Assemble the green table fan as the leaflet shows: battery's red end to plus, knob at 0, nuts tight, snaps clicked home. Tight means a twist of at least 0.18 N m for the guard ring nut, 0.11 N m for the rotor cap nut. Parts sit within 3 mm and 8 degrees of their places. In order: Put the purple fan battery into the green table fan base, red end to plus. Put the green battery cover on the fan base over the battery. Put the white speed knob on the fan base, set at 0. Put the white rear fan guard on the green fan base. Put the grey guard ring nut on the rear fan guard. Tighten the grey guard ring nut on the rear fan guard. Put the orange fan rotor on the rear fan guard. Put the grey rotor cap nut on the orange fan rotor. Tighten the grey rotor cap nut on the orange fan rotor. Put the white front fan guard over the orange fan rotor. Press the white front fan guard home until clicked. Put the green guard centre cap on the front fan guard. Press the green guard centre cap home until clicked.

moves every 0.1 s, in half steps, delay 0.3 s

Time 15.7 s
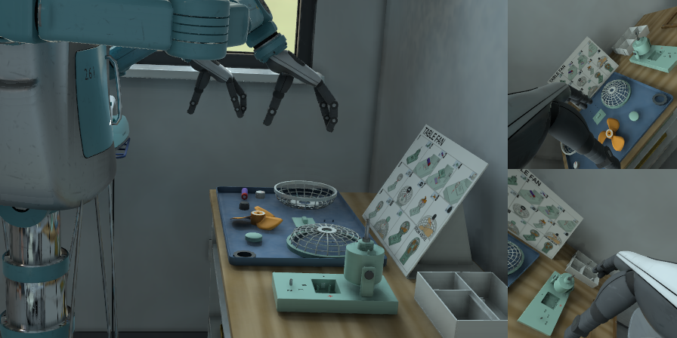C514 R525562596500600500600500492096t515488623i521606624m504606625e480515527 L483575686500600500400500508096t515512623i521394624m504394625e399560711

hold
Lm500502500
Li498500500m500519499
Li496500500m500544485
Li495500500m501556462
Lm502543456
Li498500500m502519467
Lm501505486
Lm500501493
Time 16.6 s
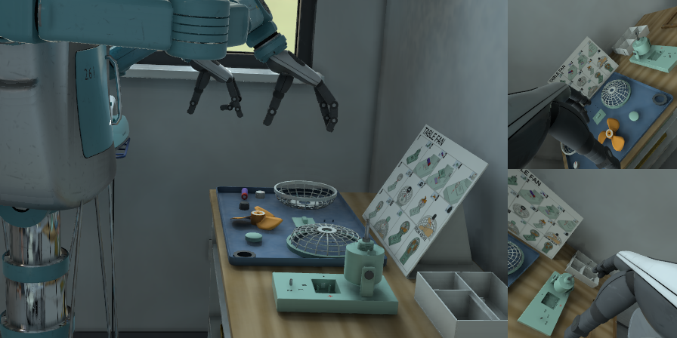C514 R525562596500600500600500492096t515488623i521606624m504606625e480515527 L483576686500600500400500508074t515512623i517395624m505452592e399560711

Li499501500m500500495
R497502489 L500506512t500494501i499506501
R490506472 L501516528t500489501i500511501
R482514442 L501530553500498500500t500488501i500514501
R472520414 L504544580t500487500i500513500
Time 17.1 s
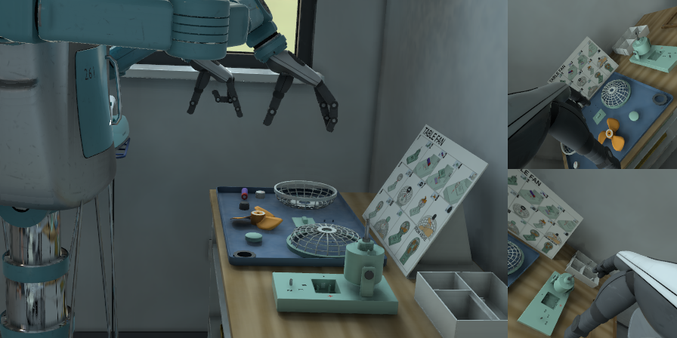C514 R525562596500600500600500492096t515488623i521606624m504606625e480516527 L483576687500600500400500508069t515511623i515397624m506456574e398560710

R467522393e469510394 L506554597501498498500t500488500i500513500
R466524388e459504391 L504560605499496497500t500487500i500512500
R462526386 L502562608501496498500t500486500i500513500
R463526384 L504560609t500488500i500512500
R463526384 L507560609502498496500t500490500i500510500
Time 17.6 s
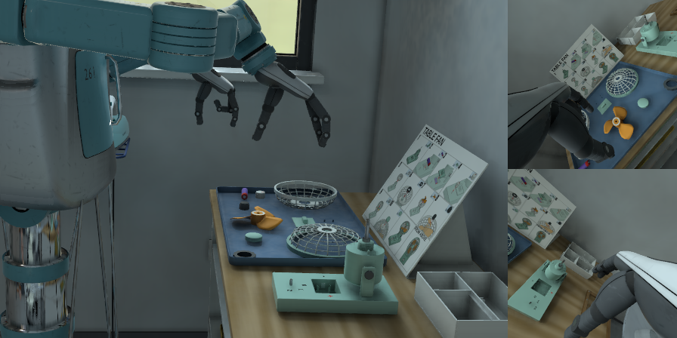C514 R518567573501600500600499492096t515488623i521606624m504606625e474518504 L484588708501600499400501506040t515492624i515418625m506456574e392562707

R463526384 L507560609502496496500t500491500i500505500
R464526387e411496412 L505560608501496498500t500502500i500501500
R466524392 L505560608t500491498i501512497m500500499
R473518412 L506560606501498498500t500499500i500502500m500500501
R482514438 L505558603503496499500t500493499i500505499m500501500
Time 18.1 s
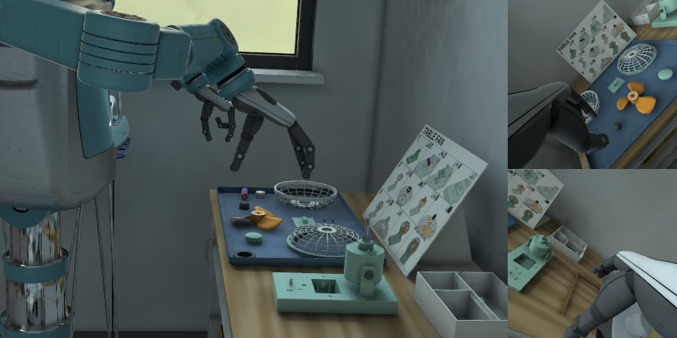C514 R509574542500600500600500492096t515488623i521606624m504606625e454520477 L484604737502600499400502504019t515477624i515430625m506456574e396561709

R490508465 L506546585503496499500t502484496i502513496m500500498
L506532560t500498500i500501500m500499500
L504518534t500504501i499494501m500500501
Li498489503m500500502
hold
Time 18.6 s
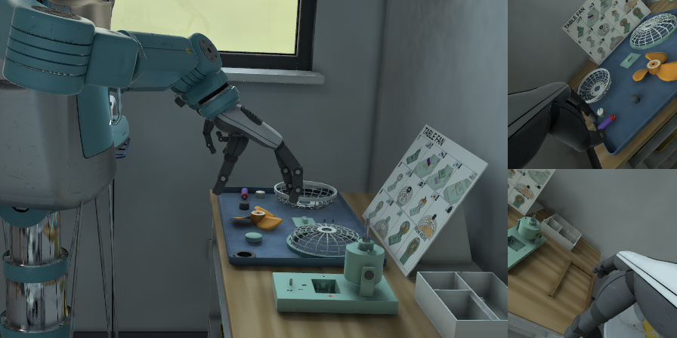C514 R505577528500600500600500492096t515488623i521606624m504606625e440520468 L485617760503600499400503502001t516465622i517443622m506456573e411559714

hold
Li500499500
B502500500
B511502500
B524504500
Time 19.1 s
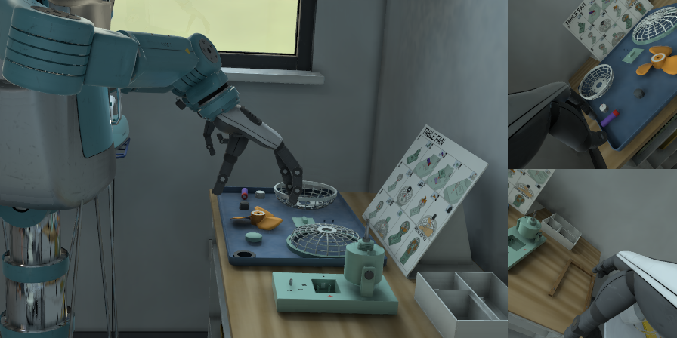C514 R505577528500600500600500492096t515488623i521606624m504606625e441520468 L485618762503600500400503502015t515474624i515432625m506456574e412559714

L506502501500500500500 B534506500
B534506500
B523504500
L494498499
hold
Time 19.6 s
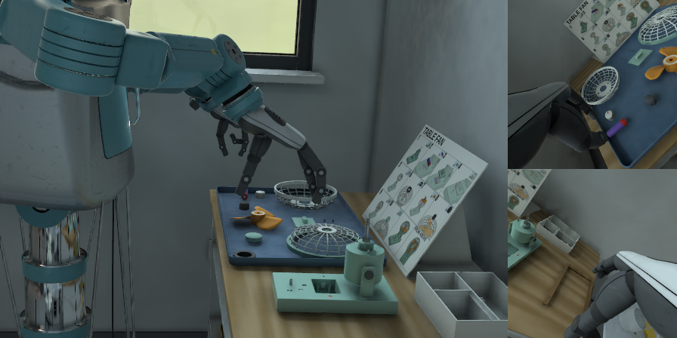C514 R519578529500600500600500492096t515488623i521606624m504606625e454520469 L499618763503600500400503502015t515475624i515432625m506456574e426559715

hold
hold
hold
hold
hold
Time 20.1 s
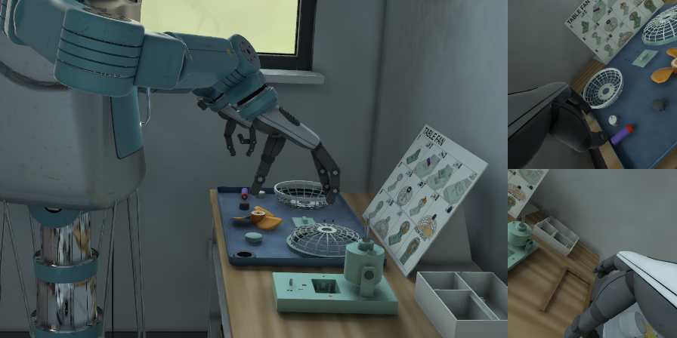C514 R520577529500600500600500492096t515488623i521606624m504606625e456520469 L500618763503600500400503502015t515475624i515432625m506456574e427559715

hold
hold
hold
hold
R500510500e497528501 L500508500e502512496
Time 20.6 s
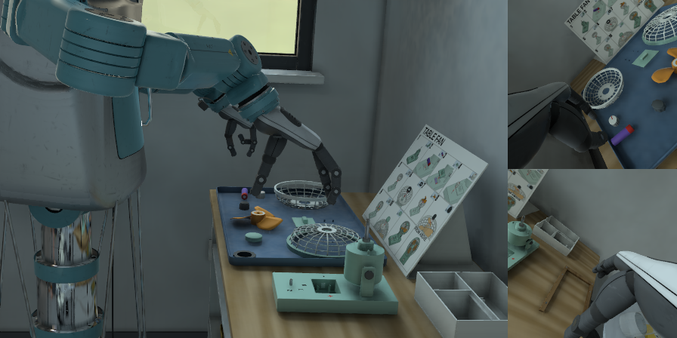C514 R520577529500600500600500492096t515488623i521606624m504606625e456520469 L500618763503600500400503502015t515475624i515432625m506456574e427559715

R500526500e495566502 L500526500e505530496
R500544500e493590501 L500542500e507546492
R502552501e494594503 L500552500e509552491
R502550501500500500500e495586504 L500550500e508550493
R500544500e496576503 L500544500e505546496
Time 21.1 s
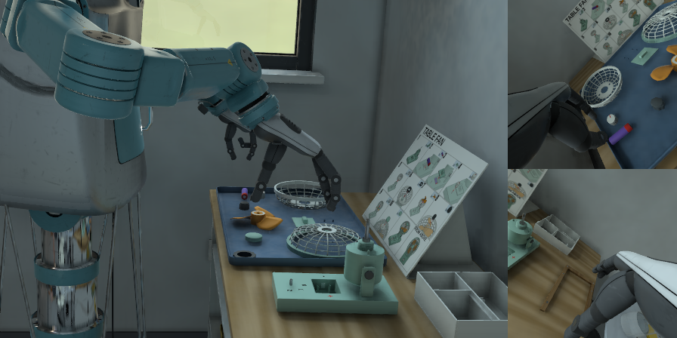C514 R520583529500600500600500492096t515488623i521606624m504606625e455531469 L500623763503600500400503501015t515475624i515432625m506456574e428564714

R498542499e495576504 L500542500e505546496
R498536499e497576505 L500536500e502546496
R500520500e499570506 L502520501e499538497
Re499542506
hold
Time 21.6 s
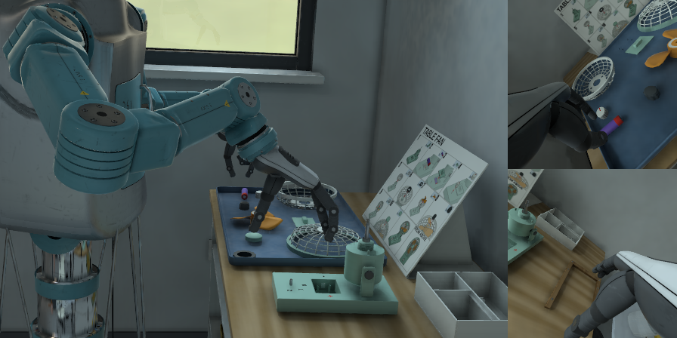C514 R520595529500600500600500492096t515488623i521606624m504606625e454553470 L500635763504600500400504502015t515475624i515432625m506456574e430577713

hold
hold
R500502500
Lt500498500i500502500
L506504501499500493500t500496500i500504500
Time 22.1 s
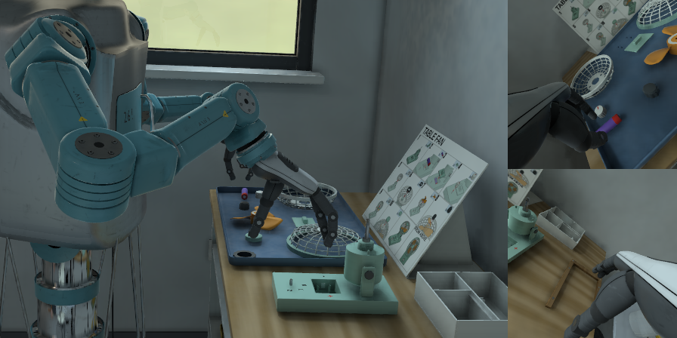C514 R520595529500600500600500492096t515488623i521606624m504606625e453558471 L500636763503600500400503502015t515475624i515432625m506456574e430579713

L515506501500500488500t500496500i500504500
L519508503501500487500t500496500i500504500
L517508502500500488500t500496500i500504500
L511506501500500491500
Lt500493498i501508498m500500499
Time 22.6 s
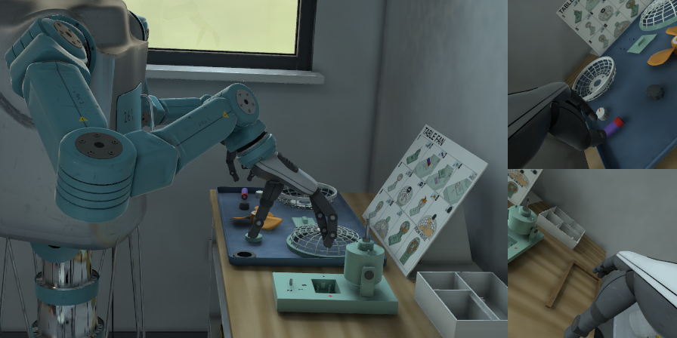C514 R520595529500600500600500492096t515488623i521606624m504606625e453558471 L503637764510599500401510502009t516471624i516436625m506456574e432580712

Lt499500500i500501500m499500500
Lt500495499i501505499m500500499
Lt501488497i502512496m500500497
L500502500t500498501i500501501m501500500
L500508500t500498499i500502499
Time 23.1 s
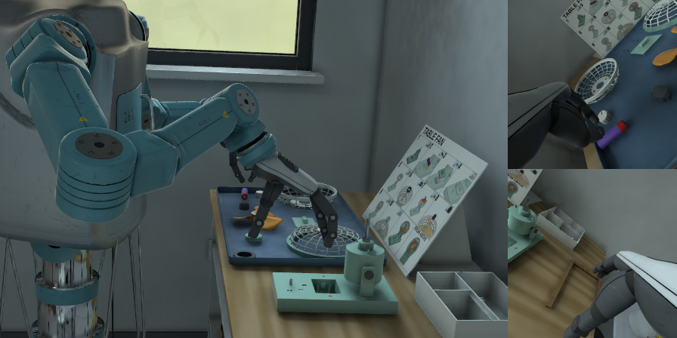C514 R520595529500600500600500492096t515488623i521606624m504606625e453558471 L505638764514599500401514502002t515466624i516441625m506456574e433581711

L500512500t500505502i499494502m500500502
L498512499t499503501i499497501
L497512501
L499512502
L500510500
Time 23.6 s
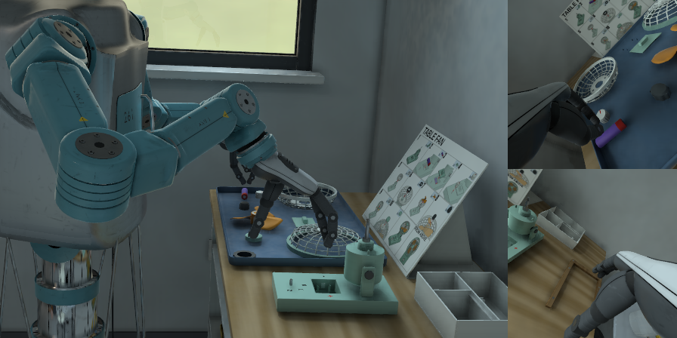C514 R520595529500600500600500492096t515488623i521606624m504606625e453558471 L504640764514599500401514502000t515464624i516443625m506456574e434581711

L500510500
L500512500
L500512500
L500512500
L500510500
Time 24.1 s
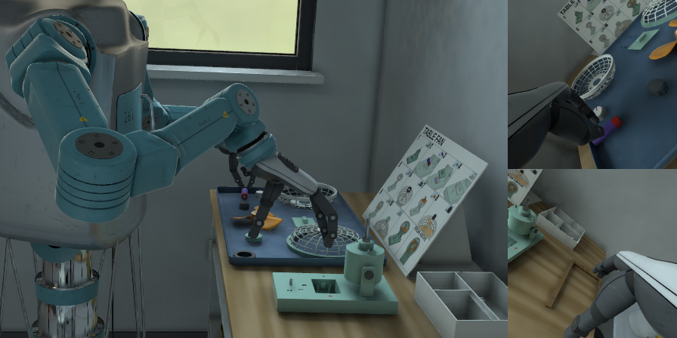C514 R520595529500600500600500492096t515488623i521606624m504606625e453558471 L504643764514599500401514502000t515465624i516442625m506456574e435582711

L500508500
L500508500
L500500500t501500500
hold
hold
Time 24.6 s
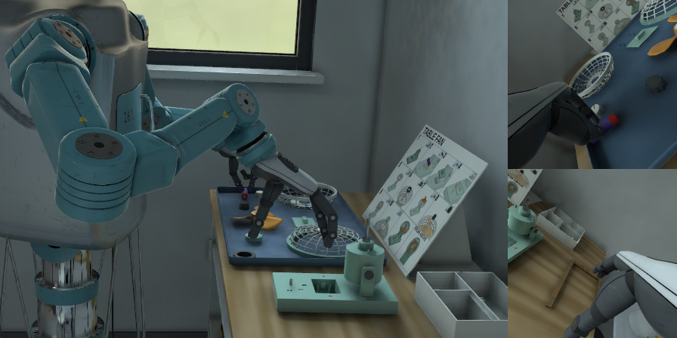C514 R520595529500600500600500492096t515488623i521606624m504606625e453558471 L504644764514599500401514502000t515464624i516442625m506456574e437582711

hold
hold
hold
hold
L500502500
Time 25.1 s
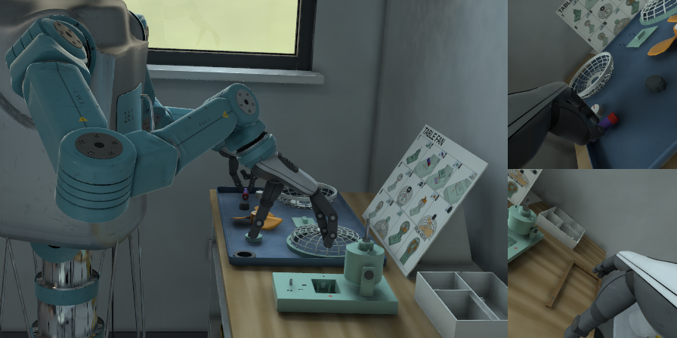C514 R520595529500600500600500492096t515488623i521606624m504606625e453558471 L504644764514599500401514502000t516464624i516442625m506456574e436582711

hold
L500504500
L498504499t499500500
L494504499
L488506498
L486504497
L484506496
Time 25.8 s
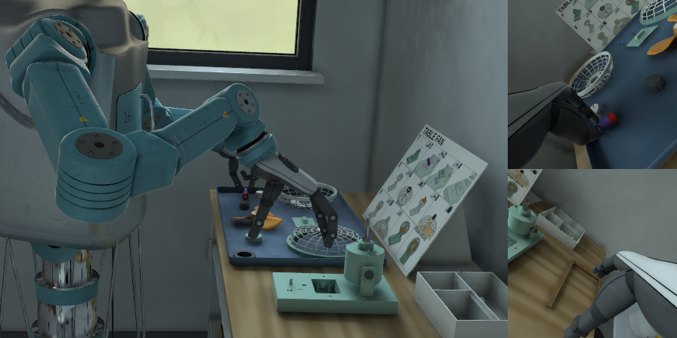C514 R520595529500600500600500492096t515488623i521606624m504606625e453558471 L504645764514599500401514502000t515464624i516442626m506456574e436582710

L481506497497500501500
L484506496
hold
hold
hold
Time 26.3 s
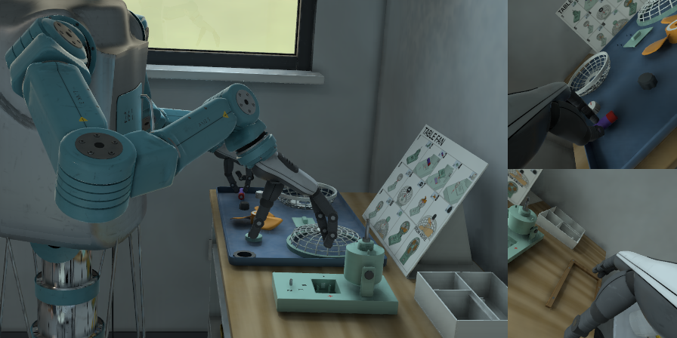C514 R520595529500600500600500492096t515488623i521606624m504606625e453558471 L500645763514599499401514502000t515464624i516441626m506456574e433583710

L498484499i500502499
L498464499501500503500t501503500i500499499
L502468501502500513500t500509500i499492499
L504486502502500522500t500510500i499489500
L504496502500500516500
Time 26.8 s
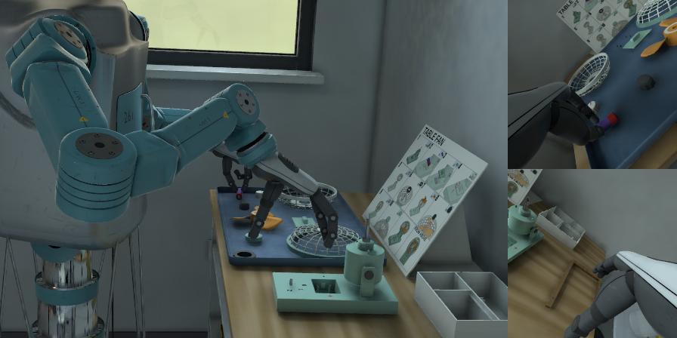C514 R520595529500600500600500492096t515488623i521606624m504606625e453558471 L500642763513599500401513501000t515465624i516443625m506456574e430583710

hold
hold
L498500499500500500500
hold
hold
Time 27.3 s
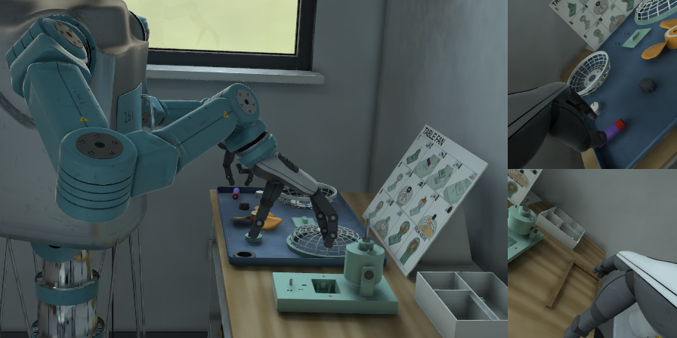C514 R520595529500600500600500492096t515488623i521606624m504606625e453558471 L500640763503600500400503502015t515474624i515432625m506456574e431580712

L500502500
L498506499500502500500
L496510500
L494510499500502500500
L494510499500502500500
L494510499500502500500
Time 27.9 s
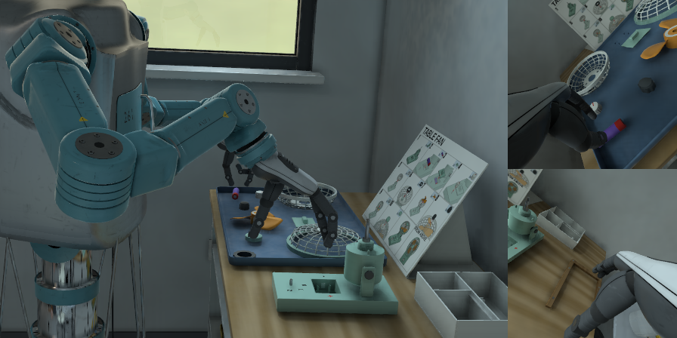C514 R520595529500600500600500492096t515488623i521606624m504606625e453558471 L499641763503600500400503502015t515475624i515432625m506456574e431580712

L496512500500502500500
L497512501
L500510500
L500510500
L500512500
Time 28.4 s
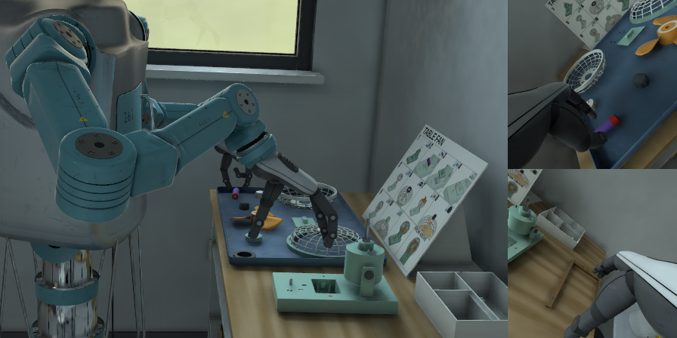C514 R520595529500600500600500492096t515488623i521606624m504606625e453558471 L498644763503600500400503504015t515475624i515432625m506456574e431581712

L500512500
L500512500
L500510500
L500506500
L500506500
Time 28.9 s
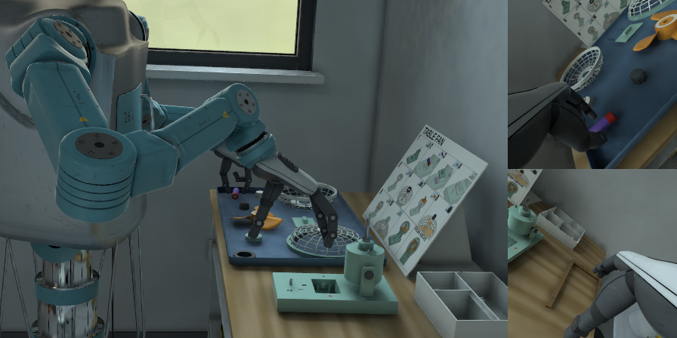C514 R520595529500600500600500492096t515488623i521606624m504606625e453558471 L498647763503600500400503504015t515475624i515432625m506456574e433581711

L500500500
hold
hold
hold
hold
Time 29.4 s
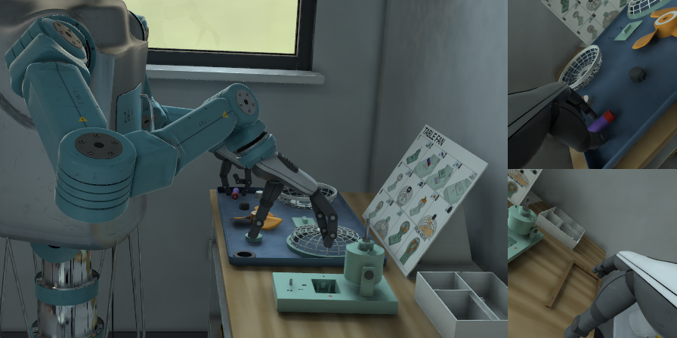C514 R520595529500600500600500492096t515488623i521606624m504606625e453558471 L498647763503600500400503504016t515475624i515432625m506456574e433581711

hold
L500496500i500499500
L499494502t501495499i501503499m500500499
Lt501489498i501509498m500500497
L500498500499502497500t502483496i502516496
Lt499499501i499500501m500500501
L500502500500500500500t499505501i499495501
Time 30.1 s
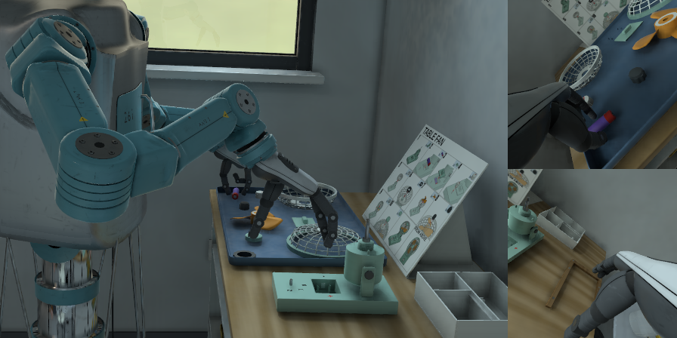C514 R520595529500600500600500492096t515488623i521606624m504606625e453558471 L498647763503600500400503504013t515473624i516433624m506456574e433581711

L500502500t500498500i500502500m500500501
Lt501486496i502513496m500500497
Lt502482495i503517495
Lm500500497
Lt501485495i502515495m500500497
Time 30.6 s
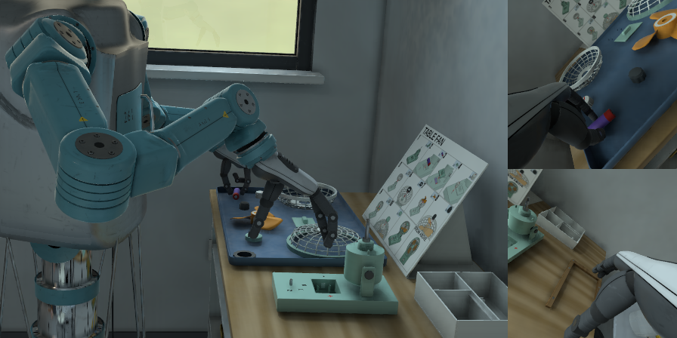C514 R520595529500600500600500492096t515488623i521606624m504606625e453558471 L498647763504600500400504505006t515468623i516437624m506456573e433581711

Lm500500497
Lt502484495m500500497
Li503515495m500500497
hold
Lt502484494m500500497
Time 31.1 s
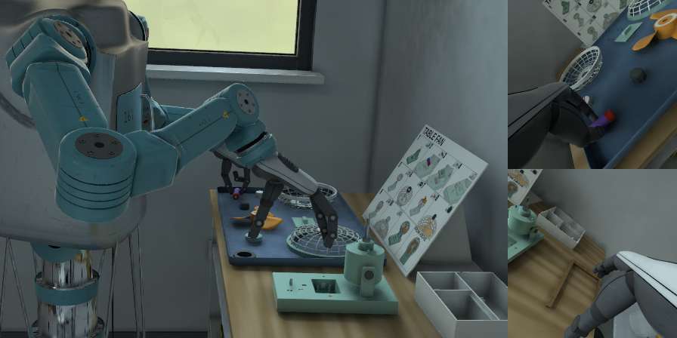C514 R520595529500600500600500492096t515488623i521606624m504606625e453558471 L498647763504600500400504505002t515465623i516440624m507456568e433581711

hold
hold
L501480498i501517494m500499498
L502458492
L508446468t501489496i500512496
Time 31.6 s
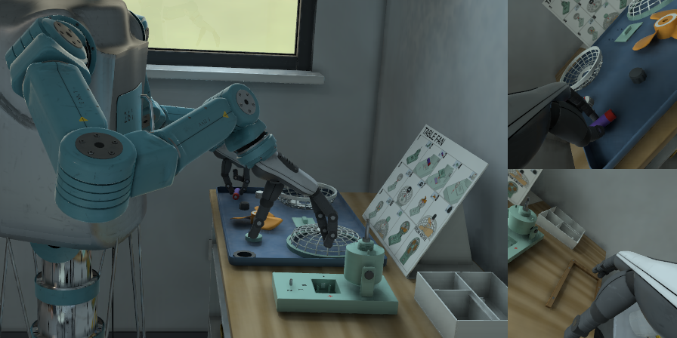C514 R520595529500600500600500492096t515488623i521606624m504606625e453558471 L498647763504600500400504504002t516464623i517439625m507456564e433581711

L517450436499500497500t501491497i501508497
L523468403t499507503i499493503m500501512
L523488408499498497500
L513498448t500498500i500502500m499500508
L505500487t500502501i500500501m499500503
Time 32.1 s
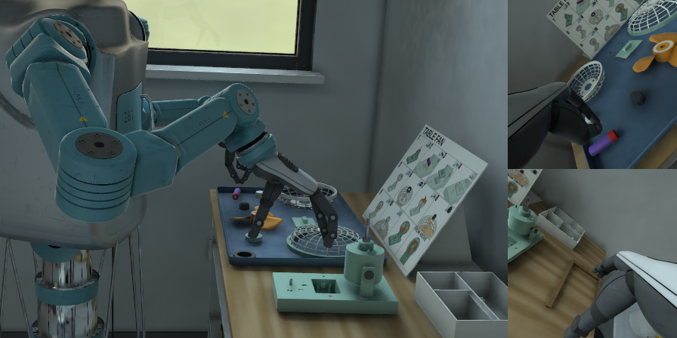C514 R520595529500600500600500492096t515488623i521606624m504606625e453558471 L501636750504600500400504504000t516458622i517447623m507456564e422584708

Lt501495499i501504499m499500500
L500500500500500500500t500506501i499495501m500500501
L496502511t500511501i499490501
L493506530500504500500t500514501i499487501
L490510556499506502500i499490500
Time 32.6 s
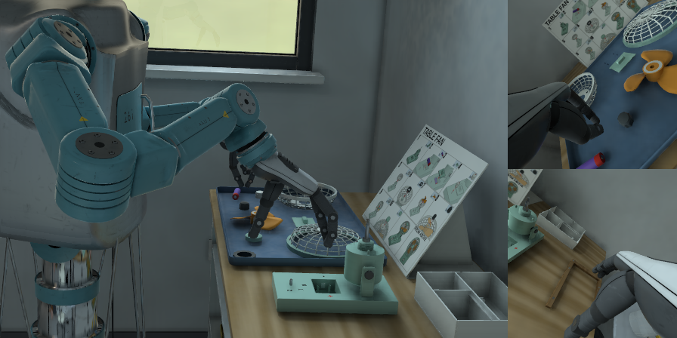C514 R520595529500600500600500492096t515488623i521606624m504606625e453558471 L503635744505600500400505503000t516460623i517445624m506457574e420586705

L484514578499508502500
L485514574501508503500
L488510555502506501500t500501500
L494504531
hold
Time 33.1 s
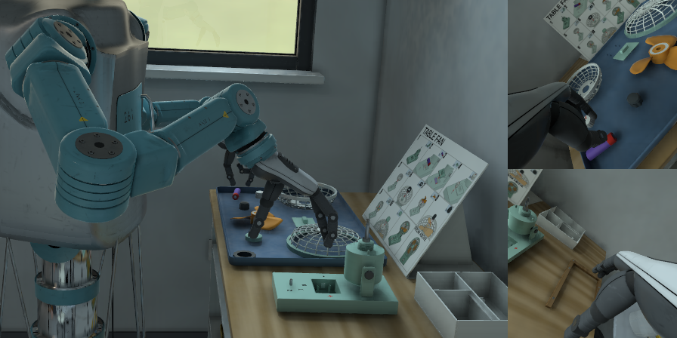C514 R520595529500600500600500492096t515488623i521606624m504606625e453558471 L500638758504600499400504509015t515474624i515432625m506456574e428581711

L499500502
hold
hold
L500516500
L499530502499500502500
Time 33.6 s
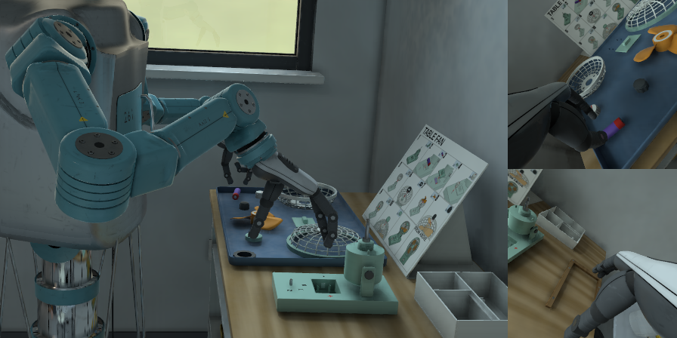C514 R520595529500600500600500492096t515488623i521606624m504606625e453558471 L498639762504600500401504510015t515474624i515432625m506456574e430579713

L500534500
L502528501
L500524500
L500516500
L500508500
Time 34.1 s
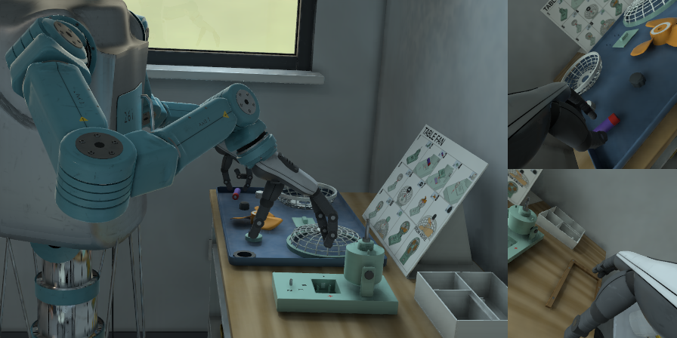C514 R520595529500600500600500492096t515488623i521606624m504606625e453558471 L498645762503600499401503510015t515474624i515432625m506456574e434580712

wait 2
Lt500498500i500502500
Lt500492500i500507500
Lt500489500i501511500
Lt500498500i500501500
Lt500493498i501507498m500500499
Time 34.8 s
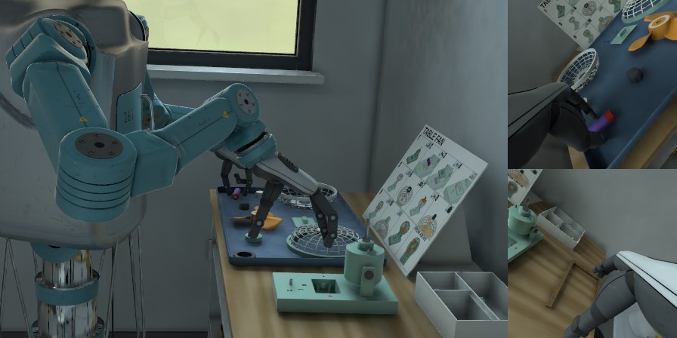C514 R520595529500600500600500492096t515488623i521606624m504606625e453558471 L498647762503600499401503510014t515473624i515432625m506456574e435580712

Lt501486495i502513495m500500497
Lt502481493i503518493
L500500500t502483494m500500497
Lt502483494m500500497
Lm500500497
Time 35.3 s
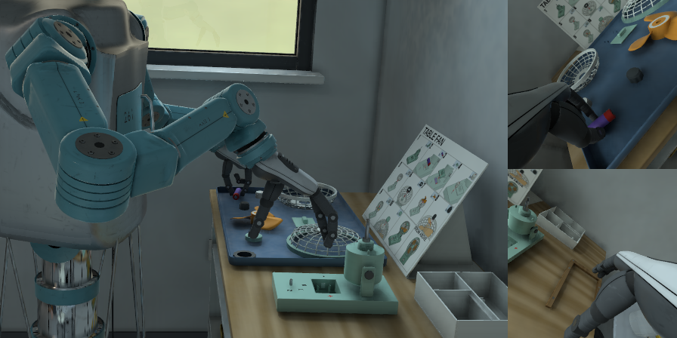C514 R520595529500600500600500492096t515488623i521606624m504606625e453558471 L498647762503600499401503510004t515466624i516439625m506456572e435580712

L500500500m500500497
Lm500500497
L500488500
L501468498m500500497
L505452482
L513446452m500500497
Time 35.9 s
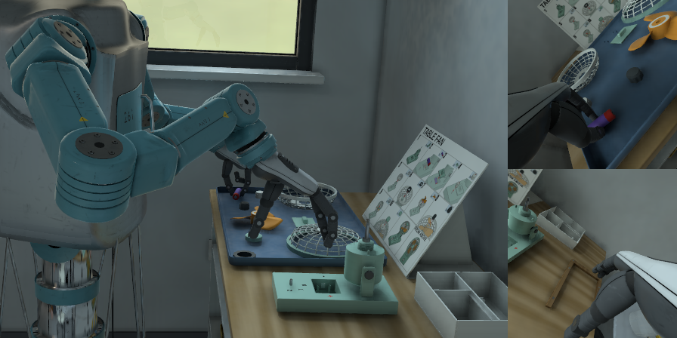C514 R520595529500600500600500492096t515488623i521606624m504606625e453558471 L498647762503600499401503510003t515466624i516439625m506456567e435580712

L520458418499498497500
L526480391
L531494378499498497500
L534498372499496497500
L534498371497496496500
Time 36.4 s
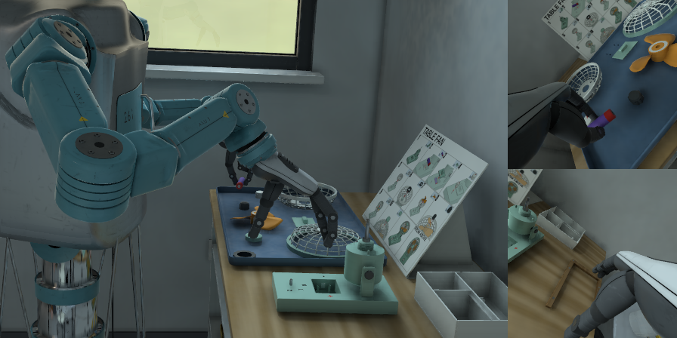C514 R520595529500600500600500492096t515488623i521606624m504606625e453558471 L502636750504600500400504509003t515466624i516439625m506456563e422584707

L533500370497498496500
L534500372498498495500e500540443
L534498372e507542438
L534498372499498497500e513538434
L534498372499498497500e517536432
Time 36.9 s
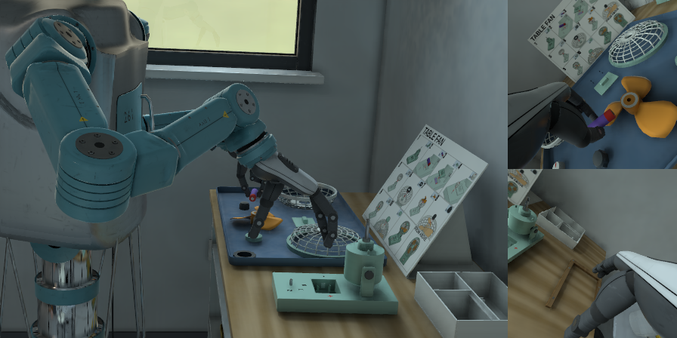C514 R520595529500600500600500492096t515488623i521606624m504606625e453558471 L511636716506600500400506506003t515466624i516439625m506456563e417593694

L533498374497498496500
L533500374499496497500
L534498372499496497500e525518450
L532498371499498497500e529510472
L531498373499498497500e535506485
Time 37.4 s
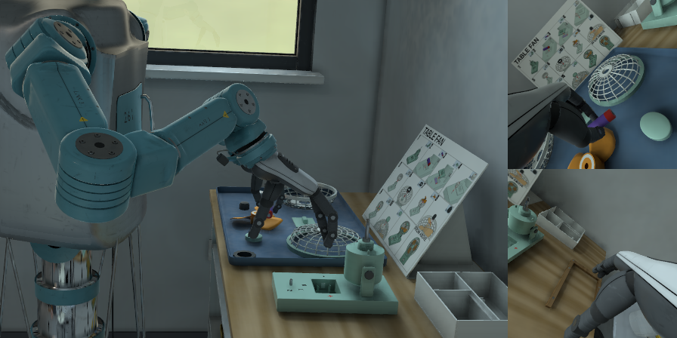C514 R520595529500600500600500492096t515488623i521606624m504606625e453558471 L520636683509600499400509503003t515466624i516439625m506456563e423603676

L533500374499498497500e545506481
L533500374499498497500e555504482
L532500371499498497500e566502484
L531500373499498497500e578496483
L531498373499496497500t503483494i502516494m500499499e585492478
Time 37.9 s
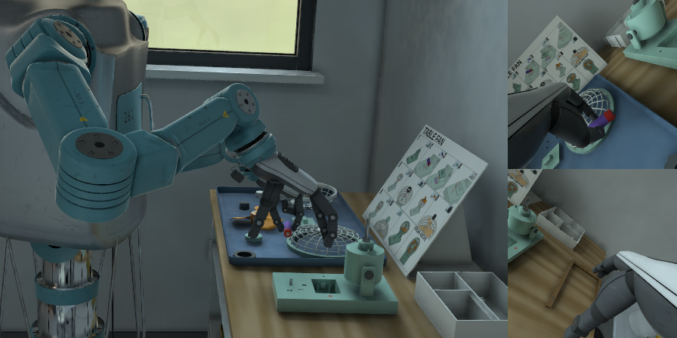C514 R520595529500600500600500492096t515488623i521606624m504606625e453558471 L530635649511599500401511501003t515466624i516439625m506456563e434605669

L532498371497496496500e592486469
L532498371497498496500e597478460
L530500384499498497500e583476448
L524500402499498497500e554480434
L517506427e528488440
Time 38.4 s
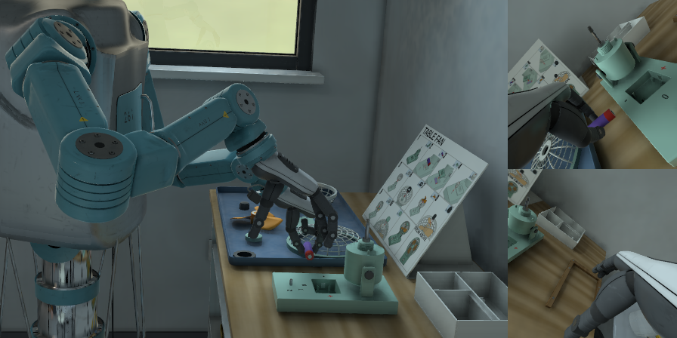C514 R520595529500600500600500492096t515488623i521606624m504606625e453558471 L539635615514599500401514497004t516466624i516439624m506455562e457602662

L511518456e512494461
L504522480
hold
hold
L500500500500500500500
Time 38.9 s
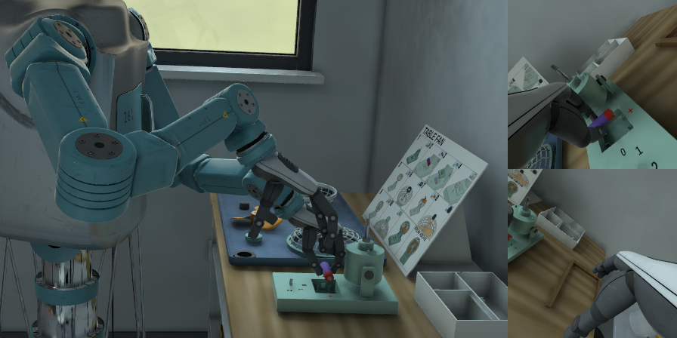C514 R520595529500600500600500492096t515488623i521606624m504606625e453558471 L544638596515599501401515496004t516466624i516439624m506455562e465599650

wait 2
L500500500500502500500
L500502500500504500500
L500506500
L500510500
L500510500
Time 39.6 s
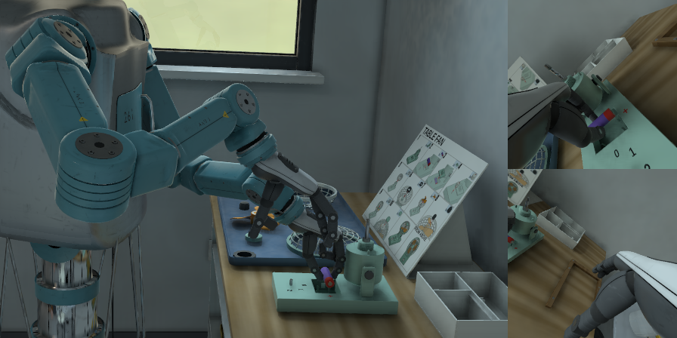C514 R520595529500600500600500492096t515488623i521606624m504606625e453558471 L544639595516599500401516497004t516466624i516439624m506455562e465599651

L500510500
L500510500
L500510500
L500510500
L500510500
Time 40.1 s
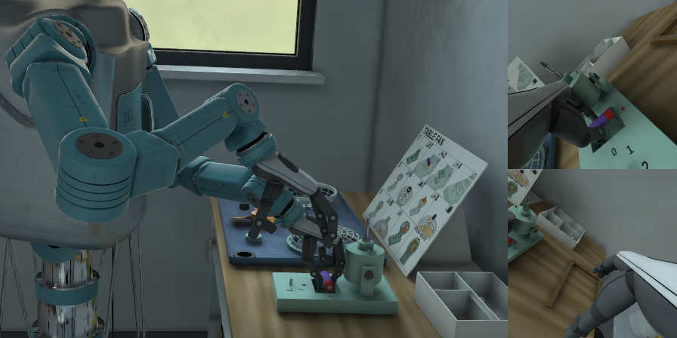C514 R520595529500600500600500492096t515488623i521606624m504606625e453558471 L544641595516599500401516498004t516466624i516439624m506455562e464599650

L500510500
L500510500
hold
hold
Lt501483494
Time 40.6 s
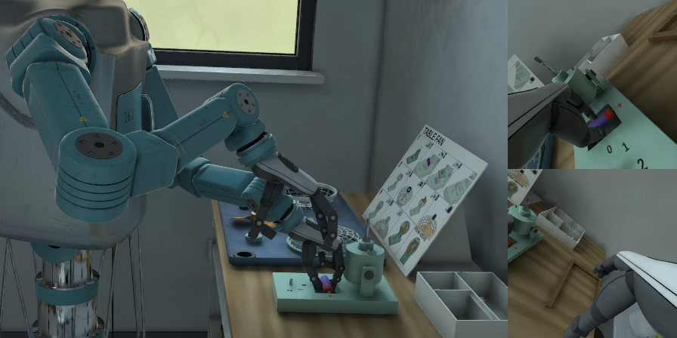C514 R520595529500600500600500492096t515488623i521606624m504606625e453558471 L544644595516599500401516498004t516466624i516439624m506455562e464599650

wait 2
Lt500491498i501508498
L500500500t501500500i500501500
Lt500501500i500499500
L500498500
Lt500501500
L502496501
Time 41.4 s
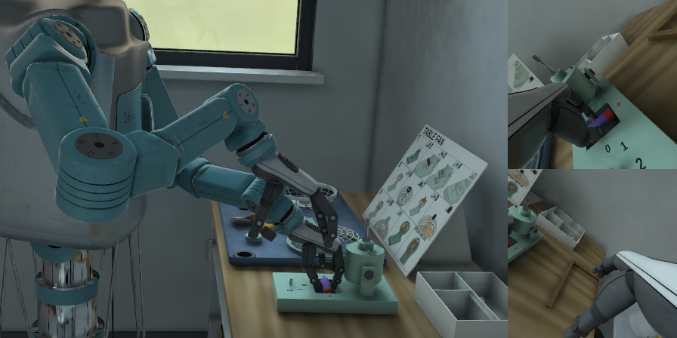C514 R520595529500600500600500492096t515488623i521606624m504606625e453558471 L544644595516599500401516498005t516466624i515438625m506455562e464600650

L500480500t500502500
L496464503
L479458514i500501499
L464464533t500501500i500500499
L472476571t500503500i500499500m500501504e487504573
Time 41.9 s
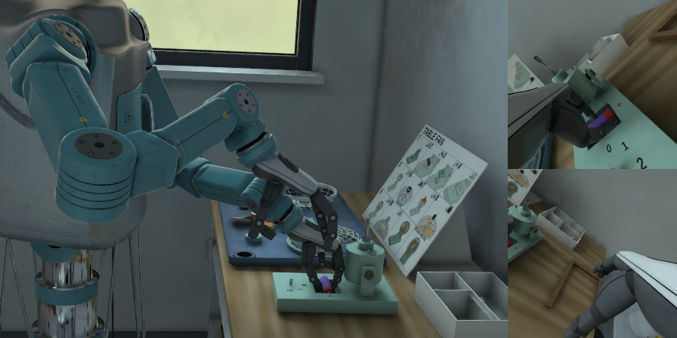C514 R520595529500600500600500492096t515488623i521606624m504606625e453558471 L544641595516599500401516498007t516468624i515437625m506455562e464600651

L491488607501498503500t499503501i499498501e492496598
L504494625500496504500i499498501m500501508e489490603
L507494629i500499501m500500505e484484601
L508492630501498503500i500499500m500500504
L507494632501498503500m500500502
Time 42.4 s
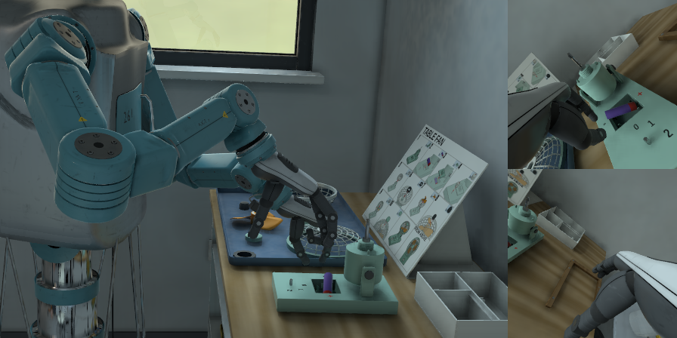C514 R520595529500600500600500492096t515488623i521606624m504606625e453558471 L539634612515599500401515497010t516471624i515436625m506456566e459600670

L509494633501498503500m500500502
L509492633501498503500t500501500m500500502
L507492632501496503500m500500502e480446587
L507494632501496503500m500500502
L507494632501498503500m500500502
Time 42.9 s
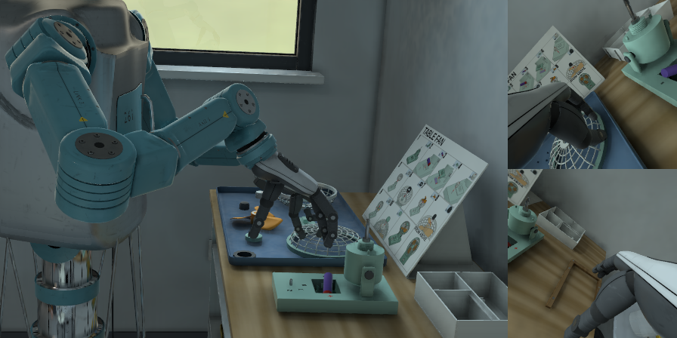C514 R520595529500600500600500492096t515488623i521606624m504606625e453558471 L540633647513599500401513495011t515471625i515434625m507457571e453592695

L508494630501498503500
L508492630499498502500
L508494630498496504500
L508506618
L505522599501498503500
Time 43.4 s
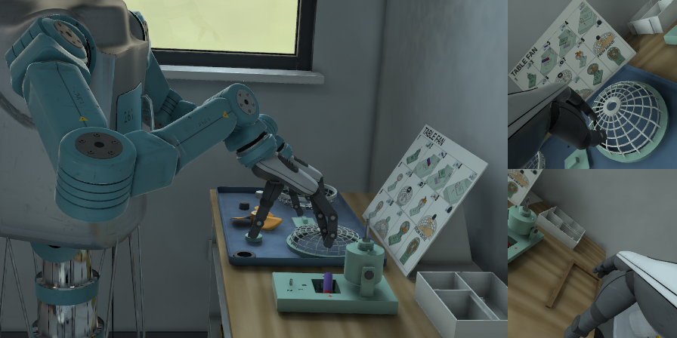C514 R520595529500600500600500492096t515488623i521606624m504606625e453558471 L542631682510599501401510493012t515472625i515434625m507457574e447575714

L502536563
L502540529
L501528507
L500512500
hold
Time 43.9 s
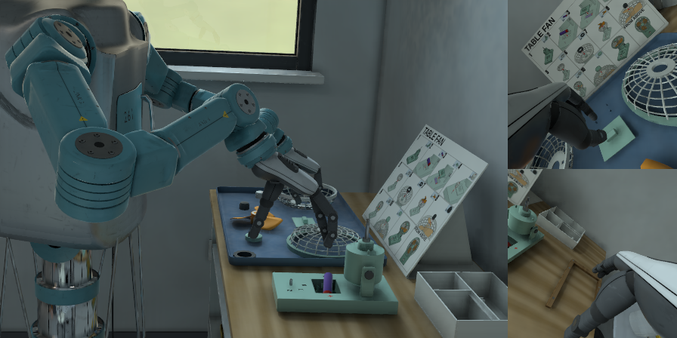C514 R520595529500600500600500492096t515488623i521606624m504606625e453558471 L543635707508600500401508492012t515472625i515434625m507457574e447569718

hold
L498480495
L500460484t500502499i500498500
L497458451499500497500
L497472414500500496500t500501500
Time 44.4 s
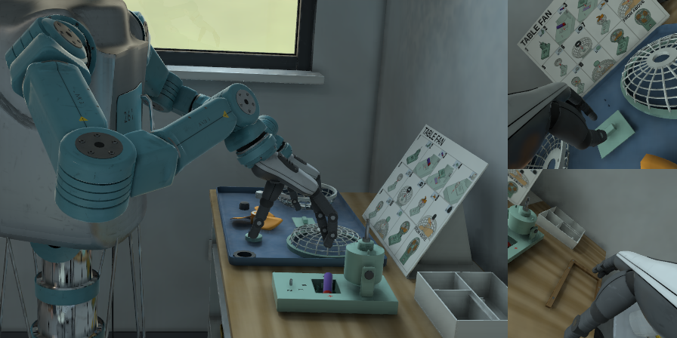C514 R520595529500600500600500492096t515488623i521606624m504606625e453558471 L543638707508600501401508491012t515472625i515434625m507457574e446569718

L496488386501500494500
L497498373502500492500
L495504367499500493500e511568442
L495506367499500493500e516566433
L494508369500500491500e516564425
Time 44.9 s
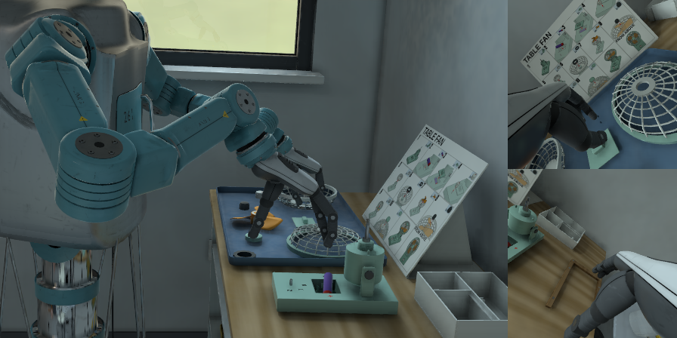C514 R520595529500600500600500492096t515488623i521606624m504606625e453558471 L542630687512599501401512492014t515474624i515433625m507457574e446578712

L494506369500500491500
L495506367501500494500
L495506367501500494500
L495508367500500491500
L494508369500500491500e515532401
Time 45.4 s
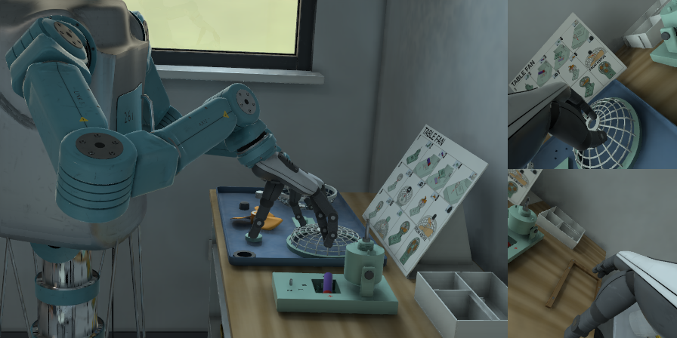C514 R520595529500600500600500492096t515488623i521606624m504606625e454558471 L542632652519598502402519491014t515473624i515433625m507457574e451594692

L494506369499500493500e518522400
L493506371501500494500e525510409
L495506385501500494500e531500426
L497506409501500494500e524496440
L507510447
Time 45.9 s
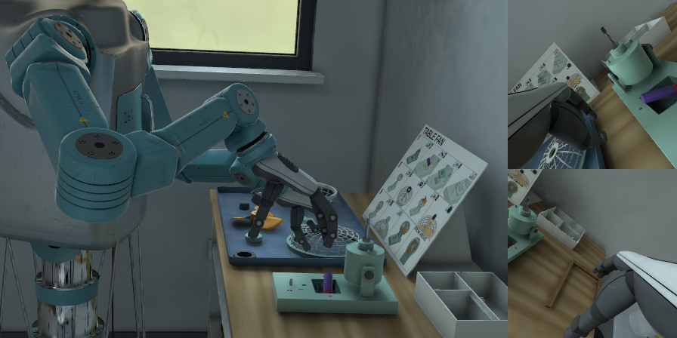C514 R520595529500600500600500492096t515488623i521606624m504606625e453558471 L541633617526597502404526491014t515473624i515433625m507457574e456602665

L513514475
L511512492
hold
hold
hold
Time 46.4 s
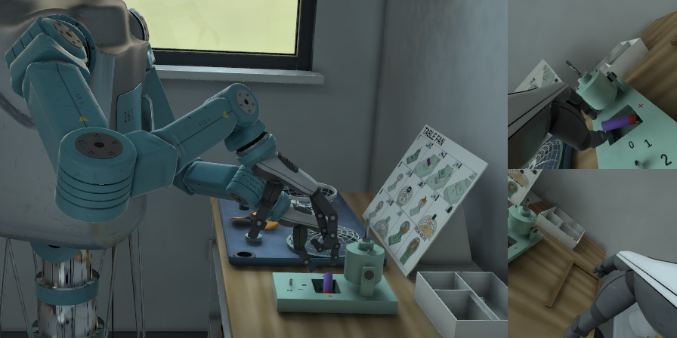C514 R520595529500600500600500492096t515488623i521606624m504606625e453558471 L543636601529596504405529491014t515473624i515433625m507457574e461601655

L505510503499504497500i500501500
L512522502498506495500
L512524502
L511520501
L509516500501500498500
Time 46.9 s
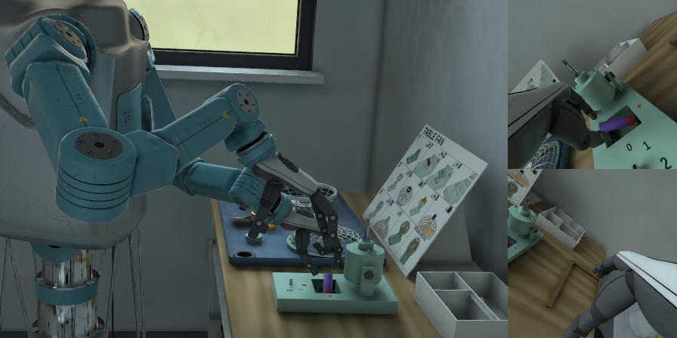C514 R520595529500600500600500492096t515488623i521606624m504606625e453558471 L545638601531595502405531493014t515473625i515433625m507457574e461601656

L507512499
L503508499
hold
hold
Lt500497500i500502500
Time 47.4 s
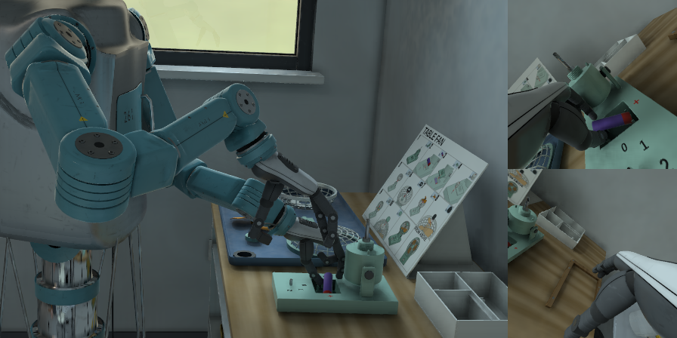C514 R520595529500600500600500492096t515488623i521606624m504606625e453558471 L547642601532595502405532493013t516473625i515433625m507457574e461601655

Lt499495500i500507500
Lt499495500i500509500
Lt499495500i500504500
Lt500499500
Lt500494498i500503498m500500499
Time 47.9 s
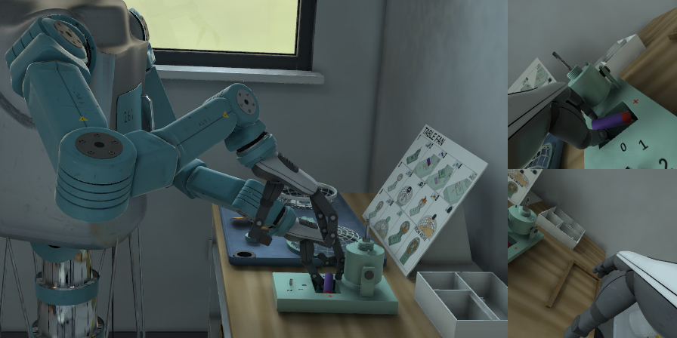C514 R520595529500600500600500492096t515488623i521606624m504606625e453558471 L547642601532595502405532494008t515470625i515438625m507457574e461601655

Lt501491497i502508497m500500497
Lt501489497i502510497
Lt500493498i501506499m500500497
Lt500496499i500503499m500500497
Li500503499m500500497
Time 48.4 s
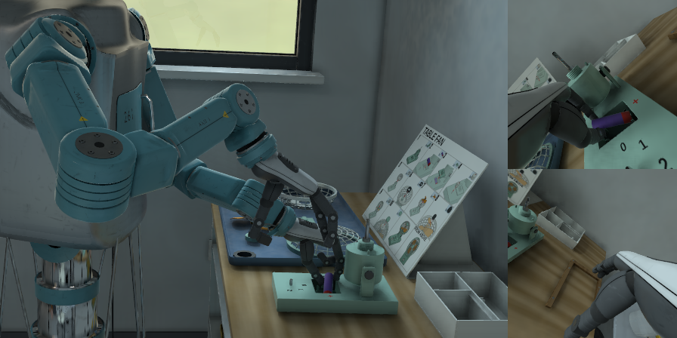C514 R520595529500600500600500492096t515488623i521606624m504606625e453558471 L546642601532595502405532494005t516468624i516440625m507456572e461601655

Lm500500497
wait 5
L499500502498500504500
L496498500499502511500m500500499
L494498499499502515500
L492498498499504515500t500495499i500504499
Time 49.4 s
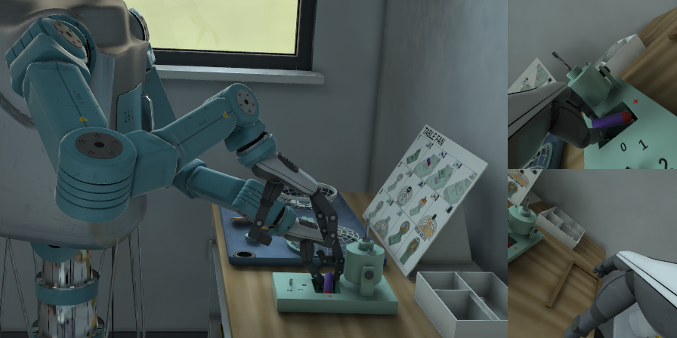C514 R520595529500600500600500492096t515488623i521606624m504606625e453558471 L546642601532595502405532494006t515469624i516439625m507456567e461601655

L493500496499504513500
L497500496500502512500
L500500496500500509500
L502502496499500506500
L501504498499500506500
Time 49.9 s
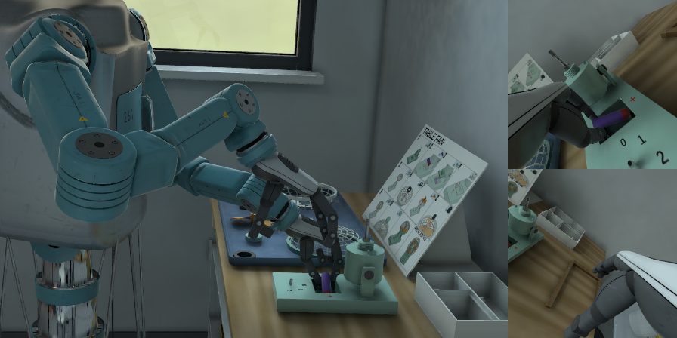C514 R520595529500600500600500492096t515488623i521606624m504606625e453558471 L544642600520598501402520496005t516468624i516439625m507456567e463600655

L500506500
L500504500501500503500
L500504500501500503500i501506499
Li501505499m500499499
Lt501496499
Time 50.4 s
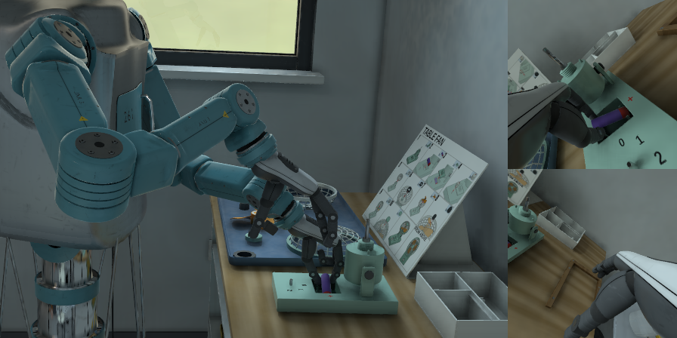C514 R520595529500600500600500492096t515488623i521606624m504606625e453558471 L545643600515599500401515495005t515467624i515439625m507456567e464599654

Lt501495498i501506498
Lt501496499i501505499
L500502500499502502500
Lt500497499i500503499
L500502500501500503500t500499500i500501500
Lt500501500i500500499
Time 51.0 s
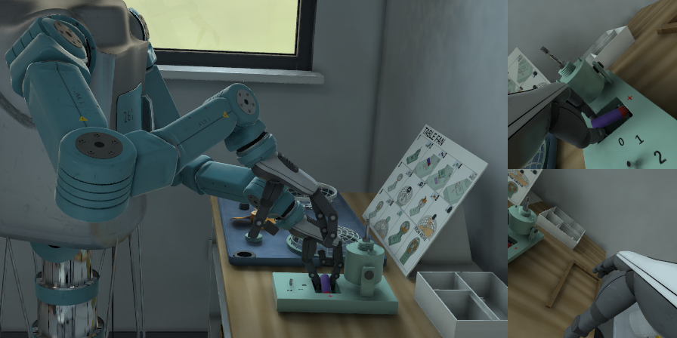C514 R520595529500600500600500492096t515488623i521606624m504606625e453558471 L544643600513599500401513496005t515468624i516440626m507455566e465599654

Lt500502500i500499500
Lt500503500i500499499
Lt500503500i500499500
Li500499500
Lt500503500
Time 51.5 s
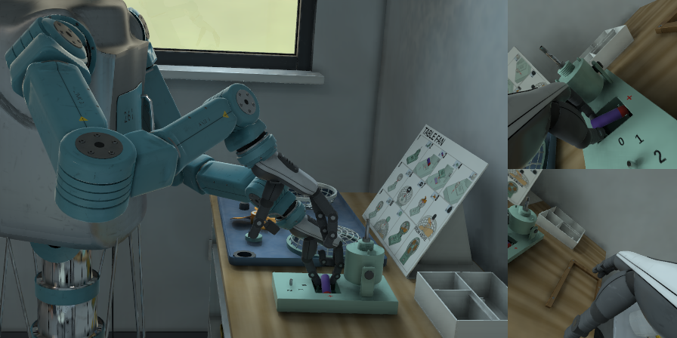C514 R520595529500600500600500492096t515488623i521606624m504606625e453558471 L544643600512599500401512496007t515468624i516438625m507455566e465599654

Lt500503501
hold
L498498499t500504501
L498496499
L498490499
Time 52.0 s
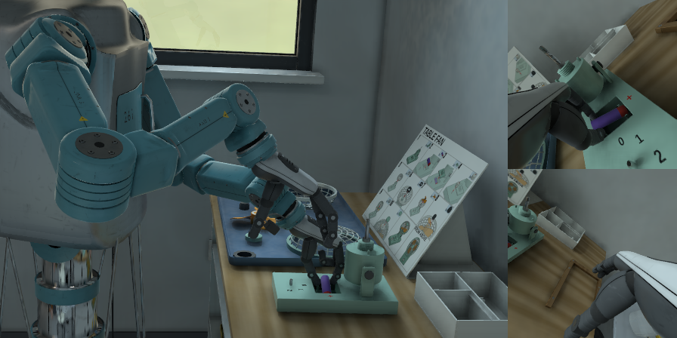C514 R520595529500600500600500492096t515488623i521606624m504606625e453558471 L544643600512599500401512496008t515469624i516437625m507455566e465599654

L498486499t501504501
L497484501
L499488502t500501500
Lt500498500i500499500m500501503
Lt499498500m500501505
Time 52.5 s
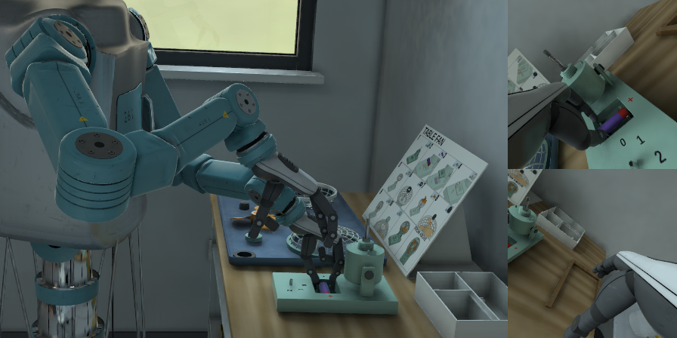C514 R520595529500600500600500492096t515488623i521606624m504606625e453558471 L544641600512599500401512496012t516473625i516437625m507455566e465599654

Li499498500m499500504
Lm499499504
L499490502m500500502
L501474507m500500502
L501470528m500500502e504498530
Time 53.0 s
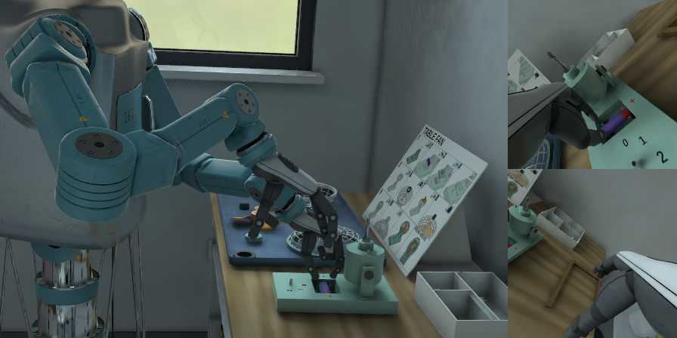C514 R520595529500600500600500492096t515488623i521606624m504606625e453558471 L544640600512599500401512496011t515471625i515435625m506456570e465599654

L501478560t500501500e498500554
L500488591499498502500m500500502e488500576
L500492616e479494591
L500494628e475488600
L500492632502498501500e472480601
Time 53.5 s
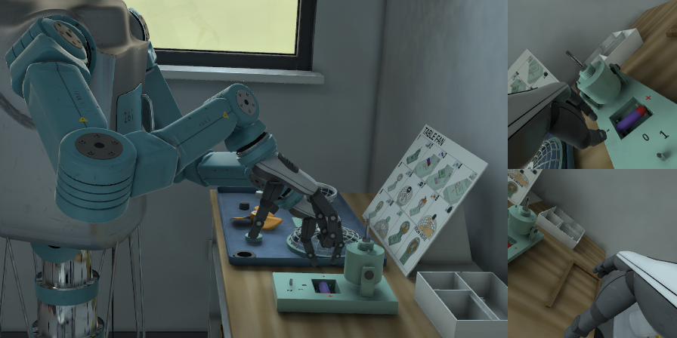C514 R520595529500600500600500492096t515488623i521606624m504606625e453558471 L544635612512599500401512495011t515472625i515435625m506456573e464599665

L500492632501498503500
L502492633
L502494633499498502500
L500494632
L500494632502498501500
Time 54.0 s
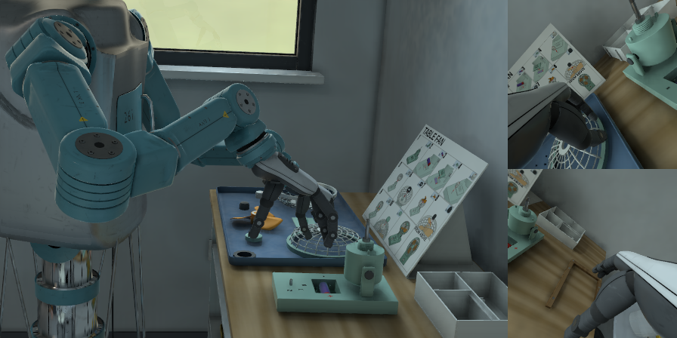C514 R520595529500600500600500492096t515488623i521606624m504606625e453558471 L543633646511599500401511494012t515472625i515435625m506456574e456593691

L500492632502498501500e474438577
L502492633499498502500e477432572
L502492633499498502500e480432562
L500500625e483440548
L500514612502498501500e489454533
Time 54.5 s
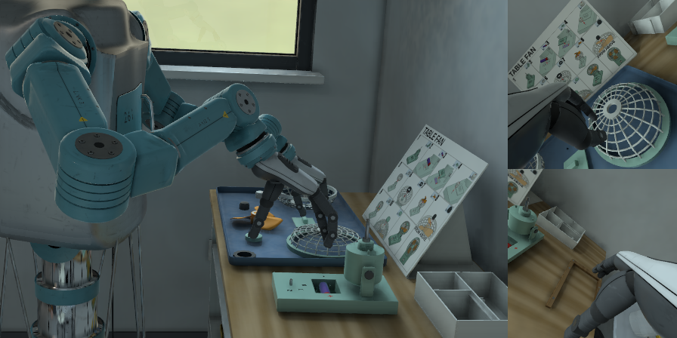C514 R520595529500600500600500492096t515488623i521606624m504606625e453558471 L543631682510600500401510493012t515472625i515435625m506456574e448578712

L499530584
L500540546500498500500
L500536516
L501518503
hold
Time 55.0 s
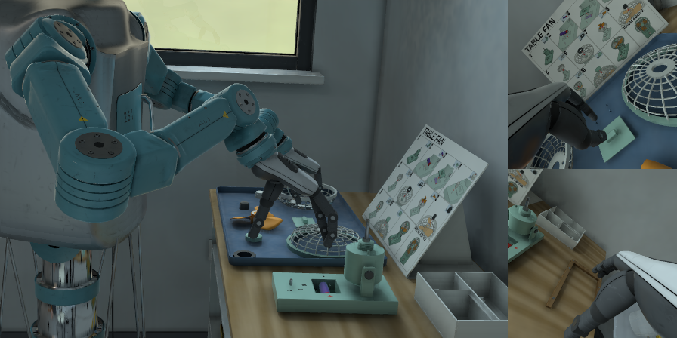C514 R520595529500600500600500492096t515488623i521606624m504606625e453558471 L543636707509600500401509492012t515472625i515435625m506456574e446569719

hold
L499514502
L499526506
L499530506
L499528502
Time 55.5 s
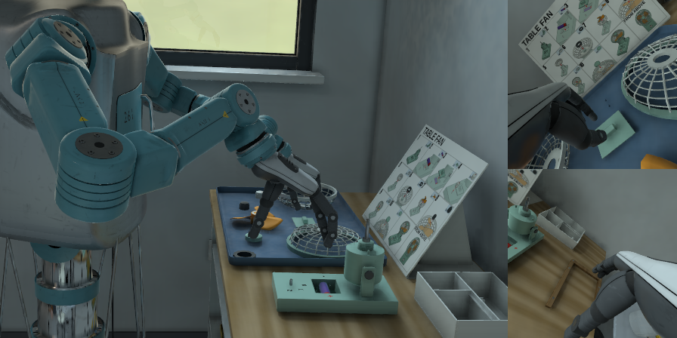C514 R520595529500600500600500492096t515488623i521606624m504606625e453558471 L543639707509600500401509491012t515472625i515435625m506456574e446571718

L500522500
L500514500
L500506500
L500502500
hold
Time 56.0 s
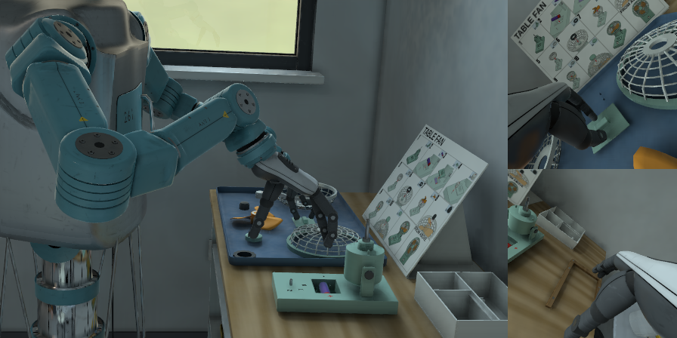C514 R520595529500600500600500492096t515488623i521606624m504606625e453558471 L542645708509600500401509491012t515472625i515435625m506456574e447574715

Lt500496500i500503500
Lt500494500i501505500
hold
Lt500494500i501505500
Lt500495500i499500500
Lt500495500i499499500
Lt500498499i500502499
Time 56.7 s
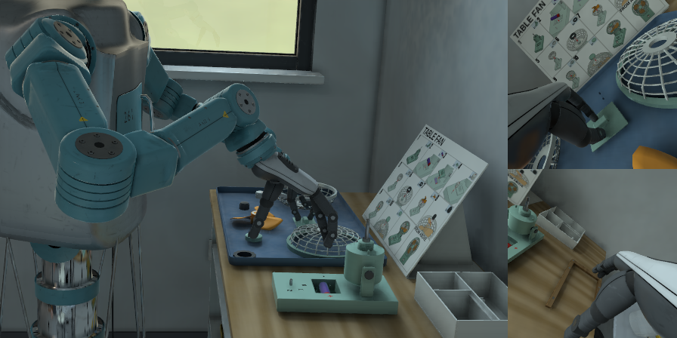C514 R520595529500600500600500492096t515488623i521606624m504606625e453558471 L542645708509600500401509491005t515467625i516439626m506456574e447574715

Lt501491496i502513496m500500499
Lt502482493i504522492m500500497
Lt503475489i505526488
Li505524489m500500497
Lm500500497
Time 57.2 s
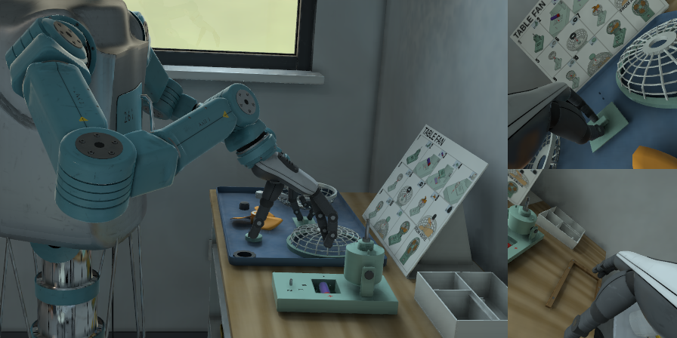C514 R520595529500600500600500492096t515488623i521606624m504606625e453558471 L542645708509600500401509491000t515464624i516441625m506456574e447574715

Lm500500497
Lm500500497
hold
Lm500500497
L500488500
L501468498
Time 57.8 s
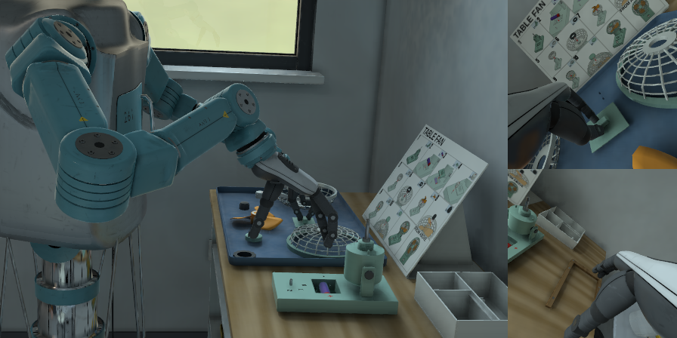C514 R520595529500600500600500492096t515488623i521606624m504606625e453558471 L542645708509600500401509491000t515463624i516442625m507456568e447574715

L500444488m500500497
L499428472
L499430444
L500450413
L500474388500502500500
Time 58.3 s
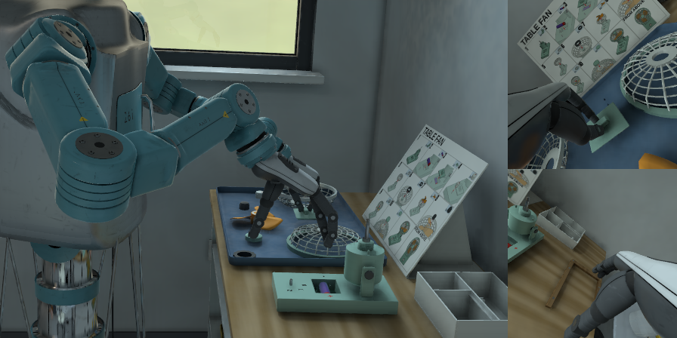C514 R520595529500600500600500492096t515488623i521606624m504606625e453558471 L542635705509600500401509491000t515463624i516442625m507456564e446569718

L500490375
L499498369500502500500
L500500368499502502500
L500500368499502502500
L500500368500502500500e540548424
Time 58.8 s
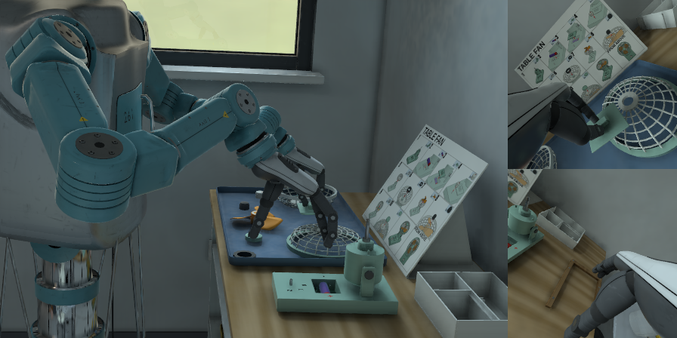C514 R520595529500600500600500492096t515488623i521606624m504606625e453558471 L543628677509600501401509492000t515463624i516443625m507456563e450580710

L500500368500502500500e540542419
L500498368500504500500e539538412
L500500368e538532407
L500500368
L500500368
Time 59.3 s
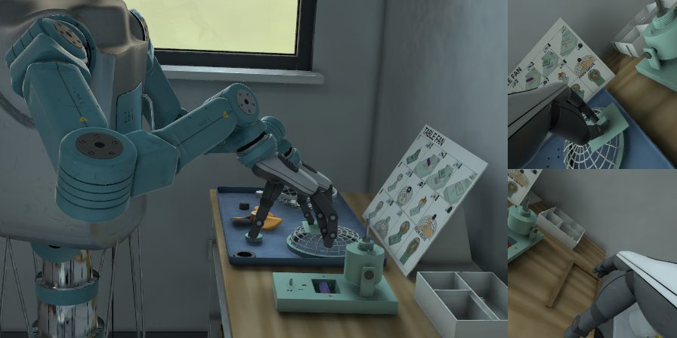C514 R520595529500600500600500492096t515488623i521606624m504606625e453558471 L543628641508600500401509494000t515463624i516443625m507456563e460592689

L499500369498502499500
L499506376
L499520390500502500500
L499534419e510496440
L498542458
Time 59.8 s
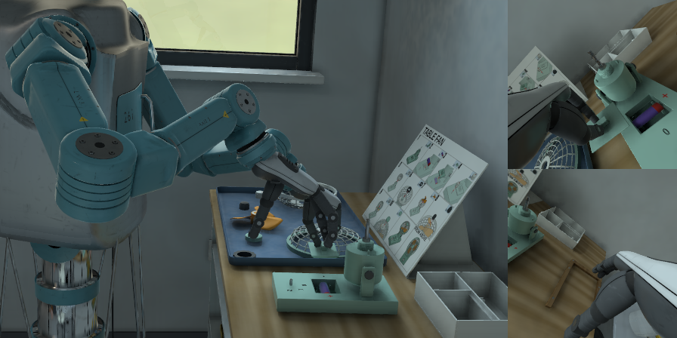C514 R520595529500600500600500492096t515488623i521606624m504606625e453558471 L544628607509600500400509495000t515463624i516443625m507456563e469597662

L499536486
L499520497
hold
hold
hold
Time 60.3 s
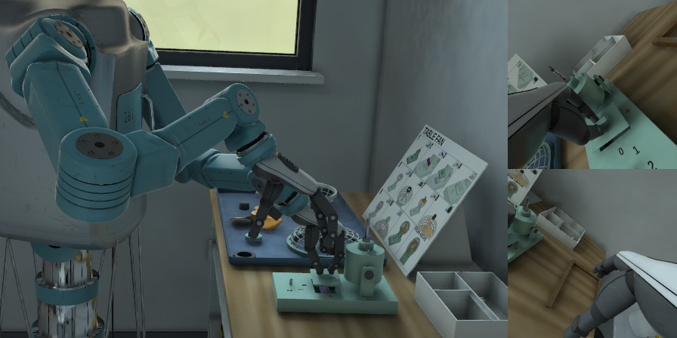C514 R520595529500600500600500492096t515488623i521606624m504606625e453558471 L544636596509600500400509496000t515463624i516443625m507456563e470597652

hold
L502500501498496499500
L504504502498492499500
L502508501498494499500
L500510500
L500510500
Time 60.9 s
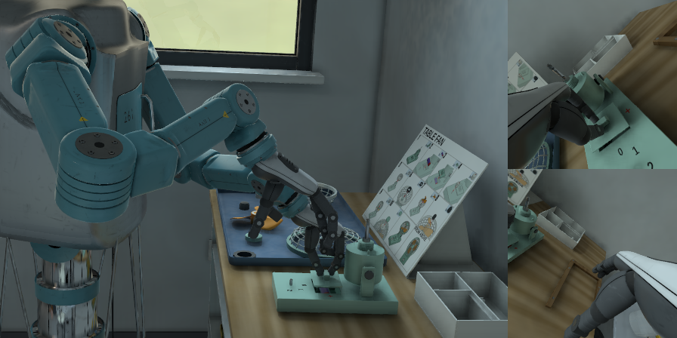C514 R520595529500600500600500492096t515488623i521606624m504606625e453558471 L544637596509600499401509493000t515463624i516443625m507456563e469597652

L501510498
L501510498
L500512500
L499512502
L499514502
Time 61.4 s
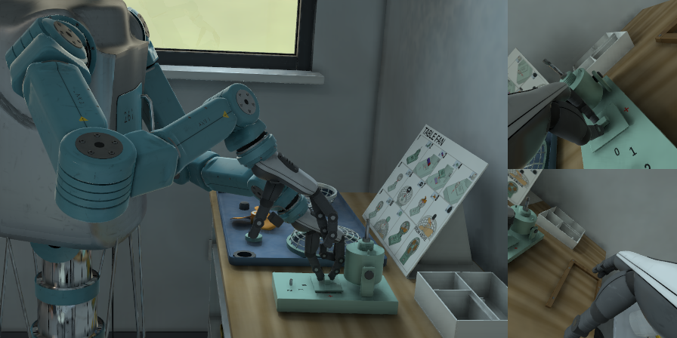C514 R520595529500600500600500492096t515488623i521606624m504606625e453558471 L544640596509600499401509492000t515463624i516443625m507456563e469597652

L499518502
L499522502
L499526502
L501530503
hold
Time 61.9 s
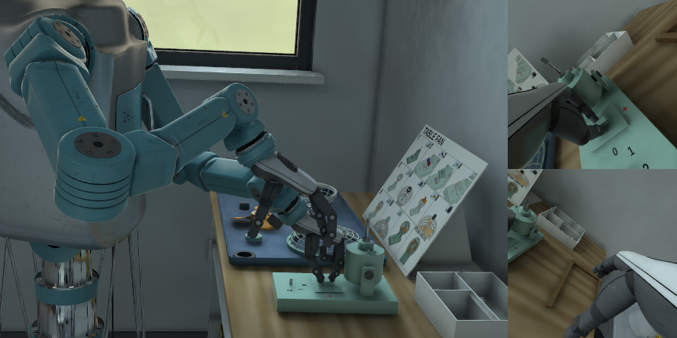C514 R519595529500600500600500492096t515488623i521606624m504606625e453558471 L544640596510599499401510492000t515463624i516442625m507456563e468597651

L503502499500500500500
L502502501502500501500
hold
hold
hold
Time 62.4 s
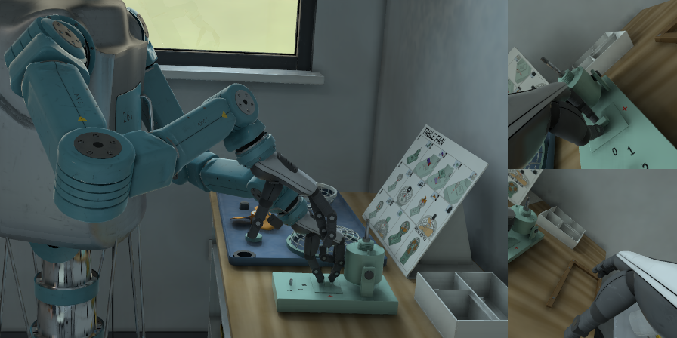C514 R520595529500600500600500492096t515488623i521606624m504606625e453558471 L544640596509600499401509492000t514463624i516443625m507456563e468597651

hold
L500500500t502481493i503518493
L499498502t501493498i501506498
Lt500501500i500499500
L500496500t500501500
L500480500t500502500i500499500
L495462502t500502500i500499500
L477450517t500504500i500497500m500500501
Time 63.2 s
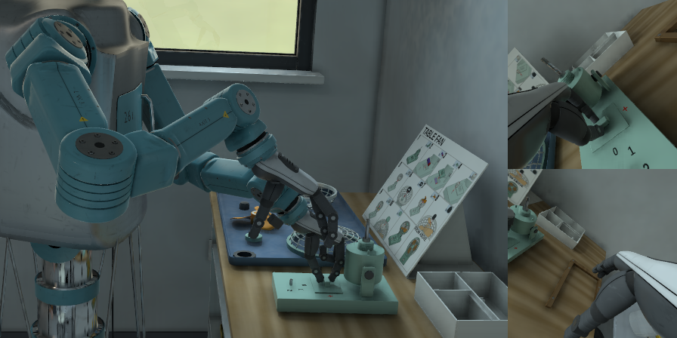C514 R520595529500600500600500492096t515488623i521606624m504606625e453558471 L544640596510600499401509492002t515465624i516441625m507456563e468597652

L459448537i499498500m500501505
L461464572501498503500t500508500i499492500m500501504
L472482592501496503500t500508500i499492500m500500508e476504576
L486494567501496503500i500493500
L496498528
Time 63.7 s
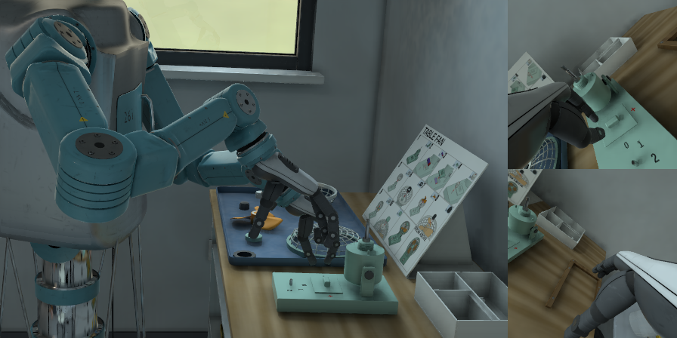C514 R520595529500600500600500492096t515488623i521606624m504606625e453558471 L538629601510600499401510492006t515469624i515438625m507456566e465599659

Lm499500502
Lm499500502
hold
Lt501502501i500498501m500500502
Lt500509502i501489502m500499510
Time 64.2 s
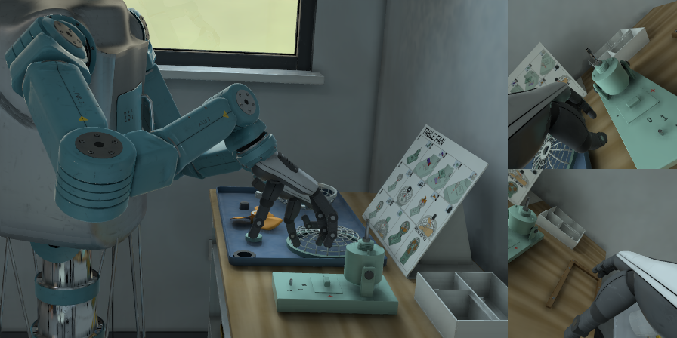C514 R520595529500600500600500492096t515488623i521606624m504606625e453558471 L536628612508600499401508490018t514476624i515430625m506456573e463599667

Lt500521502i501478502m499491532
Lt500530499i505471499m498463547
Lt501527497i504477497m500442540
Li507486497m501454521
Lm502472503
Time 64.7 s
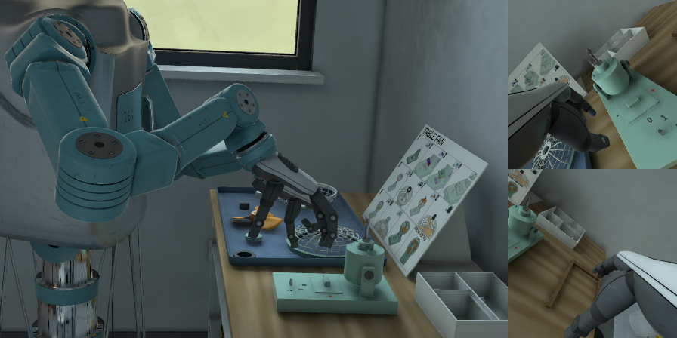C514 R520595529500600500600500492096t515488623i521606624m504606625e453558471 L536628612508600499401508490041t514490626i516413628m505454595e463599666

Lt500503499m501487499
hold
hold
hold
hold
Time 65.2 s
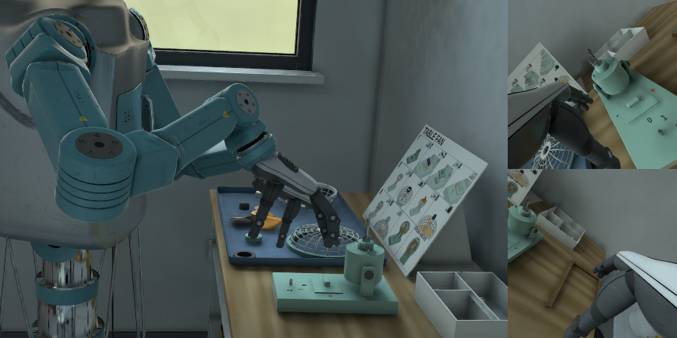C514 R520595529500600500600500492096t515488623i521606624m504606625e453558471 L536628612508600499401508490096t515512623i524395624m506397625e463599666

L497500521t500489502i500508501m500506500
L495500547502498501500t500484502i500513501m500511500
L491502582501496503500t500484501i500513500m500512500
L489502608t500489500i500511500m500512500
L485502622499496502500t500490500i500512500m500512500
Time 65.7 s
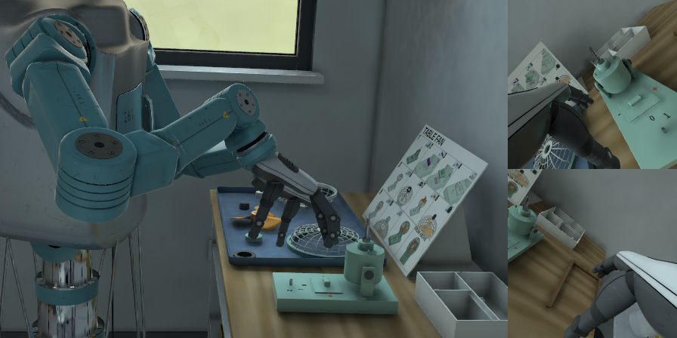C514 R520595529500600500600500492096t515488623i521606624m504606625e453558471 L535628617508600500401508490088t515504625i524402626m506400625e461599670

L484502628501496503500t500488500i500513500m500512500e458468602
L484502628501496503500t500487500i500512500m500512500e458458602
L486502629501496503500t500490500i500512500m500512500e455450599
L484502628499496502500t500491500i500505500m500512500e453442590
L484500628501496503500t500498500i500505500m500505500e453432586
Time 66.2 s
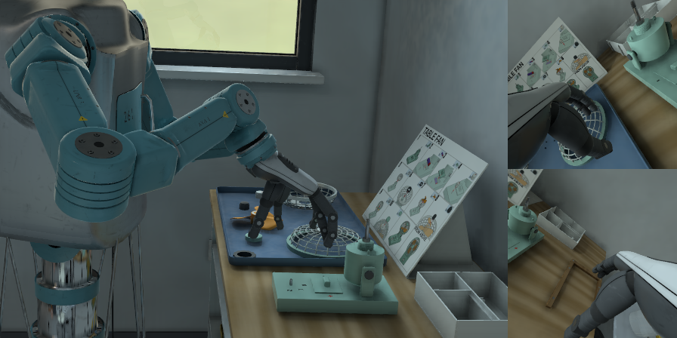C514 R520595529500600500600500492096t515488623i521606624m504606625e453558471 L531628648506600500401506486050t515485625i524421625m506418625e450592695

L484500628501496503500t500497500m500504500
L486502629501494503500t500498499i500503499m500502499
L486504629t500489498i500506499m500506499
L486502629502496501500t500497500i500502500m500501500
L486502629501496503500t500493499i500503500m500503500
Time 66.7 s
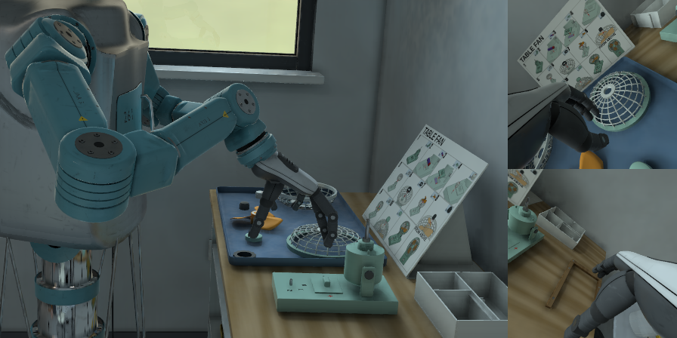C514 R520595529500600500600500492096t515488623i521606624m504606625e453558471 L526629682504600500402504483033t515478625i524430625m506429625e438574716

L484502628501494503500t500505501i500497501m500498501
L484502628
L484502628501496503500
L486502629501496503500i500499500
L484502628501494503500
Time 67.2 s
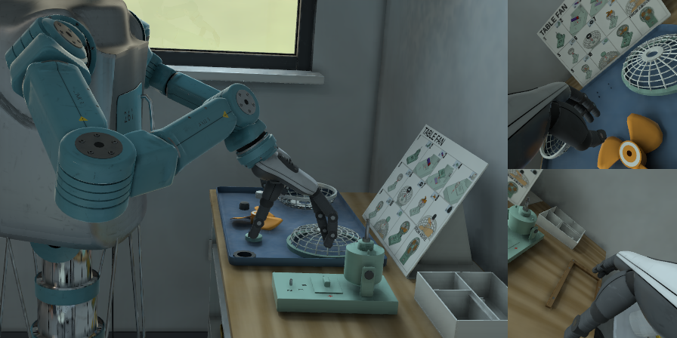C514 R520595529500600500600500492096t515488623i521606624m504606625e453558471 L522629716502600500402502479028t515474624i524431626m506431625e431553727

L484502628501494503500e518472505
L485502627501494503500e508506498
L488512610e505540491
L490526586500498500500e510560485
L494536556e515562481
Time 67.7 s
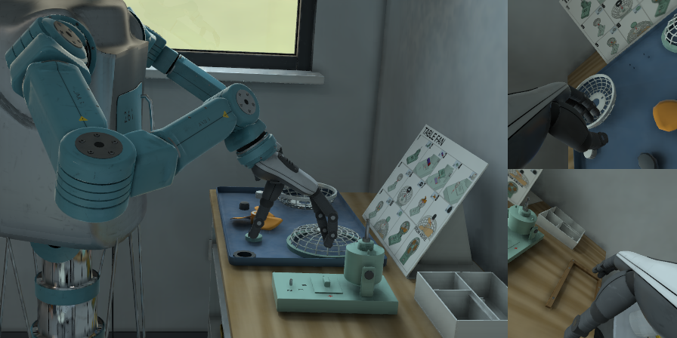C514 R520595529500600500600500492096t515488623i521606624m504606625e453558471 L517629750500600500403500475031t515477625i524430626m506430626e434544729

L498542529
L499534511502500501500
L501516503
L500504500
hold
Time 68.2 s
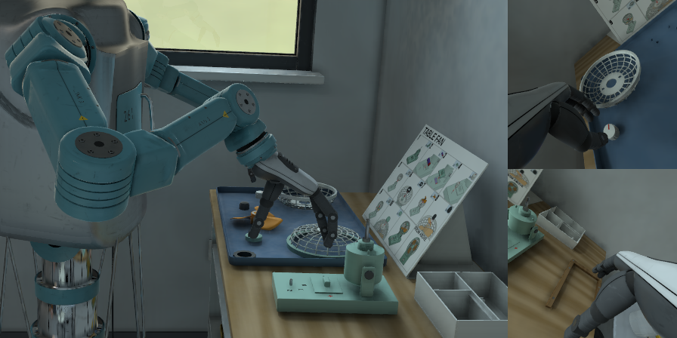C514 R520595529500600500600500492096t515488623i521606624m504606625e453558471 L515638764500600500404500474031t515477625i524430626m506430626e437559725

hold
L496514507
L495528513
L496536507
L501532498
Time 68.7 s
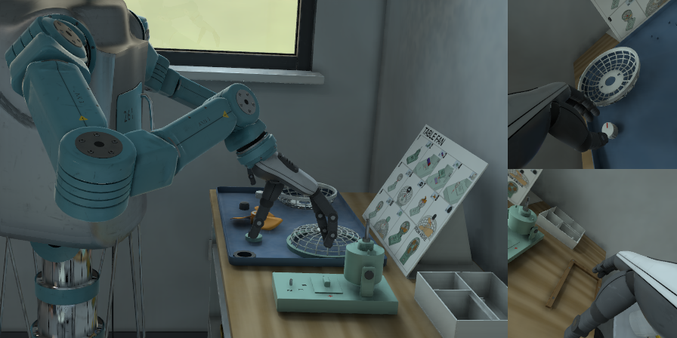C514 R520595529500600500600500492096t515488623i521606624m504606625e453558471 L515639764500600500404500474031t515477625i524430626m506430626e438560724

L500524491
L503512490
L501504494
L501500498
hold
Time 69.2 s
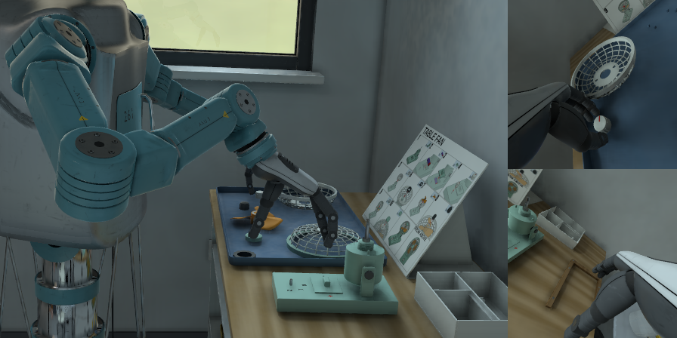C514 R520595529500600500600500492096t515488623i521606624m504606625e453558471 L515646764500600500404500474031t515477625i524430626m506430626e441566721

Lt500496500i500503500m500503500
Lt500494500i500506500m500506500
Lt500494500
Lt500495500i500506500m500506500
Lt500494499i500504499m500503499
Lt502482494i499509497m500507496
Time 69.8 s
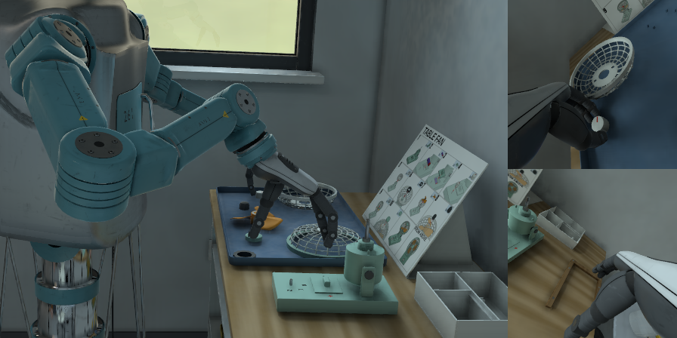C514 R520595529500600500600500492096t515488623i521606624m504606625e453558471 L515646764500600500404500474023t515473625i524434626m506435626e440566721

Lt503470488i498514495m500512494
Lt504469487i497516494m500513494
Lt503472489i497517494
Lt503479492i497515495m499510496
hold
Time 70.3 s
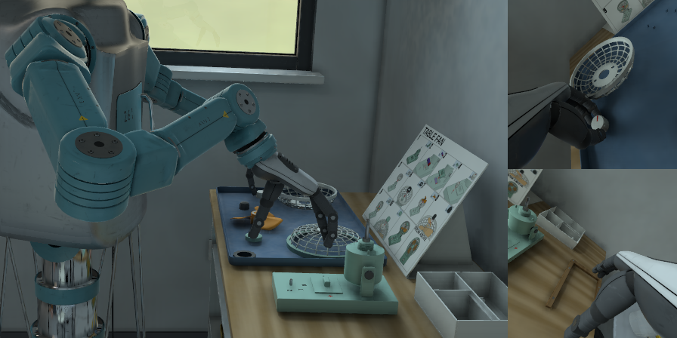C514 R520595529500600500600500492096t515488623i521606624m504606625e453558471 L515646764500600500404500474018t515469624i525434626m507437625e440566721

hold
L500478500
L500458496
L501446473500498500500
L501450444500496500500
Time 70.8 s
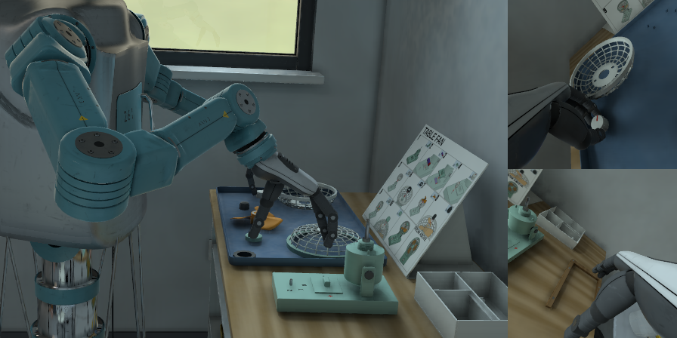C514 R520595529500600500600500492096t515488623i521606624m504606625e453558471 L515645764500600500404500473018t515469624i524434626m506438624e440565722

L505466416499496502500t504475491i497516495m500510496e486420526
L506488398t504472489i497518494m500512495e484472509
L505498391497496501500t505469487i497520493m500513494e464524494
L506498385498494499500e460554485
L507496379498492499500e469566478
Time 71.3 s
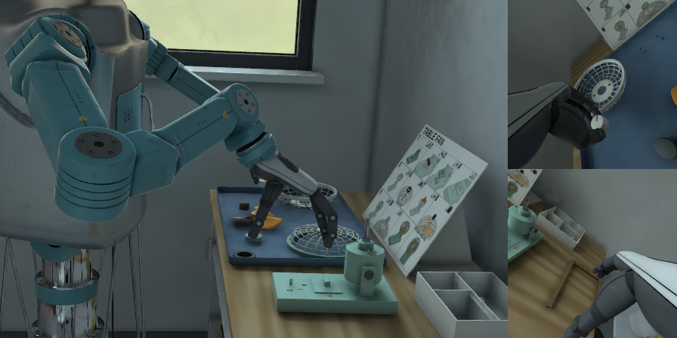C514 R520595529500600500600500492096t515488623i521606624m504606625e453558471 L516635748499600501404499472018t515469624i524434626m506438624e434548728

L508496372500492500500t505470487e482566474
L508498370500494500500e496564470
L507498371500494500500t505471488i496519493m499512495
L507498371498494499500
L508498372498496499500
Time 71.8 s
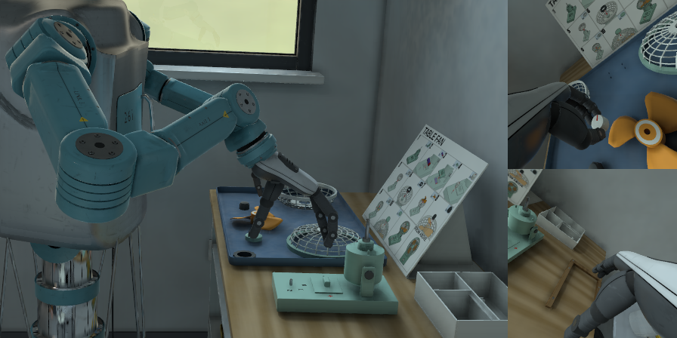C514 R520595529500600500600500492096t515488623i521606624m504606625e453558471 L518634715499600501406499466017t515469624i525435626m506438624e427564722

L507498371500496500500t504472489i497519494m500511496
L508498370500494500500m500510496
L508498370500494500500t503473490
L507496371499494502500t503474490i498518494
L507498371499496502500t503475491m500509496e548556412
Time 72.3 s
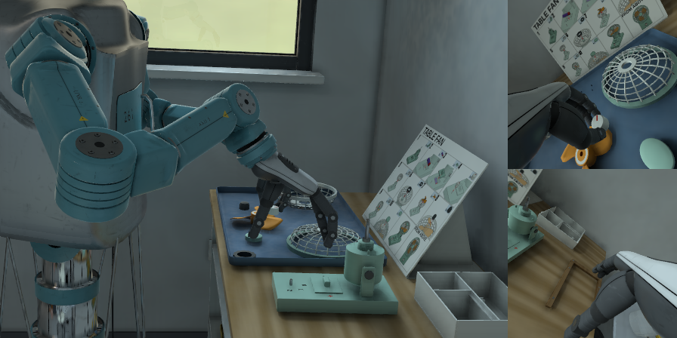C514 R520595529500600500600500492096t515488623i521606624m504606625e453558471 L521634681500600500408500460017t516469624i524434626m506439625e434584708

L507498371500496500500t502476491m500508496e549548406
L507498371500494500500i497517494e546542400
L507498371498494499500t502477492e544534394
L508498370500494500500t503477492e544522392
L505498370500494500500e544510394
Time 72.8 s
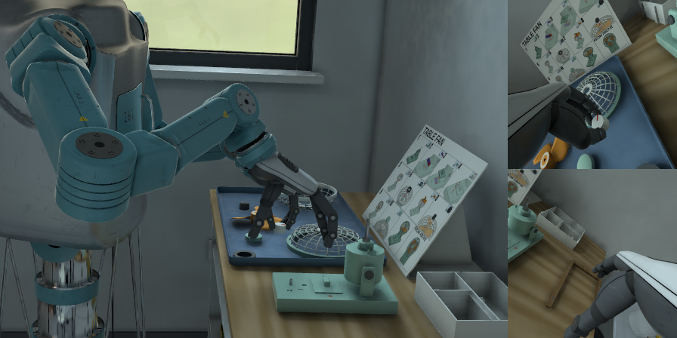C514 R520595529500600500600500492096t515488623i521606624m504606625e453558471 L523633647499600500410500456017t515469624i525434626m506439625e447599684

L507496371500494500500t504475491e545500397
L507498371498494499500e540494394
L506498378498494499500e532488396
L505498395e533482415
L505504421500498500500e537478445
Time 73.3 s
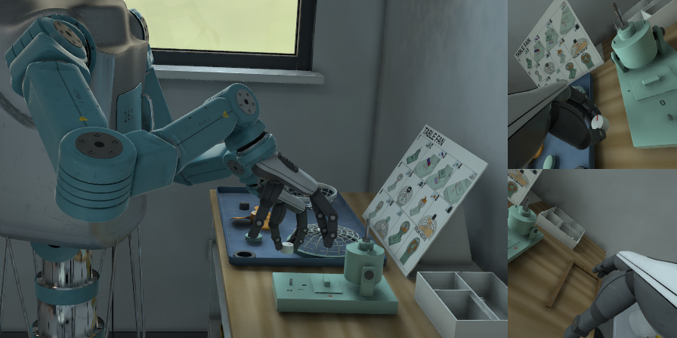C514 R520595529500600500600500492096t515488623i521606624m504606625e453558471 L526632613500600500413500450018t515469624i525435626m506439625e459601655

L502516451e531482476
L502522476e519488494
L499514493497500501500e508496502
Lt503479493i497515495m500506498
Lt503482494i497514495m500504498
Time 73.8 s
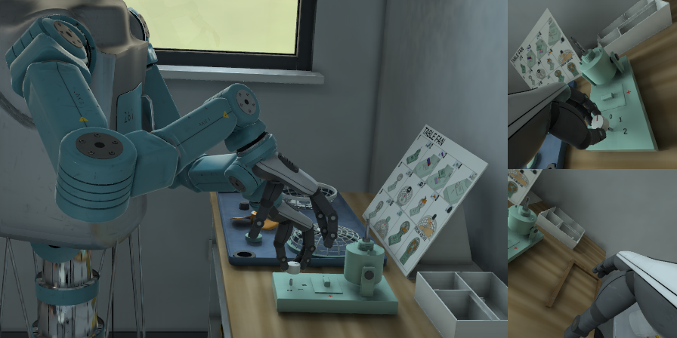C514 R520595529500600500600500492096t515488623i521606624m504606625e453558471 L527635594500600501414500448018t515469624i525435626m506439624e467597643

hold
Lm500505498
L498502499503498499500t503480493i498515495m500506498
L496502500506494497500t503478493i498516495m500507498e506496497
L496504500
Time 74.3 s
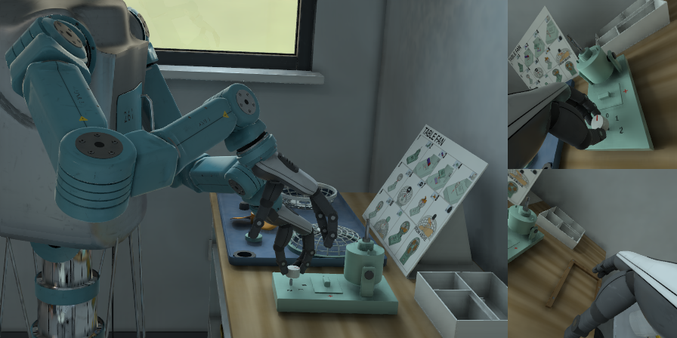C514 R520595529500600500600500492096t515488623i521606624m504606625e453558471 L527635594499600500414499448018t516470624i524434625m506438625e467597643

L498508499t503478492m500507497e511496506
L500512500e512494507
L502512501e511494508
L500510500t503479493m500506498e509496505
L500508500e509496505
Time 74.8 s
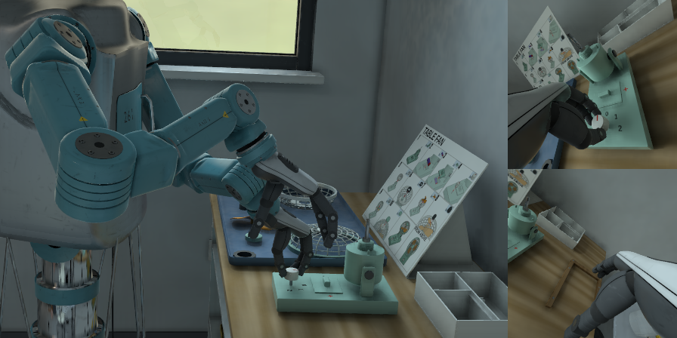C514 R520595529500600500600500492096t515488623i521606624m504606625e453558471 L526637594501600503416502446018t516469624i525435626m506439625e469596643

L500510500e505498503
L500512500e502500501
L500512500t503480493
L500510500
L500512500t503478492m499507497
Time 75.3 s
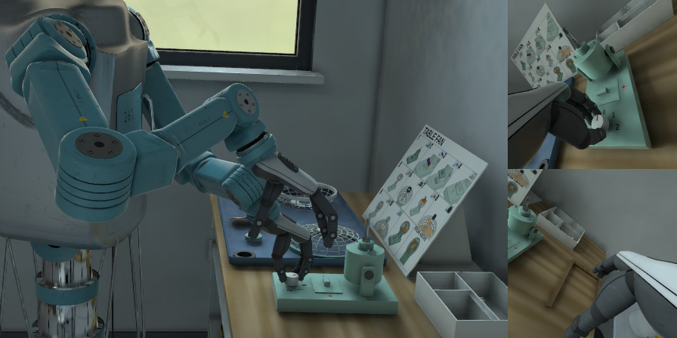C514 R520595529500600500600500492096t515488623i521606624m504606625e453558471 L526640594501600503416502446018t516469624i525435626m507438625e471595644

L500516500t504475491i496518494m499508497
L500520500t505471489i496519493m499510496
L499524502t505470488i496520493m500510496
L499526502t504469487i498517494m500512494
L499528502
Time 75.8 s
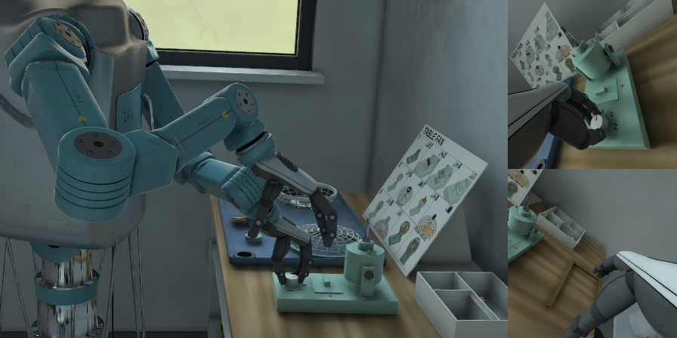C514 R519595529500600500600500492096t515488623i521606624m504606625e453558471 L526641594502600502416503446017t514470624i524435625m506439625e470595644

L497528501
hold
L503502499500500500500
L500502500501500503500
R503500499
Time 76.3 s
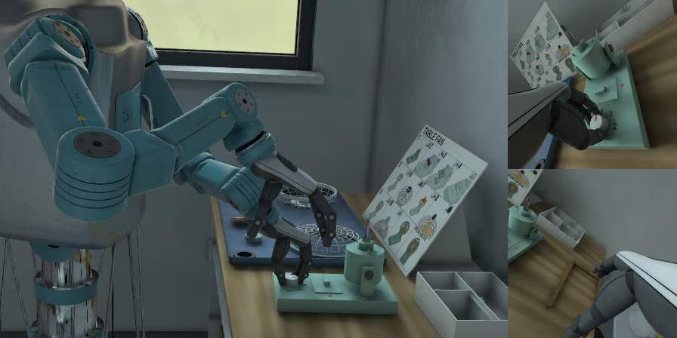C514 R519595529500600500600500492096t515488623i521606624m504606625e453558471 L526641594502600502416503446017t514469624i525436625m506439624e470595644

hold
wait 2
L498502499
L498500499t504477492i497512497m500509497
L498498499t501492498i499504499m500503499
Lt500501500i500500499m500499500
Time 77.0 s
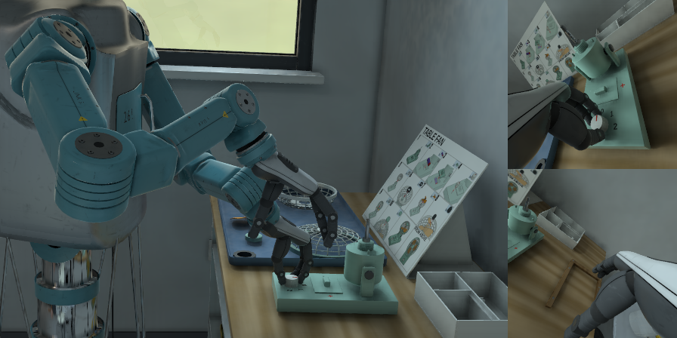C514 R520595529500600500600500492096t515488623i521606624m504606625e453558471 L526641594501600503416502446017t513469624i525436625m506439624e470595644

L500500500t500502500i500500499
Lt500502500i500499500m500499500
Lt500502500i500498500m500498500
Lt500506500i500495500m500494500
Lt501507500i499492500m500490500
Li499495500m500492500
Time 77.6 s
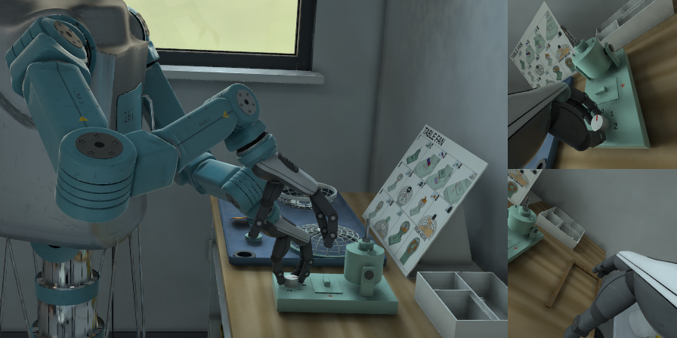C514 R520595529500600500600500492096t515488623i521606624m504606625e453558471 L526640594501600503416502446023t513472624i526433625m506437625e470595644

Li498499500
Li499501500
Lt501500500
L500496500
L500482500
L500466504t500498500i500502500m500502500
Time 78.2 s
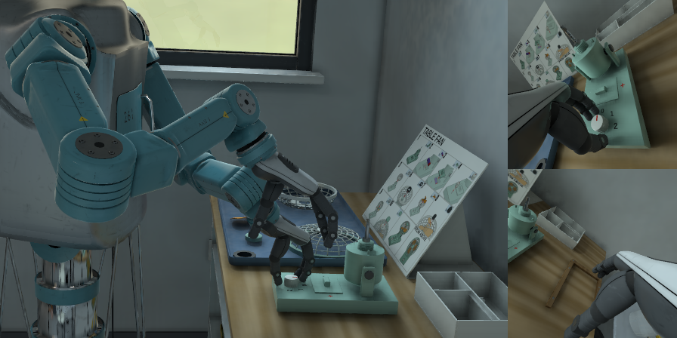C514 R520595529500600500600500492096t515488623i521606624m504606625e453558471 L526640594501600502416502446037t514479624i524427625m506427625e470595644

L499466522500504500500t500496500i500504500m500504500
L500474546501506498500i500504500
L501486581503508499500t500496500i500504500m500504500
L502496608503510499500t500497500i500504500m500504500e490504611
L502500625501512498500t500497500e483496627
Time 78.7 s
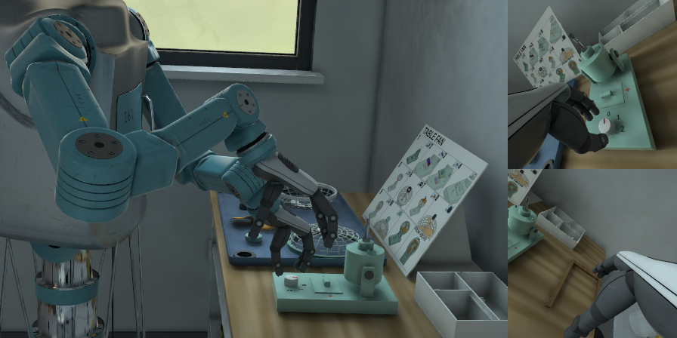C514 R520595529500600500600500492096t515488623i521606624m504606625e453558471 L526634597501600502415502447032t515477624i524430625m506430625e471596649

L500502628501514498500t500497500m500501500e473486631
L500500628501514498500t501487497i499506499m500505499e467476630
L500500628501512498500t500499500i500501500m500500501e462464627
L501500631501512498500t501492498i499505499m500504499e458452623
L501500631502512496500t499506502i500497501m500498501e455438619
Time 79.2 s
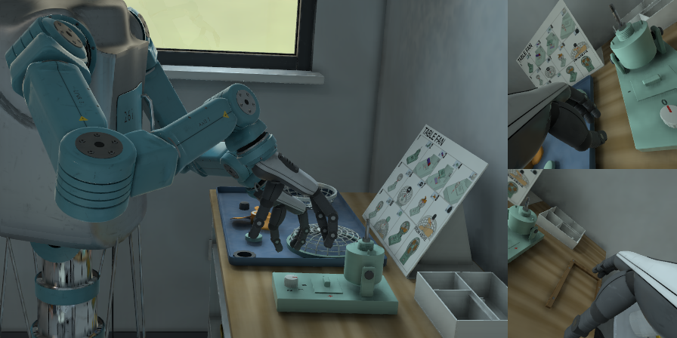C514 R520595529500600500600500492096t515488623i521606624m504606625e453558471 L526633627504600503410505457023t515472624i524435625m506434625e464594681

L500500628502514496500e455424612
L500500628501514498500e456412601
L501500631499512497500e457404591
L501500631499512497500e462398577
L501500631499512497500e468394562
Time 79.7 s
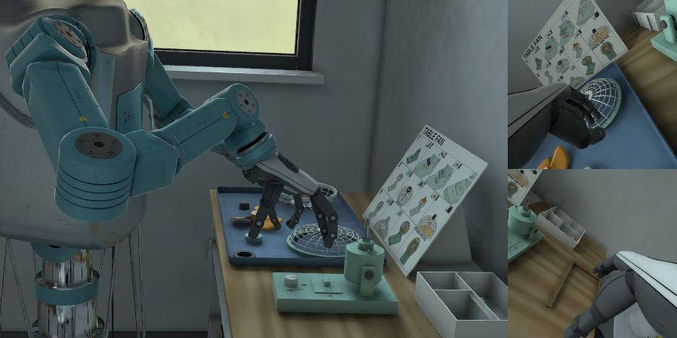C514 R520595529500600500600500492096t515488623i521606624m504606625e453558471 L526633661507600504405507468020t515470624i523435626m506435625e452576712

L502500629501512498500e476396548
L500500628502514496500
L500500630500514496500
L501500631499514497500
L502500625499512497500
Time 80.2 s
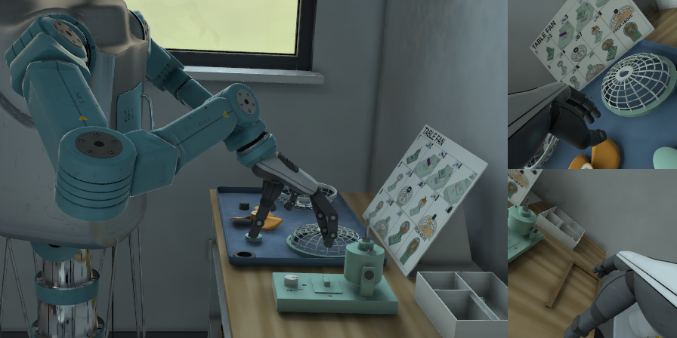C514 R520595529500600500600500492096t515488623i521606624m504606625e453558471 L525633696509600503403509479022t515472625i523435626m506435625e445549727

L501500603499510497500
L500500582501508498500
L500500571501508498500
L501500564500506500500
L502500551500504500500
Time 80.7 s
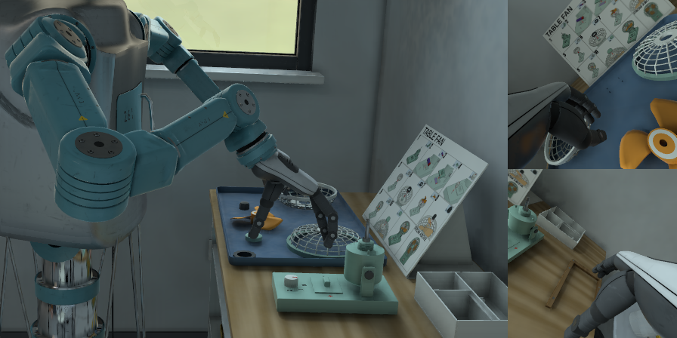C514 R520595529500600500600500492096t515488623i521606624m504606625e453558471 L525633727512599502401512490022t515472625i523435626m506435625e443539729

L504500539500504500500
L502500533500504500500
L502500533500504500500
L500502534
L500502534500504500500
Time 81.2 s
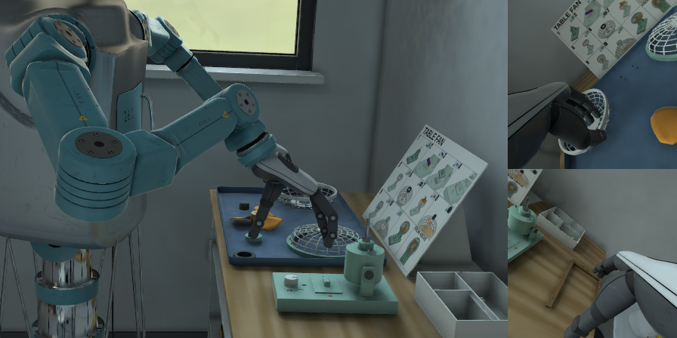C514 R520595529500600500600500492096t515488623i521606624m504606625e453558471 L525633741513599501401513495022t515472625i523435626m506435625e445540729

L500500537e515508497
L499500543500504500500e516510495
L502498538501504498500
L498502520
hold
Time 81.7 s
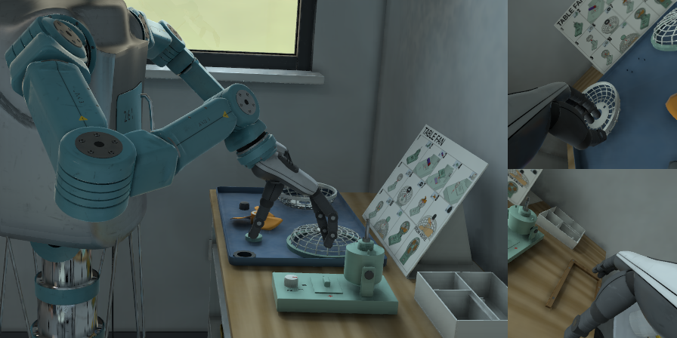C514 R520595529500600500600500492096t515488623i521606624m504606625e453558471 L525633750514599501401514499022t515472625i523435626m506435625e447542728

hold
L502514501
L502526501
L500528500
L500522500
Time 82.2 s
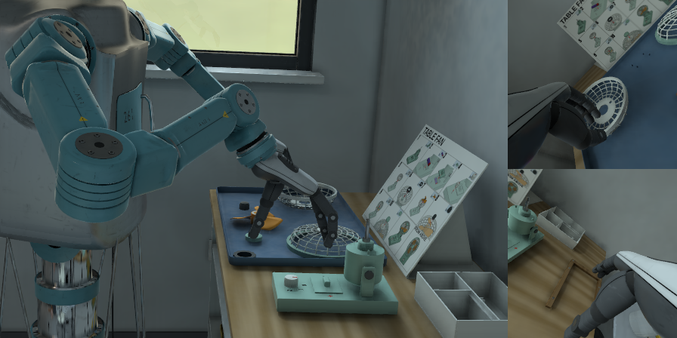C514 R520595529500600500600500492096t515488623i521606624m504606625e453558471 L525633754514599501401514500022t515472625i523435626m506435625e449544727

L500518500500498500500
L500514500
L502508501500500500500
hold
L500500500
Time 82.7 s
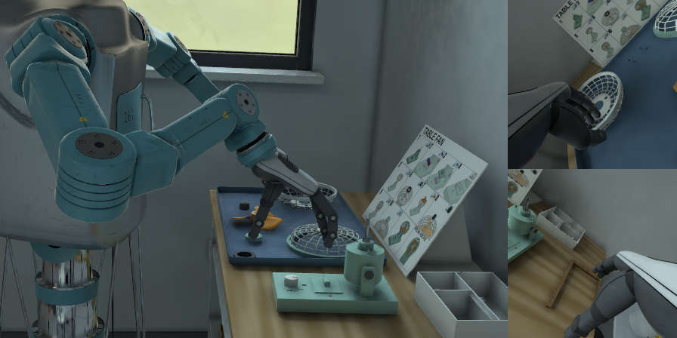C514 R520595529500600500600500492096t515488623i521606624m504606625e453558471 L525640754514599500401514499022t515472625i523435626m506435625e450549726

Lt500495500i500504500m500503500
Lt500493500i500506500m500505500
Li500506500m500505500
Lt500494500i500506500m500505500
Lt500495500i500506500m500505500
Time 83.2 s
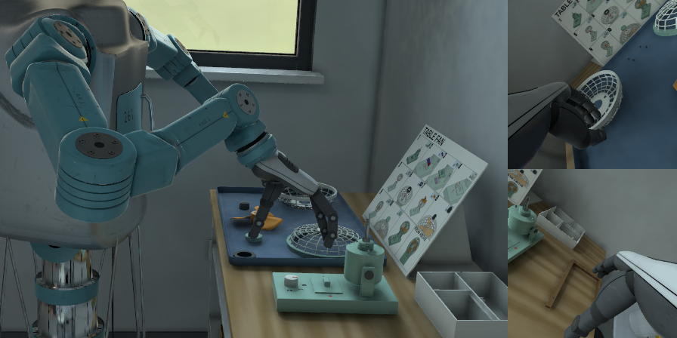C514 R520595529500600500600500492096t515488623i521606624m504606625e453558471 L525640754514599500401514500016t515468625i524438626m506437625e451550726

Lt500495500i500506500m500505500
Lt500494500i500507500m500505500
Lt500496500m500505500
Lt500497499i500503499m500501500
Lt502482493i498509496m500506496
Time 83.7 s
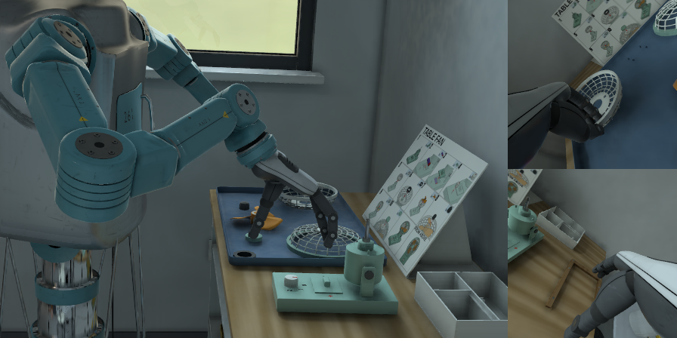C514 R520595529500600500600500492096t515488623i521606624m504606625e453558471 L525640754514599500401514500002t515462625i524445626m506444626e451550726

Lt504468485i496515493m499513492
Lt506459477i494521490m498518489
Lt506461478
hold
hold
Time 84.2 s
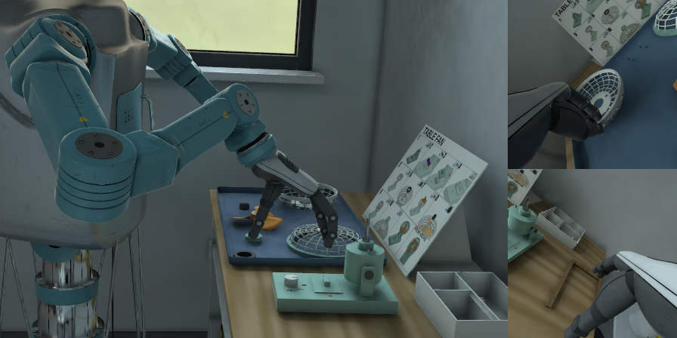C514 R520595529500600500600500492096t515488623i521606624m504606625e453558471 L525640754514599500401514500000t515459625i525447626m507445625e451550726

L501482498
L501466494
L501460478
L503466454
L506464419499502497500m496519488
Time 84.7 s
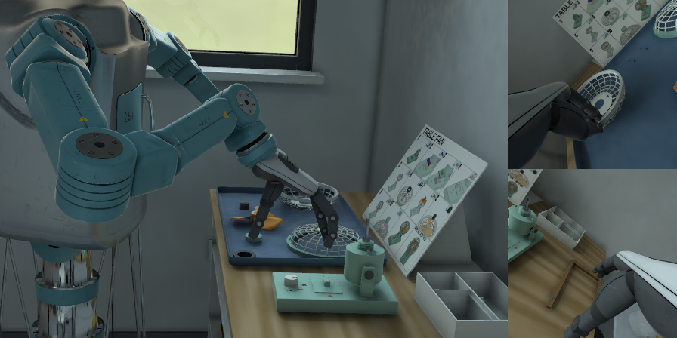C514 R520595529500600500600500492096t515488623i521606624m504606625e453558471 L525637754514599501401514500000t515459624i524447626m508445625e449546727

L508462390
L509462375499502497500
L512460370499502497500
L511460367499502497500
L510460366499502497500
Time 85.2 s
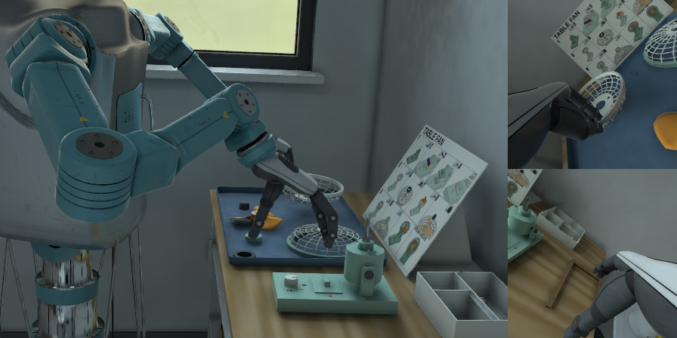C514 R520595529500600500600500492096t515488623i521606624m504606625e453558471 L527627731515599501401515500000t515459624i524447626m508445625e444535729

L511460367497502496500
L510460369497502496500
L510460369500502496500
L510460369t508462478i494521489
L510460369499502497500
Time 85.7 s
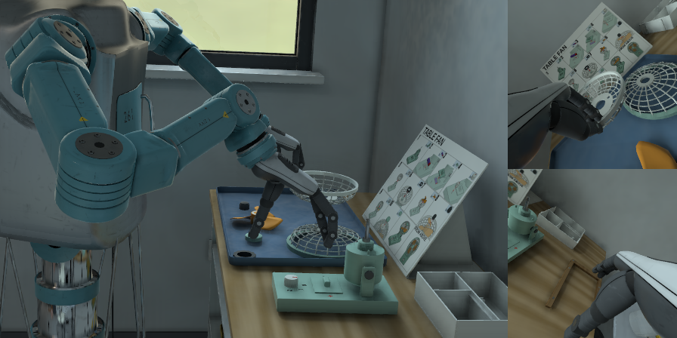C514 R520595529500600500600500492096t515488623i521606624m504606625e453558471 L531617696518598500402518501000t514459624i524447626m508445625e445536729

L512460370499502497500
L510462369499502497500
L510460369500502496500
L510460369500502496500
L510460369e592560411
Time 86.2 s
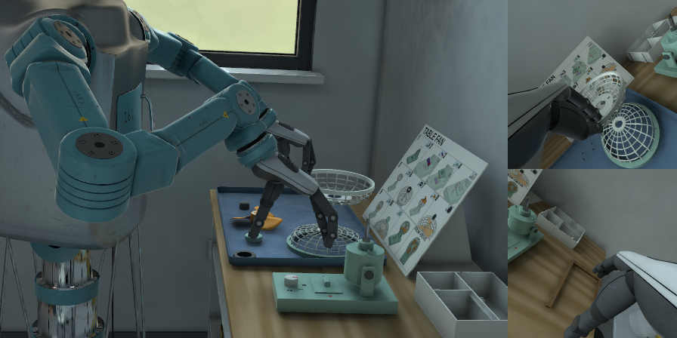C514 R520595529500600500600500492096t515488623i521606624m504606625e453558471 L534606661521598500402521503000t515459624i524447626m508445625e459552722

L510460369499502497500e593546398
L512460370500502496500e588536386
L510460369e579526377
L509464371500500496500e569514374
L508474377
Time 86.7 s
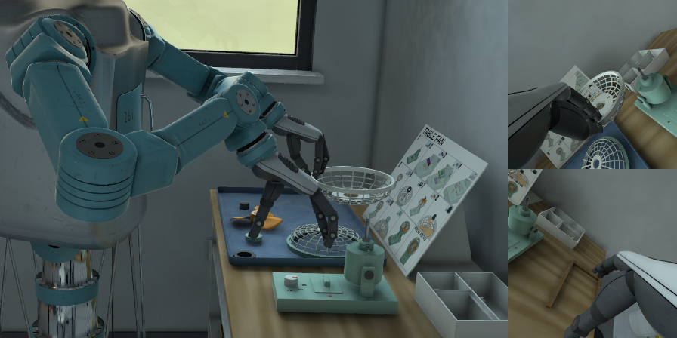C514 R520595529500600500600500492096t515488623i521606624m504606625e453558471 L538595627523597499403523504000t515459624i524447626m508445625e483566698

L507490392499502497500
L504516429
L502536467499502497500
L500530491
hold
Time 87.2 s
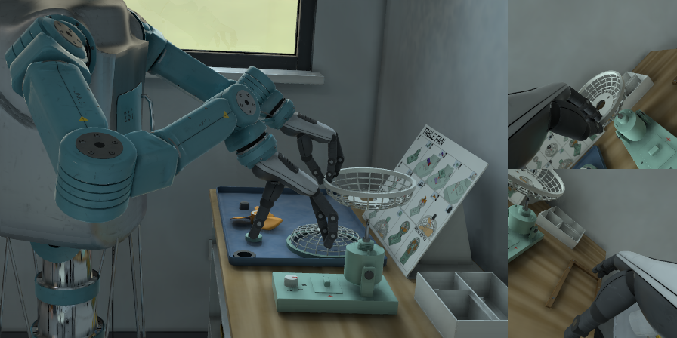C514 R520595529500600500600500492096t515488623i521606624m504606625e453558471 L540592598525597500403525505000t515459624i524447626m508445625e495570670

hold
hold
L502508501497490505500
L503518499495484509500
L502536496497488505500e494512490
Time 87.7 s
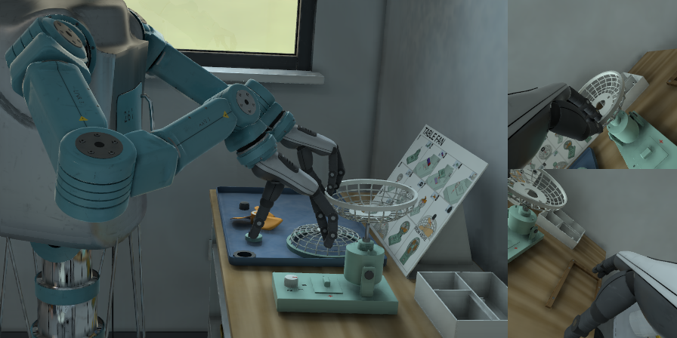C514 R520595529500600500600500492096t515488623i521606624m504606625e453558471 L541595597526597499404526505000t515459624i524447626m508445625e494571670

L500550500t509462478i494521490m497520488e490514501
L499550502
L500540500
L500524500
hold
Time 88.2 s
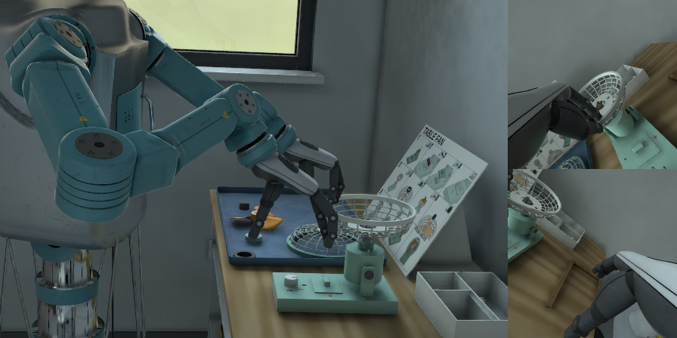C514 R520595529500600500600500492096t515488623i521606624m504606625e453558471 L541605597522597499403522497000t516458624i524446626m506445625e492575668

hold
L500500500
hold
L500500500500506500500
L497500501500520500500
L496500503500522500500
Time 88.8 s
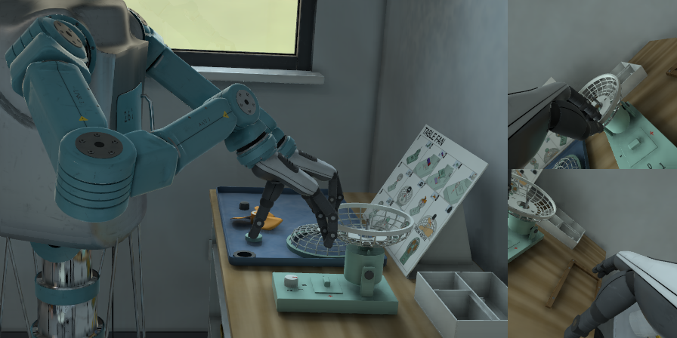C514 R520595529500600500600500492096t515488623i521606624m504606625e453558471 L541608597522597499403522497000t516458624i524446626m506446625e491576668

hold
L498498499498504499500t507463479i493523489m499518489
hold
hold
hold
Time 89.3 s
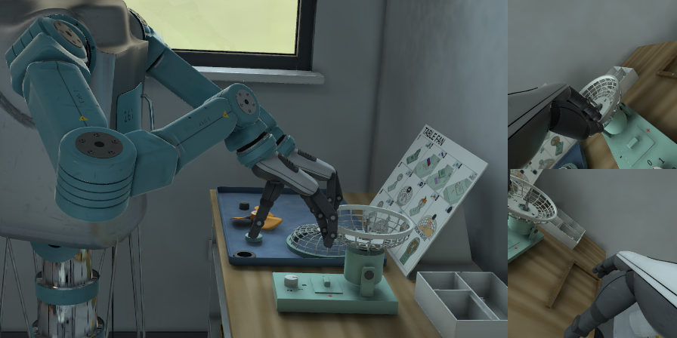C514 R520595529500600500600500492096t515488623i521606624m504606625e453558471 L540608597522597496403522509000t516458624i525446626m506446625e491575672

L500504500499500497500
L499506497
L497508496499500497500
L499510497
L500510500
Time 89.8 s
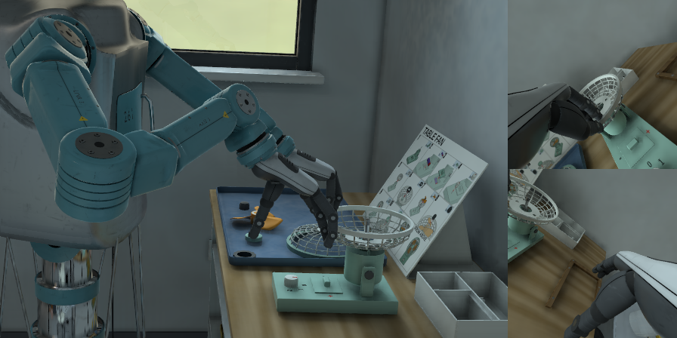C514 R520595529500600500600500492096t515488623i521606624m504606625e453558471 L540609596523597496403524509000t516459624i526447626m505446625e490576673

L500510500
L500510500
L500512500
L500512500
L500510500
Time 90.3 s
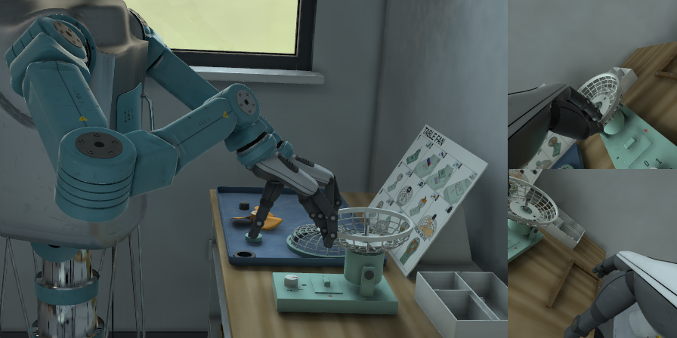C514 R520595529500600500600500492096t515488623i521606624m504606625e453558471 L540611596524597495403524509000t516459624i526447626m505446625e489577673

Lt506463479i492523488
hold
hold
L500492500
L500486500
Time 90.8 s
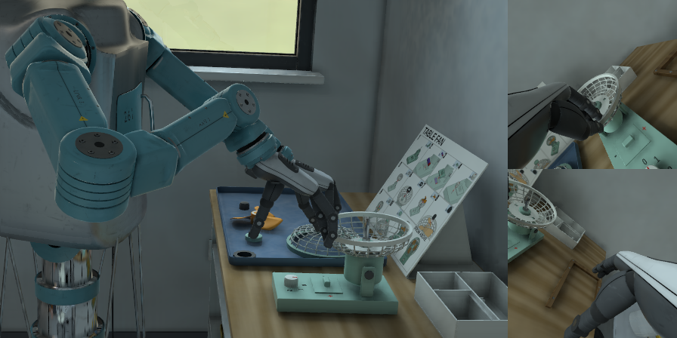C514 R520595529500600500600500492096t515488623i521606624m504606625e453558471 L540613596524597496403524508000t516459624i525446626m505446625e489578673

L500482500
L500482500e509488500
hold
hold
hold
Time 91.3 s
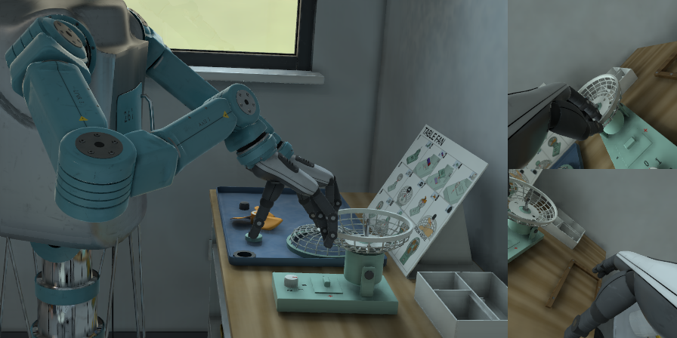C514 R520595529500600500600500492096t515488623i521606624m504606625e453558471 L540610596524597495403524509000t516459624i524446626m505446625e490576673

L502498501501500503500
L504496500500498504500
L504498500500498504500
L502504501
L502508501
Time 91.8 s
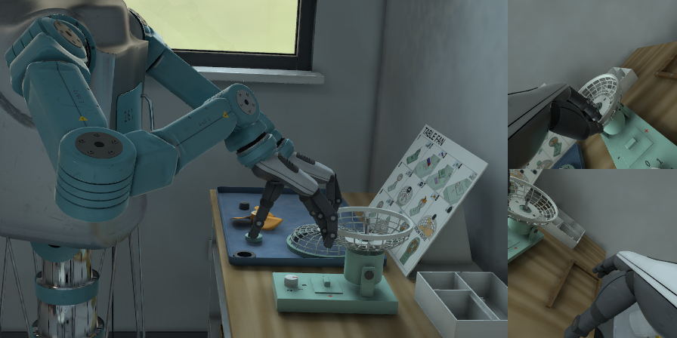C514 R520595529500600500600500492096t515488623i521606624m504606625e453558471 L540609596522597496403523508000t516459624i524446626m505446625e491575672

L500510500
L500512500
L500510500t505463479i493524488m500517490
L500510500
L500510500
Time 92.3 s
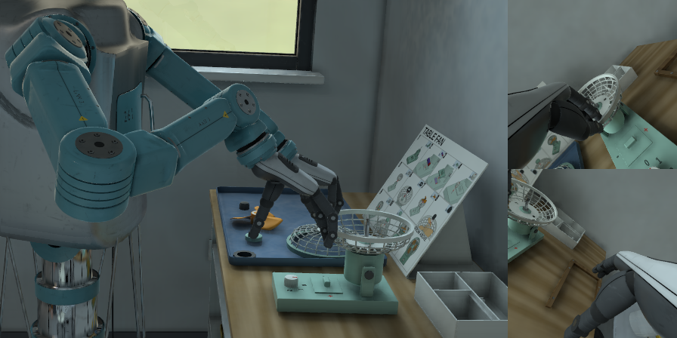C514 R520595529500600500600500492096t515488623i521606624m504606625e453558471 L541611596521598496403521508000t516459624i524446626m505446625e490576672

L500508500
hold
hold
hold
Lt503480492i496513495m500509495
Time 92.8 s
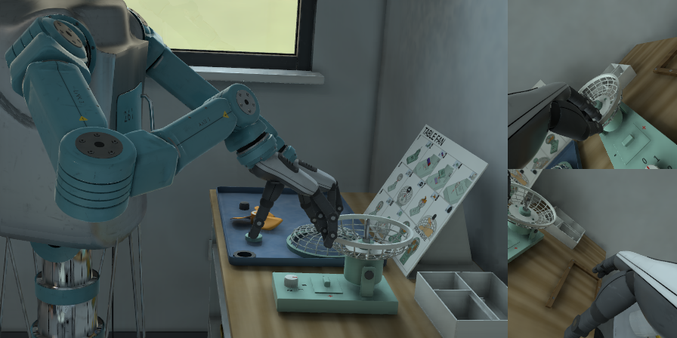C514 R520595529500600500600500492096t515488623i521606624m504606625e453558471 L541613596521598496403521508000t515459624i525447626m505446625e490577672

Lt500501500i500501500m500501500
Li500499500m500499500
L500498500t500501500i500498500m500498500
Lt500501500i500497500m500498500
L500496500t500502499m500497499
L500480500t500508499i500491499m500492500
L498464504t500502500i499498499m501497500
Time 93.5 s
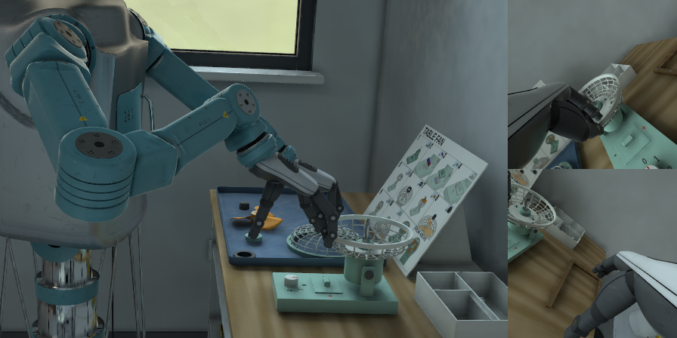C514 R520595529500600500600500492096t515488623i521606624m504606625e453558471 L541613596521598496403522508003t515462625i525444627m505444626e490577672

L489462517501498503500t500506500i499495499m501494500
L475472532502496505500t500509500i499492499m501491500
L453496561501494510500t500514500i500487500m501485500e486496551
L432518586502490513500t500517500i500483500m501482500e468502576
L422530601504488514500t500518500i500482500m500482500e452504588
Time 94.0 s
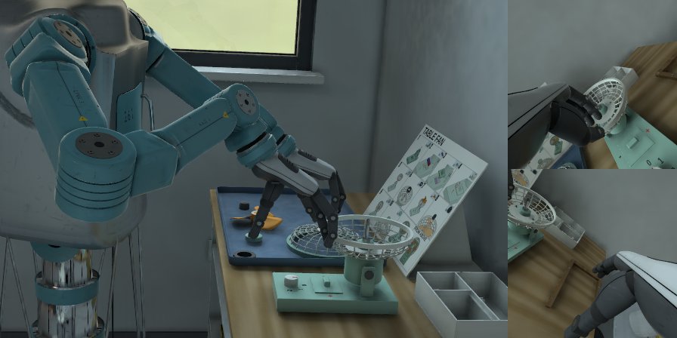C514 R520595529500600500600500492096t515488623i521606624m504606625e453558471 L539606599520598496402521507014t515467624i524439626m505437625e490575675

L420532604503488515500t500514500i500486500e442500589
L420538604502488517500i500492500m500495500e437492591
L425544600502486517500e434486587
L435558585503488515500
L447570567502492513500
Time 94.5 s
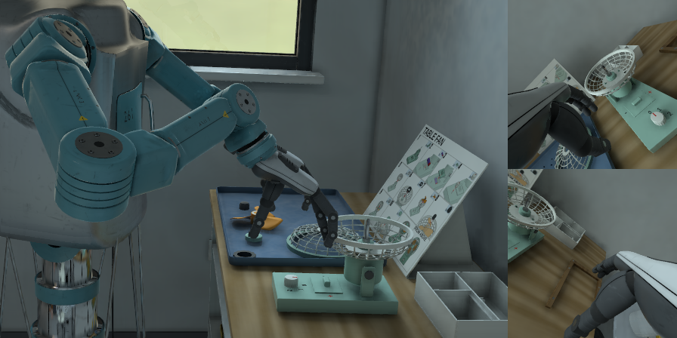C514 R520595529500600500600500492096t515488623i521606624m504606625e453558471 L520612622510600499400510498061t515490624i524415626m506413625e477575697

L462584548
L475590534
L485578519
L493558508e490510497
L497532501
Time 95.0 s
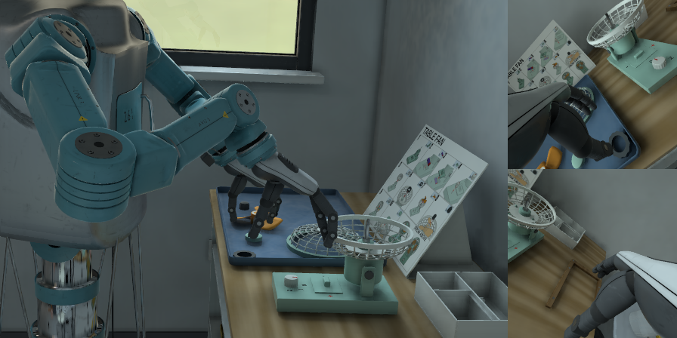C514 R520595529500600500600500492096t515488623i521606624m504606625e453558471 L505630640500600500400500491064t515492624i524414626m506414625e462573710

L501512498
hold
hold
hold
L515502501499500497500
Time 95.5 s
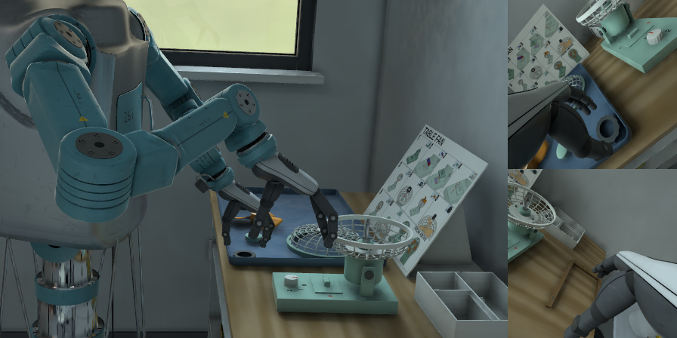C514 R520595529500600500600500492096t515488623i521606624m504606625e453558471 L504640642500600500400500491064t515492624i524414626m506414625e461575709

L530504503500500496500
L544508503501500494500
L548512504499500493500
L535520503
L520526502499500497500
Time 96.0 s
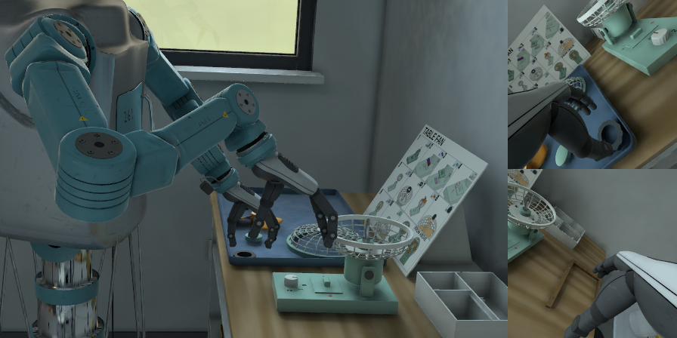C514 R520595529500600500600500492096t515488623i521606624m504606625e453558471 L509641642502600501400502491064t515492624i524414626m506414625e462575708

L516524500
L521516500
L528506499
L530500500
L525494500
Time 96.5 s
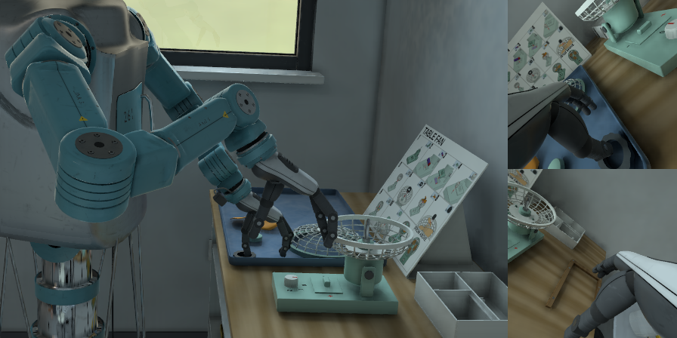C514 R520595529500600500600500492096t515488623i521606624m504606625e453558471 L517646643505600500401505491064t515492624i524414626m506414625e463577706

L520488502
L504480500
L487472499e504486509
L464476499500500504500
L449484497501500507500
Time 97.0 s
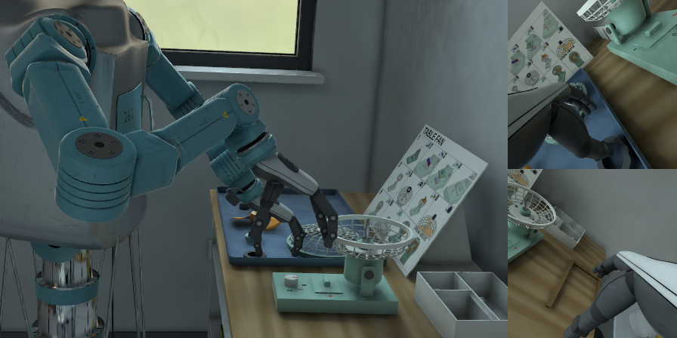C514 R520595529500600500600500492096t515488623i521606624m504606625e453558471 L522644643505600500401505491064t515492624i524414626m506414625e465576705

L452492496501500507500
L465494497500500504500
L480498498
hold
L500500500
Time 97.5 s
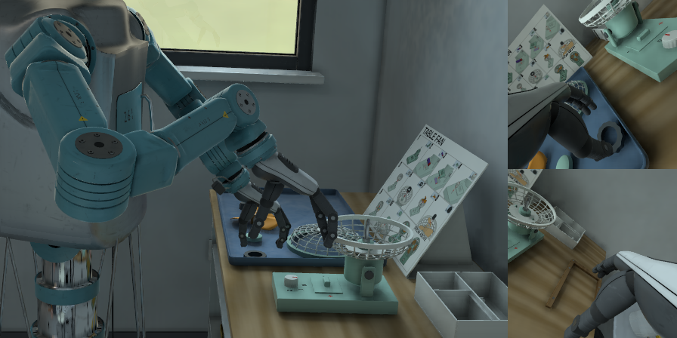C514 R520595529500600500600500492096t515488623i521606624m504606625e453558471 L511640642501600500400501491064t515492624i524414626m506414625e463575708

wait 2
L500500500499484502500
L500500500500470500500
L498500499500464500500
L500500500502466501500
L500500500502478501500
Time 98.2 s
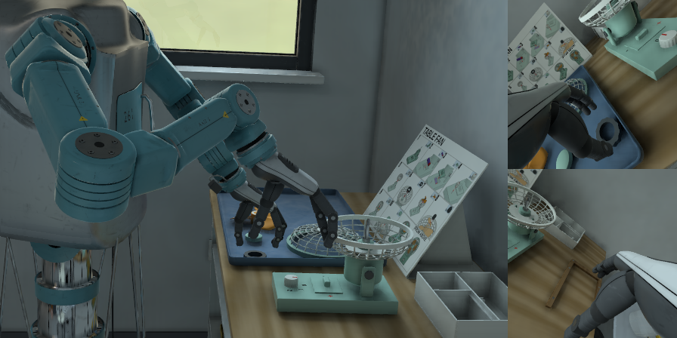C514 R520595529500600500600500492096t515488623i521606624m504606625e453558471 L511640642500600499401500484064t515492624i524414626m506414625e463577706

hold
hold
hold
L496514503e501496503
L494526503
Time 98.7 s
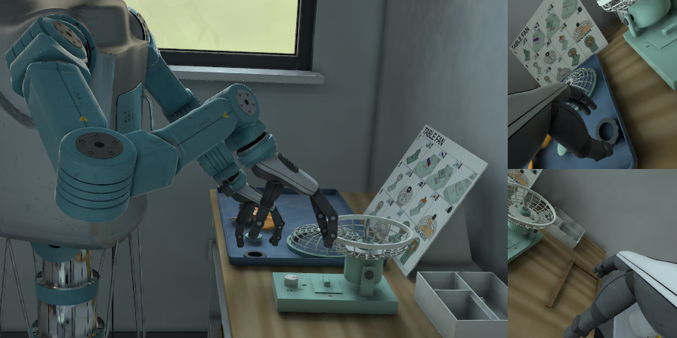C514 R520595529500600500600500492096t515488623i521606624m504606625e453558471 L511640642500600500406500465064t515492624i524414626m506414625e464581702

L495528504
L497526501
L500522500
L500516500
hold
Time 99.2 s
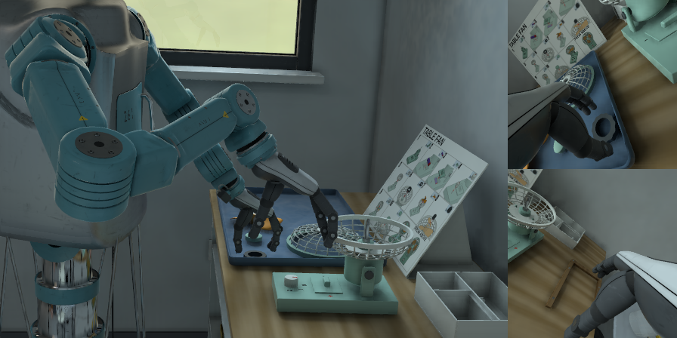C514 R520595529500600500600500492096t515488623i521606624m504606625e453558471 L510645643500600500406500465064t515492624i524414626m506414625e463581702

hold
hold
Lt500493500i500505500m500506500
Lt500488500i500511500m500511500
Li500511500m500512500
Lt501497500i500501500m500501500
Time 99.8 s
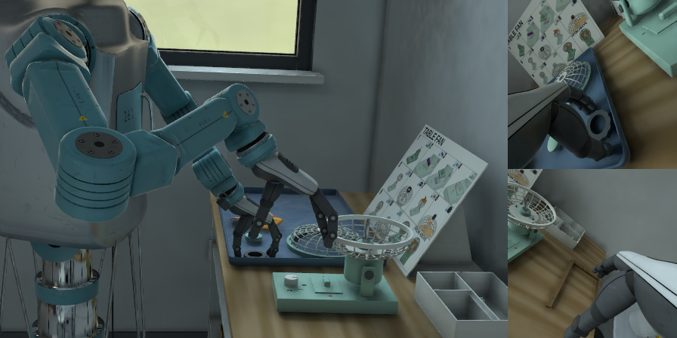C514 R520595529500600500600500492096t515488623i521606624m504606625e453558471 L510647643500600500406500465064t515492624i524414626m506414625e462582701

Lt501490499i499503500m500503499
Lt502479496i499508499m500507498
Lt502474494i499513498m500512497
Lt502477495
Lt502475494i499516497m500514496
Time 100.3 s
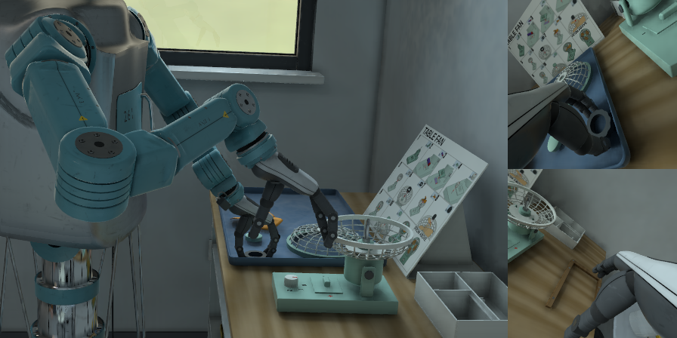C514 R520595529500600500600500492096t515488623i521606624m504606625e453558471 L510647643500600500406500465046t515482624i524421626m506422625e462582701

hold
hold
L500482500500510500500
L501462498500522500500
L504438497500534500500
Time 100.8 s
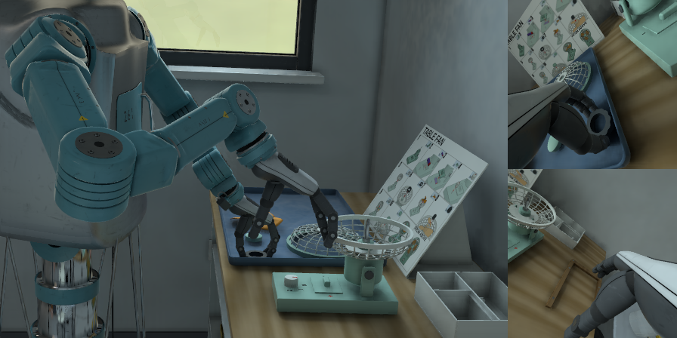C514 R520595529500600500600500492096t515488623i521606624m504606625e453558471 L510647643500600500406500465044t515481624i524422625m507423625e462582701

L508420493500542500500
L517412486500548500500t501475494i498513498m499512497
L523414479499548502500e528442529
L532418470499544502500e536450513
L543422460500532500500e544468490
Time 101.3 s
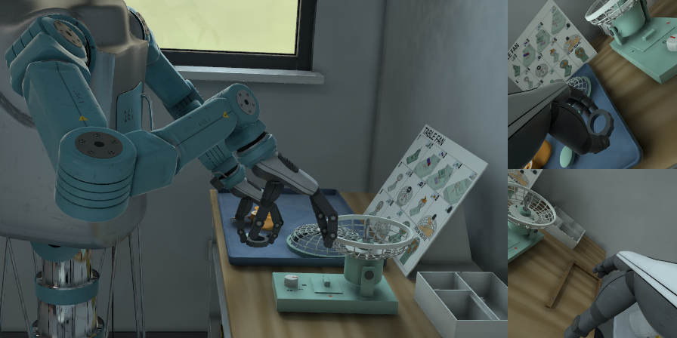C514 R520595529500600500600500492096t515488623i521606624m504606625e453558471 L511633642500600500400500491044t515482624i524422625m507424625e465571710

L558430448500492500500e567504445
L571440436500450500500e586530397
L580452425500434500500e591534367
L585462419500438500500
L587470416500444500500
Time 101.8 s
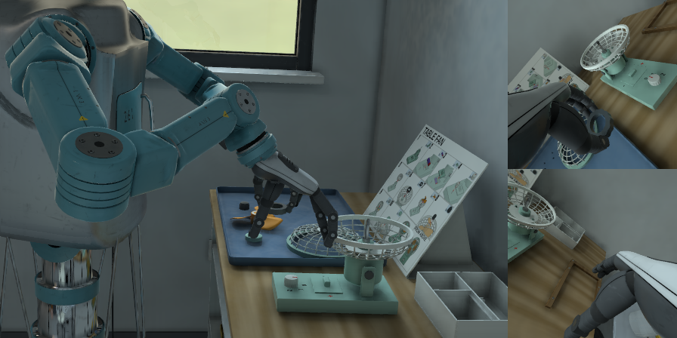C514 R520595529500600500600500492096t515488623i521606624m504606625e453558471 L523613631500600500400500508044t515481624i524422625m506423625e480568701

L590474415500446500500
L592476416501446498500
L588476418501446498500
L575480429499450497500
L558488445500460496500e515442385
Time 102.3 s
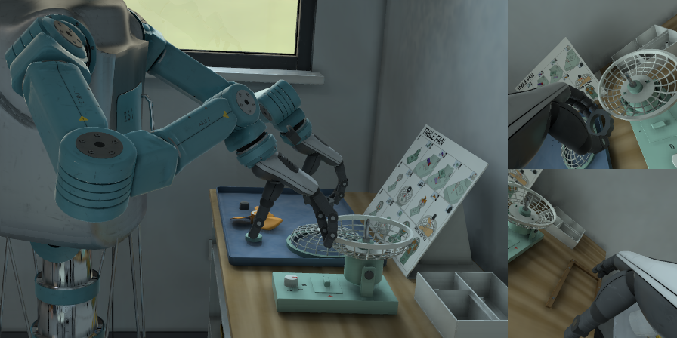C514 R520595529500600500600500492096t515488623i521606624m504606625e453558471 L546604610498600500410498457044t515481624i524422625m506423625e498568662

L538504464502476496500e507452429
L524516481e502472462
L510516494499498497500e500492488
L504506500e500498500
hold
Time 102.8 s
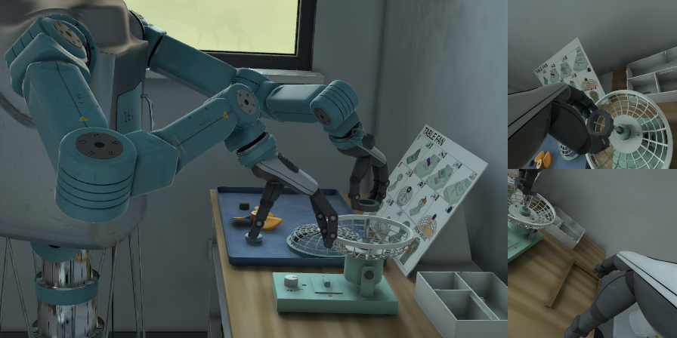C514 R520595529500600500600500492096t515488623i521606624m504606625e453558471 L562601596498600500429499429044t515481624i524422625m506423625e502556637

hold
hold
L496514498498496499500e501500498
L494530499498490499500e498500495
L496542500499484497500e497500485
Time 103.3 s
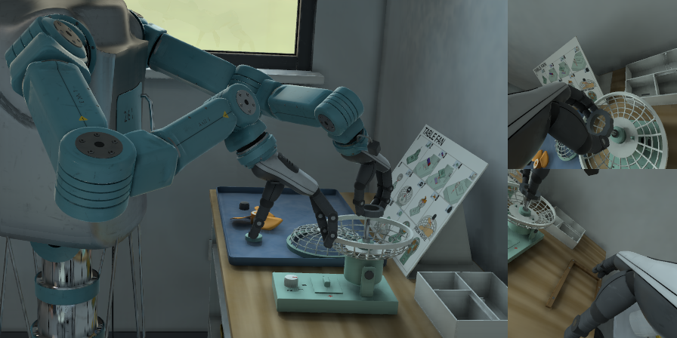C514 R520595529500600500600500492096t515488623i521606624m504606625e453558471 L563602595500600500429500429044t515481624i524422625m506423625e502556637

L498548499500480500500e491498470
L499544497500482500500e490498465
L500534500500486500500e491496470
L499520502500492500500e495498484
hold
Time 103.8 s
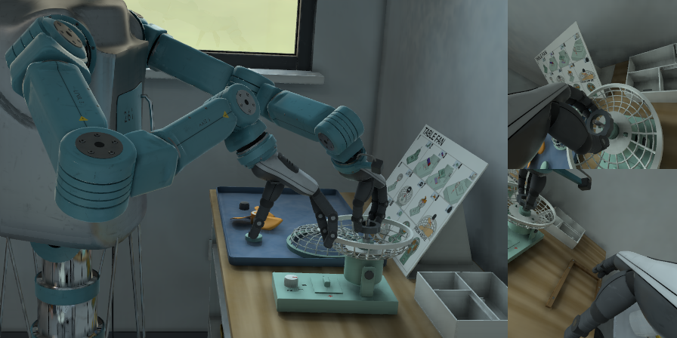C514 R520595529500600500600500492096t515488623i521606624m504606625e453558471 L562613595500600499440499420044t515481624i524422625m506423625e500556631

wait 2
L500500500
hold
L501504498
L501506498499500502500e501494494
L500508500e503494495
L500508500500500500500e500496496
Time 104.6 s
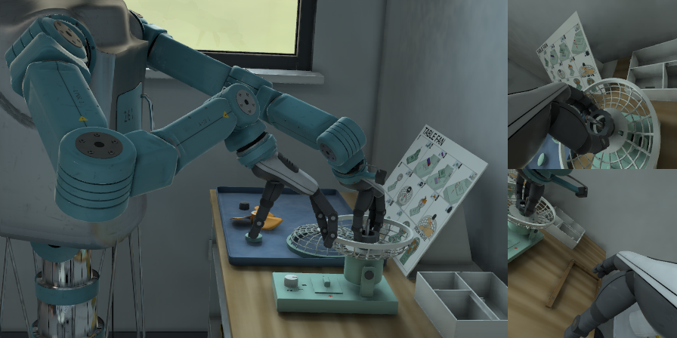C514 R520595529500600500600500492096t515488623i521606624m504606625e453558471 L562615595500600499442499418044t515481624i524422625m506423625e499555629

L500508500
L500508500
L500508500
L500508500
L500506500
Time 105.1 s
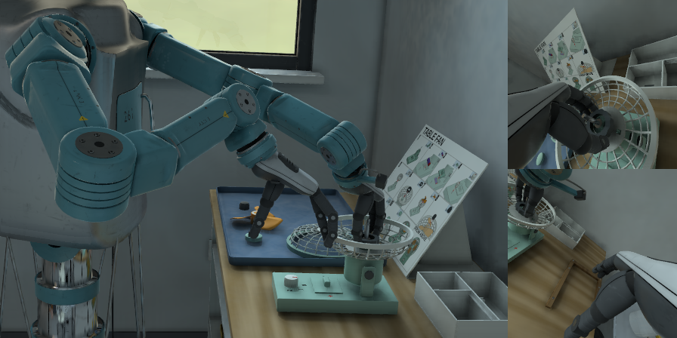C514 R520595529500600500600500492096t515488623i521606624m504606625e453558471 L562618595500600499443499418044t515481624i524422625m506423625e499555628

L500500500
hold
hold
hold
hold
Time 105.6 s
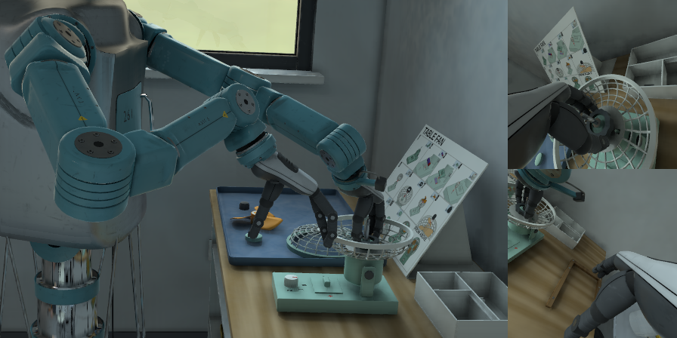C514 R520595529500600500600500492096t515488623i521606624m504606625e453558471 L562618595500600499443499418044t514481624i524422625m506423625e499555628

hold
L501500498500528500500t502477495m500510498
L500500500500560500500t502480495i499511498m500509498
L500500500500586500500t502482496
L500500500500600500500t502484497i499510499m500508499e522498615
L498500499499606502500t502484497i499509499
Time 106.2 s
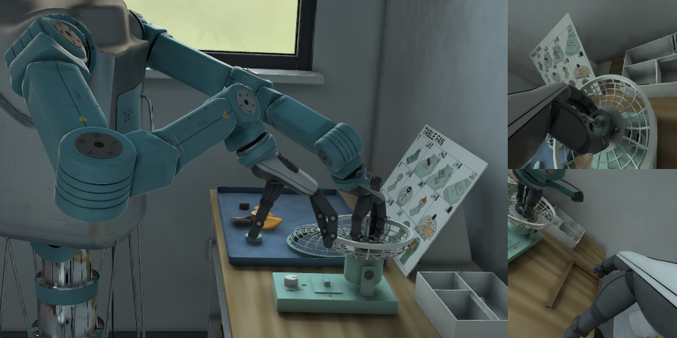C514 R520595529500600500600500492096t515488623i521606624m504606625e453558471 L562618595500600500427499431044t514481624i524422625m506423625e501556637

L498502499499608502500t502485497m500507499
L498502499499608502500e500482582
L496502498499606502500t502486498
L496502498499592502500t502487498i500509499e504474539
L496502500498578504500
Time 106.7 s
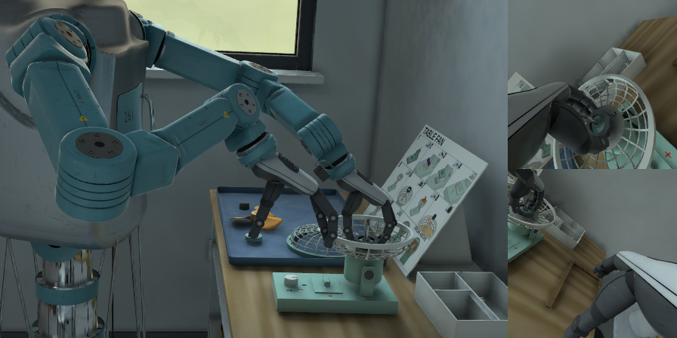C514 R520595529500600500600500492096t515488623i521606624m504606625e453558471 L562618595500600501402499520044t514481624i523421625m506422626e504554663

L496502500498570504500
L496502498499568502500
L498502499500568500500i499509499
L498502499502568501500
L497502501501568503500
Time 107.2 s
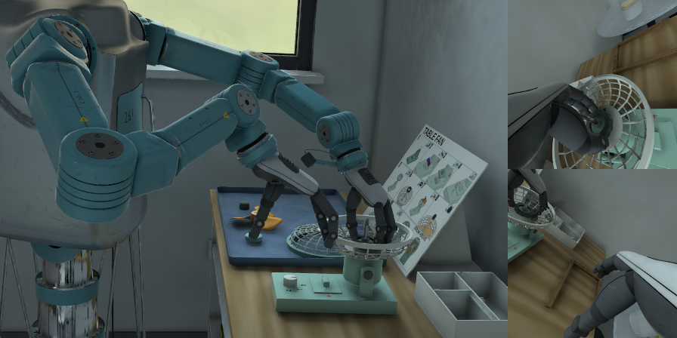C514 R520595529500600500600500492096t515488623i521606624m504606625e453558471 L562618595500600501441499580045t514481624i524421625m506422626e504551668

L497502501501568503500
L496502500501558503500t501492499i500505499m500504499
L496500500502532501500t500499500i500501500m500501500
L496500500502508501500t500501500i500499500m500499500
L495500502502498501500t501501500i500498500m500498500
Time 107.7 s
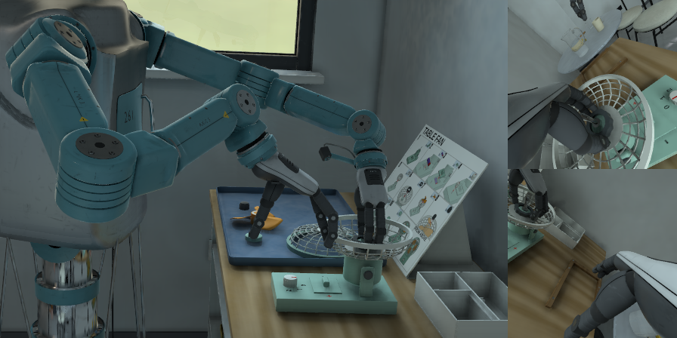C514 R520595529500600500600500492096t515488623i521606624m504606625e453558471 L563619595500600500495500600045t514482624i523421625m506422626e504554653

L496500503502486501500t501501500i500498500m500498500
L502498501500466500500t501502500i500497500m500498500
L504498502498448499500t501507500i500495500m500495500e500492566
L502498501498438499500i500497500
L499498502500434500500i500499500m501497500
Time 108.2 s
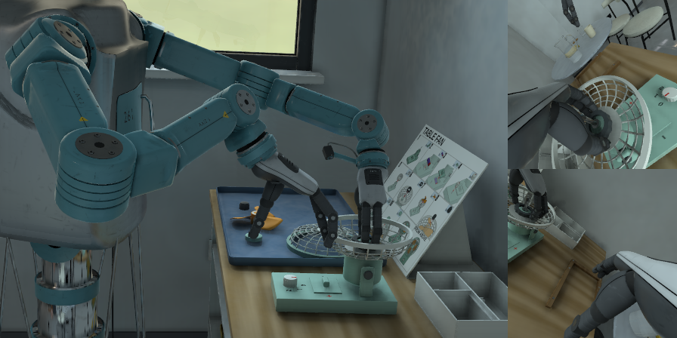C514 R520595529500600500600500492096t515488623i521606624m504606625e453558471 L562618595500600501488499599050t514484624i524419625m506419626e504555657

L498500499499434502500t500502500
L498500499497434501500m501501500e499494522
L498500499497432501500e492528511
L499500497500426500500e486546497
L503500499500414500500
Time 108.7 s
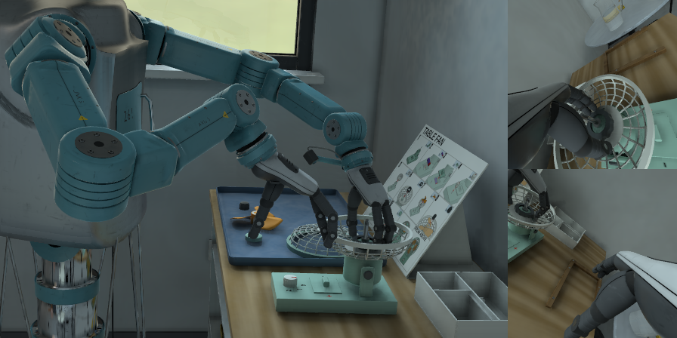C514 R520595529500600500600500492096t515488623i521606624m504606625e453558471 L562618595500600501435499576060t515491624i524416625m507416626e504550668

L503500499501402498500
L503500499501398498500
L501500498501396498500
L501500498500396500500e497506402
L498500499502400501500t500496500i500504500m500504500
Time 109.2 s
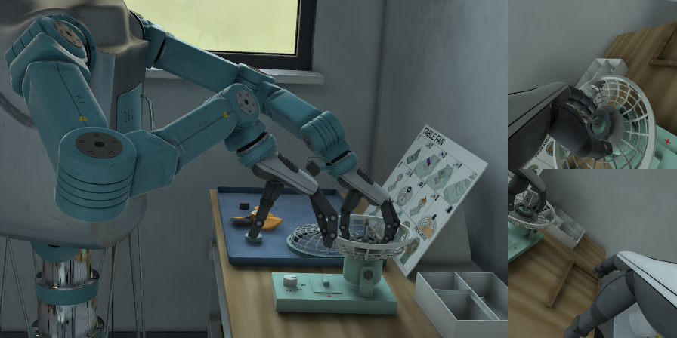C514 R520595529500600500600500492096t515488623i521606624m504606625e453558471 L562618595500600500400500507060t515491624i524416625m507416626e502559661

L498500499502410501500t500490500i500509500m500506500e491480392
L497502501502426501500t500490500i500510500
L499498502503458499500t500496500i500505500m500506500
Lt501500500i500501500m500502500
Lt502495499i500503499m500503499
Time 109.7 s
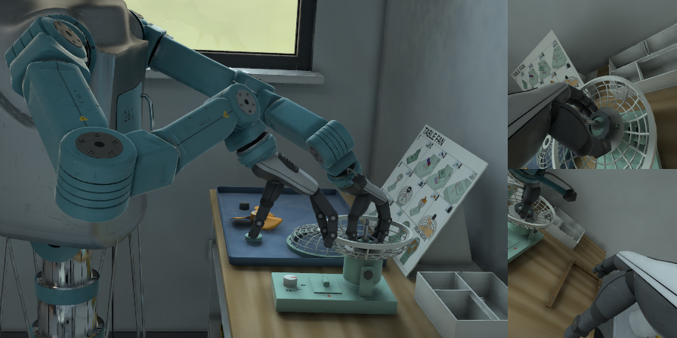C514 R520595529500600500600500492096t515488623i521606624m504606625e453558471 L562618595500600499428499431048t514485625i524423626m507421626e500557636

L500500500t502489498i499505499m499504498
Lt501486498i499506499m499506498
hold
L500500500500522500500t501486498i500508499m500506498
L500500500500554500500m500506499
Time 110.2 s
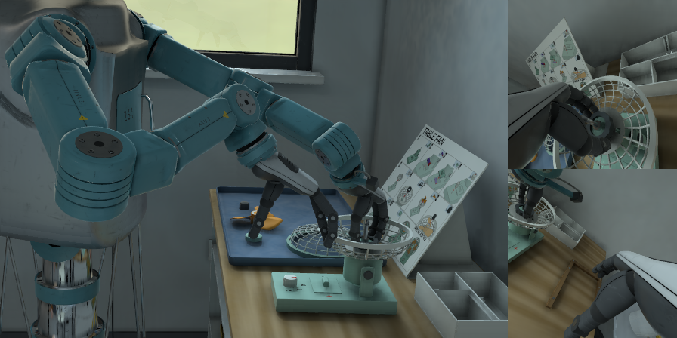C514 R520595529500600500600500492096t515488623i521606624m504606625e453558471 L562618595500600500432500427046t515485624i524424625m506424625e500557633

L502500501500584500500e521500603
L500500500500606500500
L499500502499616502500
L499500502499620502500e504482600
L499500502500610500500
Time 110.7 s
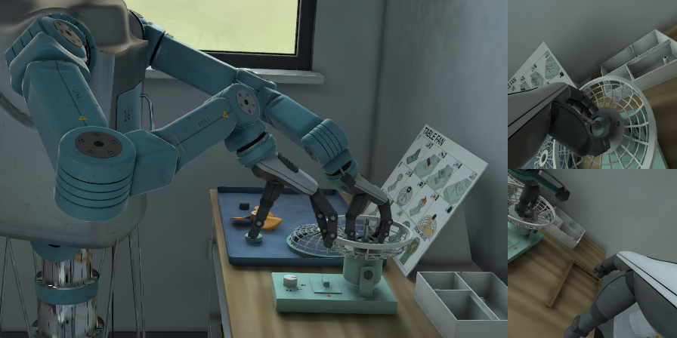C514 R520595529500600500600500492096t515488623i521606624m504606625e453558471 L562618595500600501404501474045t515484624i524424625m506425625e503558652

L497500501499592502500e504472548
L499500502499582502500
L499500502499576502500t499488498i498509499
L499498502499572502500
L501498503499570502500
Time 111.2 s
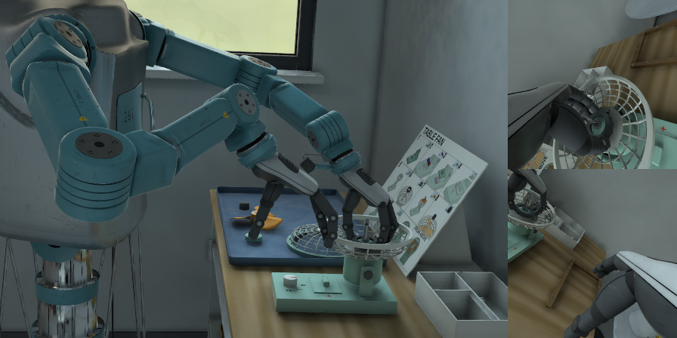C514 R520595529500600500600500492096t515488623i521606624m504606625e453558471 L562618595500600501421499561045t515483624i525423625m506424625e504552668

L501498503500570500500
L501498503500572500500
L502498501499572502500t500490499i499507499m501506499
L500498500497550501500t500496500i500503500m500502500
Lt500501500i500499500m500499500
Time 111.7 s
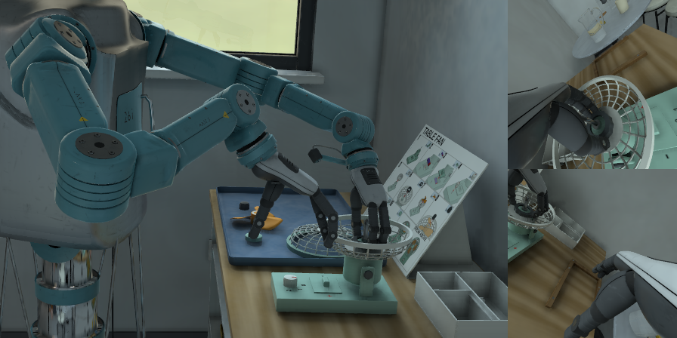C514 R520595529500600500600500492096t515488623i521606624m504606625e453558471 L562618595501600501474499597045t515483624i524423626m506424625e504555662

L499498502500500500500i500498500
L500498500502492501500t500501500i500498500m500498500
L500498500502474501500t500502500i500498500m500498500
L500498500501454498500t500505500i500495500m500495500e500492562
L499502502500440500500t500505500i500496500
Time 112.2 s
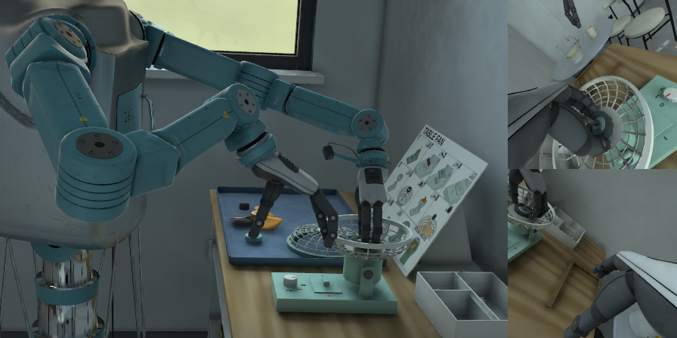C514 R520595529500600500600500492096t515488623i521606624m504606625e453558471 L562618595500600500493500600049t515485624i524421626m506421626e504555655

L497500501500434500500
L496502498499432502500t501502500
L496500498497430501500e495506522
L496500498497428501500e485540510
L501498498498424499500e485546494
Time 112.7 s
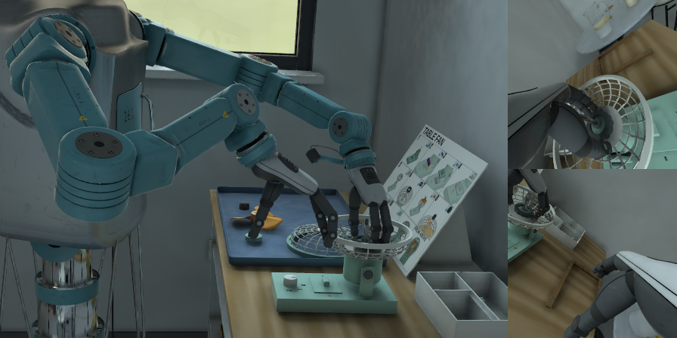C514 R520595529500600500600500492096t515488623i521606624m504606625e453558471 L562618595500600501445499583059t514490624i524417626m506417626e504551668

L504498500501412498500
L503500499501402498500
L501500498501396498500e501516432
L501500498500396500500e503504415
L501500498502396501500
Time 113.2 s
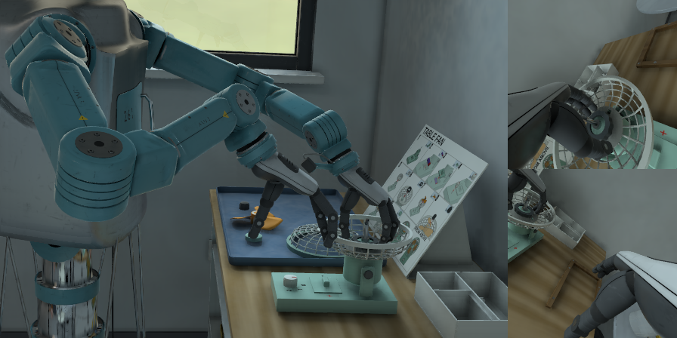C514 R520595529500600500600500492096t515488623i521606624m504606625e453558471 L562618595500600500403500523059t515490624i524417626m506417626e502560664

L500500500502398501500t500496500i500503499m500504499
L497502501502408501500t500494500i500509499m500505499e490482390
L497502501503424499500i500506500m500505500
L500498500503456499500t500495500i500505500m500505500
L498500499502484501500t500496500i500499500m500505500
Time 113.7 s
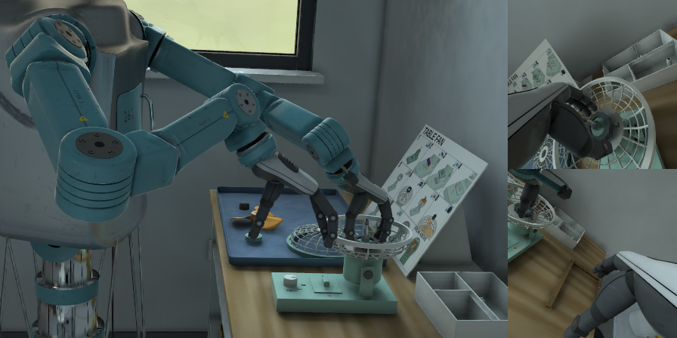C514 R520595529500600500600500492096t515488623i521606624m504606625e453558471 L562618595500600499422499438053t515488624i524420625m506420625e501559639

Lt500501500m501500500
Lt500496500i500502500m500502500
Lt500491499i499506500m500504499
Lt500487498i499507499m500507498
L498500499500506500500i499507499m500507498
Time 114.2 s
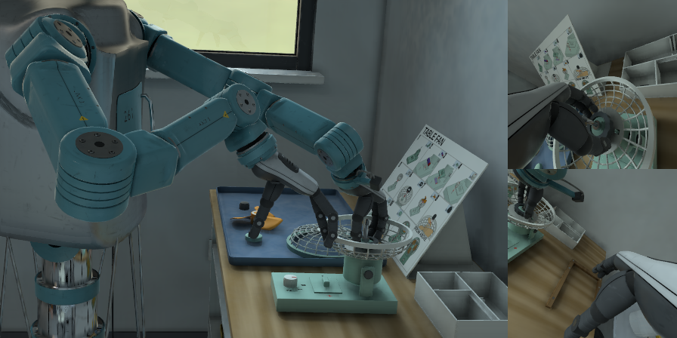C514 R520595529500600500600500492096t515488623i521606624m504606625e453558471 L562618595500600500436500423047t515484624i524422625m506422626e499557631

L498500499500530500500t501487498i499508499m500508498
L500500500500558500500e521506578
L500500500500582500500
L500500500500596500500
L499500502500602500500
L497500501499604502500e505484594
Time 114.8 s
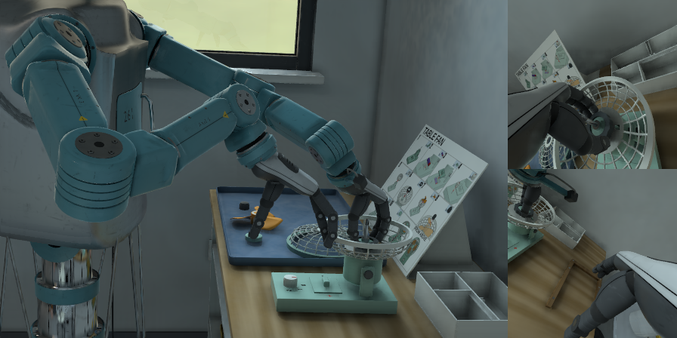C514 R520595529500600500600500492096t515488623i521606624m504606625e453558471 L562618595500600500412500452045t515483624i524423625m506423625e502558645

L497500501499604502500
L497500501499602502500
L497500501499590502500e503472536
L499500502499578502500
L499500502500572500500
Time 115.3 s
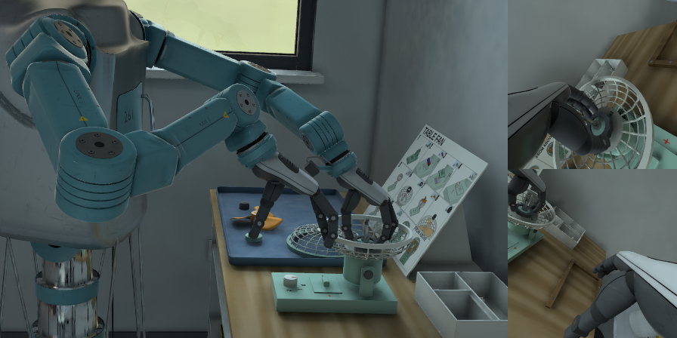C514 R520595529500600500600500492096t515488623i521606624m504606625e453558471 L562618595500600501410500543045t516482624i524423625m506422625e503555667

L501500503500570500500
L501500503499568502500
L502500501499568502500
L502500501499570502500
L501500503500566500500t500491499i500506499m500506499
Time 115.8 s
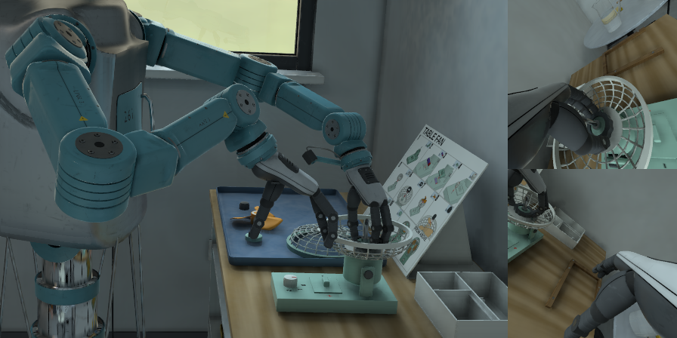C514 R520595529500600500600500492096t515488623i521606624m504606625e453558471 L562618595501600501457500590045t516482624i524423625m506422625e504553666

L499498502500542500500t500497500i500502500m500502500
Lt500501500i500499500m500499500
L500498500500500500500t500501500i500498500m500499500
L500500500500492500500t500502500i500498500m500498500
L500502500500472500500t500502500i500498500m500498500
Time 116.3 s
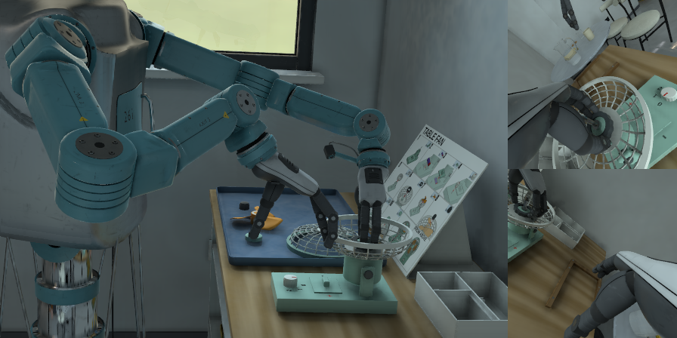C514 R520595529500600500600500492096t515488623i521606624m504606625e453558471 L562618595500600500499500600047t516484624i524422625m506422626e504554652

L501502503500452500500t500506500i500495500m500495500e499498568
L499500502500438500500
L497500501500432500500t499504500
L496500498500430500500e498488540
L496500498499430502500e492510523
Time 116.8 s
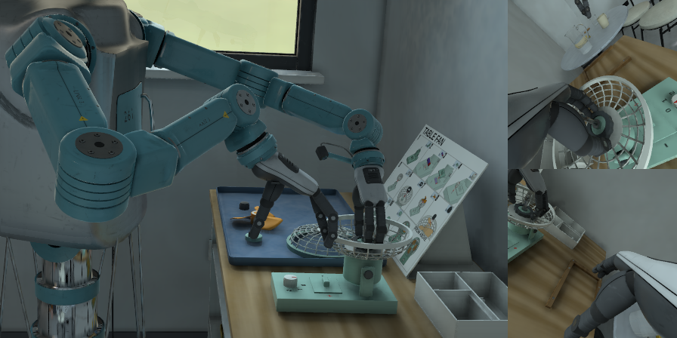C514 R520595529500600500600500492096t515488623i521606624m504606625e453558471 L562618596500600501469499595057t516489624i524417625m506417626e504554664

L499500497497428501500e486536508
L503500499498422499500
L503500499501410498500
L503498499501402498500
L501500498500398500500
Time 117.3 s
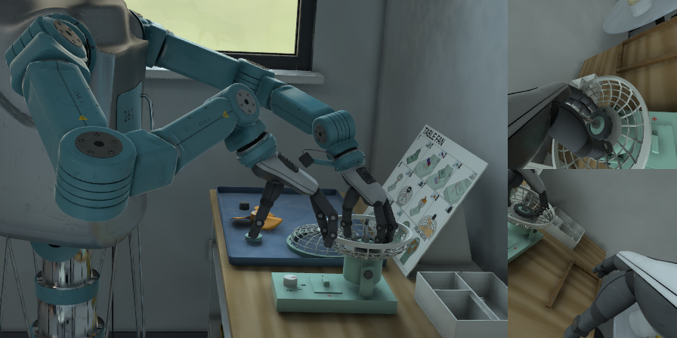C514 R520595529500600500600500492096t515488623i521606624m504606625e453558471 L561618595499600500417499556059t515490624i524416625m506416626e502557669

L501500498500396500500e501510416
L500500500503396499500
L501500498503400499500t500495500i500505500m500505500
L498502499502410501500t500494500i500510500m500510500e490480394
L497502501502430501500i500507500m500505500e494468412
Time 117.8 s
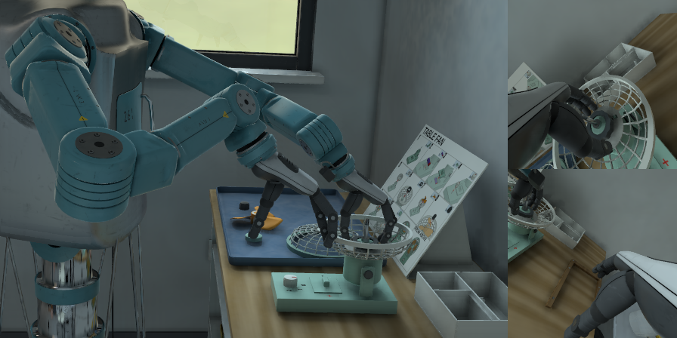C514 R520595529500600500600500492096t515488623i521606624m504606625e453558471 L562618595500600499405500469059t515490624i524416625m506416626e502561651

L500498500503462499500t500496500i500505500m500506500
Lt500501500i499501500m500501500
Lt501496500i499503500m500504499
L497500501t501491499i499506499m500506498
Lt501487498i499508499m500507498
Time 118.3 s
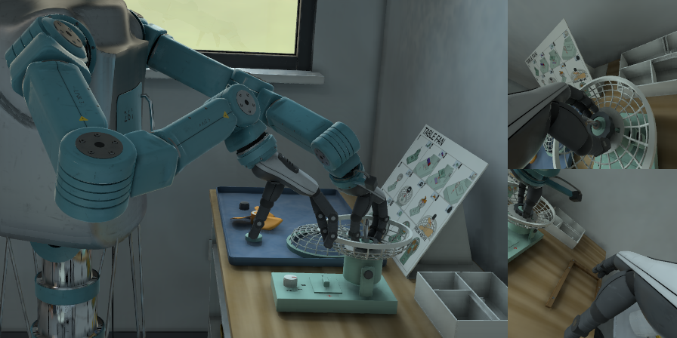C514 R520595529500600500600500492096t515488623i521606624m504606625e453558471 L562618595500600500432500427047t515485624i525423626m506423626e500557634

Lm500507498
L498500499500502500500t500487498i499509499m500508498
L500500500500522500500t500488498
L500500500500550500500
L500500500500576500500e518502592
L500500500500594500500
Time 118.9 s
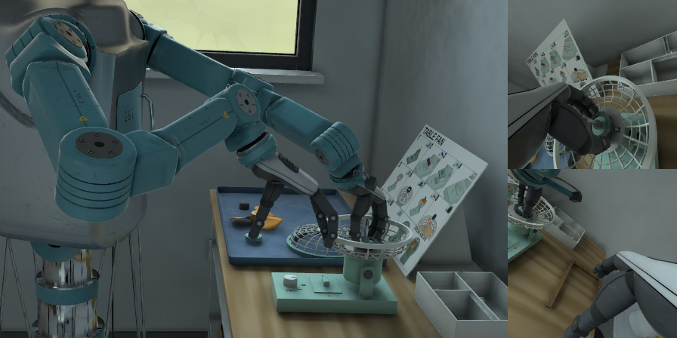C514 R520595529500600500600500492096t515488623i521606624m504606625e453558471 L562618595500600500430500429045t516483624i524423626m506423625e501558636

L497500501500602500500
L497500501499604502500e505484591
L497500501499602502500
L497500501499600502500
L497500501499592502500e503472536
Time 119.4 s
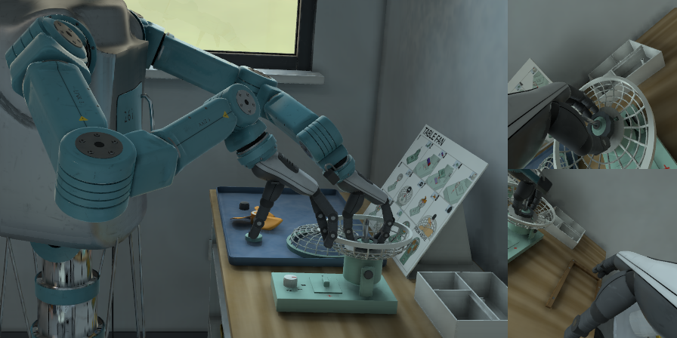C514 R520595529500600500600500492096t515488623i521606624m504606625e453558471 L562618595501600501400501498044t515483624i524424626m506424625e503556661

L499500502499580502500
L499500502500570500500
L501500503500568500500
L501500503499568502500
L501500503499568502500
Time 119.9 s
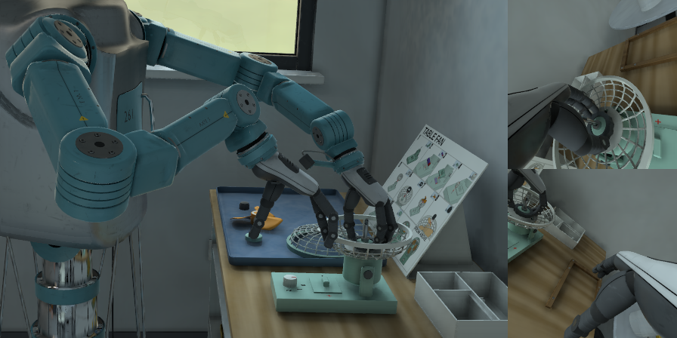C514 R520595529500600500600500492096t515488623i521606624m504606625e453558471 L562618595500600501431499572044t515483624i524423626m506423625e504551669

L501500503499566502500
L501500503500560500500
L501500503500554500500t500491499i499507499m500507499
L499500502500534500500t500497500i500503500m500503500
Lt500501500i500499500m500499500
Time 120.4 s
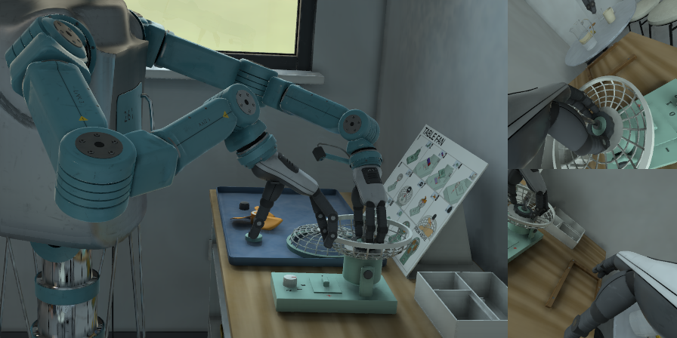C514 R520595529500600500600500492096t515488623i521606624m504606625e453558471 L562618595500600500485500599044t515482624i524423626m506424625e504555657

L499500502500500500500t500501500
L499500502500494500500t500502500i500498500m500498500
L502500501502474501500t500503500i500498500m500498500
L501500503502452501500t500505500i500494500m500495500e501502578
L499502502500438500500t500505500i499494499m500495499
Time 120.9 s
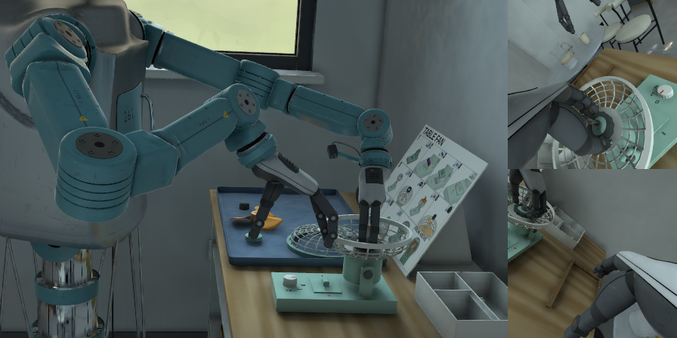C514 R520595529500600500600500492096t515488623i521606624m504606625e453558471 L562618595501600500504500600047t515484624i525421626m506421626e504554650

L497502501498434499500t500504500
L497500496498432499500i499499499
L497498496497432501500i500501500e499484531
L496500498497432501500e493510517
L498500499499430502500e486540504
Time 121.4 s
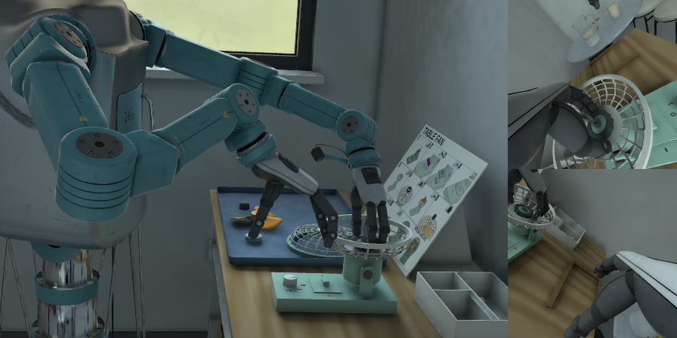C514 R520595529500600500600500492096t515488623i521606624m504606625e453558471 L562618596501600501457499590059t515489624i524415625m506416625e504552667

L500500500500424500500e481556489
L503500499501410498500
L503500499501392498500
L503500499500382500500e501516416
L501500498500382500500t500497500i500503500m500502500
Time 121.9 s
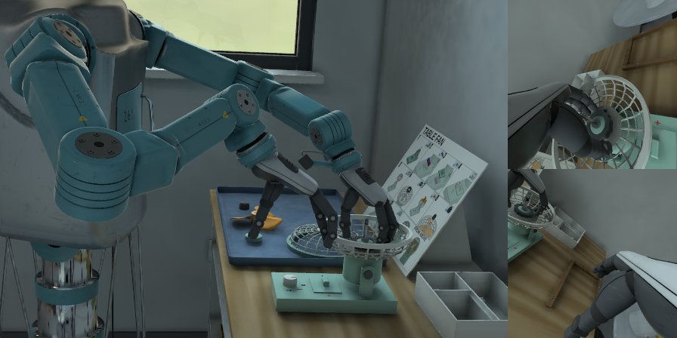C514 R520595529500600500600500492096t515488623i521606624m504606625e453558471 L561618596499600500411499546059t515490624i524416625m506416625e501560667

L501498498503392499500t500494500i500508500m500508500
L498502499503406499500i500505500m500511500e492486393
L497502501503442499500t500495500i500505500m500505500
L497500501503478499500t500496500i499500500m500499500
L498500499502496501500t500497500i500502500m500502500
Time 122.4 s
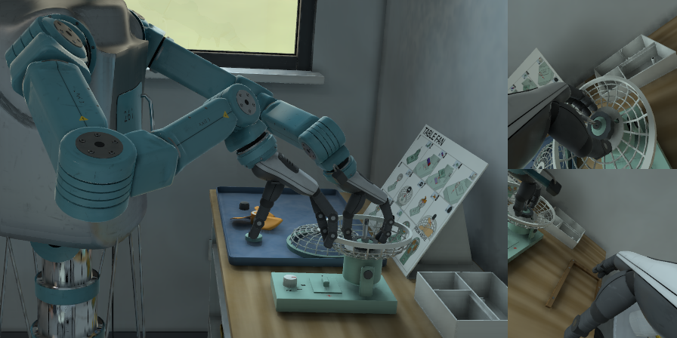C514 R520595529500600500600500492096t515488623i521606624m504606625e453558471 L562618595500600499413499450051t515487624i524421625m506420625e500562642

Lt501493500i499504500m500505499
Lt501489498i499507499m500508498
L500500500500514500500
L500500500500542500500t501487498i499508499m500508498
L500500500500572500500
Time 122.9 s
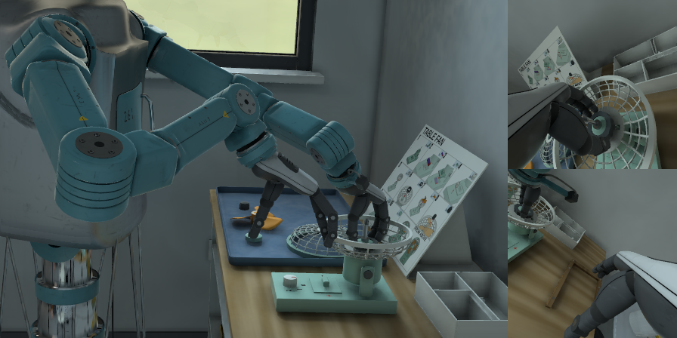C514 R520595529500600500600500492096t515488623i521606624m504606625e453558471 L562618595500600500424500435046t515484624i524423625m506423625e500561638

L499502502500596500500e511498604
L497502501499610502500t500492499i500505499m500505499
L497502501499614502500t500495500i500504500m500504500
L497502501499608502500e500478571
L497502501499596502500e505468546
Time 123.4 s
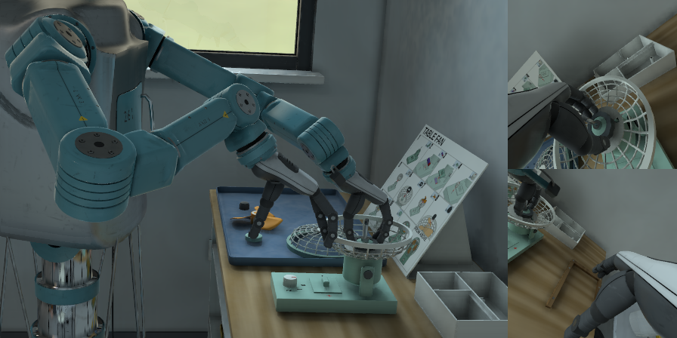C514 R520595529500600500600500492096t515488623i521606624m504606625e453558471 L562618595500600501401501488044t515483624i524423625m506424625e502561659

L497502501499584502500
L499502502497578501500t500495499
L499502502497574501500
L501502503499572502500
L501502503502570501500
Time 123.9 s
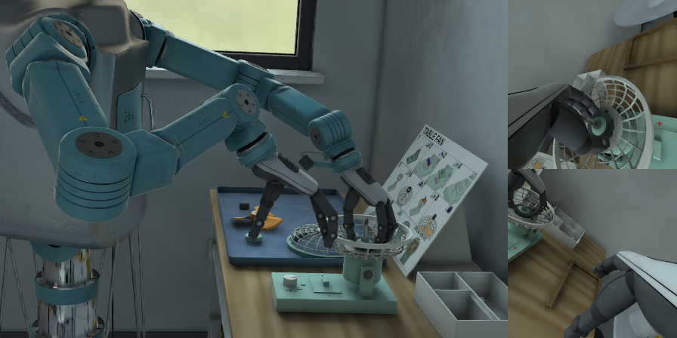C514 R520595529500600500600500492096t515488623i521606624m504606625e453558471 L562618595500600501428500570045t515483624i524423626m506423626e502555669

L501502503502572501500
L499502502502570501500t500497500i500504499m500504499
L499502502499546502500t500499500i500502500m500502500
Lt500501500i500499500m500499500
L498500504500500500500t500501500i500498500
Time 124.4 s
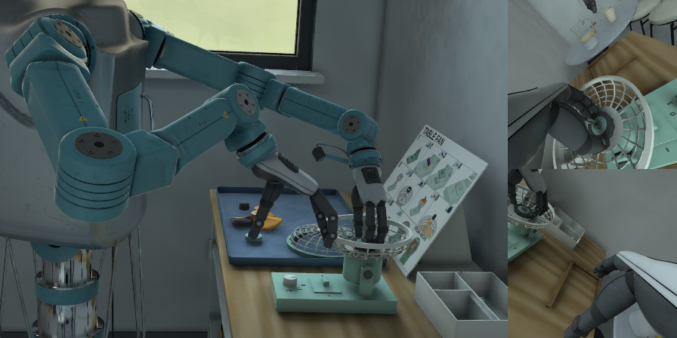C514 R520595529500600500600500492096t515488623i521606624m504606625e453558471 L562618595501600500486500599044t515482624i524423626m506423626e504556656

L499500502500492500500t500502500i500498500m500498500
L500502500502474501500t500503500i500498500m500498500
L500502500503452499500t500506500i500495500m500495500e498502565
L499500502501436498500t500506500i499494500m501495499
L499500502498428499500i499496499
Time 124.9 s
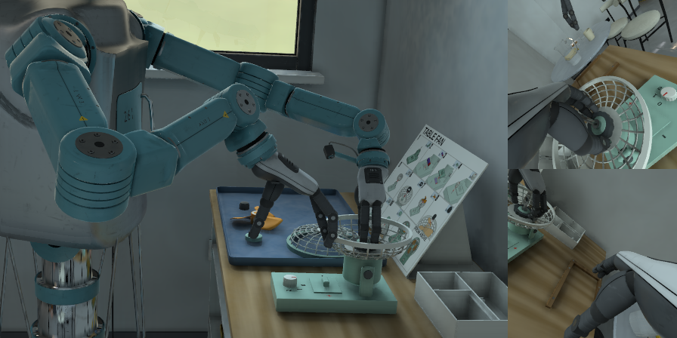C514 R520595529500600500600500492096t515488623i521606624m504606625e453558471 L562618596500600500495500600048t515484624i524421626m506420626e504556656

L496500498497426501500i500499499m501499499e494502540
L497500496499424502500i500501500e490514522
L499498497500422500500
L501498498498416499500
L501500498498406499500
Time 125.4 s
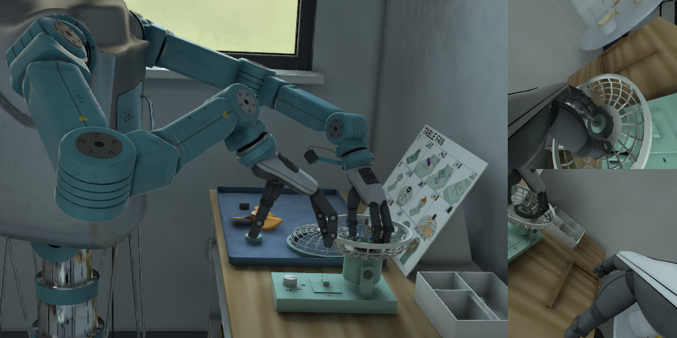C514 R520595529500600500600500492096t515488623i521606624m504606625e453558471 L561618596500600501439499579059t515490624i524415625m507416625e502556669

L501500498500398500500
L503498499501394498500
L503500499501394498500e498508408
L501500498500394500500
L498502499502398501500
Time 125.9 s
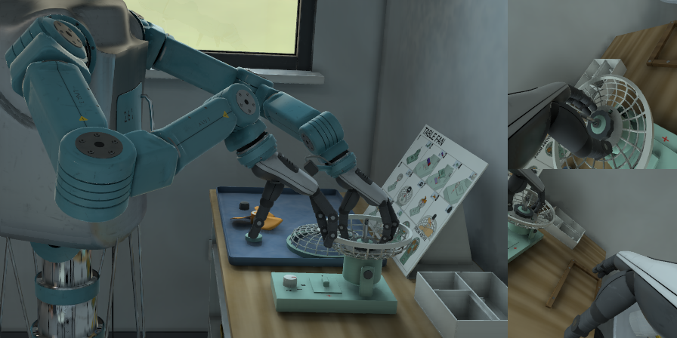C514 R520595529500600500600500492096t515488623i521606624m504606625e453558471 L561618595499600500400499509059t515490624i524416626m507416625e501562659

L496510498504408502500e488474384
L498510499502432501500t500495500i500505500m500505500e489466403
L502500501503464499500i500510500m500510500e490478447
Lt500495500i500510500m500510500
Lt500496500i500505500m500505500
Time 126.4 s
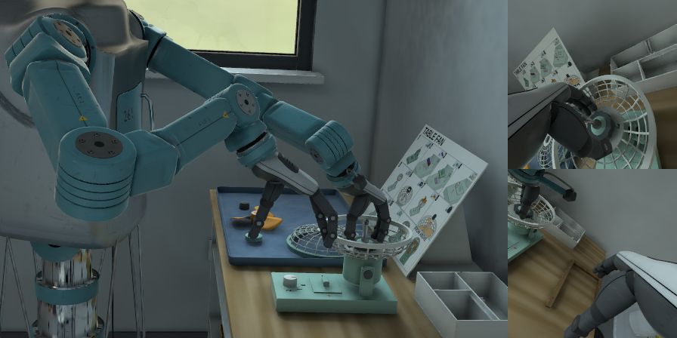C514 R520595529500600500600500492096t515488623i521606624m504606625e453558471 L562619595500600500430500428059t515490624i524416626m507416625e499558633

Lt500499500i500501500m499500500
Lt500494499i499503499m500501499
Lt501489499i499506499m500504499
L498502499t501487499i499508499m500506499
hold
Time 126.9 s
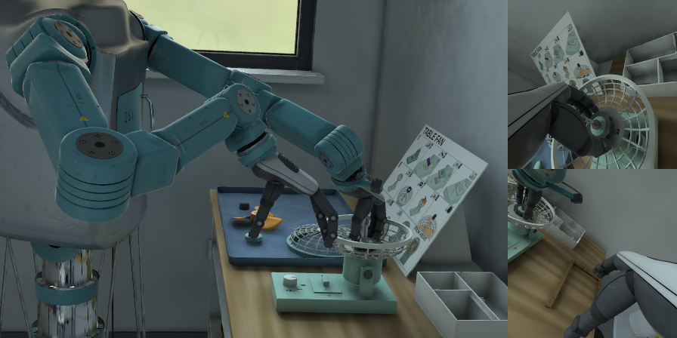C514 R520595529500600500600500492096t515488623i521606624m504606625e453558471 L562619595500600501437500422047t515485624i524423626m506423625e499557630

Lt501487499i499509499m500507499
Lt501488498
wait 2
L500500500500524500500t501484497i499510498m500508498
L500500500500550500500t502475494i498515497m499513496
L500500500500570500500t502471493i498517496m499515495
L500500500500582500500t502470493i498518497m499516496
L497500501500580500500t502471493m500515496e513494589
L497500501499570502500t501472493i498517497
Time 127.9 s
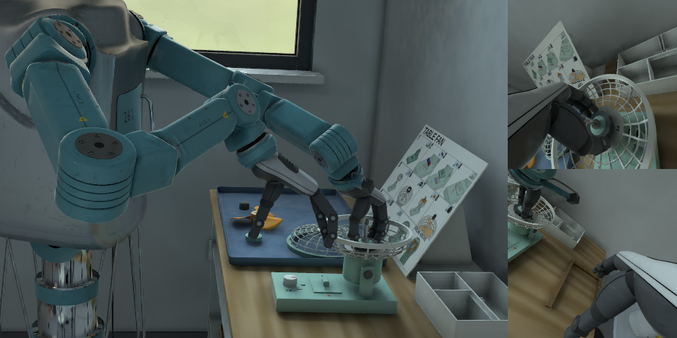C514 R520595529500600500600500492096t515488623i521606624m504606625e453558471 L562619595500600501421501439044t515483624i524424625m506425625e501559642

L497500501499554502500t501475494i498516496m500513496
L497500501499540502500t500478495i498514497m500512496
L497500501500534500500t500481496i499513497m500511497
L498500499500532500500t500482497
L497500501499532502500
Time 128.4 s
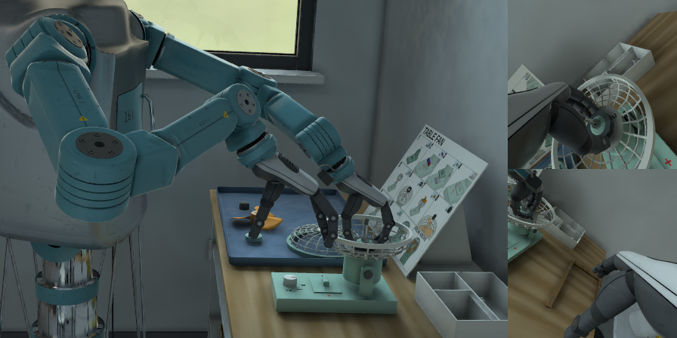C514 R520595529500600500600500492096t515488623i521606624m504606625e453558471 L562619595501600501400501497044t516483624i524424626m506425625e503558659

L499500502499532502500
L499500502500532500500
L500500500500532500500t499480496e502488517
L500500500499534502500
L500500500499532502500t498479496i498514498
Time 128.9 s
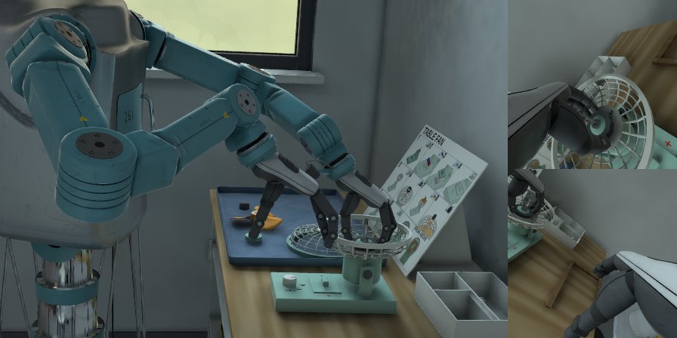C514 R520595529500600500600500492096t515488623i521606624m504606625e453558471 L562619595501600501404500527044t516483624i524424625m506425625e502557666

L497500501500524500500
L500500500500496500500t496478495
Lt494478495i499515497m501511497
hold
L500500500
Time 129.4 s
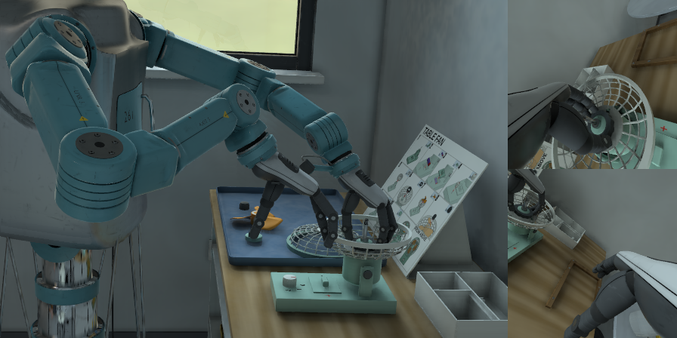C514 R520595529500600500600500492096t515488623i521606624m504606625e453558471 L562619596501600501413501549044t519483625i523423626m505425625e503555668

hold
Lt496483497i499511498m501509498
Lt499494499i500504499m500503499
Lt500501500i500499500m500499500
Lt500501500i500499500m500499500
Lt499502500i500498500m500498500
L500498500t499502500i500498500m500498500
Lt499505500i500495500m500494500
Lt499505500i500495500m501493500
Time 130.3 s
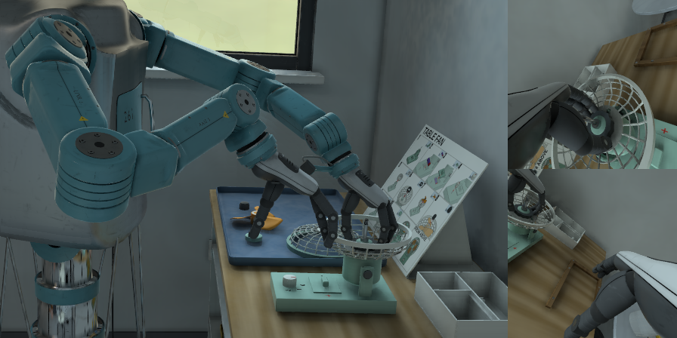C514 R520595529500600500600500492096t515488623i521606624m504606625e453558471 L562619595500600501410500544049t517486625i524421626m505423625e503556667

L500500500t499503500m501495500
Lt499501500
Lt499500500
hold
L500496500
L500482500
L500464500
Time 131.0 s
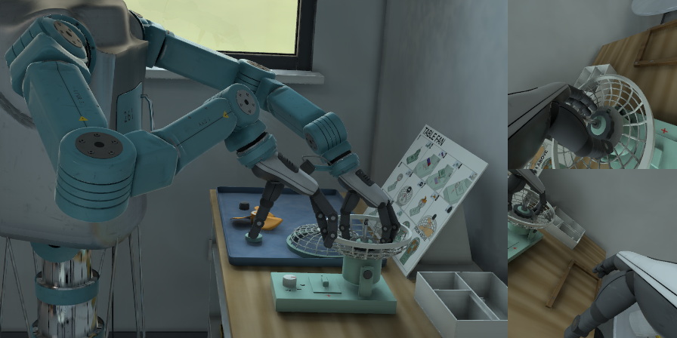C514 R520595529500600500600500492096t515488623i521606624m504606625e453558471 L562619595501600501410500545059t516490625i524416626m506416625e503556668

L500450500
L500444500
L500444500
L500446504t500497500i500503500m500503500e506468510
L491458520500496500500t500496500i500502500m500502500
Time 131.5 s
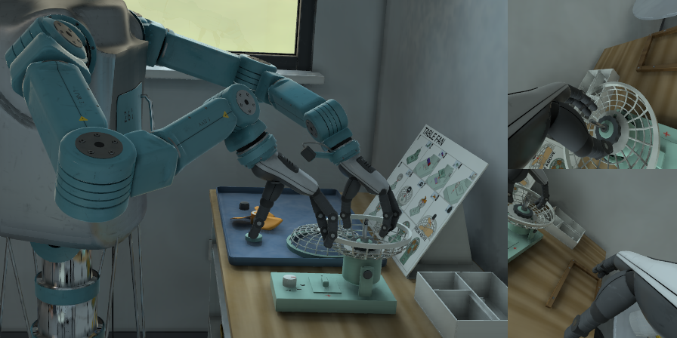C514 R520595529500600500600500492096t515488623i521606624m504606625e453558471 L562609595501600500410500544059t516490625i524416626m506416625e504551669

L481478542500494500500t500484498i499508499m500508498
L469502574500490500500t499497500i500503500m500503500
L460520599500486500500t500488499i499507500m500507499
L453528611499484502500t500506501i500499501m500499501e455506599
L449530614501482503500t500505500i500498500
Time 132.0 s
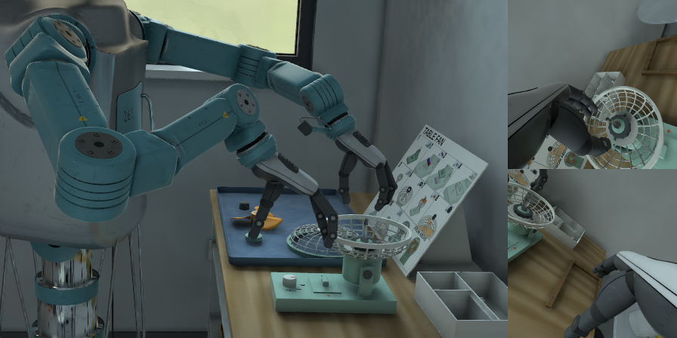C514 R520595529500600500600500492096t515488623i521606624m504606625e453558471 L558601604501600501409501541043t515480624i524422625m506422624e502547679

L448530615501482503500
L450532616501484503500m500498500
L450530616500484500500m500499500
L451530614500484500500
L451530614499484502500e420482568
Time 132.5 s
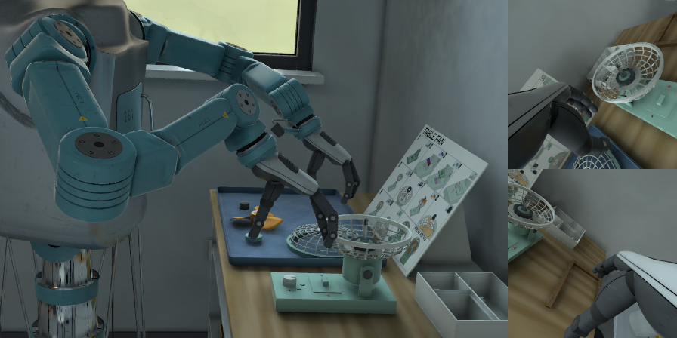C514 R520595529500600500600500492096t515488623i521606624m504606625e453558471 L544609634500600500403500526050t515486624i524421625m506421625e486549705

L451530614501484503500e419474560
L451530614502482501500e416474554
L451530614500482500500e416472545
L451530614500484500500e420464538
L450530616499484502500
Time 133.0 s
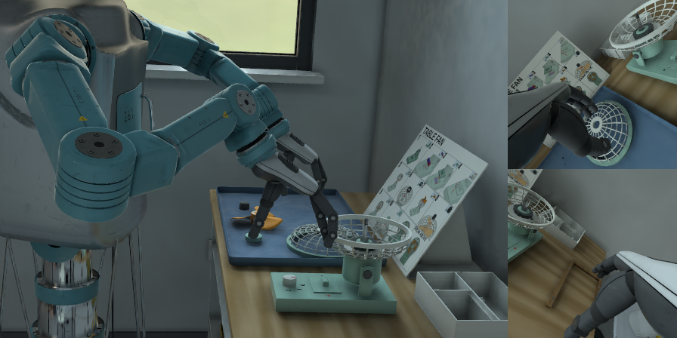C514 R520595529500600500600500492096t515488623i521606624m504606625e453558471 L531617664500600500401500511050t515486624i524420625m506421625e464544722

L451530614499484502500
L452532613502484501500
L458540598500484500500
L467550577500486500500
L479552546
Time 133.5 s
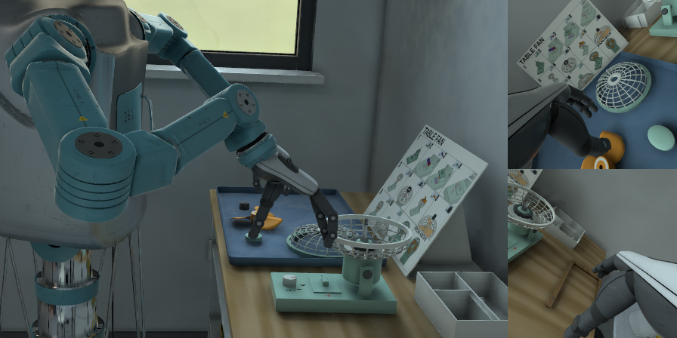C514 R520595529500600500600500492096t515488623i521606624m504606625e453558471 L517625694500600500400500496050t515486624i524420625m506421625e444535729

L492546518
L498528504
hold
hold
hold
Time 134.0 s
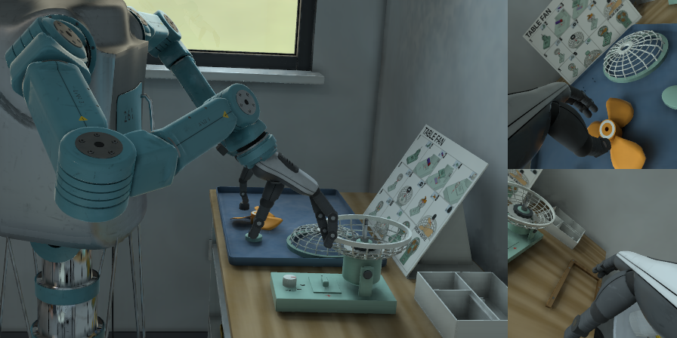C514 R520595529500600500600500492096t515488623i521606624m504606625e453558471 L512636705500600500400500490050t515486624i524420625m506421625e444536729

L502500501
L502508501500498500500
L502520501500496500500
L500526500500496500500
L500526500
L500520500
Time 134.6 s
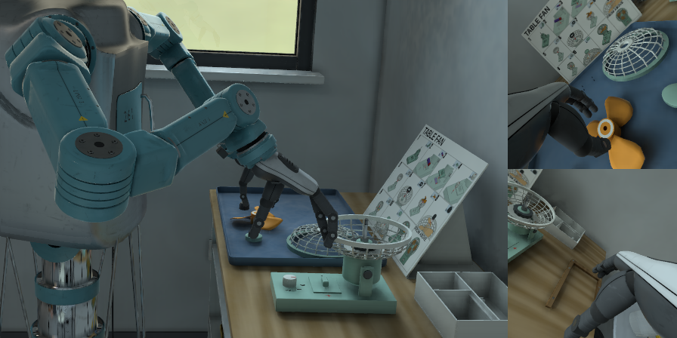C514 R520595529500600500600500492096t515488623i521606624m504606625e453558471 L512638706500600500401500489050t515486624i524420625m506421625e445537729

L500516500
L500510500
hold
hold
L500500500t500497500i500503500m500503500
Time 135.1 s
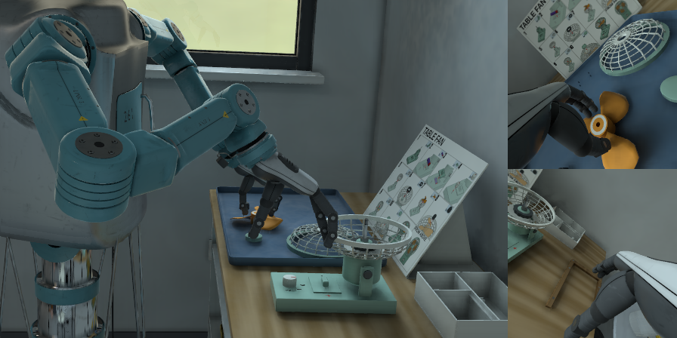C514 R520595529500600500600500492096t515488623i521606624m504606625e453558471 L512643706500600500401500488050t515486624i524420625m506421625e447540728

Lt500491500i500508500m500508500
Lt500488500i500512500m500512500
Lt500498500i500501500m500501500
Lt501491499i500504499m500504499
Lt501484496i499507498m500506497
Lt502479495i499511498m500510497
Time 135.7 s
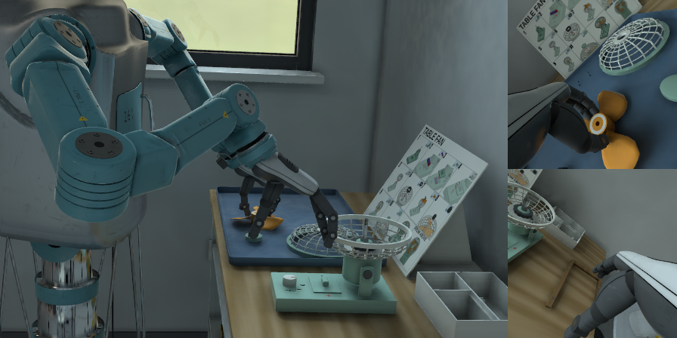C514 R520595529500600500600500492096t515488623i521606624m504606625e453558471 L512643706500600500401500488034t515478624i524428626m506430625e447540728

Lt501486497i499508499m500506499
Li499509498m500507498
hold
hold
L501484498
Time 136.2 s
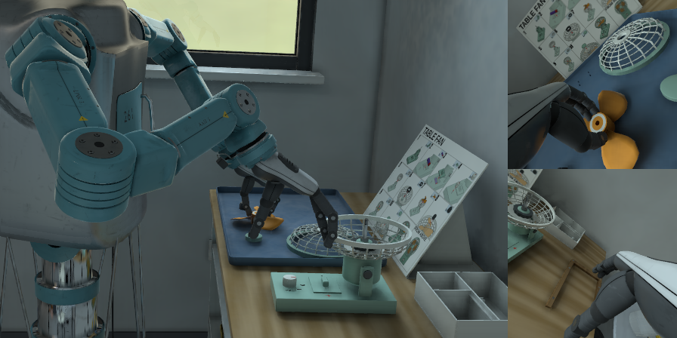C514 R520595529500600500600500492096t515488623i521606624m504606625e453558471 L512643706500600500401500488031t515475624i524428625m507430625e447540728

L503466495
L508458482500502500500
L517460461500504500500
L530456432500508500500
L541452404500510500500
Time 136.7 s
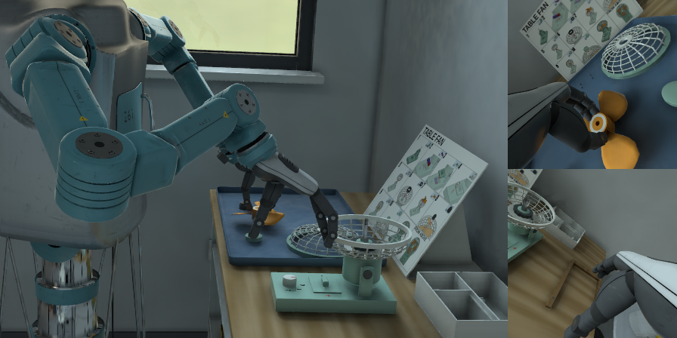C514 R520595529500600500600500492096t515488623i521606624m504606625e453558471 L513638704500600500401500489031t515475624i524429625m507431624e445538729

L547446389500512500500
L549444386500512500500
L550444384500512500500t502483495i499509498m499507498e573520471
L550444384500512500500t502481495i499510498m499508498
L550444384500512500500t502483495m499507498
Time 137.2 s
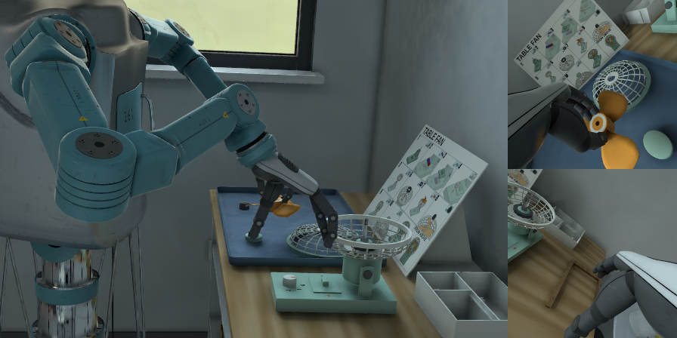C514 R520595529500600500600500492096t515488623i521606624m504606625e453558471 L524624680500600500400500497031t515475624i524429625m507431624e455542726

L548446383500512500500t502485496i499508498m500506498
L550444384500512500500t502486496
L550442384500512500500e586500431
L549444386500512500500e584492423
L549444386498512499500e577488417
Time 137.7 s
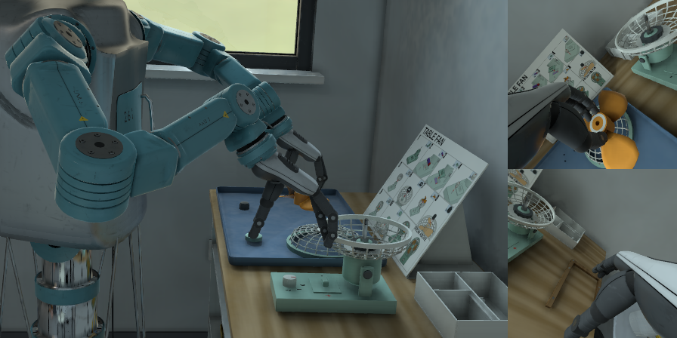C514 R520595529500600500600500492096t515488623i521606624m504606625e453558471 L538610649500600500400500508030t515475624i524429625m506431625e477546714

L550444384498512499500e571486411
L550444384500514500500e565482403
L549446386500514500500e556478403
L547452389499514497500t502484496i498509498
L541488404499510497500t502482495i498510498m500507498
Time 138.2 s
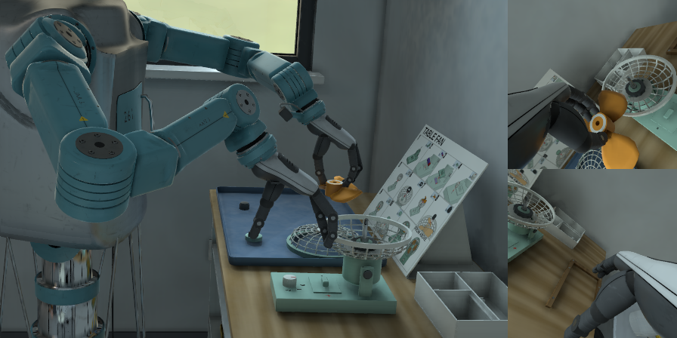C514 R520595529500600500600500492096t515488623i521606624m504606625e453558471 L551595619499600500402499520030t515475624i524429625m506431625e498543691

L533524423498506499500t502480495i498511498m500508498
L521548454498504499500t502479494i499512498
L508550482m500509497
L501534498
Lt501486497i498509498m500506498
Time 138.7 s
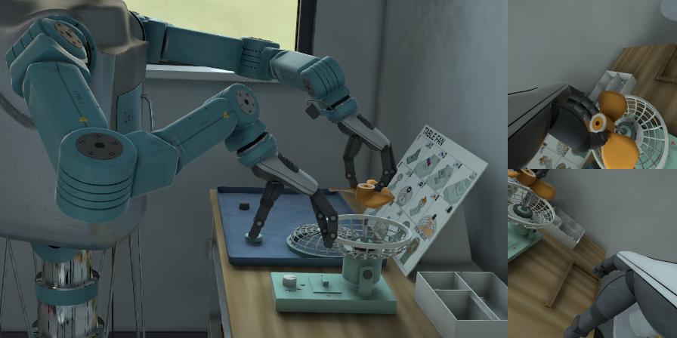C514 R520595529500600500600500492096t515488623i521606624m504606625e453558471 L561594596499600500404499528030t515475624i524429625m506431625e506543669

Lm500505498
hold
hold
L500500500500502500500
L500500500500508500500
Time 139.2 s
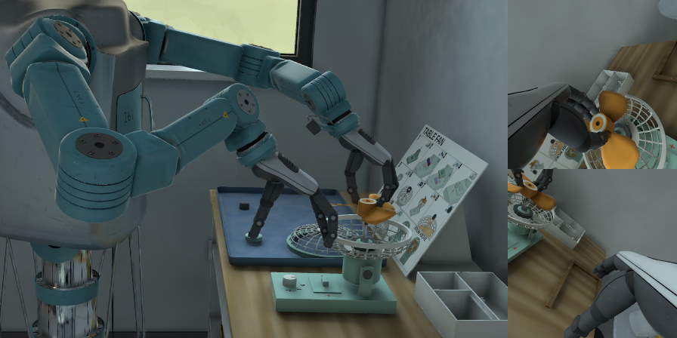C514 R520595529500600500600500492096t515488623i521606624m504606625e453558471 L561599596500600500404500528030t515475624i524429625m506431625e505546669

L501504503499510497500
L501508503
L500510500
L499510497
L498510499
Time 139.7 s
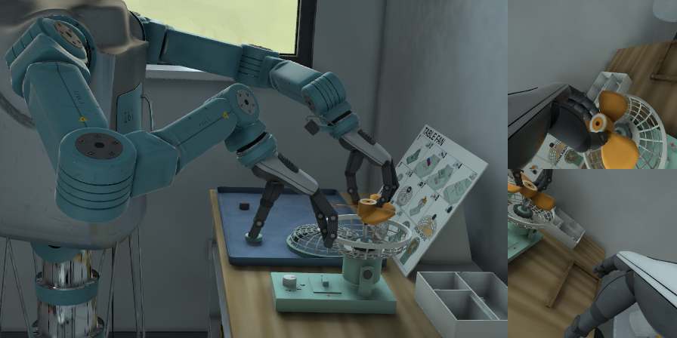C514 R520595529500600500600500492096t515488623i521606624m504606625e453558471 L562599596501600499406502533030t515475624i524429625m506431625e505546670

L500512500
L500512500
L500510500
L500510500
L500510500e501496498
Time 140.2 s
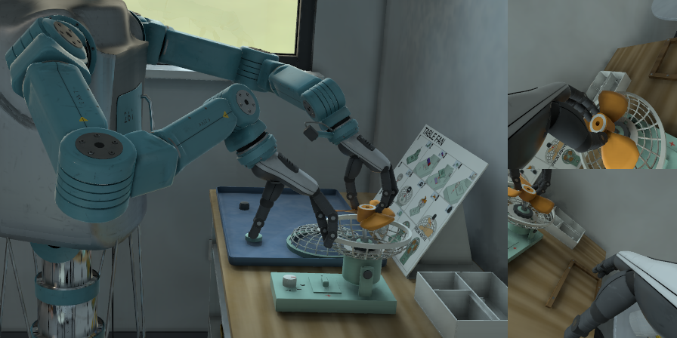C514 R520595529500600500600500492096t515488623i521606624m504606625e453558471 L562602596501600499406502533030t515475624i524429625m506431625e505548670

L500510500e500500496
L502510501e499502497
L500512500
L500512500
L500510500
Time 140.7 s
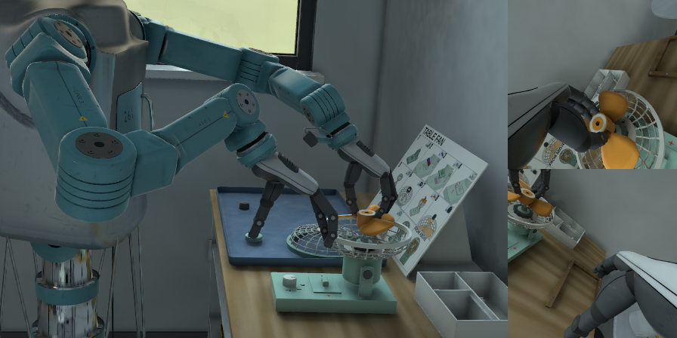C514 R520595529500600500600500492096t515488623i521606624m504606625e453558471 L562605596501600499406502533030t515475624i524429625m506431625e504548669

L500510500
L500512500
L500512500
L500510500
L500510500
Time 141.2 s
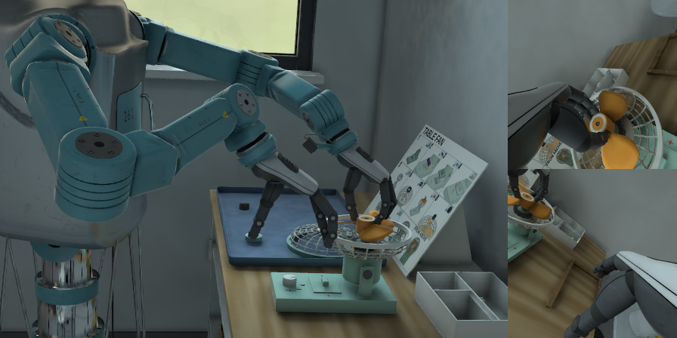C514 R520595529500600500600500492096t515488623i521606624m504606625e453558471 L562608596501600499406501533030t515475624i524429625m506431625e504550669

L500510500
L500510500
L500508500
L500500500t502483495i499510497m500506498
Lt502481495
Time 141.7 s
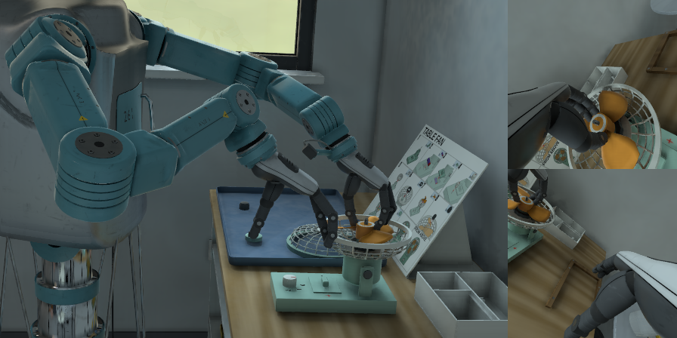C514 R520595529500600500600500492096t515488623i521606624m504606625e453558471 L562611596502600499406502533030t515476624i524429625m506431625e504551669

hold
hold
Lt502482495
hold
Lt502484496i498509499m500505499
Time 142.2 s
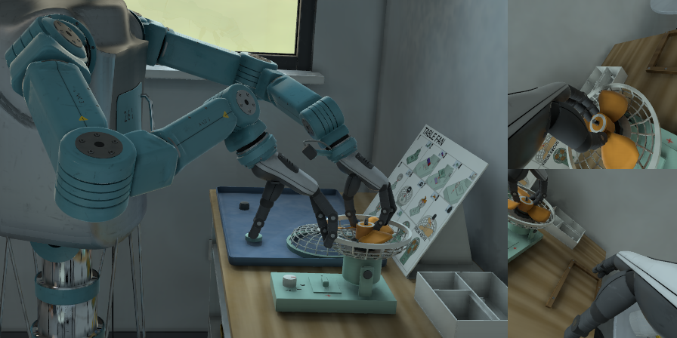C514 R520595529500600500600500492096t515488623i521606624m504606625e453558471 L562611596501600499406502533030t515475624i524429625m506431625e504551669

Lt501493499i499504500m500502500
Lt500501500i500499500m500499500
L499500502
Lt500502500i500498500m500498500
L500500500t500502500i500498500m500498500
Lt500505500i500496500m500495500
Lt500506500i500495500m500495500
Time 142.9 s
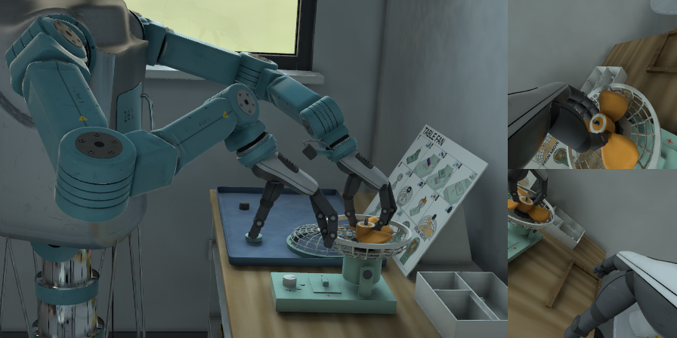C514 R520595529500600500600500492096t515488623i521606624m504606625e453558471 L562611596501600499406502533034t515477624i524428625m506430625e504551669

Li500497500
Lm500498500
Lm500499500
Lm500499500
hold
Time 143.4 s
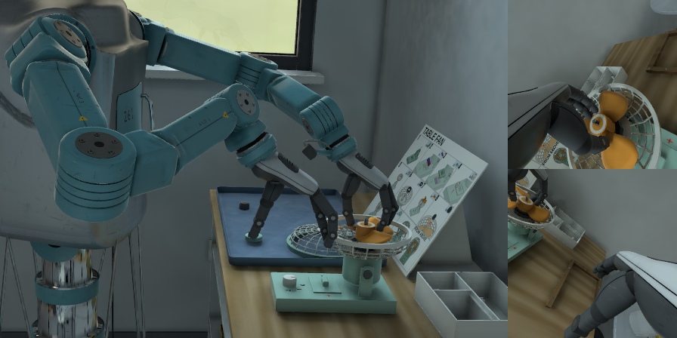C514 R520595529500600500600500492096t515488623i521606624m504606625e453558471 L562611596501600499406502533045t515483624i524423625m506424625e504551669

L500498500
hold
L500484500
L499466502
L499452506
L496450516t500498500i500502500m500501500
L483472543501496503500t501497500i500501500
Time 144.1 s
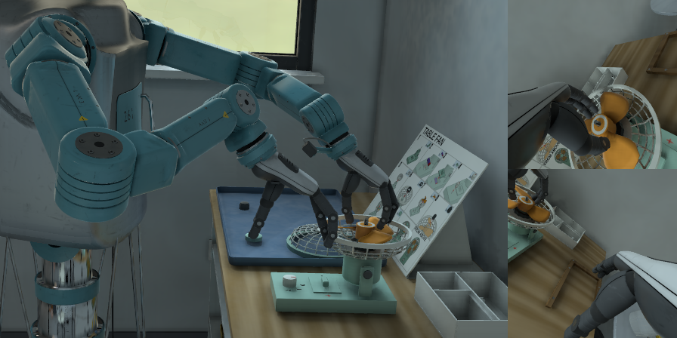C514 R520595529500600500600500492096t515488623i521606624m504606625e453558471 L561607596501600499406502533046t515484624i524423625m506423625e504550669

L470500575501490503500t501490499i499505499m500504499
L459520600500486500500t500499500i500501500m500500501e468504592
L453526615500484500500t500492499i499505500m500504500e455502603
L451528622501484503500t500503501i500500501m500500501e443502603
L451528623501484503500m500501500e434500599
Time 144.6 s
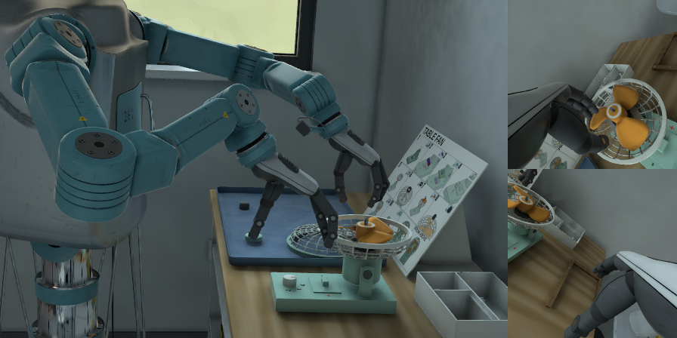C514 R520595529500600500600500492096t515488623i521606624m504606625e453558471 L556602610501600499404501527037t516478624i524426625m506425625e500547684

L451528623502484501500e427496595
L451528623500484500500t500502500e422492587
L451528623499486502500
L451526623501486503500
L451526622501484503500
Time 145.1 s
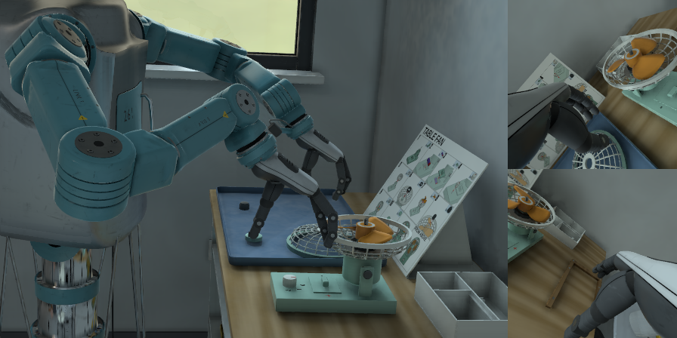C514 R520595529500600500600500492096t515488623i521606624m504606625e453558471 L542610643501600499401502512039t515480625i524426626m506426625e482547710

L450528621501484503500
L451528622500486500500
L451528623500484500500
L451526623502484501500
L451526623502484501500
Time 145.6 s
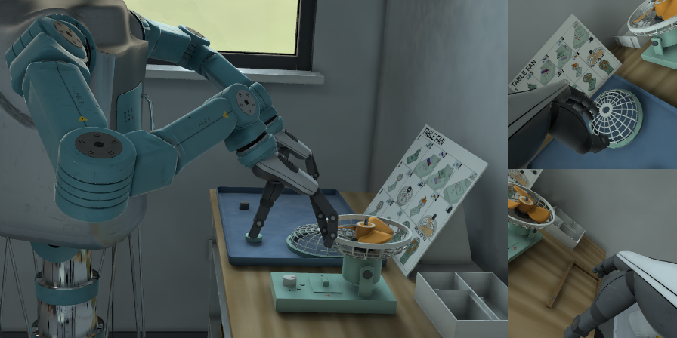C514 R520595529500600500600500492096t515488623i521606624m504606625e453558471 L528617675500600499400500499039t515480624i524426626m506426625e457541725

L452526624500484500500
L451528623499484502500
L451528622499486502500
L451528622500486500500
L456534610502486501500
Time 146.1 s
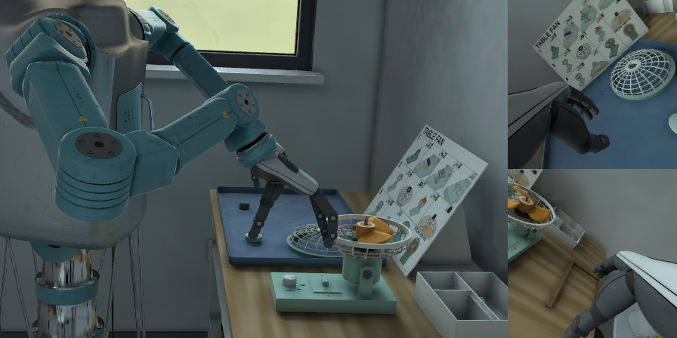C514 R520595529500600500600500492096t515488623i521606624m504606625e453558471 L515624708500600499401500484039t515481624i524426626m506426625e439531730

L462544593502486501500
L476550560
L489550528
L498532508
L500512500
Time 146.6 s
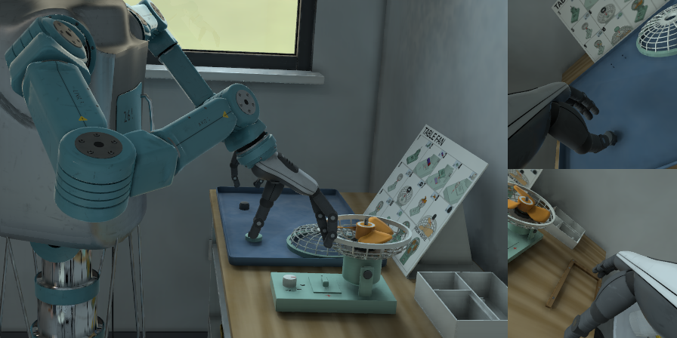C514 R520595529500600500600500492096t515488623i521606624m504606625e453558471 L504634733499600499404499474039t515481624i524426626m506426625e435530730

L500502500
hold
hold
L500516500
L501530498
L500532500
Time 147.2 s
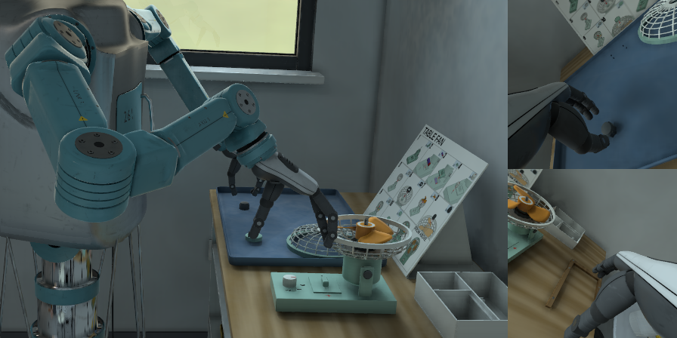C514 R520595529500600500600500492096t515488623i521606624m504606625e453558471 L503638735500600500404499474039t515481624i524426626m506426625e437532730

L500526500
L500520500
L500516500
hold
hold
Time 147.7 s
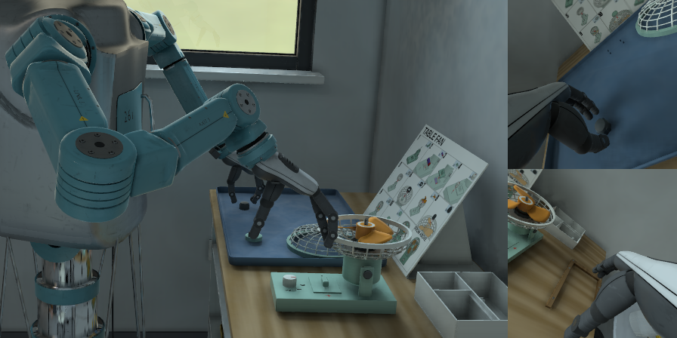C514 R520595529500600500600500492096t515488623i521606624m504606625e453558471 L503645734499600500404499474039t515481624i524426626m506426625e442536730

L500500500
Lt500494500i500507500m500506500
Lt500488500i500512500m500512500
Lt500493500i500507500m500506500
Lt500493499i500504499m500503499
Lt501486496i499508497m500506497
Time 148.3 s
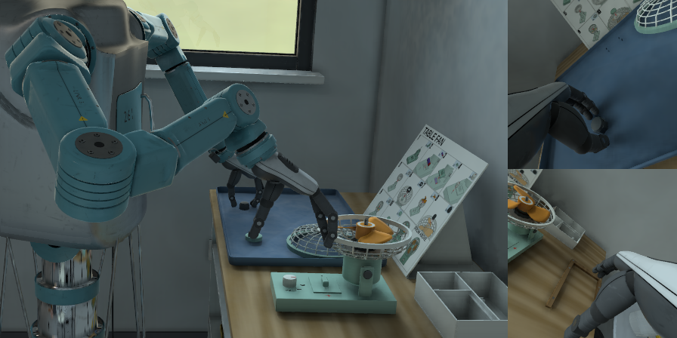C514 R520595529500600500600500492096t515488623i521606624m504606625e453558471 L503646734499600500404499474034t515478625i524429626m506429626e443537729

Lt502478493i498512496m500510496
Lt502478492i498512496m499510496
Li498513496m499510496
Lt502479493
hold
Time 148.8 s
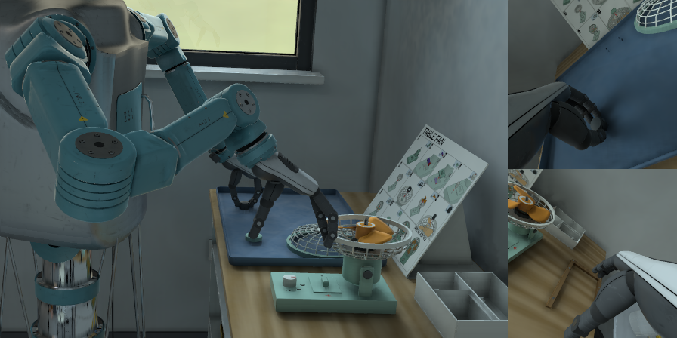C514 R520595529500600500600500492096t515488623i521606624m504606625e453558471 L503646734499600500404499474020t515470624i524435625m507435624e443537729

hold
L500484500
L503468495
L509462480500496500500
L517466461500492500500
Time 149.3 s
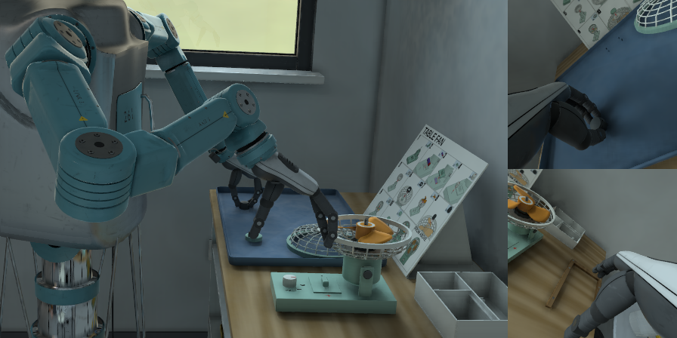C514 R520595529500600500600500492096t515488623i521606624m504606625e453558471 L503646734499600500404499474019t515470624i524436625m506436624e442536730

L526468432500488500500
L536466406500486500500
L544462387499484502500
L547460382499482502500
L547460382500482500500
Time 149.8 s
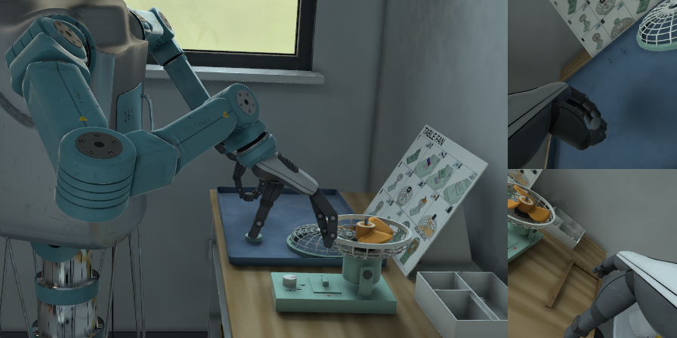C514 R520595529500600500600500492096t515488623i521606624m504606625e453558471 L508637724500600500406500467019t515470624i524436625m506436624e440534730

L548460383500480500500e581526476
L548462383500480500500e596524466
L548460383500482500500e603524454
L547462382500482500500e603524445
L548460383500480500500e606520431
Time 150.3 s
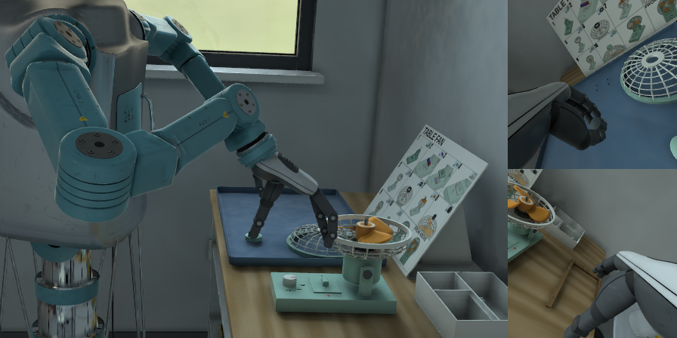C514 R520595529500600500600500492096t515488623i521606624m504606625e453558471 L521626693499600499413499451019t515470624i524436625m506436624e458540725

L548460383500480500500e605516416
L547460382500482500500e599512406
L547460382502482501500e591508397
L548460383502482501500e581506389
L547460382500482500500e569502383
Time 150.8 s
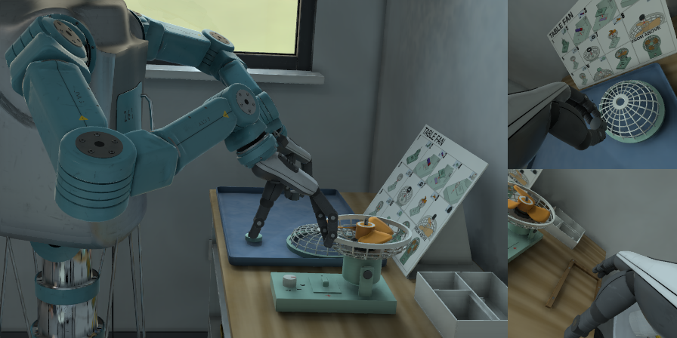C514 R520595529500600500600500492096t515488623i521606624m504606625e453558471 L534616662500600499422499437019t515470624i524436625m506436624e486545706

L547460382501482498500e558498377
L547460382501482498500e548492371
L547460382498482499500e536488367
L547460382498482499500
L546462384501482498500
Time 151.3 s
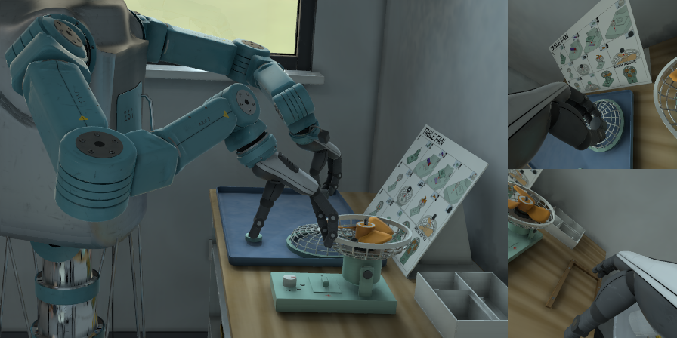C514 R520595529500600500600500492096t515488623i521606624m504606625e453558471 L547605631499600500434500425019t515470624i524436625m506436624e504545675

L541476397501482498500
L537492411499484497500
L526514439499490497500
L513532468
L508532490
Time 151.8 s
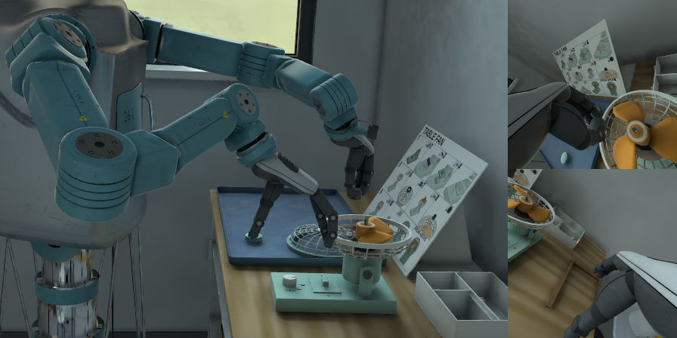C514 R520595529500600500600500492096t515488623i521606624m504606625e453558471 L559597602499600500448499414019t515470624i524436625m506436624e505542637

hold
hold
L500500500
hold
hold
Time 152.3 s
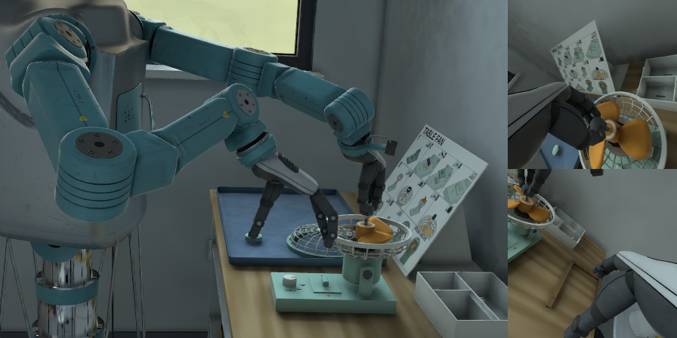C514 R520595529500600500600500492096t515488623i521606624m504606625e453558471 L562602595500600500451499413019t515470624i524436625m506436624e502544629

L501502498
L499504497498500499500
L499506497
L500508500
L500510500
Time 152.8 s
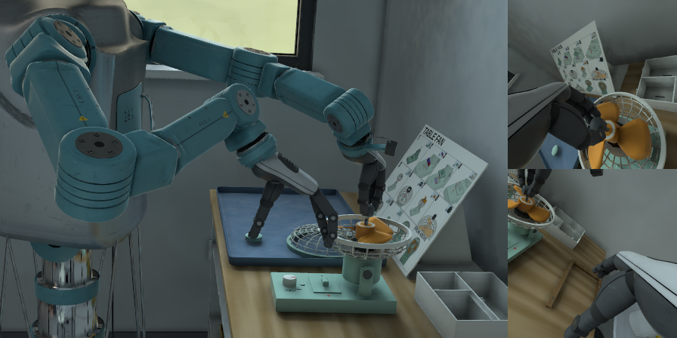C514 R520595529500600500600500492096t515488623i521606624m504606625e453558471 L561602595500600499451499413019t515470624i524436625m506436624e502544629

L500510500
L500510500
L500508500
L500508500
L500510500
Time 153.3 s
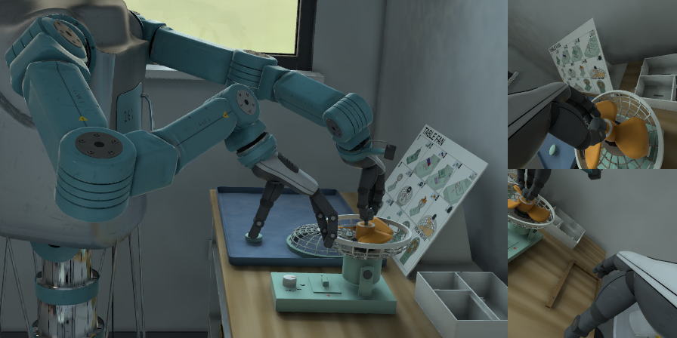C514 R520595529500600500600500492096t515488623i521606624m504606625e453558471 L562605595500600499451499413019t515470624i524436625m506436624e502545629

L500510500
L500508500
L500500500
hold
hold
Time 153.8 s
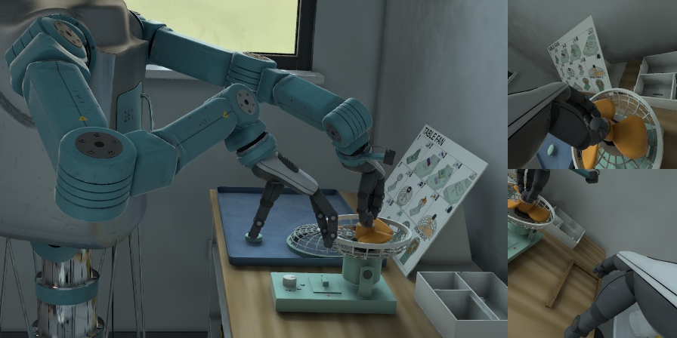C514 R520595529500600500600500492096t515488623i521606624m504606625e453558471 L562606595501600499451499413019t515470624i524436625m506436624e502546628

hold
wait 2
L500500500500530500500t504480493
L500500500500562500500t503481494i498512496m500508497
L500500500500590500500t503482494
L500500500500606500500i498511497e521488619
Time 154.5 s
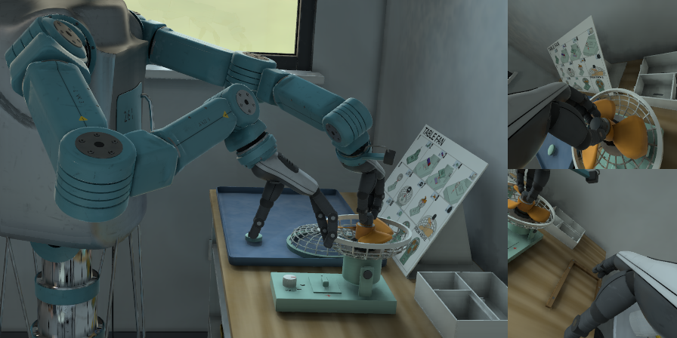C514 R520595529500600500600500492096t515488623i521606624m504606625e453558471 L562606595500600499444500417019t515470624i524436625m506436624e503547632

L500500500500614500500t502483495
L499502502499616502500m501507498
L499502502499614502500e496486591
L499502502499610502500i499511497
L500502500499596502500e497480544
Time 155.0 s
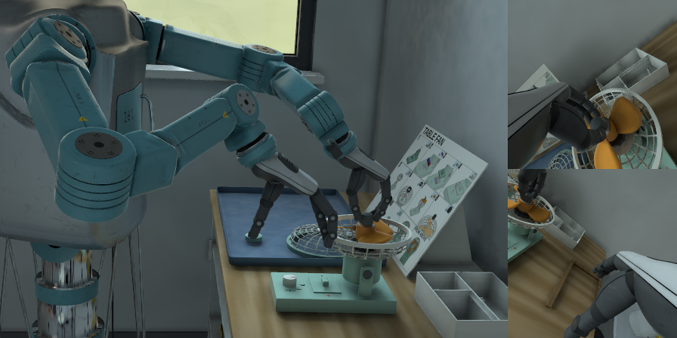C514 R520595529500600500600500492096t515488623i521606624m504606625e453558471 L561606595500600500400500497020t516470624i523435625m506436624e507545661

L500502500499582502500t502484495
L500502500499574502500
L500502500498572499500
L500500500498572499500
L500500500500572500500
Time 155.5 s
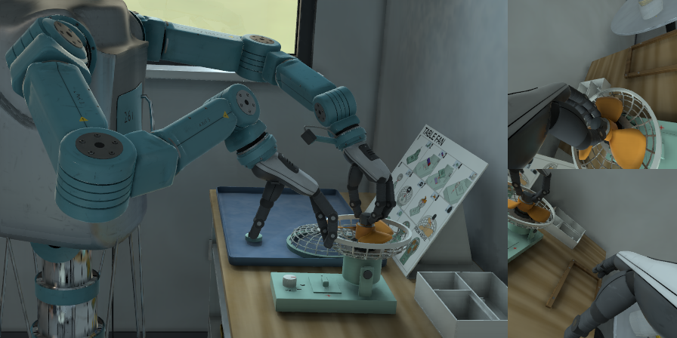C514 R520595529500600500600500492096t515488623i521606624m504606625e453558471 L562606595499600500431499572020t515470624i524436626m507435625e506542671

L502502501502572501500
L502502501502572501500
L500502500500566500500t501489497i499508498m499505498
L498500499499540497500t500497499i500502499m500502499
L498500499501514498500t500501500i500499500m500499500
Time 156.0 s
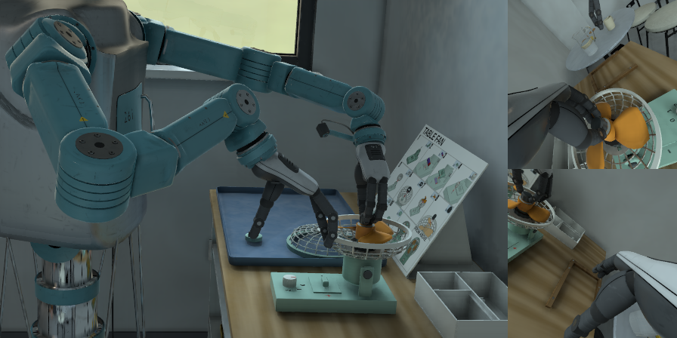C514 R520595529500600500600500492096t515488623i521606624m504606625e453558471 L562606595498600501489499599020t516470624i524435626m507436625e506548660

L499500502501500498500t500501500i500498500m501498500
L501500503501490498500t500501500i500498500m500498500
L501502503501470498500t500502500i500497500m500497500e499496552
L500502504501448498500t500506500i500494500m500494500
L498500504498434499500t500506500i500494500m500494500
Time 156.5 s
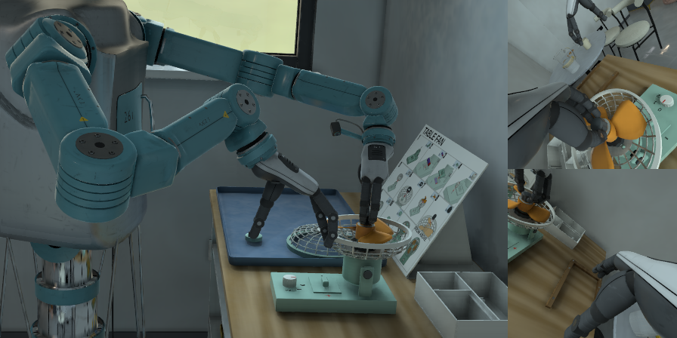C514 R520595529500600500600500492096t515488623i521606624m504606625e453558471 L562606595500600500504500600024t516473624i524434626m507433625e506548655

L497500501498428499500
L498500499498428499500
L499500497497430501500e499478522
L497500496497430501500e497506510
L498500499500424500500e494534499
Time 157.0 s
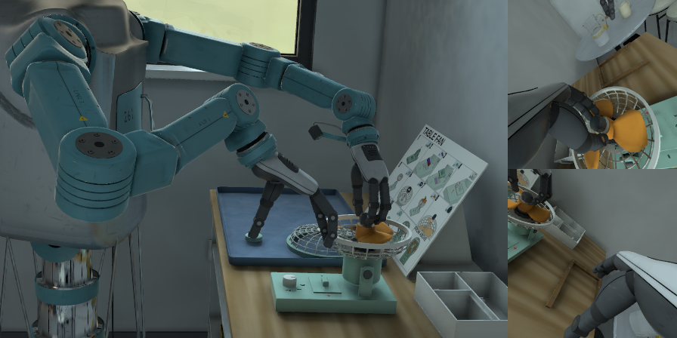C514 R520595529500600500600500492096t515488623i521606624m504606625e453558471 L562607596501600501449499586036t515478624i524427626m507427625e505543671

L500500500500410500500
L503500499500398500500
L504500497501394498500
L502500496501392498500
L501500498501392498500
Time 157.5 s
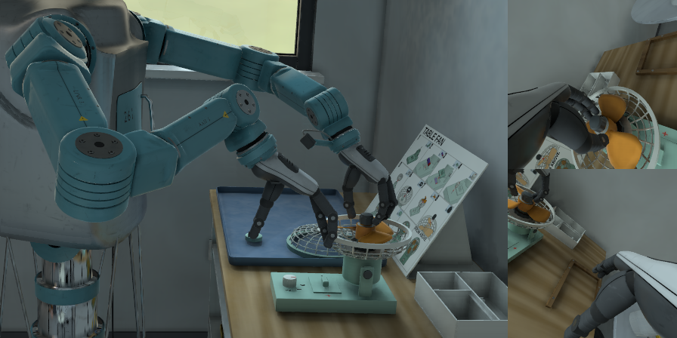C514 R520595529500600500600500492096t515488623i521606624m504606625e453558471 L561607596499600500404499528037t515479624i524427626m507427625e505548668

L500502500502396501500t500496500i500505500m500503500
L498502499502406501500t500491500i500510500m500509500
L496502498502424501500t500495500i500506500m500506500
L496502500502458501500t500494499i499503499m500502499
L497500501502486501500t501489497i499504498m499503498
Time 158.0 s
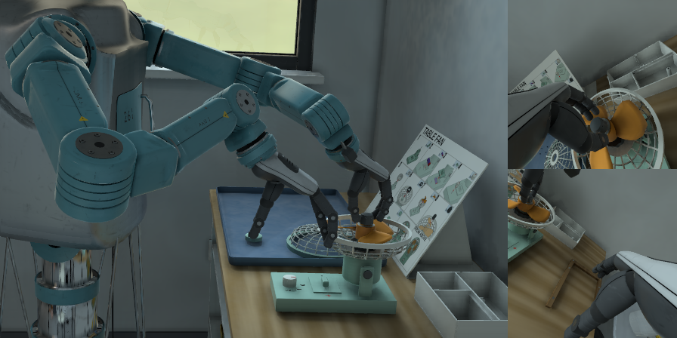C514 R520595529500600500600500492096t515488623i521606624m504606625e453558471 L562607595500600499420500440030t516475624i524431626m507430625e504552644

Lt501483495i499508497m499507497
Li499508498
Li499508498
L502500501500520500500m500505499e508494523
L502500501500548500500t500491498i499506499m500503500
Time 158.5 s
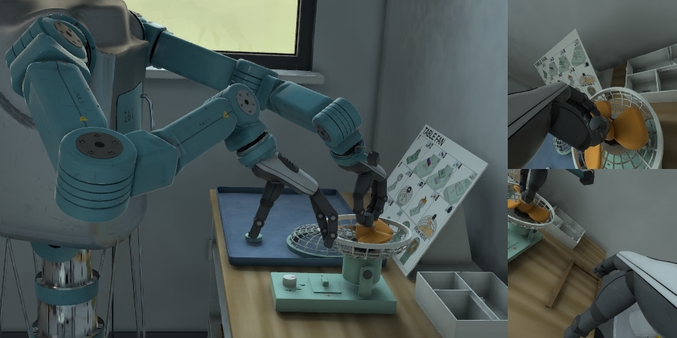C514 R520595529500600500600500492096t515488623i521606624m504606625e453558471 L561607595500600500433500426021t516470623i524434625m506435624e503552636

L501500503500576500500t500490498
L501500503500596500500t501488497i499507499m500504499
L499502502499606502500t501485496i499507498m500505498e507490609
L499502502499608502500t501484495i499508498
L499502502499610502500m500505498
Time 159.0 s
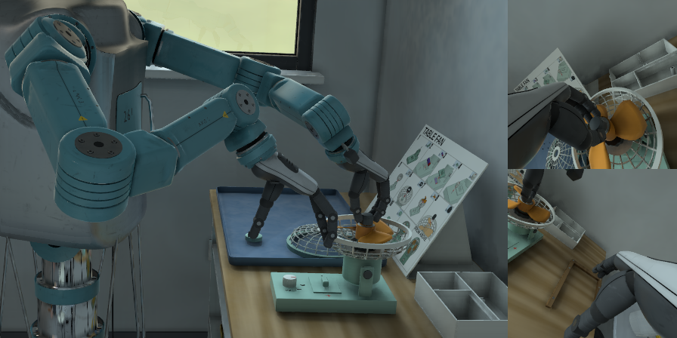C514 R520595529500600500600500492096t515488623i521606624m504606625e453558471 L561607595500600501406500467021t515471624i524435625m506435624e505551652

L499502502499610502500t501483495i498510497m500507498e494480565
L501502503497600501500
L501500503497586501500e498486520
L501500503498578499500
L501502503500576500500
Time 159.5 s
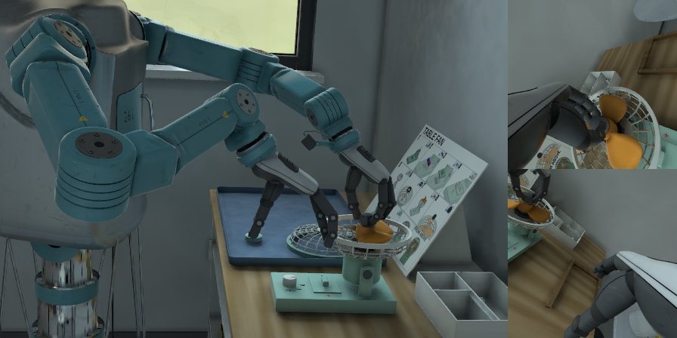C514 R520595529500600500600500492096t515488623i521606624m504606625e453558471 L561607595500600501419499559020t515470624i524435625m506435625e504547671

L504502502500574500500
L504500502500574500500
L502500501499572502500
L502502501499566502500
L502500501500554500500t501490497i499506498m500505498
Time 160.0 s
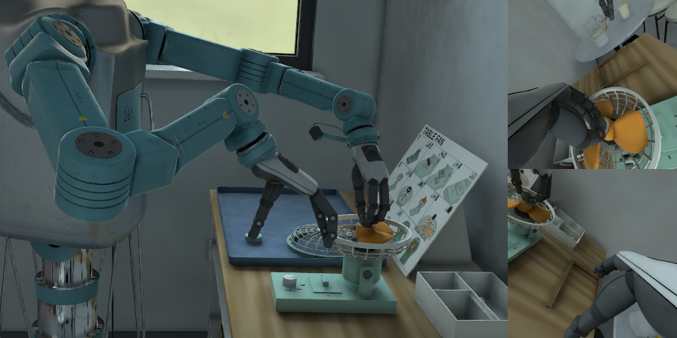C514 R520595529500600500600500492096t515488623i521606624m504606625e453558471 L562607596500600501475499597020t515469624i524434625m506435625e505549666

L500500500500528500500t500498500i500501500m500501500
Lt500501500i500499500m500499500
L499500502500498500500t500501500i500498500m500498500
L500500500500486500500t500502500i500498500m500498500
L500500500500464500500t500502500i500498500m500498500
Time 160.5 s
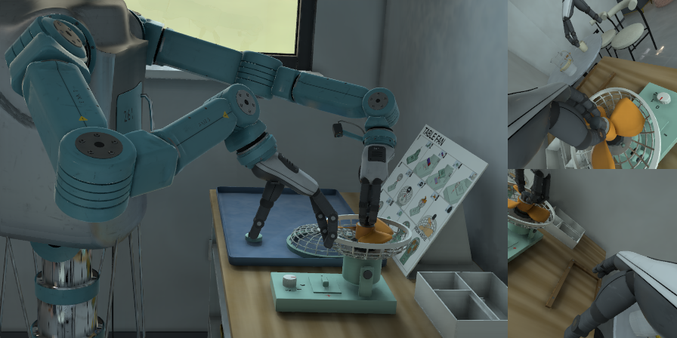C514 R520595529500600500600500492096t515488623i521606624m504606625e453558471 L562607596500600500511500599022t515471624i524433626m506434625e506549651

L500500500501446498500t500507500i500495500m500494500e498500583
L499500502500432500500i500496500m500496500
L498500499500426500500
L496500498497424501500e495488547
L495498497497424501500t500501500m501499500e491508529
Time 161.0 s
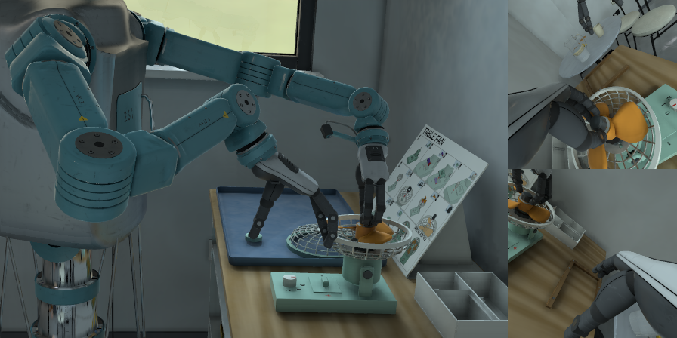C514 R520595529500600500600500492096t515488623i521606624m504606625e453558471 L562607596500600501475499597034t515477624i524428626m506428625e505549665

L496500498497422501500e490528510
L501500498500416500500
L503500499500408500500
L503498499501402498500
L501500498501396498500
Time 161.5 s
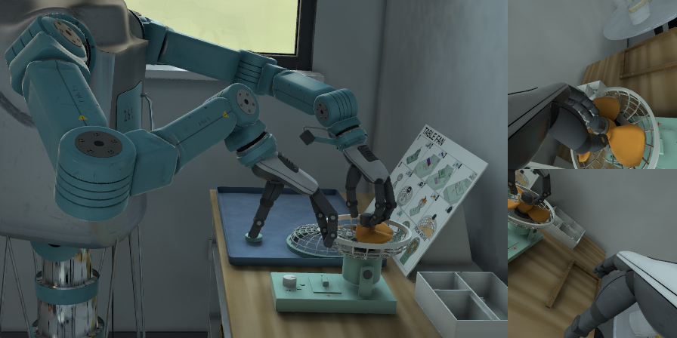C514 R520595529500600500600500492096t515488623i521606624m504606625e453558471 L561607596499600500418499557036t515479624i524427626m507427625e503551671

L501500498501394498500
L501500498500392500500i500501500e500506400
L501500498502400501500t500494500i500507500m500506500
L499500497503410499500t500489500i500511500m500511500
L496500498503438499500t501497500i500502500m500501500e491486424
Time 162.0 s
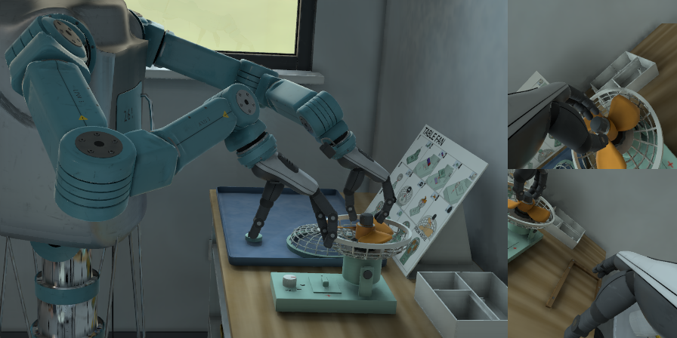C514 R520595529500600500600500492096t515488623i521606624m504606625e453558471 L562607595500600499405500469036t515479624i524427626m507427625e504554653

L497500501502472501500t501491498i499504499m499504499
L499500502502492501500t502487496i499506497m499506497
Lt502483495i499509497m499508497
hold
L499500502500506500500
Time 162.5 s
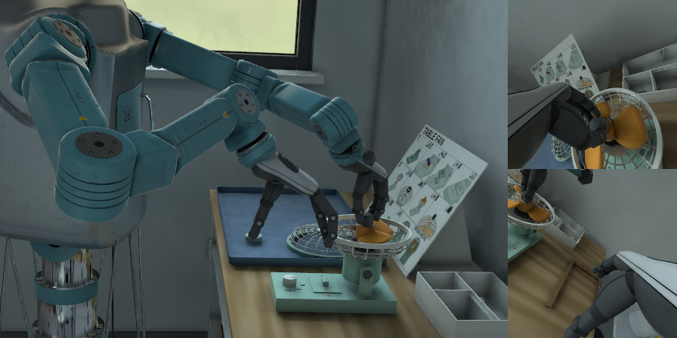C514 R520595529500600500600500492096t515488623i521606624m504606625e453558471 L561607595500600500429500430022t515471624i524434625m506434625e503553638

L499500502500530500500
L501500503500558500500i498508498m500506498
L501500503500582500500
L501500503500598500500e509494601
L501500503500604500500t499484496
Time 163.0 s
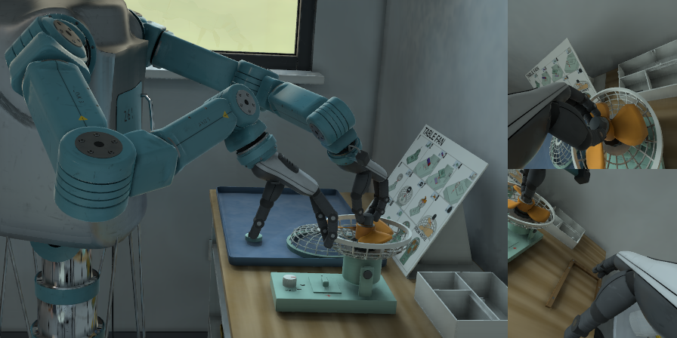C514 R520595529500600500600500492096t515488623i521606624m504606625e453558471 L561607595501600500416501446020t516470623i524435625m506435624e504553645

L499500502499606502500
L499500502499606502500e496484573
L501500503500604500500
L501502503498592499500e502474530
L501500503497580501500
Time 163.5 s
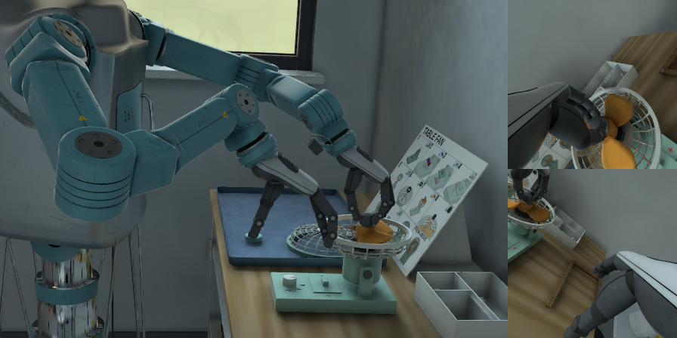C514 R520595529500600500600500492096t515488623i521606624m504606625e453558471 L561607595500600500406500535020t516469624i523434625m506435624e504551668

L503500504497576501500
L504500502500576500500
L504500502500578500500
L504500502500576500500t499486495i499510497
L504500500498572499500
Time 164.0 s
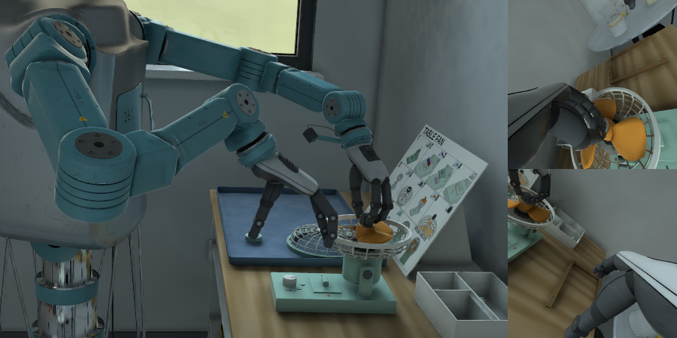C514 R520595529500600500600500492096t515488623i521606624m504606625e453558471 L561607596500600500456500590020t516469624i524434625m506434624e504549670

L503500499498560499500t499492498i499506499m500504499
L500500500500532500500t500499500i499501500m500501500
Lt500501500i500499500m500499500
L500500500500498500500t500501500i500498500m500498500
L500500500500486500500t500501500i500498500m500498500
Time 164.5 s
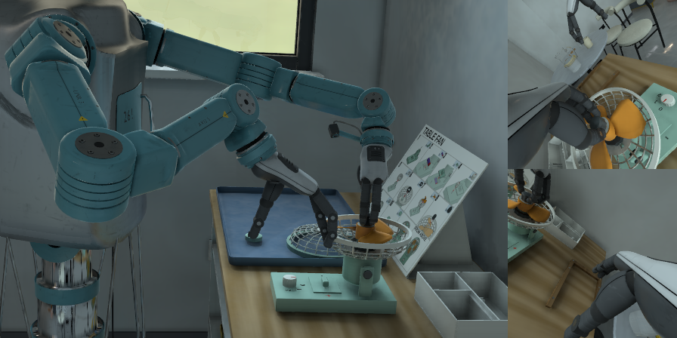C514 R520595529500600500600500492096t515488623i521606624m504606625e453558471 L562607596500600499508501600021t516470624i524434625m506434625e506550653

L502500501502464501500t500502500i500497500m500497500
L502500501503444499500t500508500i500495500m500494500
L500500500501432498500i500495500m500496500e494492574
L496500500498426499500i500498500
L496500498497422501500m501500500e492498544
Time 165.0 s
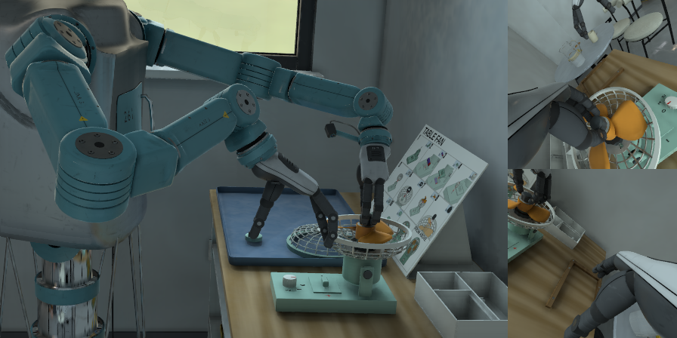C514 R520595529500600500600500492096t515488623i521606624m504606625e453558471 L562607596500600501485499599029t516473624i524429626m506430625e505551662

L496500498497420501500
L499500497497416501500e497510505
L501498498500410500500
L499500497500402500500
L501498498501396498500
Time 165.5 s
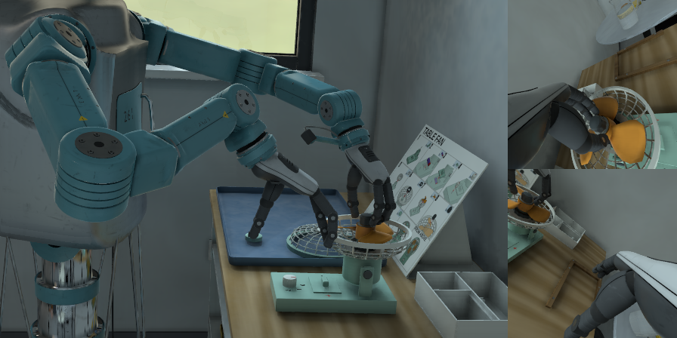C514 R520595529500600500600500492096t515488623i521606624m504606625e453558471 L561607596500600500424500565037t516479624i524427626m507427625e504550672

L501500498501394498500
L501500498500392500500e503508408
L501500498500394500500t499498501i500503500m500501501
L501500498503402499500t499493501i500509500m500507501
L498502499502416501500t500491500m500508500e489484400
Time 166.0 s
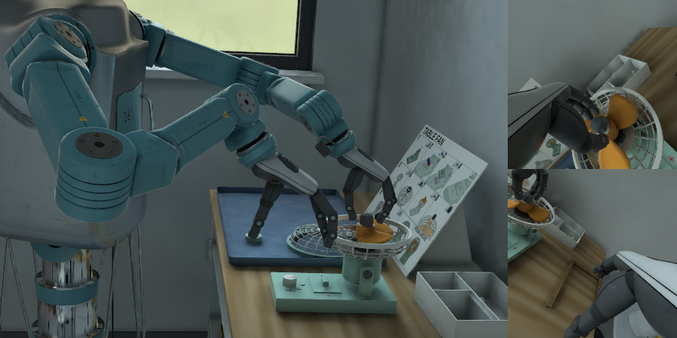C514 R520595529500600500600500492096t515488623i521606624m504606625e453558471 L562607595500600499402500479037t516479624i524427626m507427625e505554656

L496502500502448501500t500494499i500504499m500504499
L497498501502480501500i500502500m500502500
Lt500496499i500503499m500502499
Lt501490498i499507499m499506499
Lt501487497i499508498m499507498
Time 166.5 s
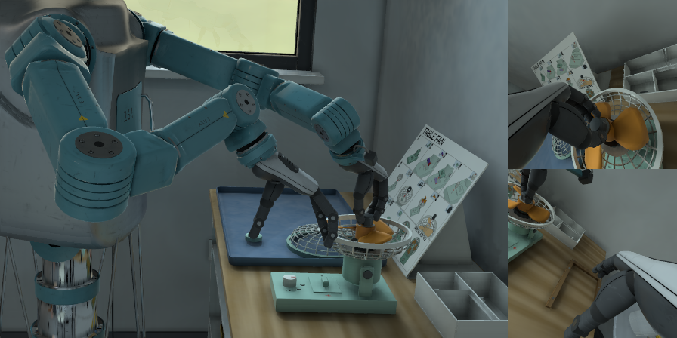C514 R520595529500600500600500492096t515488623i521606624m504606625e453558471 L562607595500600500431500428024t515473624i524434625m507433625e503552637

L500500500500512500500
L500500500500540500500t501487496i499508498
L501500503500568500500e516496579
L501500503500590500500t501487496
L501500503499602502500t501485496i498508498m500506498
L499500502499608502500t501483495i498509497m500507497e501488598
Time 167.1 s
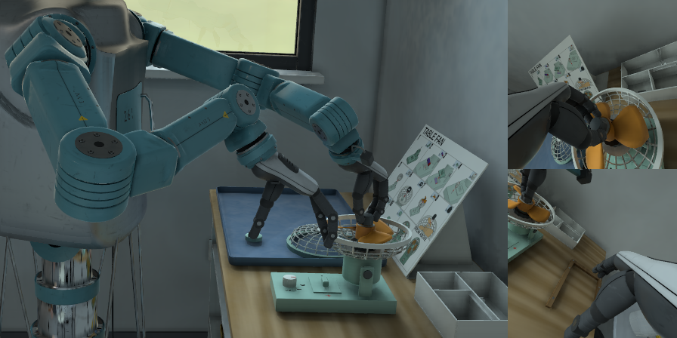C514 R520595529500600500600500492096t515488623i521606624m504606625e453558471 L562607595500600500418500442020t515471624i524436625m506436625e505552646

L499500502500610500500t501482495i498510497
L499500502500610500500
L500500504499602502500e498478545
L501500503499588502500m500508497
L501500503497578501500
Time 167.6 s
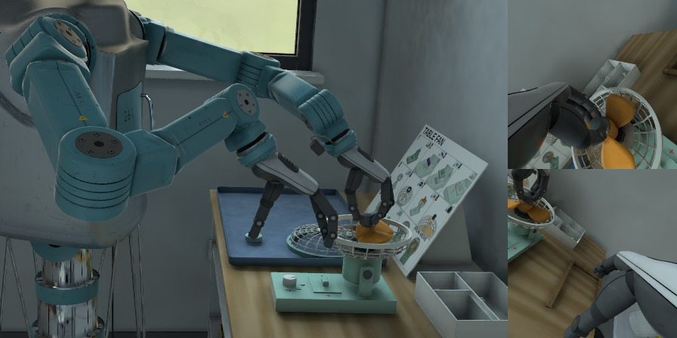C514 R520595529500600500600500492096t515488623i521606624m504606625e453558471 L561607595500600501405500532019t516470624i524436626m506436625e504549669

L503500504497576501500
L503500504500576500500
L503500504500576500500
L502500501500572500500
L502500501500564500500
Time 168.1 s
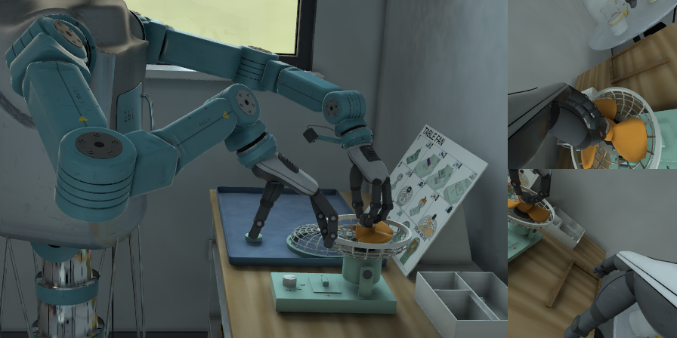C514 R520595529500600500600500492096t515488623i521606624m504606625e453558471 L562607596500600500455500589019t515470624i524436626m506436625e505549669

L502500501500556500500t500486496i498510497m500507497
L502500501500538500500t500494499i499504499m500503499
Lt500501500i500499500m500499500
L501500503502500501500t500501500
L501500503502494501500t500501500i500498500m500498500
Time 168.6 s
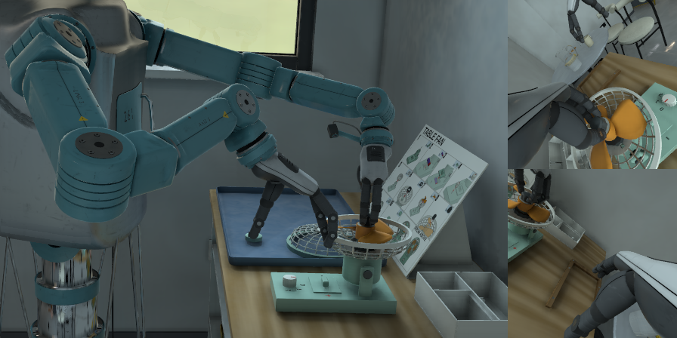C514 R520595529500600500600500492096t515488623i521606624m504606625e453558471 L562607595501600499511501599020t515470624i524436626m506436625e506549650

L502500501502476501500t500502500i500498500m500498500
L499500502500454500500t500504500i500496500m500496500e499508584
L497500501500436500500t500507500i499493499m500494500
L497500501500426500500
L496498498498422499500
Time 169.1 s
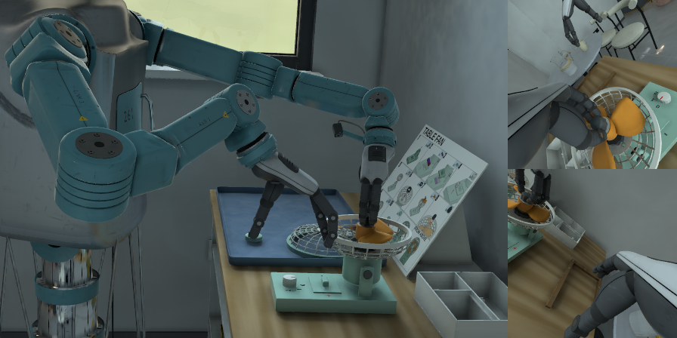C514 R520595529500600500600500492096t515488623i521606624m504606625e453558471 L562607596500600501502499600025t516472624i525432626m506432625e506549658

L495500497497422501500i499500500e493498542
L497500496497424501500i500501500e488524521
L499500497497420501500i500502500
L502498501498410499500
L501500498501404498500
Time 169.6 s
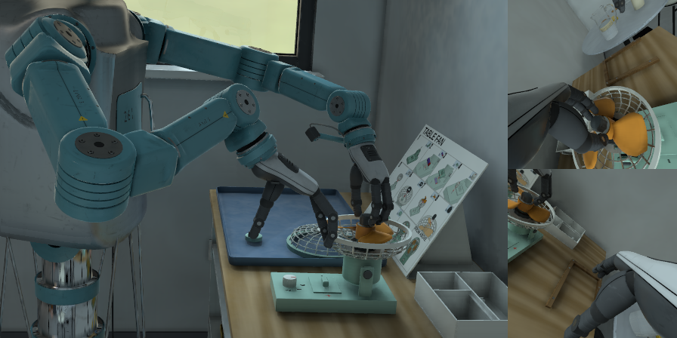C514 R520595529500600500600500492096t515488623i521606624m504606625e453558471 L561607596500600501440499580037t516479624i523426625m506427625e504550672

L501500498501398498500
L501500498500396500500
L501500498500394500500
L501500498502396501500t500496500i500503500m500504500e498502396
L499500497502406501500t500491500i500509500m500510500
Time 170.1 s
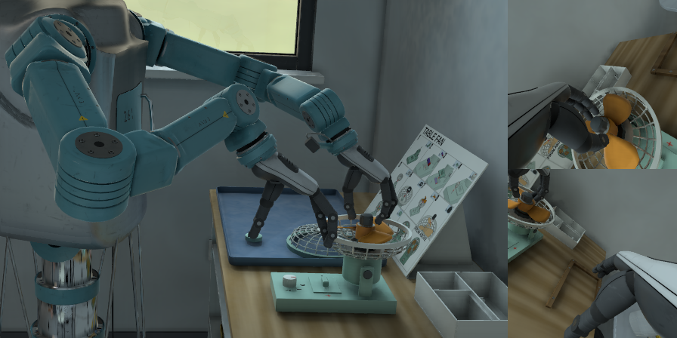C514 R520595529500600500600500492096t515488623i521606624m504606625e453558471 L561607595500600500400500508037t516479624i524427625m506427625e504554662

L498500499503424499500m500508500e493486414
L497502501502458501500t500495499i500502500m500502499
L499500502502486501500t501489497i499503499m500504498
Lt502482495i499507498m500508497
Lm500508497
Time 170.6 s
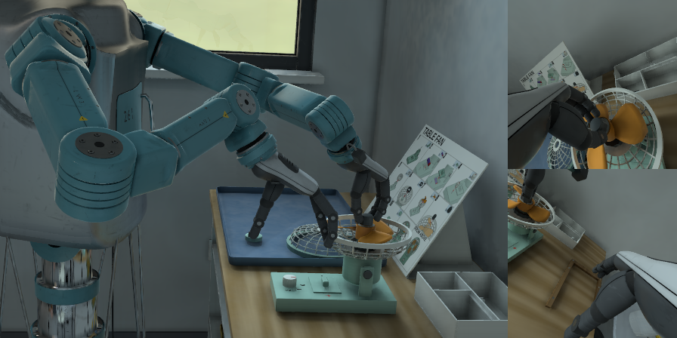C514 R520595529500600500600500492096t515488623i521606624m504606625e453558471 L562607595500600500425500434023t515473625i524434625m506434626e503553640

Li499508498m500508497
L502500501500520500500t501483495i499508498
L502500501500546500500
L501500503500574500500
L501500503500594500500e508494598
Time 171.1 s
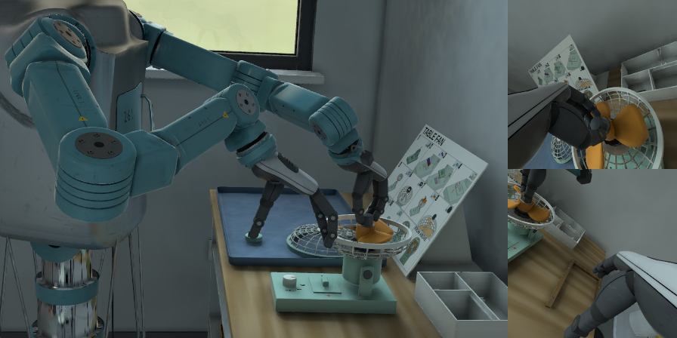C514 R520595529500600500600500492096t515488623i521606624m504606625e453558471 L561607595500600500423500436021t515471624i524435625m506435625e503553641

L499500502500602500500
L499500502499604502500
L499500502499606502500e497484576
L499500502499604502500
L499500502497596501500e500476537
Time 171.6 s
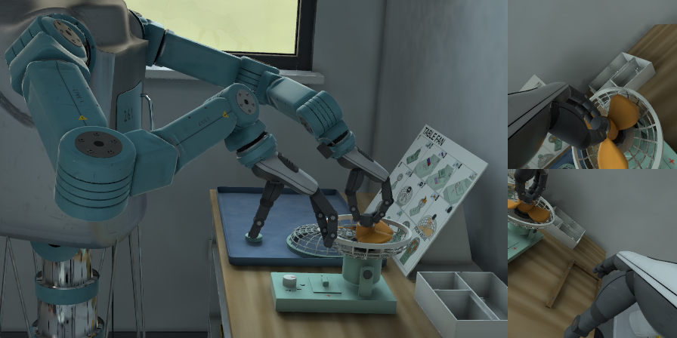C514 R520595529500600500600500492096t515488623i521606624m504606625e453558471 L561607596500600501401500511020t516470624i524434625m507435625e504553664

L500500500497586501500
L500500500498580499500
L500500500498578499500
L501500503500578500500
L502500501500576500500
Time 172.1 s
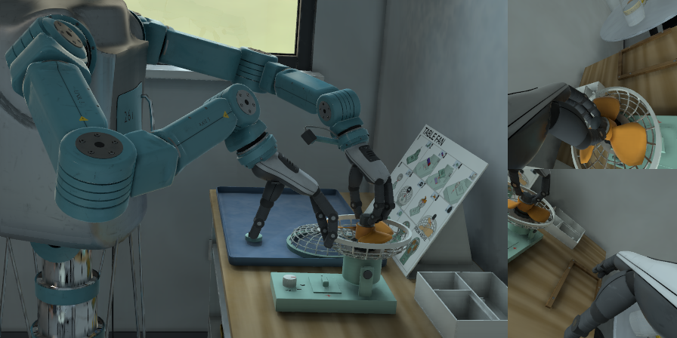C514 R520595529500600500600500492096t515488623i521606624m504606625e453558471 L562607596500600501442499581020t516470624i524434625m507435625e504548671

L502500501500570500500
L500500500500566500500t501486496m499507498
L499500502500546500500t501494498i499504499m500503499
Lt500501500i500499500m501500500
L499500502501502498500m501499500
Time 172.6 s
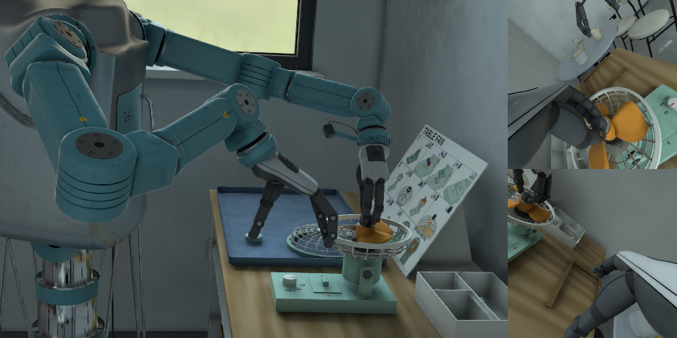C514 R520595529500600500600500492096t515488623i521606624m504606625e453558471 L562607596500600500504500600020t516470624i524434625m506435625e506550655

L499500502501496498500t500501500i500498500m500498500
L501500503503478499500t500501500i500498500m500498500
L502500501503454499500t500504500i500496500m500496500
L501500503500436500500t500507500i500495500m500494500e494502586
L499500502498428499500i500497500
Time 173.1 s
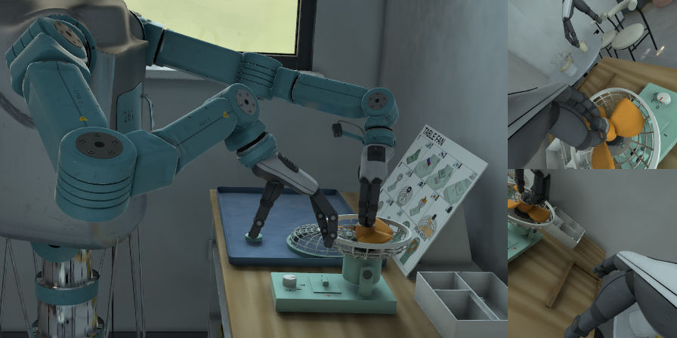C514 R520595529500600500600500492096t515488623i521606624m504606625e453558471 L562607596500600500506500600025t515472624i524432625m507432625e506550654

L498498499498424499500m500498500
L497500496497422501500e494496540
L497500496497422501500e493512521
L498500499500420500500
L500498500500412500500
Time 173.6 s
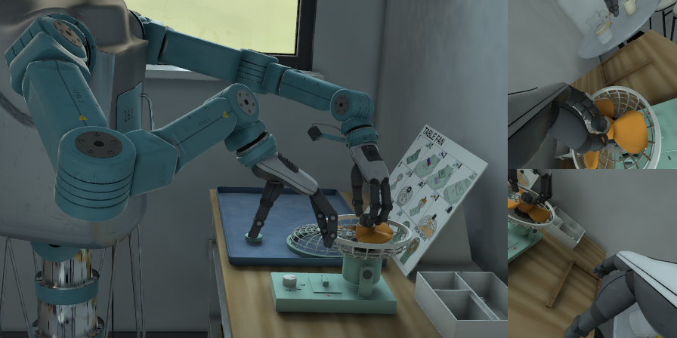C514 R520595529500600500600500492096t515488623i521606624m504606625e453558471 L562607596500600501445499583037t515479624i524427625m507427625e504549671

L501498498498404499500
L502500496498398499500
L502500496501394498500
L501500498503394499500
L500500500502396501500t500497500i500504500m500503500e498502396
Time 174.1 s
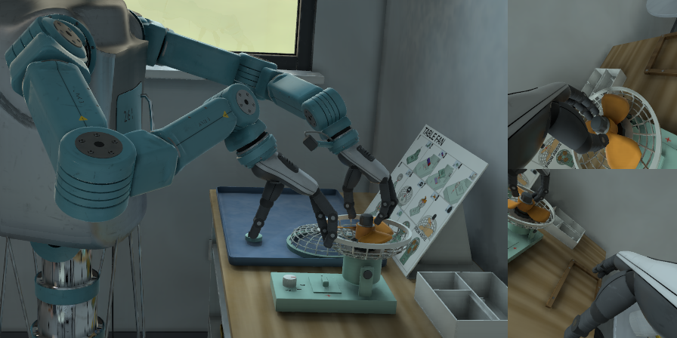C514 R520595529500600500600500492096t515488623i521606624m504606625e453558471 L561607595500600499401500517037t515479624i524427625m507427625e504553666

L500502500502404501500t500491500i500509500m500509500
L498500499502422501500t500498500i500501500m500501500e491486408
L496502498502454501500t500493499i500502499m499503499
Lt501487497i499506498m499505498
Lt501481495i499510498m499510497
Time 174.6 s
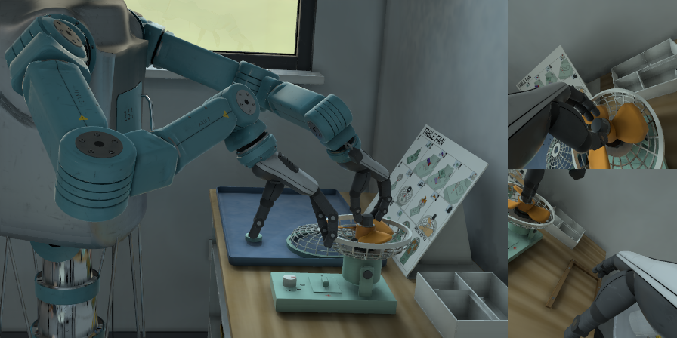C514 R520595529500600500600500492096t515488623i521606624m504606625e453558471 L562607595500600500423500436026t515474624i524433626m507433625e503553641

hold
hold
L501500503500518500500t502484495i499508498
L501500503500544500500
L499500502500570500500t501484495
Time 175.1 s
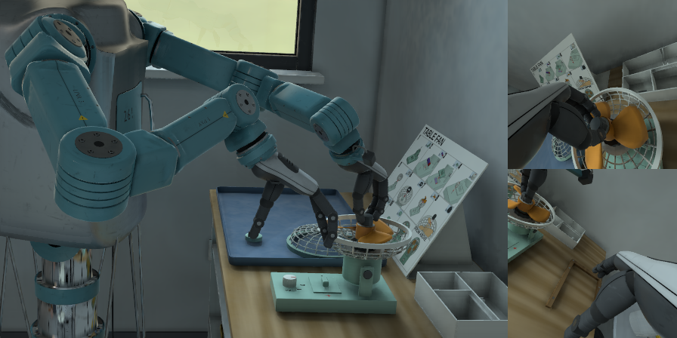C514 R520595529500600500600500492096t515488623i521606624m504606625e453558471 L561607595500600500428500431020t515470624i524435625m506435624e503553638

L499500502500590500500e511494597
L501500503500602500500
L501500503499606502500
L501500503499606502500e497486580
L501500503500606500500
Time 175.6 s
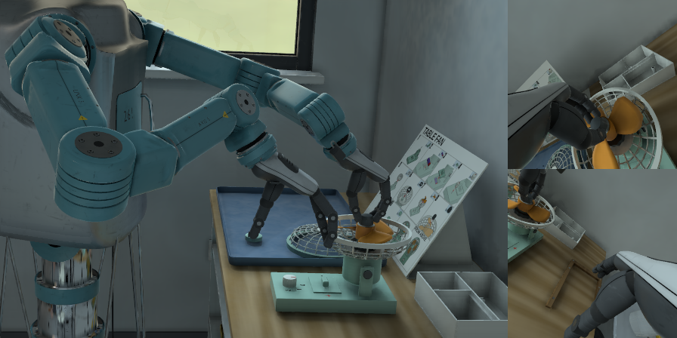C514 R520595529500600500600500492096t515488623i521606624m504606625e453558471 L561607595500600501401500488020t516470624i524435625m506435624e505552658

L499502502500600500500e498476540
L501500503497588501500
L501500503497580501500
L501500503498578499500
L504500502500578500500
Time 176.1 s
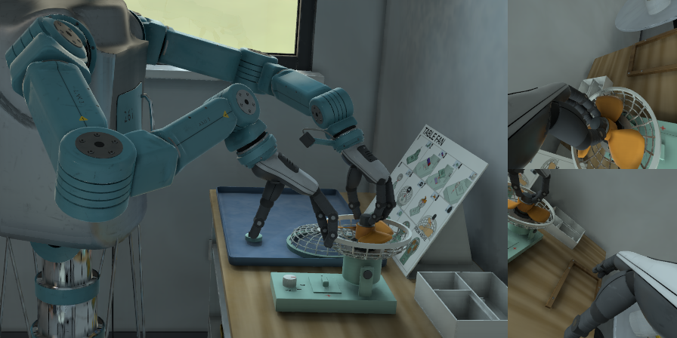C514 R520595529500600500600500492096t515488623i521606624m504606625e453558471 L561607596500600501429499570020t516469624i524435625m506435624e504548672

L502500501500578500500
L502500501500574500500
L502500501500568500500t499488497i499507498m500505499
L500500500499544502500t500496499i499503499m500502499
L500500500500516500500t500501500i500499500m500499500
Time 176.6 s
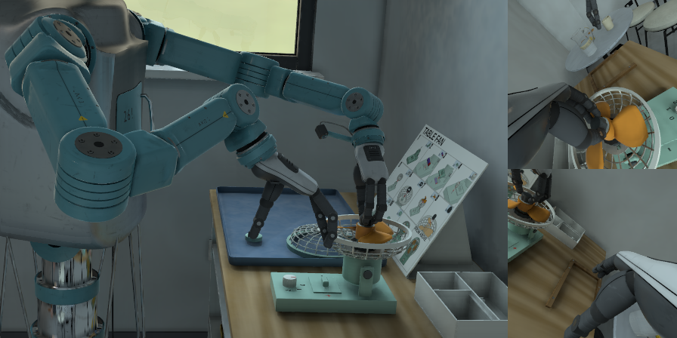C514 R520595529500600500600500492096t515488623i521606624m504606625e453558471 L562607596501600500491500600019t516469623i524434625m506435624e505550661

L500500500500500500500t500501500
L500500500500492500500t500501500i500498500m500498500
L502500501501474498500t500502500i500498500m500498500
L501500503503452499500t500506500i500495500m500495500
L499500502500434500500t500507500i500495500e495496579
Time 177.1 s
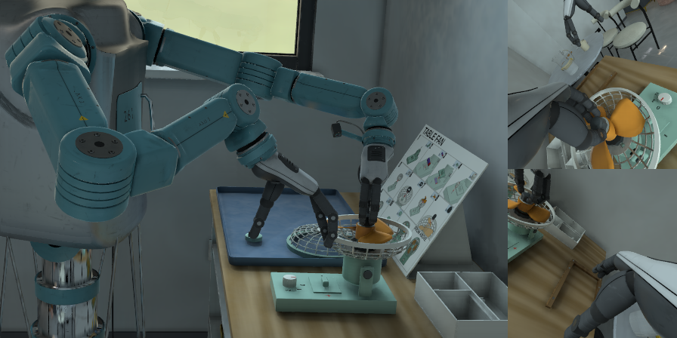C514 R520595529500600500600500492096t515488623i521606624m504606625e453558471 L562607596500600499508501600023t516471624i524432625m506433625e506550653

L498500499498426499500t499506500i500496500
L496500498497424501500i500499500m501498500e494492552
L496500498497422501500e492508532
L498500499499420502500
L501498498500416500500
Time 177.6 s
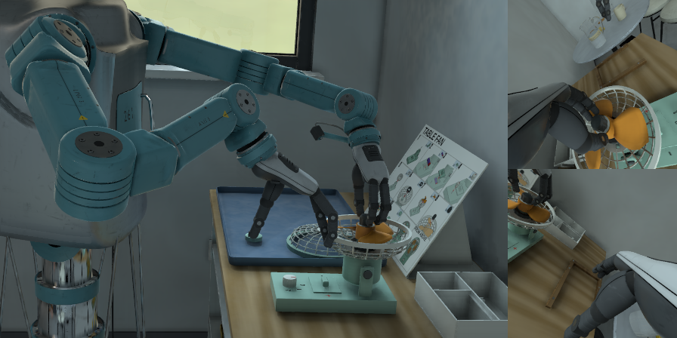C514 R520595529500600500600500492096t515488623i521606624m504606625e453558471 L562607596501600501453499588036t515478624i524427625m506428625e504549670

L499498497498406499500
L499500497498398499500
L501500498500396500500
L503500499501394498500
L501500498503392499500e501506398
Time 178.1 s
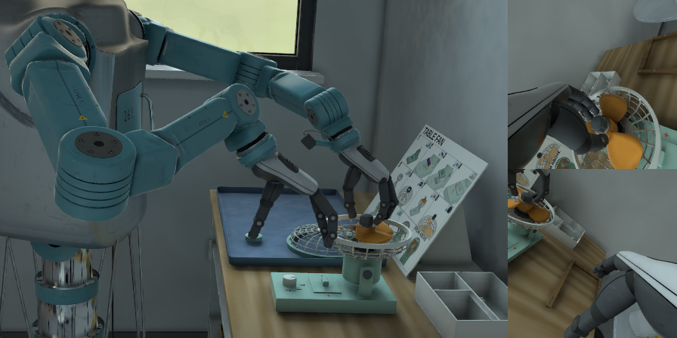C514 R520595529500600500600500492096t515488623i521606624m504606625e453558471 L561607596500600500404500527037t515479624i524427625m507427625e504552667

L499500497502396501500t500496500i500505500m500504500
L499500497502408501500t500490500i500511500m500510500e491490395
L497502501502432501500t500490500m500511500e492480418
L497500501502464501500t500496500i499501500m500501500
Lt501492498i499502499m499501499
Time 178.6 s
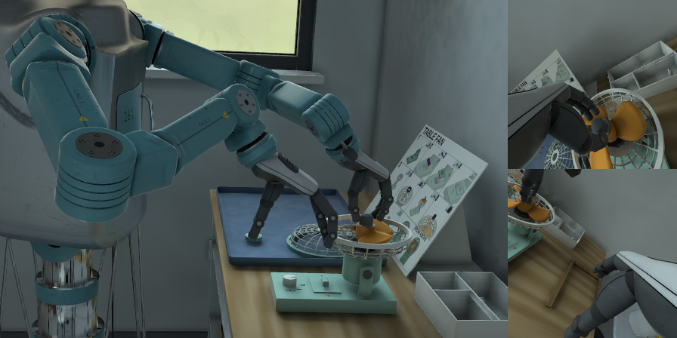C514 R520595529500600500600500492096t515488623i521606624m504606625e453558471 L562607595500600500420500439029t515475624i524432625m507431625e504553643

Lt502485495i498505497m499504497
Lt502487496i499506498
L502500501500504500500t501486496i499507498m500505498
L501500503500526500500
L501500503500554500500t501485496i499509498m500506499
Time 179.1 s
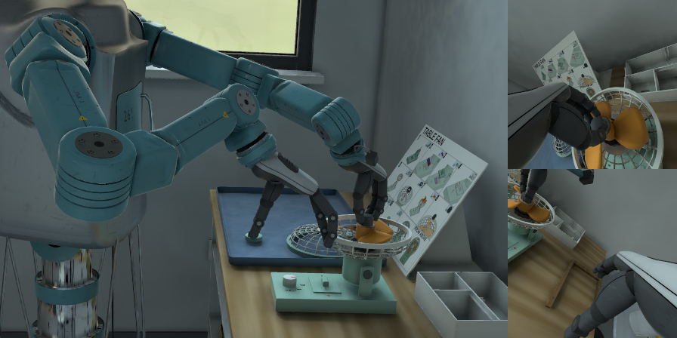C514 R520595529500600500600500492096t515488623i521606624m504606625e453558471 L561607595500600500431500428021t515470623i524434625m506435624e503551637

L501500503500580500500e513496592
L501500503500598500500t501484495m500506498
L501500503500608500500
L501500503499610502500e498488595
L501500503499610502500
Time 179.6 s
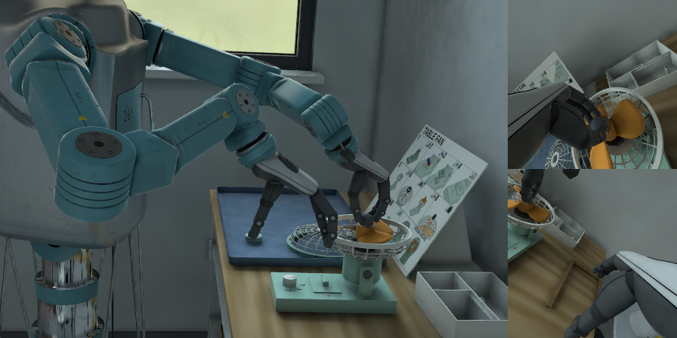C514 R520595529500600500600500492096t515488623i521606624m504606625e453558471 L561607595500600501404500473020t515471624i524435625m506436624e505551654

L499500502499608502500e496480557
L498500504500598500500
L501500503498584499500
L501500503497578501500
L501500503499576502500
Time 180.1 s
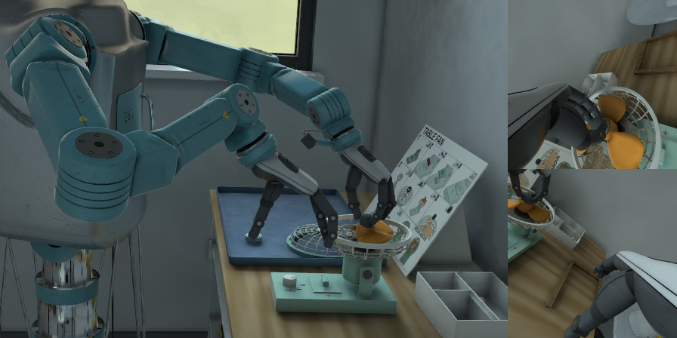C514 R520595529500600500600500492096t515488623i521606624m504606625e453558471 L561607596500600501422499563020t515470623i524435625m506435624e504547671

L504500502500578500500
L502500501498576499500
L502500501498570499500
L502500501500562500500
L500500500500548500500t500492498i499506499m500504499
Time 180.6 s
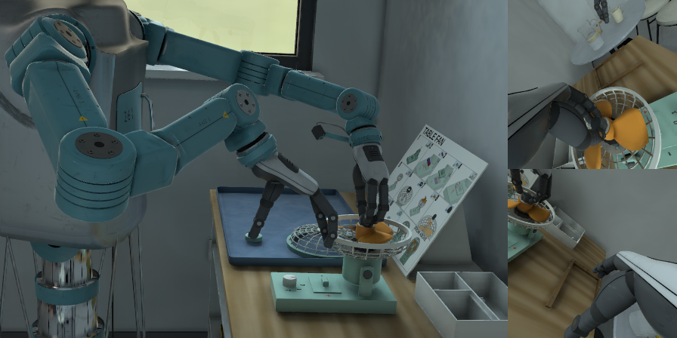C514 R520595529500600500600500492096t515488623i521606624m504606625e453558471 L562607596500600501481500598020t515469623i524434625m506435624e505550664

L500498500500524500500t500499500i500501500m500501500
Lt500501500i500499500m500499500
L499500502500498500500t500501500i500498500m500498500
L499500502500484500500t500502500i500498500m500498500
L500500500502462501500t500503500i500498500m500498500e499506568
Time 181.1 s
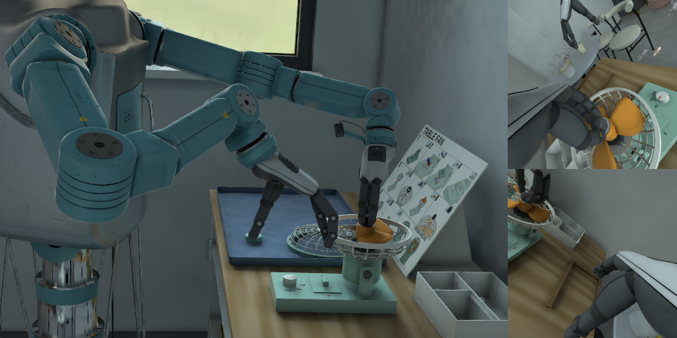C514 R520595529500600500600500492096t515488623i521606624m504606625e453558471 L562607596500600500514500599022t515471624i524433626m506434625e506548649

L500500500500442500500t500506500i500495500m500494500
L499500502500430500500t500506500m500495500
L497500501498424499500m500497500
L496498498498422499500t500503500
L496500495497424501500e496496528
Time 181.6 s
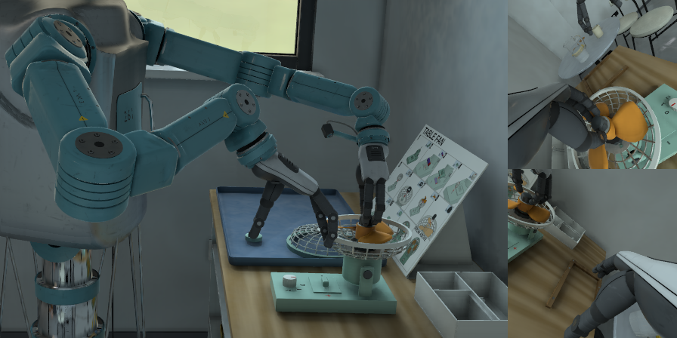C514 R520595529500600500600500492096t515488623i521606624m504606625e453558471 L562607596500600501476499597033t515476624i524428626m506428625e505549665

L497500496497422501500i499500500e491528509
L500502500499414502500e490542492
L503498499500404500500
L501498498501396498500
L502500496501392498500
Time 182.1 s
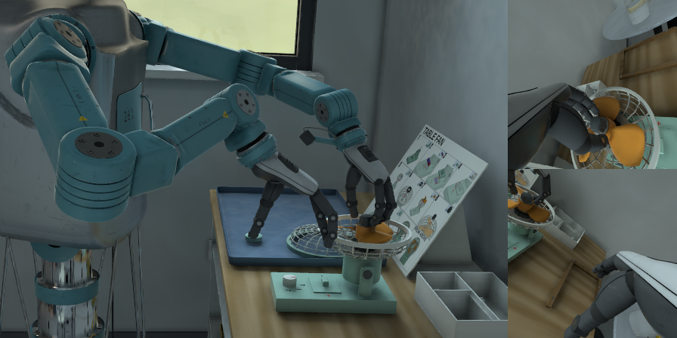C514 R520595529500600500600500492096t515488623i521606624m504606625e453558471 L561607596499600500418499557037t515479624i524427626m506427625e503552671

L501500498501392498500e505502412
L501500498500394500500t500500501i500503500m500501501
L500500500502402501500t500494501i500509500m500507501
L498502499502414501500t500489500i500511499m500511500e491490399
L498500499503444499500t501495499i500503499m500503499
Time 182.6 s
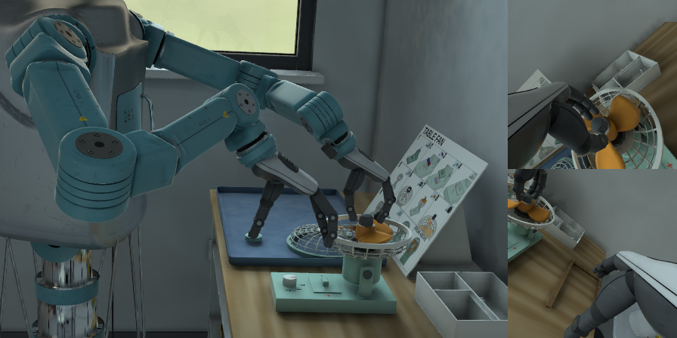C514 R520595529500600500600500492096t515488623i521606624m504606625e453558471 L562607595500600499406500467037t515479624i523427626m506427625e504555653

L497498501503476499500t501489498i500505499m500505498
L497500501502494501500t502484496i499508498m500506497
Lt502482495i499510497m500508497
Lt502483495i498511497m500508497
L500500500500508500500t503480493i498512496m500510496
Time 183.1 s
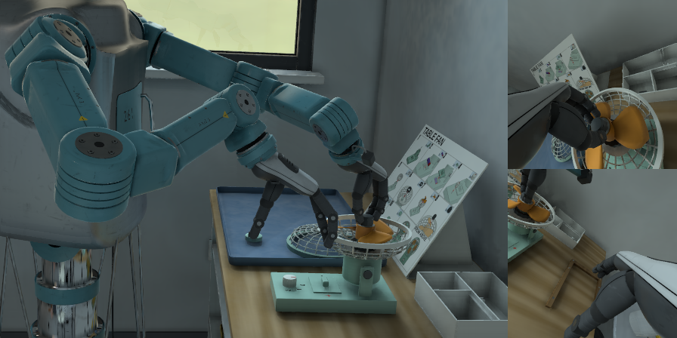C514 R520595529500600500600500492096t515488623i521606624m504606625e453558471 L561607595500600500428501431021t515471624i524435625m506435625e503553639

L502500501500530500500t503475491i498515496m499512496
L501500503500552500500e512500561
L501500503500570500500t503473490i498516495m499512495
L499500502500580500500t503471489m500512495
L499500502500584500500t503470488i497516494e504492584
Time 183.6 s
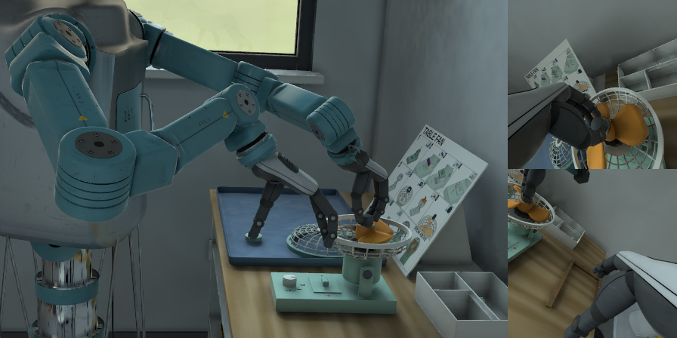C514 R520595529500600500600500492096t515488623i521606624m504606625e453558471 L562607595501600501416501446019t515471624i524436626m506437625e504554645

L499500502499586502500t503471489
L501500503499586502500t503474490i496515495m500511495
L501500503499582502500t503476491i496514495m500510496
L499500502500574500500t502477492m500509496
L499500502500564500500t501478492i498514495e499486527
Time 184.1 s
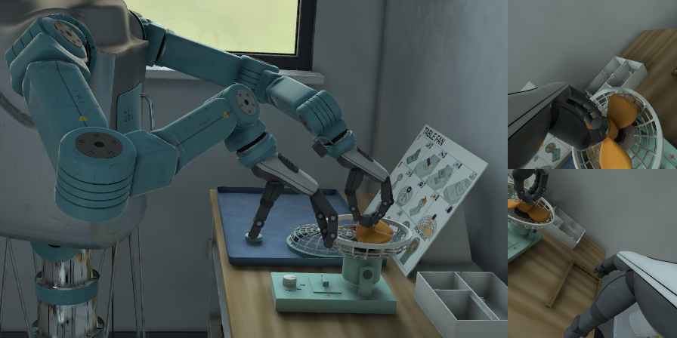C514 R520595529500600500600500492096t515488623i521606624m504606625e453558471 L562607595501600500402501519019t515470624i525436626m506437625e504552666

L499500502500550500500
L499500502499538502500t499478492
L499500502499534502500
L500500500500534500500t498476491i497516494m500510495
L500500500500534500500m500510496
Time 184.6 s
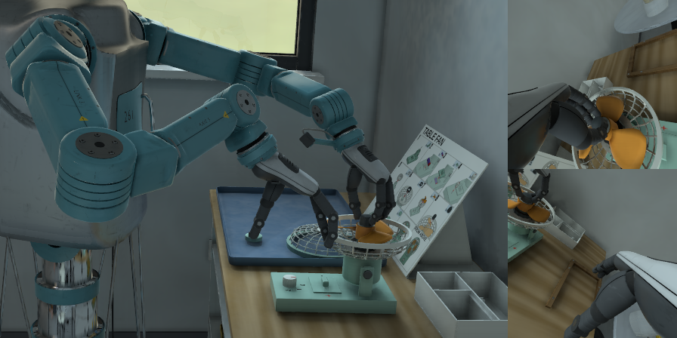C514 R520595529500600500600500492096t515488623i521606624m504606625e453558471 L562607596501600500424501565019t518470624i524435626m505437625e504550672

L499500502500532500500t497475491
L499500502499522502500t497474490i498518494m501511496
L497500501499516502500t497473489m501511495
L498500499500512500500t496474490
L498500499500512500500t496475490m500511495
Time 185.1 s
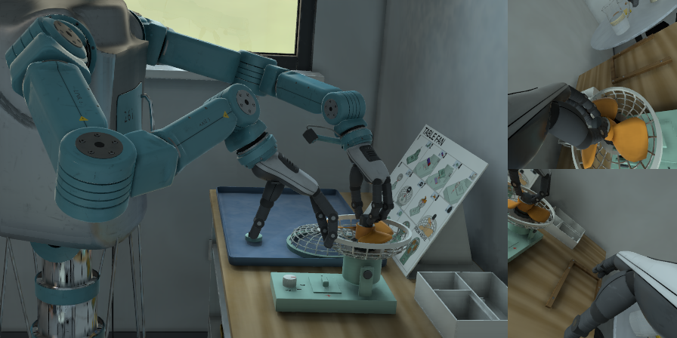C514 R520595529500600500600500492096t515488623i521606624m504606625e453558471 L562607596501600500444501583018t519469624i524435625m505438624e504550671

L497500501500512500500t495475490i497517494m500510495
L497500501500512500500t495476491i497516495m500510496
L497500501502512501500t494477491m500509496
L500500500500496500500
hold
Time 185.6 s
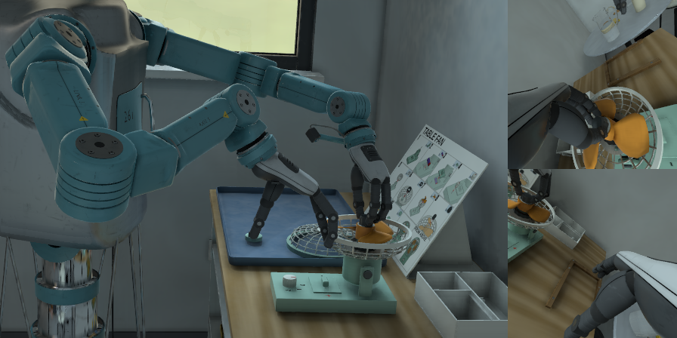C514 R520595529500600500600500492096t515488623i521606624m504606625e453558471 L562607596501600499453501588018t519469624i525435625m506437625e504551671

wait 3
Lt496487496i498509497m500505498
L500498500t500499500i500501500m500501500
Lt500501500i500499500m500499500
Lt500501500i500499500m500498500
Lt499501500i500498500m500498500
Lt499502500i500498500m500497500
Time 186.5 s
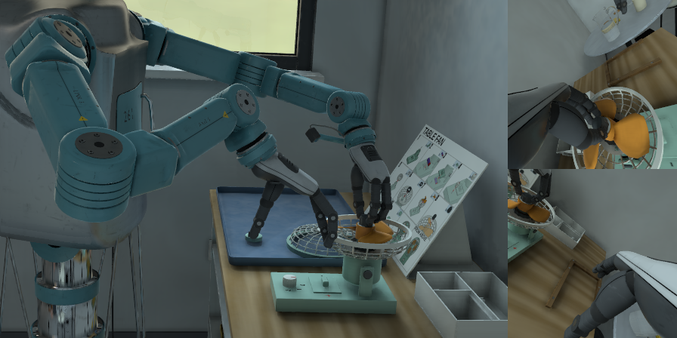C514 R520595529500600500600500492096t515488623i521606624m504606625e453558471 L562607596501600499451501587022t518472624i525433626m506436625e504551671

Lt498508500i500493500m500492500
Lt498507500i499495499
Lt498505500
hold
hold
hold
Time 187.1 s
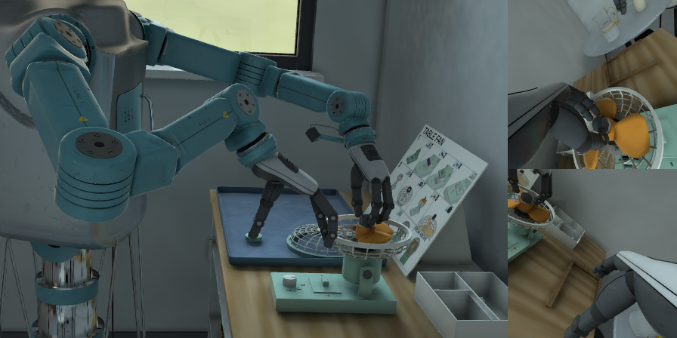C514 R520595529500600500600500492096t515488623i521606624m504606625e453558471 L562607596501600499451501587037t516479624i524427625m506427625e504551671

L500490500
L499468502
L497450514498500499500t500505500i500495500m500495500
L492446539496500498500t500511500i500489500m500489500
L486468572493498496500t500516500i500485500m500484500
L480510603489496496500t500518500i500483500m500482500
L477542622487496495500t500519500i500482500m500482500e439522610
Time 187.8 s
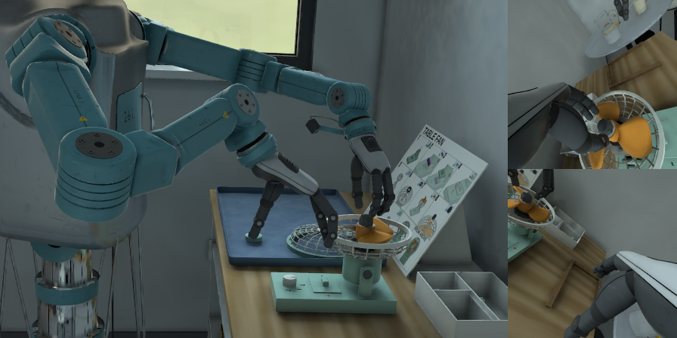C514 R520595529500600500600500492096t515488623i521606624m504606625e453558471 L562599598502600498452502587042t515481624i524424625m506425625e503547676

L474552627487496495500t500514499i500487500m500487500e431520606
L474552627489496494500t500508499
L474552627489496494500i500498500m500497500
L476552626488496493500
L475552625488496493500
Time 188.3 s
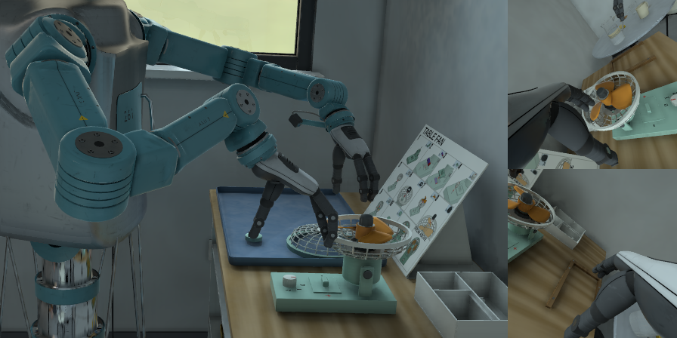C514 R520595529500600500600500492096t515488623i521606624m504606625e453558471 L556605626507599489449514585092t515506624i524399625m506400625e487552703

L474552627488496493500
L475554628488496493500
L477556617489496494500
L479562600492496493500
L485564574494496494500e481530494
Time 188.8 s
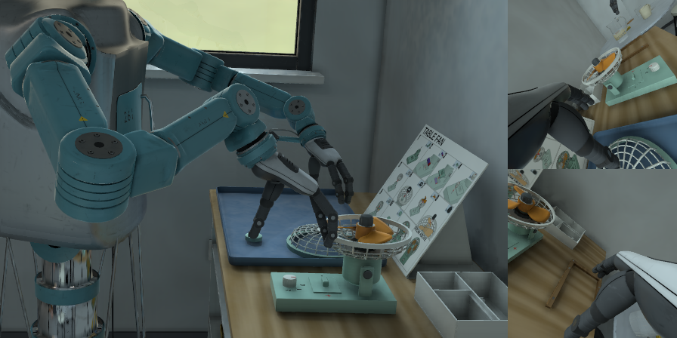C514 R520595529500600500600500492096t515488623i521606624m504606625e453558471 L548618659514597478447526581095t515508624i524398625m506398625e467557717

L492560539e500530484
L499544515e507524483
L499524502e505514491
Le501504498
hold
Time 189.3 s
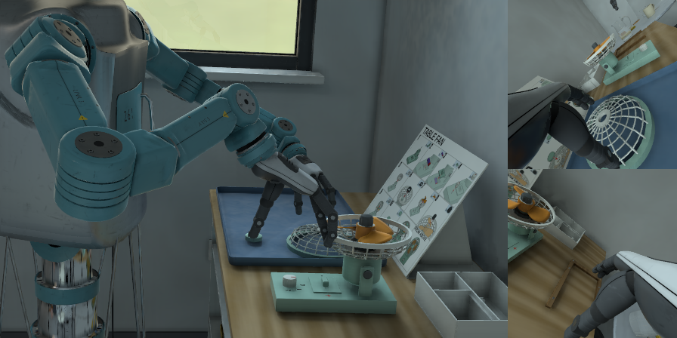C514 R520595529500600500600500492096t515488623i521606624m504606625e453558471 L544634679519594472446534577095t515508624i524398625m506398625e462565715

L500500500
hold
Li499499500m500505500
Lt500501500i496498500m499524495
Lt500503500i493497499m499549476
Lt500504499i493498499m500548458
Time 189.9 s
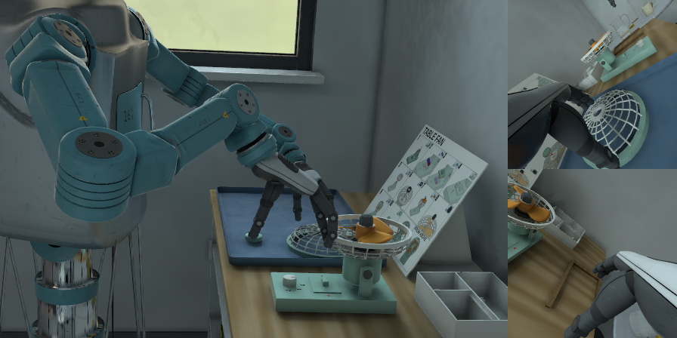C514 R520595529500600500600500492096t515488623i521606624m504606625e453558471 L544636679519594473446533577095t515508624i524398625m506399625e462565715

Li495498499m500532456
hold
hold
Lm500501496
Lt500496501i500502500
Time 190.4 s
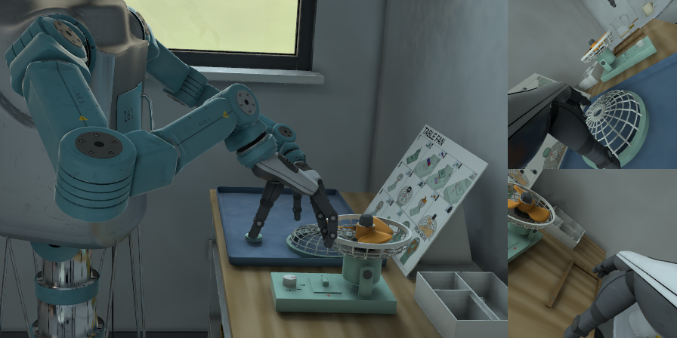C514 R520595529500600500600500492096t515488623i521606624m504606625e453558471 L544636679519594473446533577072t515512623i516395624m506455578e462565715

L500512500t500494502i500502501
L502526501t500490503i500508503m500500498
L501530498t500499501i500502501m501500500
L500526500m500500501
L500520500m500500501
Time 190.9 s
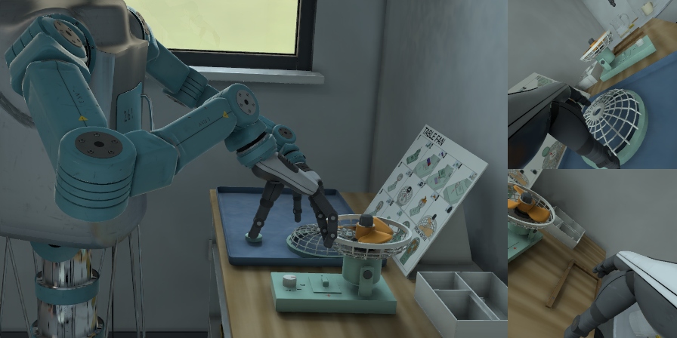C514 R520595529500600500600500492096t515488623i521606624m504606625e453558471 L544638679519594473446533577066t515507625i516397625m506456574e463567713

L500516500
L500510500
hold
hold
Lt500498500i500502500
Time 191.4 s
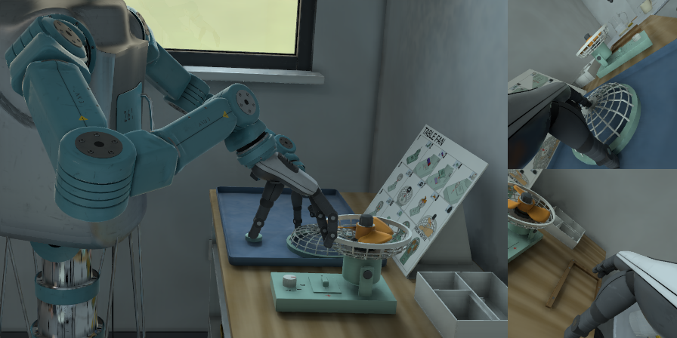C514 R520595529500600500600500492096t515488623i521606624m504606625e453558471 L544643679519594473446533577066t515508624i516398625m506456574e464570711

Lt500492500i500507500
Lt500491500i500509500
Lt500496501i500504501m500500499
L500500500t500492502i500507502m500500497
Lt500488502i500511502
Lm500500497
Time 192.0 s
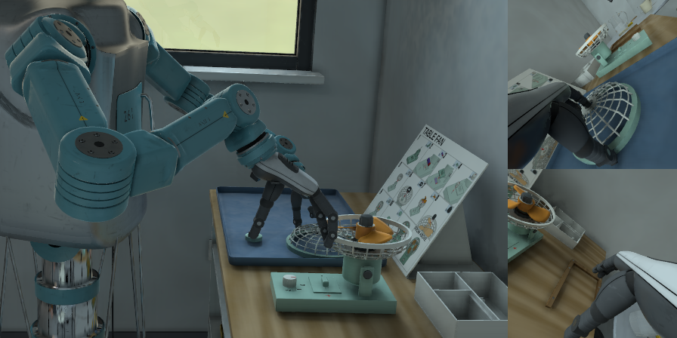C514 R520595529500600500600500492096t515488623i521606624m504606625e453558471 L544643679519594473446533577058t515503624i516404625m506456574e464570711

Lm500500497
L500502500m500500497
L500502500498500499500m500500497
Lm500500497
hold
Lm500500497
hold
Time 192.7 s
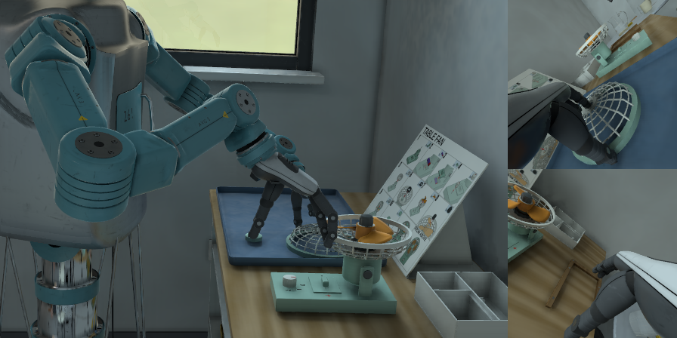C514 R520595529500600500600500492096t515488623i521606624m504606625e453558471 L544643679519594473446533577057t515502625i516405626m506456568e464571711

Lm500500497
hold
L500492500
L500472500m500499499
L502444496
L501420494e489448537
L502408488e490438538
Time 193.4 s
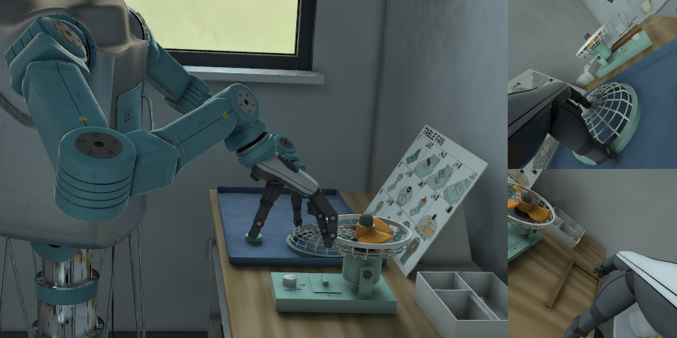C514 R520595529500600500600500492096t515488623i521606624m504606625e453558471 L544642679519594473446533577056t515502625i516405626m506456563e463569712

L503404479t500495500i500504500
L504406468t500509498i500491498m500501508
L502438476t500507499i500494499m500501511
L501478489t500509499i500491499
L501498498m500500505
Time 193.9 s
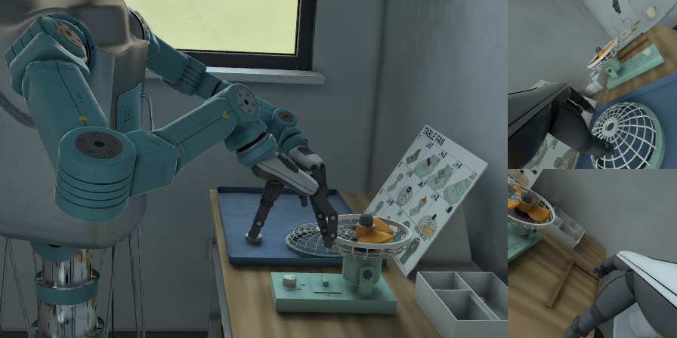C514 R520595529500600500600500492096t515488623i521606624m504606625e453558471 L545620675519594473446533577041t515491626i516415627m506455563e460555721

Lt500503499
hold
L499504502t500506500i500495500
L499522506t500507500i500493499
L499544513
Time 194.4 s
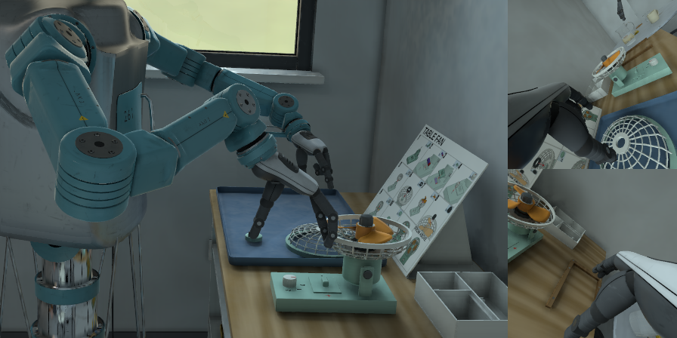C514 R520595529500600500600500492096t515488623i521606624m504606625e453558471 L545615673519594473446534577055t515501625i516406626m506456574e460554721

L497574521
L496588528
L495578525
L498552517502498501500
L499526506
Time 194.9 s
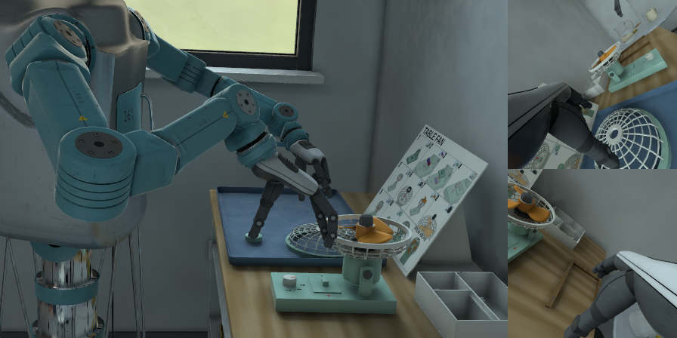C514 R520595529500600500600500492096t515488623i521606624m504606625e453558471 L545626676519594472446534577063t515508624i516402626m506456574e461562717

L499508502
hold
hold
L500502500
L500514500
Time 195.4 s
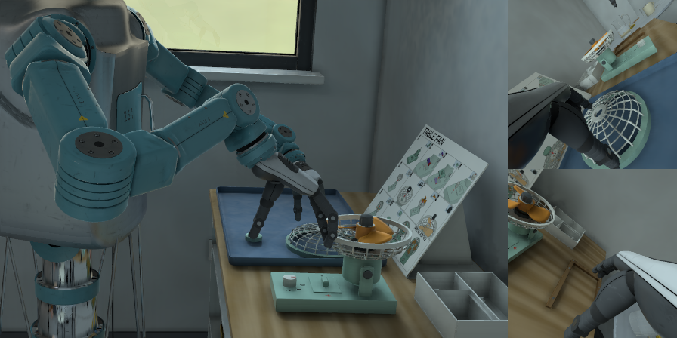C514 R520595529500600500600500492096t515488623i521606624m504606625e453558471 L544636679519594473445533577063t515508624i516403626m506456574e462566715

L500526500
L500530500
L500526500
L500520500
L500514500
L500508500
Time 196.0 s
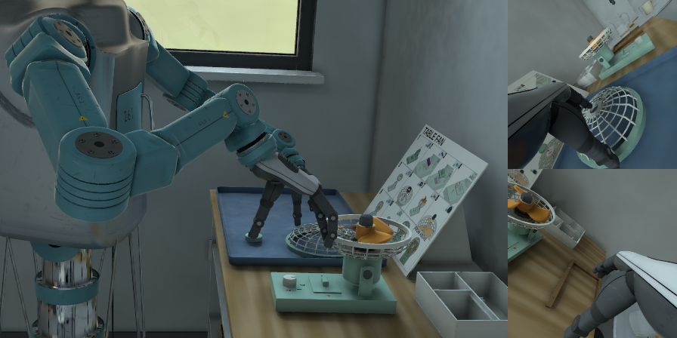C514 R520595529500600500600500492096t515488623i521606624m504606625e453558471 L544641679519594473445533577063t515508624i516403626m506456574e463569712

hold
Li500495499
Lt500498500
Lt500492500
Lt500494501i500501500
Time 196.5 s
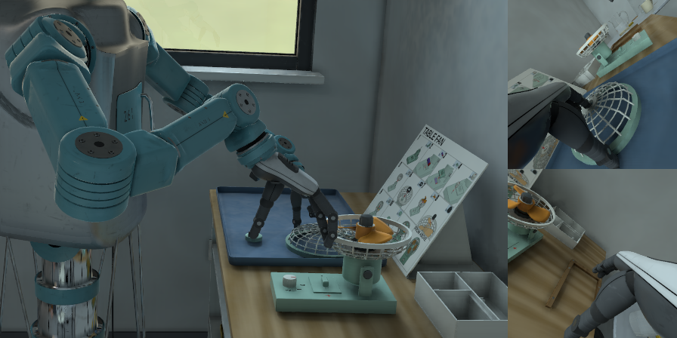C514 R520595529500600500600500492096t515488623i521606624m504606625e453558471 L544643679519594473445533577064t515508624i516402626m506456574e463571711

Lt500496501i500507502m500500499
Lt500493501i500513502m500500497
Lt500490501i500514502
Lt500489501m500500497
Lm500500497
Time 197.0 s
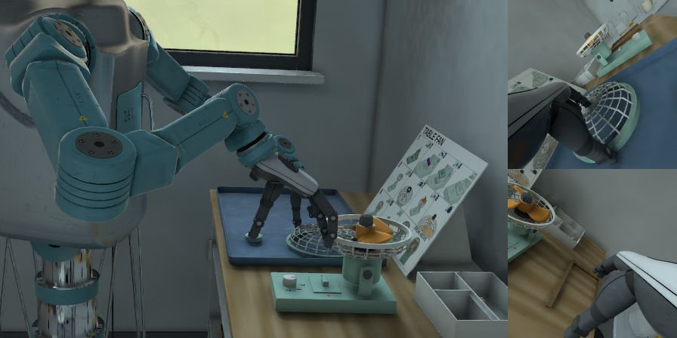C514 R520595529500600500600500492096t515488623i521606624m504606625e453558471 L544643679519594473445533577058t515502625i516401626m506456574e463571711

Li500509501m500500497
L500502500m500500497
Lm500500497
L500502500
Lm500500497
L500502500498500499500
hold
Lm500499498
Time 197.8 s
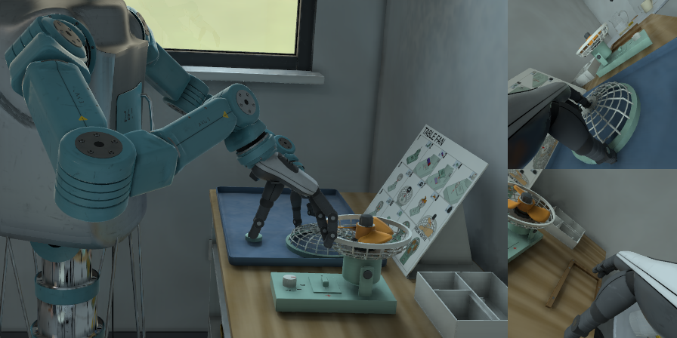C514 R520595529500600500600500492096t515488623i521606624m504606625e453558471 L544643679519595473445533577056t515501625i515404626m506456566e463571711

L500500500
L500496500e503492504
L500490500
L500484500
L500480500
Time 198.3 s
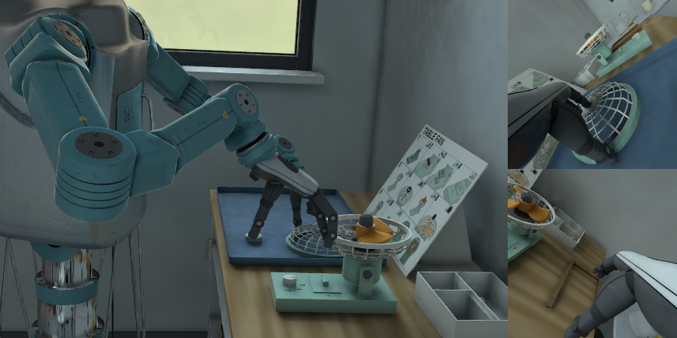C514 R520595529500600500600500492096t515488623i521606624m504606625e453558471 L544643679519594473445533577057t515501625i515404626m506455563e463570711

L500476500
L502480501
hold
L500498500
hold
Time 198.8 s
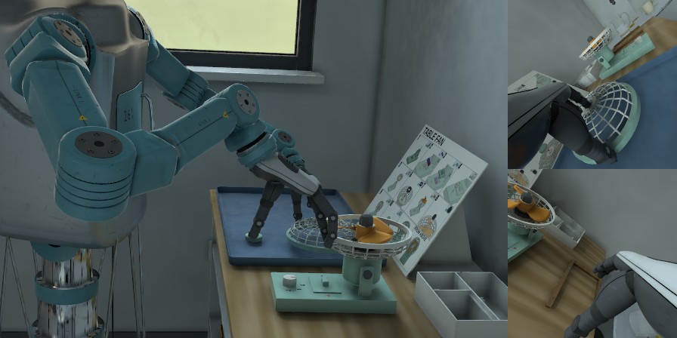C514 R520595529500600500600500492096t515488623i521606624m504606625e453558471 L544638679519594473445533577056t515501625i515404626m506455563e462567714

hold
L500488500
L500472500
L501454498
L501440494
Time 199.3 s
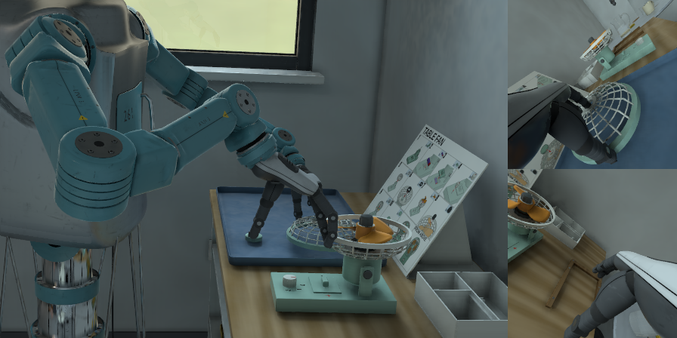C514 R520595529500600500600500492096t515488623i521606624m504606625e453558471 L544637679519594473445533577056t515501625i515404626m506455563e462566714

L502424488
L503414479
L503412465e499448522
L506414451
L509420434498502499500
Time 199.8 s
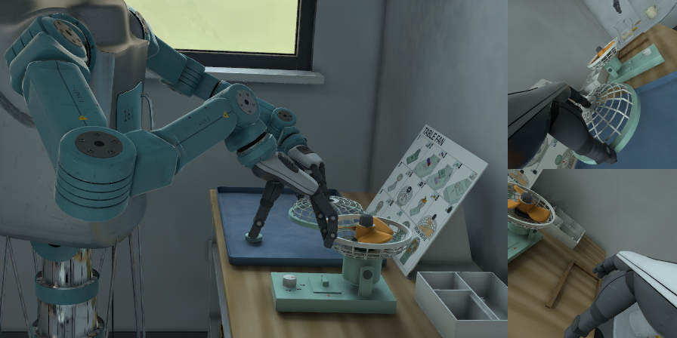C514 R520595529500600500600500492096t515488623i521606624m504606625e453558471 L545620677519594473445533577056t515501625i515404626m506455563e460557720

L510428414498504499500
L513440398499504502500
L515450385499504502500
L515460376498504499500
L516468374498504499500e565504456
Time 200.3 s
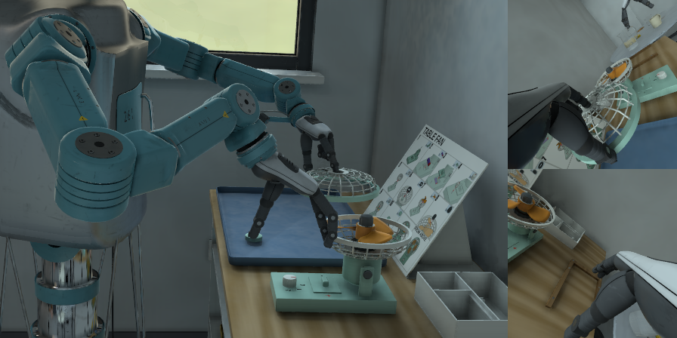C514 R520595529500600500600500492096t515488623i521606624m504606625e453558471 L547601658519594473447533578056t515501625i515404626m506455563e464549721

L516470374500504500500
L515470376500504500500
L512476386498504499500
L513484402498504499500
L509506425
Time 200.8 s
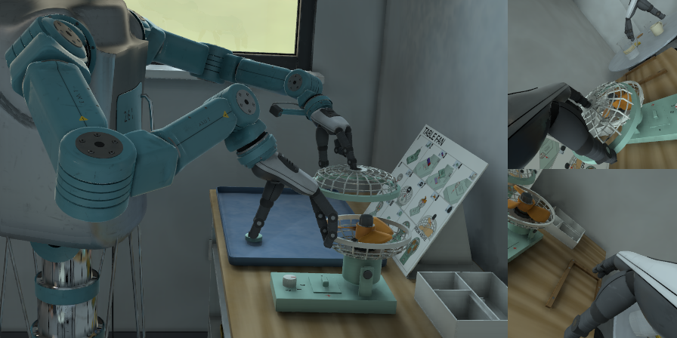C514 R520595529500600500600500492096t515488623i521606624m504606625e453558471 L552592625517594472450533580056t515501625i515404626m506455563e482551708

L506528451
L502534476
L500526491
L499514497
hold
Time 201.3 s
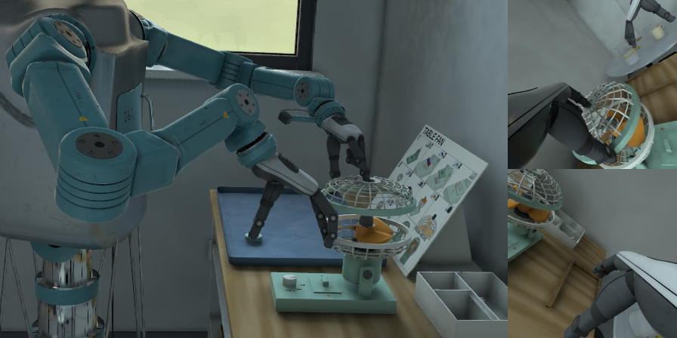C514 R520595529500600500600500492096t515488623i521606624m504606625e453558471 L555594607517594471451533581056t515501625i515404626m506455563e490555697

hold
L503514499502500501500
L504530500504498502500
L503538499
L501534498501500503500e501506494
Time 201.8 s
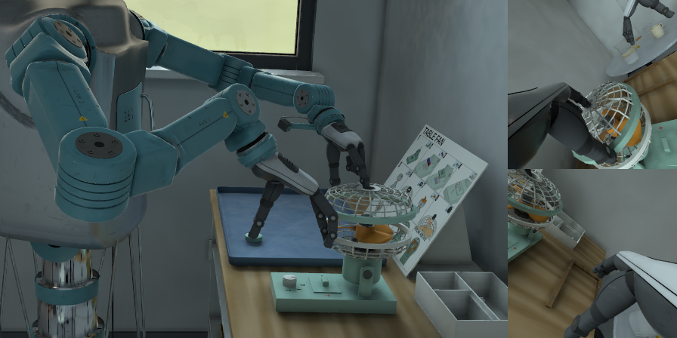C514 R520595529500600500600500492096t515488623i521606624m504606625e453558471 L555597607517594472451533581056t515501625i515404626m506455563e491556696

L500520500
L500506500
hold
hold
L500498500
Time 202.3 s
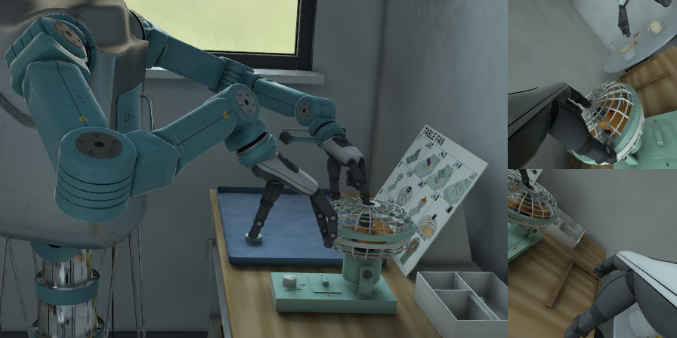C514 R520595529500600500600500492096t515488623i521606624m504606625e453558471 L555604607515595473450531581056t515501625i515404626m506455563e491558694

hold
hold
hold
L500498500
hold
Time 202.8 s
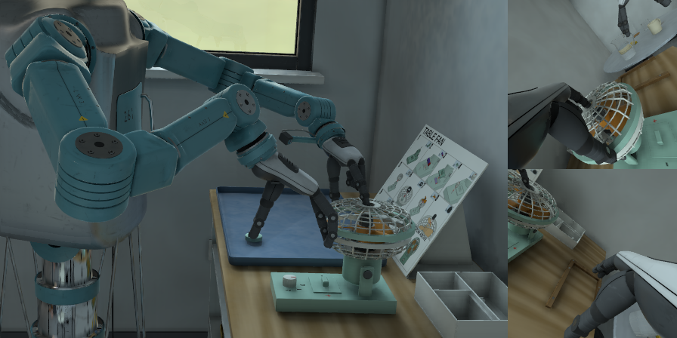C514 R520595529500600500600500492096t515488623i521606624m504606625e453558471 L555604607515595473450531581056t515501625i515404626m506455563e491558694

hold
hold
L499500502499500497500
L497502505496500495500
L496504507494500494500
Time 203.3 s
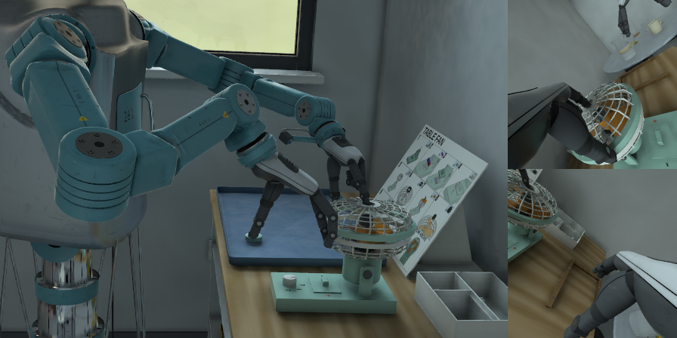C514 R520595529500600500600500492096t515488623i521606624m504606625e453558471 L555604607515595473450531581056t515501625i515404626m506455563e491558694

L497504505493500496500
L498506504495500497500
L499508502
L500506500
L501504498
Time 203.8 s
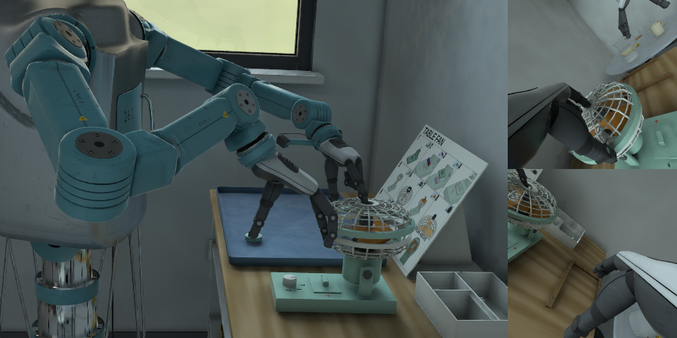C514 R520595529500600500600500492096t515488623i521606624m504606625e453558471 L554605608519593469452536580056t515501625i515404626m506455563e489559696

L502502496502500501500
L502502496
L502502496502500501500
L501502498504500502500
L501502498
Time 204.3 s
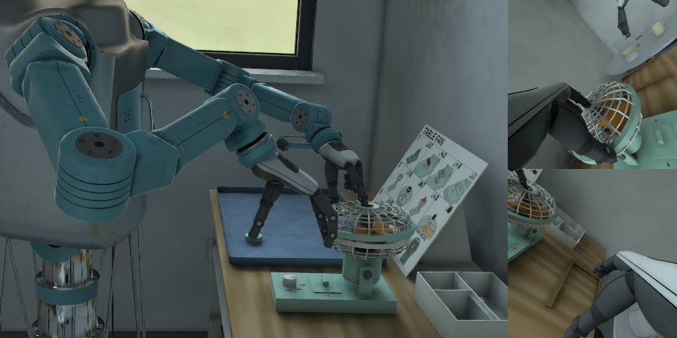C514 R520595529500600500600500492096t515488623i521606624m504606625e453558471 L555606607519593469451536580056t515501625i515404626m506455563e489560696

L501502498504500502500
hold
L500502500502500501500
L500504500502500501500
hold
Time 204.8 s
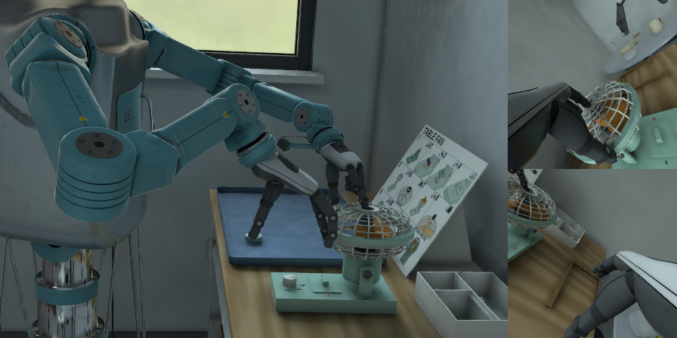C514 R520595529500600500600500492096t515488623i521606624m504606625e453558471 L555606607517594472451533581056t515501625i515404626m506455563e490559695

hold
L500500500t501494501i500505501
Lt499500500i500501500
L500498500t500501500i500499500
Lt500502500i500498500
Lt500502500i500498500
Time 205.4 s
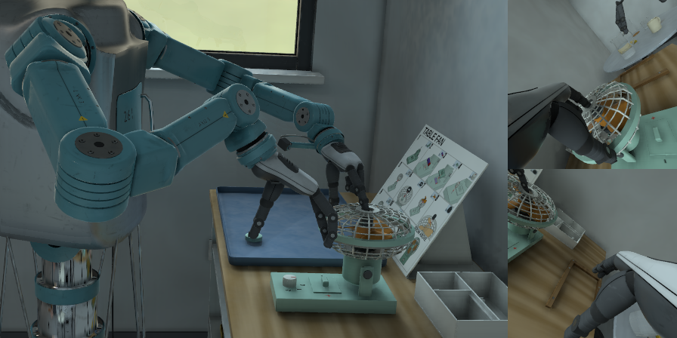C514 R520595529500600500600500492096t515488623i521606624m504606625e453558471 L555607607517595473451532581057t515502625i515403626m506455563e490559694

L500496500t500502500i500498500
L501482498t500503500i500497500m500501503
L505466491t500504499i500497499m500500506
L514450474496500498500m500500506
L526444453495500497500t500503499m500500506
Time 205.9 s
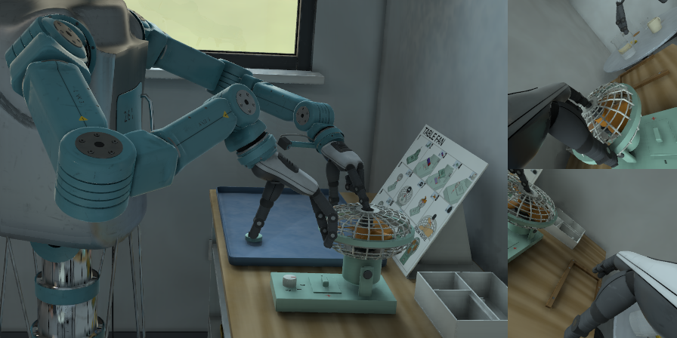C514 R520595529500600500600500492096t515488623i521606624m504606625e453558471 L555605607517595473451532581063t515505625i515399625m506456563e490559694

L538458434496500498500m500501505
L544476424i500496499m500501504
L538492434m500500503
L526500453
L515502476
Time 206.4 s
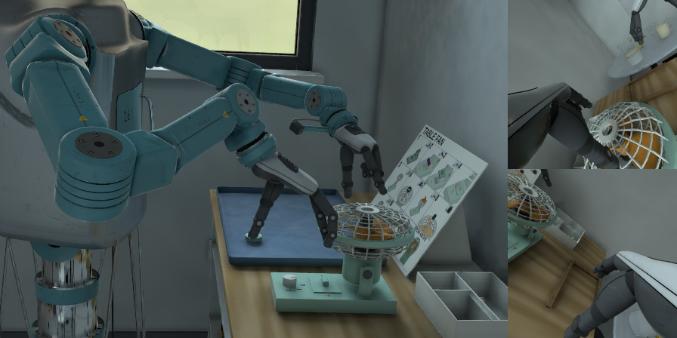C514 R520595529500600500600500492096t515488623i521606624m504606625e453558471 L563594594518594470451535580065t515509624i515401626m506457573e498556683

hold
hold
L498500499
hold
hold
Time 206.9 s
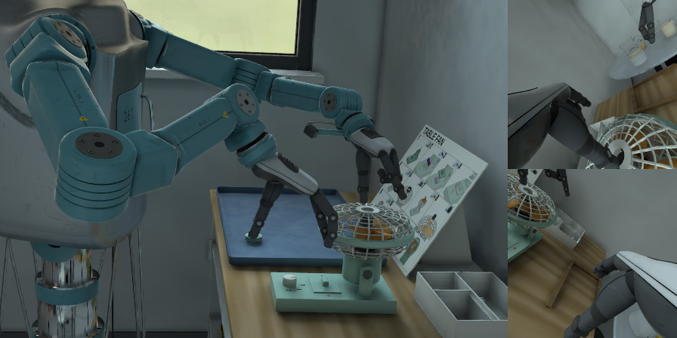C514 R520595529500600500600500492096t515488623i521606624m504606625e453558471 L567594588518594470451535580067t515509624i515397625m506456574e501556676

hold
hold
L502502501
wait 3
L500502500
L500506500
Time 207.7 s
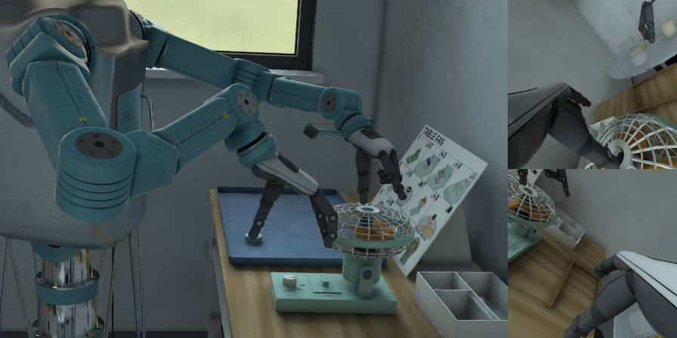C514 R520595529500600500600500492096t515488623i521606624m504606625e453558471 L567594587518594470451535580067t515509624i515397625m506456574e501556676

L500510500
L500512500
L500512500
L500516500
L500520500t501500500
L499524502
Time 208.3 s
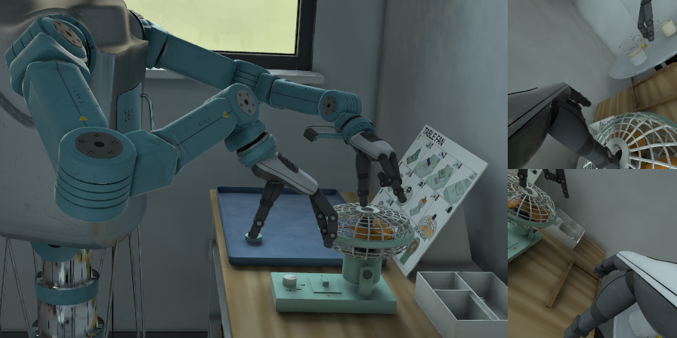C514 R520595529500600500600500492096t515488623i521606624m504606625e453558471 L567596587518594470451535580068t515509624i515397625m506456574e500557675

L499528502e497506501
L499532502
L499536502
L499540502
L504502500500500500500
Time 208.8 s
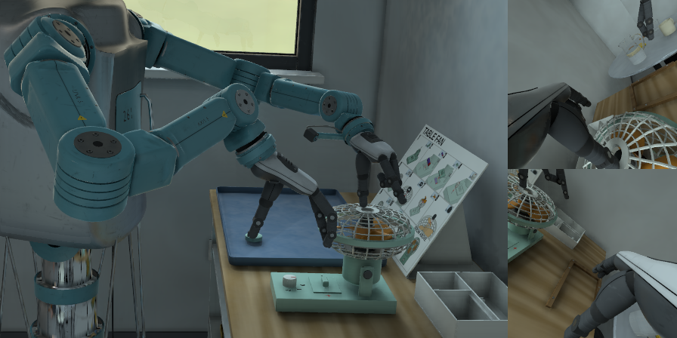C514 R519595529500600500600500492096t515488623i521606624m504606625e453558471 L567596587518594472451534581068t515510624i515397625m506456574e501556675

L501502503498500499500
hold
hold
hold
hold
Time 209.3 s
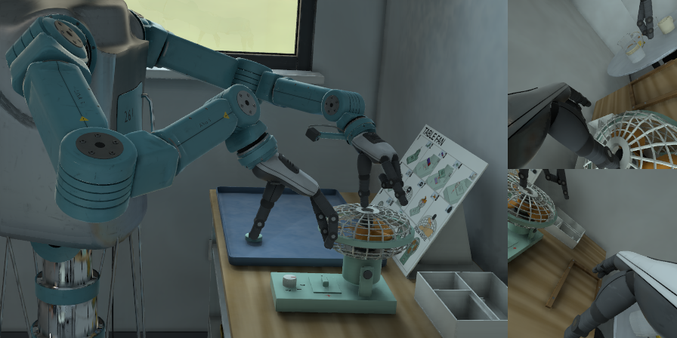C514 R520595529500600500600500492096t515488623i521606624m504606625e453558471 L567596587517595472451533581067t515508624i515397625m506456574e501556675

L499500502t501502500
L496478503498500499500
L492458510t500496501i500503501
L475458537502500501500t500488501i500508501
L456478567504498505500t500486501i500512501
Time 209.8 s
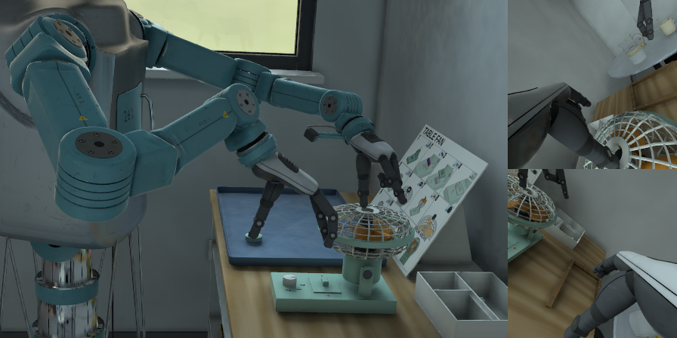C514 R520595529500600500600500492096t515488623i521606624m504606625e453558471 L567595588518594471451534580068t516510624i515397625m506456574e501555676

L441504591508498507500t500490500i500511500
L434528603510498508500t500491499i500509499e450492596
L430540607511498508500t499491499i499509499e442490594
L428540606511498508500t500491500i500508500m500500499
L428540606511498508500t500499500i500501500m500501500
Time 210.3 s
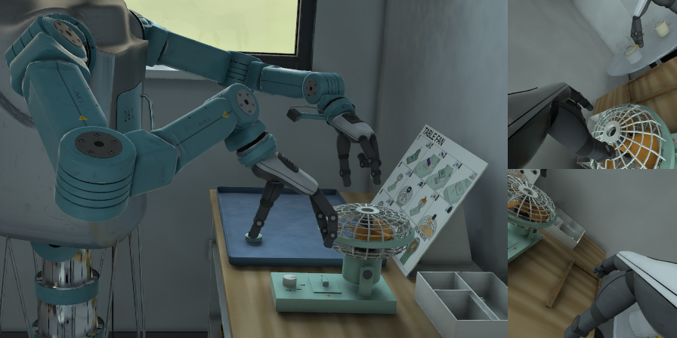C514 R520595529500600500600500492096t515488623i521606624m504606625e453558471 L555592606516596476449528581046t516495625i516412626m506456574e493552695

L430542607511498508500t500497500i500505500m500501500
L429542609511498508500t500484498i501517498m500500498
L429540609511498508500t499500500i500501500m500499500
L430540607511498508500t500503500
L431542606511498508500m500500502
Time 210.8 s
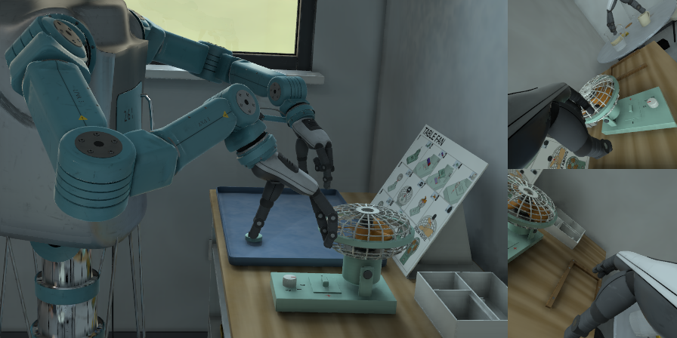C514 R520595529500600500600500492096t515488623i521606624m504606625e453558471 L535602634510599486445517582030t515485624i515423625m506457574e473549716

L434546600512498511500
L437552593512498511500
L450562578510498508500
L461572563
L471584544
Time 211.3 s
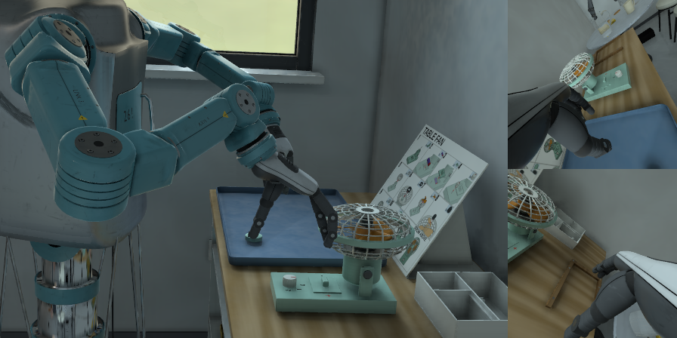C514 R520595529500600500600500492096t515488623i521606624m504606625e453558471 L517614661502600496443504582035t515487624i515419625m506456575e453540727

L481590531502500501500
L489578517
L493558508
L499532502
hold
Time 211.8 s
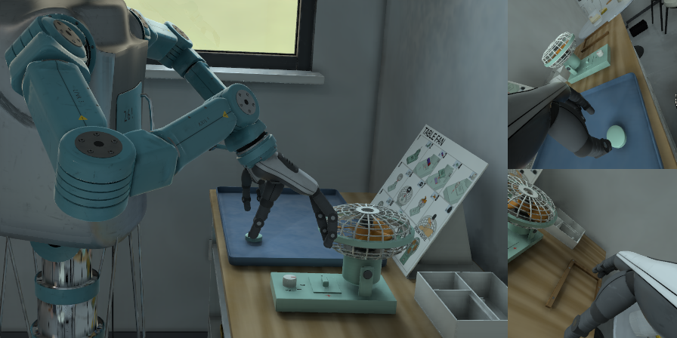C514 R520595529500600500600500492096t515488623i521606624m504606625e453558471 L509635672500600498442501582035t515488624i515419625m506457575e451544727

hold
hold
hold
L500512500
L500524500502498501500
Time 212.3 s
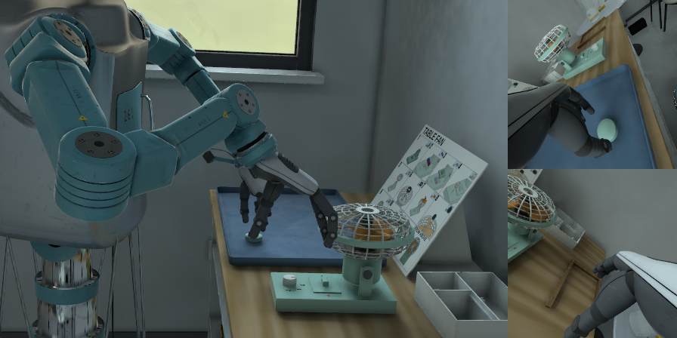C514 R520595529500600500600500492096t515488623i521606624m504606625e453558471 L509639672500600499442501582035t515488624i515419625m506457575e452546726

L500528500
L502524501e513508493
L500518500
L502512501
L500508500
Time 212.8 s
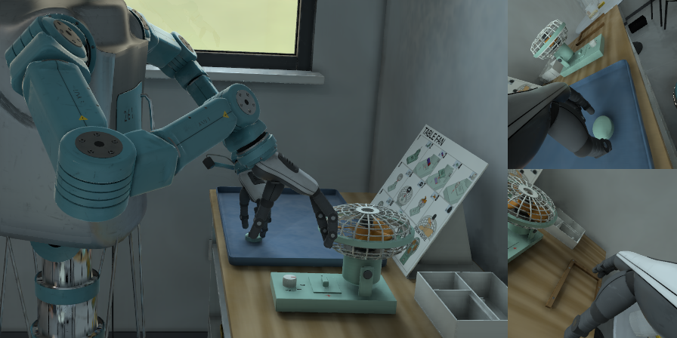C514 R520595529500600500600500492096t515488623i521606624m504606625e453558471 L509644672500600499442500581035t515488624i515419625m506457575e454548725

hold
hold
Lt500496500i500503500
Lt500491500i500508500
Lt500488500i500512500
Lt500497500i500503500m500500499
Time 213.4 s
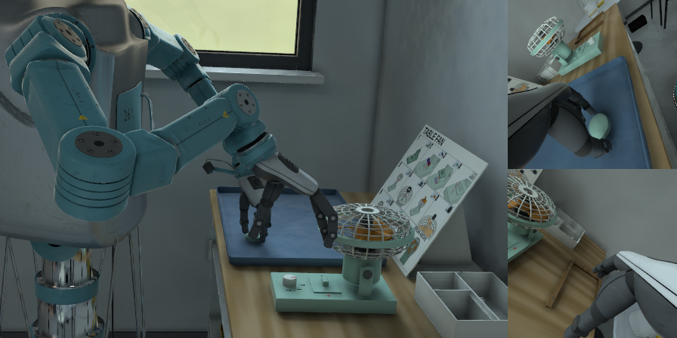C514 R520595529500600500600500492096t515488623i521606624m504606625e453558471 L509646672500600499442500581034t515487624i515419625m506457575e455549724

Lt501490498i501509498m500500497
Lt501482496i502517496
Lt502477494i503522494m500500497
Lm500500497
Lt502477494i503522494m500500497
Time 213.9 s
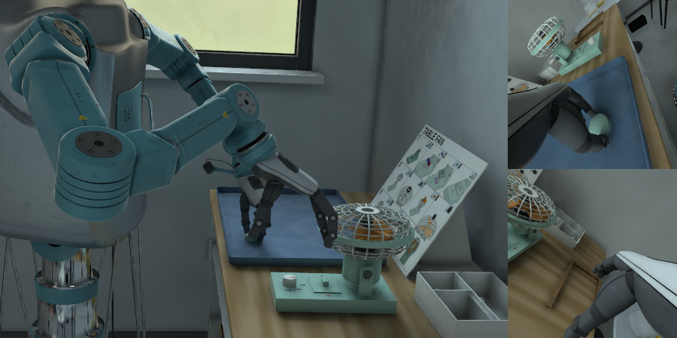C514 R520595529500600500600500492096t515488623i521606624m504606625e453558471 L509646672500600499442500581020t516478624i515428625m506456572e455549724

Li502522494m500500497
Lm500500497
Lm500500497
L500490500
L500470500m500500497
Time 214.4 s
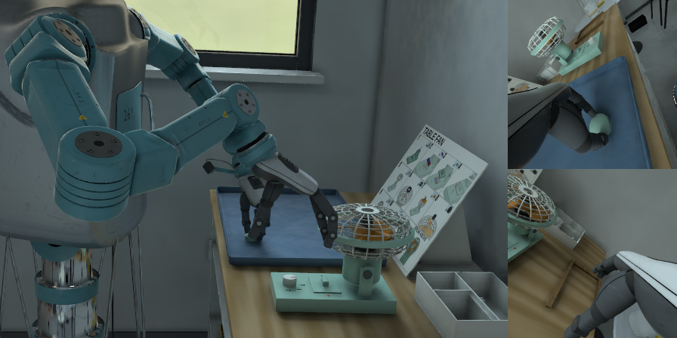C514 R520595529500600500600500492096t515488623i521606624m504606625e453558471 L509646672500600499442500581019t516477624i516429625m506456568e455549724

L502446496t502477494i503521494
L505426491t500494499i500506499m500499498
L513412480t498516505i497485505m500500507
L520416468
L516450475
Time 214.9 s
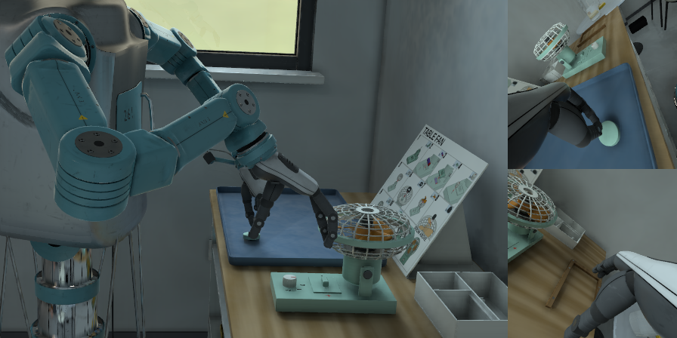C514 R520595529500600500600500492096t515488623i521606624m504606625e453558471 L510635672500600499442501581000t517458620i518447621m506456564e452544726

L506482489
Lm500500502
L499500502t500501500i500499500m500500502
Lm500500502
Lm500500502
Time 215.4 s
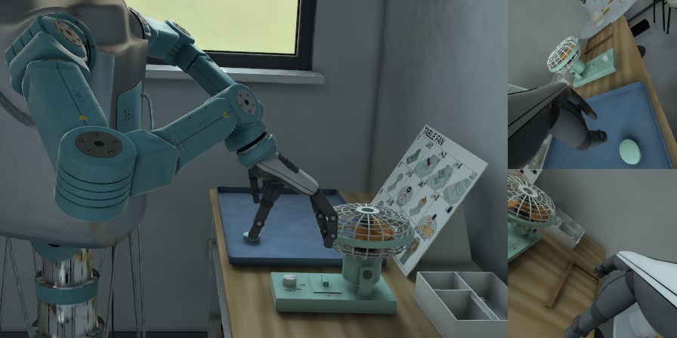C514 R520595529500600500600500492096t515488623i521606624m504606625e453558471 L513624667500600500442500581015t515474625i515432625m506456571e452541727

Lt500501500
L497510505t500506500i500494500
L492524510t500512500i500489500
L488546518t500512500i500488500
L484564525
L484562525
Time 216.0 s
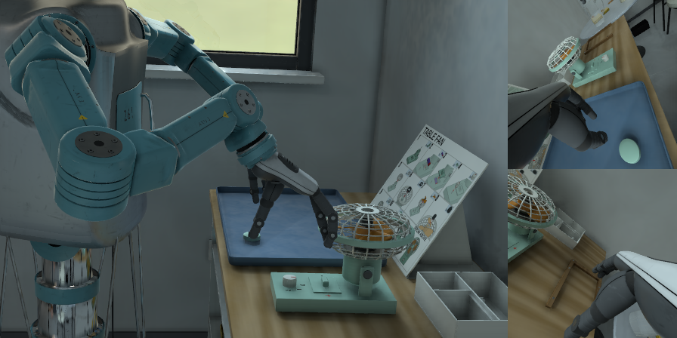C514 R520595529500600500600500492096t515488623i521606624m504606625e453558471 L512625668500600499442500581019t515477624i515429625m507457574e452541727

L488546518503500499500
L492526511
hold
hold
hold
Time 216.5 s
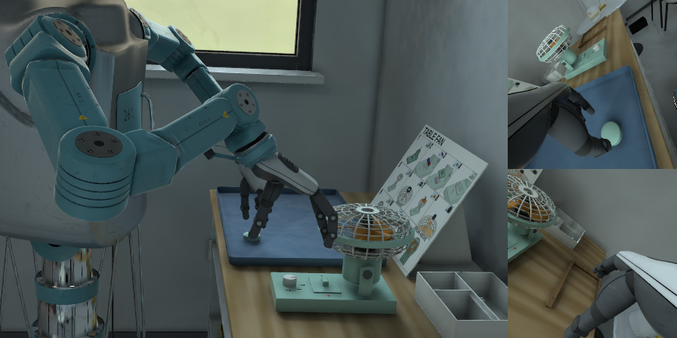C514 R520595529500600500600500492096t515488623i521606624m504606625e453558471 L509639673500600500442500581035t515487624i515419625m507457574e452545726

L502514501
L503528499498502499500
L501532498
L500526500500500500500
L500520500
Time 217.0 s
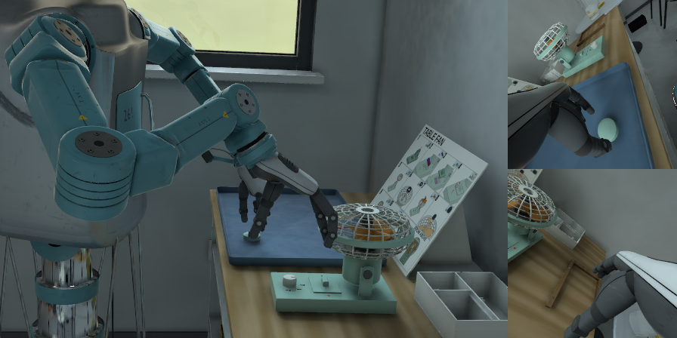C514 R520595529500600500600500492096t515488623i521606624m504606625e453558471 L509641674500600500442500581035t515487624i515419625m507457574e453547726

L500514500
L500508500
hold
hold
Lt500496500i500503500
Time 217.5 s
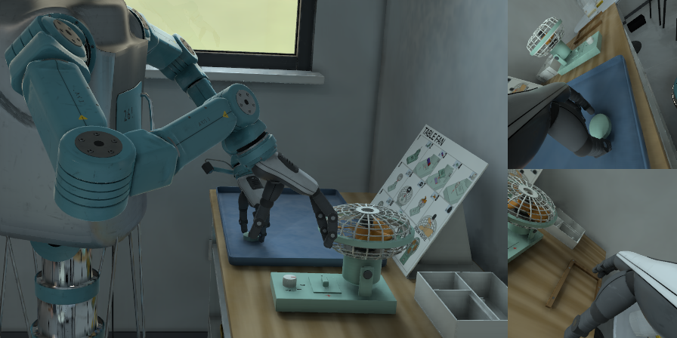C514 R520595529500600500600500492096t515488623i521606624m504606625e453558471 L509647673500600500442500582035t515487624i515419625m507457574e455550724

Lt500490500i500508500
Lt500488500i500512500
Lt500498500i500503500
Lt501491498i501509498m500500498
Lt501483496i502517496m500500497
Lt502476494i503522494m500500497
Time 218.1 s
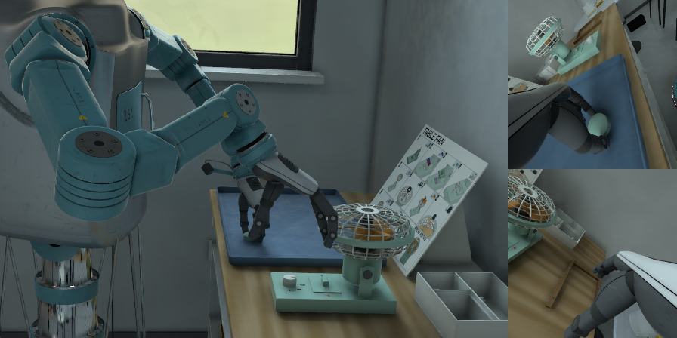C514 R520595529500600500600500492096t515488623i521606624m504606625e453558471 L509647673500600500442500582022t515479625i515426626m507457574e455550724

Lm500500497
Lt502477494i503523494m500500497
Lm500500497
Lm500500497
Lm500500497
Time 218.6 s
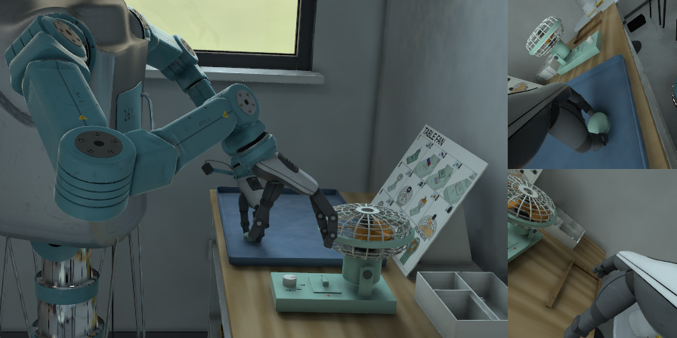C514 R520595529500600500600500492096t515488623i521606624m504606625e453558471 L509647673500600500442500582020t515477624i516428625m507456570e455550724

L500488500
L500468500m500500497
L504444497
L508422490
L514412478m500499498
L522412464
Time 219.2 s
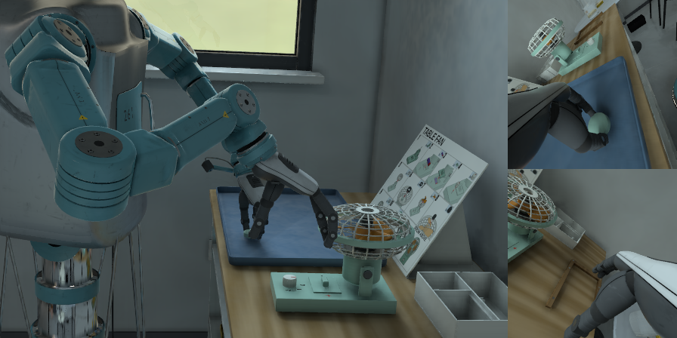C514 R520595529500600500600500492096t515488623i521606624m504606625e453558471 L509643673500600500442500582020t515478624i516428625m507456565e453546726

L532422449
L543430435
L554438418
L563448407e577526464
L566454400
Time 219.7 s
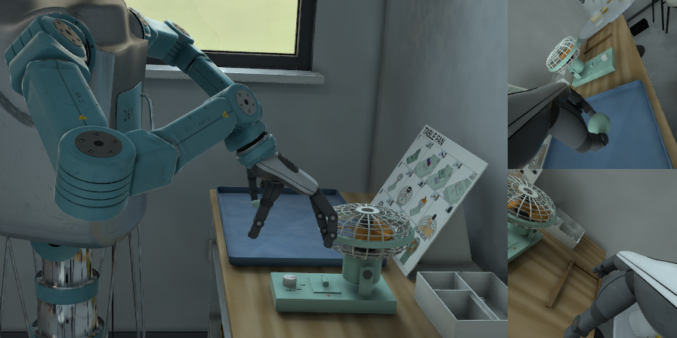C514 R520595529500600500600500492096t515488623i521606624m504606625e453558471 L515621664500600500442500582021t515478624i516428625m507455563e454542726

L567456398
L567458398
L567458398
L567458398
L567456398
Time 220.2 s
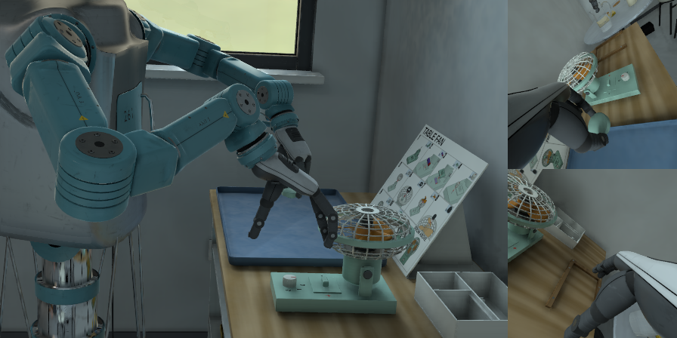C514 R520595529500600500600500492096t515488623i521606624m504606625e453558471 L532608639500600500442500582021t515478624i516428625m507455563e477549713

L566456397e573488405
L566458397
L565466403
L559482409
L545506431
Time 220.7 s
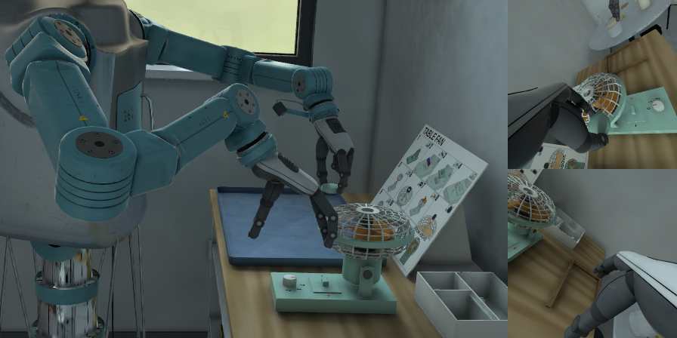C514 R520595529500600500600500492096t515488623i521606624m504606625e453558471 L550596612499600500442500582021t515478624i516428625m507455563e498548689

L525528463
L510534490
hold
Lt503476493i502522494
hold
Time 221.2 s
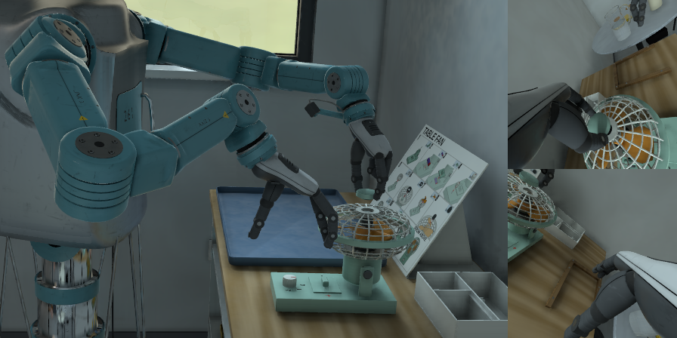C514 R520595529500600500600500492096t515488623i521606624m504606625e453558471 L562597595499600500442499582021t515478624i516428625m507455563e504549671

hold
hold
L500502500
L501502498498500499500
L503506499
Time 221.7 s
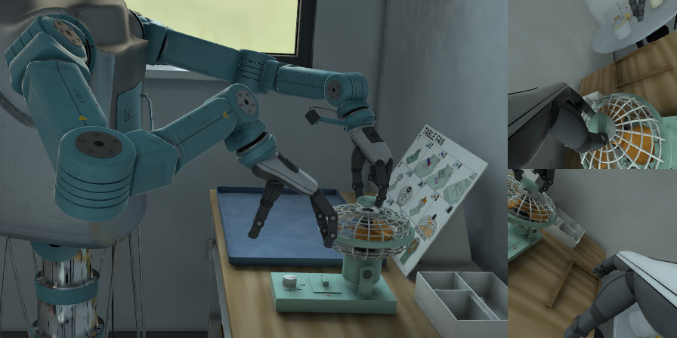C514 R520595529500600500600500492096t515488623i521606624m504606625e453558471 L562598595500600500442500582020t516477624i515428625m507455563e504549671

L502508501
L500510500
L500510500t501477494
L500510500
L500512500
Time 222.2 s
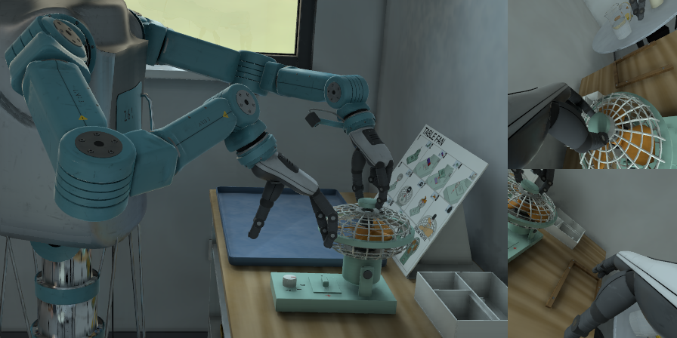C514 R520595529500600500600500492096t515488623i521606624m504606625e453558471 L562599595500600499442501582020t516477624i514428625m507455563e503551671

L500512500
L500512500
L500518500
L500522500
L503502499
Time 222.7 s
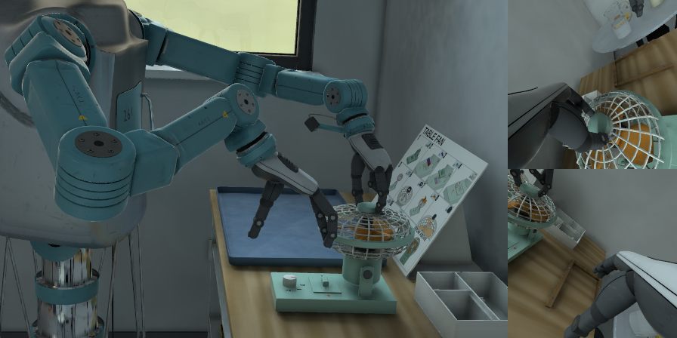C514 R519595529500600500600500492096t515488623i521606624m504606625e453558471 L562601595501600499442501582020t516477624i514428625m507455563e503551671

L500502500
hold
L500502500
hold
hold
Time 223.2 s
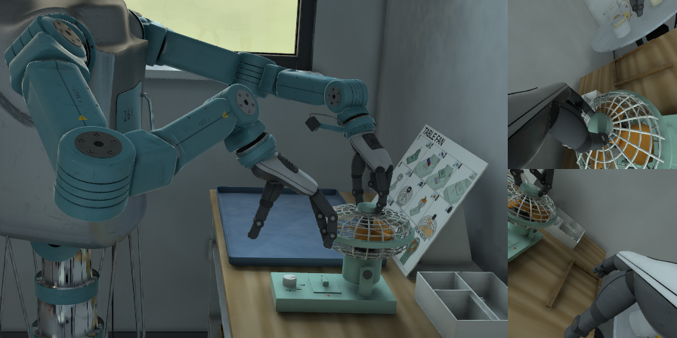C514 R520595529500600500600500492096t515488623i521606624m504606625e453558471 L562601595500600500442501582021t516478624i514429625m507455563e503551671

L500502500t501479494i503520494
Lt500490498i501509498
Lt500501500i500499500
Lt500501500
Lt500502500i500499500
Lt500502500i500498500
Lt500504500i500496500
Lt500508500i501493500m500501505
L500500500i501496500m500502507
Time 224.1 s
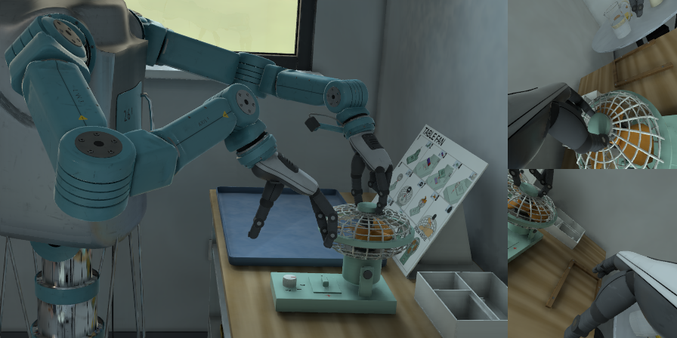C514 R520595529500600500600500492096t515488623i521606624m504606625e453558471 L562601595501600499442501582024t516480624i514426625m507455563e503552671

Lt499507500m500502508
Lm500500506
Lt500499500m500499504
Lm500499503
hold
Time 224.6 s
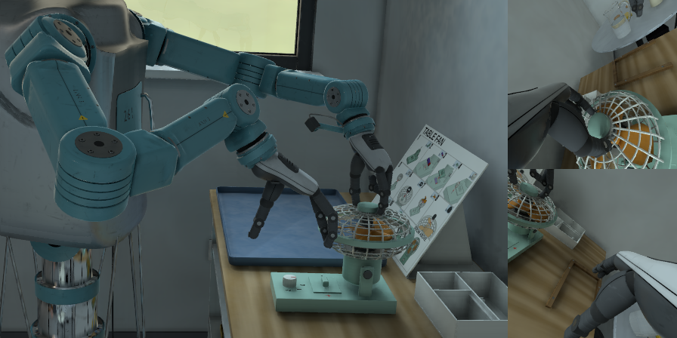C514 R520595529500600500600500492096t515488623i521606624m504606625e453558471 L562601595501600499442501582034t515488624i515421625m507458571e503552671

L500498500
L500490500t500499500
L500476500
L507474488497500496500
L517482473494500494500
L521492466492500493500
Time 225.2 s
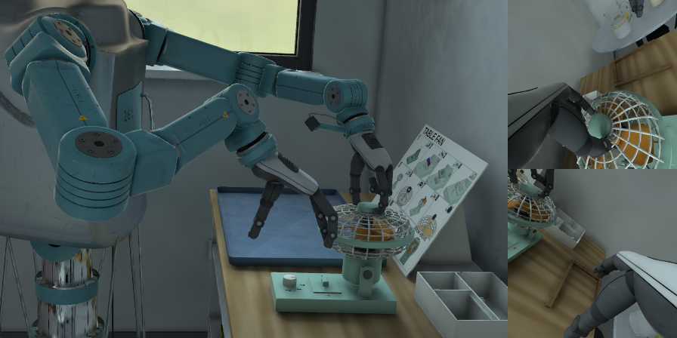C514 R520595529500600500600500492096t515488623i521606624m504606625e453558471 L562600595501600499442501582033t515486624i515421625m507457574e503551671

L520496468491500495500
L513498480
L507498492496500498500
L501498498499500497500
hold
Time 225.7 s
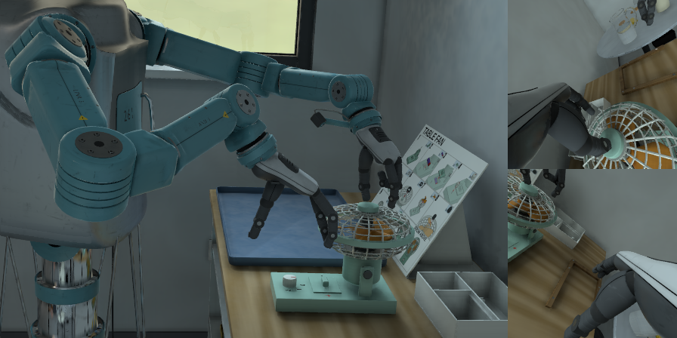C514 R520595529500600500600500492096t515488623i521606624m504606625e453558471 L567596588504600494442508581032t516486624i515421625m507457574e505551665

hold
L500502500
L500506500
L500510500
L500512500
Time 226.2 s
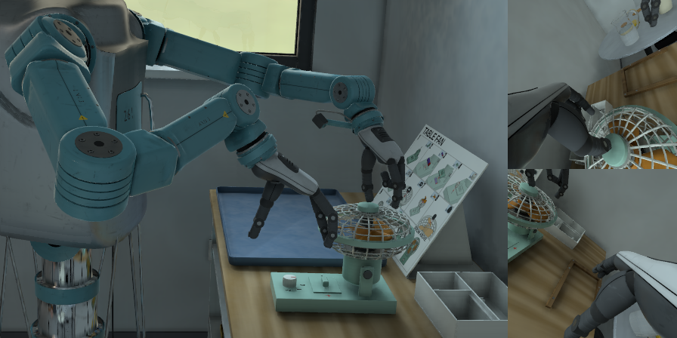C514 R520595529500600500600500492096t515488623i521606624m504606625e453558471 L567596588506600493442509581032t516486624i515421625m507457574e504551666

L500514500
L500518500
L499524502
L499526502
L499530502t500498500
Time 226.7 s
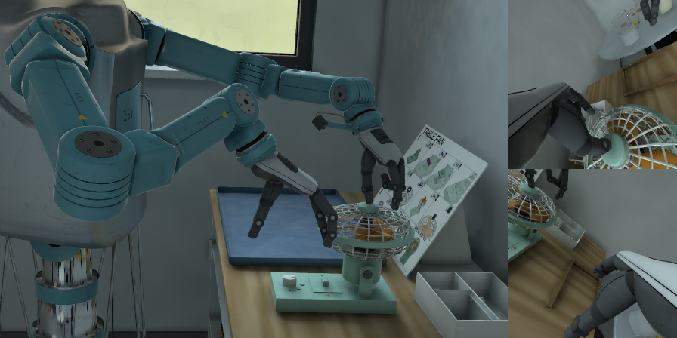C514 R519595529500600500600500492096t515488623i521606624m504606625e453558471 L567597588506600493442509581033t515486624i515421625m507457574e504551665

L503502499
L502502501t500498501
hold
hold
hold
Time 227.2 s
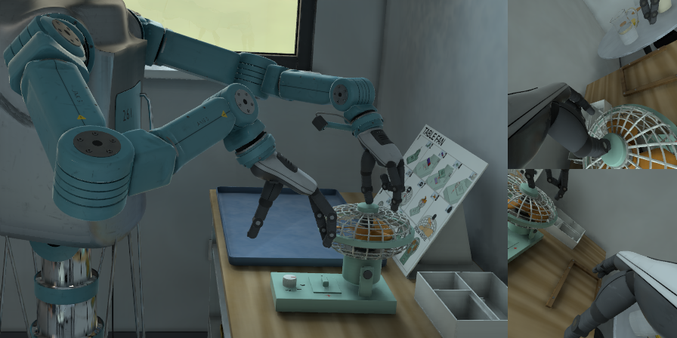C514 R520595529500600500600500492096t515488623i521606624m504606625e453558471 L567597588505600494442508581032t515486624i515421625m507457574e504551665

Lt501501500
L499502502
L496490503
L495474504t501503500i500499500
L479466514t500508500i500493500
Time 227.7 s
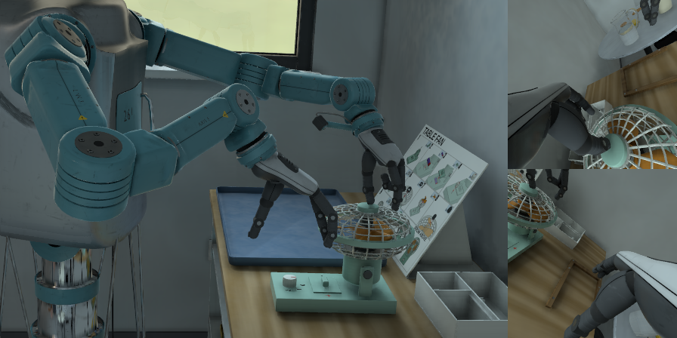C514 R520595529500600500600500492096t515488623i521606624m504606625e453558471 L567597588506600493442509581031t515485625i515421625m507457574e504551665

L456472531t500513500i500488500
L430480548t500513500i500487500
L412484561
L405486564e462496598
L406488563e458492589
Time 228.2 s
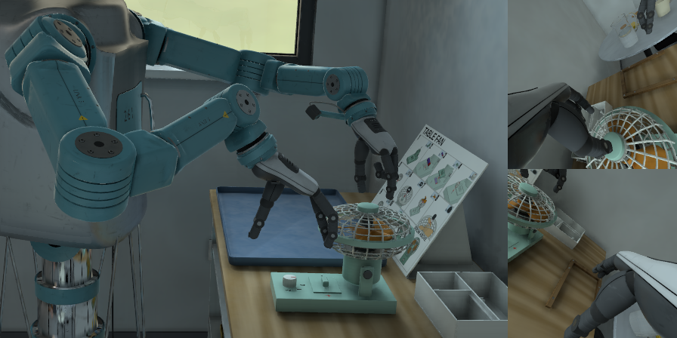C514 R520595529500600500600500492096t515488623i521606624m504606625e453558471 L560591592506600493442509581045t515494625i515412625m507457574e502550677

L426490548e465490568
L448494533e474494543
L474498518
hold
L499500502
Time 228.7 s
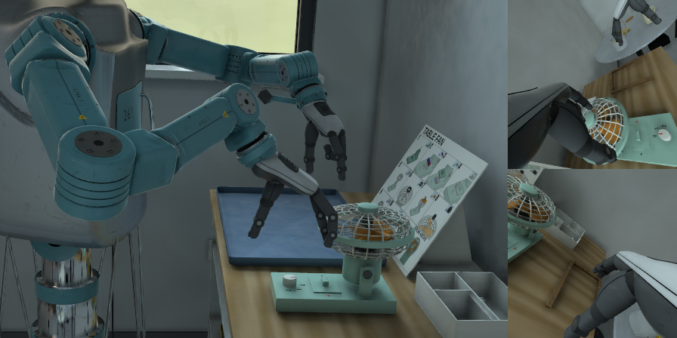C514 R520595529500600500600500492096t515488623i521606624m504606625e453558471 L538587607507600493442510581054t515500625i515406625m507457574e492549697

hold
hold
hold
hold
hold
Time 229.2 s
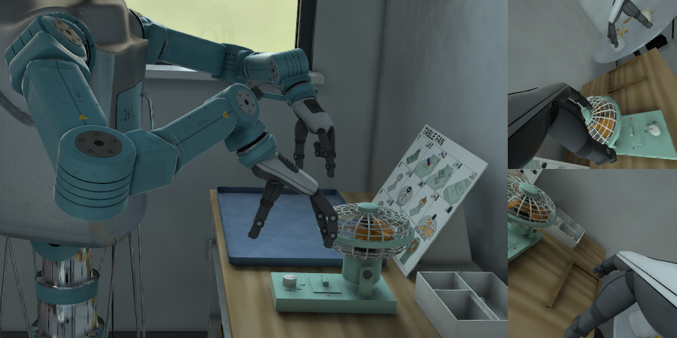C514 R520595529500600500600500492096t515488623i521606624m504606625e453558471 L536587608506600493442509581054t515500625i515406625m507457574e492549698

hold
hold
hold
hold
hold
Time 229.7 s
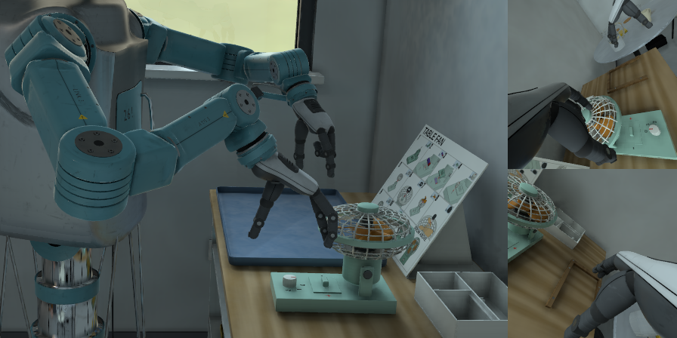C514 R520595529500600500600500492096t515488623i521606624m504606625e453558471 L536587608506600493442509581054t515500625i515406625m507457574e492549698

done
